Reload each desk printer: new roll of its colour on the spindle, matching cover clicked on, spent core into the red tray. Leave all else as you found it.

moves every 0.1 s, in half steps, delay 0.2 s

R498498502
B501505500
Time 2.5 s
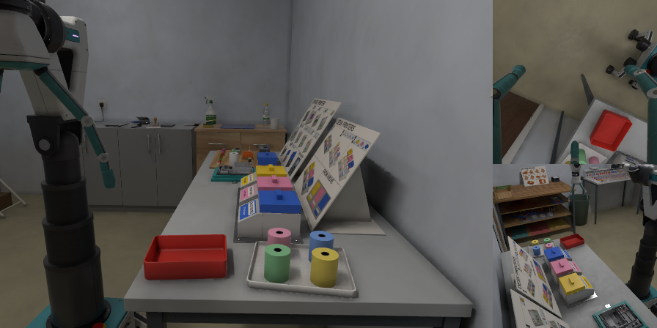C513 R434533346500600500506500600175t500404700i583548700m417548700e345454350

B502518500
B503534500
B504546500
B505549499
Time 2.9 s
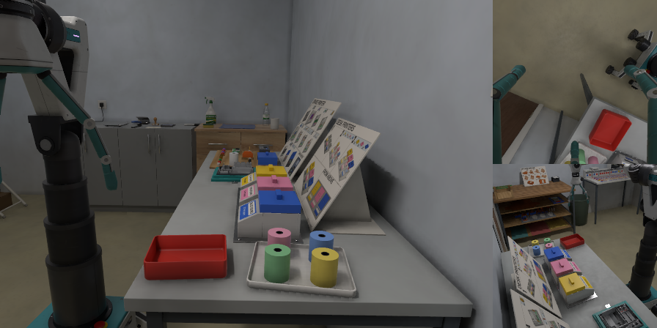C513 R435534349500600501506499600175t500404700i583548700m417548700e346454352

B505544499
B503529500
B501511500
hold
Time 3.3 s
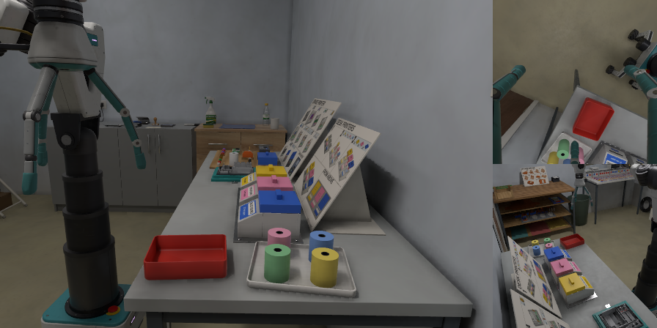C513 R438532372500600499506501600175t500404700i583548700m417548700e348454372

hold
R498504488
hold
hold
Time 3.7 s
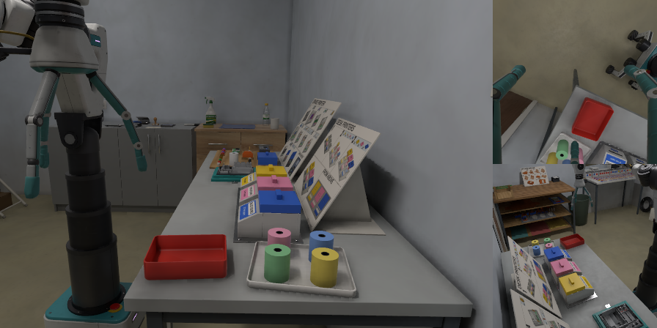C513 R438534370500600500506500600175t500404700i583548700m417548700e349454374

hold
hold
hold
hold
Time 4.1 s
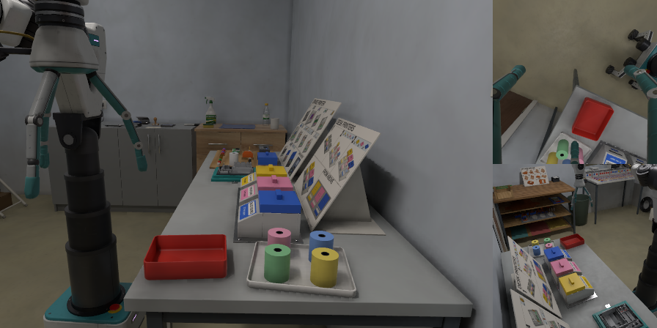C513 R438533371500600500506500600175t500404700i583548700m417548700e349454374

R500498502 B500500500
R511498506500496500500t500506500i495497500m505497500
R525498514498490500500t500512500i490494500m510494500
R546500523498482498500t500512500i490494500m510494500
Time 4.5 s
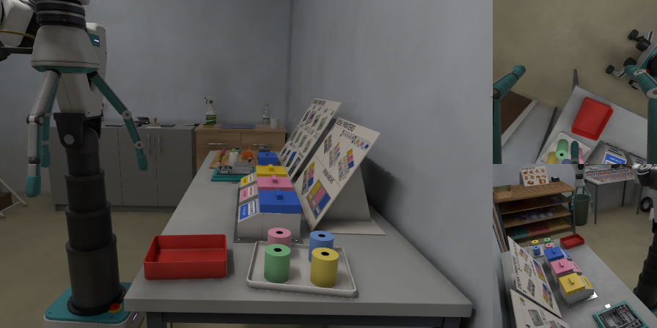C513 R438533371500600500506500600175t500404700i583548700m417548700e349454375

R564502530498476498500t500511500i491495500m509495500
R585506537498468498500t500511500i490495500m510495500
R600510545498462498500t500511500i490495500m509495500
R613514549498458498500t500511500i491495500m509495500
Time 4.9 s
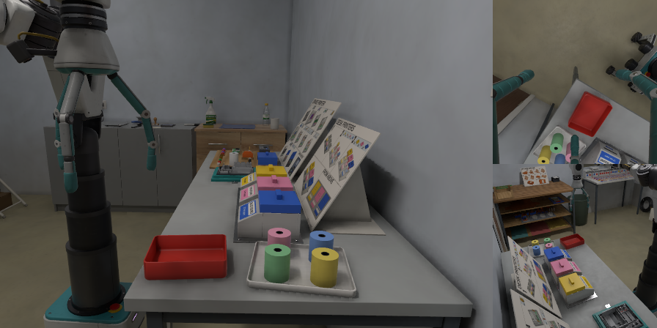C513 R446533374501600499495501600147t500421700i570540700m430540700e355457373

R620518552496456499500t500511500i491494500m509494500
R620520552495454497500t500511500i491494500m509494500
R620524552495454497500t500511500i490494500m510494500
R618526552495454497500t500511500i490495500m510495500
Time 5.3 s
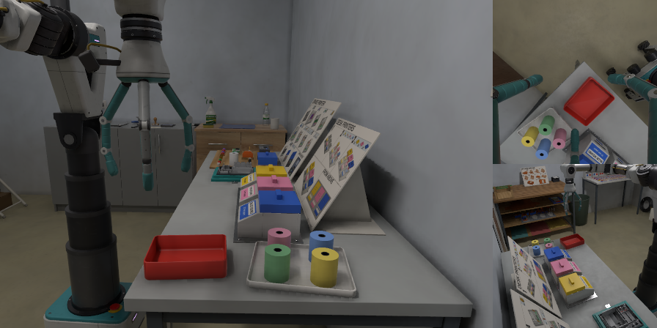C513 R466536382501600498471502596118t500436700i557533700m443533700e374468371

R618528552495454497500t500511500i490494500m510495500e614546530
R618532552495454497500t500512500i490494500m510494500
R615534551495456497500t500512500i490494500m510494500
R613536551497456496500t500505500i491495500m509495500
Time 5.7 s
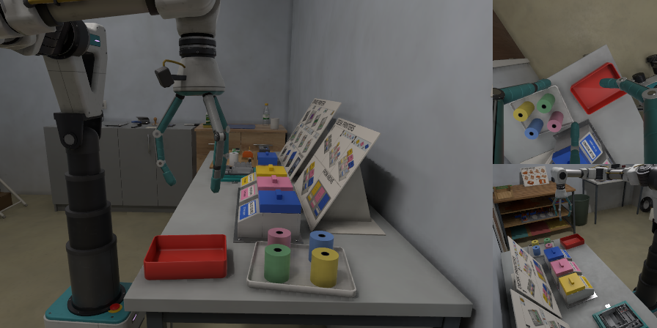C513 R486541390503600497447504585088t500451700i544525700m456526700e394478375

R613540551497454496500t500504500i495498500m504497500
R613542549497454496500t500504499i496498499m504498499
R613546549495454495500t500512498i488493498m512493498
R611548549495454495500t500501500i500499500m501500500
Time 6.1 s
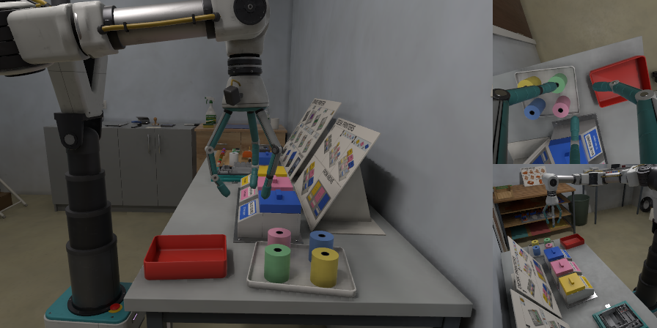C513 R506548398505600497426505568068t500460700i535520700m465520700e413484383

R609550548495456495500t500496501
R604554544495456497500t500494501
R598554541495458497500m498501500
R583550537497464496500
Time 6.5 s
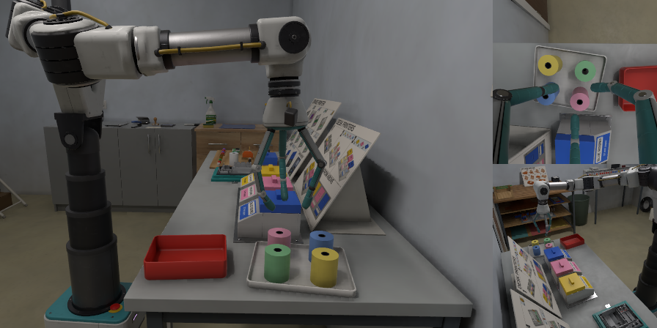C513 R525557405507600497411508546063t500462700i533518699m467519699e429488394

R568542532497470496500
R548532523497478496500
R531524517497484496500
R516514510497490496500
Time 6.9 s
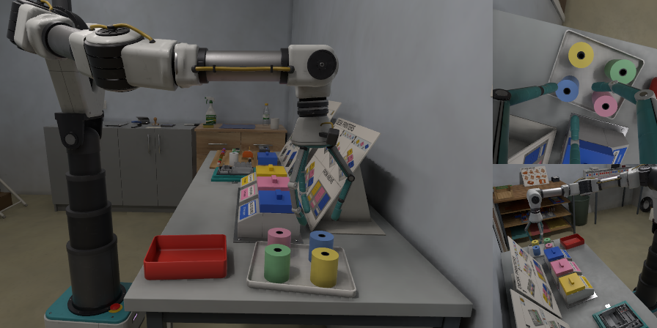C513 R540565411508600497404509526065t500461700i534519699m466520699e443489408

R505504505
hold
hold
hold
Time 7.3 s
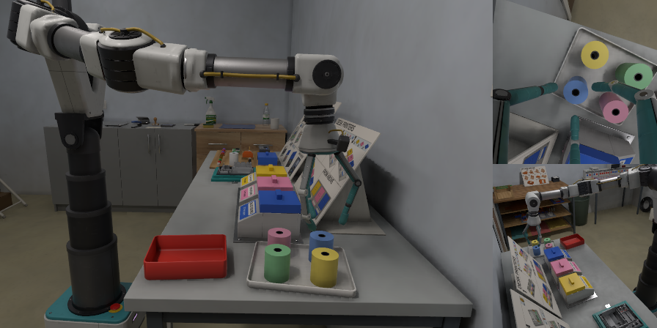C513 R543568412510599497403510520065t500461700i534519699m466520699e446490413

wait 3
R497494505
hold
hold
R496494503
hold
hold
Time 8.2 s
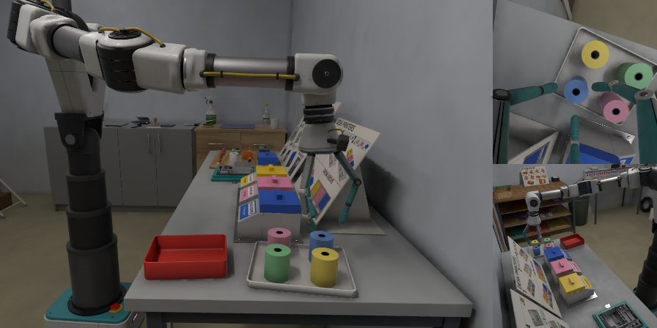C513 R543568413510599497403510520065t500461700i534519699m466520699e446490412

R496506503500500502500
R496518503503500504500
R496534503503500506500
R498546500
R496550501
R496548503
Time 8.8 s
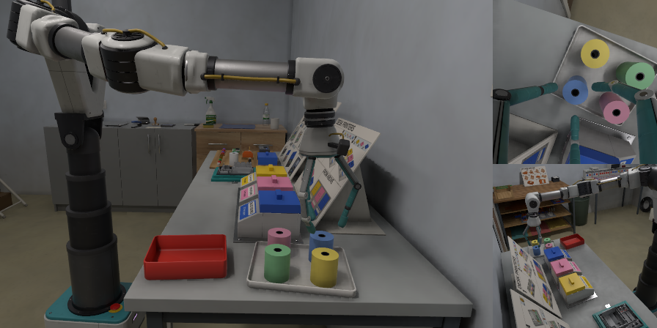C513 R543571413508600498402508520065t500461700i534519699m466520699e447490414

R496538503
R496528503
hold
hold
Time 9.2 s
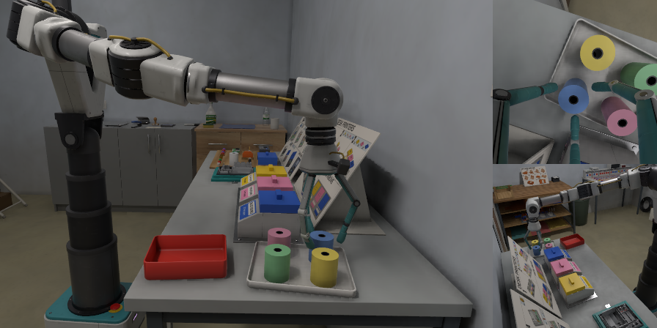C513 R543579413507600498402507521065t500461700i534519699m466520699e449493418

hold
Rt500503500i497499500m502499500
Rt500505500i495498500m504497500
Rt500505500
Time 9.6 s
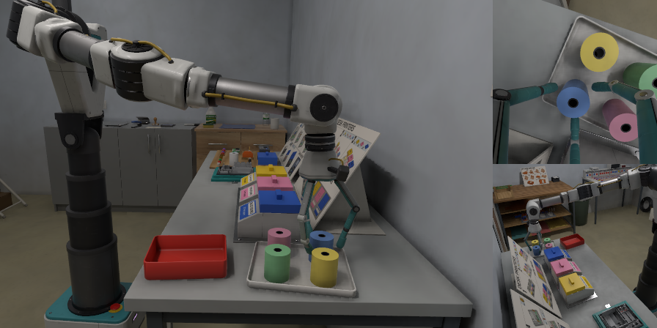C513 R543581413507600498402507520065t500461700i534519699m466520699e449494418

Rt500505500i496497500m504497500
Rt500505500i496497500m504498500
Rt500505500i496497500m504498500
Rt500505500i495498500m504498500
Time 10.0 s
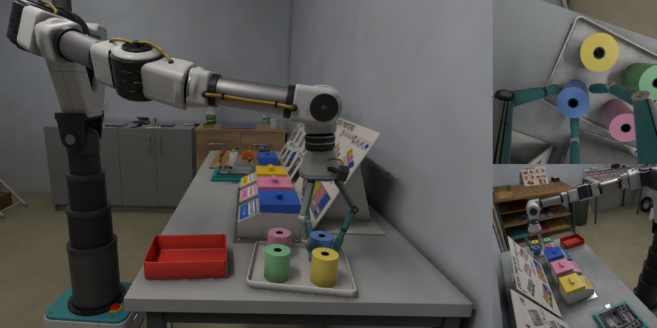C513 R543581413507600498402507521052t500468700i528516700m471516699e449494418

Rt500501500i495498500m504498500
Rt500505499i494497499m506497499
Rt500511497i487492496m513492496
Rt500517495i480488493m521488493
Rt500517495i479487493m521487493
hold
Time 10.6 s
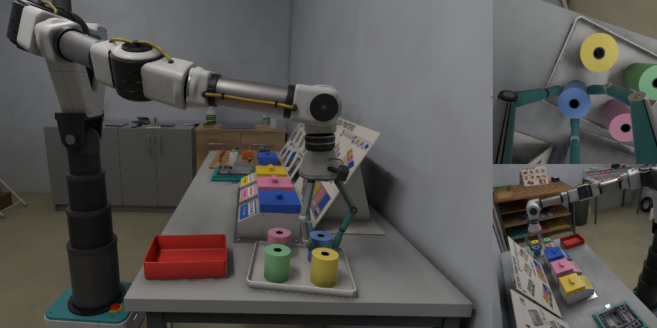C513 R543581413507600498402507521045t500472700i525514700m474515700e449494418

Rm521487493
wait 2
R496482503
R496464503
R491440506500494500500
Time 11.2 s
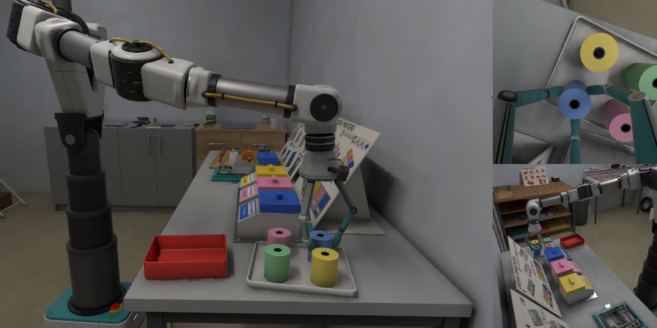C513 R543581413507600498402507521044t500473699i524514699m475515699e449494418

R484420513500486500500
R464408528500478500500
R442402542500472500500
R416414558500468502500
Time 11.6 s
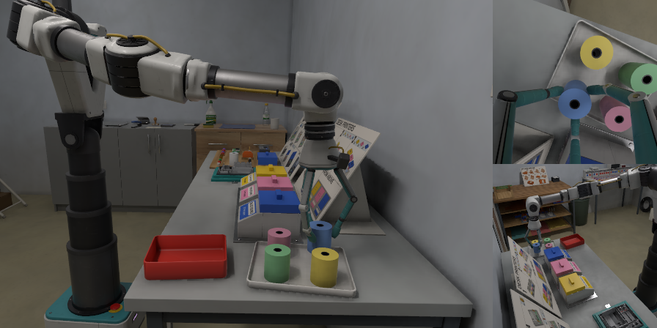C513 R542574413507600498402507518044t500473699i524514699m475515699e447492415

R399426569500466502500
R391444576500464502500
R387458579500464502500
R383470581502464502500
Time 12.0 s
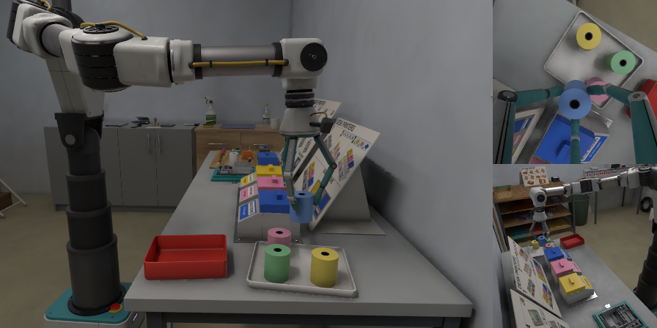C513 R531560421508600499400508500044t500473699i524514699m475515699e438489402

R382480584503466504500
R382490584503466504500t500515496i479488493m520486493
R382498586500464502500
R382508584500464502500
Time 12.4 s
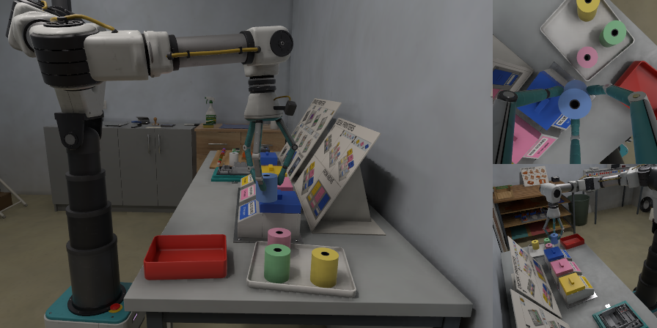C513 R512554434508600500402508480044t500473699i524514699m475515699e427489393

R382516584500464502500
R383526581500466502500
R387536581502466502500
R393550576502466502500
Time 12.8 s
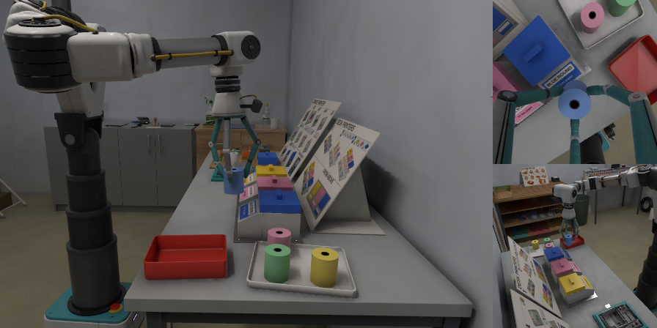C513 R493555448508600502408508460044t500473699i524514699m474515699e421490389

R400564571500464502500
R414578560500466502500
R435584549500470502500
R456580531500476502500
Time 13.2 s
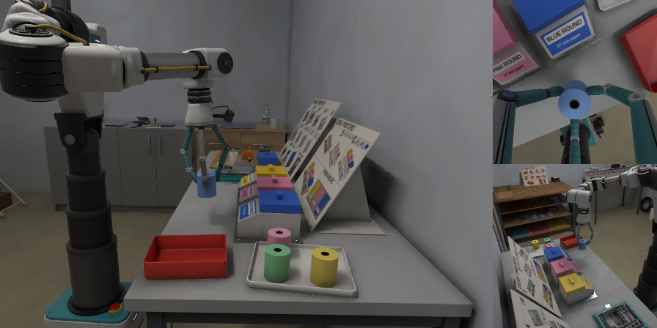C513 R474563461507600503418507443044t500473699i524514699m474515699e417494388

R475570518500482502500
R487554508500488500500
R495540505t500511497i485490495m516490495
R498522502t500504499i495497499m506497499
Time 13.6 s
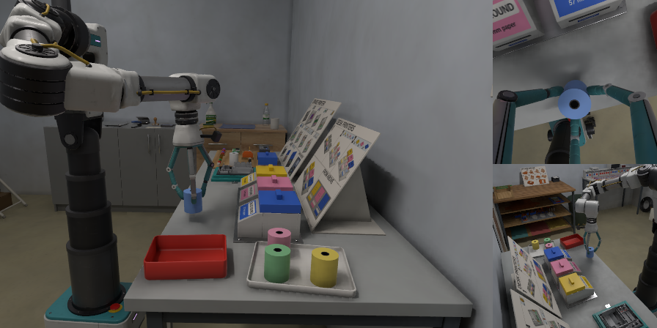C513 R466577467505600504428507431044t500473699i524514699m474515699e416500389

R498510502t500499500i500501500m499500500
Rt500499500i501501500m499501500
Rt500498500i501501500m499501500
Rt500498500i502501500m498501500
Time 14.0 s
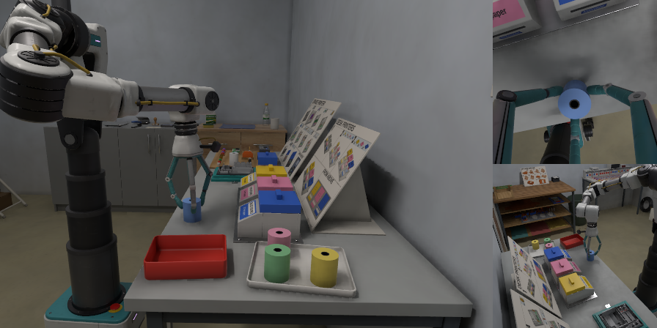C513 R465582467505600504430507429046t500471699i525515700m473516700e415502390

Rt500495500i505503500m495502500
Rt500494500i506503500
hold
hold
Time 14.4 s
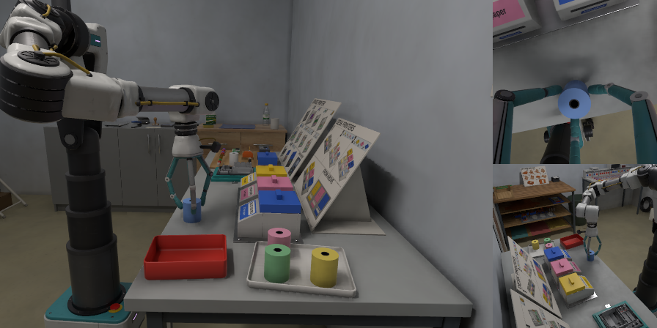C513 R465583467505600504430507429053t500468699i528517700m471517700e415502390

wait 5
R500498502
hold
hold
R498498502
hold
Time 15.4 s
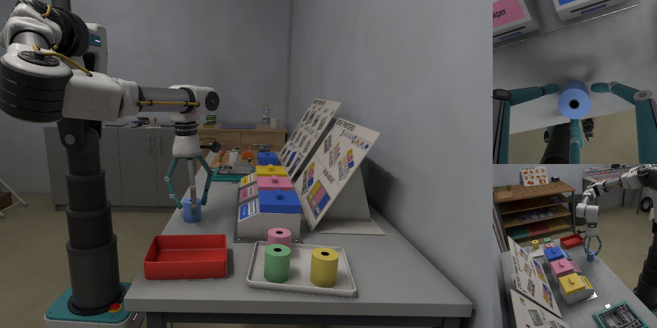C513 R466583467505600504430507429061t500464699i532519700m468518700e415502390

hold
R498486502
R498470502
R500446502
R506430499500502500500t500502501i498498500m503499500
R533422491500506502500t500507501i493495500m508496500
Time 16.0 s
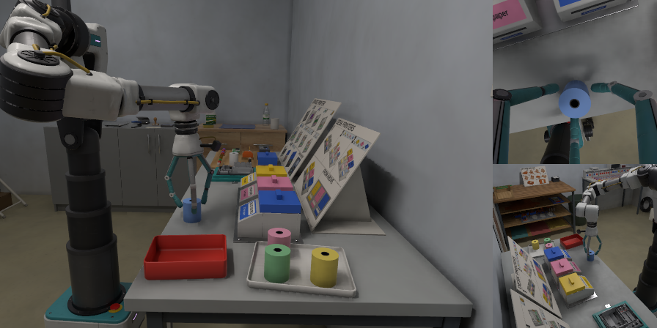C513 R466581467505600504430507429061t500464699i532519700m468518700e415502389

R564424480498510502500t500512500i490494500m511494500
R593436473499514504500t500502500i498499500m502499500
R610446468499514504500t500507498i492496498m508496498
R618456465497516505500t500503500i498499500m502499500
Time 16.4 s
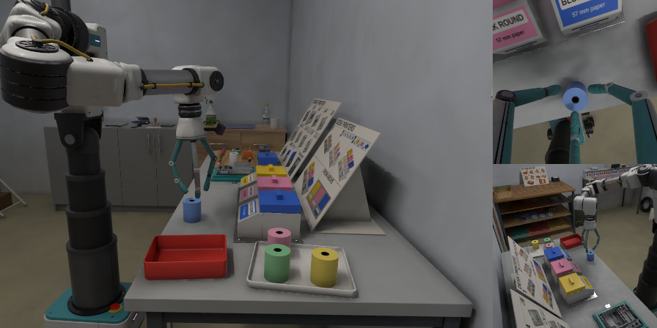C513 R470569466505600504428506431045t500471700i525514700m475514700e418498389

R620462463496516503500t500504500i496498500m504498500
R622468463496516503500t500501500i497498500m503498500
R621472461496516503500t500509497i488493496m512493496
R620476463496514501500t500502500i498499500m502499500
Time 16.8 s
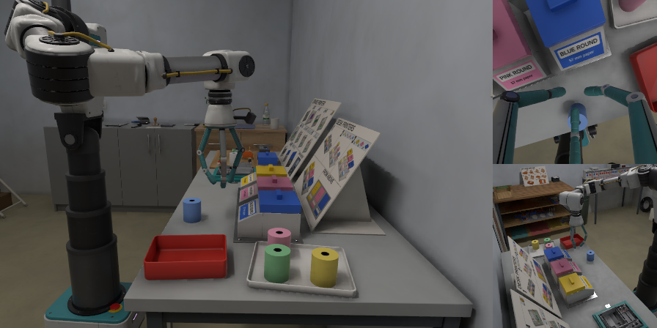C513 R489561460502600503422504438035t500476699i521512699m479512699e426495394

R612482466496514501500t500498501i504502501m496502501
R597486471498512500500
R581490475498510500500t500498501i503502501
R560492480498508498500m499501501
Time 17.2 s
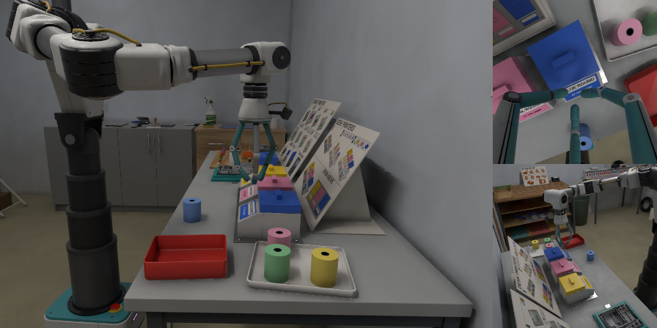C513 R510558453500600501417501445027t500479699i517510699m484510699e436493402

R543494487
R523496492498504498500
R510496498
hold
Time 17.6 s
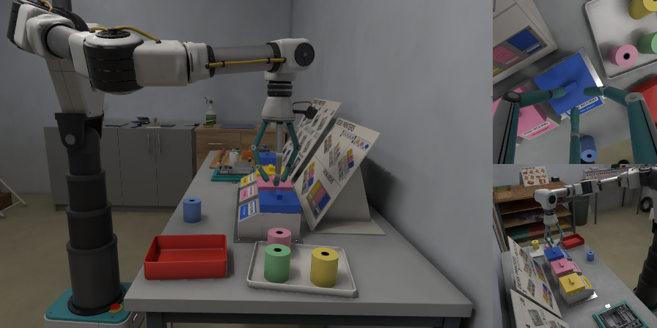C513 R522557449499600501414500449033t500477700i520512699m480512700e442490408

hold
hold
R498510502
R500526500
R500542500
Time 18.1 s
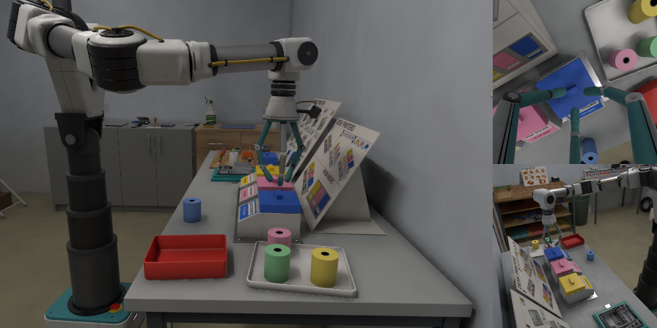C513 R523556448500600500414500450033t500477700i520512699m480512700e443490409

R498550500
R498544502
R496536503
R498520502
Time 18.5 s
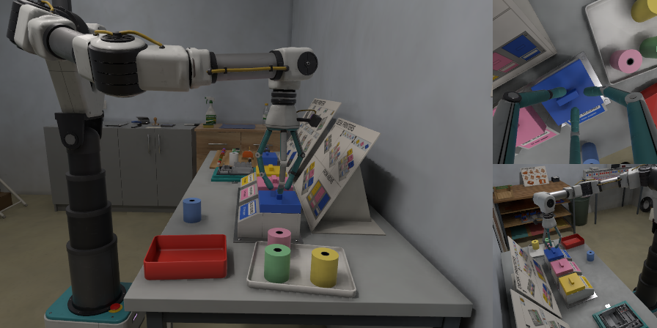C513 R524562448500600500414500450033t500477700i520512699m480512700e443492409

hold
hold
Rt500503500i498498500m502498500
Rt500505500i496497500m504497500
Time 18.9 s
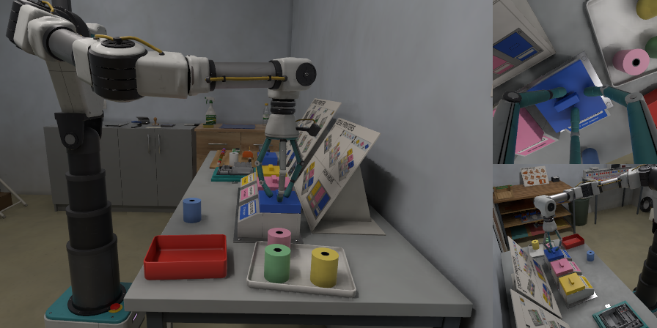C513 R523567448500600500414500450033t500477700i520512699m480512700e443494410

hold
Rt500506500i496498500m504497500
Rt500505500i496498500m504497500
Rt500506500i496498500m504497500
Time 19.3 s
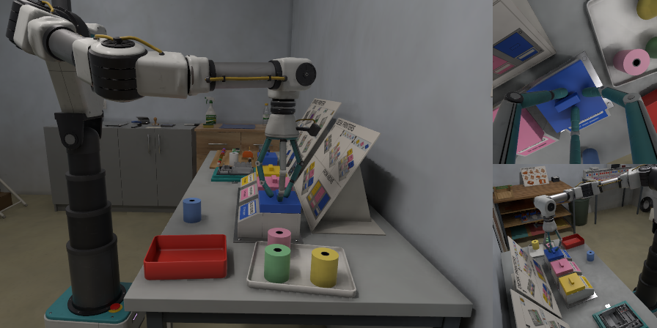C513 R524567448500600500414500450027t500480700i517510699m482511700e443494410

Rt500506500i496497500m504497500
Rt500506500i496498500m504497500
Rt500507499i496497500m500499500
Rt500507500i500501500
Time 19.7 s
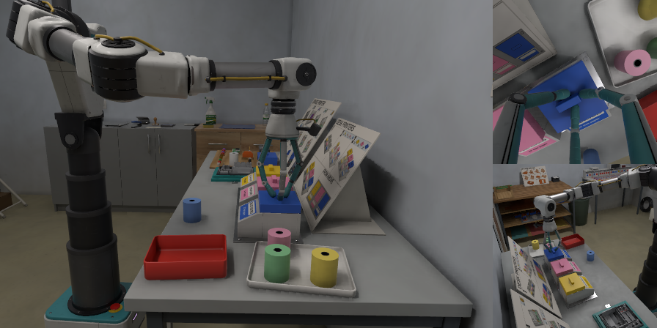C513 R524567448501600500414501450018t500484700i513507699m486509700e443494410

Rt500506497i493496497m508496497
Rt500514494i483490492m519490492
Rt500521491i473484487m528484487
Rt500522491i473485487m527484487
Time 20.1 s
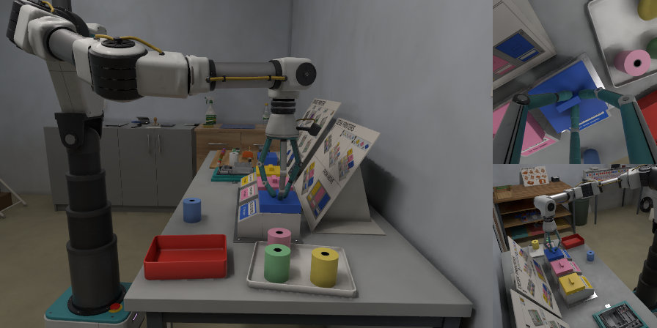C513 R524567448501600500414501450013t500488699i511506699m487508699e443494410

hold
Rm526484488
R494502503
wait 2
R494492503
R494480503
R494468503
R494456503
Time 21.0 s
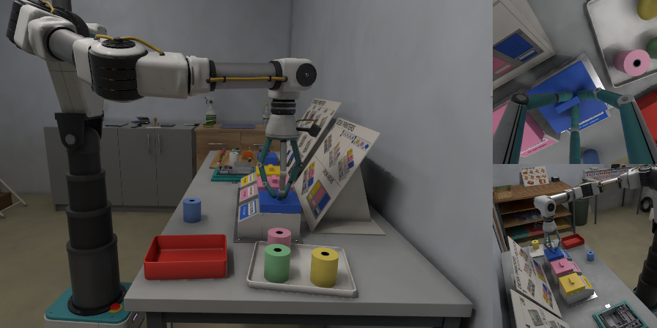C513 R524567448500600500414500450010t500489698i509505698m489507698e443494410

R492448501t500514495i483490493m518488492
R488436500
R469422495t500516494i480489491m521486490
R446414488t500519493i477487489m524484489
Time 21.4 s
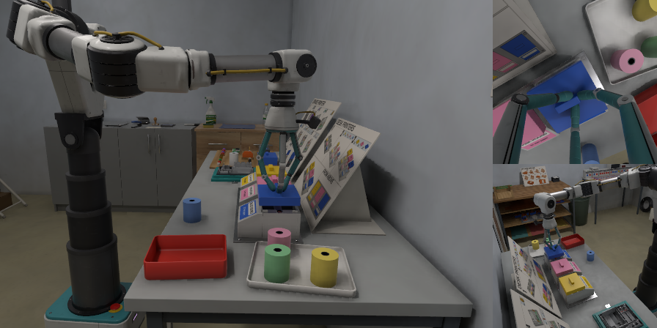C513 R523561448500600500414500450010t500489698i509505698m489507699e443492409

R414426481t500521492i474486488m526483487
R389446475
R374480471
R370512472
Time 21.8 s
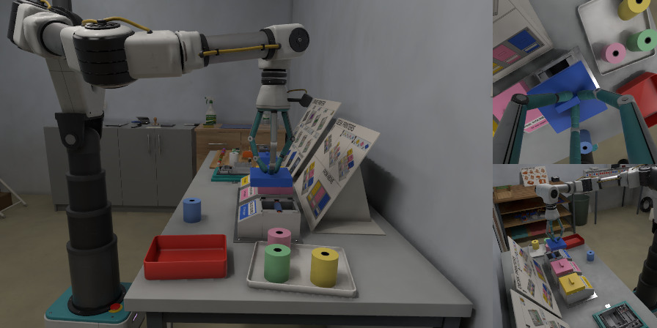C513 R516549446501600500414500450010t500490698i509505698m489507699e438488402

R378548473
R391574477
R410596482
R427610487
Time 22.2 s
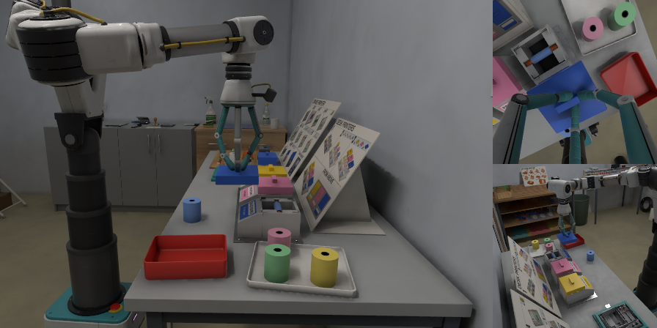C513 R495549441501600500414501450010t500490698i509505698m488507699e423488390

R448614490
R465610493
R480592499
R488576502
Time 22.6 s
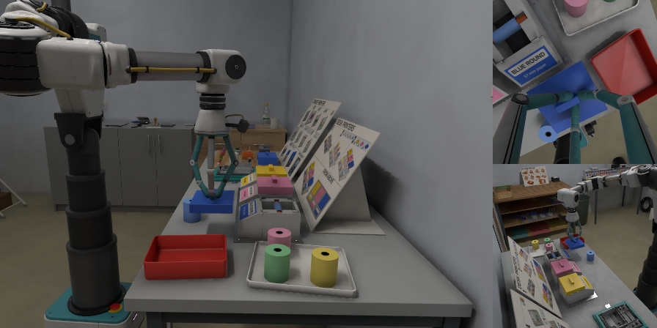C513 R482567438500600500414500450010t500490698i509505698m488507699e412492384

R494554503
R498540502t500515494i481489491m520486491
R498522502t500505499i493496498m507495498
Rt500499500i501500500m499500500
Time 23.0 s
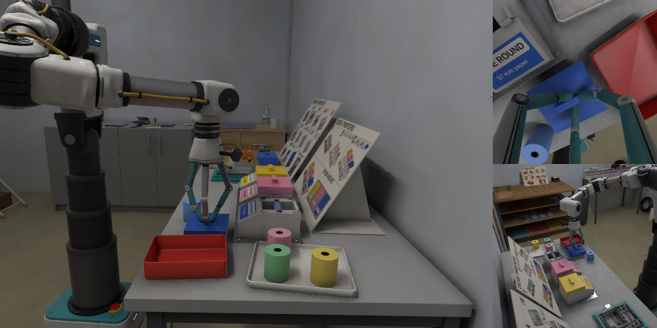C513 R480581438500600500414500450010t500490698i509505698m488507699e410496384

Rt500499500i501501500m499501500
Rt500499499i501501499m499501499
Rt500499500i501501500m499501500
Rt500494500i505503500m496502500
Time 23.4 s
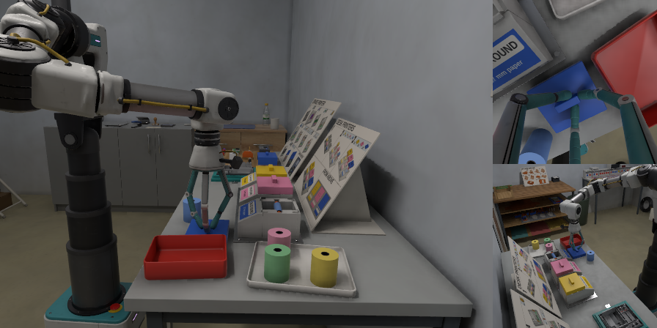C513 R480584438500600500414500450015t500487699i511507699m486508699e410498385

Rt500493500i506503500m495503500
Rt500494500i506503500m496502500
Rt500497501i503502501m499500501
hold
hold
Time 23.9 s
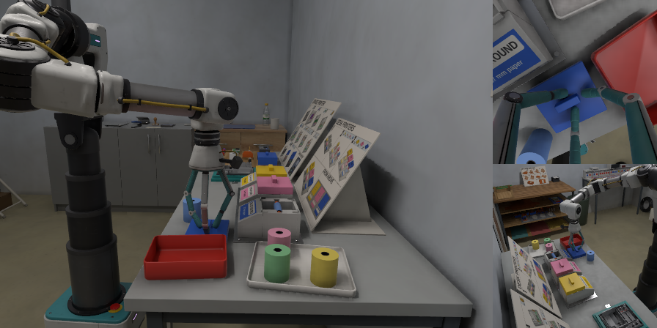C513 R480584438500600500414500450028t500480699i517510699m481511699e410498385

hold
Rm500500499
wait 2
R498484502
R498470502500498500500e499482494
R505448503500494500500
R511434506500488500500
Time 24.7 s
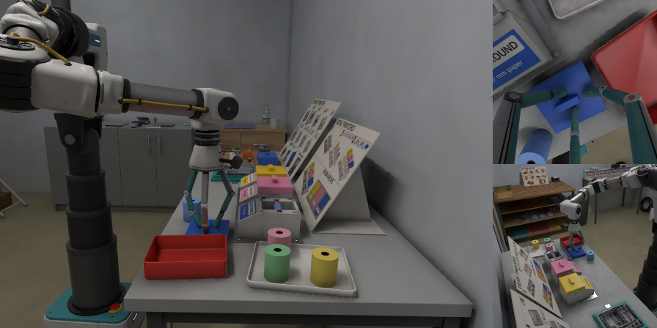C513 R480584438500600500414500450030t500479700i518511700m481511699e410497385

R532426513500480500500
R558424521500472500500
R584434529500468500500
R603448536500466500500
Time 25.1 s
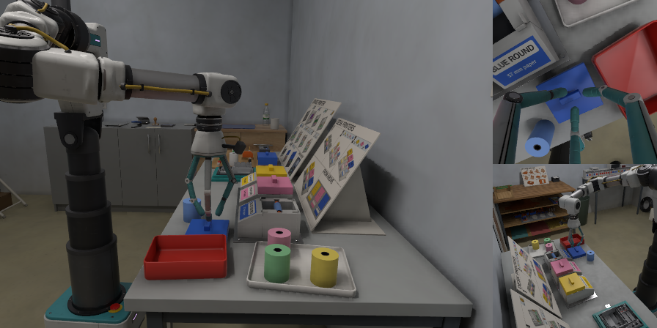C513 R482574438500600500417500445030t500479700i518511700m481511699e411494384

R613466539500466500500
R618478540500464498500
R613490539498466498500
R605498538498468498500
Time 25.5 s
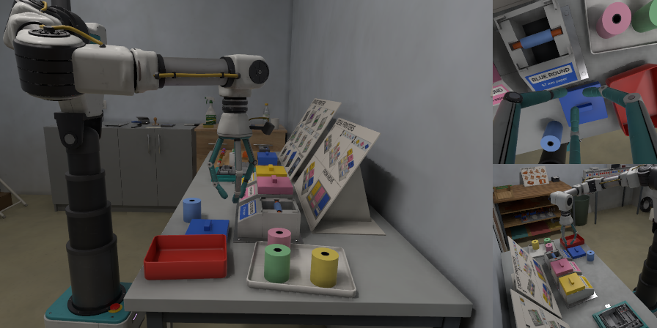C513 R498565443500600501429500430030t500479700i518511700m481511699e425493392

R590504534500472498500
R575506527500478498500
R556508520500484498500
R539506514500488498500
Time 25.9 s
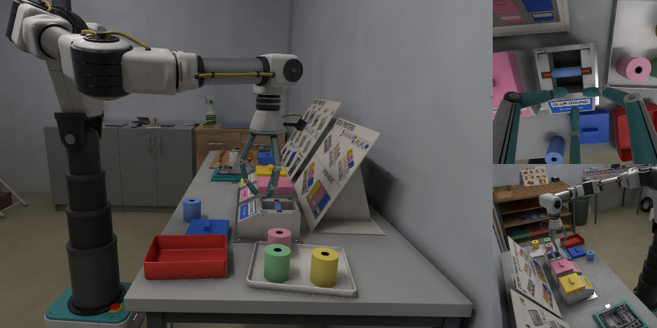C513 R516565449499600500443500418030t500479700i518511700m481511699e439493405

R520504509
R507502505500496498500
hold
R498498502
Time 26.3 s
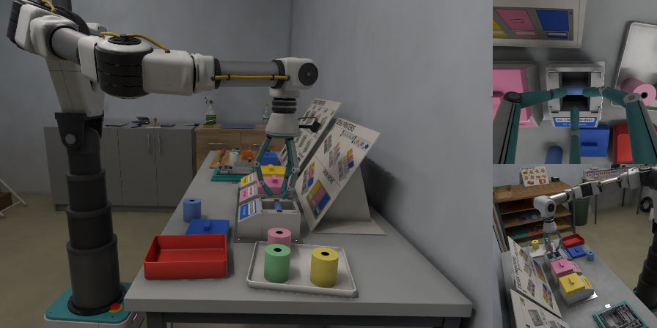C513 R525566452499600500450500413030t500479700i518511700m481511699e445493412

hold
hold
R496510503
R494524503
R494538503
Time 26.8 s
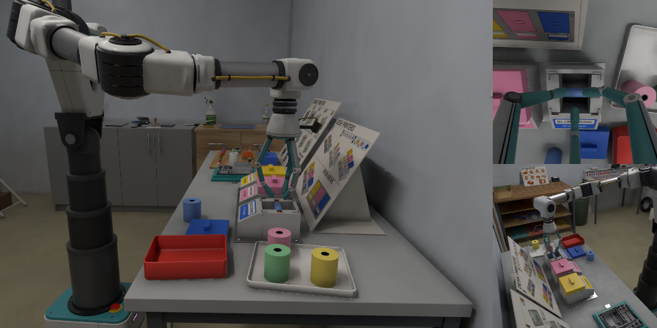C513 R525567452500600500451500413030t500479700i518511700m481511699e445493412

R496542503
R498538502
R498532502
R498520502
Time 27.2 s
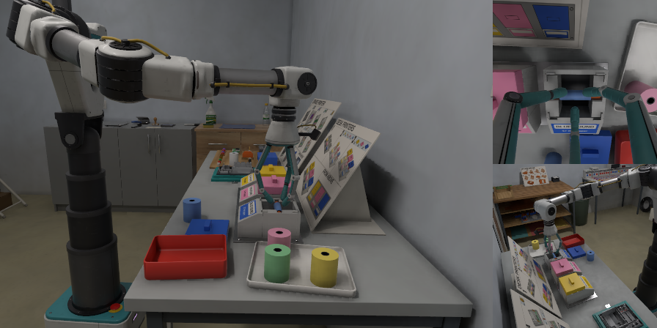C513 R525572452500600500451500413030t500479700i518511700m481511699e444495412

hold
Ri501500500
Rt500503500i498499500m502499500
Rt500505500i496498500m503498500
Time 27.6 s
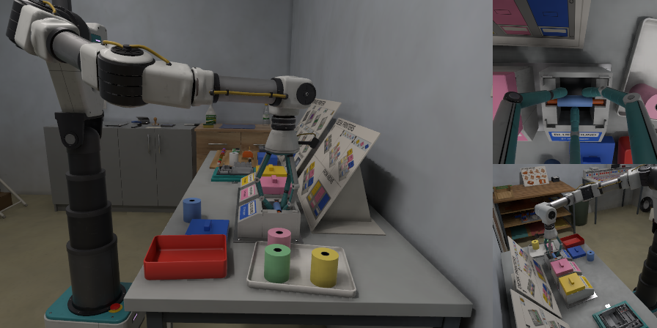C513 R525577452500600500451500413029t500479700i517510699m481511699e444497413

Rt500506499m503498500
Rt500506499i500501500m499500500
Rt500506500
hold
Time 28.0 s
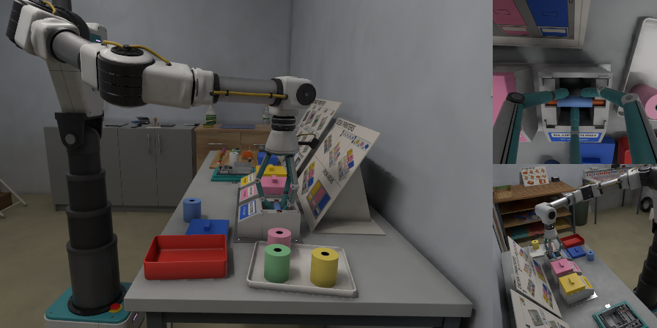C513 R525577452500600500451500413024t500482700i516508700m483510699e444497413

Rt500506499
Rt500508499
hold
Rt500508499
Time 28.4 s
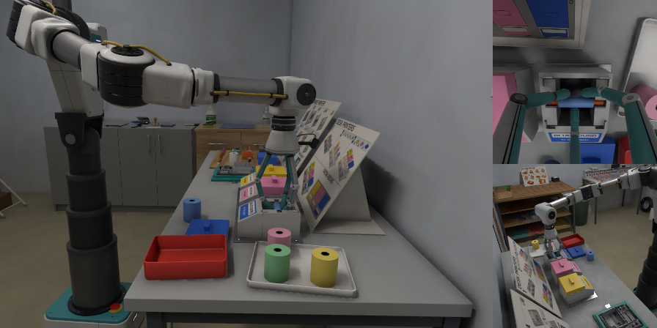C513 R525577452500600500451500413024t500484701i516509699m481510699e444497413

Rt500509499
hold
Rt500510498
Rt500508497i496497499m504498499
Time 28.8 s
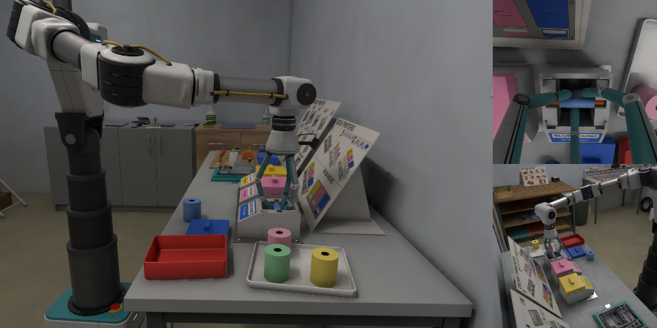C513 R525577452500600500451500413023t500487701i516510699m481511699e444497413

Rt500512495i491494497m510495497
Ri491495497
R492498499t500512495m510494497
Rt500512496
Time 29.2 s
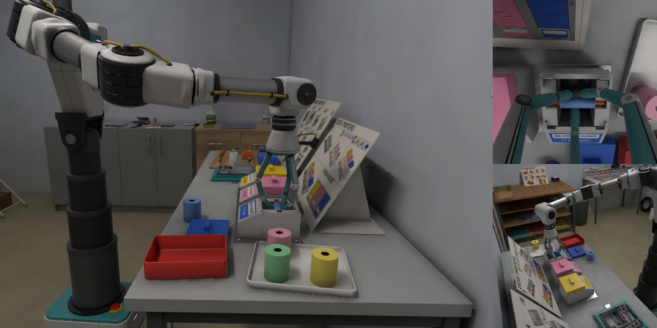C513 R525577452500600501451501413018t500489701i513507698m482511699e444497413

Ri496499499
hold
hold
R494486499
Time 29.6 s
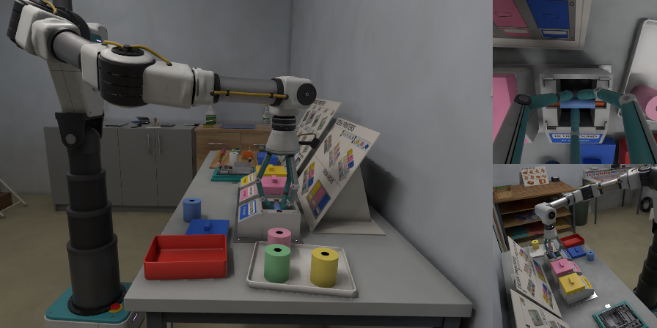C513 R525577452500600501451501413016t500489701i510505697m482511699e444497413

R494474499
R494460499
R490452502500502500500
R479446509500506500500
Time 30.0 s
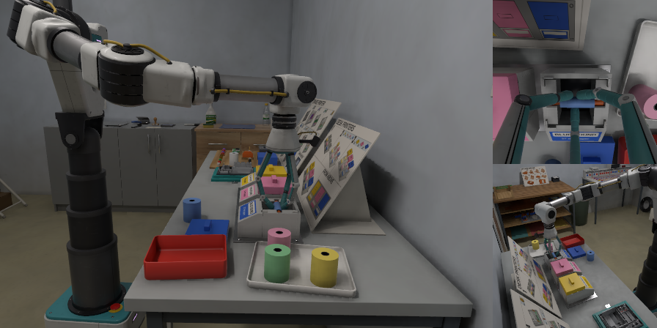C513 R525575452500600501451501413013t500491700i508504697m482510699e444496413

R467442521504512499500t500505499i498498500m503498500
R443442537506518499500t500505499
R434454545506518499500t500499502i501499503m498501503
R448472532m500500502
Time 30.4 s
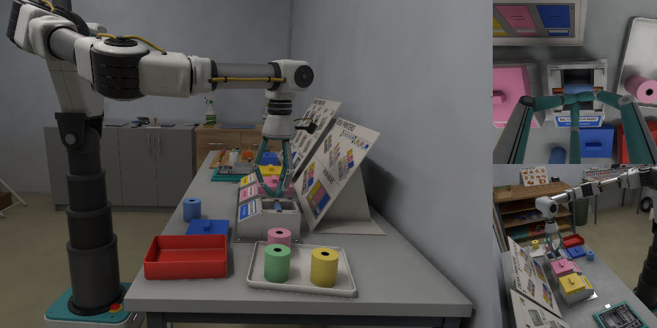C513 R522566454501600502447502415001t500499698i507506697m491505697e443494410

Ri499498501m501499501
Ri496497500m504498501
Ri495497499m504498500
R498498502500500500500t500497499i498498500m503498500
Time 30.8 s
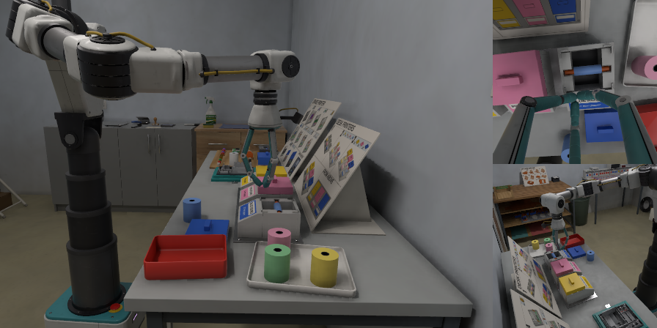C513 R514562459502600503441504419002t500497700i508505700m491505699e440493406

R508498497498498500500t500491499i504502499m497501499
R520500489498494500500t500487499i509505499m492505499
R535508480496490501500t500485500i512507500m488507500
R548516470496486501500
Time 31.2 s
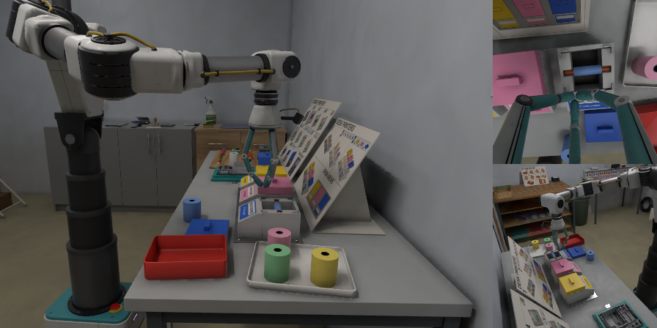C513 R515562458501600503442503419007t500490699i508505699m491505699e440493406

R548520472494484501500t500496500
R539520478496486501500
R524514486
R509508494498496498500
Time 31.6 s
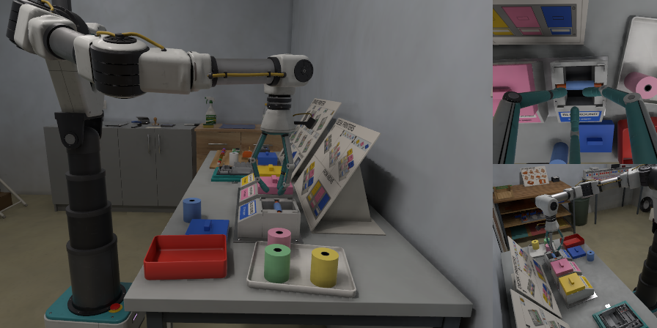C513 R523565453500600501448501414031t500478699i519511700m481511700e443493410

R502500498
hold
hold
R498512502
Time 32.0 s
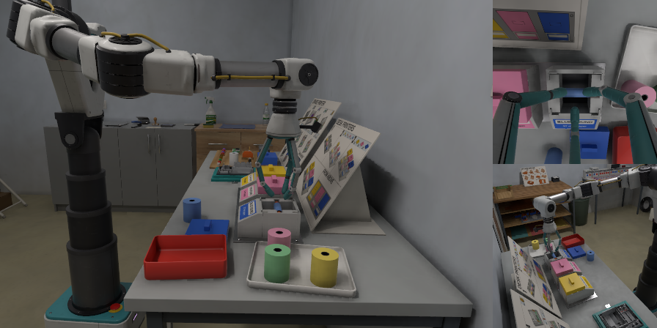C513 R525567452500600500451500413031t500478699i519511700m481511700e445493412

R498526502
R496540503
R498542502
R498538500
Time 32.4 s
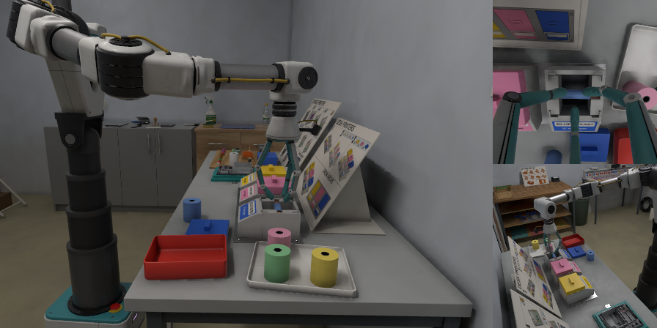C513 R525569452500600500451500413031t500478699i519511700m481511700e445493412

R498530502
R496520503
hold
hold
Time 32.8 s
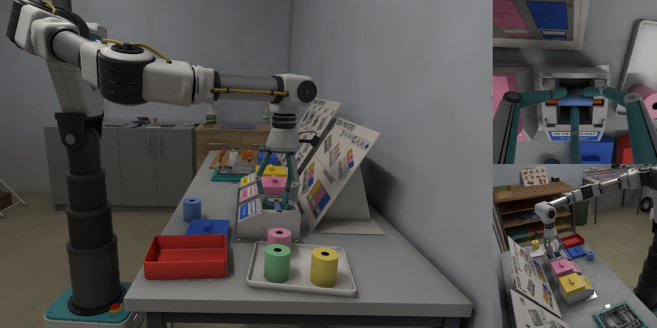C513 R525576452500600500451500413031t500478699i519511700m481511700e444496413

Rt500502500i498500500m503499500
Rt500505500i496499500m504498500
Ri496499500m504497500
Rt500505500i496499500m500499500
Rt500505500i501501500
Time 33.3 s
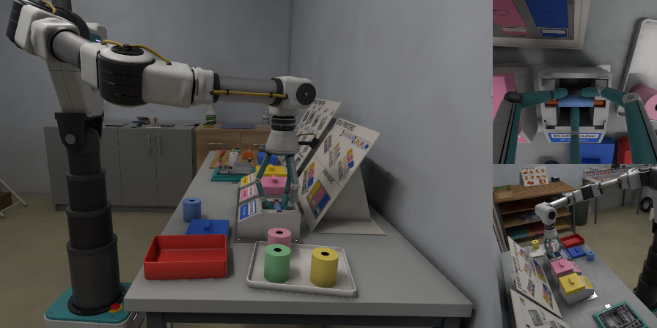C513 R525577452500600500451500413026t500480699i516508699m483510700e444497413

Rt500505500
Rt500506500
Rt500507499m501500499
Rt500507499
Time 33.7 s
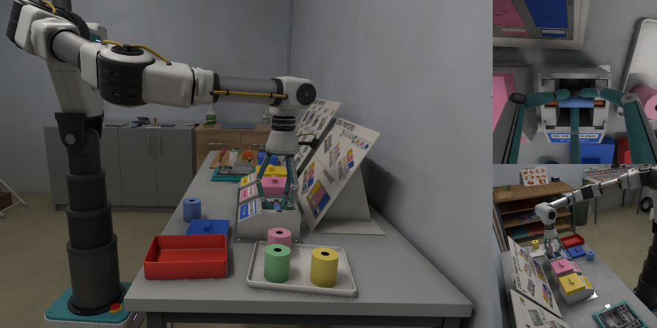C513 R525577452500600500451500413023t500484700i515508699m482510700e444497413

Rt500508499
Rm500499500
Rt500508499
Rt500509498m500499500
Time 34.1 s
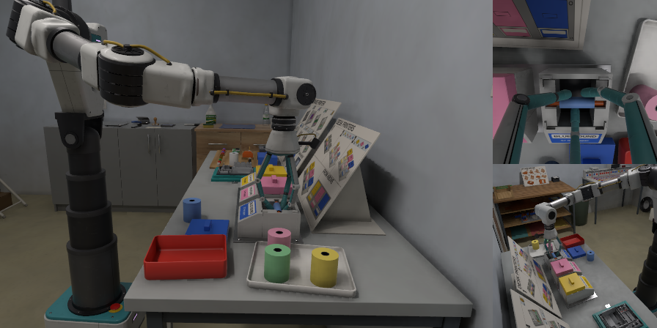C513 R525577452500600500451500413023t500487701i516509699m481511700e444497413

Rt500506498i498499500m503498499
Rt500509496i493496498m508495497
Rt500511495i491495497m510494496
Rm510494497
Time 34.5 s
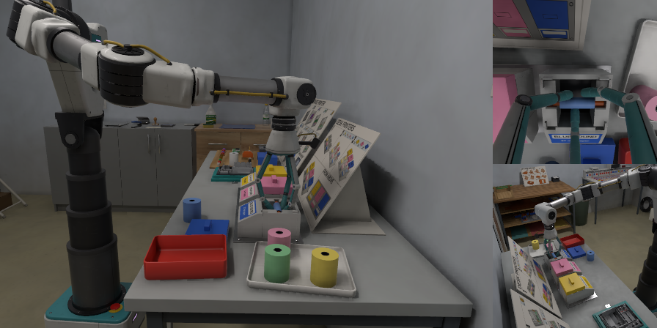C513 R525577452501600500451500413022t500489701i516509699m480512700e444497413

hold
hold
R498496500t500510497
R498496502
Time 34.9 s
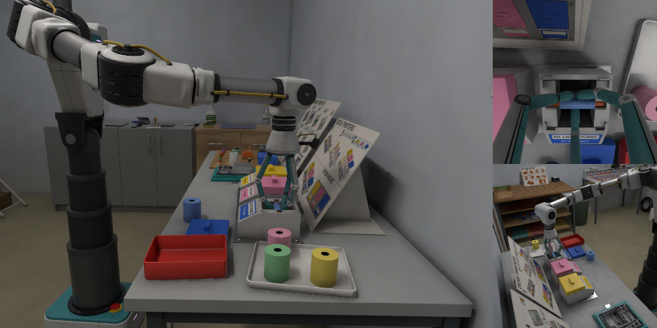C513 R525577452501600500451500413015t500491700i510504697m481511699e444497413

hold
hold
hold
R498498500
R500496500
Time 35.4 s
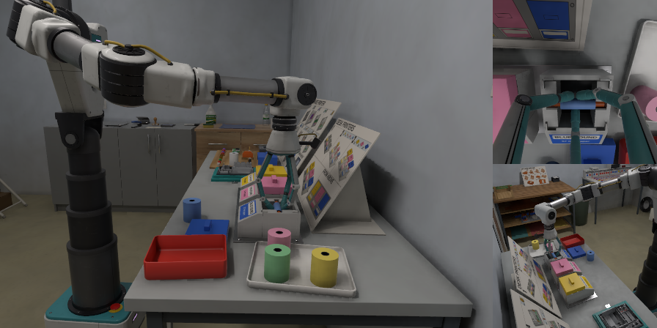C513 R526577452500600500451500413014t500492700i509504697m481512699e445497414

R500486500
R500474500
R498464500t500507497i499501500m510493497
R496460501t500506498i500501501m509494498
R491454506500504500500t500507498m510493497
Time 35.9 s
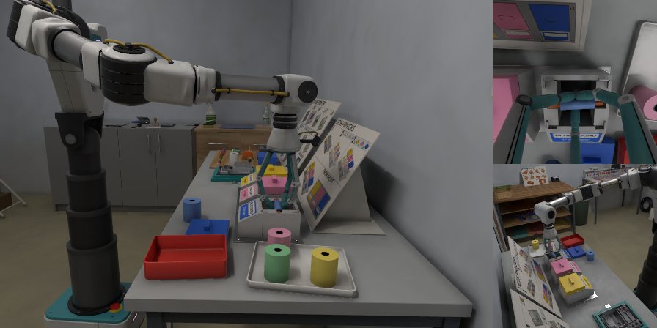C513 R526575452500600500451500413013t500493699i508504697m480512700e445496414

R482448513502508500500t500504499i501501501m508494498
R460446529504514499500t500503499i502501500m507494497
R438450540506518499500
R415460554508522499500m507493497
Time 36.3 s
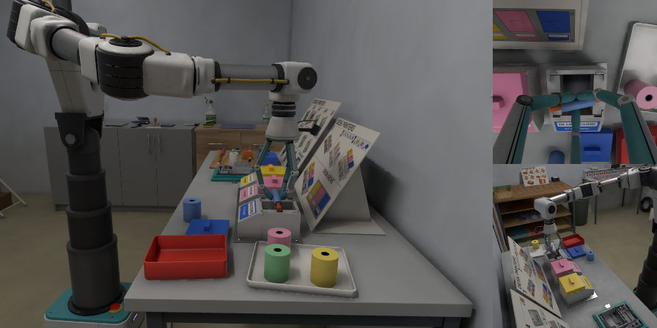C513 R524567453501600501448501414014t500494699i509505698m480513700e444493412

R401470562508524501500
R393484568508526501500
R390494570508526501500
R388506570508526501500t500505499i499500500
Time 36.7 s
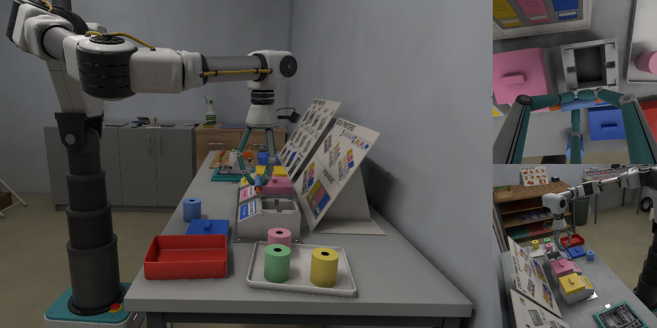C513 R511561462502600504438505422015t500493699i510505697m481513700e439493406

R390514570508526499500t500506498i498500499m508492497
R395524565508526499500t500504498i500501500m506494498
R402532562508524501500
R419534551508520501500t500503499
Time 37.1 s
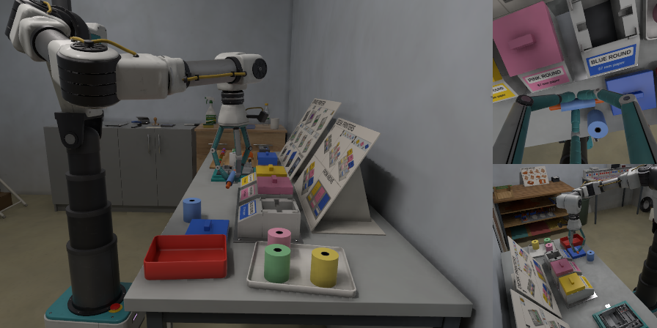C513 R493563474504600508427509433014t500494699i510505697m480513700e433497401

R434534543506516501500
R452528530506512499500
R467524521504510499500
R480514513
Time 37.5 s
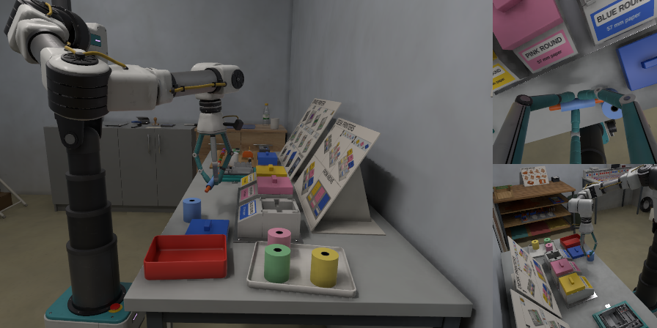C513 R480569482506599512419512442015t500493699i510506697m480513700e428502399

R489506508
hold
hold
R492496489500502502500
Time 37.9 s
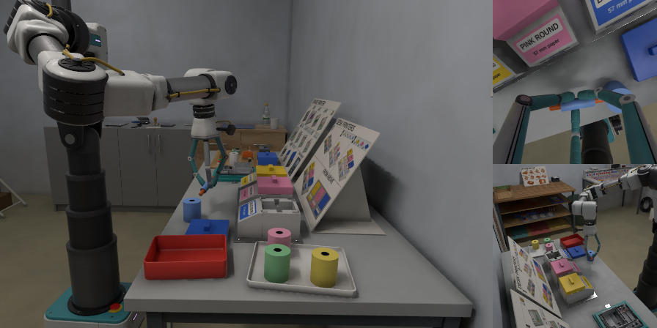C513 R476571484507599513417513445015t500493699i510506697m480513700e427504399

R486496478500504502500
R481500469499508504500
R479506467501512504500
R482508477
R488506486504508501500
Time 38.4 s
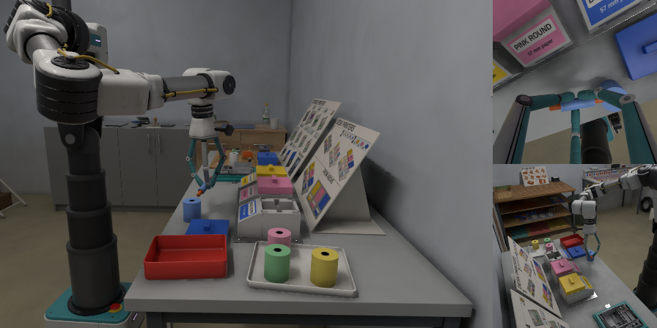C513 R475571481506599513416512447015t500493699i510506697m480513700e424503396

R493500493510504496500
R495494493515502494500
R493490491522500488500
R490488487530500485500
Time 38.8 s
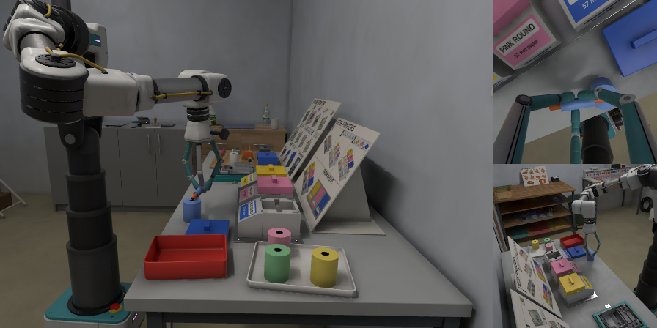C513 R473572478505599515414512451015t500493699i510506697m480513700e420503393

R489488483536500484500
R489488481540500482500
R489488480542500481500
R487490480541500479500
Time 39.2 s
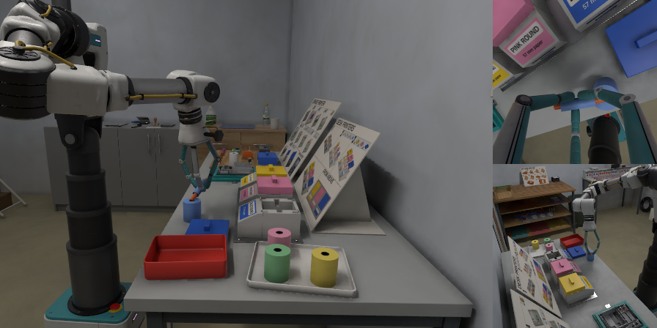C513 R472571477512595530415526454015t500493699i510506697m480513700e408500385

R487490480541500479500
R487492480541500479500t500505498i499500500m507492498
R489494480543500479500t500506498i498499500m508492498
R491496479543500479500t500507498i497499499m509491497
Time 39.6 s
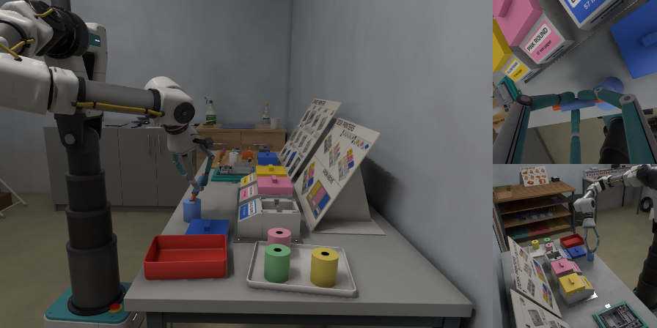C513 R471569475522583551419545462015t500493699i510506697m480513700e391495377

R490498477541502479500i496499499m510491497
R492502477541502479500i497499499
R490504477541502479500
R491508479541502479500i499500500
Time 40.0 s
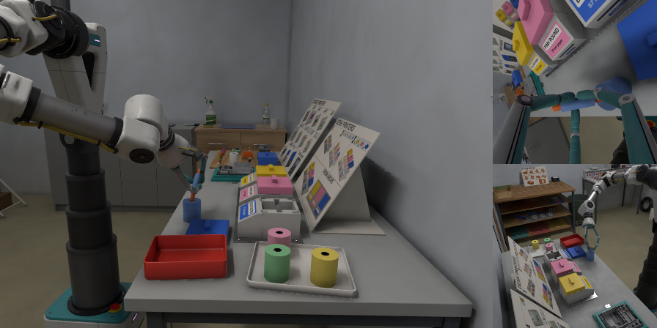C513 R469567472530565570425561475013t500494699i509505697m480513700e378490374

R491508479541504479500
R491506481541504479500
R493506483537504480500i498501499m509490496
R494504487532502483500
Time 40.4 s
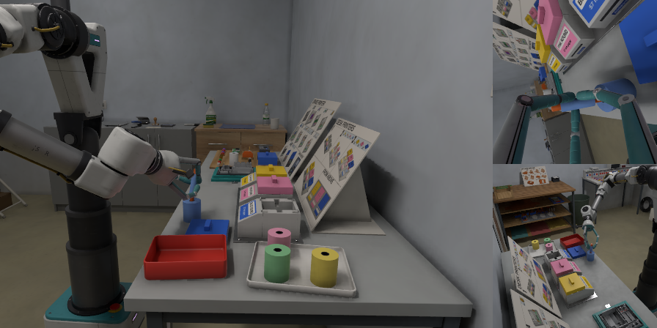C513 R468567469536544582432573491013t500494699i509504697m480513700e370493375

R494502491524502486500t500504498i501503500m507492497
R495502493519500489500i502502501
hold
Rt500503499i502501501
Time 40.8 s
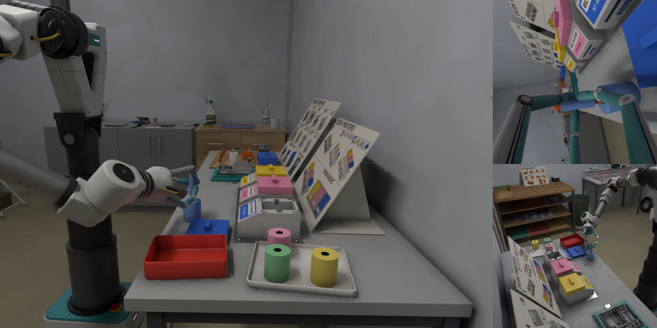C513 R467566466541523588440580507014t500494699i508505697m480512700e364503378

Ri501500500m508494497
hold
Rt500504499m507494498
hold
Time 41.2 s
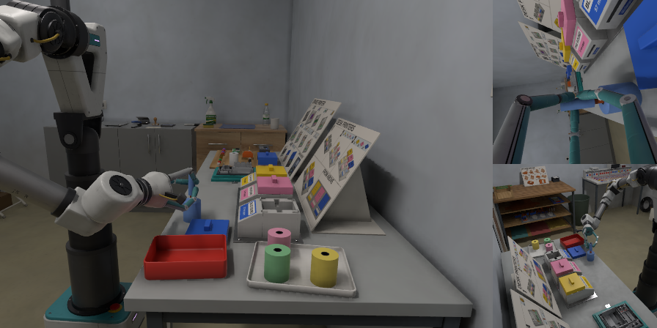C513 R467566466541518589442581511016t500493699i511507698m480512700e363506380

R499498506498500500500
R502498510492500501500
R505500517486500502500
R510498525477500508500
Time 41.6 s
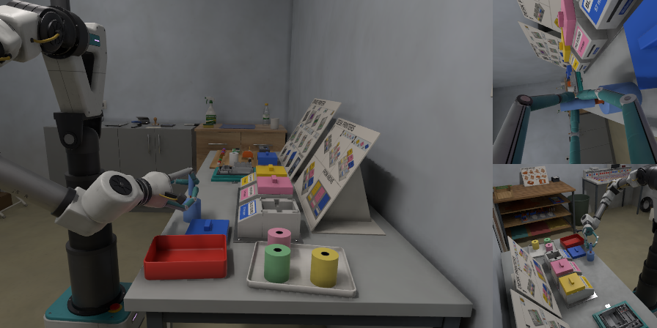C513 R467566466541518589442581510016t500493699i511506697m480512700e363506380

R511500531470500513500
R514500536464500518500
R514498536460500518500
R516496536460500518500
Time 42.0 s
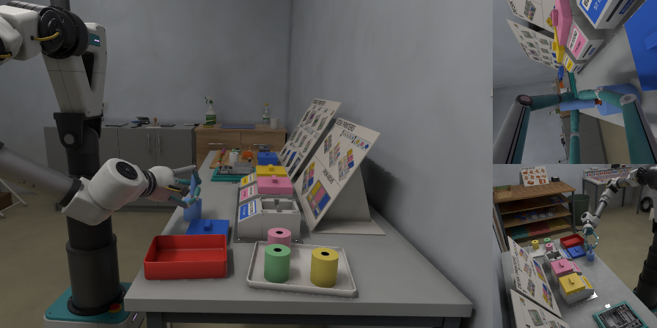C513 R469568469540529587439579502016t500493699i511506697m480512700e366503378

R516494534462500516500
R516494536462500518500i499499500m508494497
R514496536462500518500t500506498i498499500m510493497
R514496536461498520500i497498499m510492497
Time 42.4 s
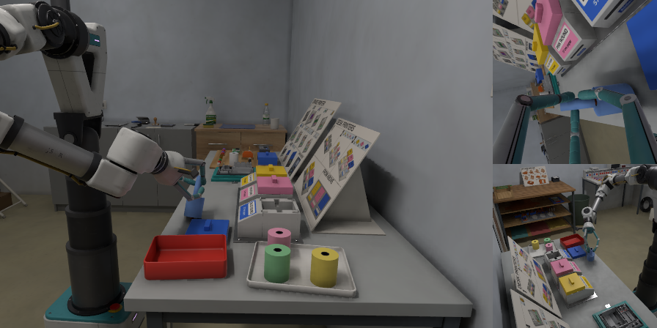C513 R471569474536551578431571485016t500493699i511506697m480512700e375495375

R515500532459500521500t500507498i496498499m511491497
R517502528455500521500
R516504526453500522500i498500500
R515504528453500522500i500501500m511491496
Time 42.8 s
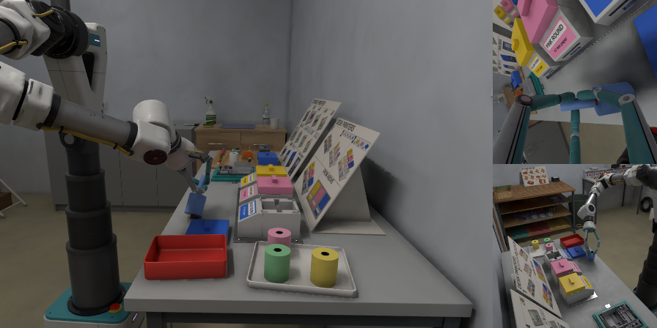C513 R473570480529570565424559471013t500494699i509505697m480512700e388493376

R515504530455502521500
R515508532454502519500
R516512534454500519500
R516518538454500519500t500505498i499500500m510492497
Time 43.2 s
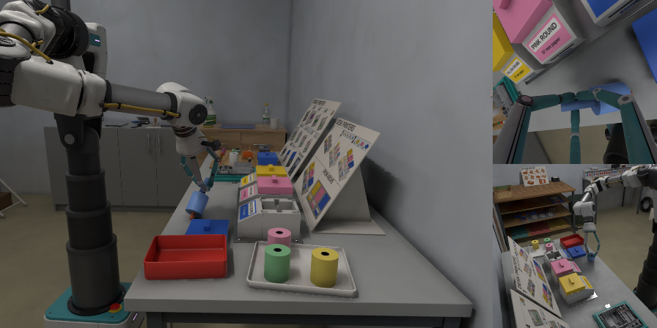C513 R475572483519587545418540458013t500495699i508505697m480512700e405496383

R516522540455500521500t500504498i500501500m509493497
R517532542455500521500i501501500
R519542544456500519500t500503499i503502501m507494497
R514542540460500516500
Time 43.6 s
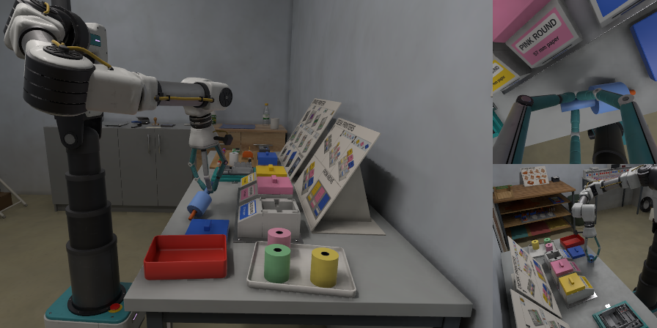C513 R477576487509597521415518451013t500494699i508505697m480512700e426500396

R511534531466500514500m508494497
R505522519473500510500
R502514514479500509500
R504510515485500506500
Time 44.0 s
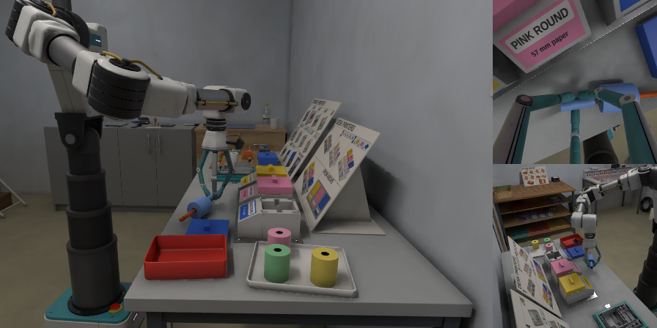C513 R479583492498600498414497449016t500493699i511506698m480512700e442503414

R508508523490500504500
R511504529494500501500
R511502533
R508498527
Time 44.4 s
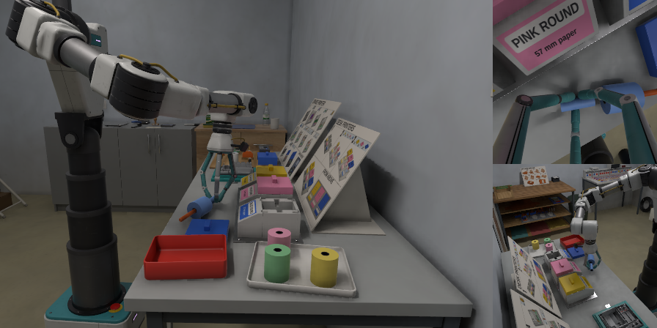C513 R480586494493599488414488450016t500493699i511506698m480513700e447504422

hold
hold
hold
R500484500
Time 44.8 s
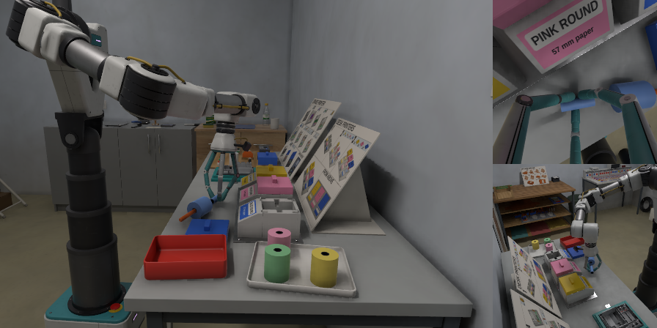C513 R482586498493599487414487450016t500493699i511506698m480513700e450504427

R500468498500498500500
R497446484502494500500
R492434465504488499500
R485430433504484499500
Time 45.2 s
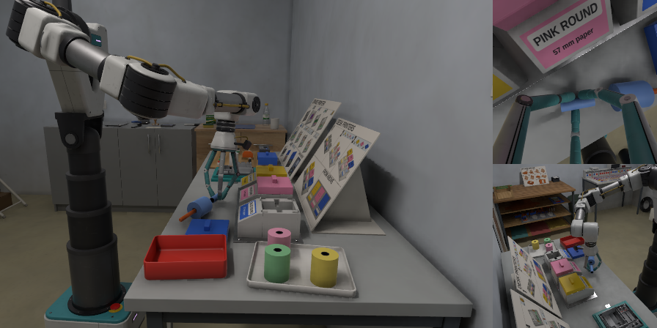C513 R482584497493599487414487450016t500493699i511506698m480513700e450503427

R481432406504480499500
R478442384504478499500
R478454372506476501500
R477466366506476501500
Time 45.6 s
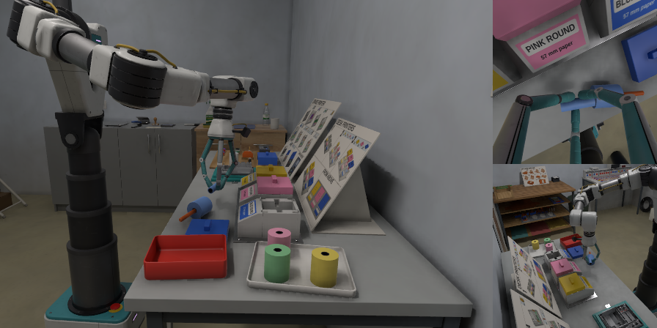C513 R481574488495599489419489443016t500493699i511506698m480513700e446497416

R476474364506478499500
R474482362504478499500
R474486362504478499500
R476492362504476499500
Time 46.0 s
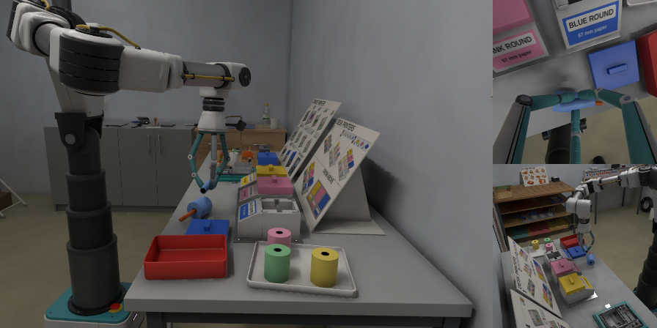C513 R477567466497600492427492432016t500493699i511506698m480513700e432491397

R476498362504476499500
R476504362504476499500
R474510362504478499500
R476518364506478499500
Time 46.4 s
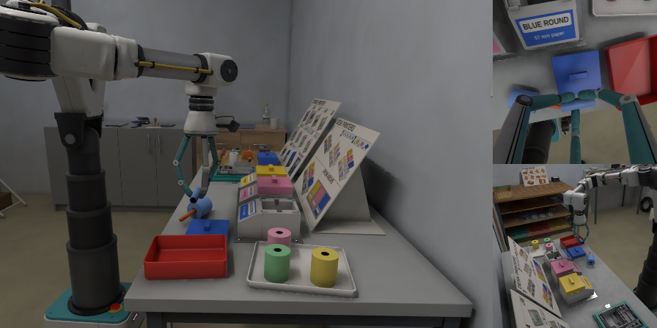C513 R474566443498600495437495422016t500493699i511506698m480513700e413485383

R477528368506478499500
R480548384506478499500
R483564405504480497500
R489576441502486498500
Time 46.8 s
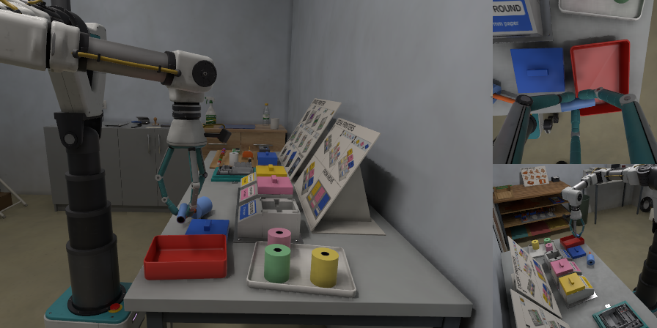C513 R470569420499600498448498415016t500493699i511506698m480513700e396480376

R494578473
R495566495
R498550502500498500500m506495499
R498526502t500501500m502498500e509504503
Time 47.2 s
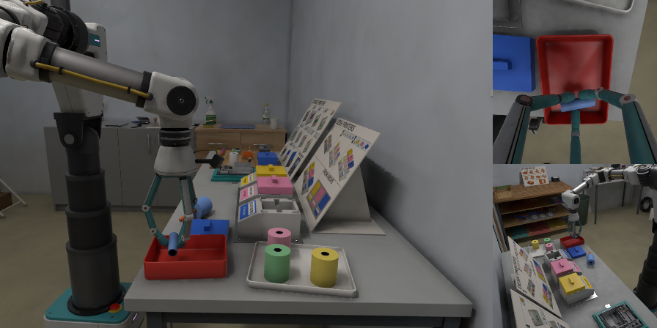C513 R468581407500600500456500410016t500493699i511506698m480513700e390481374

Rt500499500m499500500
R498500502t500498500i501501500m499500499
Rt500498500i502501500m499501499
Rt500498500i503502500m498501500
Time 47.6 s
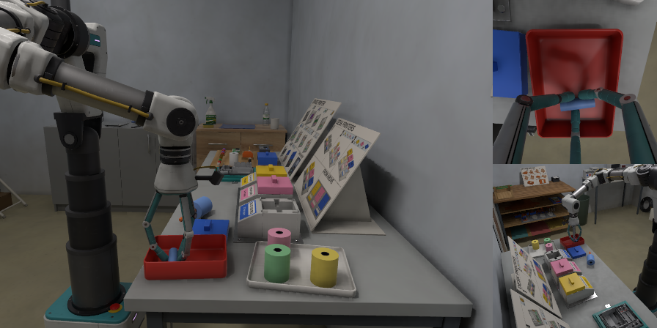C513 R468588407500600500457500410017t500493699i511506698m479513700e392482375

Rt500493500i506503500m496502500
Rt500488500i506503501m495502500
Ri504502501m494502500
hold
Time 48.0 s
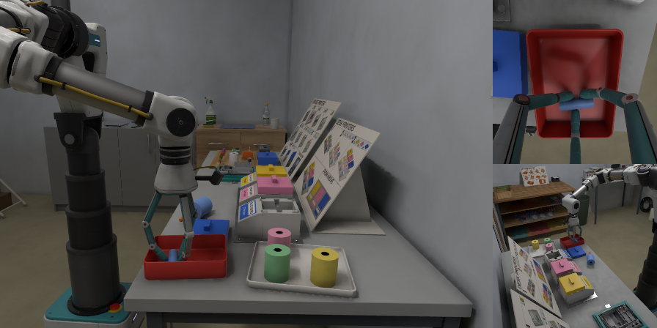C513 R468588407500600500457500410024t500489699i515508698m477514700e392482375

Rm497501500
Rt500499500
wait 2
R498484502
R498466502
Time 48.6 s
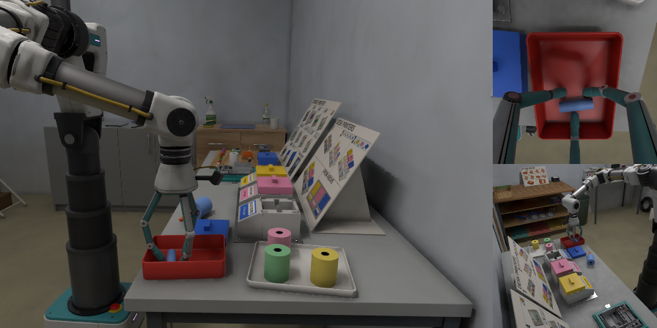C513 R468588407500600500457500410038t500478699i518510699m472516699e392482375

R498440502m501499500
R497422507498502498500t500494500i506504501m497502500
R496422527494514499500t500489500i510506501m492505500
R498432553488528500500t500485500i514508500m487507500
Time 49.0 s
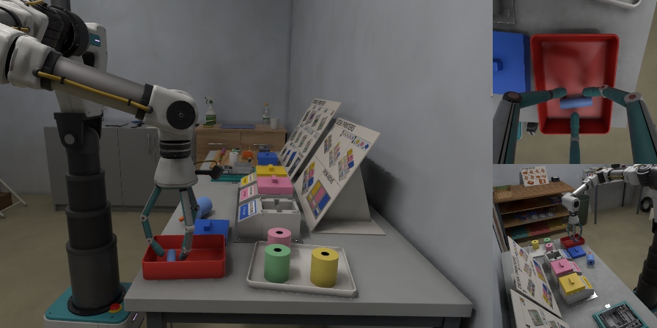C513 R468584407500600500457500410038t500478699i518510699m471516699e391481374

R498452579484538499500t500484500i515509500m486508500
R499468595482542499500t500487500i512507500m490506500
R498478604482544499500m495503500
R496486606482544499500m501500500
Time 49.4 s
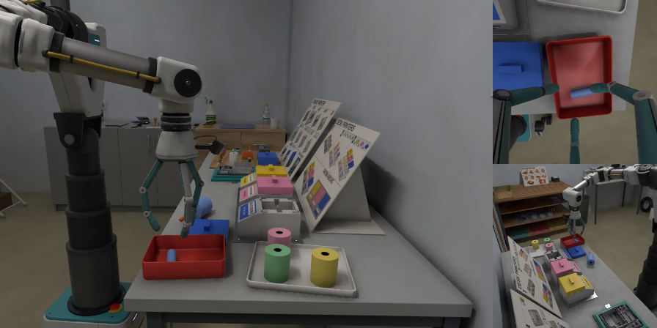C513 R468572413500600495446496416070t500461700i533519700m459523700e392479375

R497490608482546499500m502499500e594528542
R499494608482546499500m504498500
R499496608482546499500m504498500
R498500606482544499500m503498500
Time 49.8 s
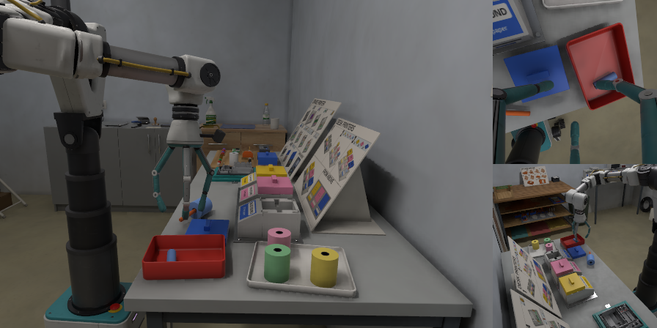C513 R467570430498599484426488433083t500454700i540523700m456526699e406484380

R497502606480544499500
R498504606480544499500e600528581
R498506604482544499500e599508586
R499506597481542497500e595490586
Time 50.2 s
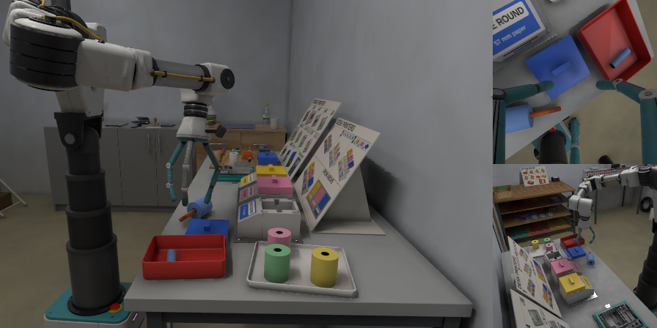C513 R467570447494597475412483456080t500454700i540523700m459524700e424490391

R497508585483536497500e579482579
R497508573488530498500e566482573
R499508555492524499500e545484552
R498506539494518499500e530488536
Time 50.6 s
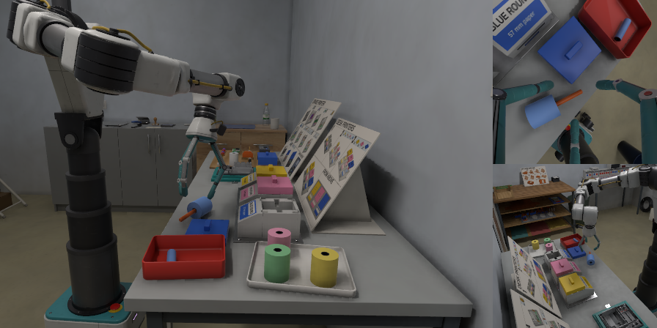C513 R467571462487593467404480481080t500454700i540523700m459523700e441491406

Re515492520
R498500511
hold
hold
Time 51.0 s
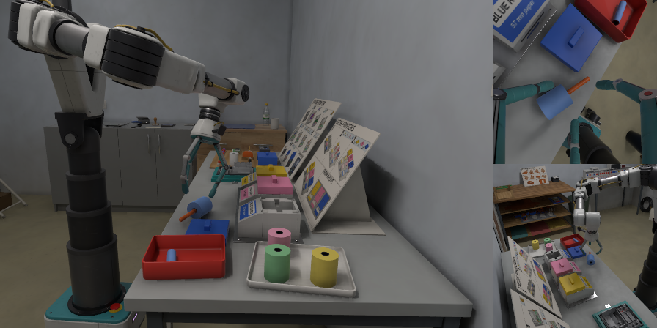C513 R467572470484592464402480493080t500454700i540523700m459523700e448488414

R495498495504500499500
R492500485508500497500
R486506474515500494500
R483512466519500491500
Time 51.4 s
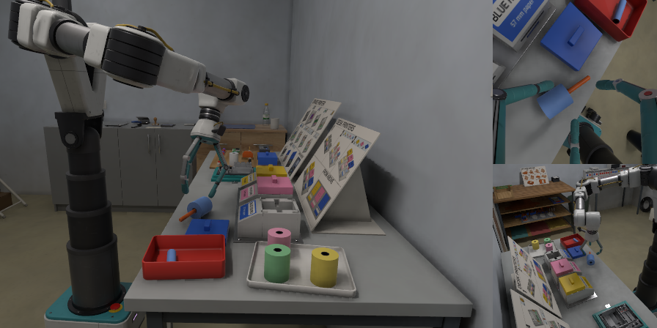C513 R466573470484592465402481493080t500454700i540523700m459523700e448488414

R482522464524500488500
R483530466528502487500
R486538476526502488500
R492542485521500491500
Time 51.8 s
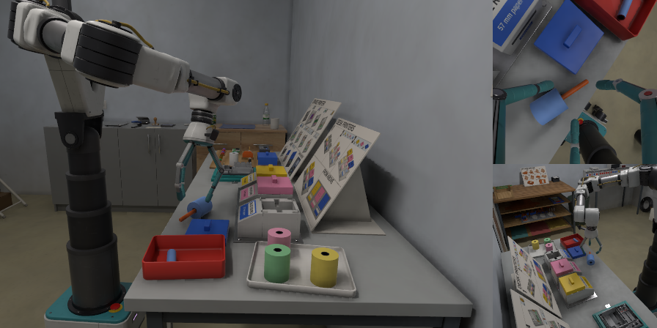C513 R464576465489596476401487492080t500454700i540523700m459523700e440488404

R495548497
R498546502506500497500
R502536512
R505520517
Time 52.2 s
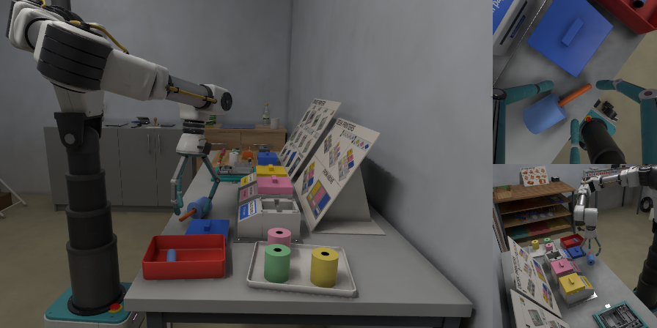C513 R463583463494599487401492491080t500454700i540523700m459523700e430490395

R508508525
R511502529
R511498533
R511498533
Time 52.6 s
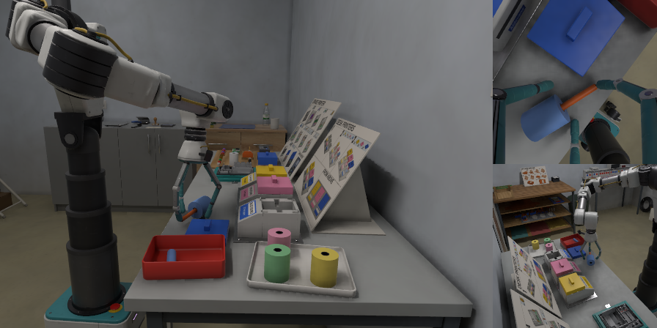C513 R465587465494599487401493491081t500454700i541524700m459523700e431493397

R511498533i499499500
R511498531
R511498529
R510498525
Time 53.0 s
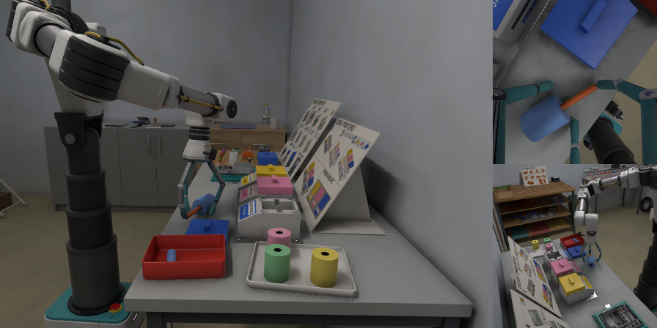C513 R467587470494599487401493491081t500454700i541523700m459523700e435494401

hold
R502496510498500500500i498499499
R499492504490500504500
R498488502483500509500
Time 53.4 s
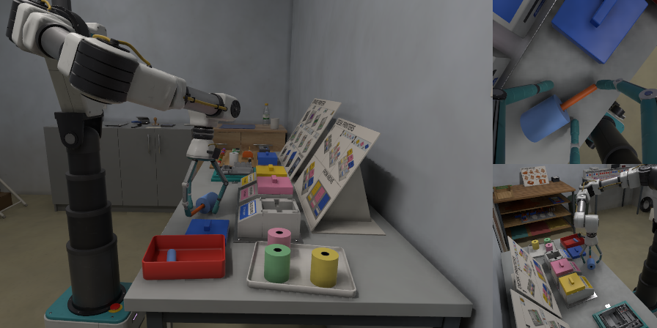C513 R469587474494599487401493491081t500454700i541523700m459523700e437495404

R501486506476500512500
R502486510470500513500t500503500i498499501m502499500
R505488517470500513500i497498501m503498500
R507488521473500510500t500507499i491495499m509495499
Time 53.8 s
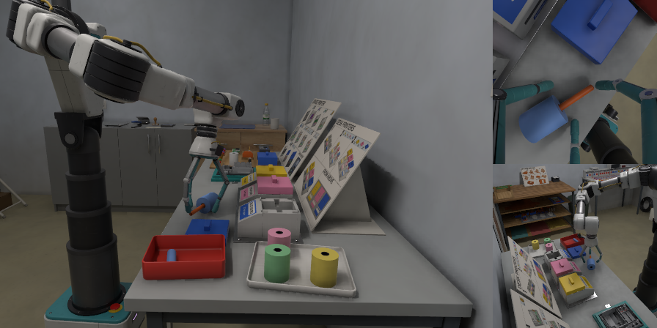C513 R468586474489597478401487492079t500454700i539522699m459523700e442495409

R505490517t500501500i499500500m501500500
R502494510m500500501
R499496504m498501501
Rt500503500i497498500m503498500
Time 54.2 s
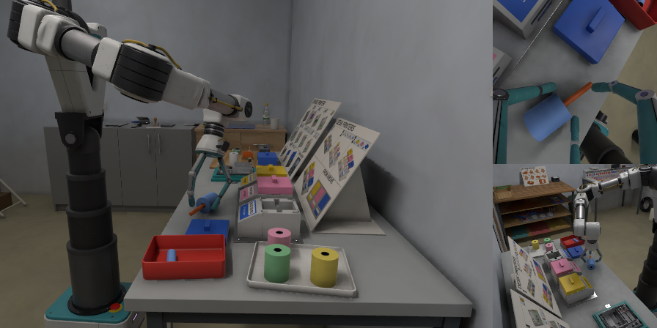C513 R469584476484592465402481494069t500458699i534520699m464521699e449495420

Rt500505500m505497499
Rt500505500i496497500
Rt500505500i496498500m504497500
Rt500505500i496498500m504498500
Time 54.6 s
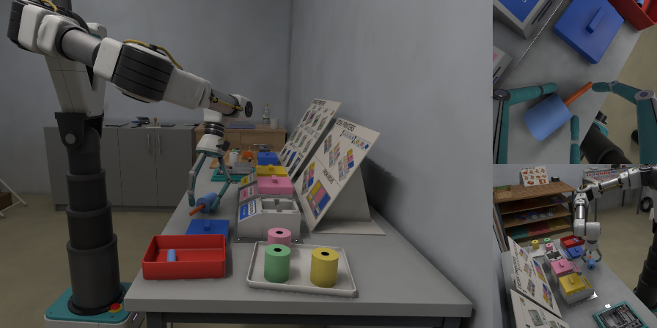C513 R469584476484592465402481494064t500461700i533519699m467519699e450495421

Rt500505500i496498500m504498500
Rt500505500i496497500m504498500
Rt500505500i496497500m504498500
Rt500505500i496498500m504498500
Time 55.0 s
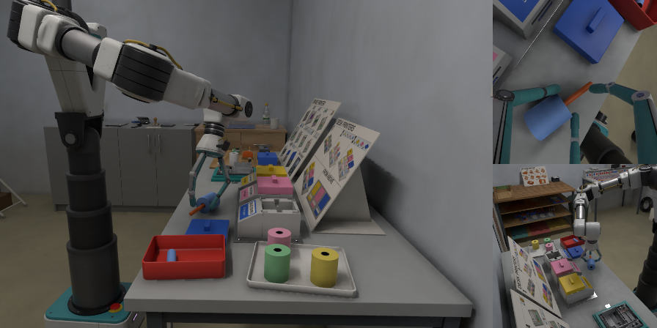C513 R469584476484592465402481494053t500467700i528516699m472517699e450495421

Rt500505500i496498500m504497500
Rt500505500i496498500m504497500
Rt500505500i496498500m504497500
Rt500505500i496498500m504497500
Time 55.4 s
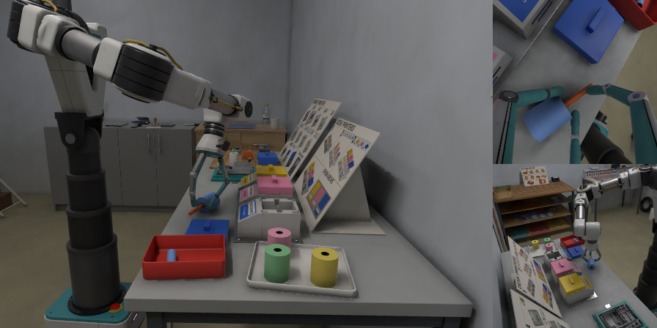C513 R469584476484592465402481494041t500473700i523513699m476514699e450495421

Rt500505500i496498500m504497500
Rt500506500i496498500m504497500
Rt500506500i496498500m504497500
Rt500506500i496498500m504497500
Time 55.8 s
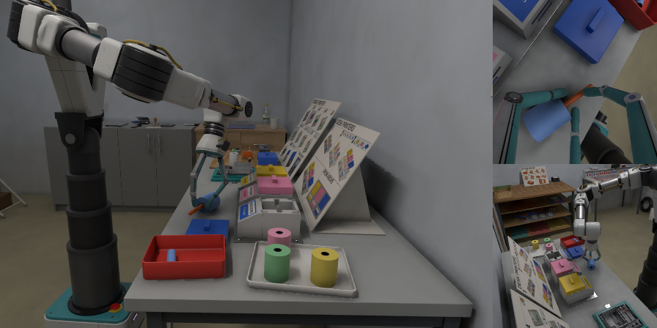C513 R469584476484592465402481494029t500480700i518511699m481511699e450495421

Rt500506500i496497500m504497500
Rt500506500i496497500m504497500
Rt500506500i496497500m504497500
Rt500506500i496498500m504497500
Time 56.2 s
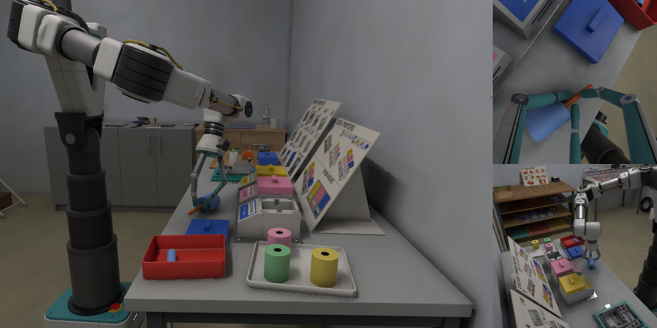C513 R469584476484592465402481494016t500488700i513508699m486508699e450495421

Rt500506500i496498500m504497500
Rt500505500i496498500m504497500
Ri496498500m500499499
Ri496498500m500499499
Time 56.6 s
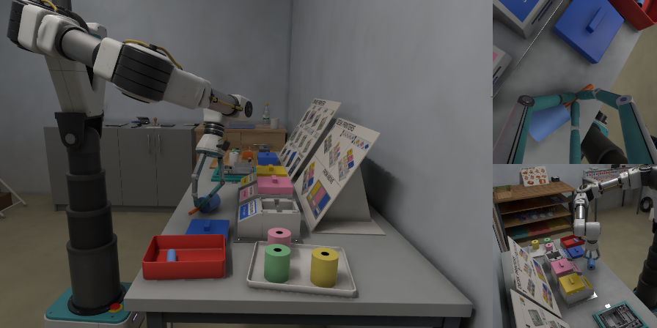C513 R469584476484592465402481494005t500495700i508505699m490506700e450495421

Ri495497500
Rt500505498i496497498m505497499
Rt500509496i491494495m510493496
Rt500508497i493495496m508494497
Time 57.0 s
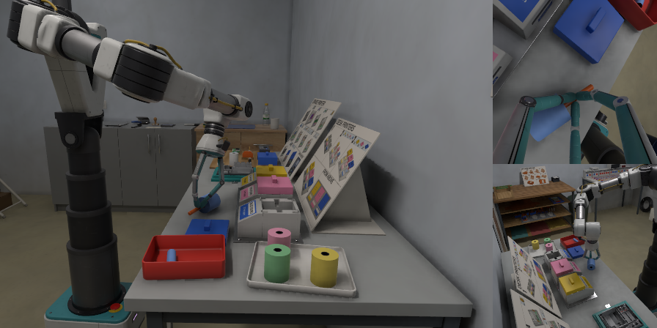C513 R469584476484592465402481494003t500496700i506504700m490507700e450495421

Rt500508497m508494497
hold
Rm508493497
Rt500509497i493495497
Rm509493497
Rm509493496
R498492502t500507497i494495497m508493496
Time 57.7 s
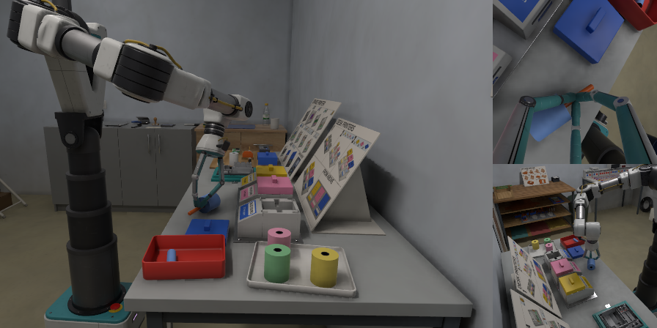C513 R469584476484592465402481494001t500496700i504504699m491507700e450495421

R498480502t500499499i501499499m502496498
R498466502498502500500t500495499i504500500m500497499
R496452503498506500500t500487500i509504500m492503501e507466493
R496448503500508500500t500484500i513507500m488507501e509456493
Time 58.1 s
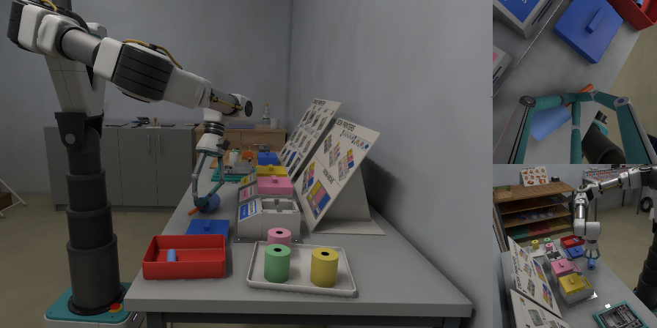C513 R469583476484592465402481494000t500496699i505504699m494505698e450495421

R496454503500508500500t500482500i515509500m485509501e509454493
R496468503t500483500i515509500m485509500e505468493
R496482503t500483500i515509500m485509500
Rt500484500i515509500m485509500
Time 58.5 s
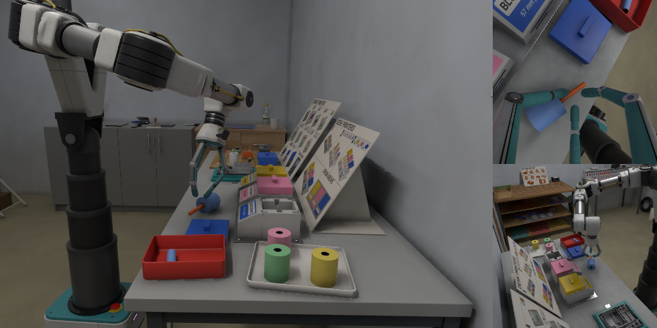C513 R469575476483592465402481498031t500478699i519511699m481511699e451489420

hold
Rm495503500
hold
hold
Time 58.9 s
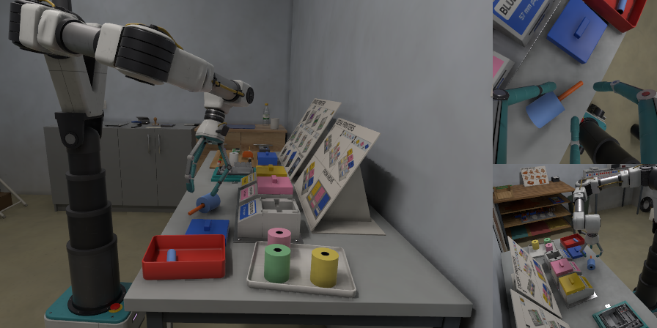C513 R469573476482592465402480499073t500457699i537522699m463522699e452487420

R496500499504500497500
R493502495508500497500
R492506489513500494500
R490512485519500491500
R489522483524500486500
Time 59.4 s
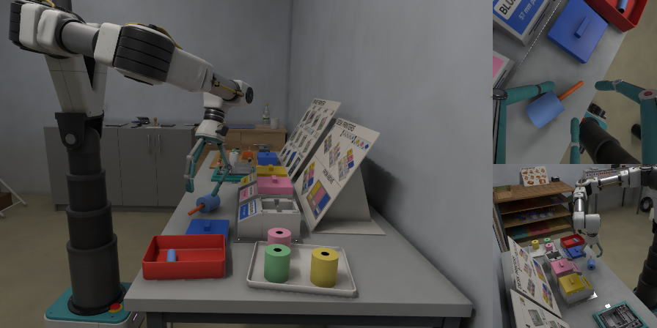C513 R468574476483593467402481499075t500456699i538522699m462522699e451487418

R490532485528500485500
R490542489524500488500
R493546493519500491500
R496548499511500494500
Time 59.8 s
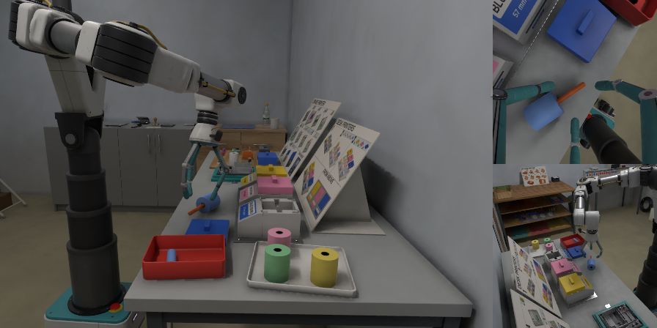C513 R467578474489597479401488497075t500456699i538522699m462522699e444488409

R498544502
R501534508
R504520512
R504506515
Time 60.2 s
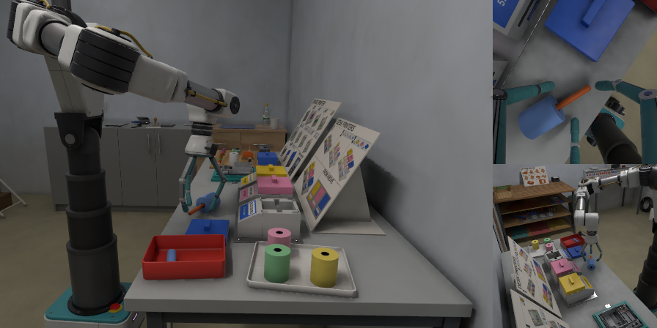C513 R467586473493599487400492496075t500456699i538522699m462522699e438491404

R507498517
R507494519
R509494521
R507494521
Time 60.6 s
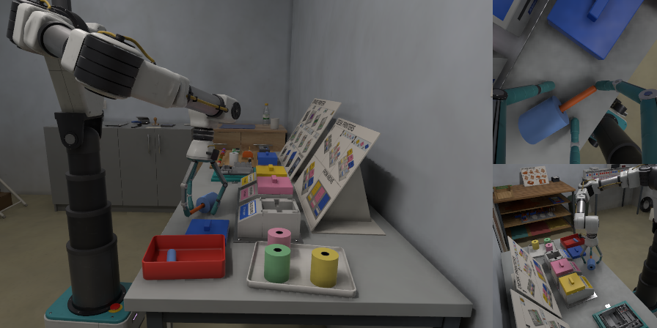C513 R468588475493599487400492496076t500456699i539523699m462522699e440493406

R507494519
hold
R501496508
hold
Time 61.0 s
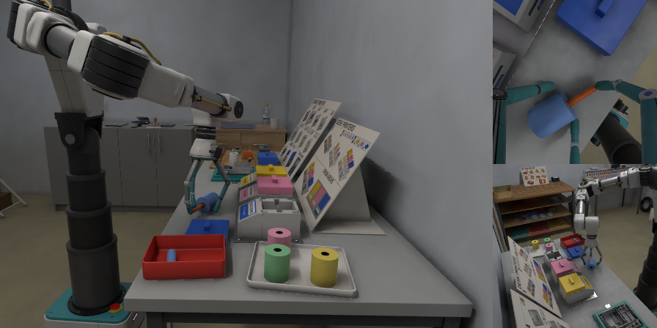C513 R470588478493599487400492496076t500456699i539523699m462522699e442493408

R498498502
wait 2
R502498510
R505498517
R510498525
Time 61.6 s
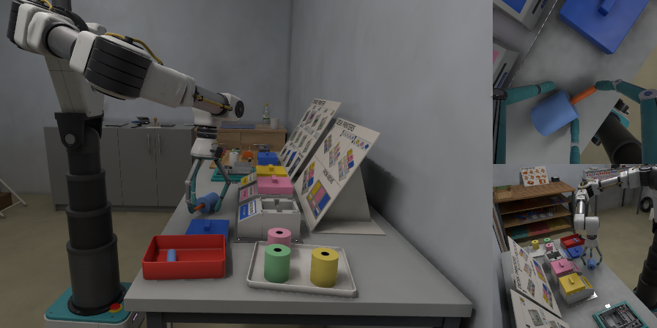C513 R470588479493599487400493496076t500456699i539523699m462522699e442493409

R510496527
R510496525
R507496521
R506498513
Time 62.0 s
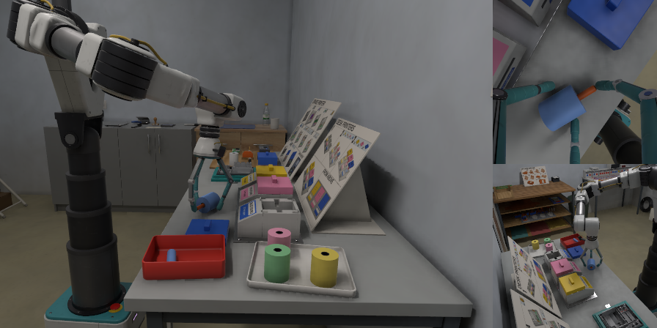C513 R472587482493599487400492496076t500456699i539523699m462522699e444494412

hold
R499494504492500503500
R498488502483500509500
R501484506474500512500
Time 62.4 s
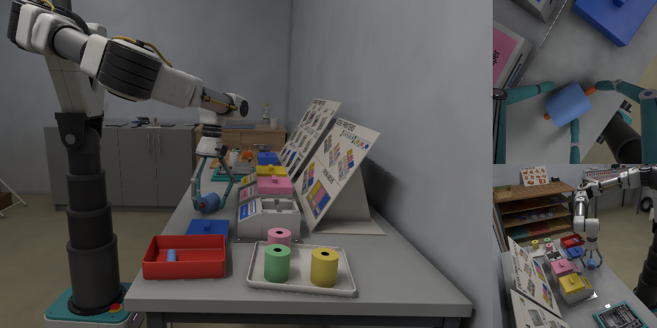C513 R473587484493599487400492496076t500456699i539523699m462522699e446494414

R504484512470500515500t500502500i498499500m501499500
R507486519472500515500t500504500i495497500m505497500
R508490525476500512500t500501500i499499500m501499500
R507492521483500507500
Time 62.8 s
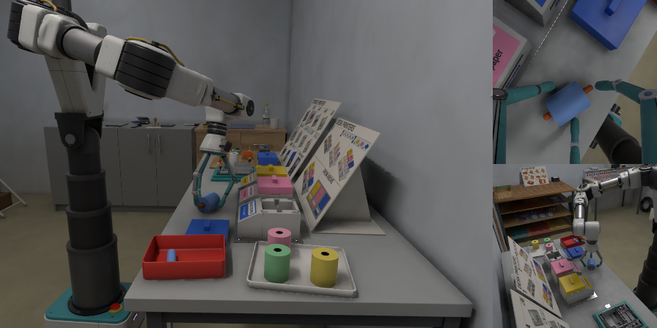C513 R473585484486595474401485497074t500457699i538522699m462522699e451494422

Ri501500500
hold
Rt500503500i498499500m502499500
Rt500505500i496498500m504498500
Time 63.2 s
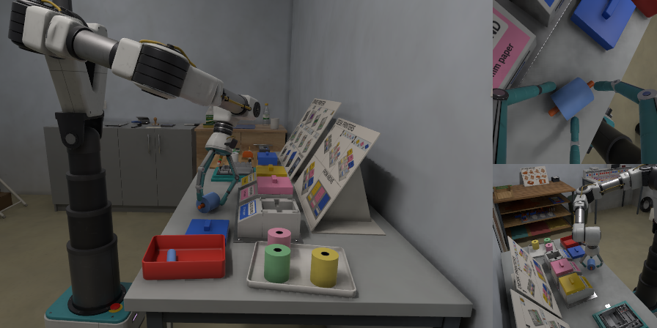C513 R474584487482592465402480499072t500458699i537521699m463521699e456494432

Rm504498500
Rt500505500i496498500m504498500
Rt500505500i496498500m504498500
Rt500505500i496498500m504497500
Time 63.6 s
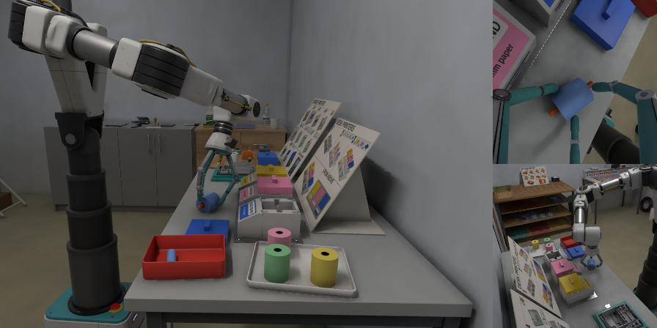C513 R474584487482592465402480499063t500462699i533519699m467519699e456494432

Rt500505500i496498500m504497500
Rt500499500i496498500m500499500
Rt500501500i499499500m502499500
Rt500506499i494496499m508495498
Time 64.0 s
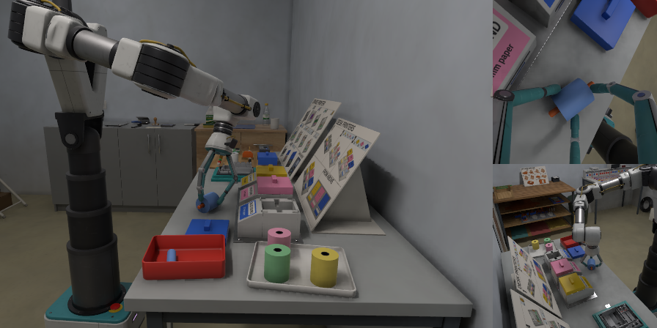C513 R474584487482592465402480499055t500467700i529517699m470518700e456494432

Rt500512497i488493497m514492496
Rt500514497i485491496m517490496
hold
Rm515489496
hold
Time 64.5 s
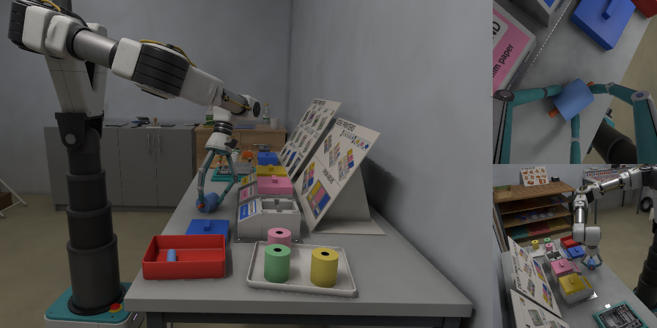C513 R474584486482592465402480499052t500468699i528516699m472518699e456494432

Rm515488496
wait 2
R498484502
R498470500
R502446500500496500500
R507428495500490500500e506456487
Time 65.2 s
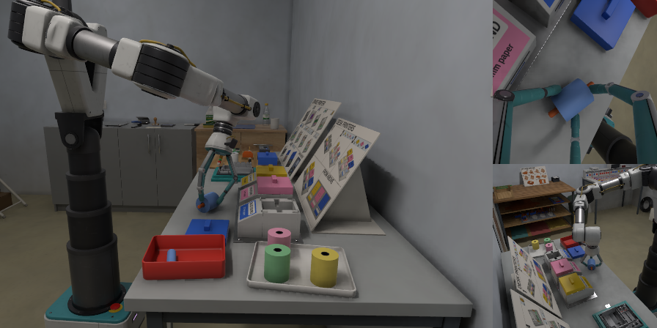C513 R474584487482592465402480499051t500468699i527516699m471517699e456494432

R520410487500484500500i486493497m514488496e510428484
R535402476500482500500e509410480
R553402463500480500500e505412479
R569412451500478502500
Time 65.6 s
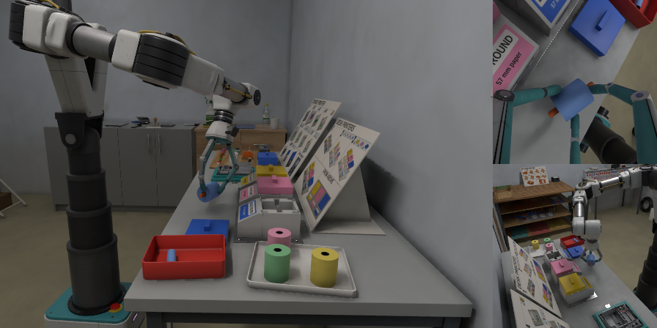C513 R475573485484592465402481495051t500468699i527516699m471517699e457487430

R584426440500478502500i488493497m516489496
R593442435500476500500
R598458430500476500500
R602470429500476498500
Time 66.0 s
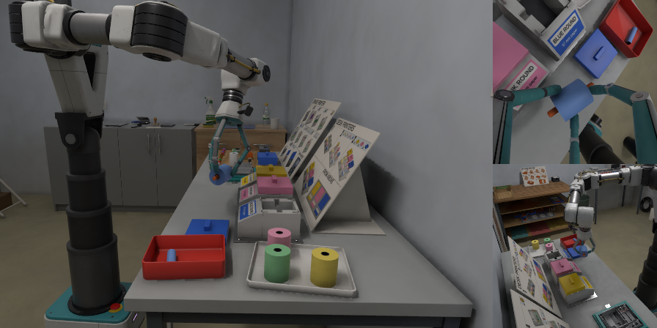C513 R486559478488592463404480482051t500468699i526516699m470516699e457474426

R604484427500478498500
R604496427500478498500
R598512430500478498500i489492497
R589526437500478498500
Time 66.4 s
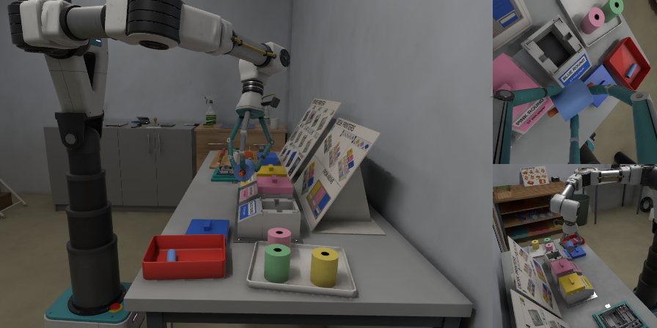C513 R504553465493592463407480469051t500468699i526516699m470516699e456469424

R569540449500480498500
R549546464500484498500
R527544480
R511534494500494498500
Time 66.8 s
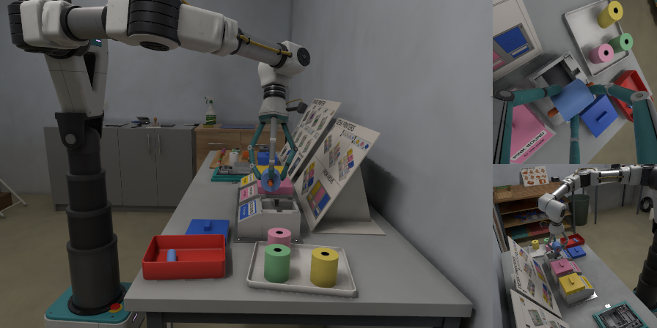C513 R520557454497592462411480458051t500468699i526516699m471516699e456470424

R502522500
hold
hold
hold
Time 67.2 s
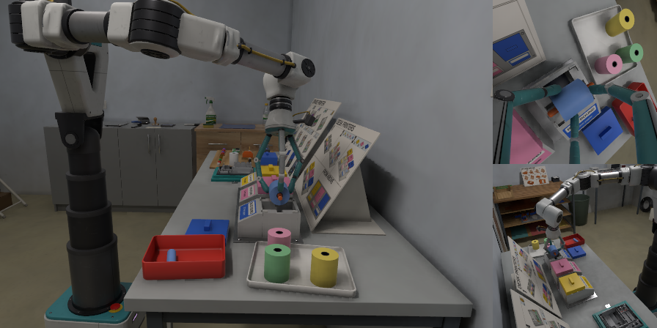C513 R524564451499592462413480454051t500468699i526516699m471516699e457473425

R497504505502498498500
R495512505502496498500
R495522505
R496528503502496500500
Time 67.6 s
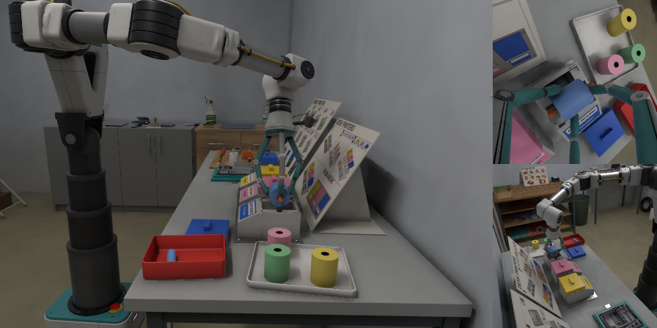C513 R524565451500593462413481454051t500468699i526516699m471516699e457474425

R498532502
R498532502
R498530502
R498524502
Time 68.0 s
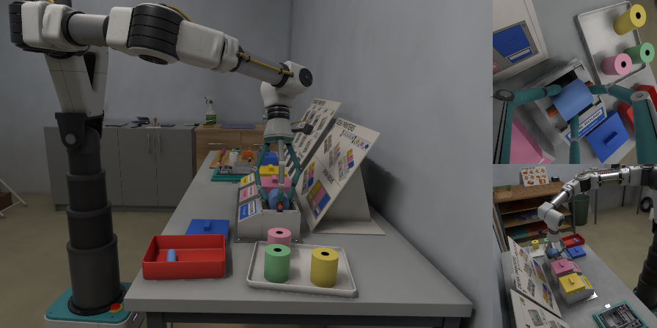C513 R524570452501593463414482452051t500468699i526516699m471516699e456476425

R496514503
R496506503t499513497i490492497m516488495
hold
Rt499512497m515488495
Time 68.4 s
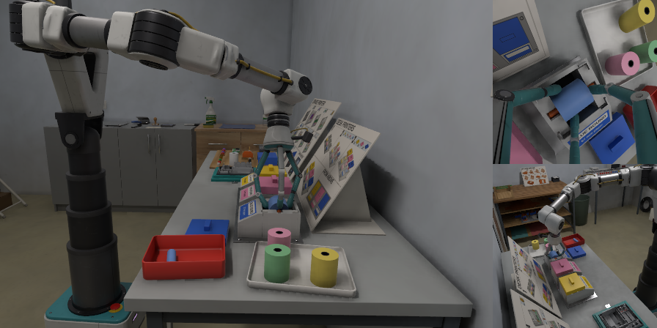C513 R524574452501593463414482452051t500468699i526516699m471516699e456479426

hold
R498498502
Rt500506499i494497499m507494499
Rt500501500i500501500m500500501
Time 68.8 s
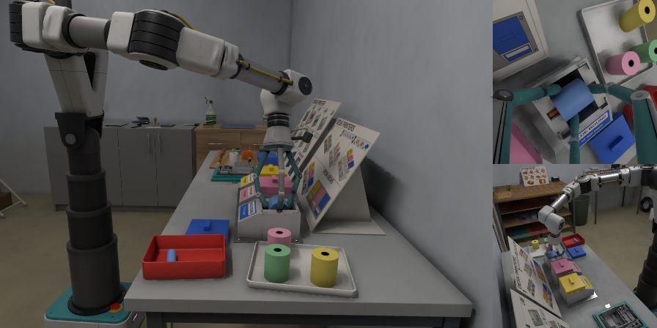C513 R524575452501593463414482452051t500467699i527515699m472516699e456479426

Rt500499500i501501500m499501500
Rt500499500i501501500m498501500
Rt500499500
hold
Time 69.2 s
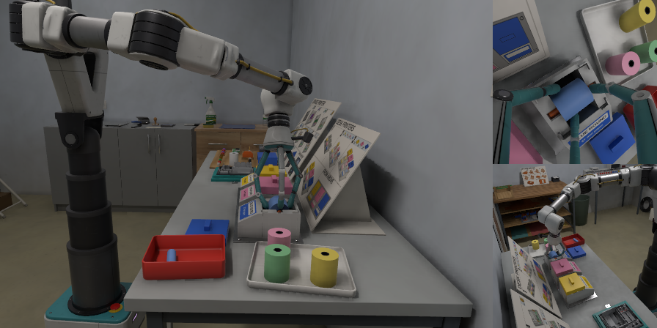C513 R524575452501593463414482452055t500465699i529516699m471517699e456479426

R496490503t500496500i505503500m494503500
R496478503t500495500i506504500m493504500
R496458501t500495500i504503500m492505500
R496438499502500500500t500495500m493504500
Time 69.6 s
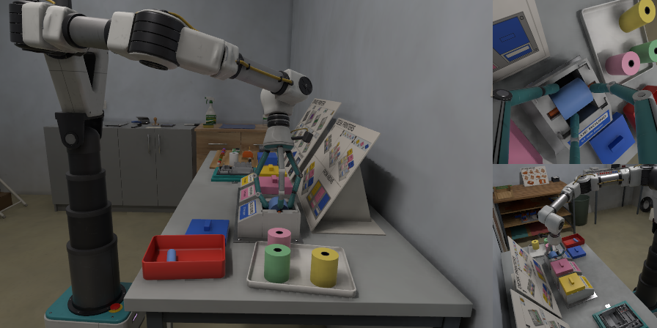C513 R524574452501593463415482452059t500463699i532518699m470517699e456479426

R476428492508502501500t500507500i495497500m506497500
R447426482514502500500t500511500i490494500m510495500
R412442469520502501500t500511500i490494500m510495500
R390462461524502500500t500511500i490494500m510495500
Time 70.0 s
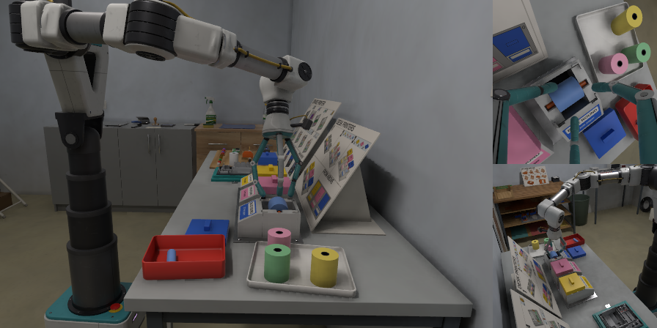C513 R522565451501594466414483451061t500464699i531518699m467519699e455474423

R378488457527502502500t500503500i497498500m504498500
R376508457527502502500t500507498i491495498m510494498e393506387
R380526458527500502500t500502500i499499500m502499500e389512398
R389538463525500502500t500502500i498499500m502499500
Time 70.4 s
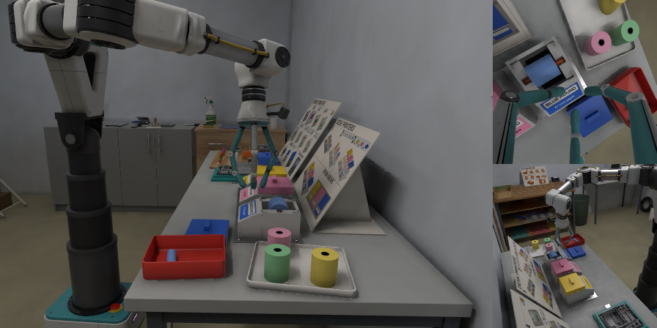C513 R504560445501598479414490450038t500474699i521512699m478513699e442471403

R402548469523500502500t500506499i493496498m506496498
R421552476521502503500t500500501i499500500m501499500
R443546483516502501500t500504499i495497499m505497499
R462538488512502500500t500496501i506503502m495503502
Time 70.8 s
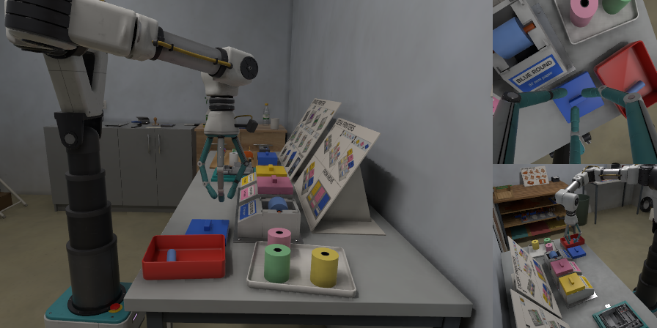C513 R486567440501600493414497449023t500481698i514508697m484509697e424474388

R477524494
R488512498504500501500t500497501
hold
hold
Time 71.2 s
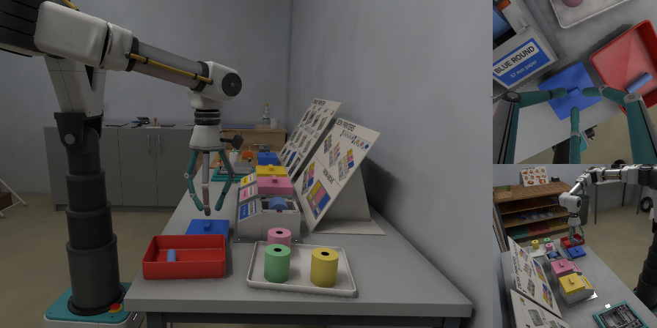C513 R480573438501600499413500450032t500477699i519511699m481511699e415476383

hold
R494510503
R492524503500502500500
R492540503
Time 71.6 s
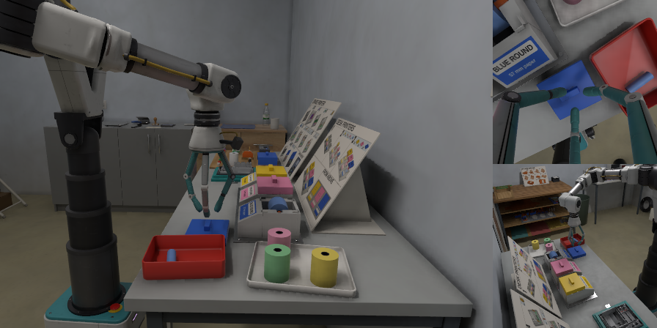C513 R480574438500600500414500450033t500477699i520511699m480512699e415477383

R494546503500504498500
R496544503
R496536503
hold
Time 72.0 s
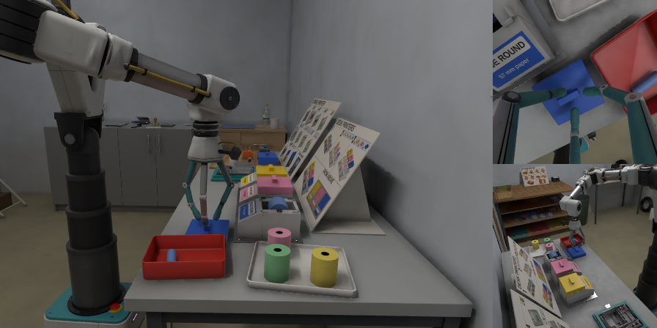C513 R479580438500600500413500451033t500477699i520511699m480512699e415479383

R498508500498500500500
hold
R498498502t500502500i498499500m502499500
Rt500504500i496498500m504498500
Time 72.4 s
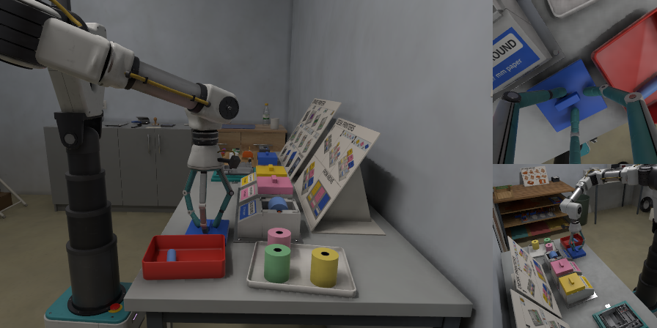C513 R479584438500600500413500451033t500477699i520511699m480512699e415481384

Rt500504500i496498500
Rt500504500i496498500m504498500
Rt500504500i496498500m504498500
Rt500504500i496498500m504498500
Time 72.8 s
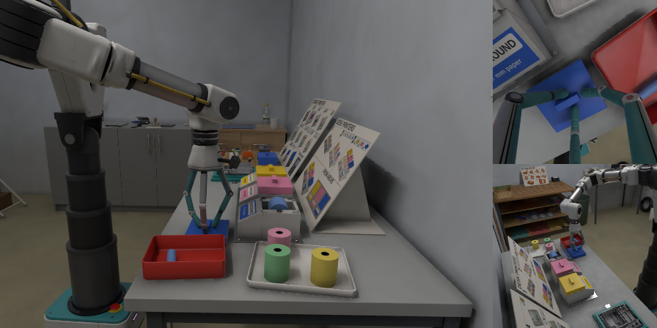C513 R479584438500600500413500451024t500482699i516509699m484510699e416481384

Rt500504500i496498500m504498500
Rt500504500i496498500m503498500
Rt500499500i500499500m504497500
Rt500503499i496497498m504497498
Rt500508497i490494496m509494496
Rt500510497i488494496m509495496
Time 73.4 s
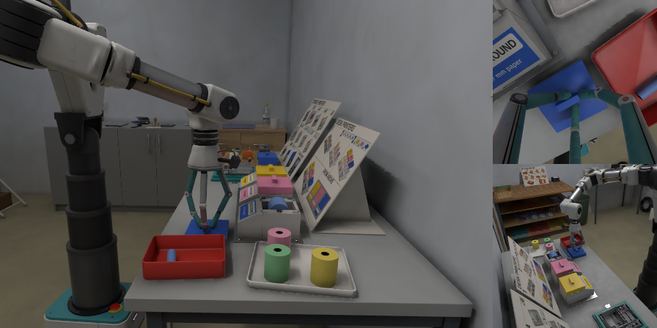C513 R479584438500600500413500451015t500485700i512507700m489507700e416481384

Ri490495496
Rm509494496
Ri491494496
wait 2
R498482502
R500464502
R502440502
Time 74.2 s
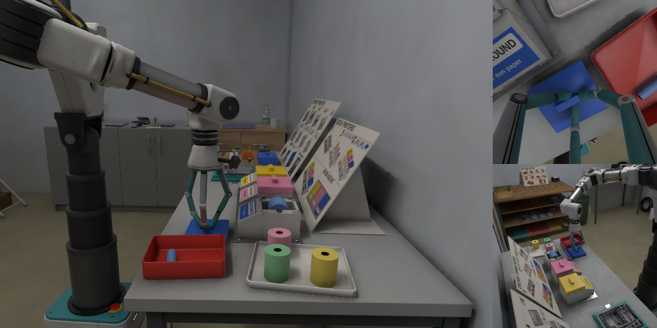C513 R479584438500600500413500451012t500487699i510506699m489507699e416481384

R507420503e493468491
R517400505500498500500
R532384511t500509497i489494496m511493496
R551380516t500510496i488493495m513492495
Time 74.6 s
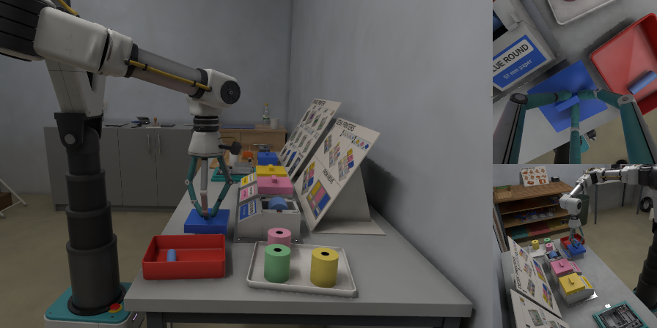C513 R480574438501600500413500451012t500487699i510506699m489507699e415478383

R572386521t500511496i486492494m514491494
R593404526
R608424528500498502500m514490494
R620450532i487492495
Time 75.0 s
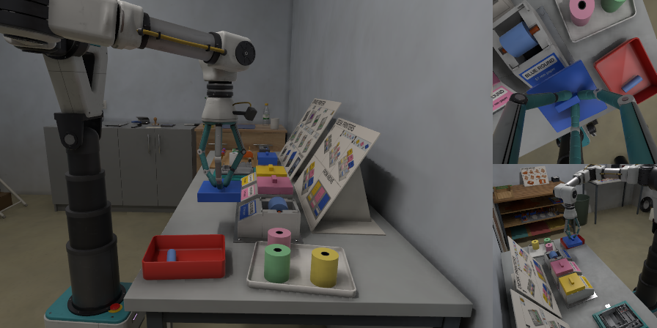C513 R489556440500600500413500451011t500488699i510506699m489507699e419472385

R627478533e593492576
R622510531498498498500
R610538529
R580560522
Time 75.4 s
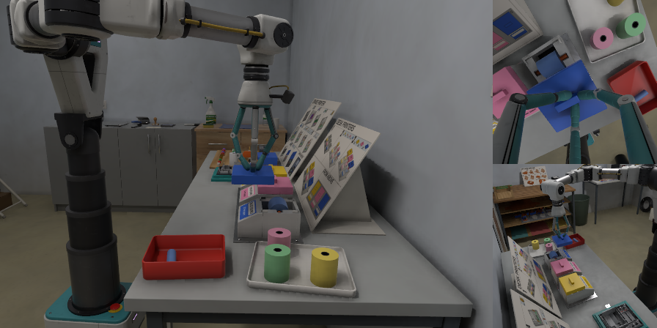C513 R509548445499600500413499450011t500488699i510506699m489507699e434469395

R551568514
R525562506
R509546503
R500526502
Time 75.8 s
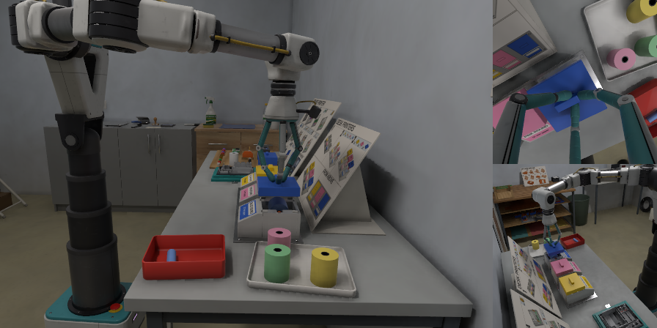C513 R523558448499600499414499449011t500488699i510506699m489507699e445473407

hold
hold
hold
hold
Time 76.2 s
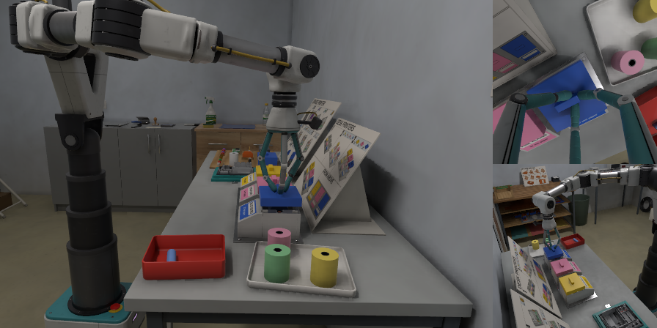C513 R524563448500600499414499449011t500488699i510506699m489507699e446476408

R498502500502500502500
R500506500504500501500
R498510500
R498510502502500502500
R496510503
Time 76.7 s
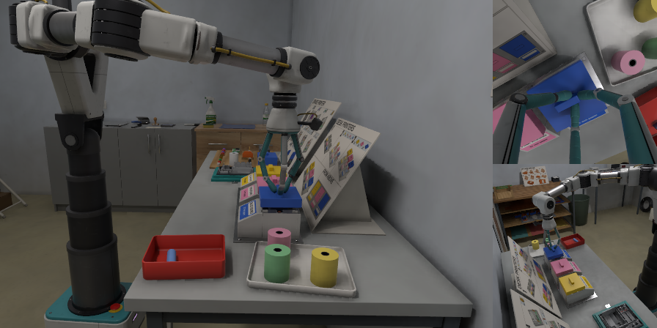C513 R524564448499600500414499449011t500488699i510506699m489507699e446476408

R498510502
R498510502
R498510502
R498510502
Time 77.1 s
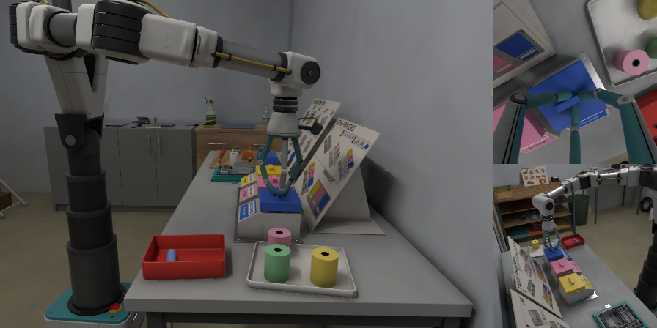C513 R524566448498600501414499449011t500488699i510506699m489507699e446478409

R498514502
R498518502
R498522502
R498524502
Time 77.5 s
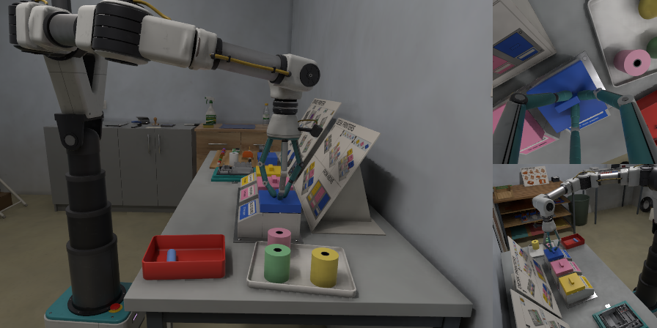C513 R524567448498600501414499449011t500488698i509506698m489507699e446478409

R498526502
R498526502
hold
R498518502
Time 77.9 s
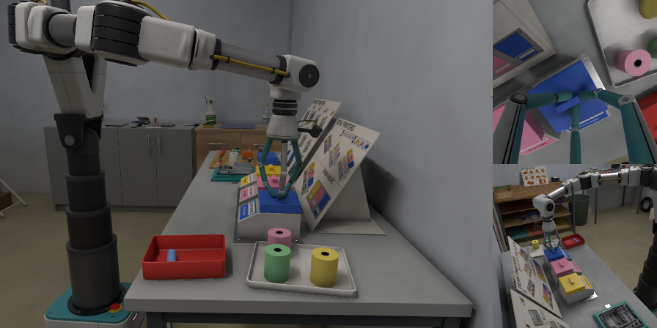C513 R524567448499600501414500449011t500489698i509507698m489508698e446479409

R498512500
R498504500
R498498500
R498494502
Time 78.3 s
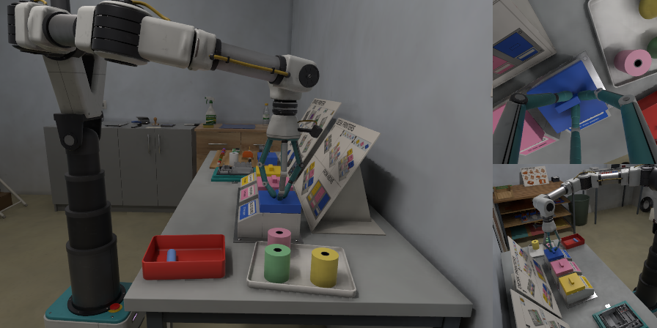C513 R524567448499600501414499449011t500489698i509507698m489508698e446479409

R498490502
hold
R498490502
R498490502
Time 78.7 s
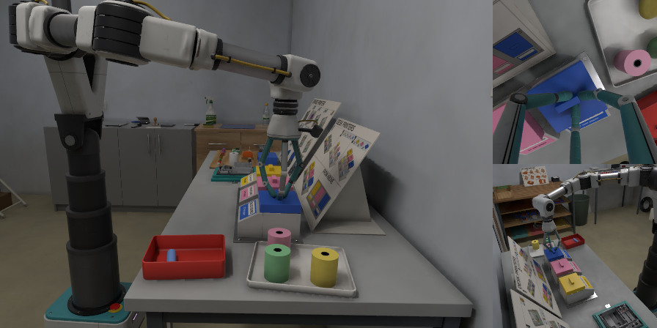C513 R524567448498600501414499449011t500489698i509506699m489508699e446478409

Ri487491494m515491494
hold
hold
R496496503
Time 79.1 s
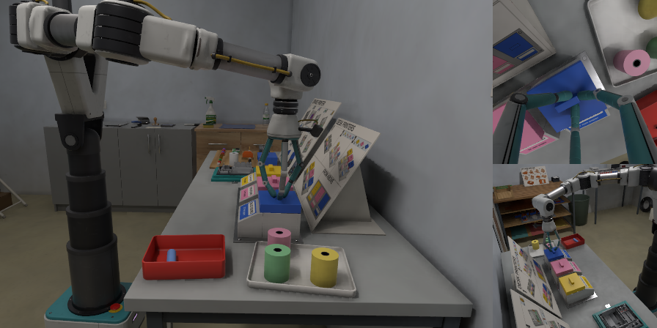C513 R524567448498600501414499449011t500489698i509506699m489507699e446478409

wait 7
Rt500507498i491494496m511493496
Rt500502499i497498499m503498499
Rt500499500i501500500m499500500
Rt500499500i501501500m499501500
Rt500499500i501501500m499501500
R498498502t500498500i502501500m498501500
Rt500494500i506503500m495502500
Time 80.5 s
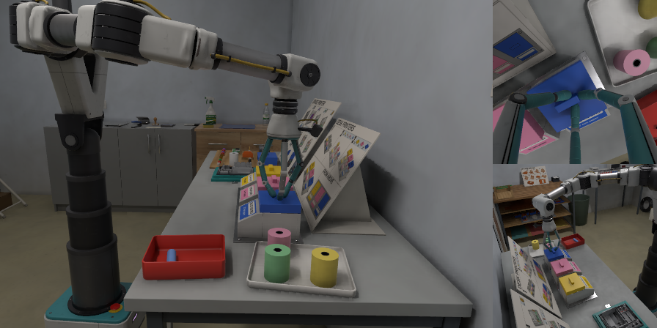C513 R524566448498600501414499449015t500486699i511507699m487508699e446478408

Rt500493500i506503500
Rt500496501i505502500
Rt500498501
R496494503m499500500
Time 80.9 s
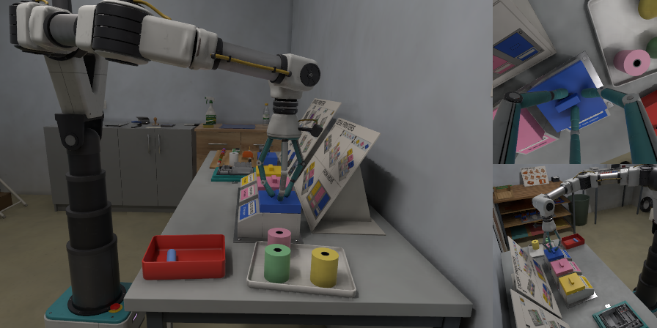C513 R524567448498600501414499449027t500480699i516510699m483510699e446478409

R498478502
R498460498500498500500t500497500i503502500m497502500
R497444482500490498500t500491500i508505500m492504500
R493444459500478498500t500486500i512507500m488507500
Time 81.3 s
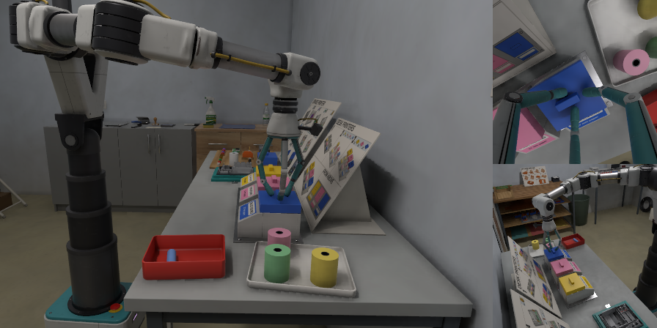C513 R524565448498600501414499449029t500479700i518510699m481511700e446478408

R490458425500468498500t500486500i512507500m488507500
R488480397500460500500t500492500
R488508384500456500500i504502500
R488528386498456498500
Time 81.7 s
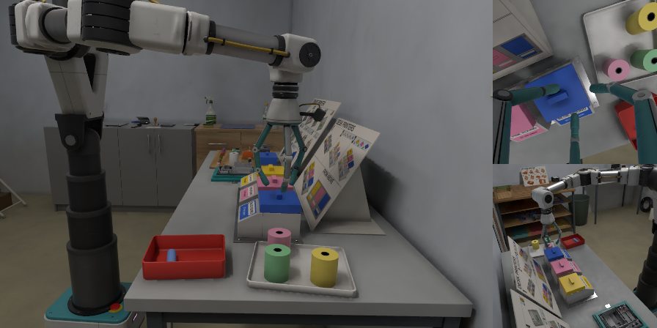C513 R523557440499600501421500439060t500463700i531518699m468518700e443474405

R489542405498460498500
R490544425498466498500
R492538451500474498500
R495532468500482498500
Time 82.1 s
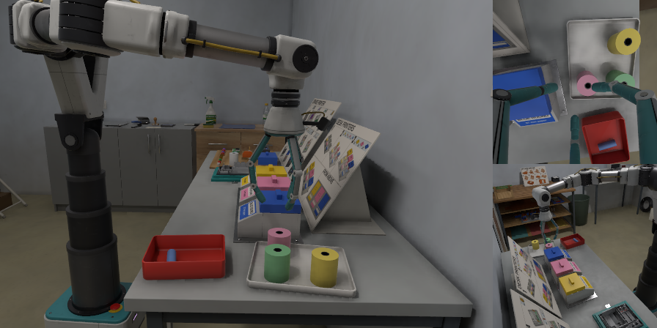C513 R522562421499600500439500421064t500462700i533519699m467519700e437475398

hold
R497506496
hold
hold
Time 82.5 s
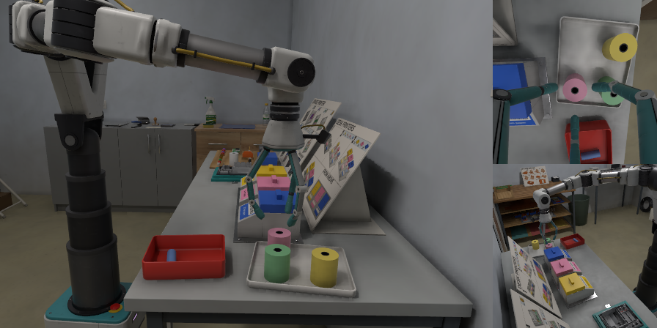C513 R521567416500600501447500415064t500462700i533519699m467519700e435478397

R496508503
R496520503
R496536503
R496544503498500500500
R496548503
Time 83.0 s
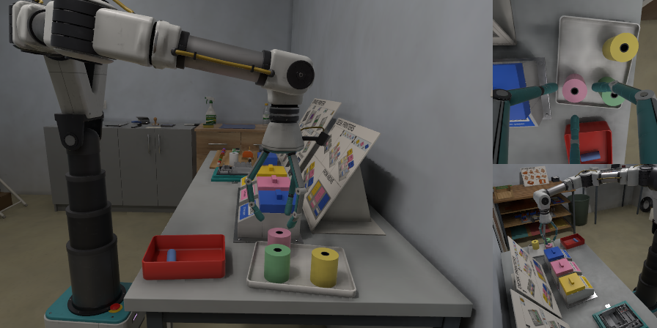C513 R521569416500600500447500415064t500462700i533519699m467519700e435479397

R496548503
R496540503
R498528502
R498516502
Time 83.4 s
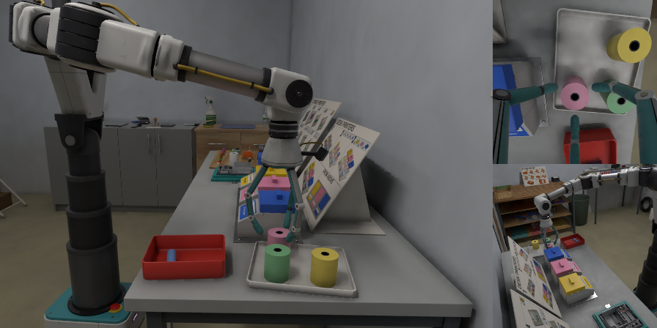C513 R521577416500600500447500415064t500462700i533519699m467519700e436482398

hold
hold
Rt500503500i498499500m502499500
Rt500505500i496498500m504497500
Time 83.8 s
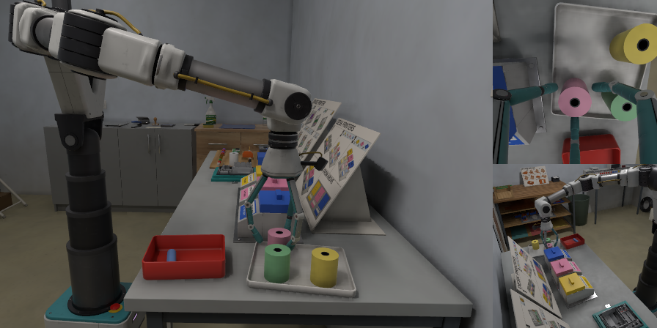C513 R521581416500600500447500415064t500462700i533519699m467519700e436484399

Rt500505500m504497500
Rt500505500i496498500m504497500
Rt500505500i496498500m505498500
Rt500505500i496498500m505498500
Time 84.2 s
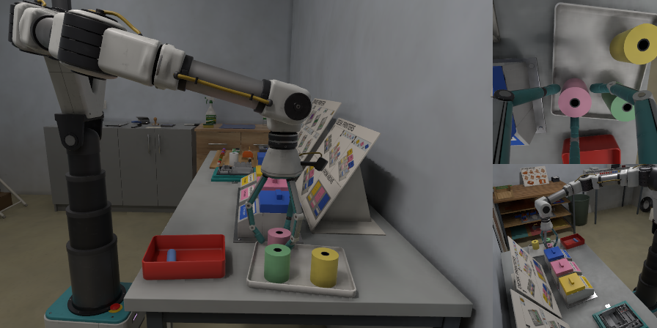C513 R521581416500600500447500415055t500467700i530517699m470517700e436484399

Rt500505500i496497500m505498500
Rt500500499i500499500m504497500
Rt500505499i495497499m505497499
Rt500511497i487492496m513492496
Rt500518495i479488493m520489493
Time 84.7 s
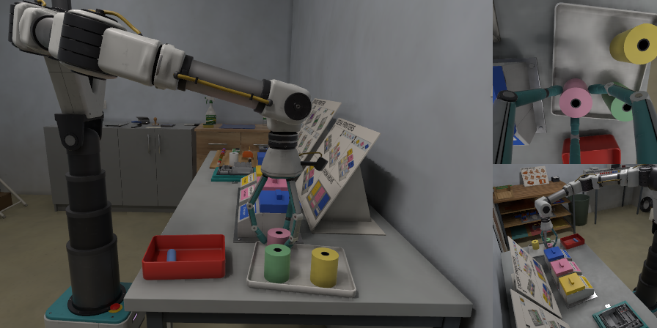C513 R521581416500600500447500415047t500470699i527516700m475514700e436484399

Rt500517495i478487493m521488493
hold
hold
hold
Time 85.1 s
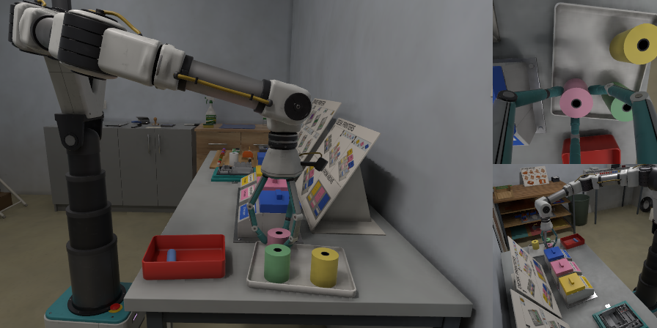C513 R521581416500600500447500415044t500473699i526516699m476514699e436484399

R496482503i479486493
R496466503
R495440505
R489422510500502500500
R475406524500506500500
R458398539500508500500e473452470
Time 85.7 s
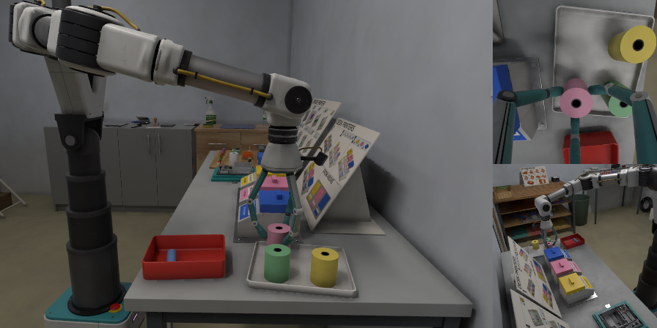C513 R521577416500600500447500415044t500473699i526516699m476514699e435483398

R436404559500508500500
R420416573500508502500
R408438583500508502500
R405454590500508502500
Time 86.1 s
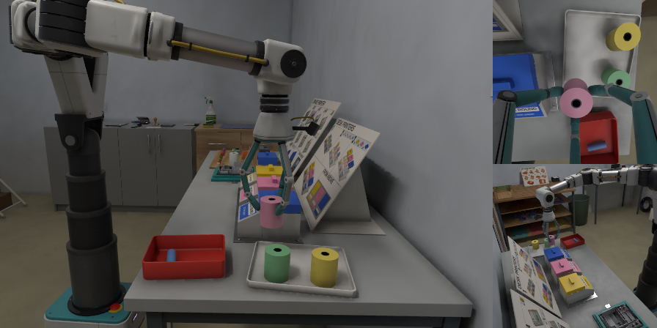C513 R515562421501600500444500417044t500473699i526516699m476514699e431475393

R402470595500508502500
R398482597500508502500
R398498595500510502500
R398510595502510502500
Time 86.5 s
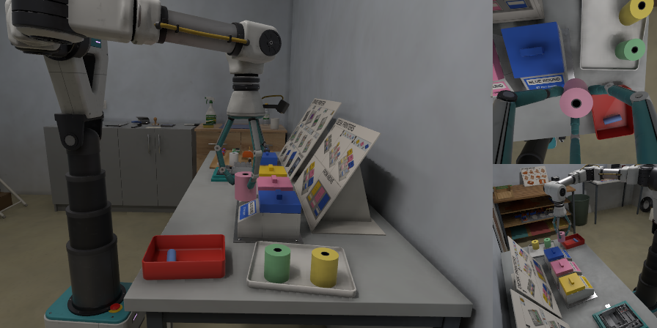C513 R500553435501600499440500420044t500473699i526516699m476514699e425471388

R399526593502508502500e496512499
R403540590502508502500e503516504
R410558585500508502500e511520508
R419574578500508502500
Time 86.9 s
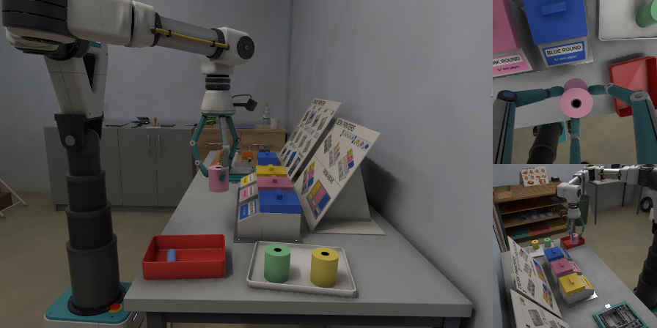C513 R483555451501600499436500423044t500473699i526516699m476514699e423472387

R433586563500508502500
R450590544500508500500
R468582527
R482570515502504500500
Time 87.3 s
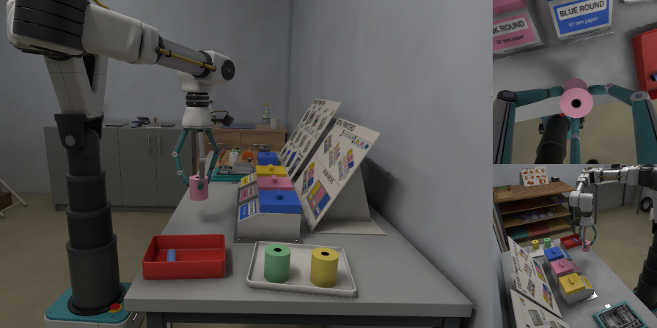C513 R469566464500600499432499426044t500473699i526516699m476514699e426476389

R493552507
R497538505t500511498i484489496m516491495
R496522503t500504500i495496499m505497499
Rt500499500i501500500m499500500
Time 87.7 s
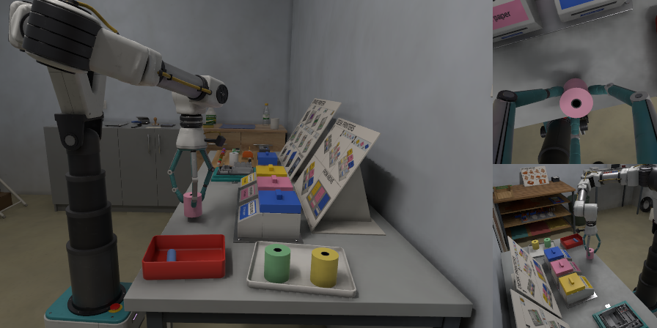C513 R466579467500600500430500428044t500473699i526516699m476514699e428483391

Ri501501500m499501500
Rt500499499i501501500m498501500
Rt500498500i501501500m498501500
Rt500494500i505503500m494503500
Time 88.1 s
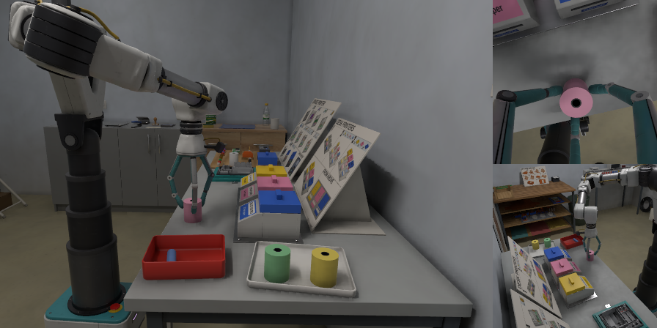C513 R465582468500600500430500429048t500471699i528517699m475515700e428484392

Rt500494501
Ri503501500
Rt500498500i500499500
Rt500499500m499500500
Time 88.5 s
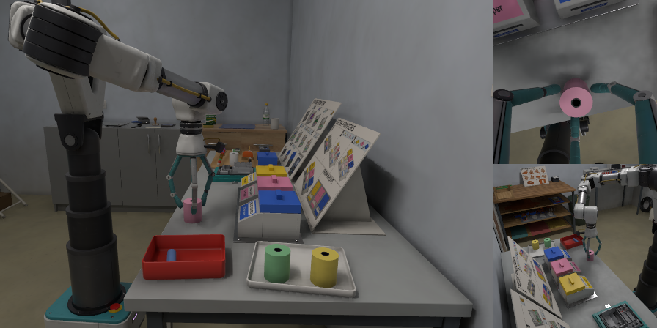C513 R465582468500600500430500428058t500465699i532519699m470518700e428484392

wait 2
R500486502
R500470502
R500446502
R507430505500502500500t500503500i498499500m503499500
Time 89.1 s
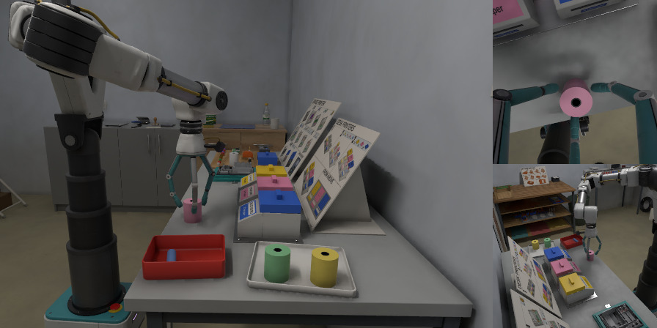C513 R466581467500600500430500428061t500463699i532518699m468518700e427484392

R532422513500508500500t500508500i493496500m508496500e515466508
R560426523498512500500t500512500i490494500m511494500
R590434530498514500500t500506500i495497500m504497500
R607446536500514500500t500505499i494496499m506496499
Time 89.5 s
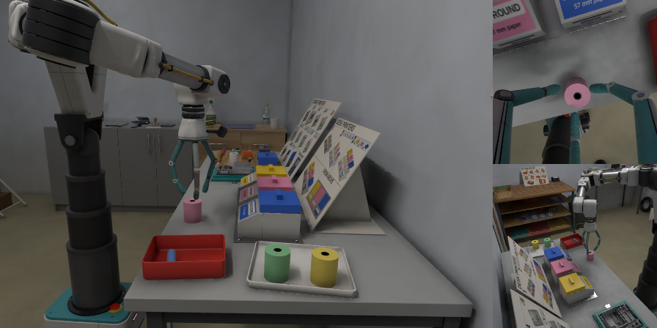C513 R469570468500600500428500430049t500469700i527516699m474516700e428480391

R615456538500514500500t500502500i498499500m502499500
R620462540500516500500t500503499i497498499m504498499
R622468539500516498500t500509498i490494497m511494497
R622472539500516498500t500501500i499499500m502499500
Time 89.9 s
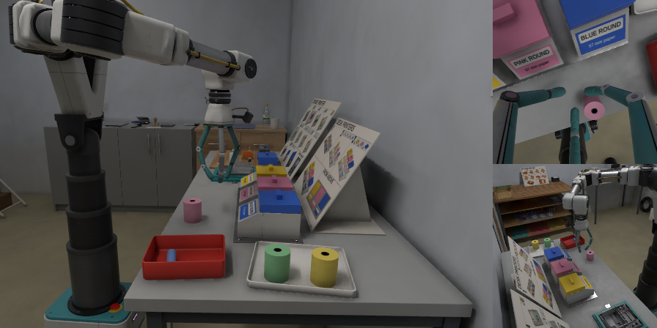C513 R486562474499600500423499436035t500476699i521512699m480512699e437477399

R617478538500514498500t500505499i493496498m507496498
R611480535500514498500t500496502i505503502m494503502e552488575
R598486531500512498500e546492572
R581488526499510496500i505503502
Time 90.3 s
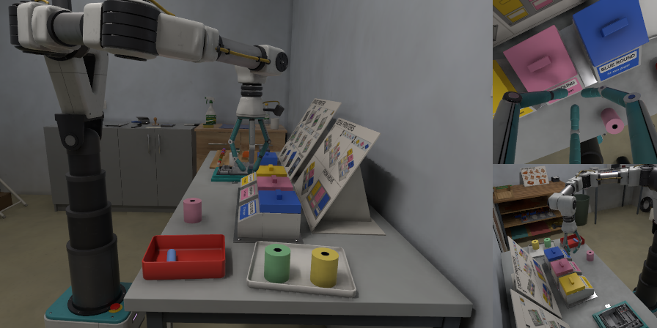C513 R507558480499600500418499443021t500482698i515508697m487508697e448476412

R560492521500508498500
R541494516
R524496508
R509498505500502498500
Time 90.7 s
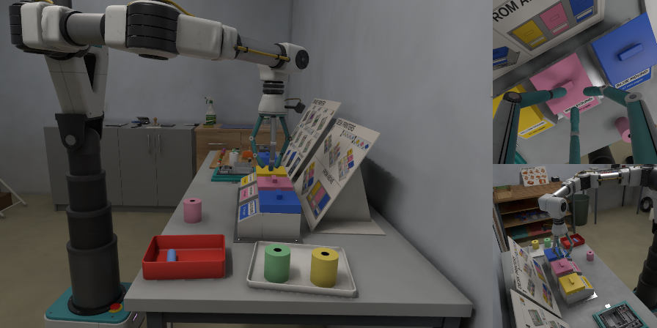C513 R521556484499600500414499448032t500478700i520511699m481511699e455475423

hold
hold
hold
R499512504
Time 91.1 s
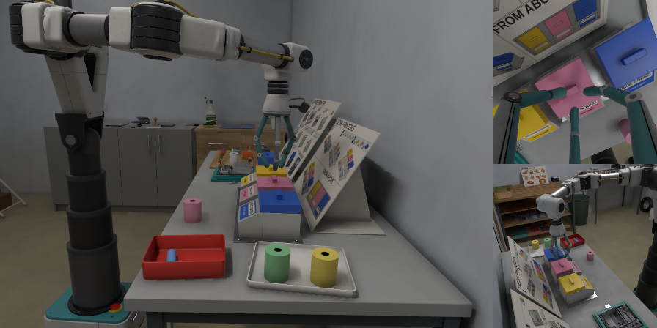C513 R523556484500600500414500449032t500478700i520511699m481511699e457475426

R501526504
R501542504
R500550502500500498500
R498546502
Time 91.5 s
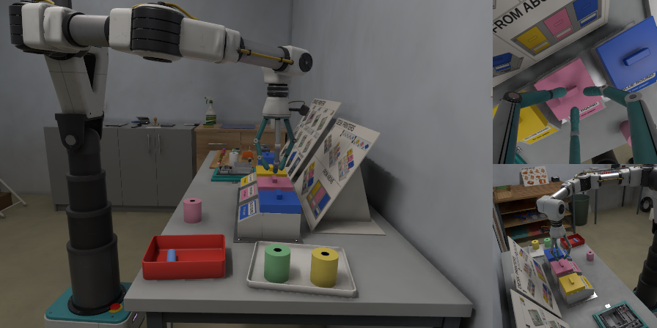C513 R523559485500600500414500449032t500478700i520511699m481511699e457476426

R498536502
R498520502
R498508502
Rt500499500
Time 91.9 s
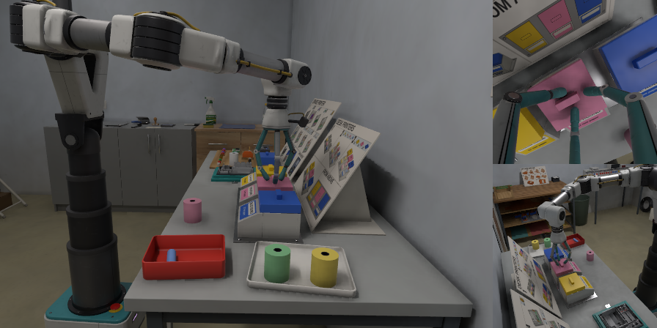C513 R523566485500600500414500449032t500478700i520511699m481511699e457480427

Rt500505500i496498500m504497500
hold
Rt500505500i496498500
Rt500505500i496498500m504497500
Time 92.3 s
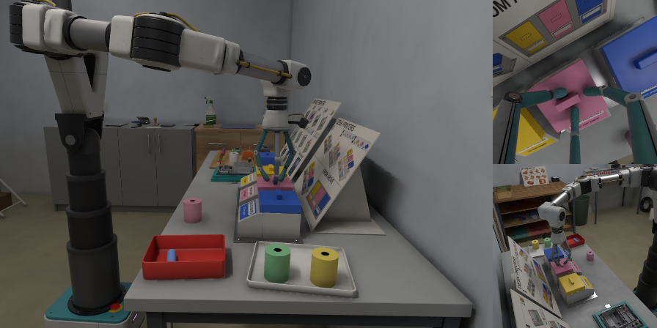C513 R523567485501600500414501449029t500480700i518510699m481511699e457480427

Rt500505500i496498500m504497500
Rt500506500i496498500m504498500
Rt500506500i496498500m504498500
Rt500506500i500499500m504498500
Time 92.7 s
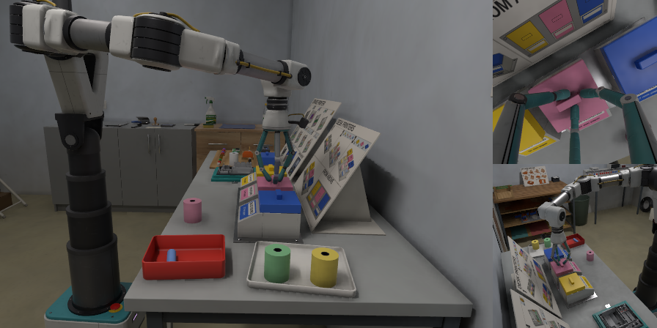C513 R524567485501600500414501449018t500485700i514508699m486508699e457480427

Rt500505498i495497498m505497498
Rt500513494i484491493m515491493
Rt500521491i474485488m525485488
Rt500522491i473484487m526484487
Ri474485488
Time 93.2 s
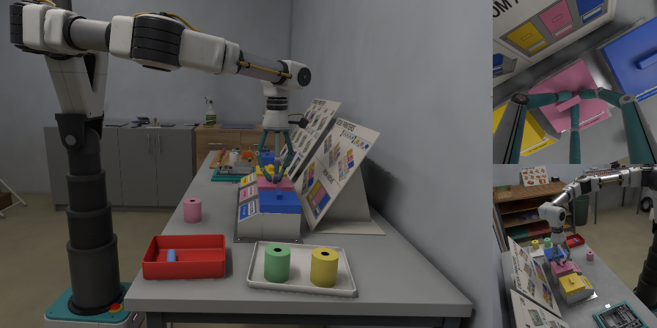C513 R524567485501600500414501449013t500488699i512507699m489507699e457480427

hold
Ri475486488
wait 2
R496490501
R496480501
R496468503
R494454503
R493446507t500514495i483490493m517488492
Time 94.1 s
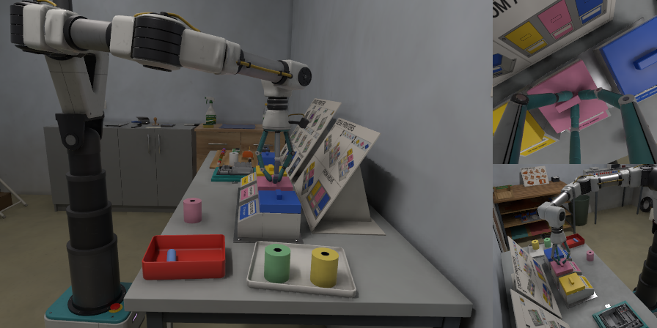C513 R524566485500600500414500449011t500489699i510506698m489507698e457480427

R488438512t500515495i482489493m519487492
R472426527t500517493i479487490m522486490
R452420542t500520492i477486489m524484488
R429428562t500521492i475485488m526483488
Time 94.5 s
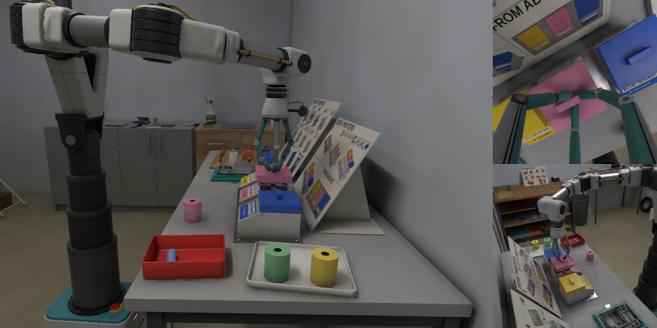C513 R523557486501600500414501450012t500489699i510507699m489507699e457476426

R413444577
R403468588m526483487
R397488593
R397512593
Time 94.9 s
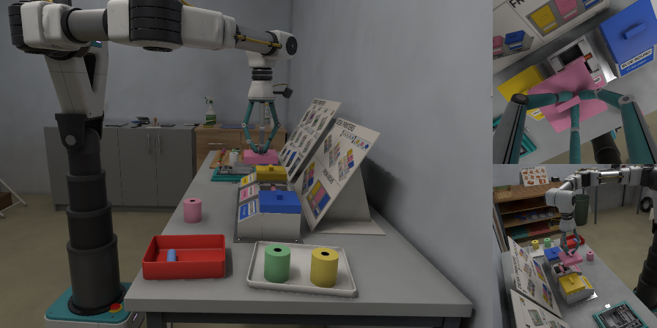C513 R511546496501600500414501449011t500489698i510506699m489507699e457471425

R399532591
R404554584
R411572577
R423592565e510548535
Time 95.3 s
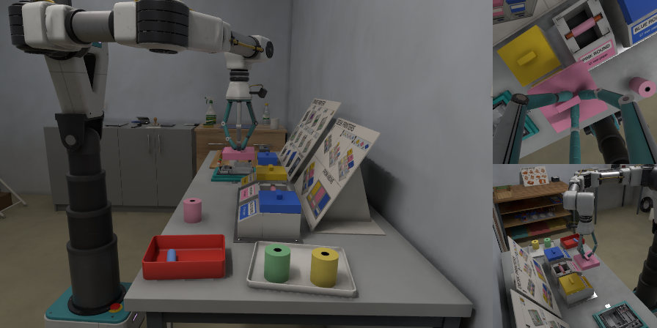C513 R494549511501600500414501449011t500489698i510506699m489507699e459471429

R438604554e508552535
R454610542
R468606529
R480592517
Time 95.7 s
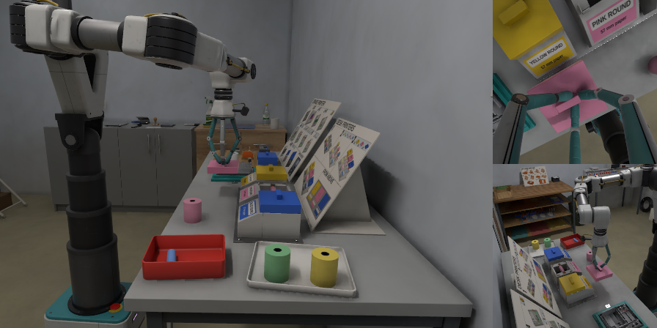C513 R482564521501600499414500449011t500489698i510506699m489507699e461478436

R489576508
R494556503
R496540503t500515495i481489492m519487491
R496522503t500505499i493496498m507495498
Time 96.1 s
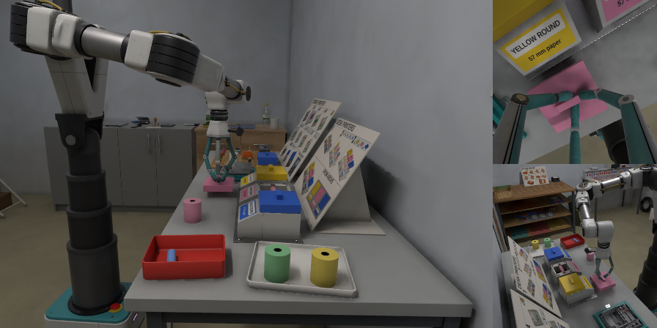C513 R479580524500600500414500450011t500489698i510506699m489507699e461487440

Rt500499500i501500500m499500500
Ri501501500m499501500
Rt500499499i501501499m499501499
Rt500498500i502501500m499501500
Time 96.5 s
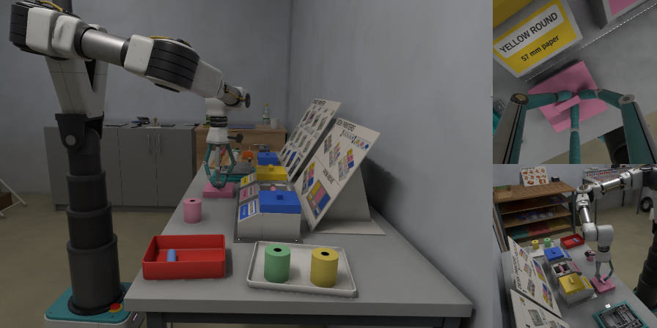C513 R479584524500600500414500449015t500487699i512507699m487507699e460490440

Rt500494500i505502500m496502500
Rt500493500m495503500
Rt500495500i504502500m496502500
hold
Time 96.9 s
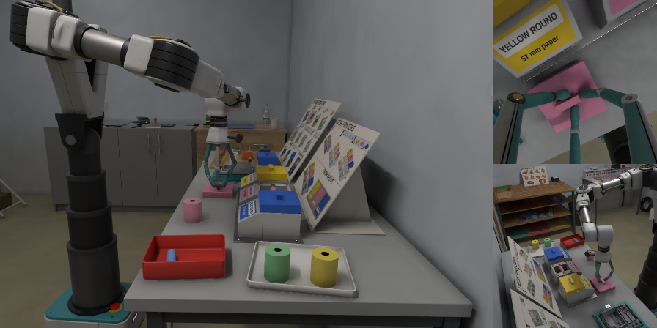C513 R479584524500600500414500449023t500482699i515509699m484509699e460490440

Rt500499501i501501501
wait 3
R498486502
R500470502
R504448499500496500500
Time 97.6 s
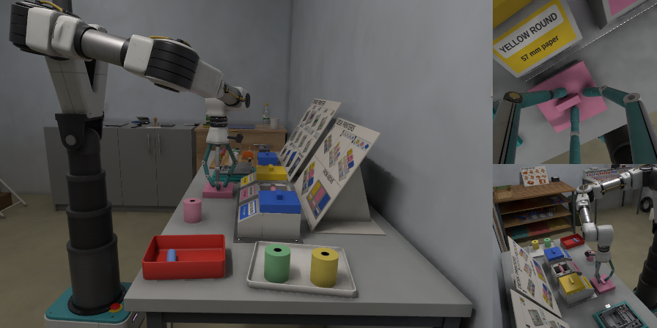C513 R479584524500600500414500449030t500478700i518511700m482511699e460490440

R509432494500490500500
R525422480500482500500
R545420463500476500500
R568428447500474500500
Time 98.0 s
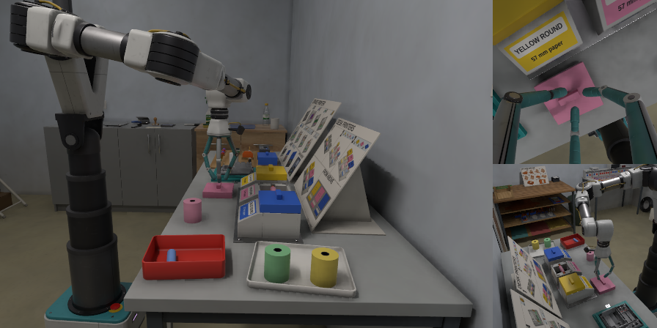C513 R480576524501600500415501447030t500478700i518511700m482511699e460487439

R583442434500472500500
R594460428498472500500
R597472424498470500500
R599484422500470500500
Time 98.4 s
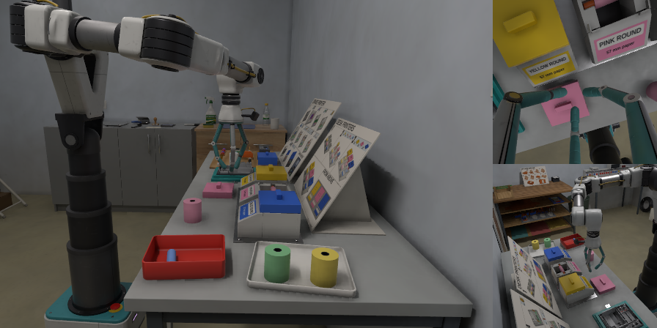C513 R492565514500600500425501434030t500478700i518511700m482511699e460480433

R599494422500470500500
R597504424500472498500
R590510431500474498500
R576514441500476498500
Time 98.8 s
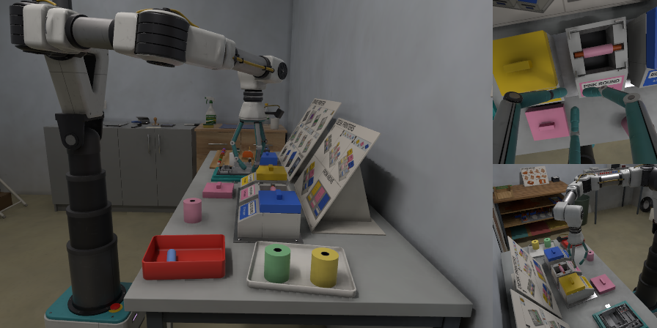C513 R509562501500600500437500422030t500478700i518511700m482511699e458478429

R561516450500480498500
R545516465500486498500
R532514475500490498500
hold
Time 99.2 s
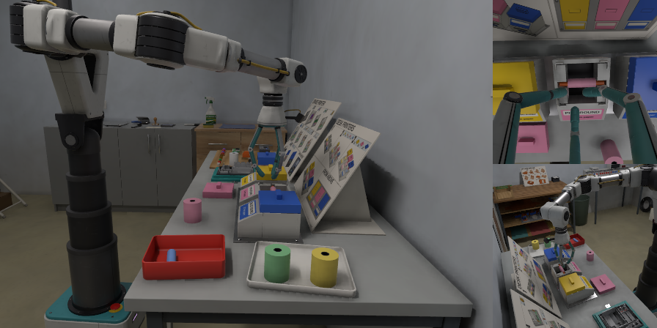C513 R521565491500600501448500415030t500478700i518511700m482511699e458479429

R507502495
hold
hold
hold
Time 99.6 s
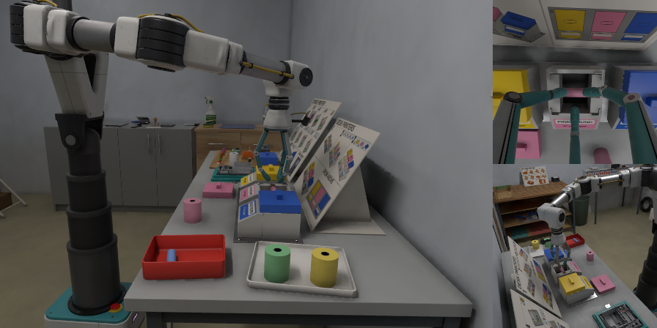C513 R525567488500600501451501413030t500478700i518511700m482511699e458480430

R498510502498500500500
R498524502
R496538503
R496544503
R496540503
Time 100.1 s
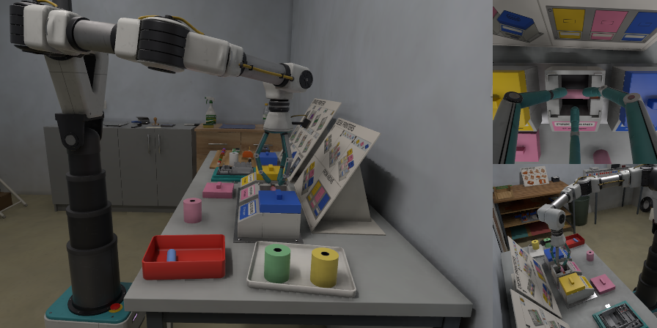C513 R525569488500600500451500413030t500478700i518511700m482511699e458481430

R498532502
R498520502
hold
Ri501501500
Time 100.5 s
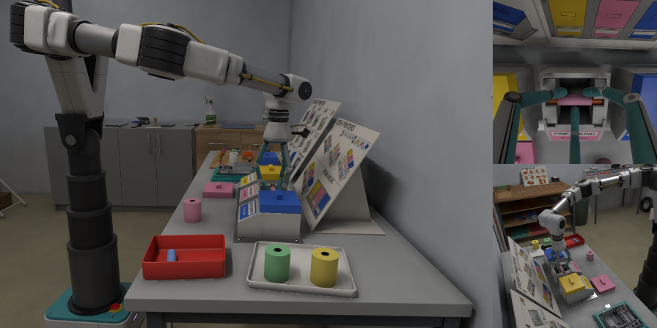C513 R525576488500600500451500413030t500478700i518511700m482511699e458484432

Rt500503500i498499500m501499501
Rt500506499i496498500m503498500
Rt500506500m504498500
Rt500505500i496498500m501500500
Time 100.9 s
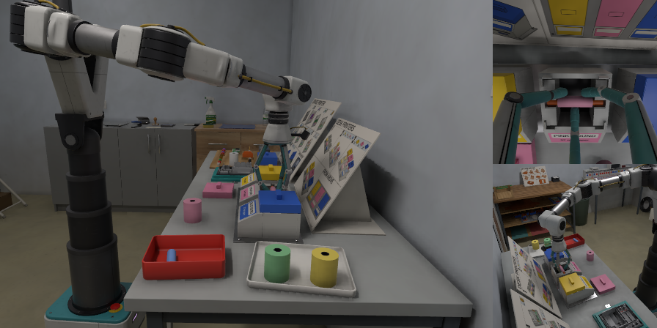C513 R525577488500600500451500413027t500480700i516509699m482511700e458485432

Rt500505500i501501500
Rt500506500i501501500
Rt500506500
Rt500507499
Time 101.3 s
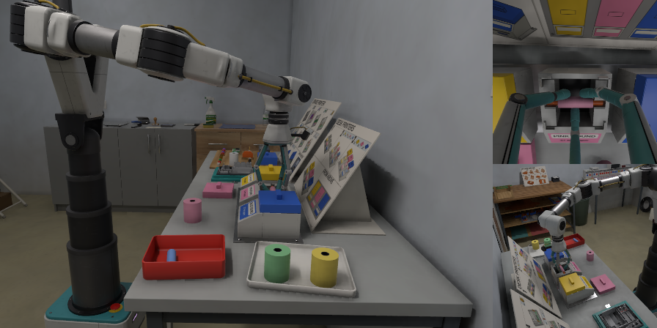C513 R525577488500600500451500413022t500485700i515508700m482511700e458485432

Rt500508499
Rt500508499
Rt500508499
Rt500506498i497499499m503497499
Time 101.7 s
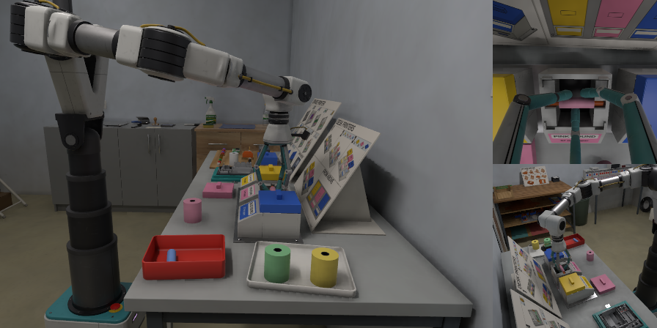C513 R525577488500600500451500413021t500488701i515508700m481512700e458485432

Rt500509496i492496497m509493497
Rt500511495i490495497m511492496
hold
R498498502
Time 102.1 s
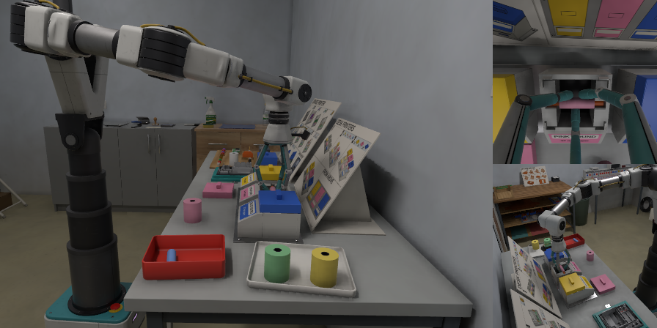C513 R525577488500600500451500413017t500490700i511506698m482512700e458485432

R499498504
hold
hold
R498496502
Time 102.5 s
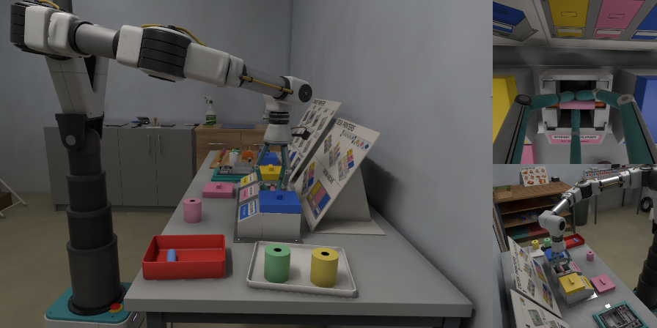C513 R526577488500600500451500413014t500492699i508504697m481513700e458485432

Rt500506498i500501500m508493497
hold
hold
R498498502
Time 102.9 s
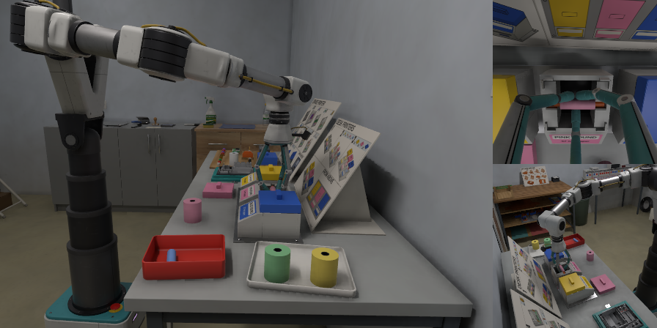C513 R526577488500600500451500413014t500492699i508504698m481513700e458485432

R501496504
R501486504
R501472504
R498460502
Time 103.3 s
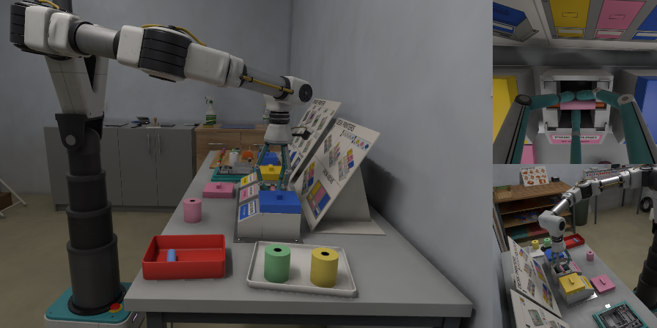C513 R526577489500600500451500413014t500492699i509504698m481513700e459485433

R492456501500502500500
R473456498502508500500t500505499i500501500m507493498
R451458496504514499500
R418464491508522499500i499500500
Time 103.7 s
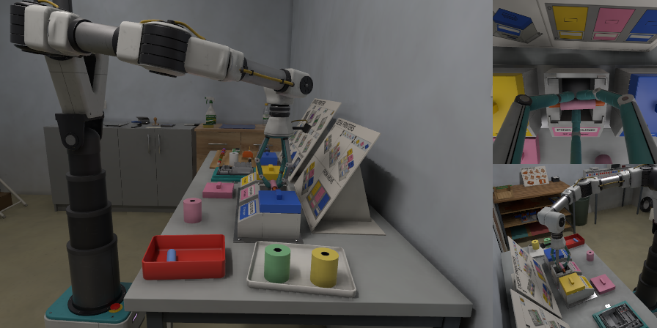C513 R525571489500600500450500413014t500492699i509504698m481513700e459483432

R391474489510528498500i499500500e453484406
R371486488512532498500e442494400
R360496488512534498500e434498401
R358506486512534500500t500506498i498500499m509492497
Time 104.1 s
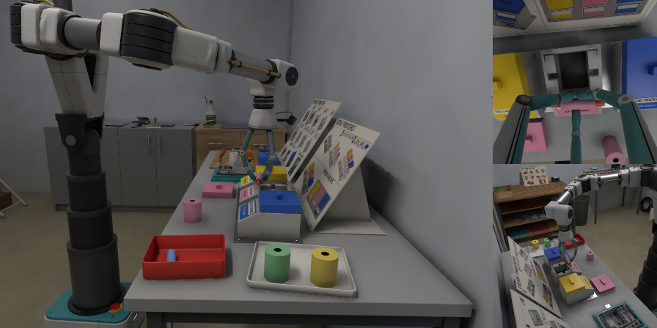C513 R512566487502600504440505420014t500492700i509505698m481514700e454480420

R364512487510532500500
R379518489510530500500
R399522492508524501500i499500500
R426520495506518501500
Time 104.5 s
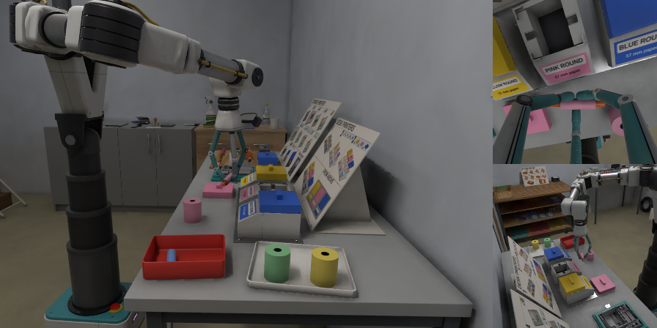C513 R489567485505599510426511434014t500493700i508504697m481514700e442480404

R449518498504512501500
R472510500502508502500
hold
hold
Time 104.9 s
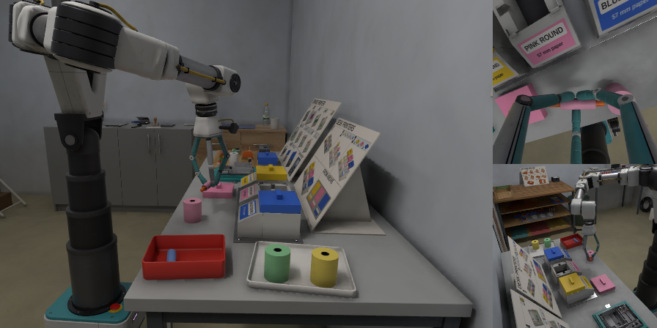C513 R477571484507599513419513443014t500493700i509504698m481514700e435482397

hold
hold
R492498489504500497500
R484496474507500495500
R477500459513502492500
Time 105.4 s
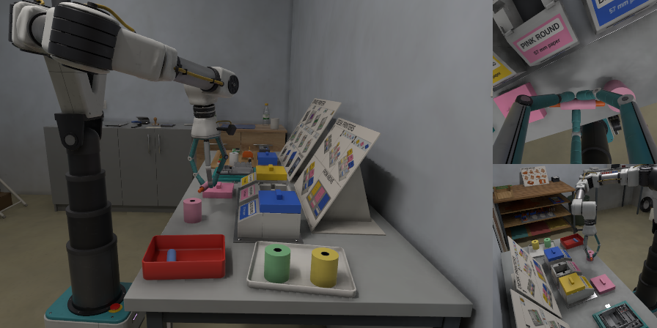C513 R476571484506599514418513444014t500493700i509504698m481514700e434482397

R477504457519502491500
R483508466519502491500
R489510480515502494500
R493506491513502494500
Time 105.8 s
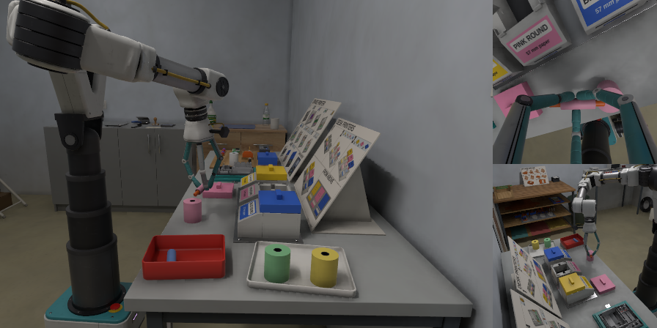C513 R474571478511597521418521446014t500493700i509504698m481514700e425482389

R495500497515500494500
R493494495519500491500
R493490491524500488500i499501500m508491497
R490490487532500485500
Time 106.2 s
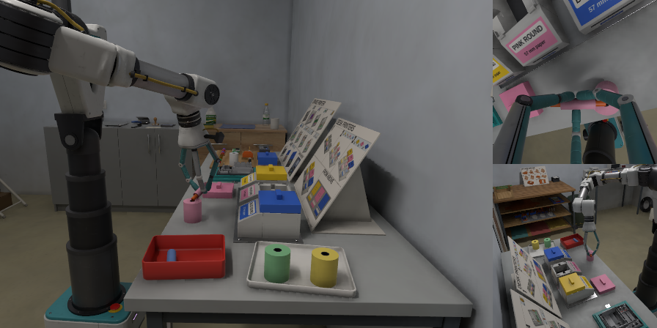C513 R473572477514594530419528449014t500493700i509504698m481514700e416483384

R490488485538500482500
R487488484542500481500
R487488482544500481500t500507497i498500499m510491496
R489490481545500479500t500508497i497499499m511490496
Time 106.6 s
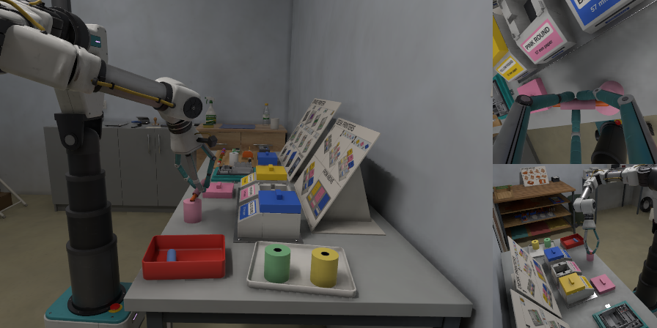C513 R472570476522586546422544455014t500493700i509505698m481513700e403483378

R491492479545502479500i496499499
R491494479543502477500
R492496477539502480500i498500499
R492500477539502480500
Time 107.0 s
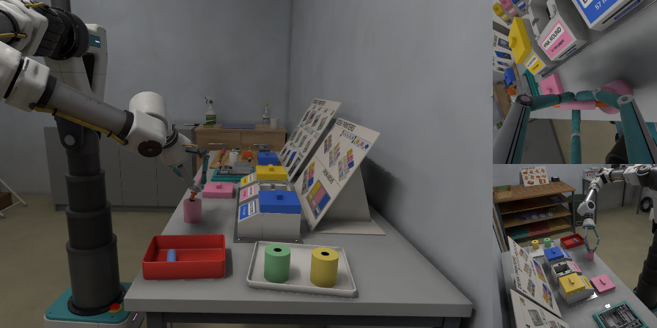C513 R470568474530568566428562468013t500494699i507504697m481513700e387483374

R491502479539502480500
R491504479543504477500
R491504479543504477500
R493504479543504477500
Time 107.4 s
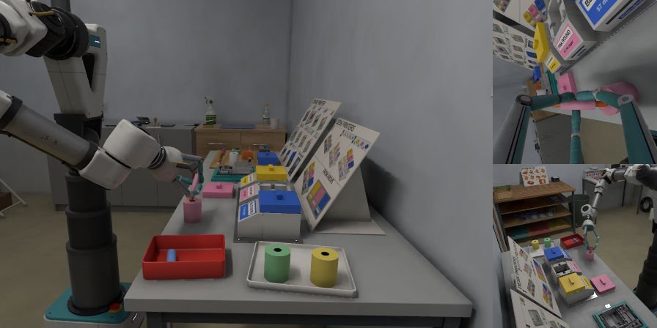C513 R469567471536548580435575484013t500494699i508504697m481514700e377485373

R493504479543504477500t500506498i499502501m510491497
R493504483539502478500t500505498i500503501m508492497
R492506485535502480500i500502501
R492504489528502485500
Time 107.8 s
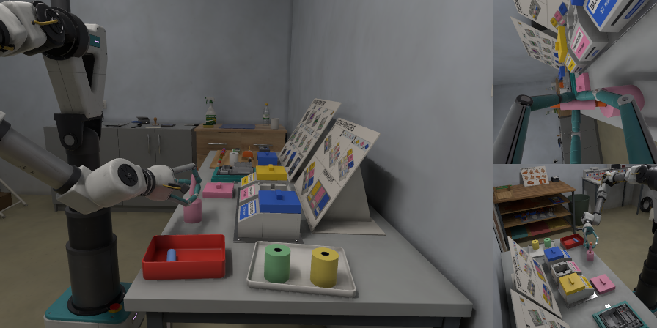C513 R468566467542522588445583505013t500494699i508505698m481514700e374491374

R493504493523502490500t500504499i499500500
R495502495513500494500
hold
R498498500502500498500
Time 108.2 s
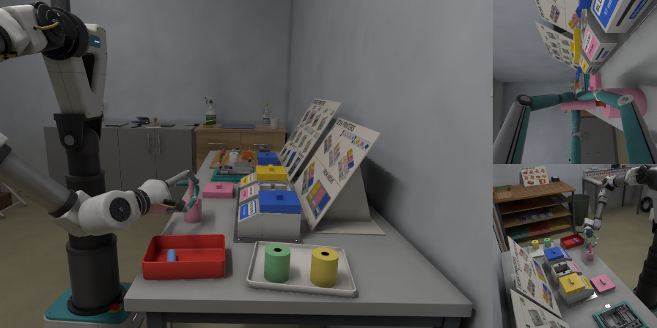C513 R467566465544504590452586519014t500494699i508505698m481514700e374499376

hold
hold
hold
R501500508497500505500m510492497
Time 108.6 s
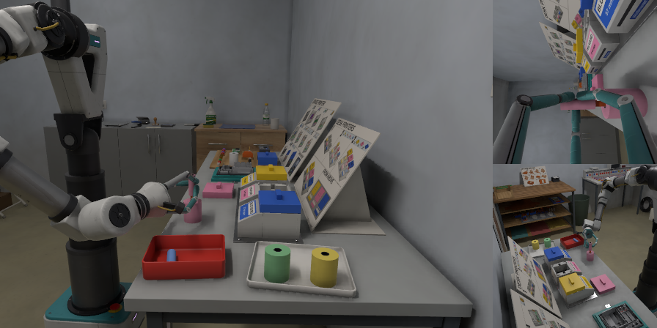C513 R467566465544502590453586521014t500493699i508505698m481514700e374501377

R504500514491500507500
R509498519481500511500
R510498527474500514500
R513498530466500516500
R514500536460498518500
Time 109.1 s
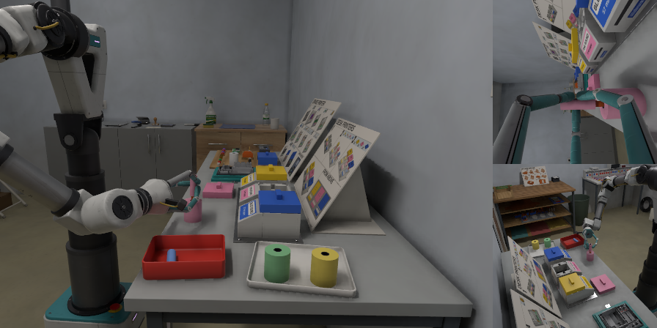C513 R469567467543509590449585515014t500493699i508505698m481514700e374499376

R514496538458498519500
R516494540457500521500
R516492540458500519500
R518494536460500518500
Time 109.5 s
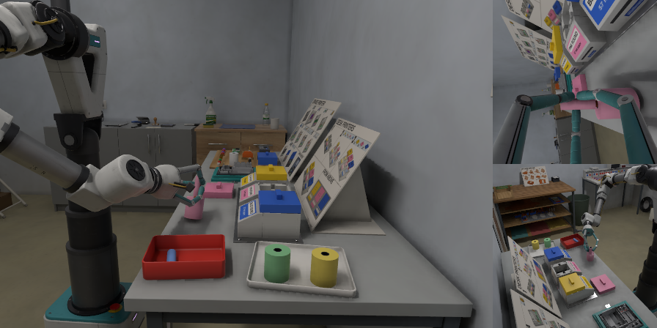C513 R471569472540533585441580497014t500493699i508505698m481514700e376493375

R516494534462500516500t500506498i497500499m511492496e555476501
R513496530464500518500i496500499m512491496e561476504
R510498527462500518500t500507498e568474507
R510502527461500520500e581468512
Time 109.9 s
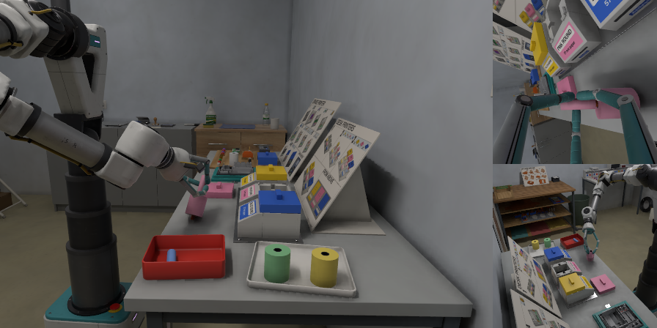C513 R473569478536555575433571480013t500494699i508505698m481514700e383489374

R512504524457500521500
R512506524455500521500m511490496
R514506526453500522500
R515510530453500522500
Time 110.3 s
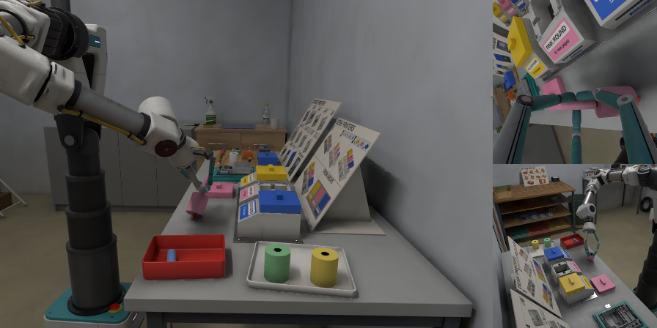C513 R475571481529574561426558466013t500494699i508505698m481514700e396484376

R517512534453500522500
R518516536453502522500
R518520538454502519500t500505498i498501499m511491496
R519534544454500519500i497501499
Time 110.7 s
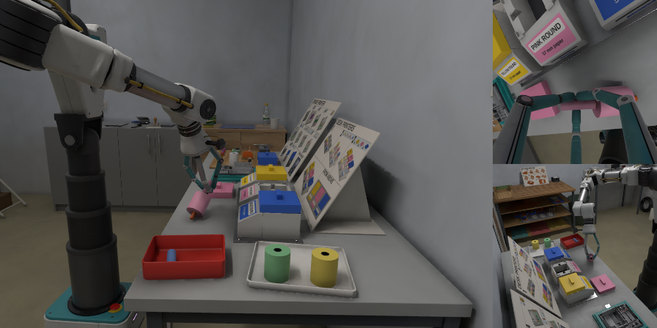C513 R477574485519590540420537453013t500494699i508504698m481514700e416481384

R520544548458500519500m512490496e621502610
R515542542462500518500
R511530531468500513500i498501499m511491496
R505518517475500510500m510491497
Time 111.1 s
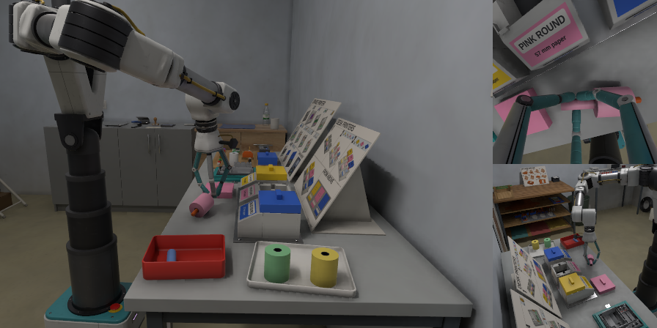C513 R480581490507598516417515447013t500494699i508505698m481514700e437481400

R502512514483500507500t500503499i500502500m509492497
R505510517488500504500
R508508525492500503500
R511504531i499501500
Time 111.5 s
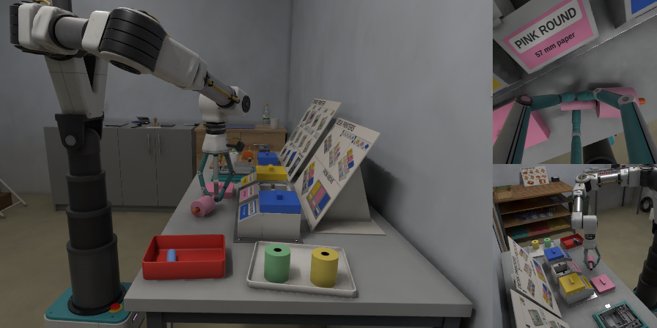C513 R481585492501600502416502446014t500494699i508505697m481514700e448481413

R511500531
R507498521
hold
hold
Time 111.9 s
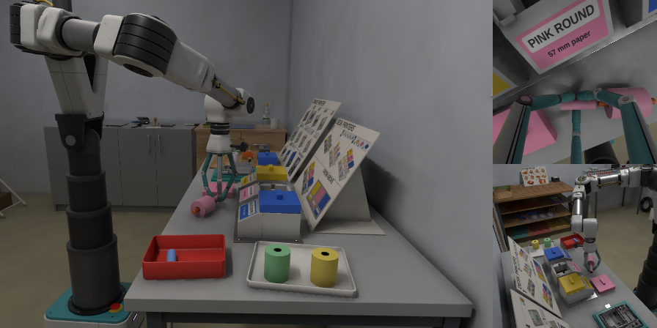C513 R483586496500600500416500445014t500493699i509505698m481514700e452482419

hold
R498484502
R498470500500498500500
R499448492500494500500
R497434480500490500500
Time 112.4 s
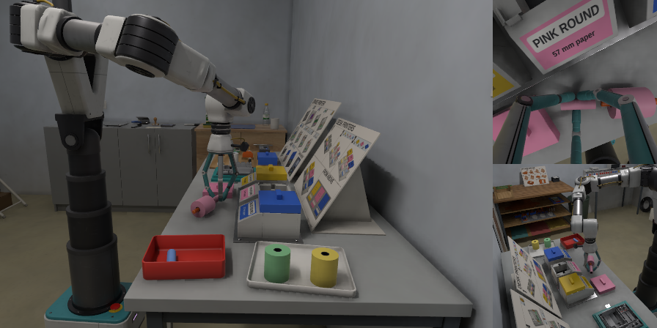C513 R483586497500600500416500445014t500493699i509505698m481514700e453482420

R495422454500488500500
R491420431500484500500
R489428405498482500500
R486438389498480500500e429458410
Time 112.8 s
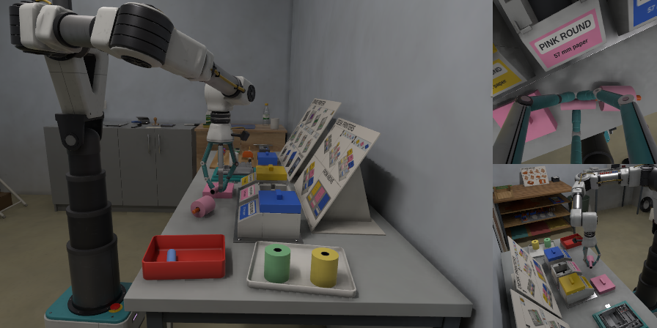C513 R483576494500600500419500442014t500493699i509505698m481514700e451477415

R487452381498480500500
R486462375500480500500
R486474373500480502500
R486480371500482502500
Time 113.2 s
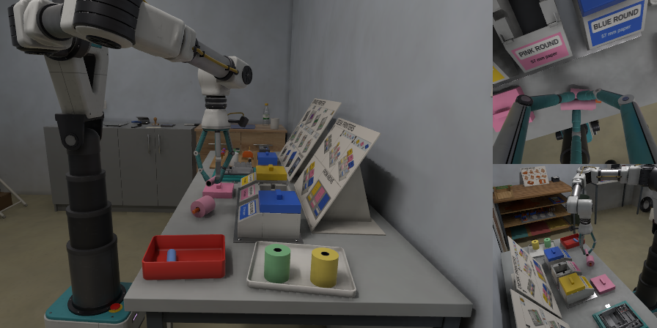C513 R481565476501600500426501433014t500493699i509505698m481514700e440470401

R486488371498480502500
R486492371498480500500e403492436
R486500371498480500500
R486506371498480500500
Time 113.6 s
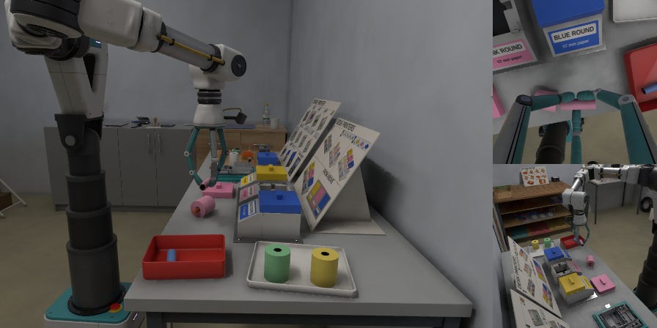C513 R479562454500600501434501425014t500493699i509505698m481514700e424469387

R484516371498482500500
R486524373498482500500
R485536377500480500500
R488550384500480500500
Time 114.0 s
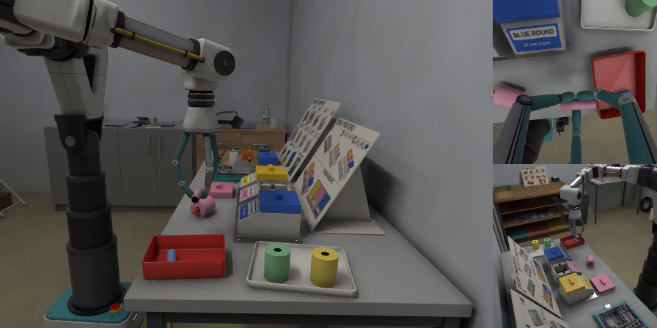C513 R477563432500600500443500418014t500493699i509505698m481514700e409469379

R490568409498482500500e462516488
R492582436498484498500e485516496
R495584466e502518502
R496578486e511520504
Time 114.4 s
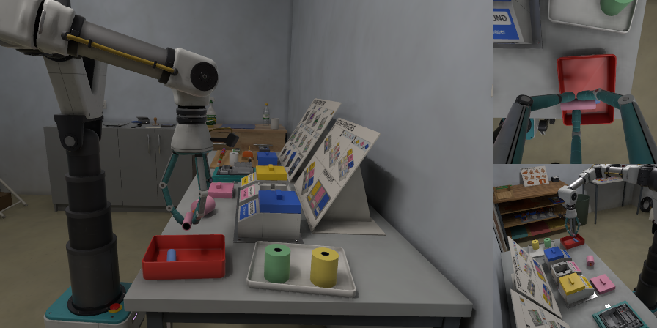C513 R475571412500600500452500412014t500493699i509505698m481514700e398471375

R498562498e515516506
R498544502t500503499m507494497
R498524502t500501500i499500500m503498499
R496510503500500500500t500499500i501500500m499500500
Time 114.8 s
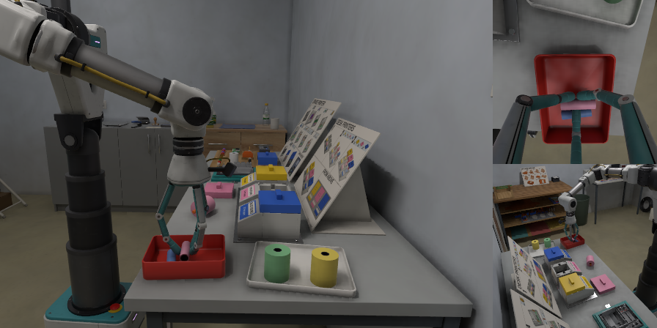C513 R474585408500600500456500410014t500493699i509505698m481514700e400474376

Rt500499500i502501500m499500500
Rt500498500m498500500
Rt500498500i503502500m498501500
Rt500493500i505503501m496502500
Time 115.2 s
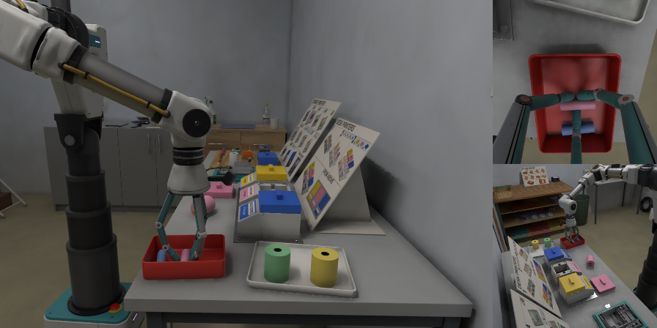C513 R474588408500600500456500410017t500492700i509505698m480515700e401475376

Rt500488500i507504501m495501500
Rm498499499
Rt500494500i504502501m501497499
Rm503497500
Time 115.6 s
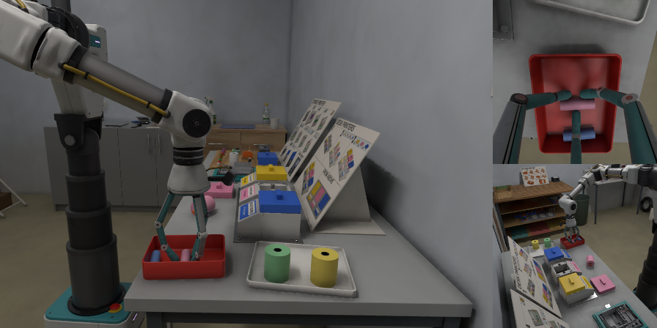C513 R474588408500600500456500410029t500484700i515509698m475517700e401475377

Rm504497500
Rm504498500
Rm503498500
Rm502498500
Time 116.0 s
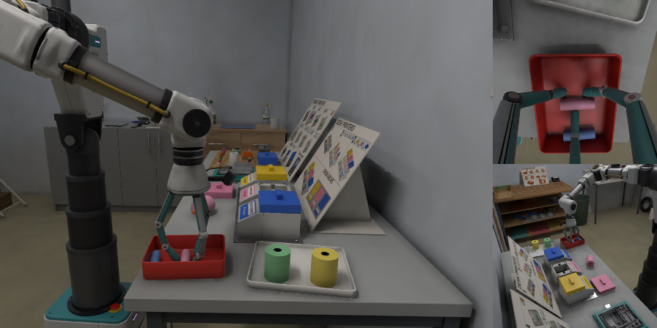C513 R474588408500600500456500410033t500478700i518511699m477513700e401475376

hold
hold
hold
R498482502
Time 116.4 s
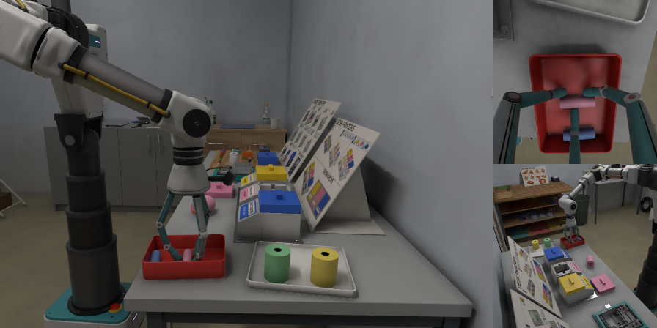C513 R474588408500600500456500410031t500478700i518511699m480511700e401475376

R498464502
R498438502
R497422507500502500500t500497500i503502500m498502500
R496422529494514499500t500492500i508505500m493504500
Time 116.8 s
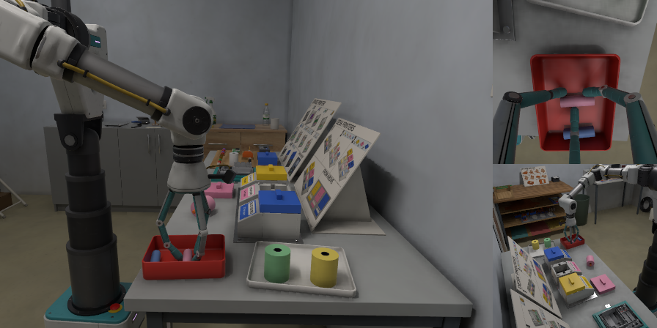C513 R474586408500600500456500410031t500478700i518511699m481511700e400474376

R495432556490526500500t500487500i512507500m489507500
R493452582484538499500t500484500i514508500m486508500
R491466597482542499500t500484500i514508500m486508500e560488521
R490478605482544499500e578488530
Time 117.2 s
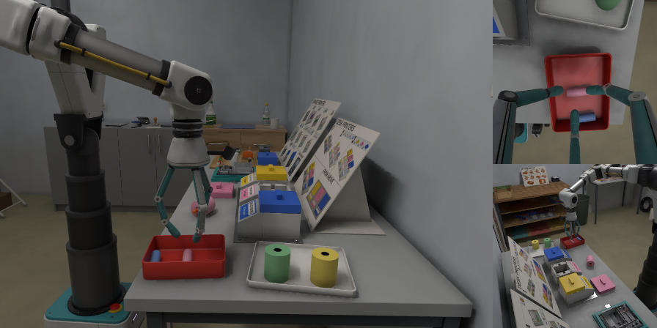C513 R474575411501600497451498413048t500469700i526515699m474515700e399472375

R491486607482544499500e589494541
R491490609482546499500e594498546
R491494611482546499500
R489498609482546499500
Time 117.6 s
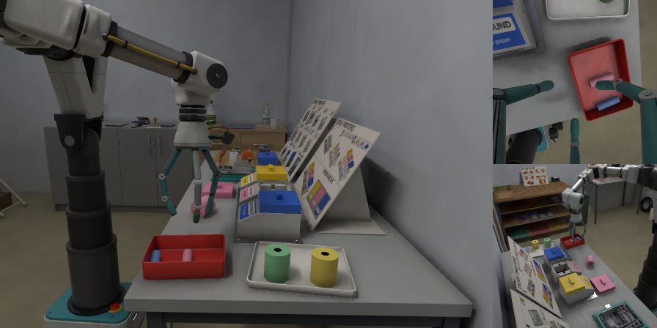C513 R473570427500599487431490428079t500454700i540523699m461523700e410470380

R491498609482544499500
R491500609482544499500
R491504609482544499500
R490506605481544497500
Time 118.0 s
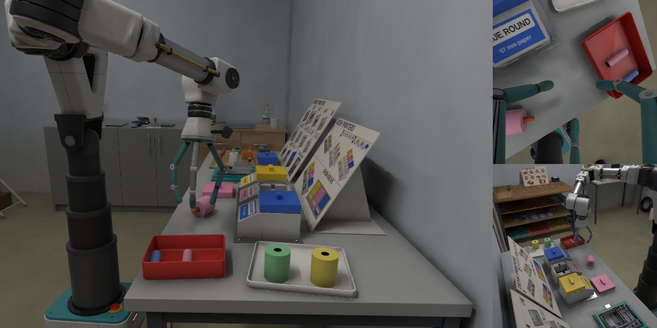C513 R471570444495597477415484450079t500454700i540523699m460523700e428471391

R492508601481542497500e582516594
R492508588484538499500
R493510574488532498500
R495508556492524499500
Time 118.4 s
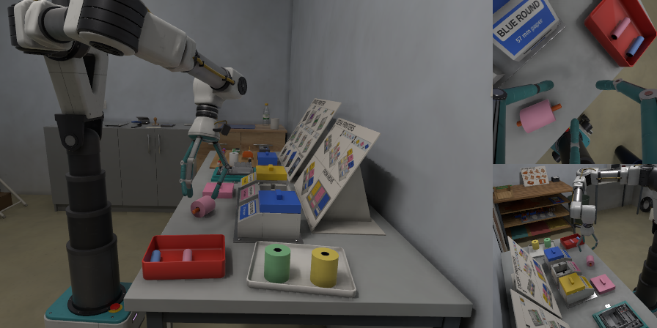C513 R470571461489594469405481475079t500454700i540523699m460523700e445474407

R496506539494516499500
R496502523
hold
R497498505
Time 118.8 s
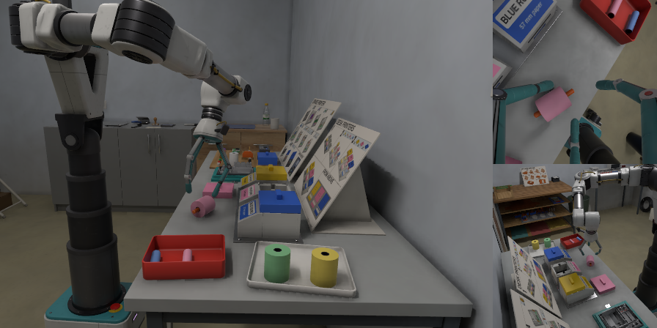C513 R469572471485592465402481492079t500454700i540523699m460523700e452476418

R498498502
hold
hold
R499500504504500497500
R499502504508500497500
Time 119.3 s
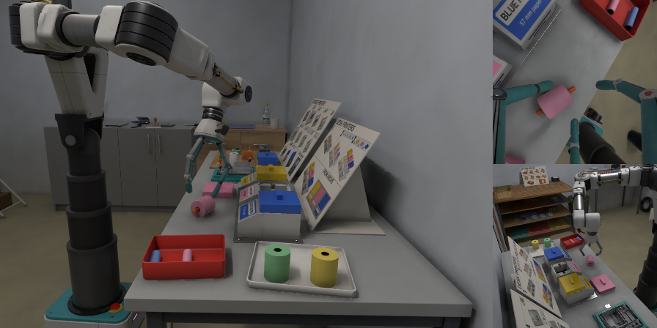C513 R469573472484592464402481493079t500454700i540523699m460523700e453477419

R501506506513500494500
R501510506519500491500
R501520506524500488500
R499530504528500487500
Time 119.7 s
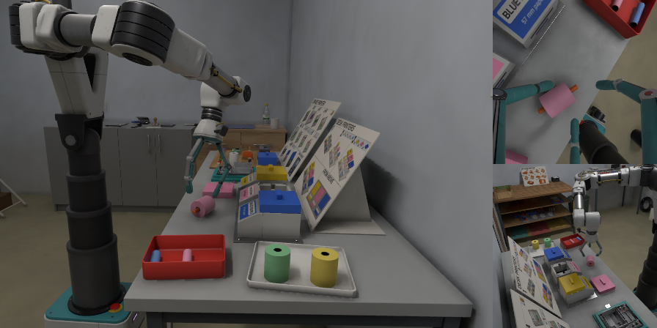C513 R469574473486594469402483493079t500454700i540523699m460523700e452477417

R498540502526500488500
R498546502521500491500
R498548502
R499546504506500497500
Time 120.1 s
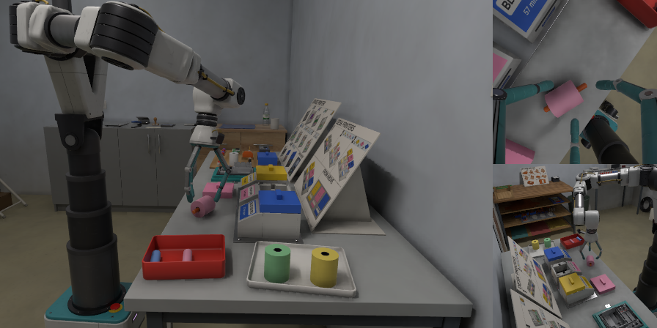C513 R470579475493598483401491491079t500454700i540523699m460523700e446480409

R499534506
R501520508
R502508510
R502502510
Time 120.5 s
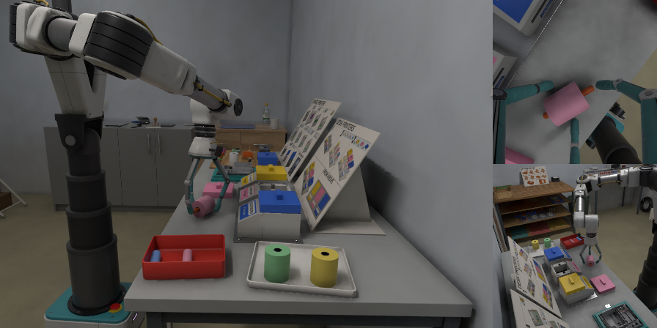C513 R470587475494599487401493490079t500454700i540523699m460523700e444484407

R501500508
R501498506
R499492504492500503500
R498488502483500509500
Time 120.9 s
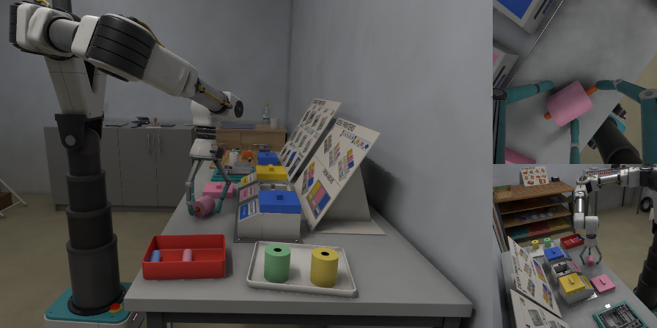C513 R470588476494599487401493490079t500454700i540523699m460523700e444485408

R501486506474500512500
R504486510470500513500t500503500i498499500m503499500
R505486517470500513500i496498500m504498500
R505486521473500510500t500508499i490494499m510494499
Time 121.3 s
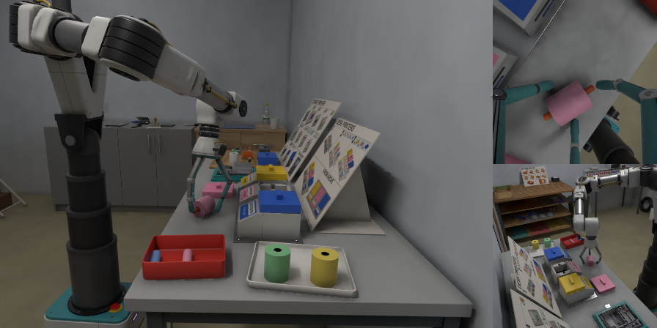C513 R470586476490597478401487491079t500454700i540523699m460523700e448484413

R505490517t500501500i499499500m501499500
Rt500499500m498501500
Rt500498500
Rt500503500i497498500m503498500
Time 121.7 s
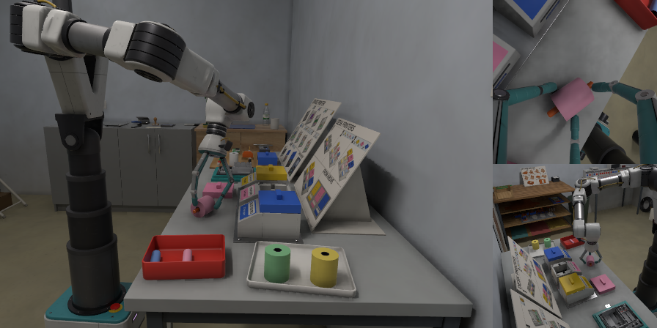C513 R471584478484592465402481494067t500459699i534520699m466520699e455485425

Rt500505500
Rt500505500i496498500m504497500
Rt500505500i496498500m504497500
Rt500505500i496498500m505498500
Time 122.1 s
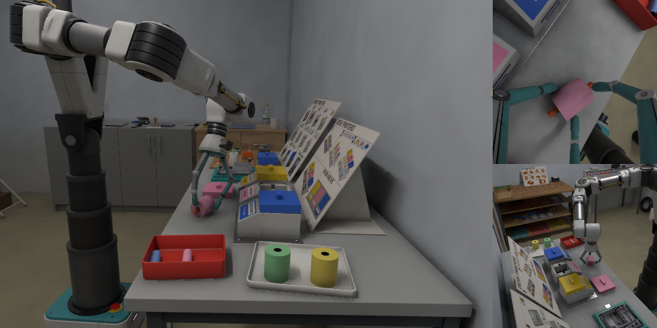C513 R471584478484592465402481494064t500461699i533519699m467519700e456485426

Rt500505500i496498500m505498500
Rt500501500i496498500m501500500
Rt500501500i499500500m501499500
Rt500506499i493496499m508495498
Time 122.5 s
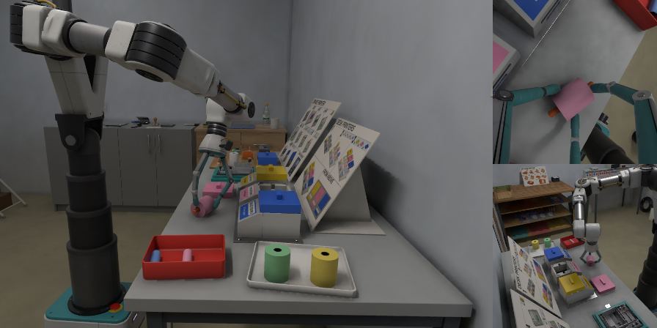C513 R471584478484592465402481493056t500466700i529517700m470518700e456485426

Rt500511497i488493497m514491496
Rt500514497i484491496m517489495
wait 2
R498484502
R498468502
R503444504500496500500
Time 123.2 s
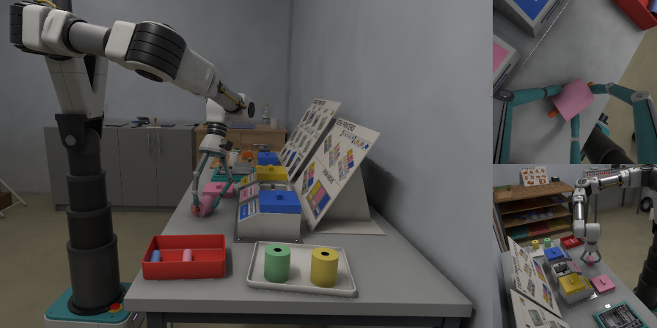C513 R471584478484592465402481494052t500468699i527516699m472517699e455485426

R509426505500490500500e503456493
R526410508500484500500e506444499
R547402513500482500500
R572406517500478500500
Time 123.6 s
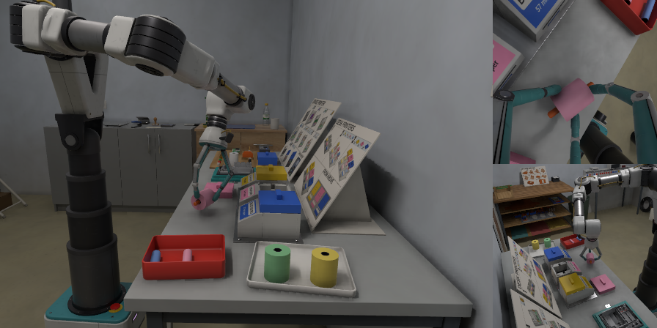C513 R472577478485592465402481491052t500468699i527516699m472517699e456481425

R593416522500478500500
R609434523498476500500
R618450526500476500500
R622468527500476500500
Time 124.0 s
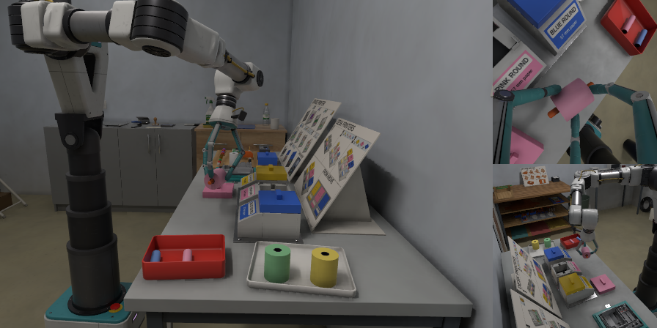C513 R483562480489592463404481480052t500468699i527516699m472517699e458471428

R624482527500476500500m516488496
R621498525500478498500
R613512525500478498500
R592528520501480496500
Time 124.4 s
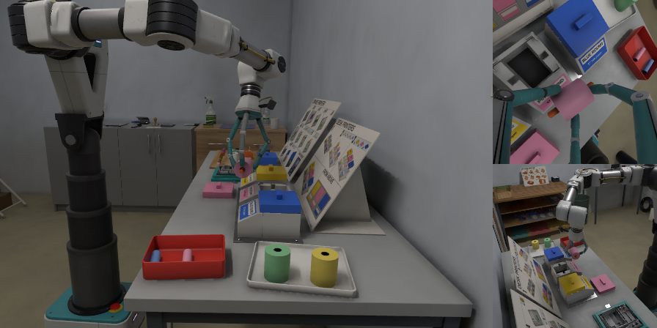C513 R504556484493592462408480467052t500468699i527516699m472517699e462468438

R569540515502484498500
R540542508501488496500
R517536505
R505522503500496498500
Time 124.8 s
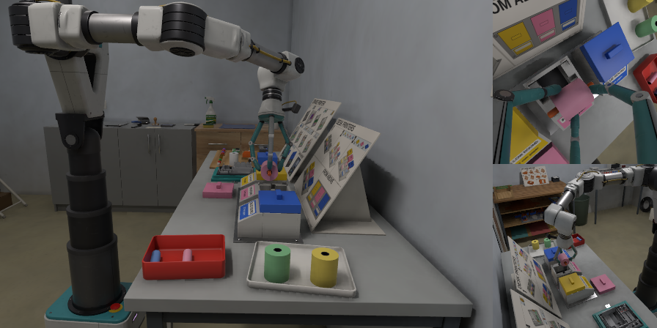C513 R521559487498593462412480457052t500468699i527516699m472517699e465471450

hold
R498502502
R498498502500500498500
hold
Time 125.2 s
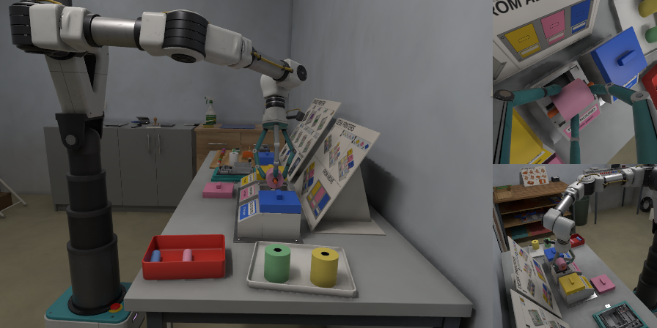C513 R524564488499593462413481454052t500468699i527516699m472517699e465473452

hold
R496498503
hold
R496504503
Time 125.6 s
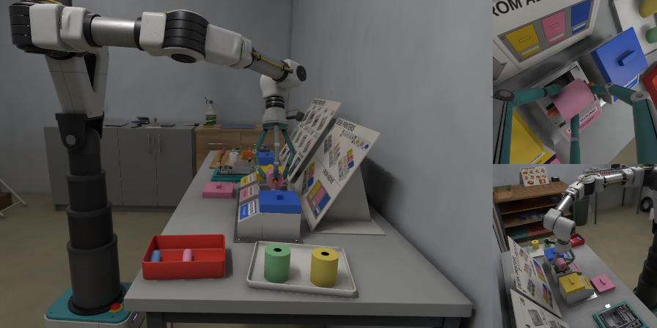C513 R524565488500593462413481454052t500468699i527516699m472517699e465473452

R498512502500498500500
R498522502
R498528502
R496530501
R498530500
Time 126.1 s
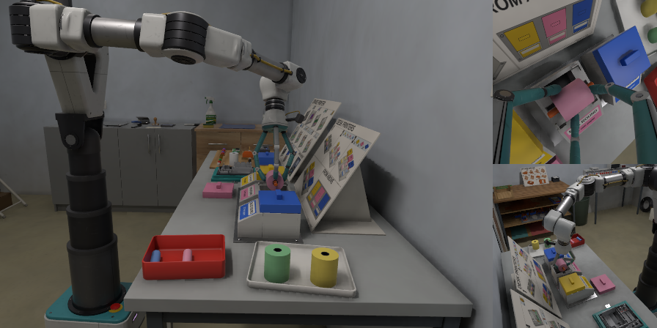C513 R524567488500593462414481453052t500468699i527516699m472517699e465475452

R498528500
R498526502i488492496m516487495
R498520502
hold
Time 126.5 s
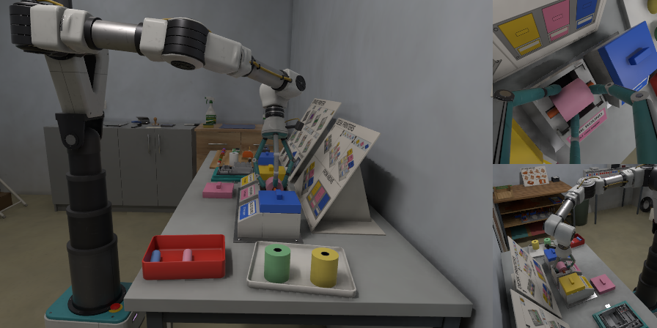C513 R524572488500593462414481453052t500468699i527516699m472517699e465478453

hold
Rt499512497i488492497m515489496
hold
R496498503500500500500
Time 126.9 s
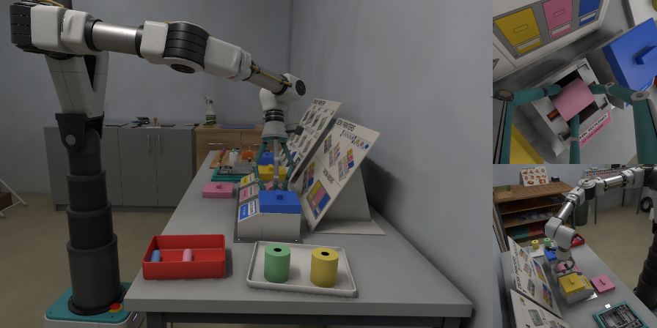C513 R524575488500593462414481453051t500467699i527516699m472516699e465479454

Rt500509498i491494498m511491497
Rt500503499i497498499m504497499
Rt500499500i500501500m499500500
Ri501501500m499501500
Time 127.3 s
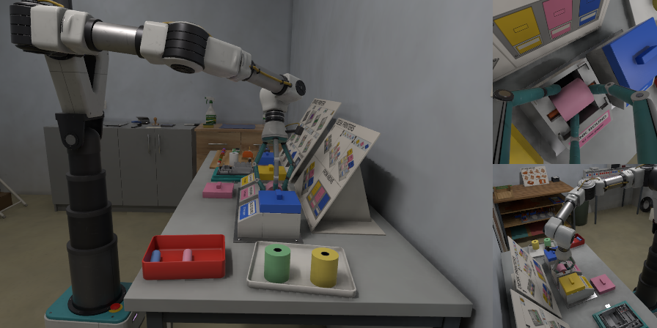C513 R524575488500593463414481453052t500467699i527515699m472516699e465479454

hold
R496486503t500499500m498501500
R496470503t500496500i504502500m494503500
R496446503502500500500t500495500i505503500m493504500
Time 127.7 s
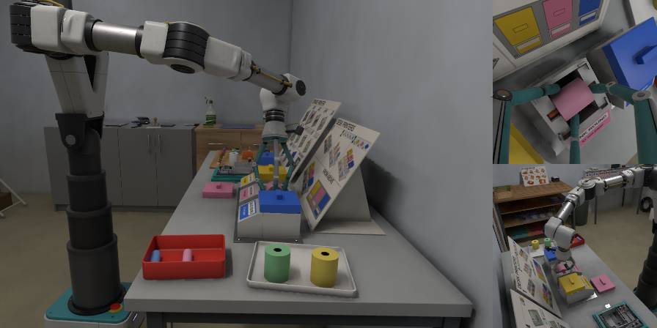C513 R524575488500593463414481453055t500465699i529517699m472517699e465479454

R491430506504500499500t500502500i498499500m502499500
R469424523510500500500t500510500i491495500m510495500
R444430543516500499500t500511500
R421446561518500501500t500511500i492495500m509495500
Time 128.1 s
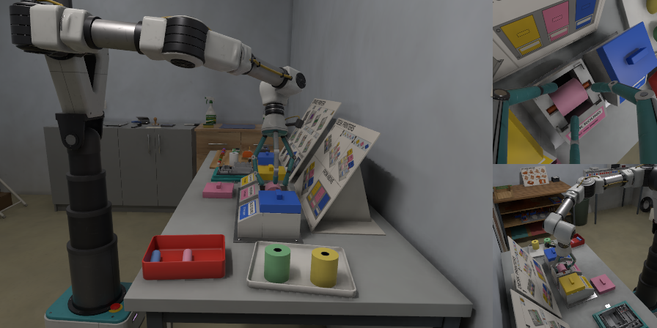C513 R523568488500593463414482453063t500461699i532518699m467519699e465475451

R404464572520500501500t500503500m505497499
R399484577520500501500i500500501m501499500
R395500579522500501500t500500501i500501500m500499500
R395516579523500502500t500506499i494497499m506496499
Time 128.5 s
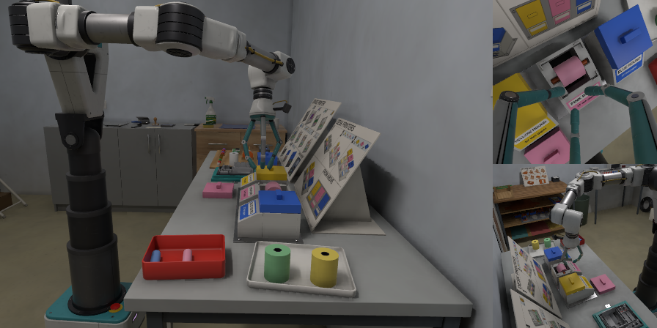C513 R512559497501596473414487451036t500475699i521512699m479512699e464471444

R399528577523502502500t500501500i498499500m501500500e493530481
R406538572523502502500t500502500i498499500m502499500e494536487
R413548566520500501500t500500501i502501501m498501501e494538491
R428550554518500501500t500501500
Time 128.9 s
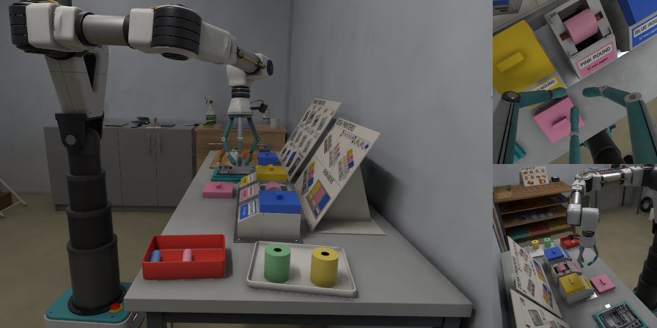C513 R495561511501599485414493450029t500478699i518510699m482510699e463474440

R440550544514500502500
R458540531512500502500
R471530521508500501500
R486518512
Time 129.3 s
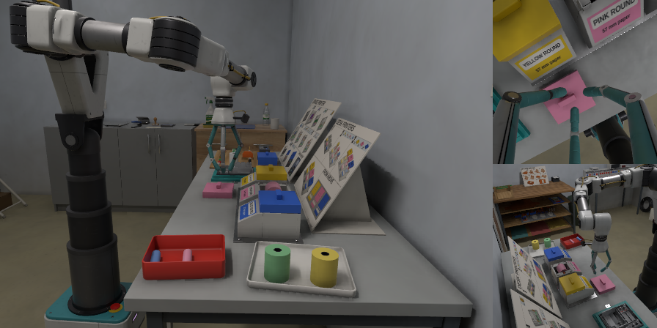C513 R483569521500600496414498450032t500478699i519511700m481511699e462480440

hold
hold
R498498502
hold
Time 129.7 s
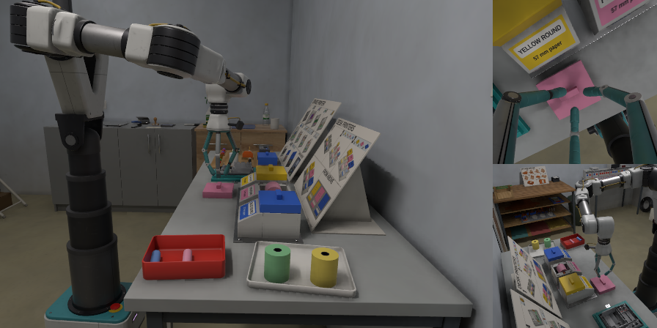C513 R479574524500600500414500450032t500477699i519511700m481511699e461483439

hold
R496510503
R494524503502502500500
R492540501
R494548501500504500500
R496546501
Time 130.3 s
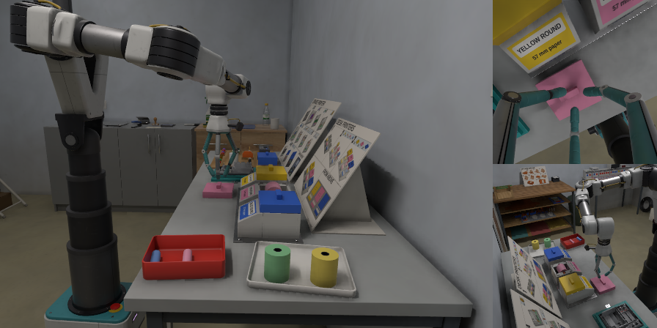C513 R479575524500600500414500450032t500477699i519511700m481511699e461484439

R498536502
R498520502
hold
hold
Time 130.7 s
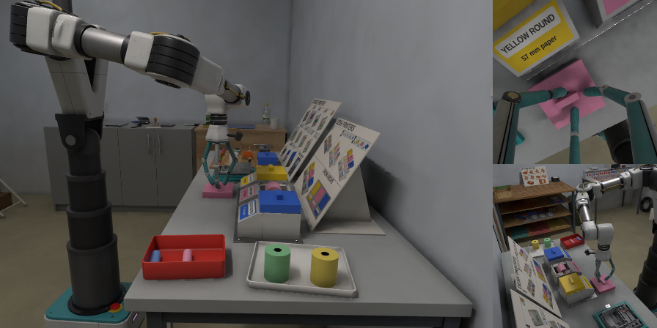C513 R478583524500600500413500451032t500477699i519511700m481511699e460488440

Rt500502500i498498500m502499500
Rt500504500i496497500m504498500
Rt500504500i495497500m504498500
Rt500504500i495498500m504498500
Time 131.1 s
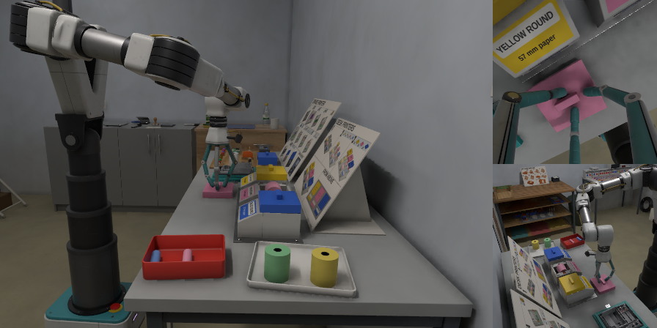C513 R478584524500600500413500451030t500479699i518510700m481510699e460489440

Rt500504500i495498500m504498500
Rt500504500i495497500m504498500
Rt500504500i496497500m504498500
Rt500504500i500499500m504498500
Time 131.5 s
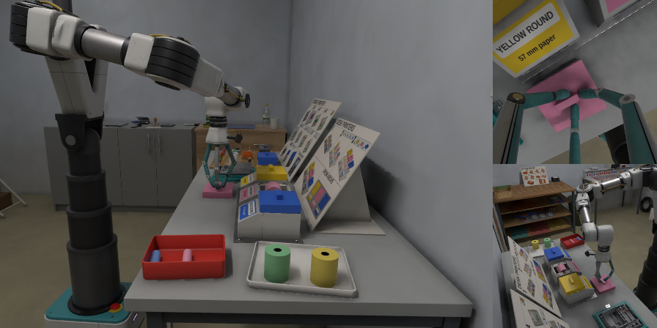C513 R478584524500600500413500451017t500484699i512507700m487508699e460489440

Rt500501500i498499499m501499500
Rt500505498i492495497m507496497
Rt500509496i486492494m512493494
Ri488493495m511493495
Rm510494496
Ri490494496
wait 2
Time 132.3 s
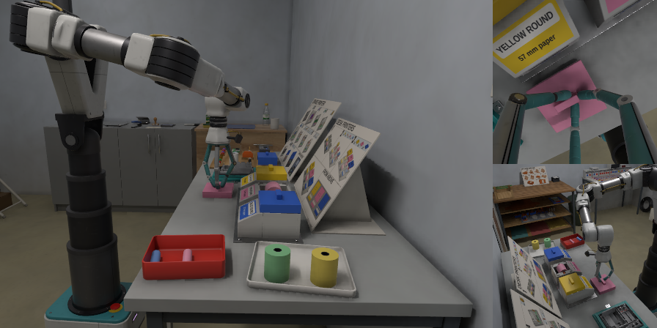C513 R478584524500600500413500451012t500487699i509506699m490506699e460489440

R498484502
R498468502
R502444500
R504426497
R511406490502500500500i489493496m510493496
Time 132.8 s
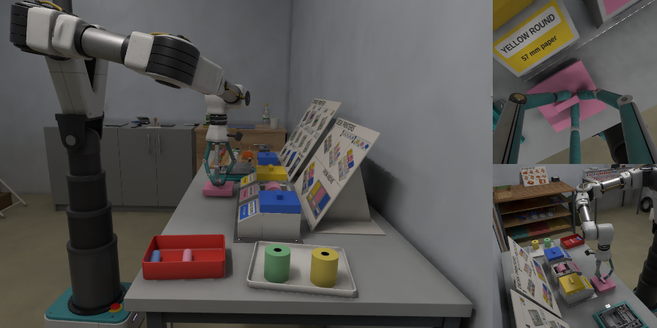C513 R479581524500600500413500451012t500487699i509506699m490506699e460488440

R520392483t500509497i487492495m512492495
R532384471t500511496i486491494m514491494
R544386461i486491494
R559394448500500500500
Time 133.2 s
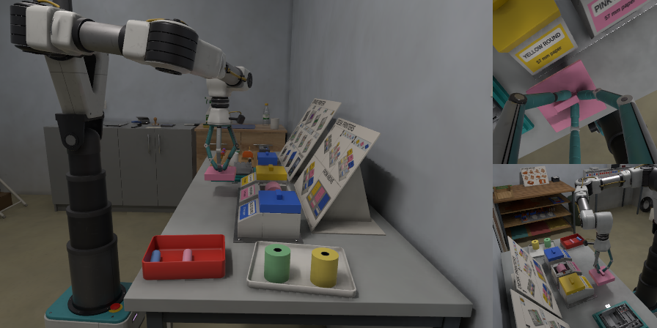C513 R481566522500600501413501451011t500487699i509506699m489506699e461481437

R569406438
R580424427t500511497m514490494
R587442421502500500500e484468462
R592464419
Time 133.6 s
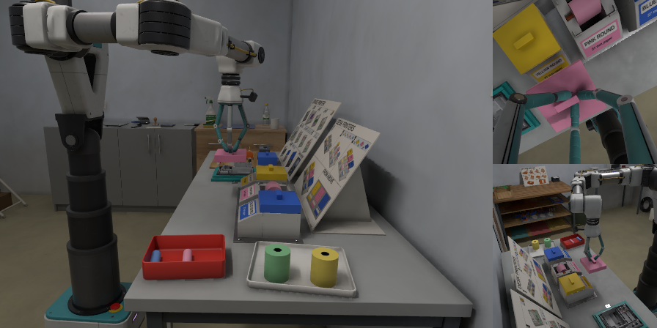C513 R491549513500600501413501451011t500487698i509505699m490506699e459472430

R594482416
R596504414500500498500
R592524417
R581550426502500498500
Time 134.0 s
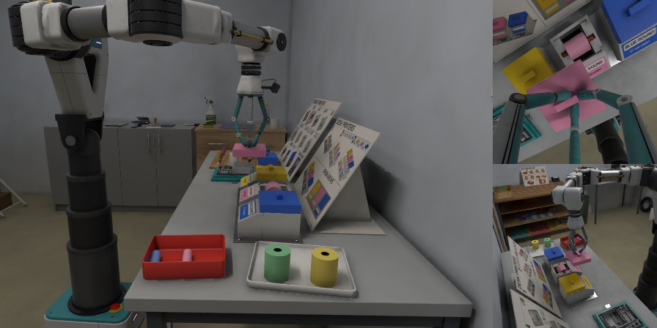C513 R507543499500600502413501451011t500487699i509505699m489506699e456468424

R567566439
R546576456
R528572473499500496500
R513560490
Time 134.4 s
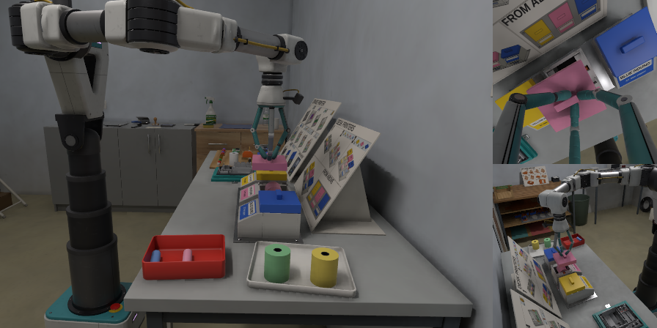C513 R520552486500600503413502451011t500487699i509505699m489506699e456472423

R504542499
R498524502
R498510502
hold
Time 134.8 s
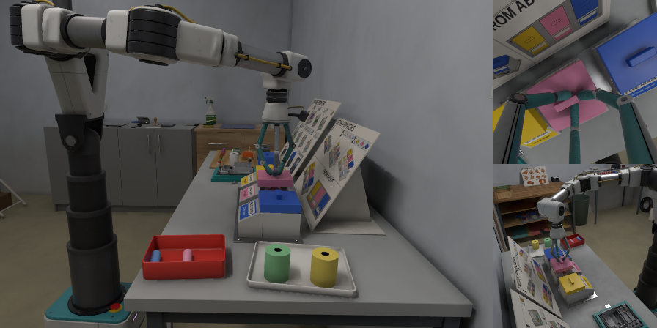C513 R523562484501600503413503451011t500487699i509505699m489506699e456477424

hold
hold
R498504500502498500500
R498512500
R498516500502498500500
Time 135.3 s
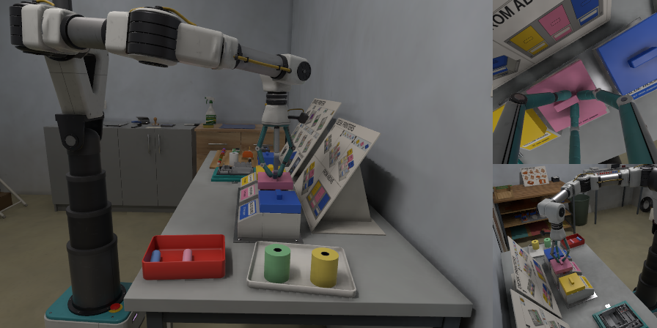C513 R523563484502600503413503451011t500487699i509505699m489506699e456478424

R498516502502498500500
R498514502
R496512503
R496510501
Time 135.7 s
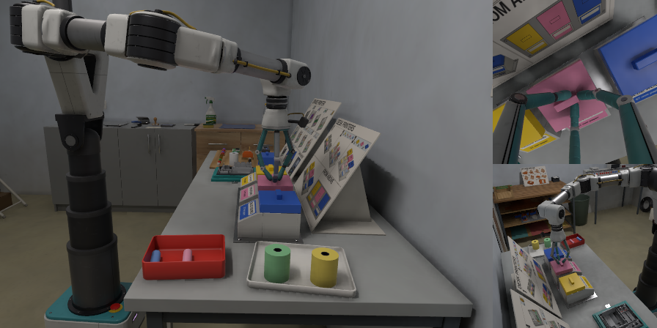C513 R523566484501600504413503450011t500487699i509505699m489506699e455479423

R496514501
R498518500t500512496i488492495m515491494
R498522502
R498526502
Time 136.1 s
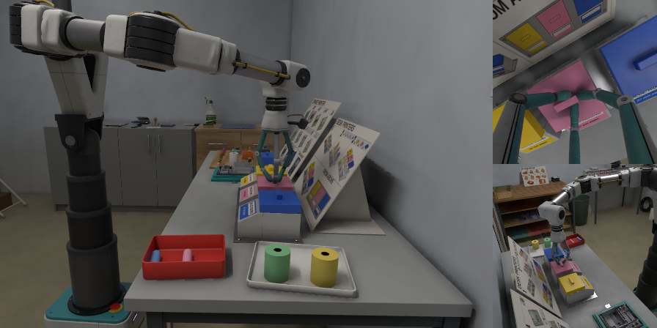C513 R523567484502600505414504450011t500486699i508505698m489505699e455480423

R498526500i485492494m515492494
R498526500
hold
R496518501
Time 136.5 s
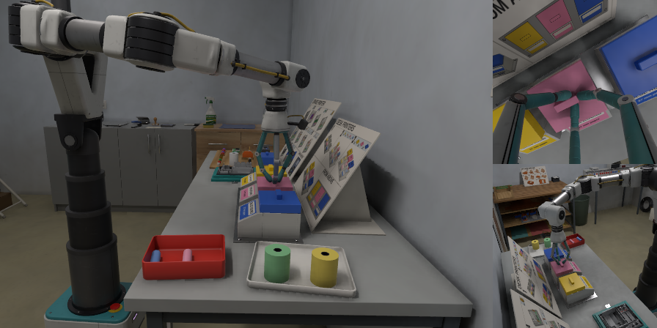C513 R523567484502600505414504450011t500487698i508505698m489506698e455481424

R496512501
R496504501
R496498501
R496494501
R496490501
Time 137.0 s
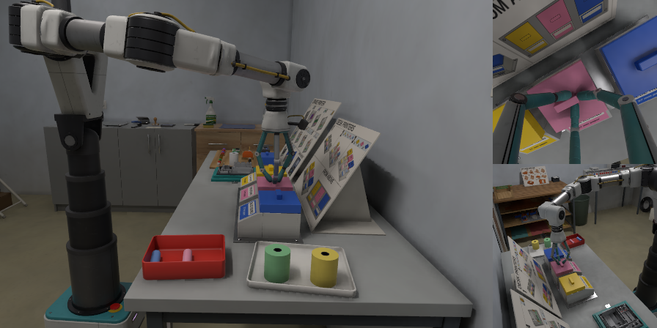C513 R523567484502600505414504450011t500487698i508506698m489506698e455481424

R496490501
R496490501
hold
hold
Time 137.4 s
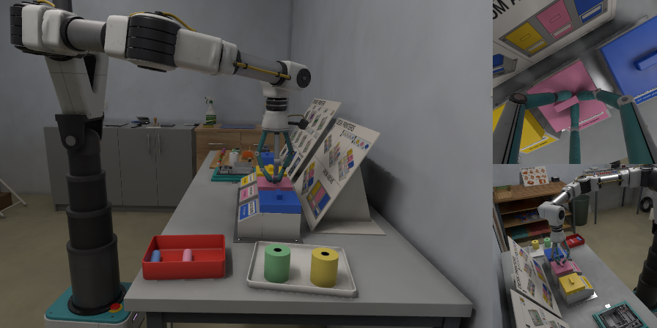C513 R523567484501600505414504450011t500487699i508505698m489506698e455480423

R496496503
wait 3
Rt500507498i492495497m509495497
Rt500501500i499499500m502499500
Rt500499500i501500500m499500500
Rt500499500i501501500m499501500
Rt500499499i501501499m498501499
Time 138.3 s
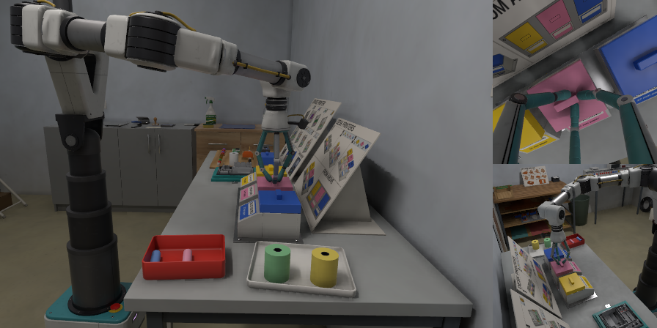C513 R523567484502600505414504450013t500485699i510506699m488507699e455480423

Rt500498499i502501499
Rt500494500i506504500m495503500
Rt500494501i507504501m495503501
Rt500497501
Ri503501501
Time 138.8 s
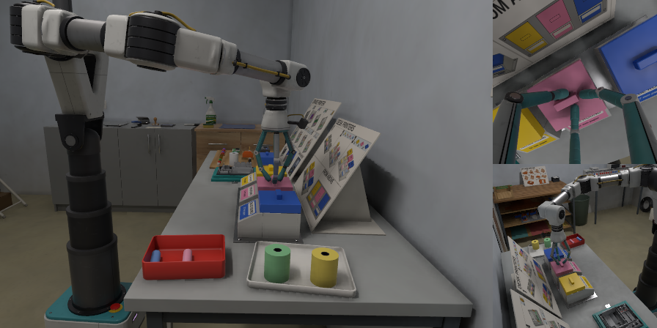C513 R523566484502600505414504450023t500480699i514508698m485509699e455480423

R498492502
R498476500
R501460494t500496500i504503500m495503500
R504452475500502498500t500490500i509505500m491505500
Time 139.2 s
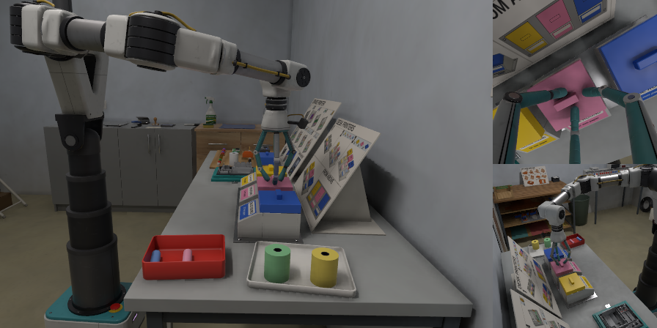C513 R523566484501600505414504450029t500479699i518510699m482510699e455480423

R508454448498504498500t500486500i513508500m487508500
R513464417498508498500t500488500i512507500m489507500
R518472394495508497500t500493500i507504500m493504500
R521482377495508497500
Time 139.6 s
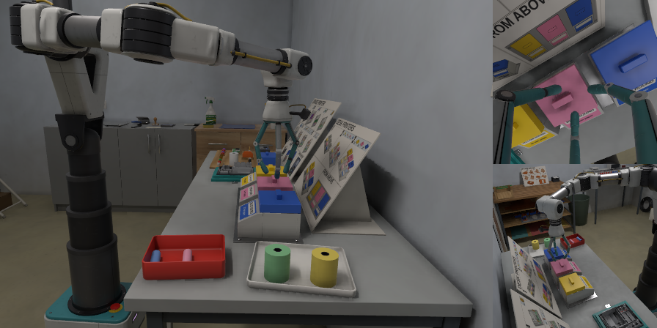C513 R524559478502600504413504451055t500466700i529517700m471517699e454477420

R522490371495508495500
R524496369497510494500
R524500369497510494500
R522502369495510495500
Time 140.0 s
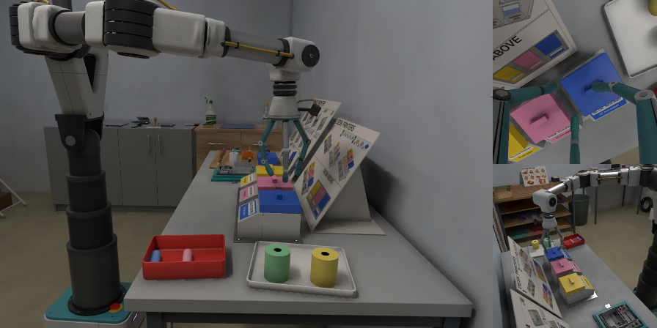C513 R528556458505600502411505455064t500462700i533519700m467519699e449475412

R522506369495508495500
R522508371495508495500
R522512369495508495500
R522516371495510495500
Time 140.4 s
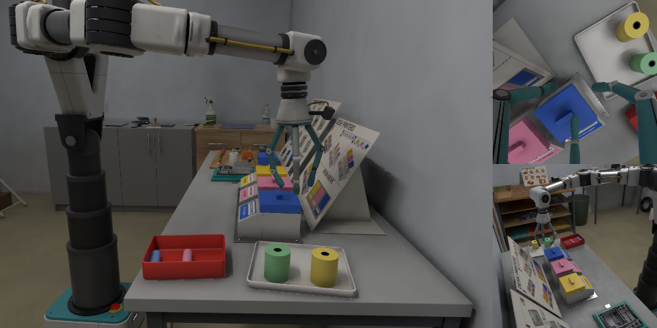C513 R533557435508600500409507460064t500462700i533519700m467519699e444475406

R522520373495510495500
R521526377495510495500
R519528388495508495500
R515528404495506495500
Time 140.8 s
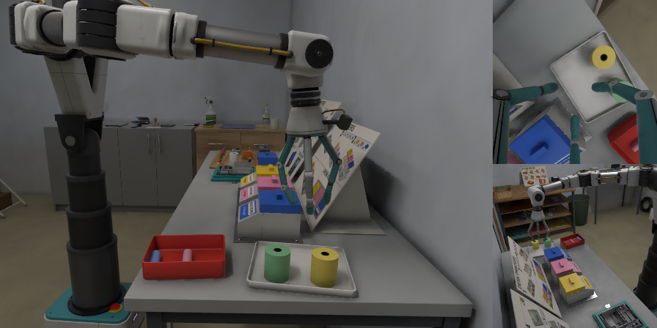C513 R537561413510599498407508465064t500462700i533519700m467519699e441477403

R512524425
R508520446497504496500
R505514465
R501506482
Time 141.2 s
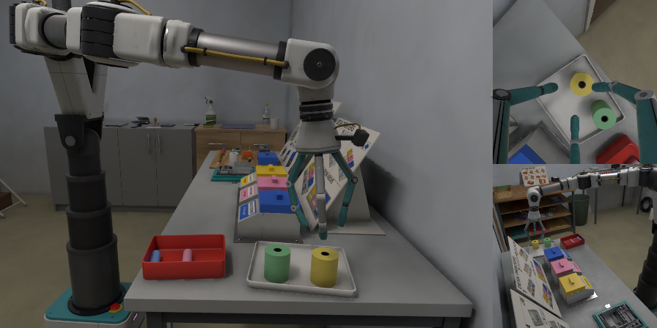C513 R540566397512599496406510468064t500462700i533519700m467519699e442480404

hold
hold
hold
hold
hold
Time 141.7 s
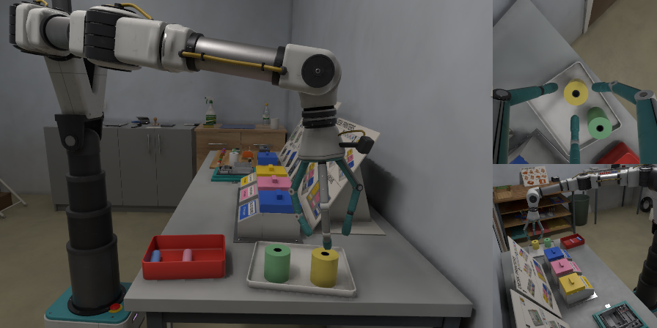C513 R541568393512599495405510469064t500462700i533519700m467519699e443481406

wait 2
R495506505
R493516505
R492534503
R494544503498502498500
R496550503
R496546503
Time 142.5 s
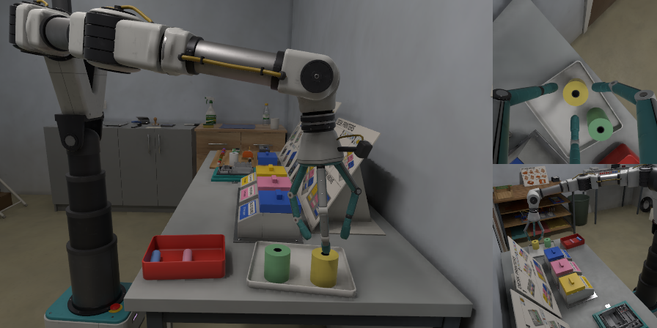C513 R540570393512599495405510469064t500462700i533519700m467519699e443482406

R496538503500500500500
R496526503
R496514503
hold
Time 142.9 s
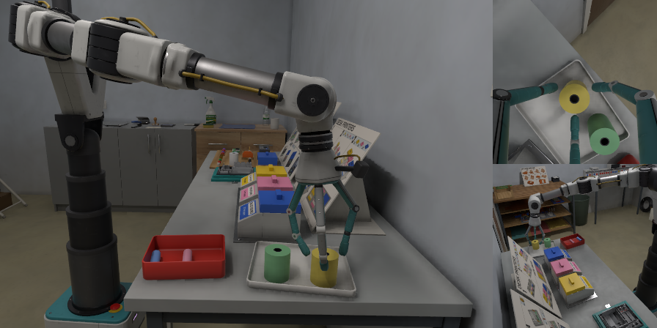C513 R541579393513599494405510470064t500462700i533519700m467519699e444486408

R496498503
Rt500503500i498498500m502499500
Rt500505500i496497500m504498500
Rt500505500i496498500
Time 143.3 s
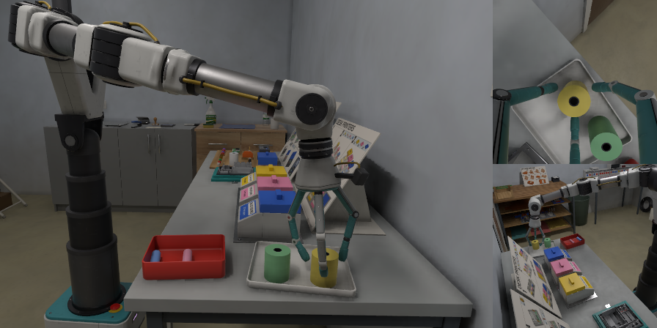C513 R540581393513599494405510469064t500462700i533519700m467519699e444488409

Rt500505500i495498500m504498500
Rt500505500i495498500m504497500
Rt500505500i496497500m504497500
Rt500505500i496497500m504497500
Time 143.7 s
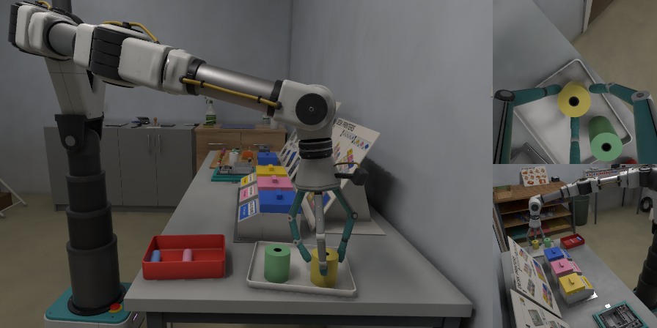C513 R540581393513599494405510469052t500468700i528516700m471517699e444488409

Rt500500499i500499500m504498500
Rt500504499i496497499m504498499
Rt500511497i488492496m511494497
Rt500517496i479488493m518489494
Rt500518495i477487492m520488493
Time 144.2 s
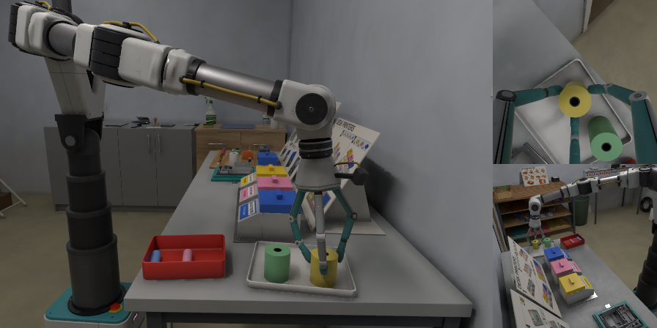C513 R540581393513599494405510470046t500471699i526515700m475515700e444488409

Ri478487493m520488493
Ri479486493
Rt500516496
hold
hold
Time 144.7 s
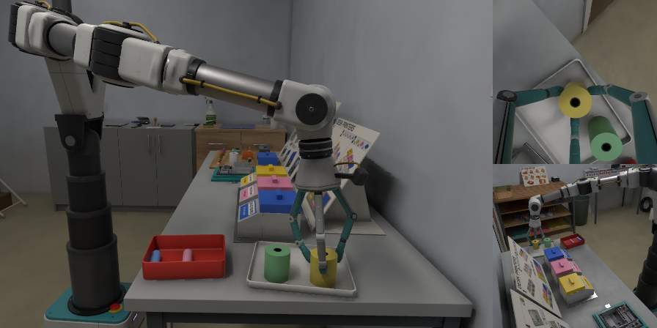C513 R540581393513599494405510469044t500472699i525515699m475514699e444488409

R496482503
R495466505
R491442507500498500500
R482426517500494500500
R465414534500490500500
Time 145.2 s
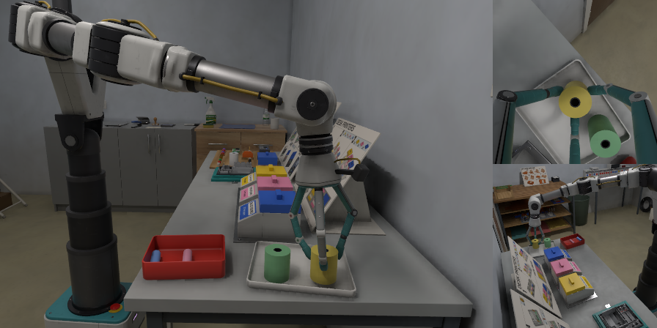C513 R540578393513599494405510469044t500472699i525515699m475514699e444487408

R446412553500486500500
R426422570500486500500e437454433
R412436583500486500500
R405450592500486502500
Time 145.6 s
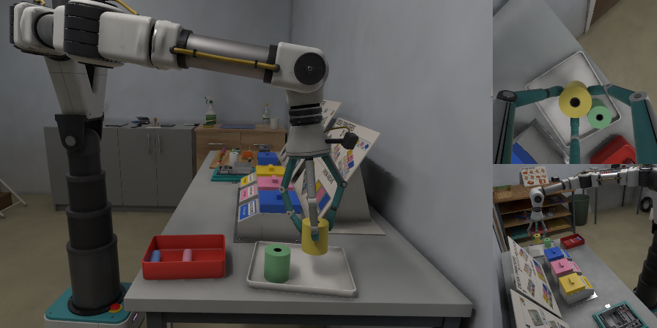C513 R535565399514599495407511464044t500472699i525515699m475514699e437480399

R402462597502484502500
R402470598502484502500i479485493m521489493
R400480599502484502500
R400486599500484502500
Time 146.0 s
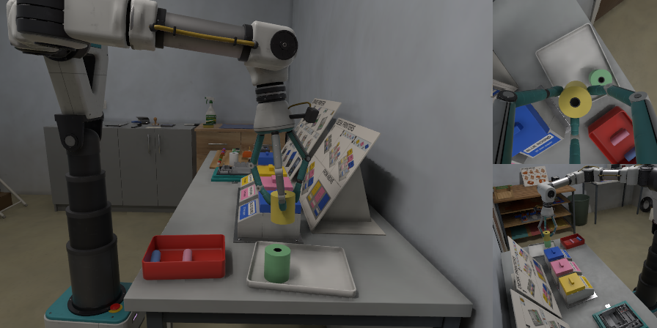C513 R520557413515599495411511456044t500472699i525515699m475514699e426474389

R400492599500484502500
R400498599500484502500
R400502599500484502500
R400510599502484502500e487502494
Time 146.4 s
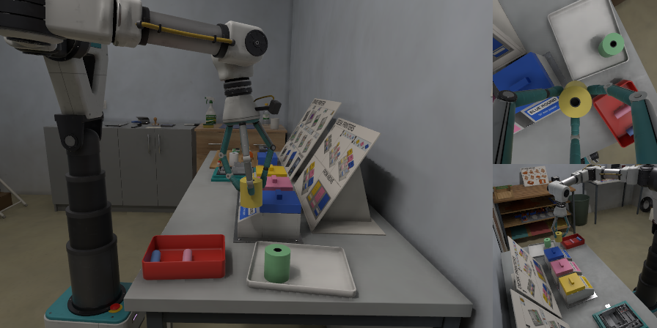C513 R503556430515599497415511448044t500472699i525515699m476515699e419472385

R400516597502484502500e491500495
R402524595500486502500
R404532594500486502500i479486493m520488493
R407544592500484502500
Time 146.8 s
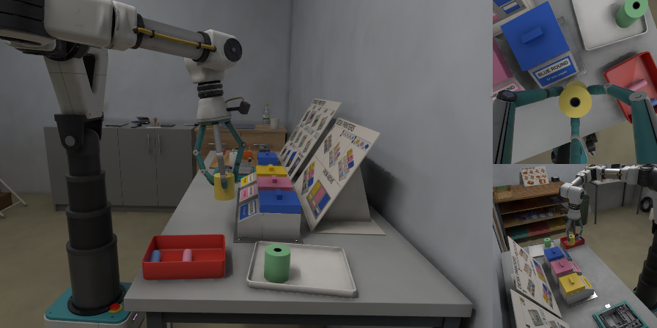C513 R487558446515599498420511440044t500472699i525515699m476515699e417473383

R412556587500484502500
R425566575500486502500
R439572560502488502500
R460572539502490502500
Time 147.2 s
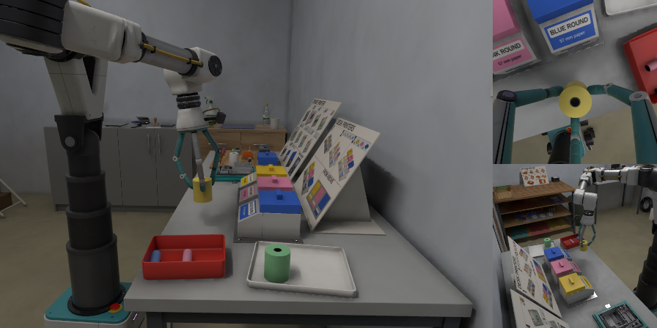C513 R472566461515599499426510434044t500472699i525515699m476514699e420475385

R475566522502492500500
R489550510500494500500
R495538505t500512497i484489495m515490495
R496522503t500504499i495496499m505497499
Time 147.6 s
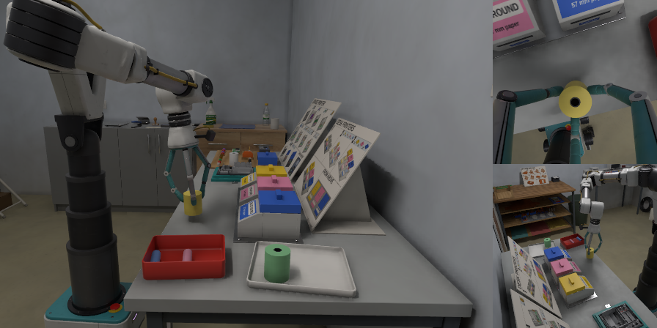C513 R465578467514599501430511430044t500472699i525515699m476514699e423482388

Rt500499500i501500500m500501500
R498500502t500499500i501501500m499501500
Rt500498500i501501500m499501500
Rt500498500i501501500m498501500
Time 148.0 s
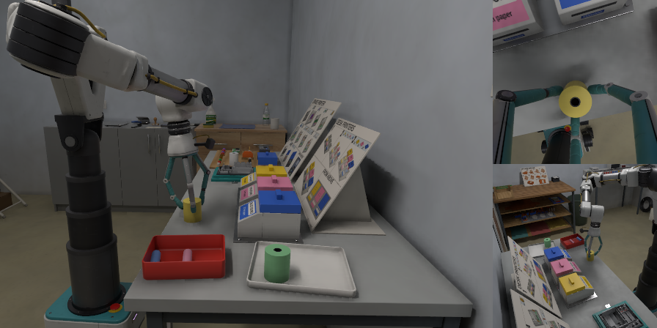C513 R465582468514599501430510429047t500471699i527516700m475515699e424484389

Rt500494500i505502500m495502500
Rm495502500
hold
Ri501501500m498501500
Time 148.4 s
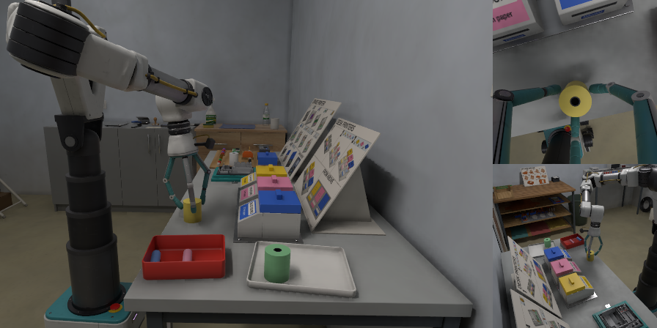C513 R465582468514599501430510429056t500466699i530517700m471517699e424484389

hold
hold
Rt500499500
hold
R500500502t500499501
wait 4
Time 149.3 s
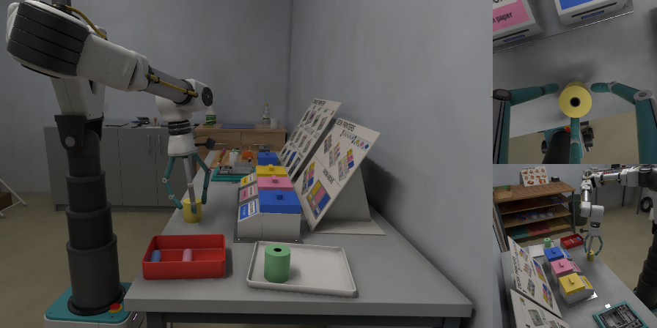C513 R465582468514599501430510429061t500463700i532519699m469518699e424484389

R498482500
R498466502
R501442506e495470493
R508428513500502500500t500503500i498499500m502499500
R534424533500506502500t500509500i493496500m507496501
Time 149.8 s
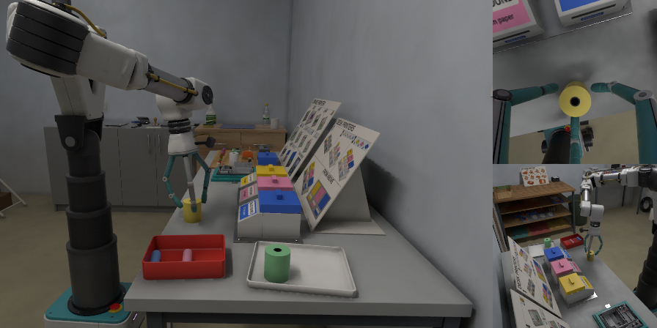C513 R466580467514599501430510429061t500463700i532519699m469518699e423483388

R560430557501510504500t500513500i490494500m510494501
R582442580499512506500t500501500i495497500m505497500
R593452591499512508500t500506498i493496498m507496498
R596460596499512508500t500504500i498499500m503498500
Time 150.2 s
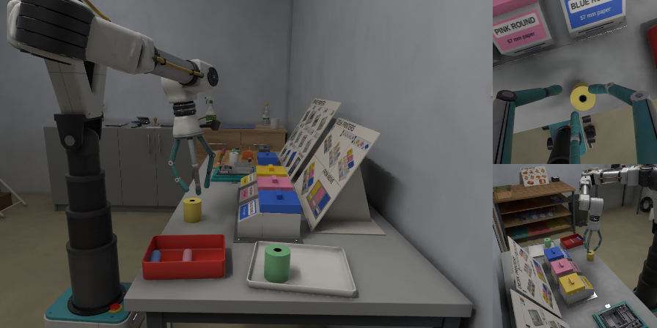C513 R470569472513599501428510431045t500472700i526515700m475515700e428479391

R598464596501512506500t500503499i497498499m503498499e586490598
R598470596501514506500t500507498i490494497m511494497
R601474597501514506500t500501500i500500501m501499500
R601478597501514506500t500506499i495497499m506496499
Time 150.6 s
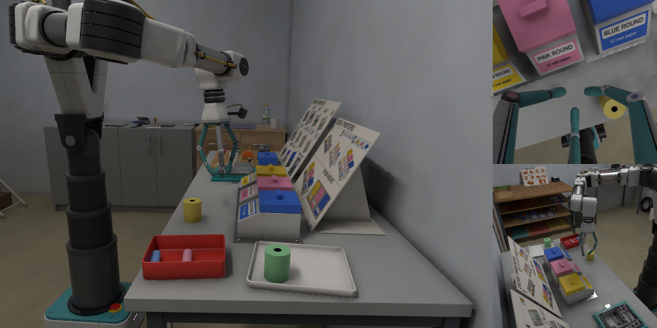C513 R486562487508600500423506436034t500477699i521512699m480512699e444478407

R600480597501512504500t500497502i505503502m494503502
R596482594501512504500
R591486589501512504500
R582488580501510504500
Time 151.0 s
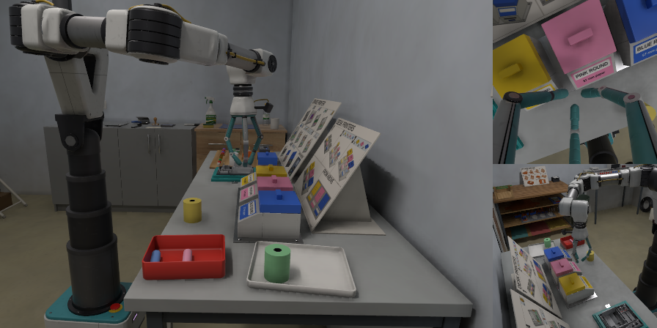C513 R503558503504600500418503443023t500481698i516509698m486508698e457477426

R569492568500508502500
R551494551500506500500
R534496537
R518496522500504498500
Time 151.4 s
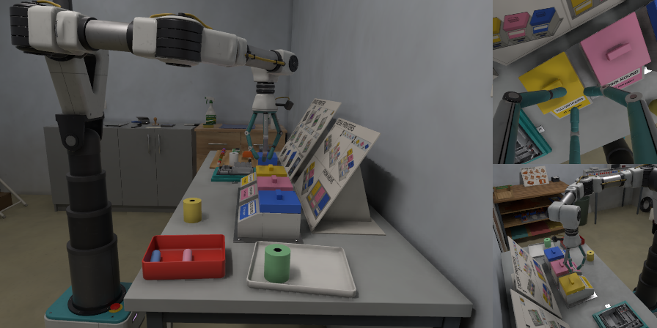C513 R518556516500600500415500448032t500477700i520512699m481511699e464477446

hold
hold
hold
hold
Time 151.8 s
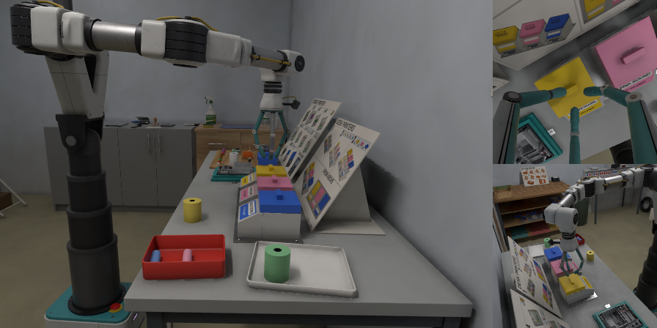C513 R522556521500600500414500450032t500477700i520512699m481511699e465477453

R502512502
R504526501
R502544502
R500550502
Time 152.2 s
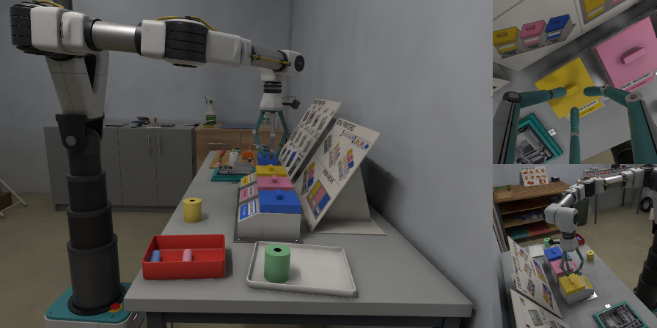C513 R523556521500600500414500450032t500477700i520512699m481511699e465477453

R498548502
R498538500502500500500
R498522500
hold
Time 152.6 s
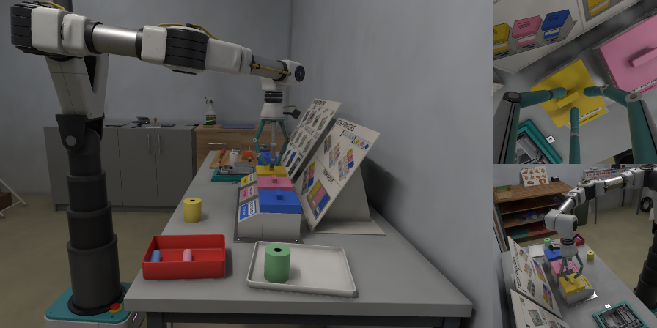C513 R523564521500600500414500450032t500477700i520512699m481511699e465481454

hold
Rt500503500i498499500m502499500
Rt500505500i497498500m504498500
hold
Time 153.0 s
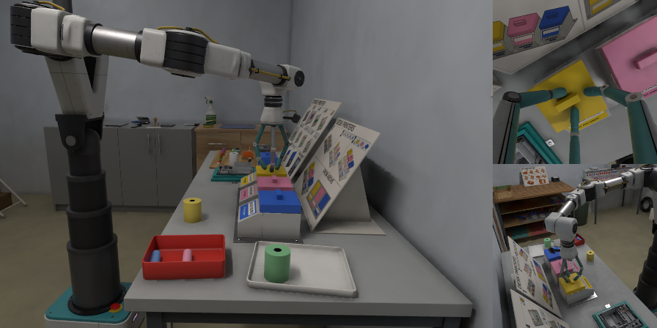C513 R523567521500600501414501450032t500478700i520512699m481511699e465483454

Rt500506499i497498500m504498500
Ri497498500m504498500
Rt500505500i497498500
Rt500504500i496499500m504498500
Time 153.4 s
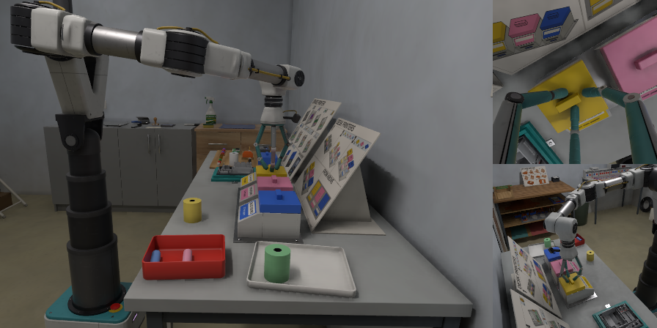C513 R524567521501600501414501450025t500481700i517510699m485509699e465483454

Ri496499500m504498500
Rt500499500i496498500m504498500
hold
Ri497498500m504498500
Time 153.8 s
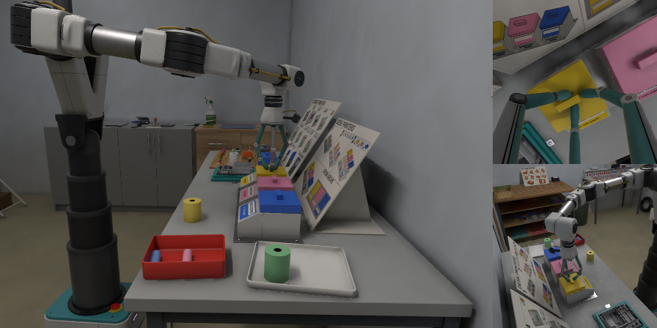C513 R523567521500600501414501450017t500486699i513508699m487507699e465483454

Ri501501500m505498500
Ri499500500m501500500
Rt500509497i490495496m510495496
Rt500517494i479488491m520489491
Rt500522492i473484487m527484487
Rt500520492
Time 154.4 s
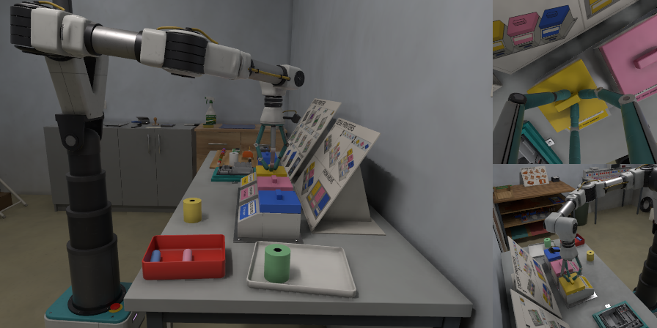C513 R523567521500600501414500450013t500486699i511506699m489506699e465483454

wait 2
R496490503
R496480503
R498468502t500516494i480488491m522486490
R496458503t500518493i477486489m524485488
R492452501t500512496i484490493m518488492
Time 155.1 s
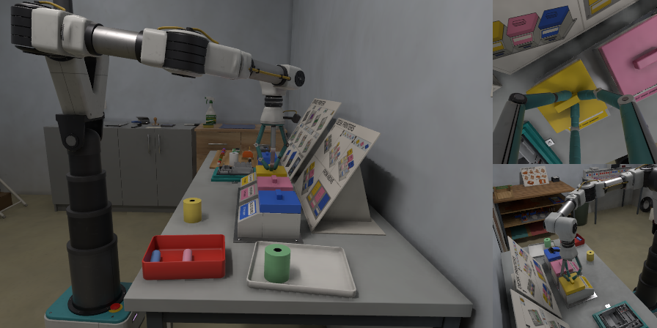C513 R523566521500600501414500450010t500488698i509505698m490506698e465482454

R486442502t500514495i482490492m519487491
R468428505t500516494i480488491m522486490
R442424507t500518493i477487489m524485488
R412434510t500519493i476486489m525484488
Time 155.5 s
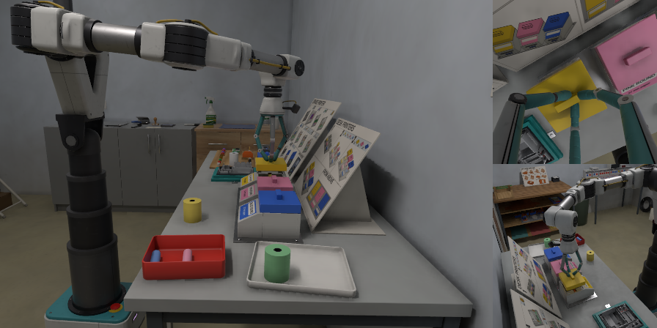C513 R522558521500600501413501450011t500487698i509505698m490506698e465479452

R388454510
R374486510
R372514510
R378546509
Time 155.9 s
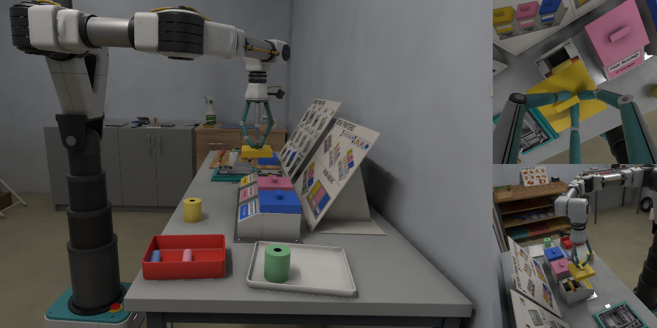C513 R508548522501600501414501450010t500487698i509505698m490506698e464473445

R390570509
R408592508
R426606508
R448608506
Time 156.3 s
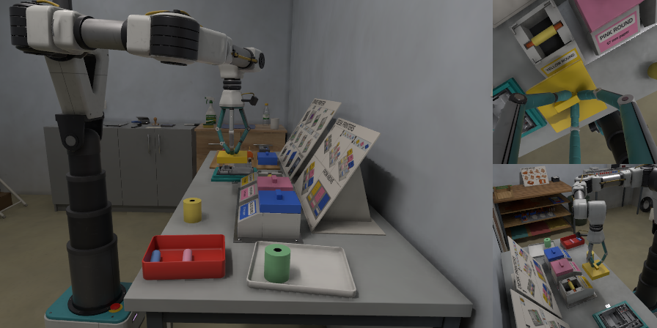C513 R488556523501600500414501450010t500487698i509505698m490506698e462477439

R464604506
R480588503i476486488m525483487
R488572502
R494552503
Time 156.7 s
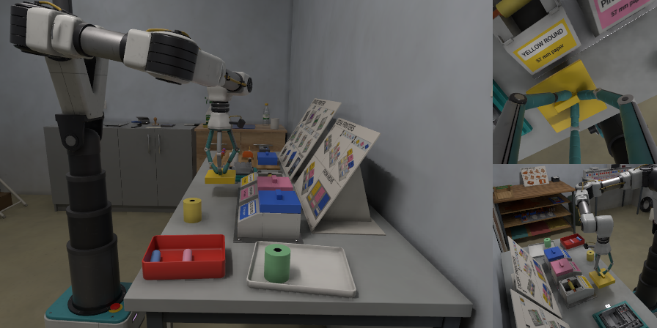C513 R480574524500600500413500450010t500487698i509505698m490506698e460486438

R496538503t500514495i482489492m519487491
R498522502t500505499i494496498m507496498
Rt500499500i501500500m499500500
Rt500499500i501501500m499501500
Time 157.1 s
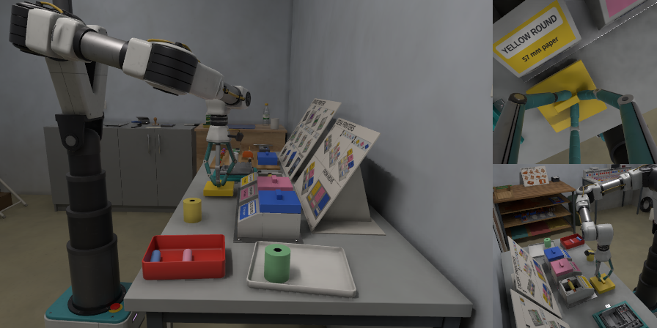C513 R479583524500600500413500450011t500487698i509505698m490506699e459492439

Rt500499500i501501500m499501500
Rt500498500i501501500m499501500
Rt500495500i505503500m495503500
Rt500494500i506503500m495503500
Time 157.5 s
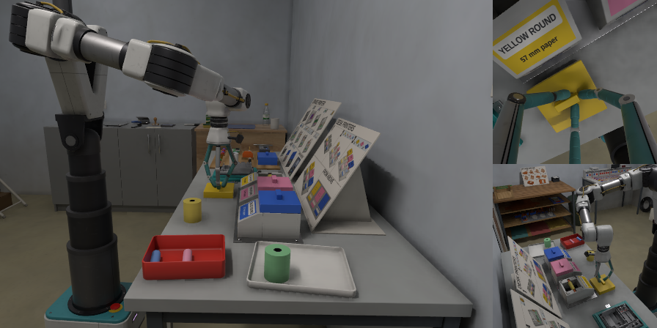C513 R479584524500600501414500450016t500485699i511507699m488507699e459493439

Rt500497500m496502500
Rm498501500
Rt500500501i502501501
hold
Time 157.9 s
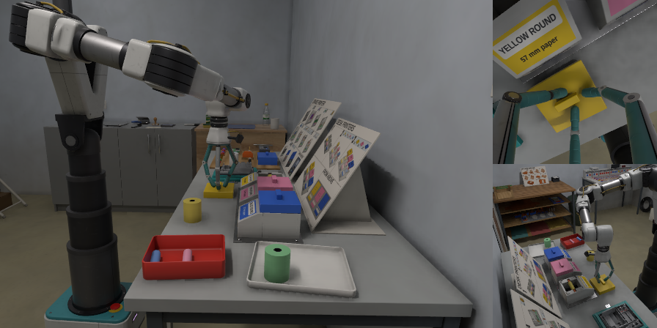C513 R479584524500600501414500450028t500479699i518510699m482510699e459493439

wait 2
R498486502
R498472502e503480495
R502450502500494500500
R511436502498488500500
R531426503498478500500
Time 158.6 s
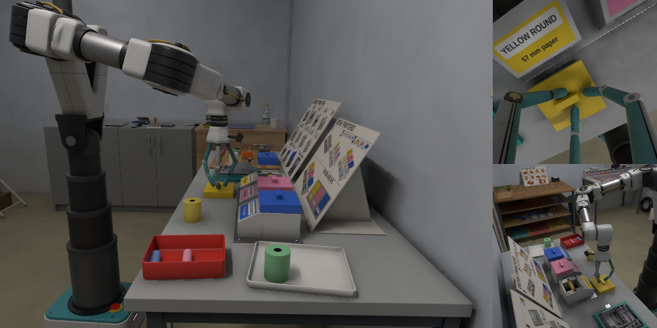C513 R479583524500600501413500450029t500479700i519511700m482511699e459492439

R557424503500472500500
R583434503500468500500
R604448502500466500500
R616464504500466500500
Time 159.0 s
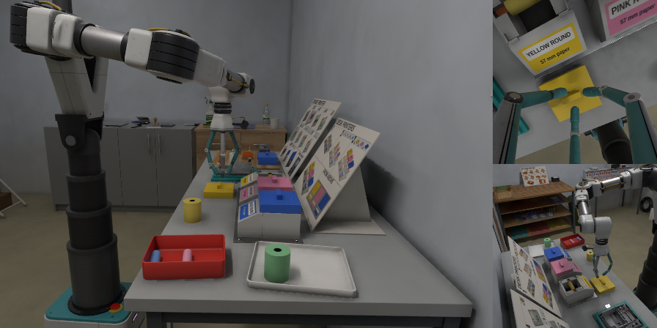C513 R484571524500600500419500441029t500479700i519511700m482511699e461485439

R620478503500464500500
R616492502500466498500
R609498501500468498500
R593504501500472498500
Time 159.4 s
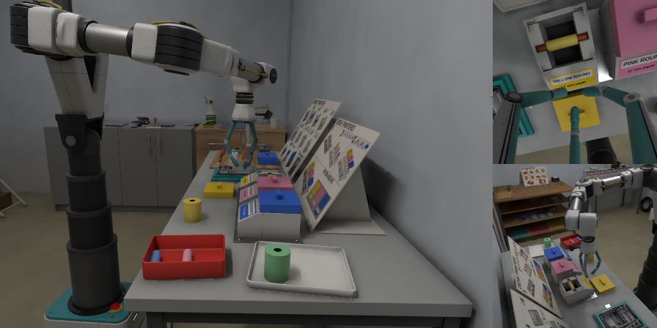C513 R502565524499600500432500426029t500479700i519511700m482511699e463481445

R577508502500476498500
R557510503502482498500
R539508502501488496500
R521506503
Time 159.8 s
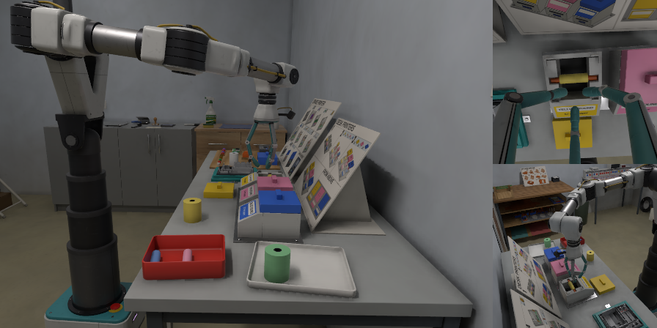C513 R519565524499600500446499416029t500479700i519511700m482511699e465481455

R508502501
hold
hold
hold
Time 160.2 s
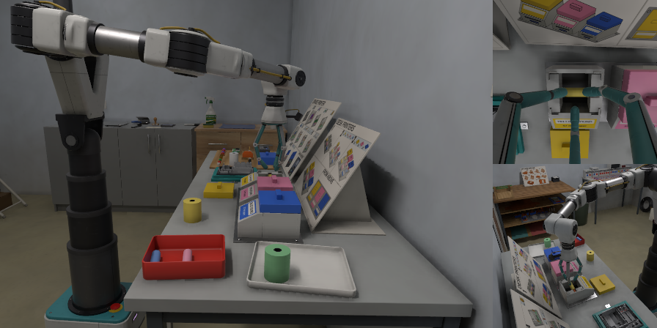C513 R525567524500600501451501413029t500479700i519511700m482511699e465482458

R499510504498500500500
R499524504
R497540505
R498544502
R498540502
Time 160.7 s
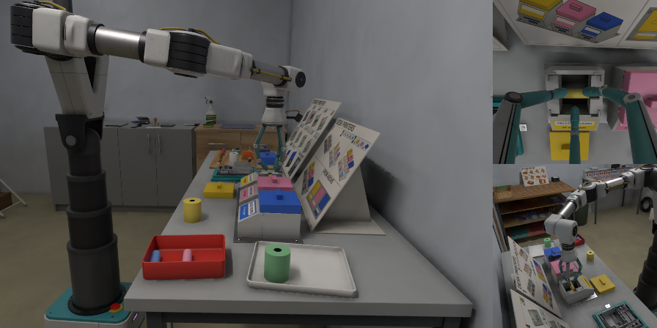C513 R525568524500600500451500413029t500479700i519511700m482511699e465483459

R498532502
R496520503
hold
hold
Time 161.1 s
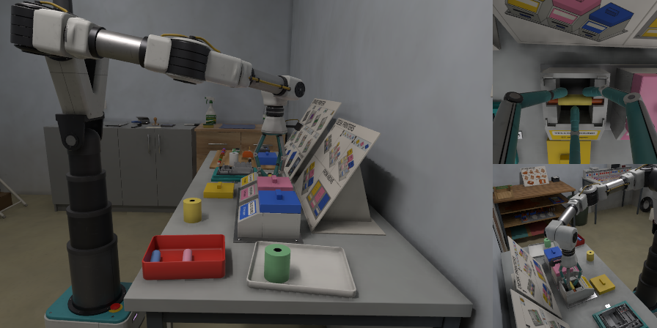C513 R525575524500600500451500413029t500479700i519511700m482511699e465486460

Rt500503500i497499500m502499500
Rt500506500i495498500m504498500
hold
Rt500506500i495498500m499500500
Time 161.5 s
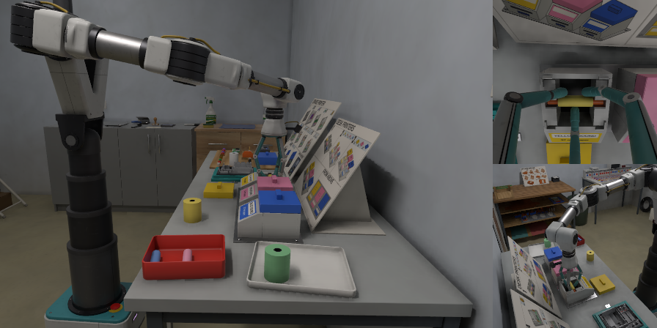C513 R525577524500600500451500413028t500480700i517509699m482510699e465487461

Rt500501500i495498500
Ri495498500
Rt500504499i497499499m504498499
Rt500509497i492496496m510495497
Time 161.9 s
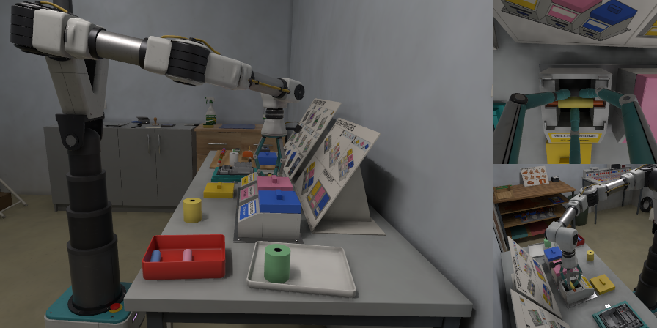C513 R525577524500600500451500413022t500485700i513507700m481511700e465487460

Rt500510497i491495496m511494497
R501498504t500506498i493497498m509495498
R501498506t500504499i497500499m507495498
hold
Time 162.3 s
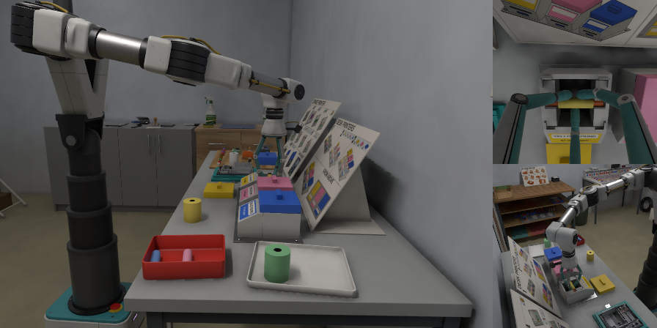C513 R525577524500600500451500413016t500488699i509503698m482511700e465487460

hold
Ri497500499
hold
hold
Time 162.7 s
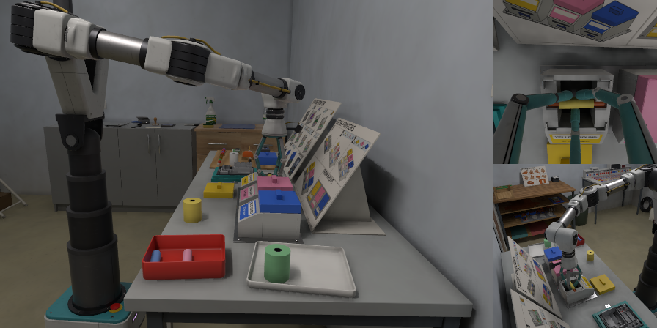C513 R525577525500600500451500413016t500489699i509503698m482512700e465487461

R500486502
R500474502
R500462502
R496458501
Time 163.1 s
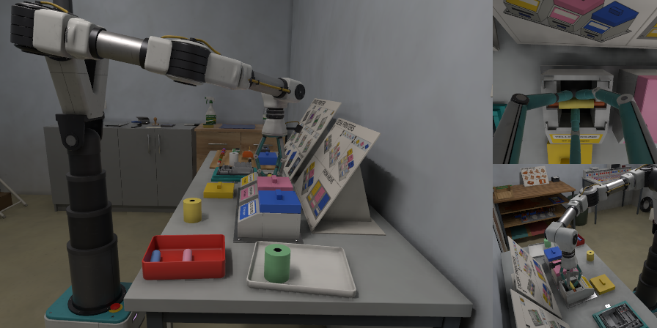C513 R526576525500600500451500413015t500489699i509503698m482512700e465487461

R489452492502504500500
R475446482502510500500
R456446462504516499500
R433450446506520499500
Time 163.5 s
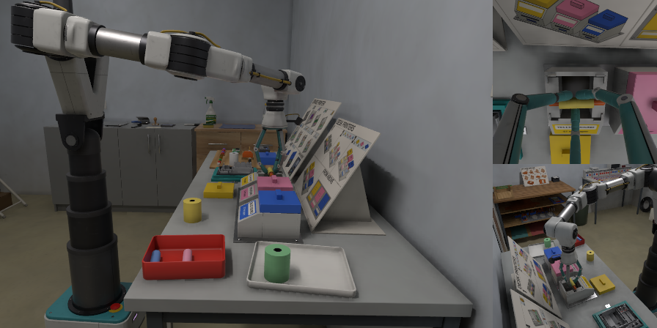C513 R525569524500600500450500414015t500489699i509503698m482512700e465484460

R412464429508522501500
R400474419508524501500
R395486415508526501500t500504499i495500499m509494497
R393496414508526501500t500505498m510494496
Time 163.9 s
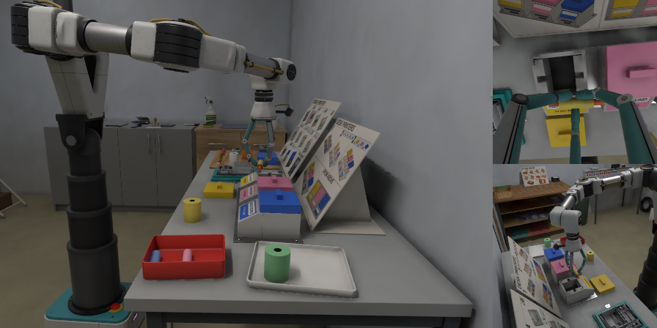C513 R514562515502600504440504420015t500489699i509503698m482512700e463480443

R393508416508526501500i494499498m511493496
R394516416508526501500t500505498
R396524419508524501500m510492497
R403530424506524501500t500502500i497502500m507494498
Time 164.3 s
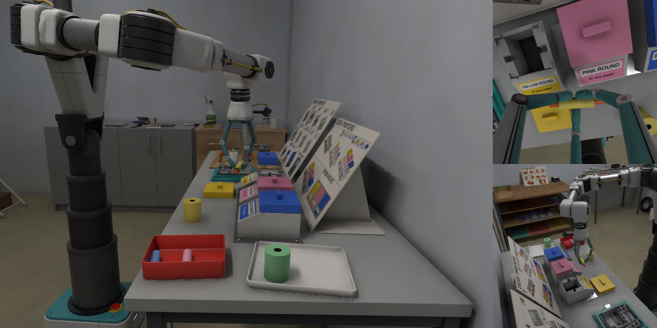C513 R497562501504600509429509430014t500490698i508502698m482512700e453480419

R417534436506520501500
R433536448504518501500e437508435
R452530463504514499500
R466524475
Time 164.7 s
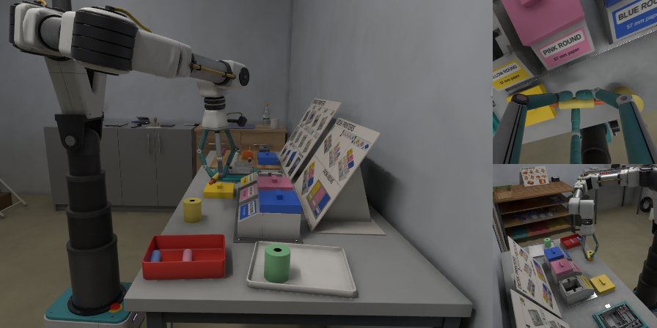C513 R481567488506599513420512441015t500489699i509503698m482512700e440483402

R480514489500504502500
R489506498500502502500
R496500501
hold
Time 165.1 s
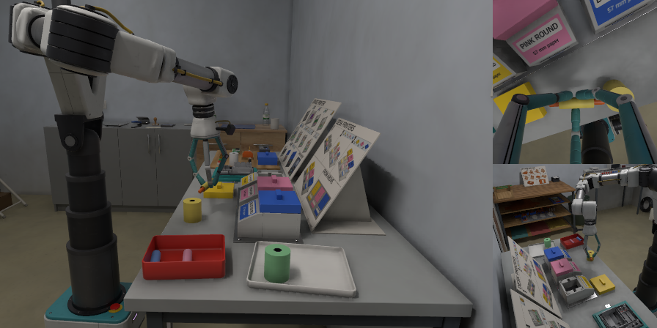C513 R476571484506599514417513445015t500489699i509503698m482512700e433484396

hold
R492496489504500497500
R484494476507502495500
R478498465515502492500
R476502463519504491500
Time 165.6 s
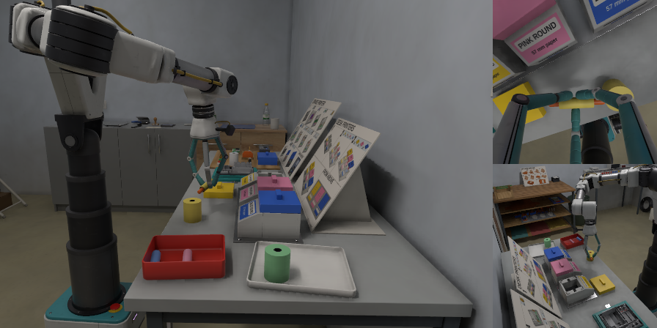C513 R476571484506599514417513446015t500489699i509503698m482512700e432484395

R483508470517502493500
R489508483515502494500
R495504493513500494500
R493500497515500494500
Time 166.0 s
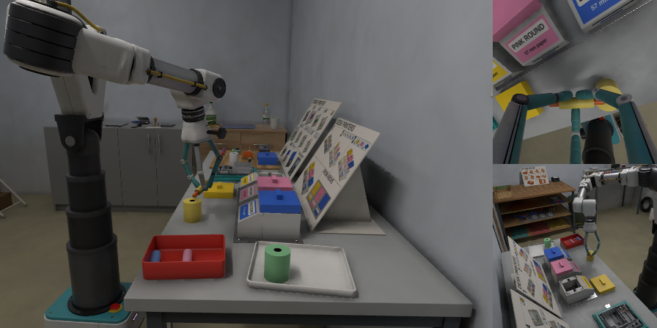C513 R473572478511597523417522449015t500489699i509503698m482512700e421484387

R493494493519500491500
R491492491524500488500
R490490487532500485500
R489490483538500482500
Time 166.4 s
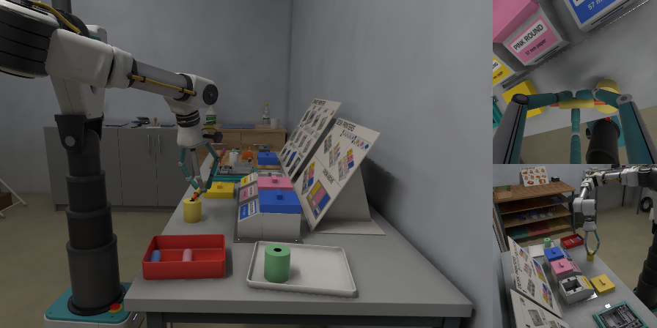C513 R472572477515594531418529451015t500489699i509503698m482512700e414484383

R487490482542500481500t500503499i495501499
R487490480543500479500
R487490480545500479500t500504498m509493497
R489492480545502479500i494501498
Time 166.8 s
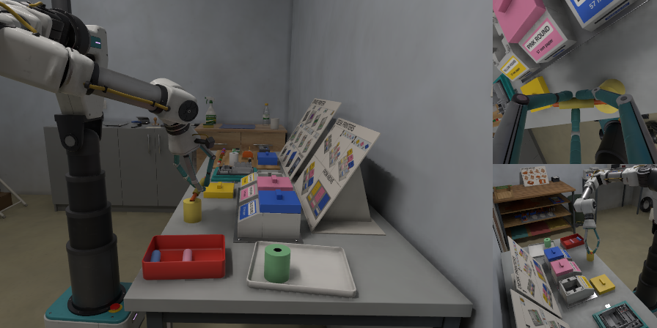C513 R471570476522584549421545458015t500489699i509503698m482512700e398484377

R493496479543502479500t500504499i493501498m510492497
R493498479539504480500
R493502479537502480500
R491504479539502480500
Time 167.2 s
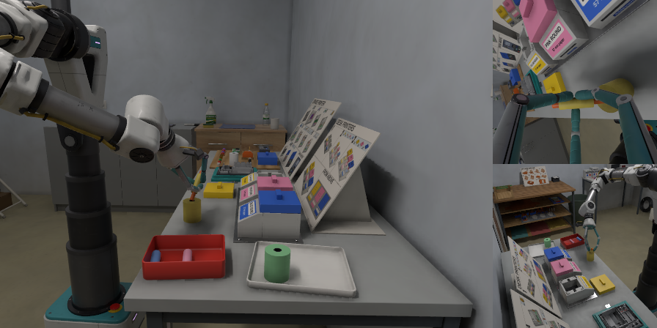C513 R470567474531566569428563472014t500490698i508502698m482512700e383484373

R491506479541502479500
R491506479543504477500
R493504481543504477500
R493504481543504477500
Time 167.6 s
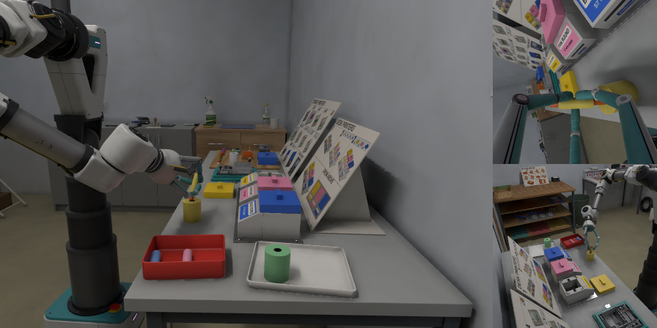C513 R468567471537546581435575488014t500490698i508502698m481512700e376486373

R493506481539502480500t500502499i496503499m509494497
R494506485535502480500t500501499i497503499m508495497
R494504489528502485500
R495504493522502488500t500501500m509494497
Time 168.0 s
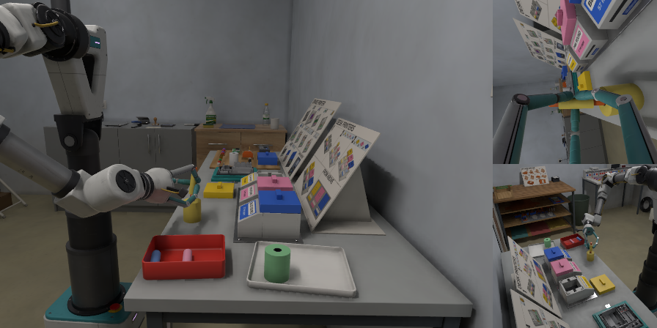C513 R467567467542520589444583508014t500490698i507503698m481512700e374493374

hold
R496500501507500495500
hold
R496498503
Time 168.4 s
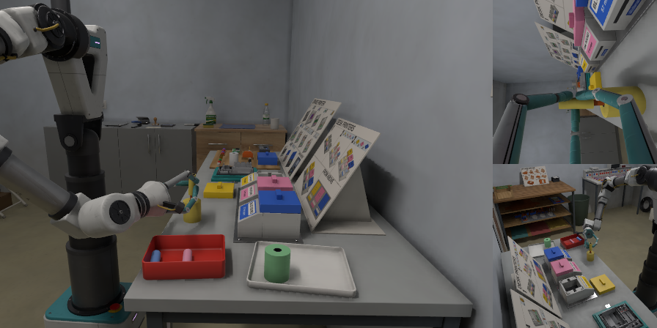C513 R467567466543504590451585520015t500490699i508504697m481512700e374500377

hold
hold
R501498506496500499500
R504500510489500498500
R507498517480500501500
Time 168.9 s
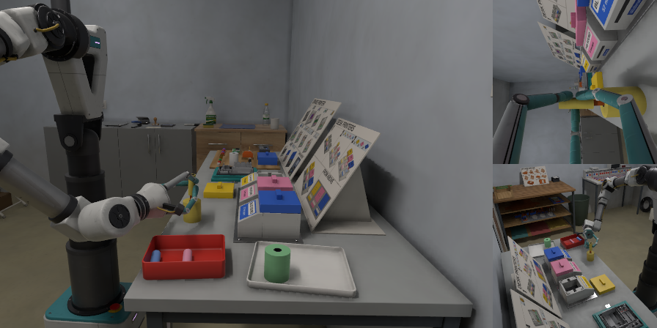C513 R467567465543502590452585521015t500490699i508504697m481512700e374501377

R508498525473500508500
R511498531466500514500i497502500m510495497
R514498536460498518500
R516496538459498521500
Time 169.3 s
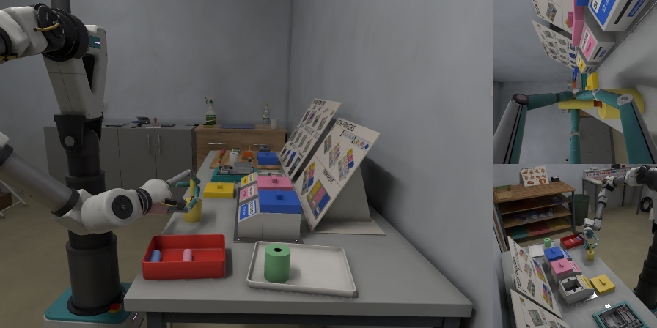C513 R468568468543510590451586514015t500490699i508504697m481512700e374499376

R516494538457500521500
R516492538458500519500t500503499i495501499m511494497
R516492536460500516500t500502499i496502499m509494497
R516494534462500516500i495501499m510494497e549478500
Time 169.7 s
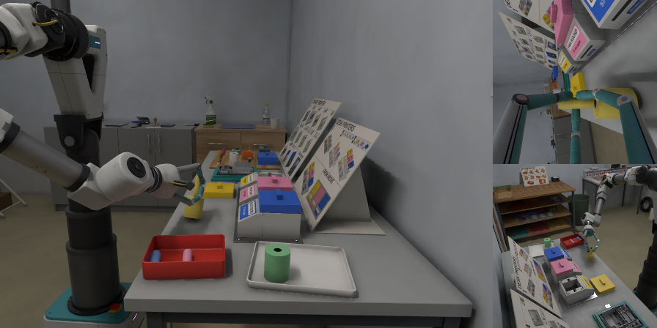C513 R470569473540535585441581494015t500490699i509504698m482513700e376493374

R513496530464500518500t500502500i494501499m510493497e555480503
R508498527464500518500t500503499i493500498m511492496
R508502525461500520500m511493496
R510502525457500521500i494501498
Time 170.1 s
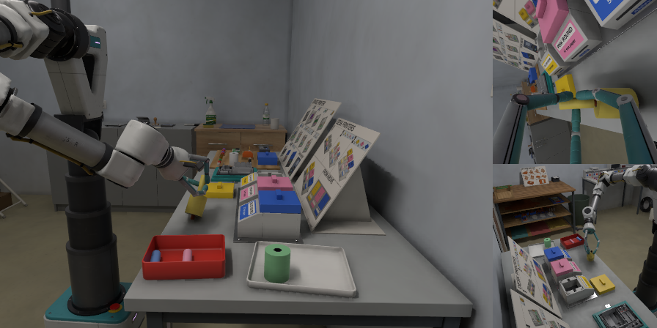C513 R473570478536556575434572477014t500490698i508503698m482513700e384489374

R514504524453500522500
R516506524453500522500
R516508526453500522500
R517510530453502522500
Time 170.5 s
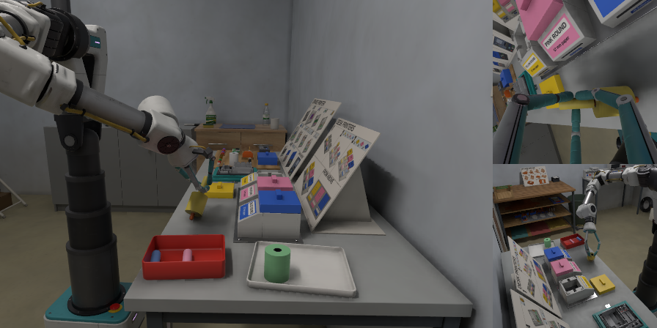C513 R474572482528575560427557463014t500491698i508503698m482513700e399485377

R517514534453502522500t500501500i496502499m510494497
R518520538455502521500i496503500m509494497
R519532546454500519500i497503500e631496597
R520542548456500519500i495502499
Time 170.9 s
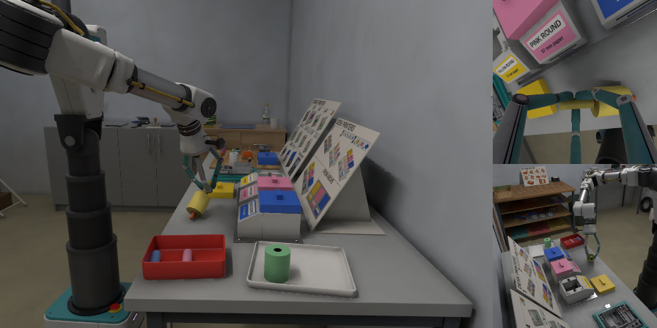C513 R476575485518591538421536451014t500491698i508503698m482513700e419483385

R517540542460500516500
R511532531466500516500i494501498m510494497
R505520519475500510500i495502499m509494498
R502514514481500507500i496502499
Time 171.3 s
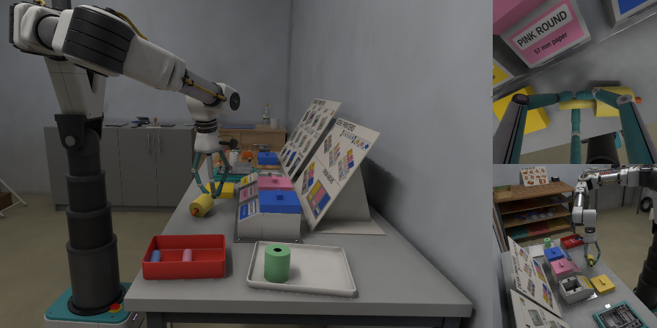C513 R479582490507599514418514445015t500490698i508504698m482513700e440483403

R505510517486500504500t500501500m509494497
R508506525
R511504533496500503500
R511500531
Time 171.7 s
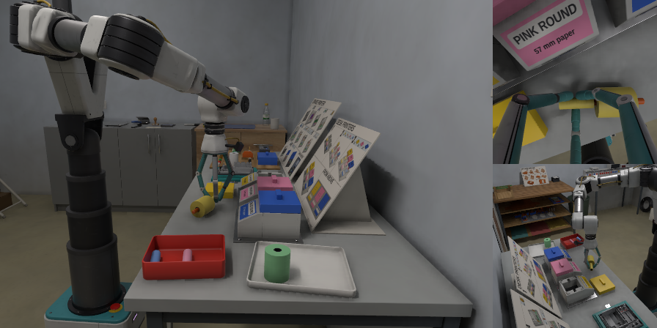C513 R480585492501600502417502444015t500490699i508504698m481513700e448484413

R508498523
hold
hold
hold
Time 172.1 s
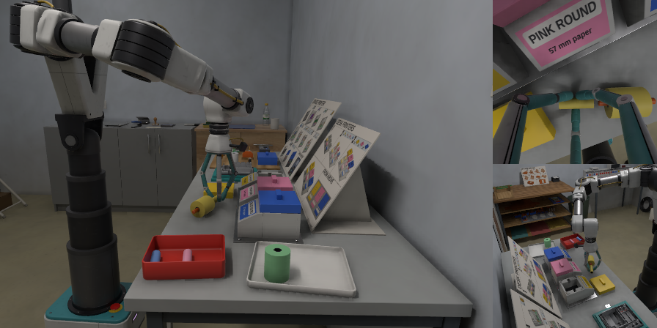C513 R482586497500600500417500444015t500490699i508503698m482512700e452485418

R498496502
R498484502
R498466500500498500500
R498444488500494500500
R498426472500490500500
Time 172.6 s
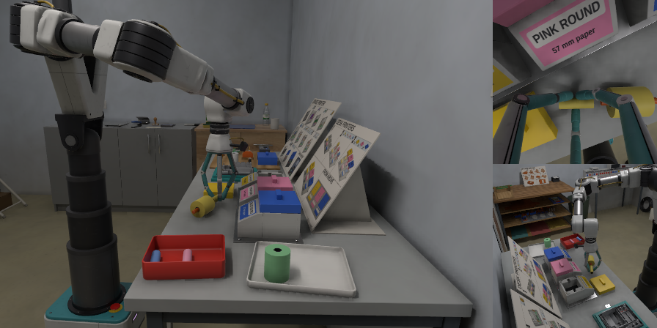C513 R482586497500600500417500444015t500490699i508503698m482512700e452485419

R499418443498484500500
R499418415498482500500e454448428
R499428391500480500500e436454413
R498440375500480500500e420458403
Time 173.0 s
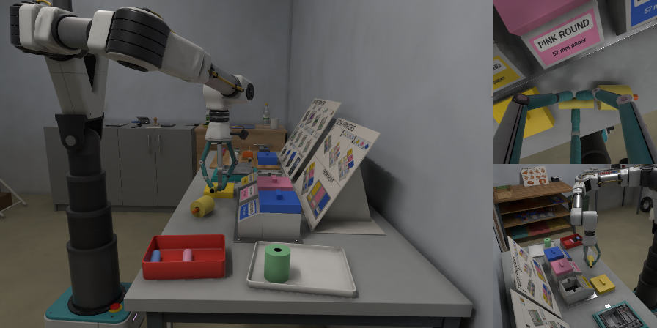C513 R482575493500600500420500440015t500490699i508503698m482512700e449479414

R497454367500480500500
R498466363498480500500
R498476361498480500500
R498484361498480502500
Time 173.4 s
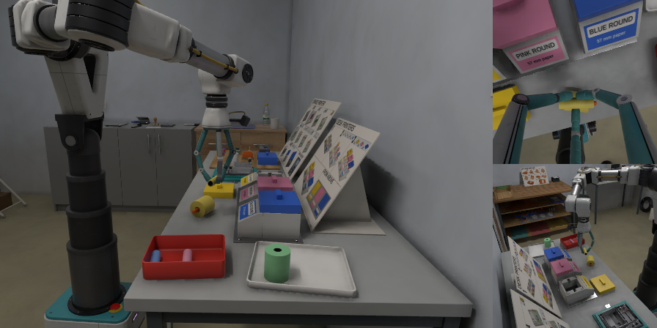C513 R482565473501600500428501431015t500490699i508503698m482512700e437472398

R498492359500480500500
R498500359500480500500
R498510359498480500500
R498518361498478500500e423504462
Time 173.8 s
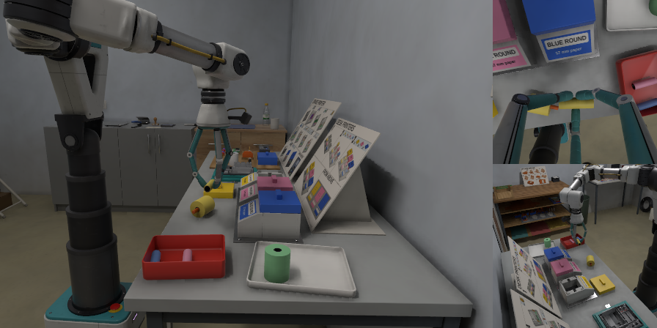C513 R482562449500600500437500423015t500490699i508503698m482512700e422470386

R499532365498478500500e434504470
R498546371498480500500e441508475
R497566391498480500500e463516486
R497582417500482500500e476522492
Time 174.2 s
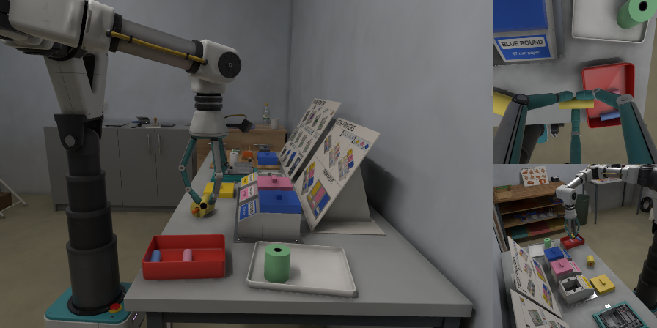C513 R482565425500600500446500416015t500490699i508503698m482512700e409471379

R498588452e498524500
R499586478498494498500
R497570496498498498500
R498550502i497502500m507496498
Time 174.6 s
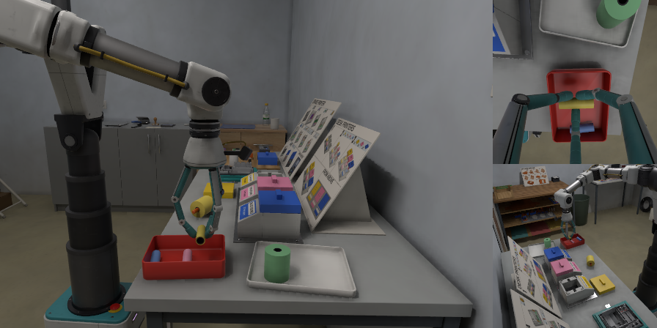C513 R482578409499600501455500410015t500490699i508503698m482512700e404474378

R496528503t500501500i499501500m502499499
Rt500499500i501500500m499500500
Rt500498500i501501500m499500500
Rt500497500i502501500m499500500
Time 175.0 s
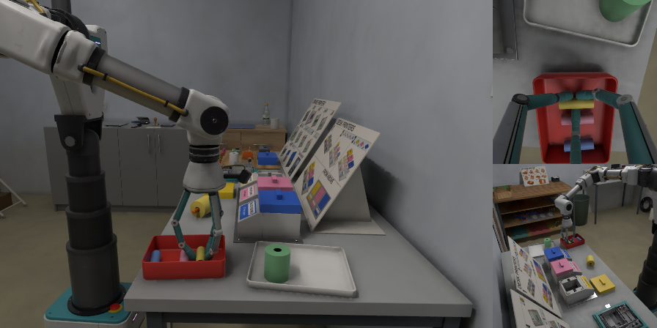C513 R482588408500600500456500410015t500490699i509504698m481513700e407477379

Rt500497500i502502500m498501500
Rt500493500i507504500m496502500
Rt500492501i507505501m497501500
Ri506505501m499499499
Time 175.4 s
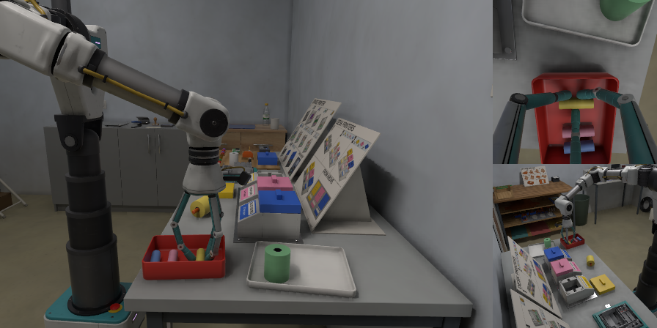C513 R482588408500600500456500410020t500487699i510504698m479514700e407477379

Rt500497500i503503501m502498499
Rm503498500
Rm504498500
Rm503498500
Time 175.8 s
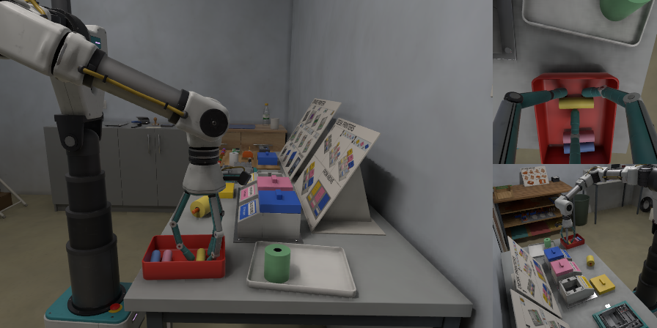C513 R482588408500600500456500410033t500479700i518510699m477514699e407477379

hold
Ri501501500
hold
hold
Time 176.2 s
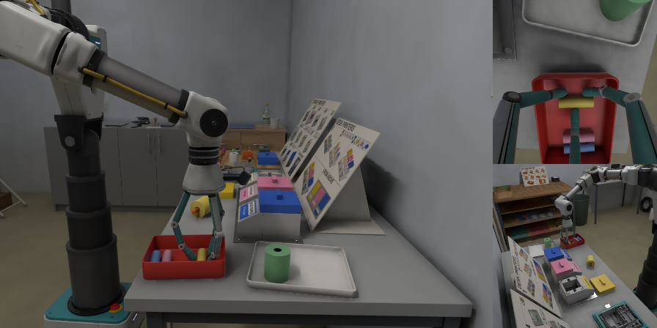C513 R482588408500600500456500410030t500478699i518510699m481511699e407477379

hold
R498482502
R498466502
R498440502
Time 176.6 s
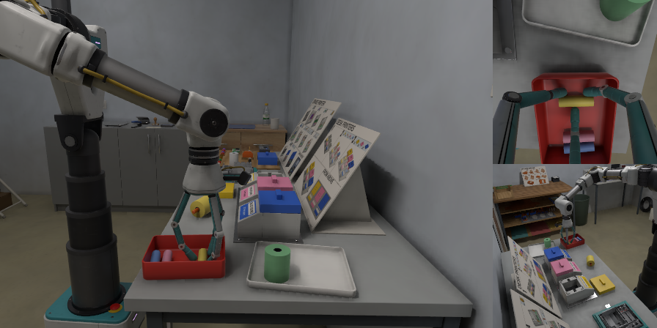C513 R482588408500600500456500410031t500478699i519511699m481511699e407477379

R497424507500502500500t500497500i503501500m497501500
R494420525496512499500t500491500i508504500m492504500
R488430553490526500500t500486500i512507500m488507500
R484448579484536499500t500484500i514508500m486508500
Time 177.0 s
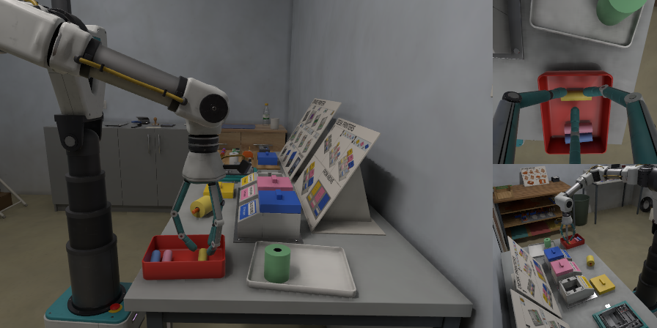C513 R482581408500600500456500410032t500477699i520511699m480511699e404475378

R481466596482542499500t500485500i513508500m487508500
R478478607482544499500m491505500e563492528
R478486607482544499500e575492537
R479490609482544499500
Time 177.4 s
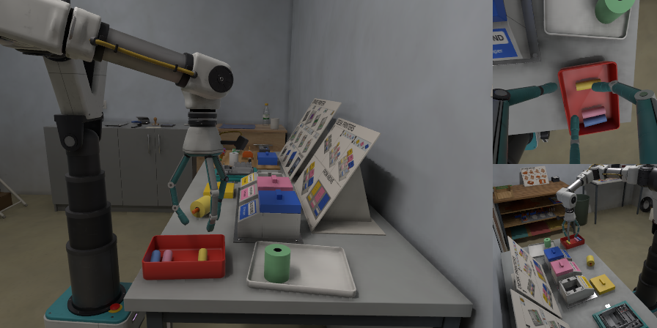C513 R480571419501600492441494419070t500458699i536520699m464520700e407473379

R479494609482544499500
R477496609482546499500
R476498607482546499500
R478502607480544499500
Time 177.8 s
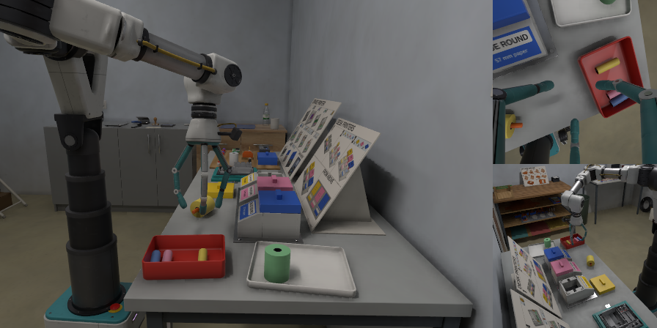C513 R476570436498598482423487438079t500454699i540523699m460523700e421472386

R478504607482544499500e590514583
R480506604482542499500
R479508600484542499500
R482508588484536499500
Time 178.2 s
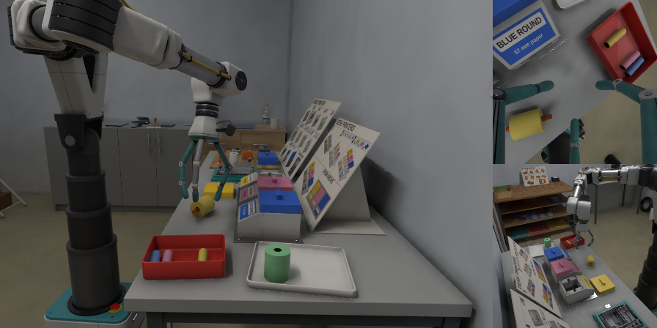C513 R473570453493596472409482462079t500454699i540523699m460523700e437474399

R484508575488532498500
R488508554489524498500
R490506538494516499500
R494504523
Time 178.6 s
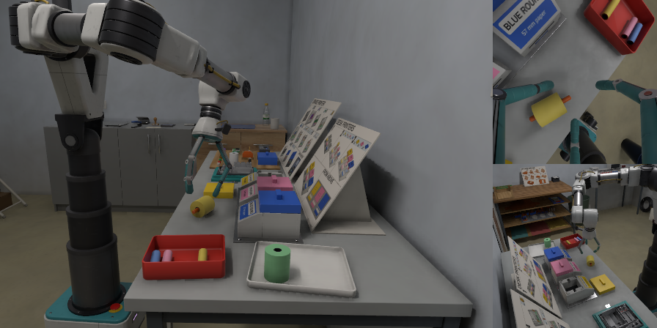C513 R470571468487593466403480484079t500454699i540523699m460523700e449477413

R496500511498504500500
hold
R498498502
hold
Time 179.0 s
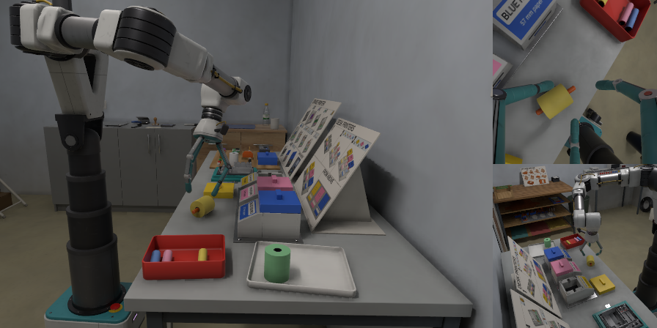C513 R468572472484592464402480492079t500454699i540523699m460523700e452479418

hold
R500500502504500497500
R501502504510500496500
R501506506515500494500
R501510506519500491500
R499520506524500488500
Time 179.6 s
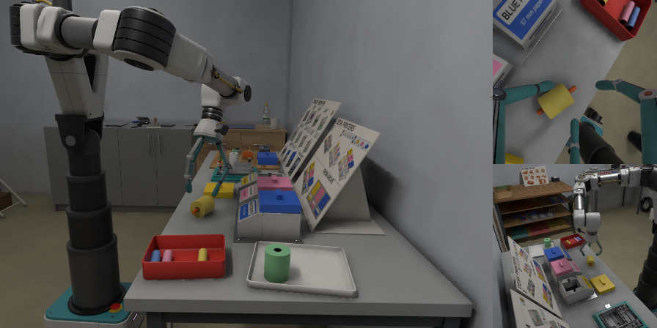C513 R469573473485593466402481492079t500454699i540523699m460523700e452479417

R499530504528500487500
R498540500527500490500
R498546498521500491500
R498550500
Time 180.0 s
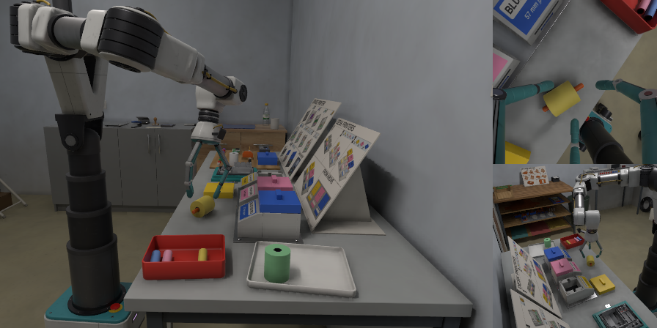C513 R469576474491597478401488490079t500454699i540523699m460523700e447481410

R499546504506500497500
R501534508
R502520512
R502510512
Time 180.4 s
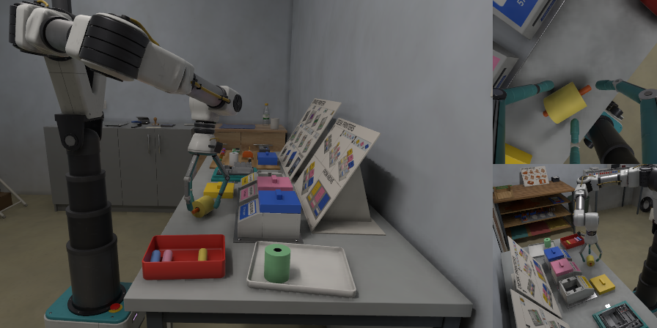C513 R469585474494599487401493489079t500454699i540523699m460523700e442485406

R502502510
hold
hold
R498492502492500503500
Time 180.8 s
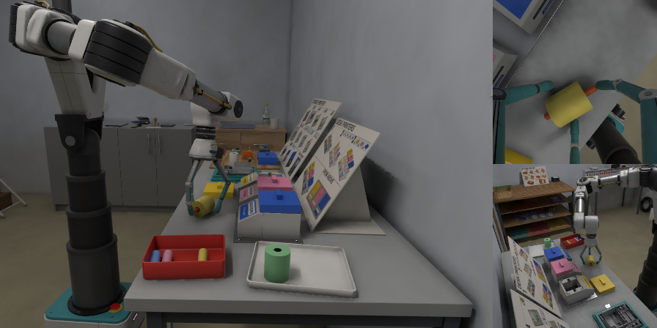C513 R470588476494599487401493489079t500454699i540523699m460523700e443487407

R499488504483500507500e530490536
R501486508473500510500
R502486510470500513500t500503500i498499500m502499500
R505486517470500513500i496498500m504498500
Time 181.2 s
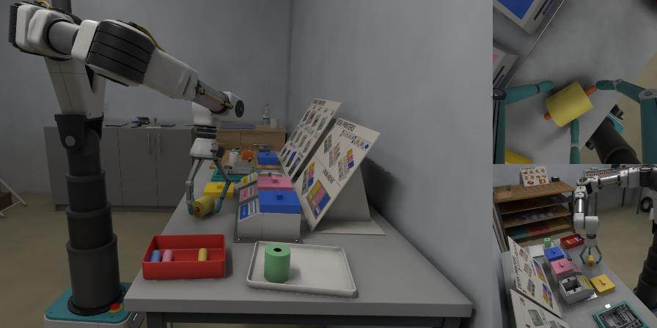C513 R470587476493598484401491489079t500454699i540523699m460523700e445487410

R507486521475500510500t500508499i490494499m510494499
R505490519483500507500t500501500i499499500m501499500
hold
R499496504
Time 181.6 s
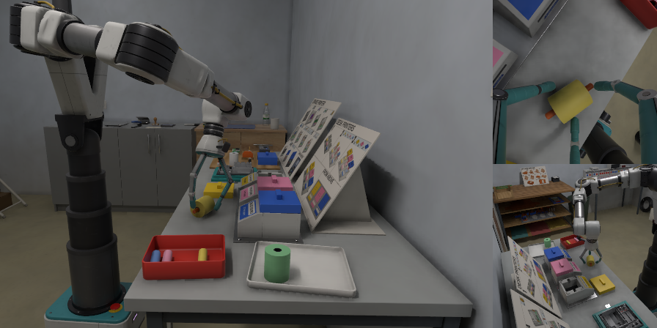C513 R471585477486594468402482492069t500458699i535520699m465520699e453486422

Rt500503500i497498500m503498500
Rt500505500
Rt500505500i496498500m505498500
Rt500505500i496498500m504498500
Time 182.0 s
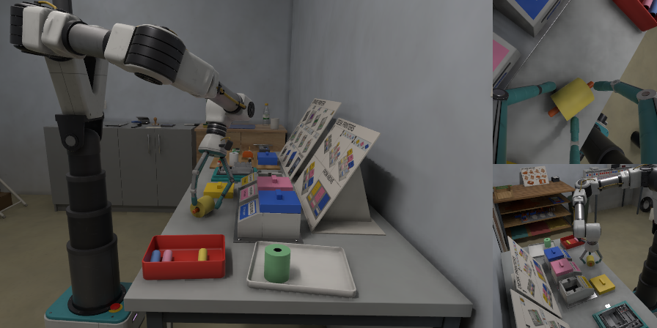C513 R471584478484592464402480492070t500458699i536520699m464520700e455486425

Rt500505500i496498500m504498500
Rt500505500i496498500m504497500
Rt500500501i496498500m504497500
Rt500501500i498499500m502499500
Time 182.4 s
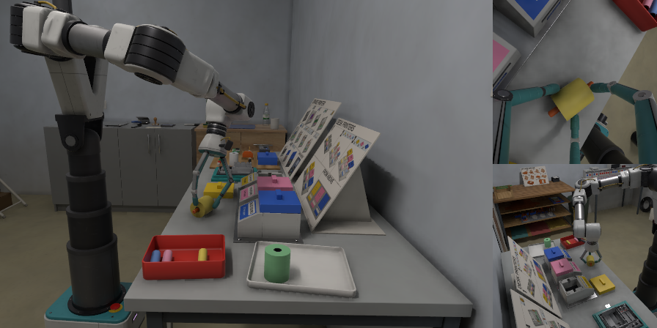C513 R471584478484592464402480492057t500465699i530517699m469518700e455486425

Rt500506498i493496498m507496498
Rt500512497i487493497m513492497
Rt500513497i484491496m516490496
hold
hold
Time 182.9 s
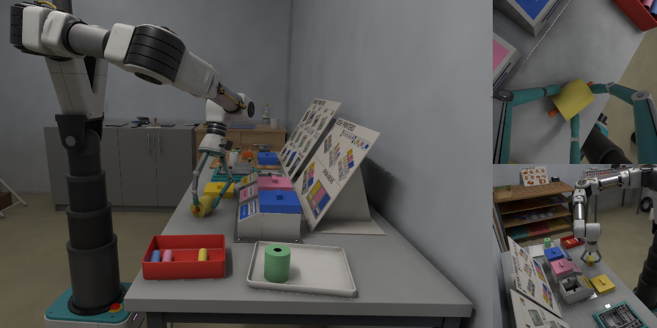C513 R471584478484592465402480492053t500467699i528516699m471517700e455486425

R498484502i486492496
R498466502
R503440506500496500500
R510420513500490500500
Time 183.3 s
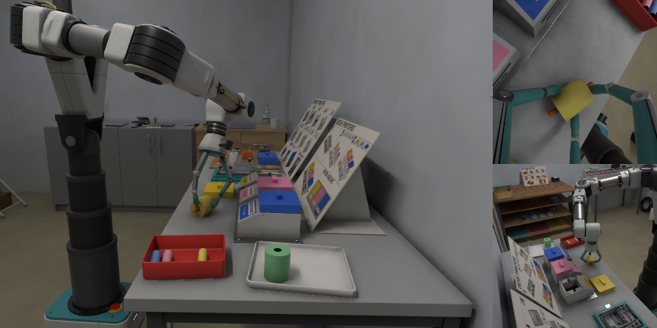C513 R471583478484592465402480492052t500468699i527516699m471517700e455486425

R526404526500486500500i487492497m516489496
R543398544500484500500
R563404563500482500500
R577416577500480500500
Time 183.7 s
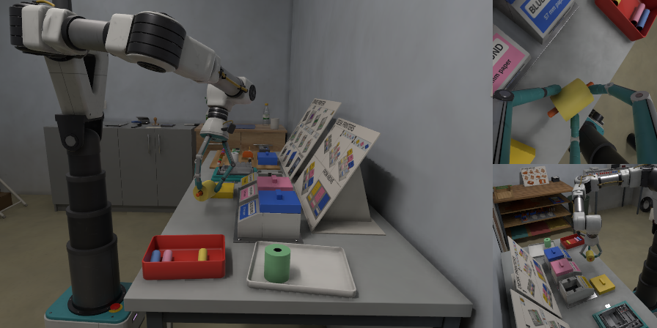C513 R474570480486592464403481487051t500468699i527515699m471517700e456480425

R588434585500480500500
R595448588500480500500
R598462592500482498500
R600472596500482498500
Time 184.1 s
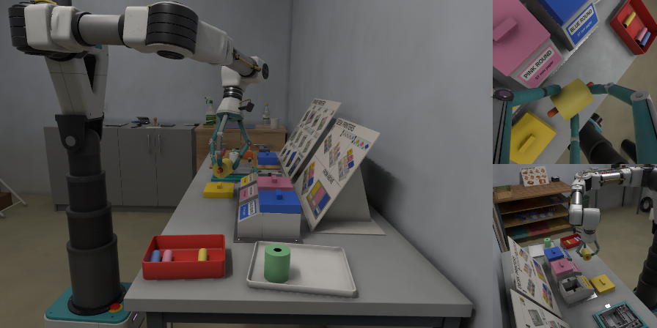C513 R487557492490592463405480476051t500468699i527515699m471517700e461473436

R600486595500480498500
R602496595502480498500
R598512592502480498500
R593524587502482498500m515488495
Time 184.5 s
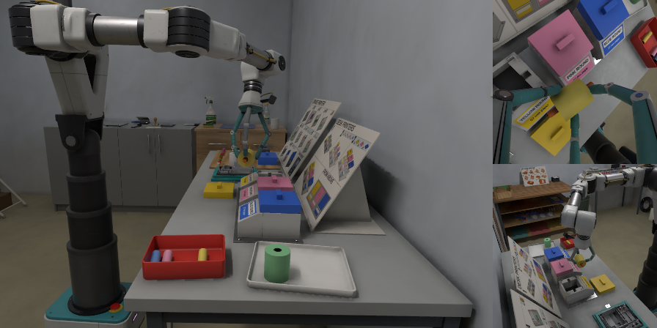C513 R505553508494592462408480466051t500468699i527515699m471517700e466470456

R576540571499482496500
R557548554499486496500
R533548531501490496500
R514540514502494498500
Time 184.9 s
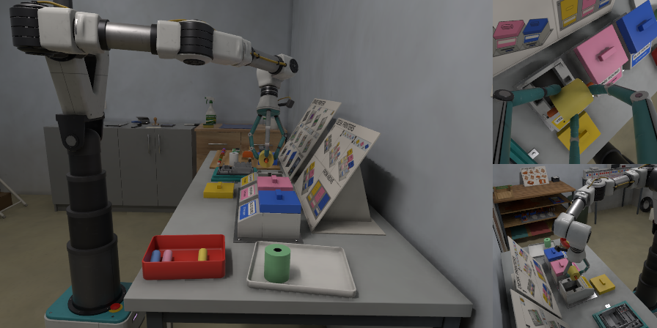C513 R520557521497592462412479457051t500467699i526515699m471516699e466473479

R505526503
R498512500500498498500
hold
hold
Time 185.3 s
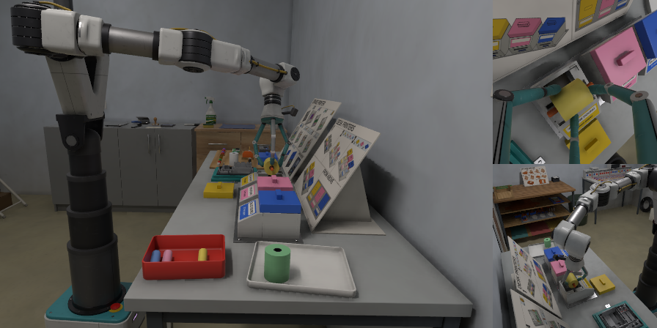C513 R524564524499593462413480454051t500467699i526515699m471516699e464478487

hold
R498506498502498498500
R498516498504498497500
R498526498
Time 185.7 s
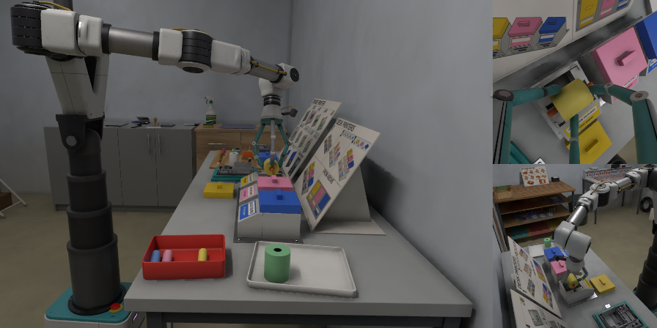C513 R524564524500593462413481454051t500467699i526515699m471516699e464478487

R498530500
R498532502i489492497
R496532503
R496528501
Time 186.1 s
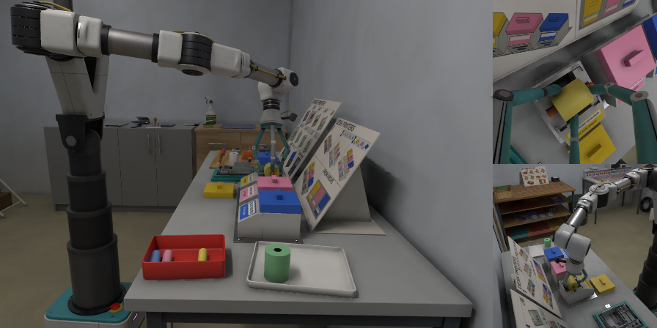C513 R524569524501593464414482453051t500467699i526515699m471516699e464480486

R498524500
R498514502
hold
R498500502500498500500
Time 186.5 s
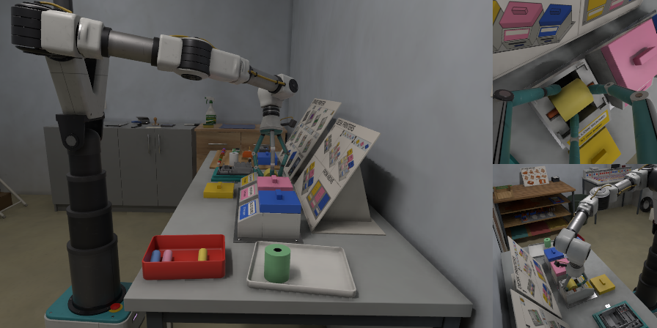C513 R524574524501593464414482453051t500467699i526515699m471516699e464483487

hold
hold
hold
Rt500506499i495496499m508494498
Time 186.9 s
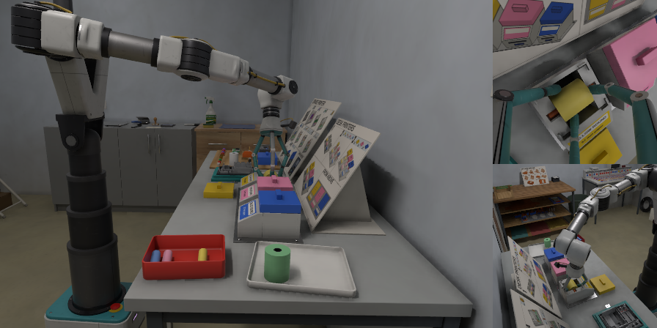C513 R524575524501593464414482452051t500467699i526515699m471516699e464484487

Rt500499500i500499500m500500501
Ri501500500m499500500
Rt500499500i501501500m499501500
Rt500499500i501501500
hold
R496492503t500495500i505502500m496502500
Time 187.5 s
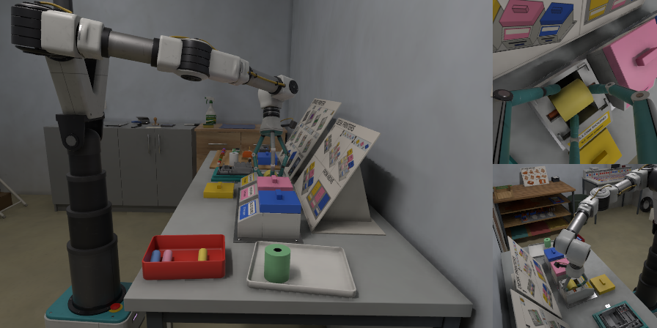C513 R524575524501593464414482452055t500466699i528516699m469517700e464484487

R496480503t500493500i505503500m495503500
R496460501t500492501m494504500
R496440501502500500500t500492501i502501500m495504500
R478432499508502501500t500507500i495497500m506498500
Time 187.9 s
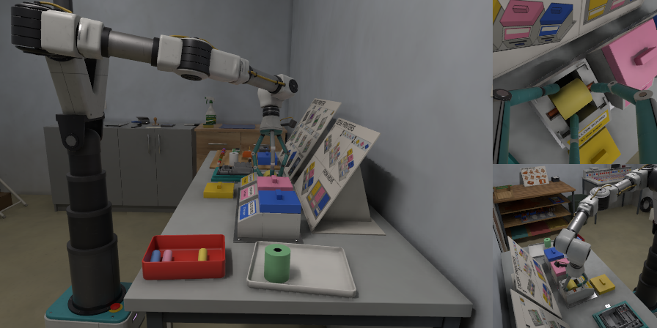C513 R524573524501593464414482452062t500463699i532519699m467518699e464483487

R445432499514502500500t500512500i490494500m510494500
R410448496520502501500t500512500i490494500m510494500
R388466494524500500500t500511500i492495500m510494500
R375488493527500502500t500505499i496497499m506497499
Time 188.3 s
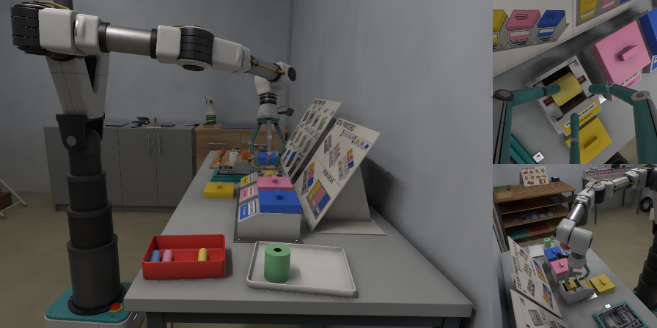C513 R519563524501595468414485452050t500468699i526515699m472516700e466477479

R371508494527500502500t500501500i499500500m501500500
R376524495527502504500t500501500i500500501m501500500
R384538498525502504500t500506499i494497499m507496498
R400544498523502504500t500501500i499499500m501499500
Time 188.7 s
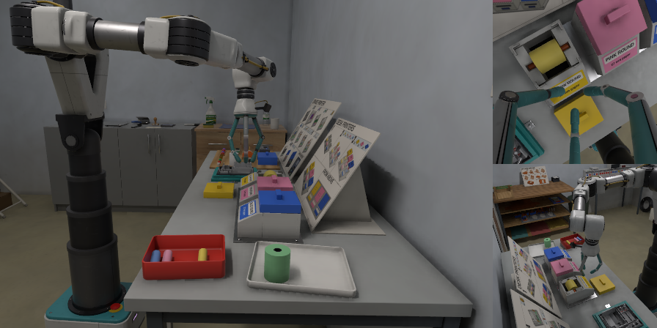C513 R499562524502599483414493450037t500474699i521512699m478513699e466475456

R419548499519500503500t500502500i496498499m503498500
R441544499514500502500t500499501i502501501m498501501
R460536500510500500500i502501501
R476524502506500501500
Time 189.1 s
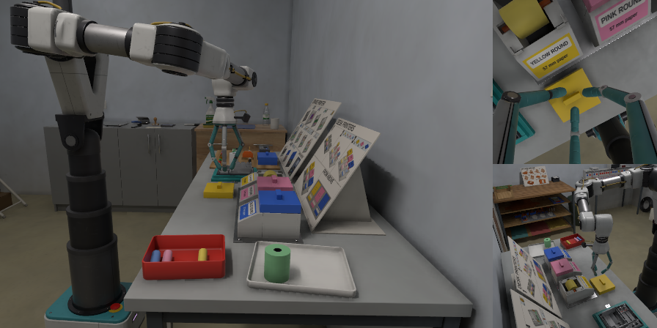C513 R483569524501600496414499450029t500478699i517510699m482510699e463482443

R488512502
hold
hold
hold
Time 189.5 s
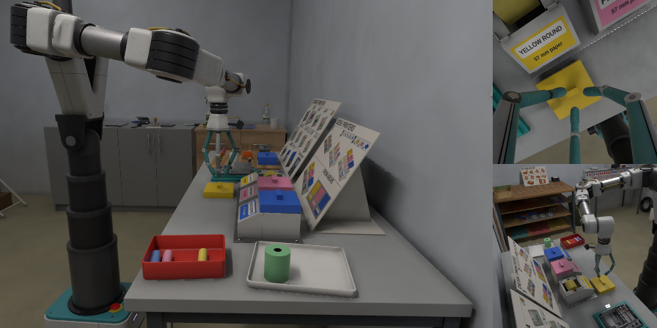C513 R479573524501600500414500449032t500477700i520511700m481511699e461485439

R496510503
R496524503500502500500
R496542503
R498548502
R498544502
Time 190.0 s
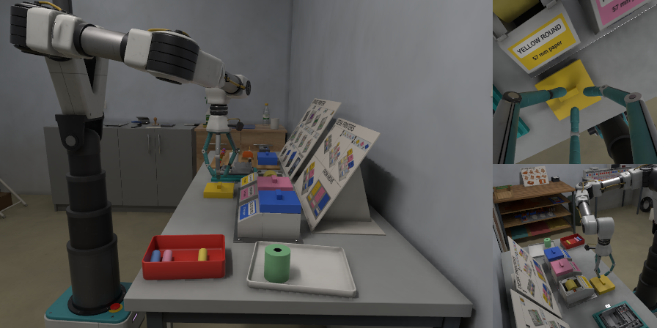C513 R479575524500600500414500450032t500477700i520511700m481511699e461487439

R498536502
R498520502
hold
hold
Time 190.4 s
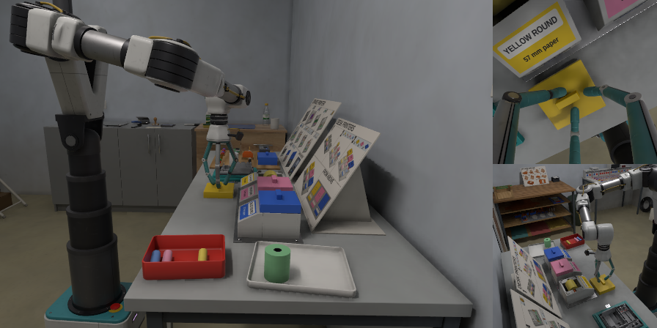C513 R479583524500600500413500450032t500477700i520511700m481511699e460491440

Rt500503500i497498500m502499500
Rt500505500i495497500m503498500
Rt500505500m503498500
Rt500505500i495497500m503498501
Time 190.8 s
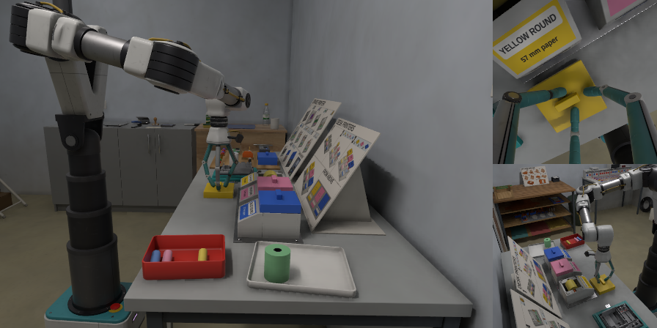C513 R479584524500600500413500450031t500478700i519511700m481511699e460491440

Rt500505500i495497500m503498501
Rt500505500i495497500m504498500
Rt500505500i495497500m505497500
Rt500501500i499500500m505497500
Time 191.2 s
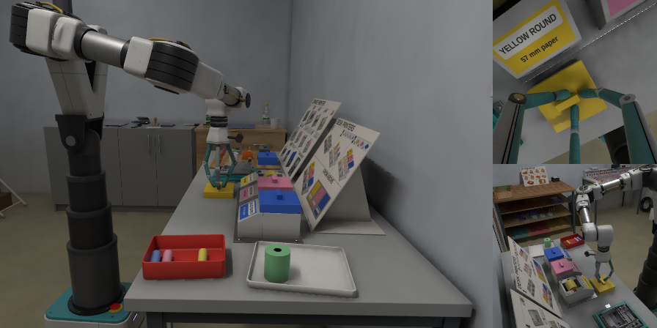C513 R479584524500600500413500450018t500485700i512507700m485508700e460491440

Rt500504498i495497498m505497498
Rt500509496i489493495m510494495
Ri488493495m511494495
hold
Rm510493496
hold
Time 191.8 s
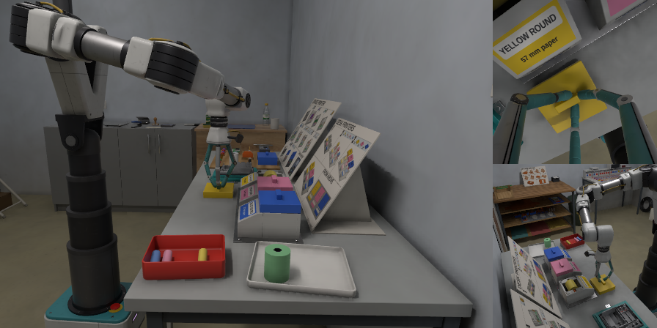C513 R479584524500600500413500450012t500488699i510506699m488507699e460491440

hold
R498484502
R498466502
R500438502
R504416501e506452489
R516394499500500502500t500509497i489493495m511493495e506442487
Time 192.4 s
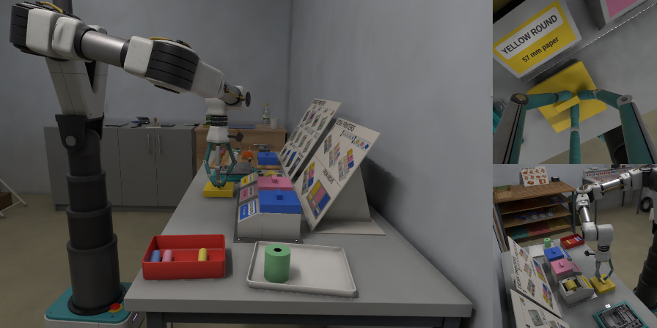C513 R479582524500600500413500450012t500488699i509506699m488507699e460490440

R530380499t500510497i487492495m513492495e507436491
R550376498t500511497i486491494m515491494e508434499
R570380495t500512496m515490493e507440503
R592396495i486491494e508448515
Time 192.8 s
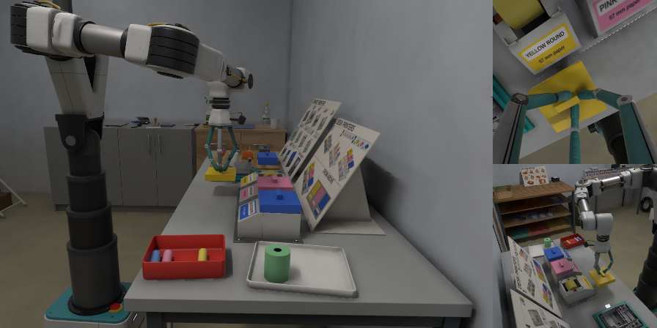C513 R482567524500600500413500450011t500488699i509505699m488507699e461482438

R608416493
R622450493m515490494
R630480492500502500500
R626518492
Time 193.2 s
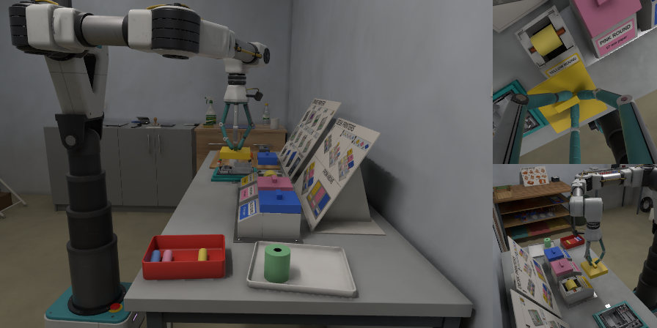C513 R496549523499600500413499450011t500488699i509505699m488507699e463472441

R610550493
R578572496
R550578498
R524568500
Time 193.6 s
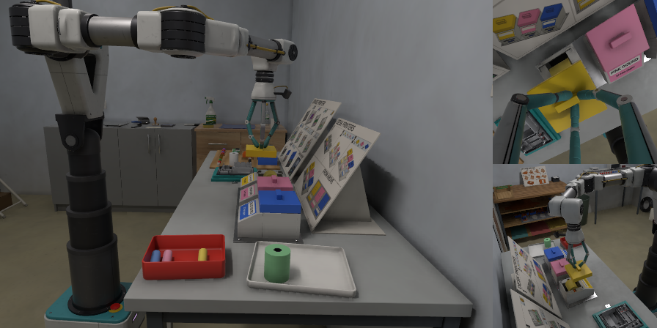C513 R517549521498600500413498451011t500488699i509505699m488507699e465473450

R508550501
R500528500
hold
hold
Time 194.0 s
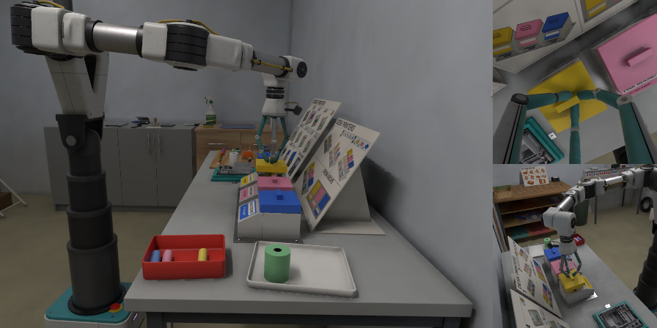C513 R524561521499600500413499451011t500488699i509505699m488507699e465479454

R496500503
hold
hold
hold
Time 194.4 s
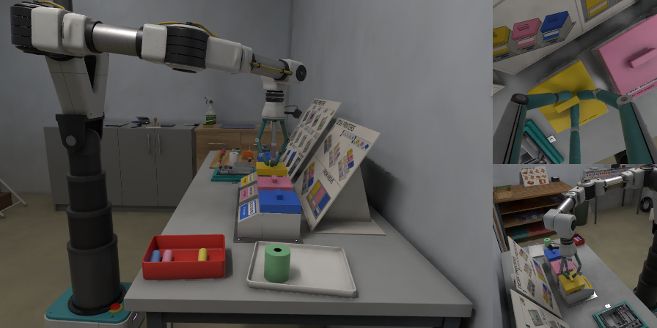C513 R524563520499600500413499451011t500488699i509505699m488507699e465480454

R498500500502500498500
R496504501503500495500
R496508499m514489494
R498510498
R498512500502500500500
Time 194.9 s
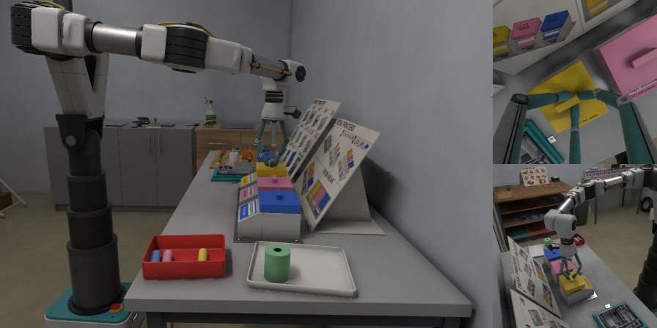C513 R524563520500600501413501451011t500488699i509505699m488507699e465480453

R498510502
R498510502
R498510502
R496512503
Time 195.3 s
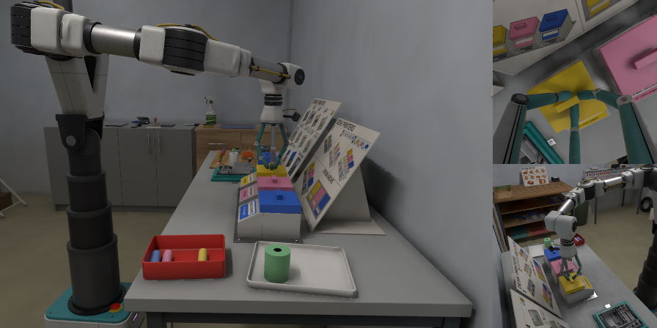C513 R524566520501600502413502451011t500488699i509505699m488506699e465481452

R498514502
R498518502
R498522502
R498526502
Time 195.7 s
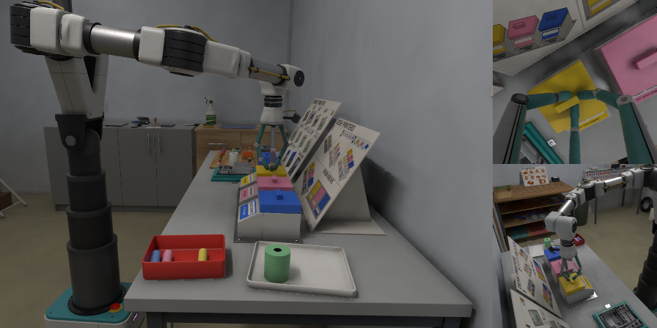C513 R524567520501600503413502451011t500488699i509505699m488507699e465482452

R498528502i485492494m515491494
hold
hold
R498518500
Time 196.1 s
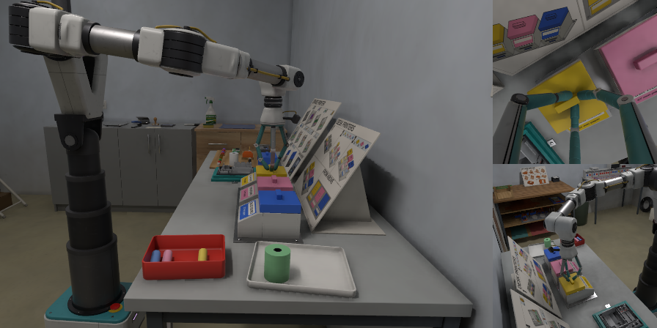C513 R524567520501600503413503451011t500489699i509505698m488507698e465482453

R496512501
R496504501
R496498501
R496494501
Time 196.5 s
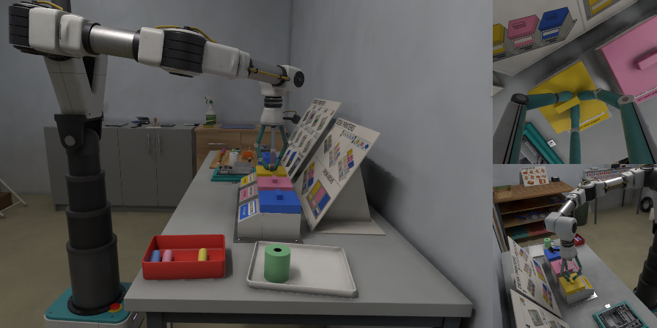C513 R524567520501600503413502451011t500489698i509506698m488507698e465482453

R496490501
hold
R496490503
hold
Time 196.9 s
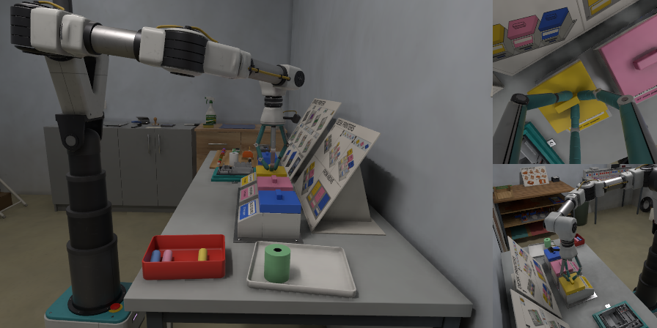C513 R524567520501600502413502451011t500489699i509506699m488507699e465482452

hold
R496496501
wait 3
Rt500507498i491495497m509494497
Rt500501500i499499500m502499500
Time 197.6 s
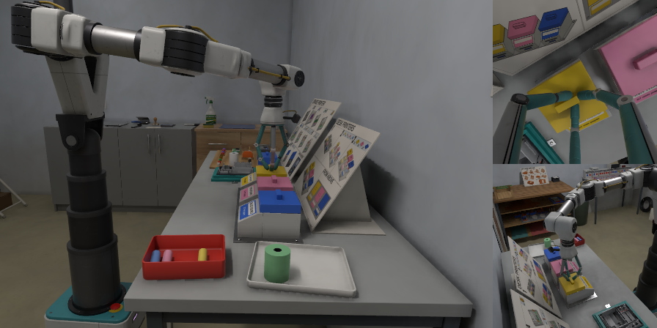C513 R524567520501600502413502451011t500488699i509505699m488507699e465482452

Rt500499500i501500500m499500500
Rt500499500i501501500m499501500
R498498502t500499499i501501499m498501499
Rt500498499i502502499
Rt500493500i507504500m495503500
Ri507504501
hold
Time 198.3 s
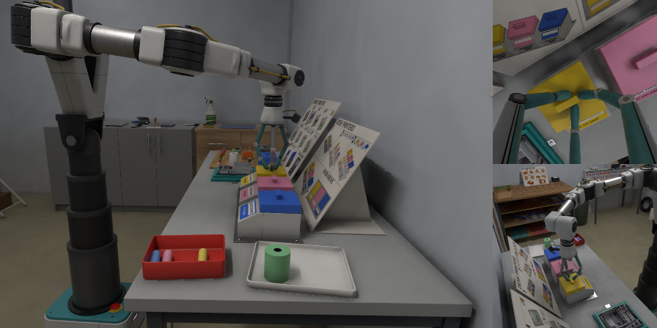C513 R524566520501600502413502451016t500486699i511507698m486508699e465482452

Rm499500500
R498492502i501500500
R498476502i501500500
R496454503t500495500i505502500m496502500
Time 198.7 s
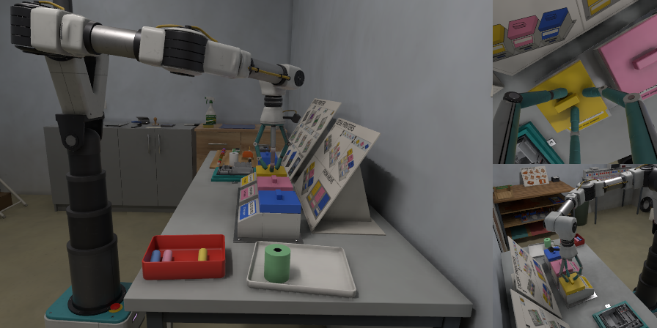C513 R524566520501600502413502451029t500479699i518511699m481511699e465482452

R490434502t500489500i509505500m491505500
R478418501t500485500i513508500m487508500
R456406501i510506500
R431402501
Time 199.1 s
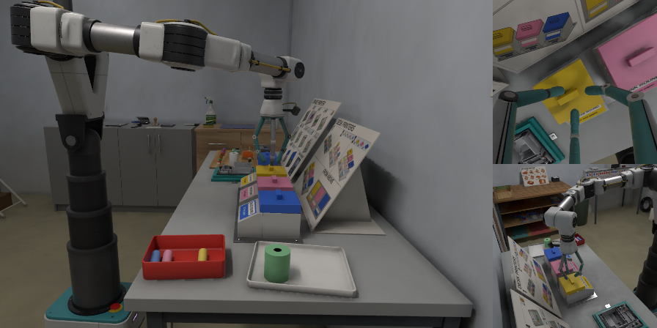C513 R523559520501600503413502451045t500471699i525514699m475514699e465479451

R407406501
R392416499
R385430500
R387444500
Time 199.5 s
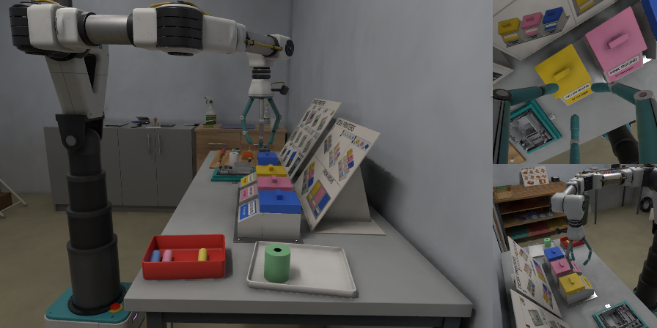C513 R512544520502600503413503451062t500463699i532519699m468519699e464471444

R397458502
R413472500
R433484500
R456492501
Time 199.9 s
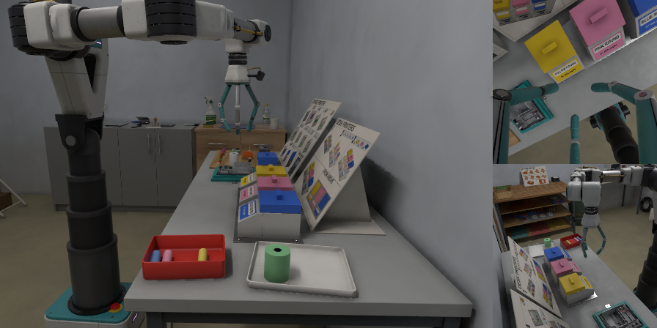C513 R494535520502600503413503451062t500463699i532519699m468519699e461466436

R474496502
hold
hold
hold
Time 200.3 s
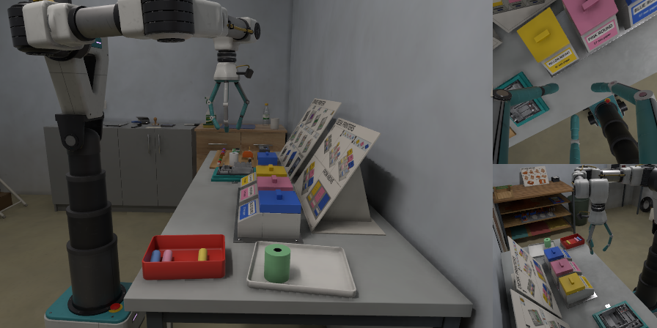C513 R486533520502600503413503451062t500463699i532519699m468519699e460465433

hold
hold
hold
hold
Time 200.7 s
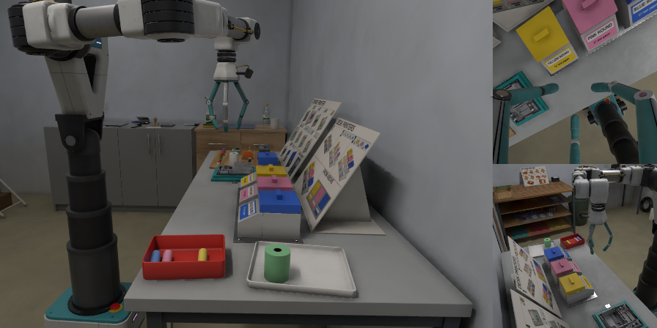C513 R486533520501600502413502451062t500463699i532519699m468519699e460465433

hold
hold
hold
hold
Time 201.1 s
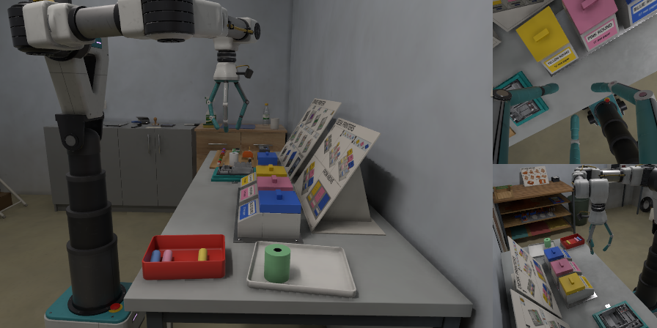C513 R486533520501600502413502451062t500463699i532519699m468519699e460465433

done
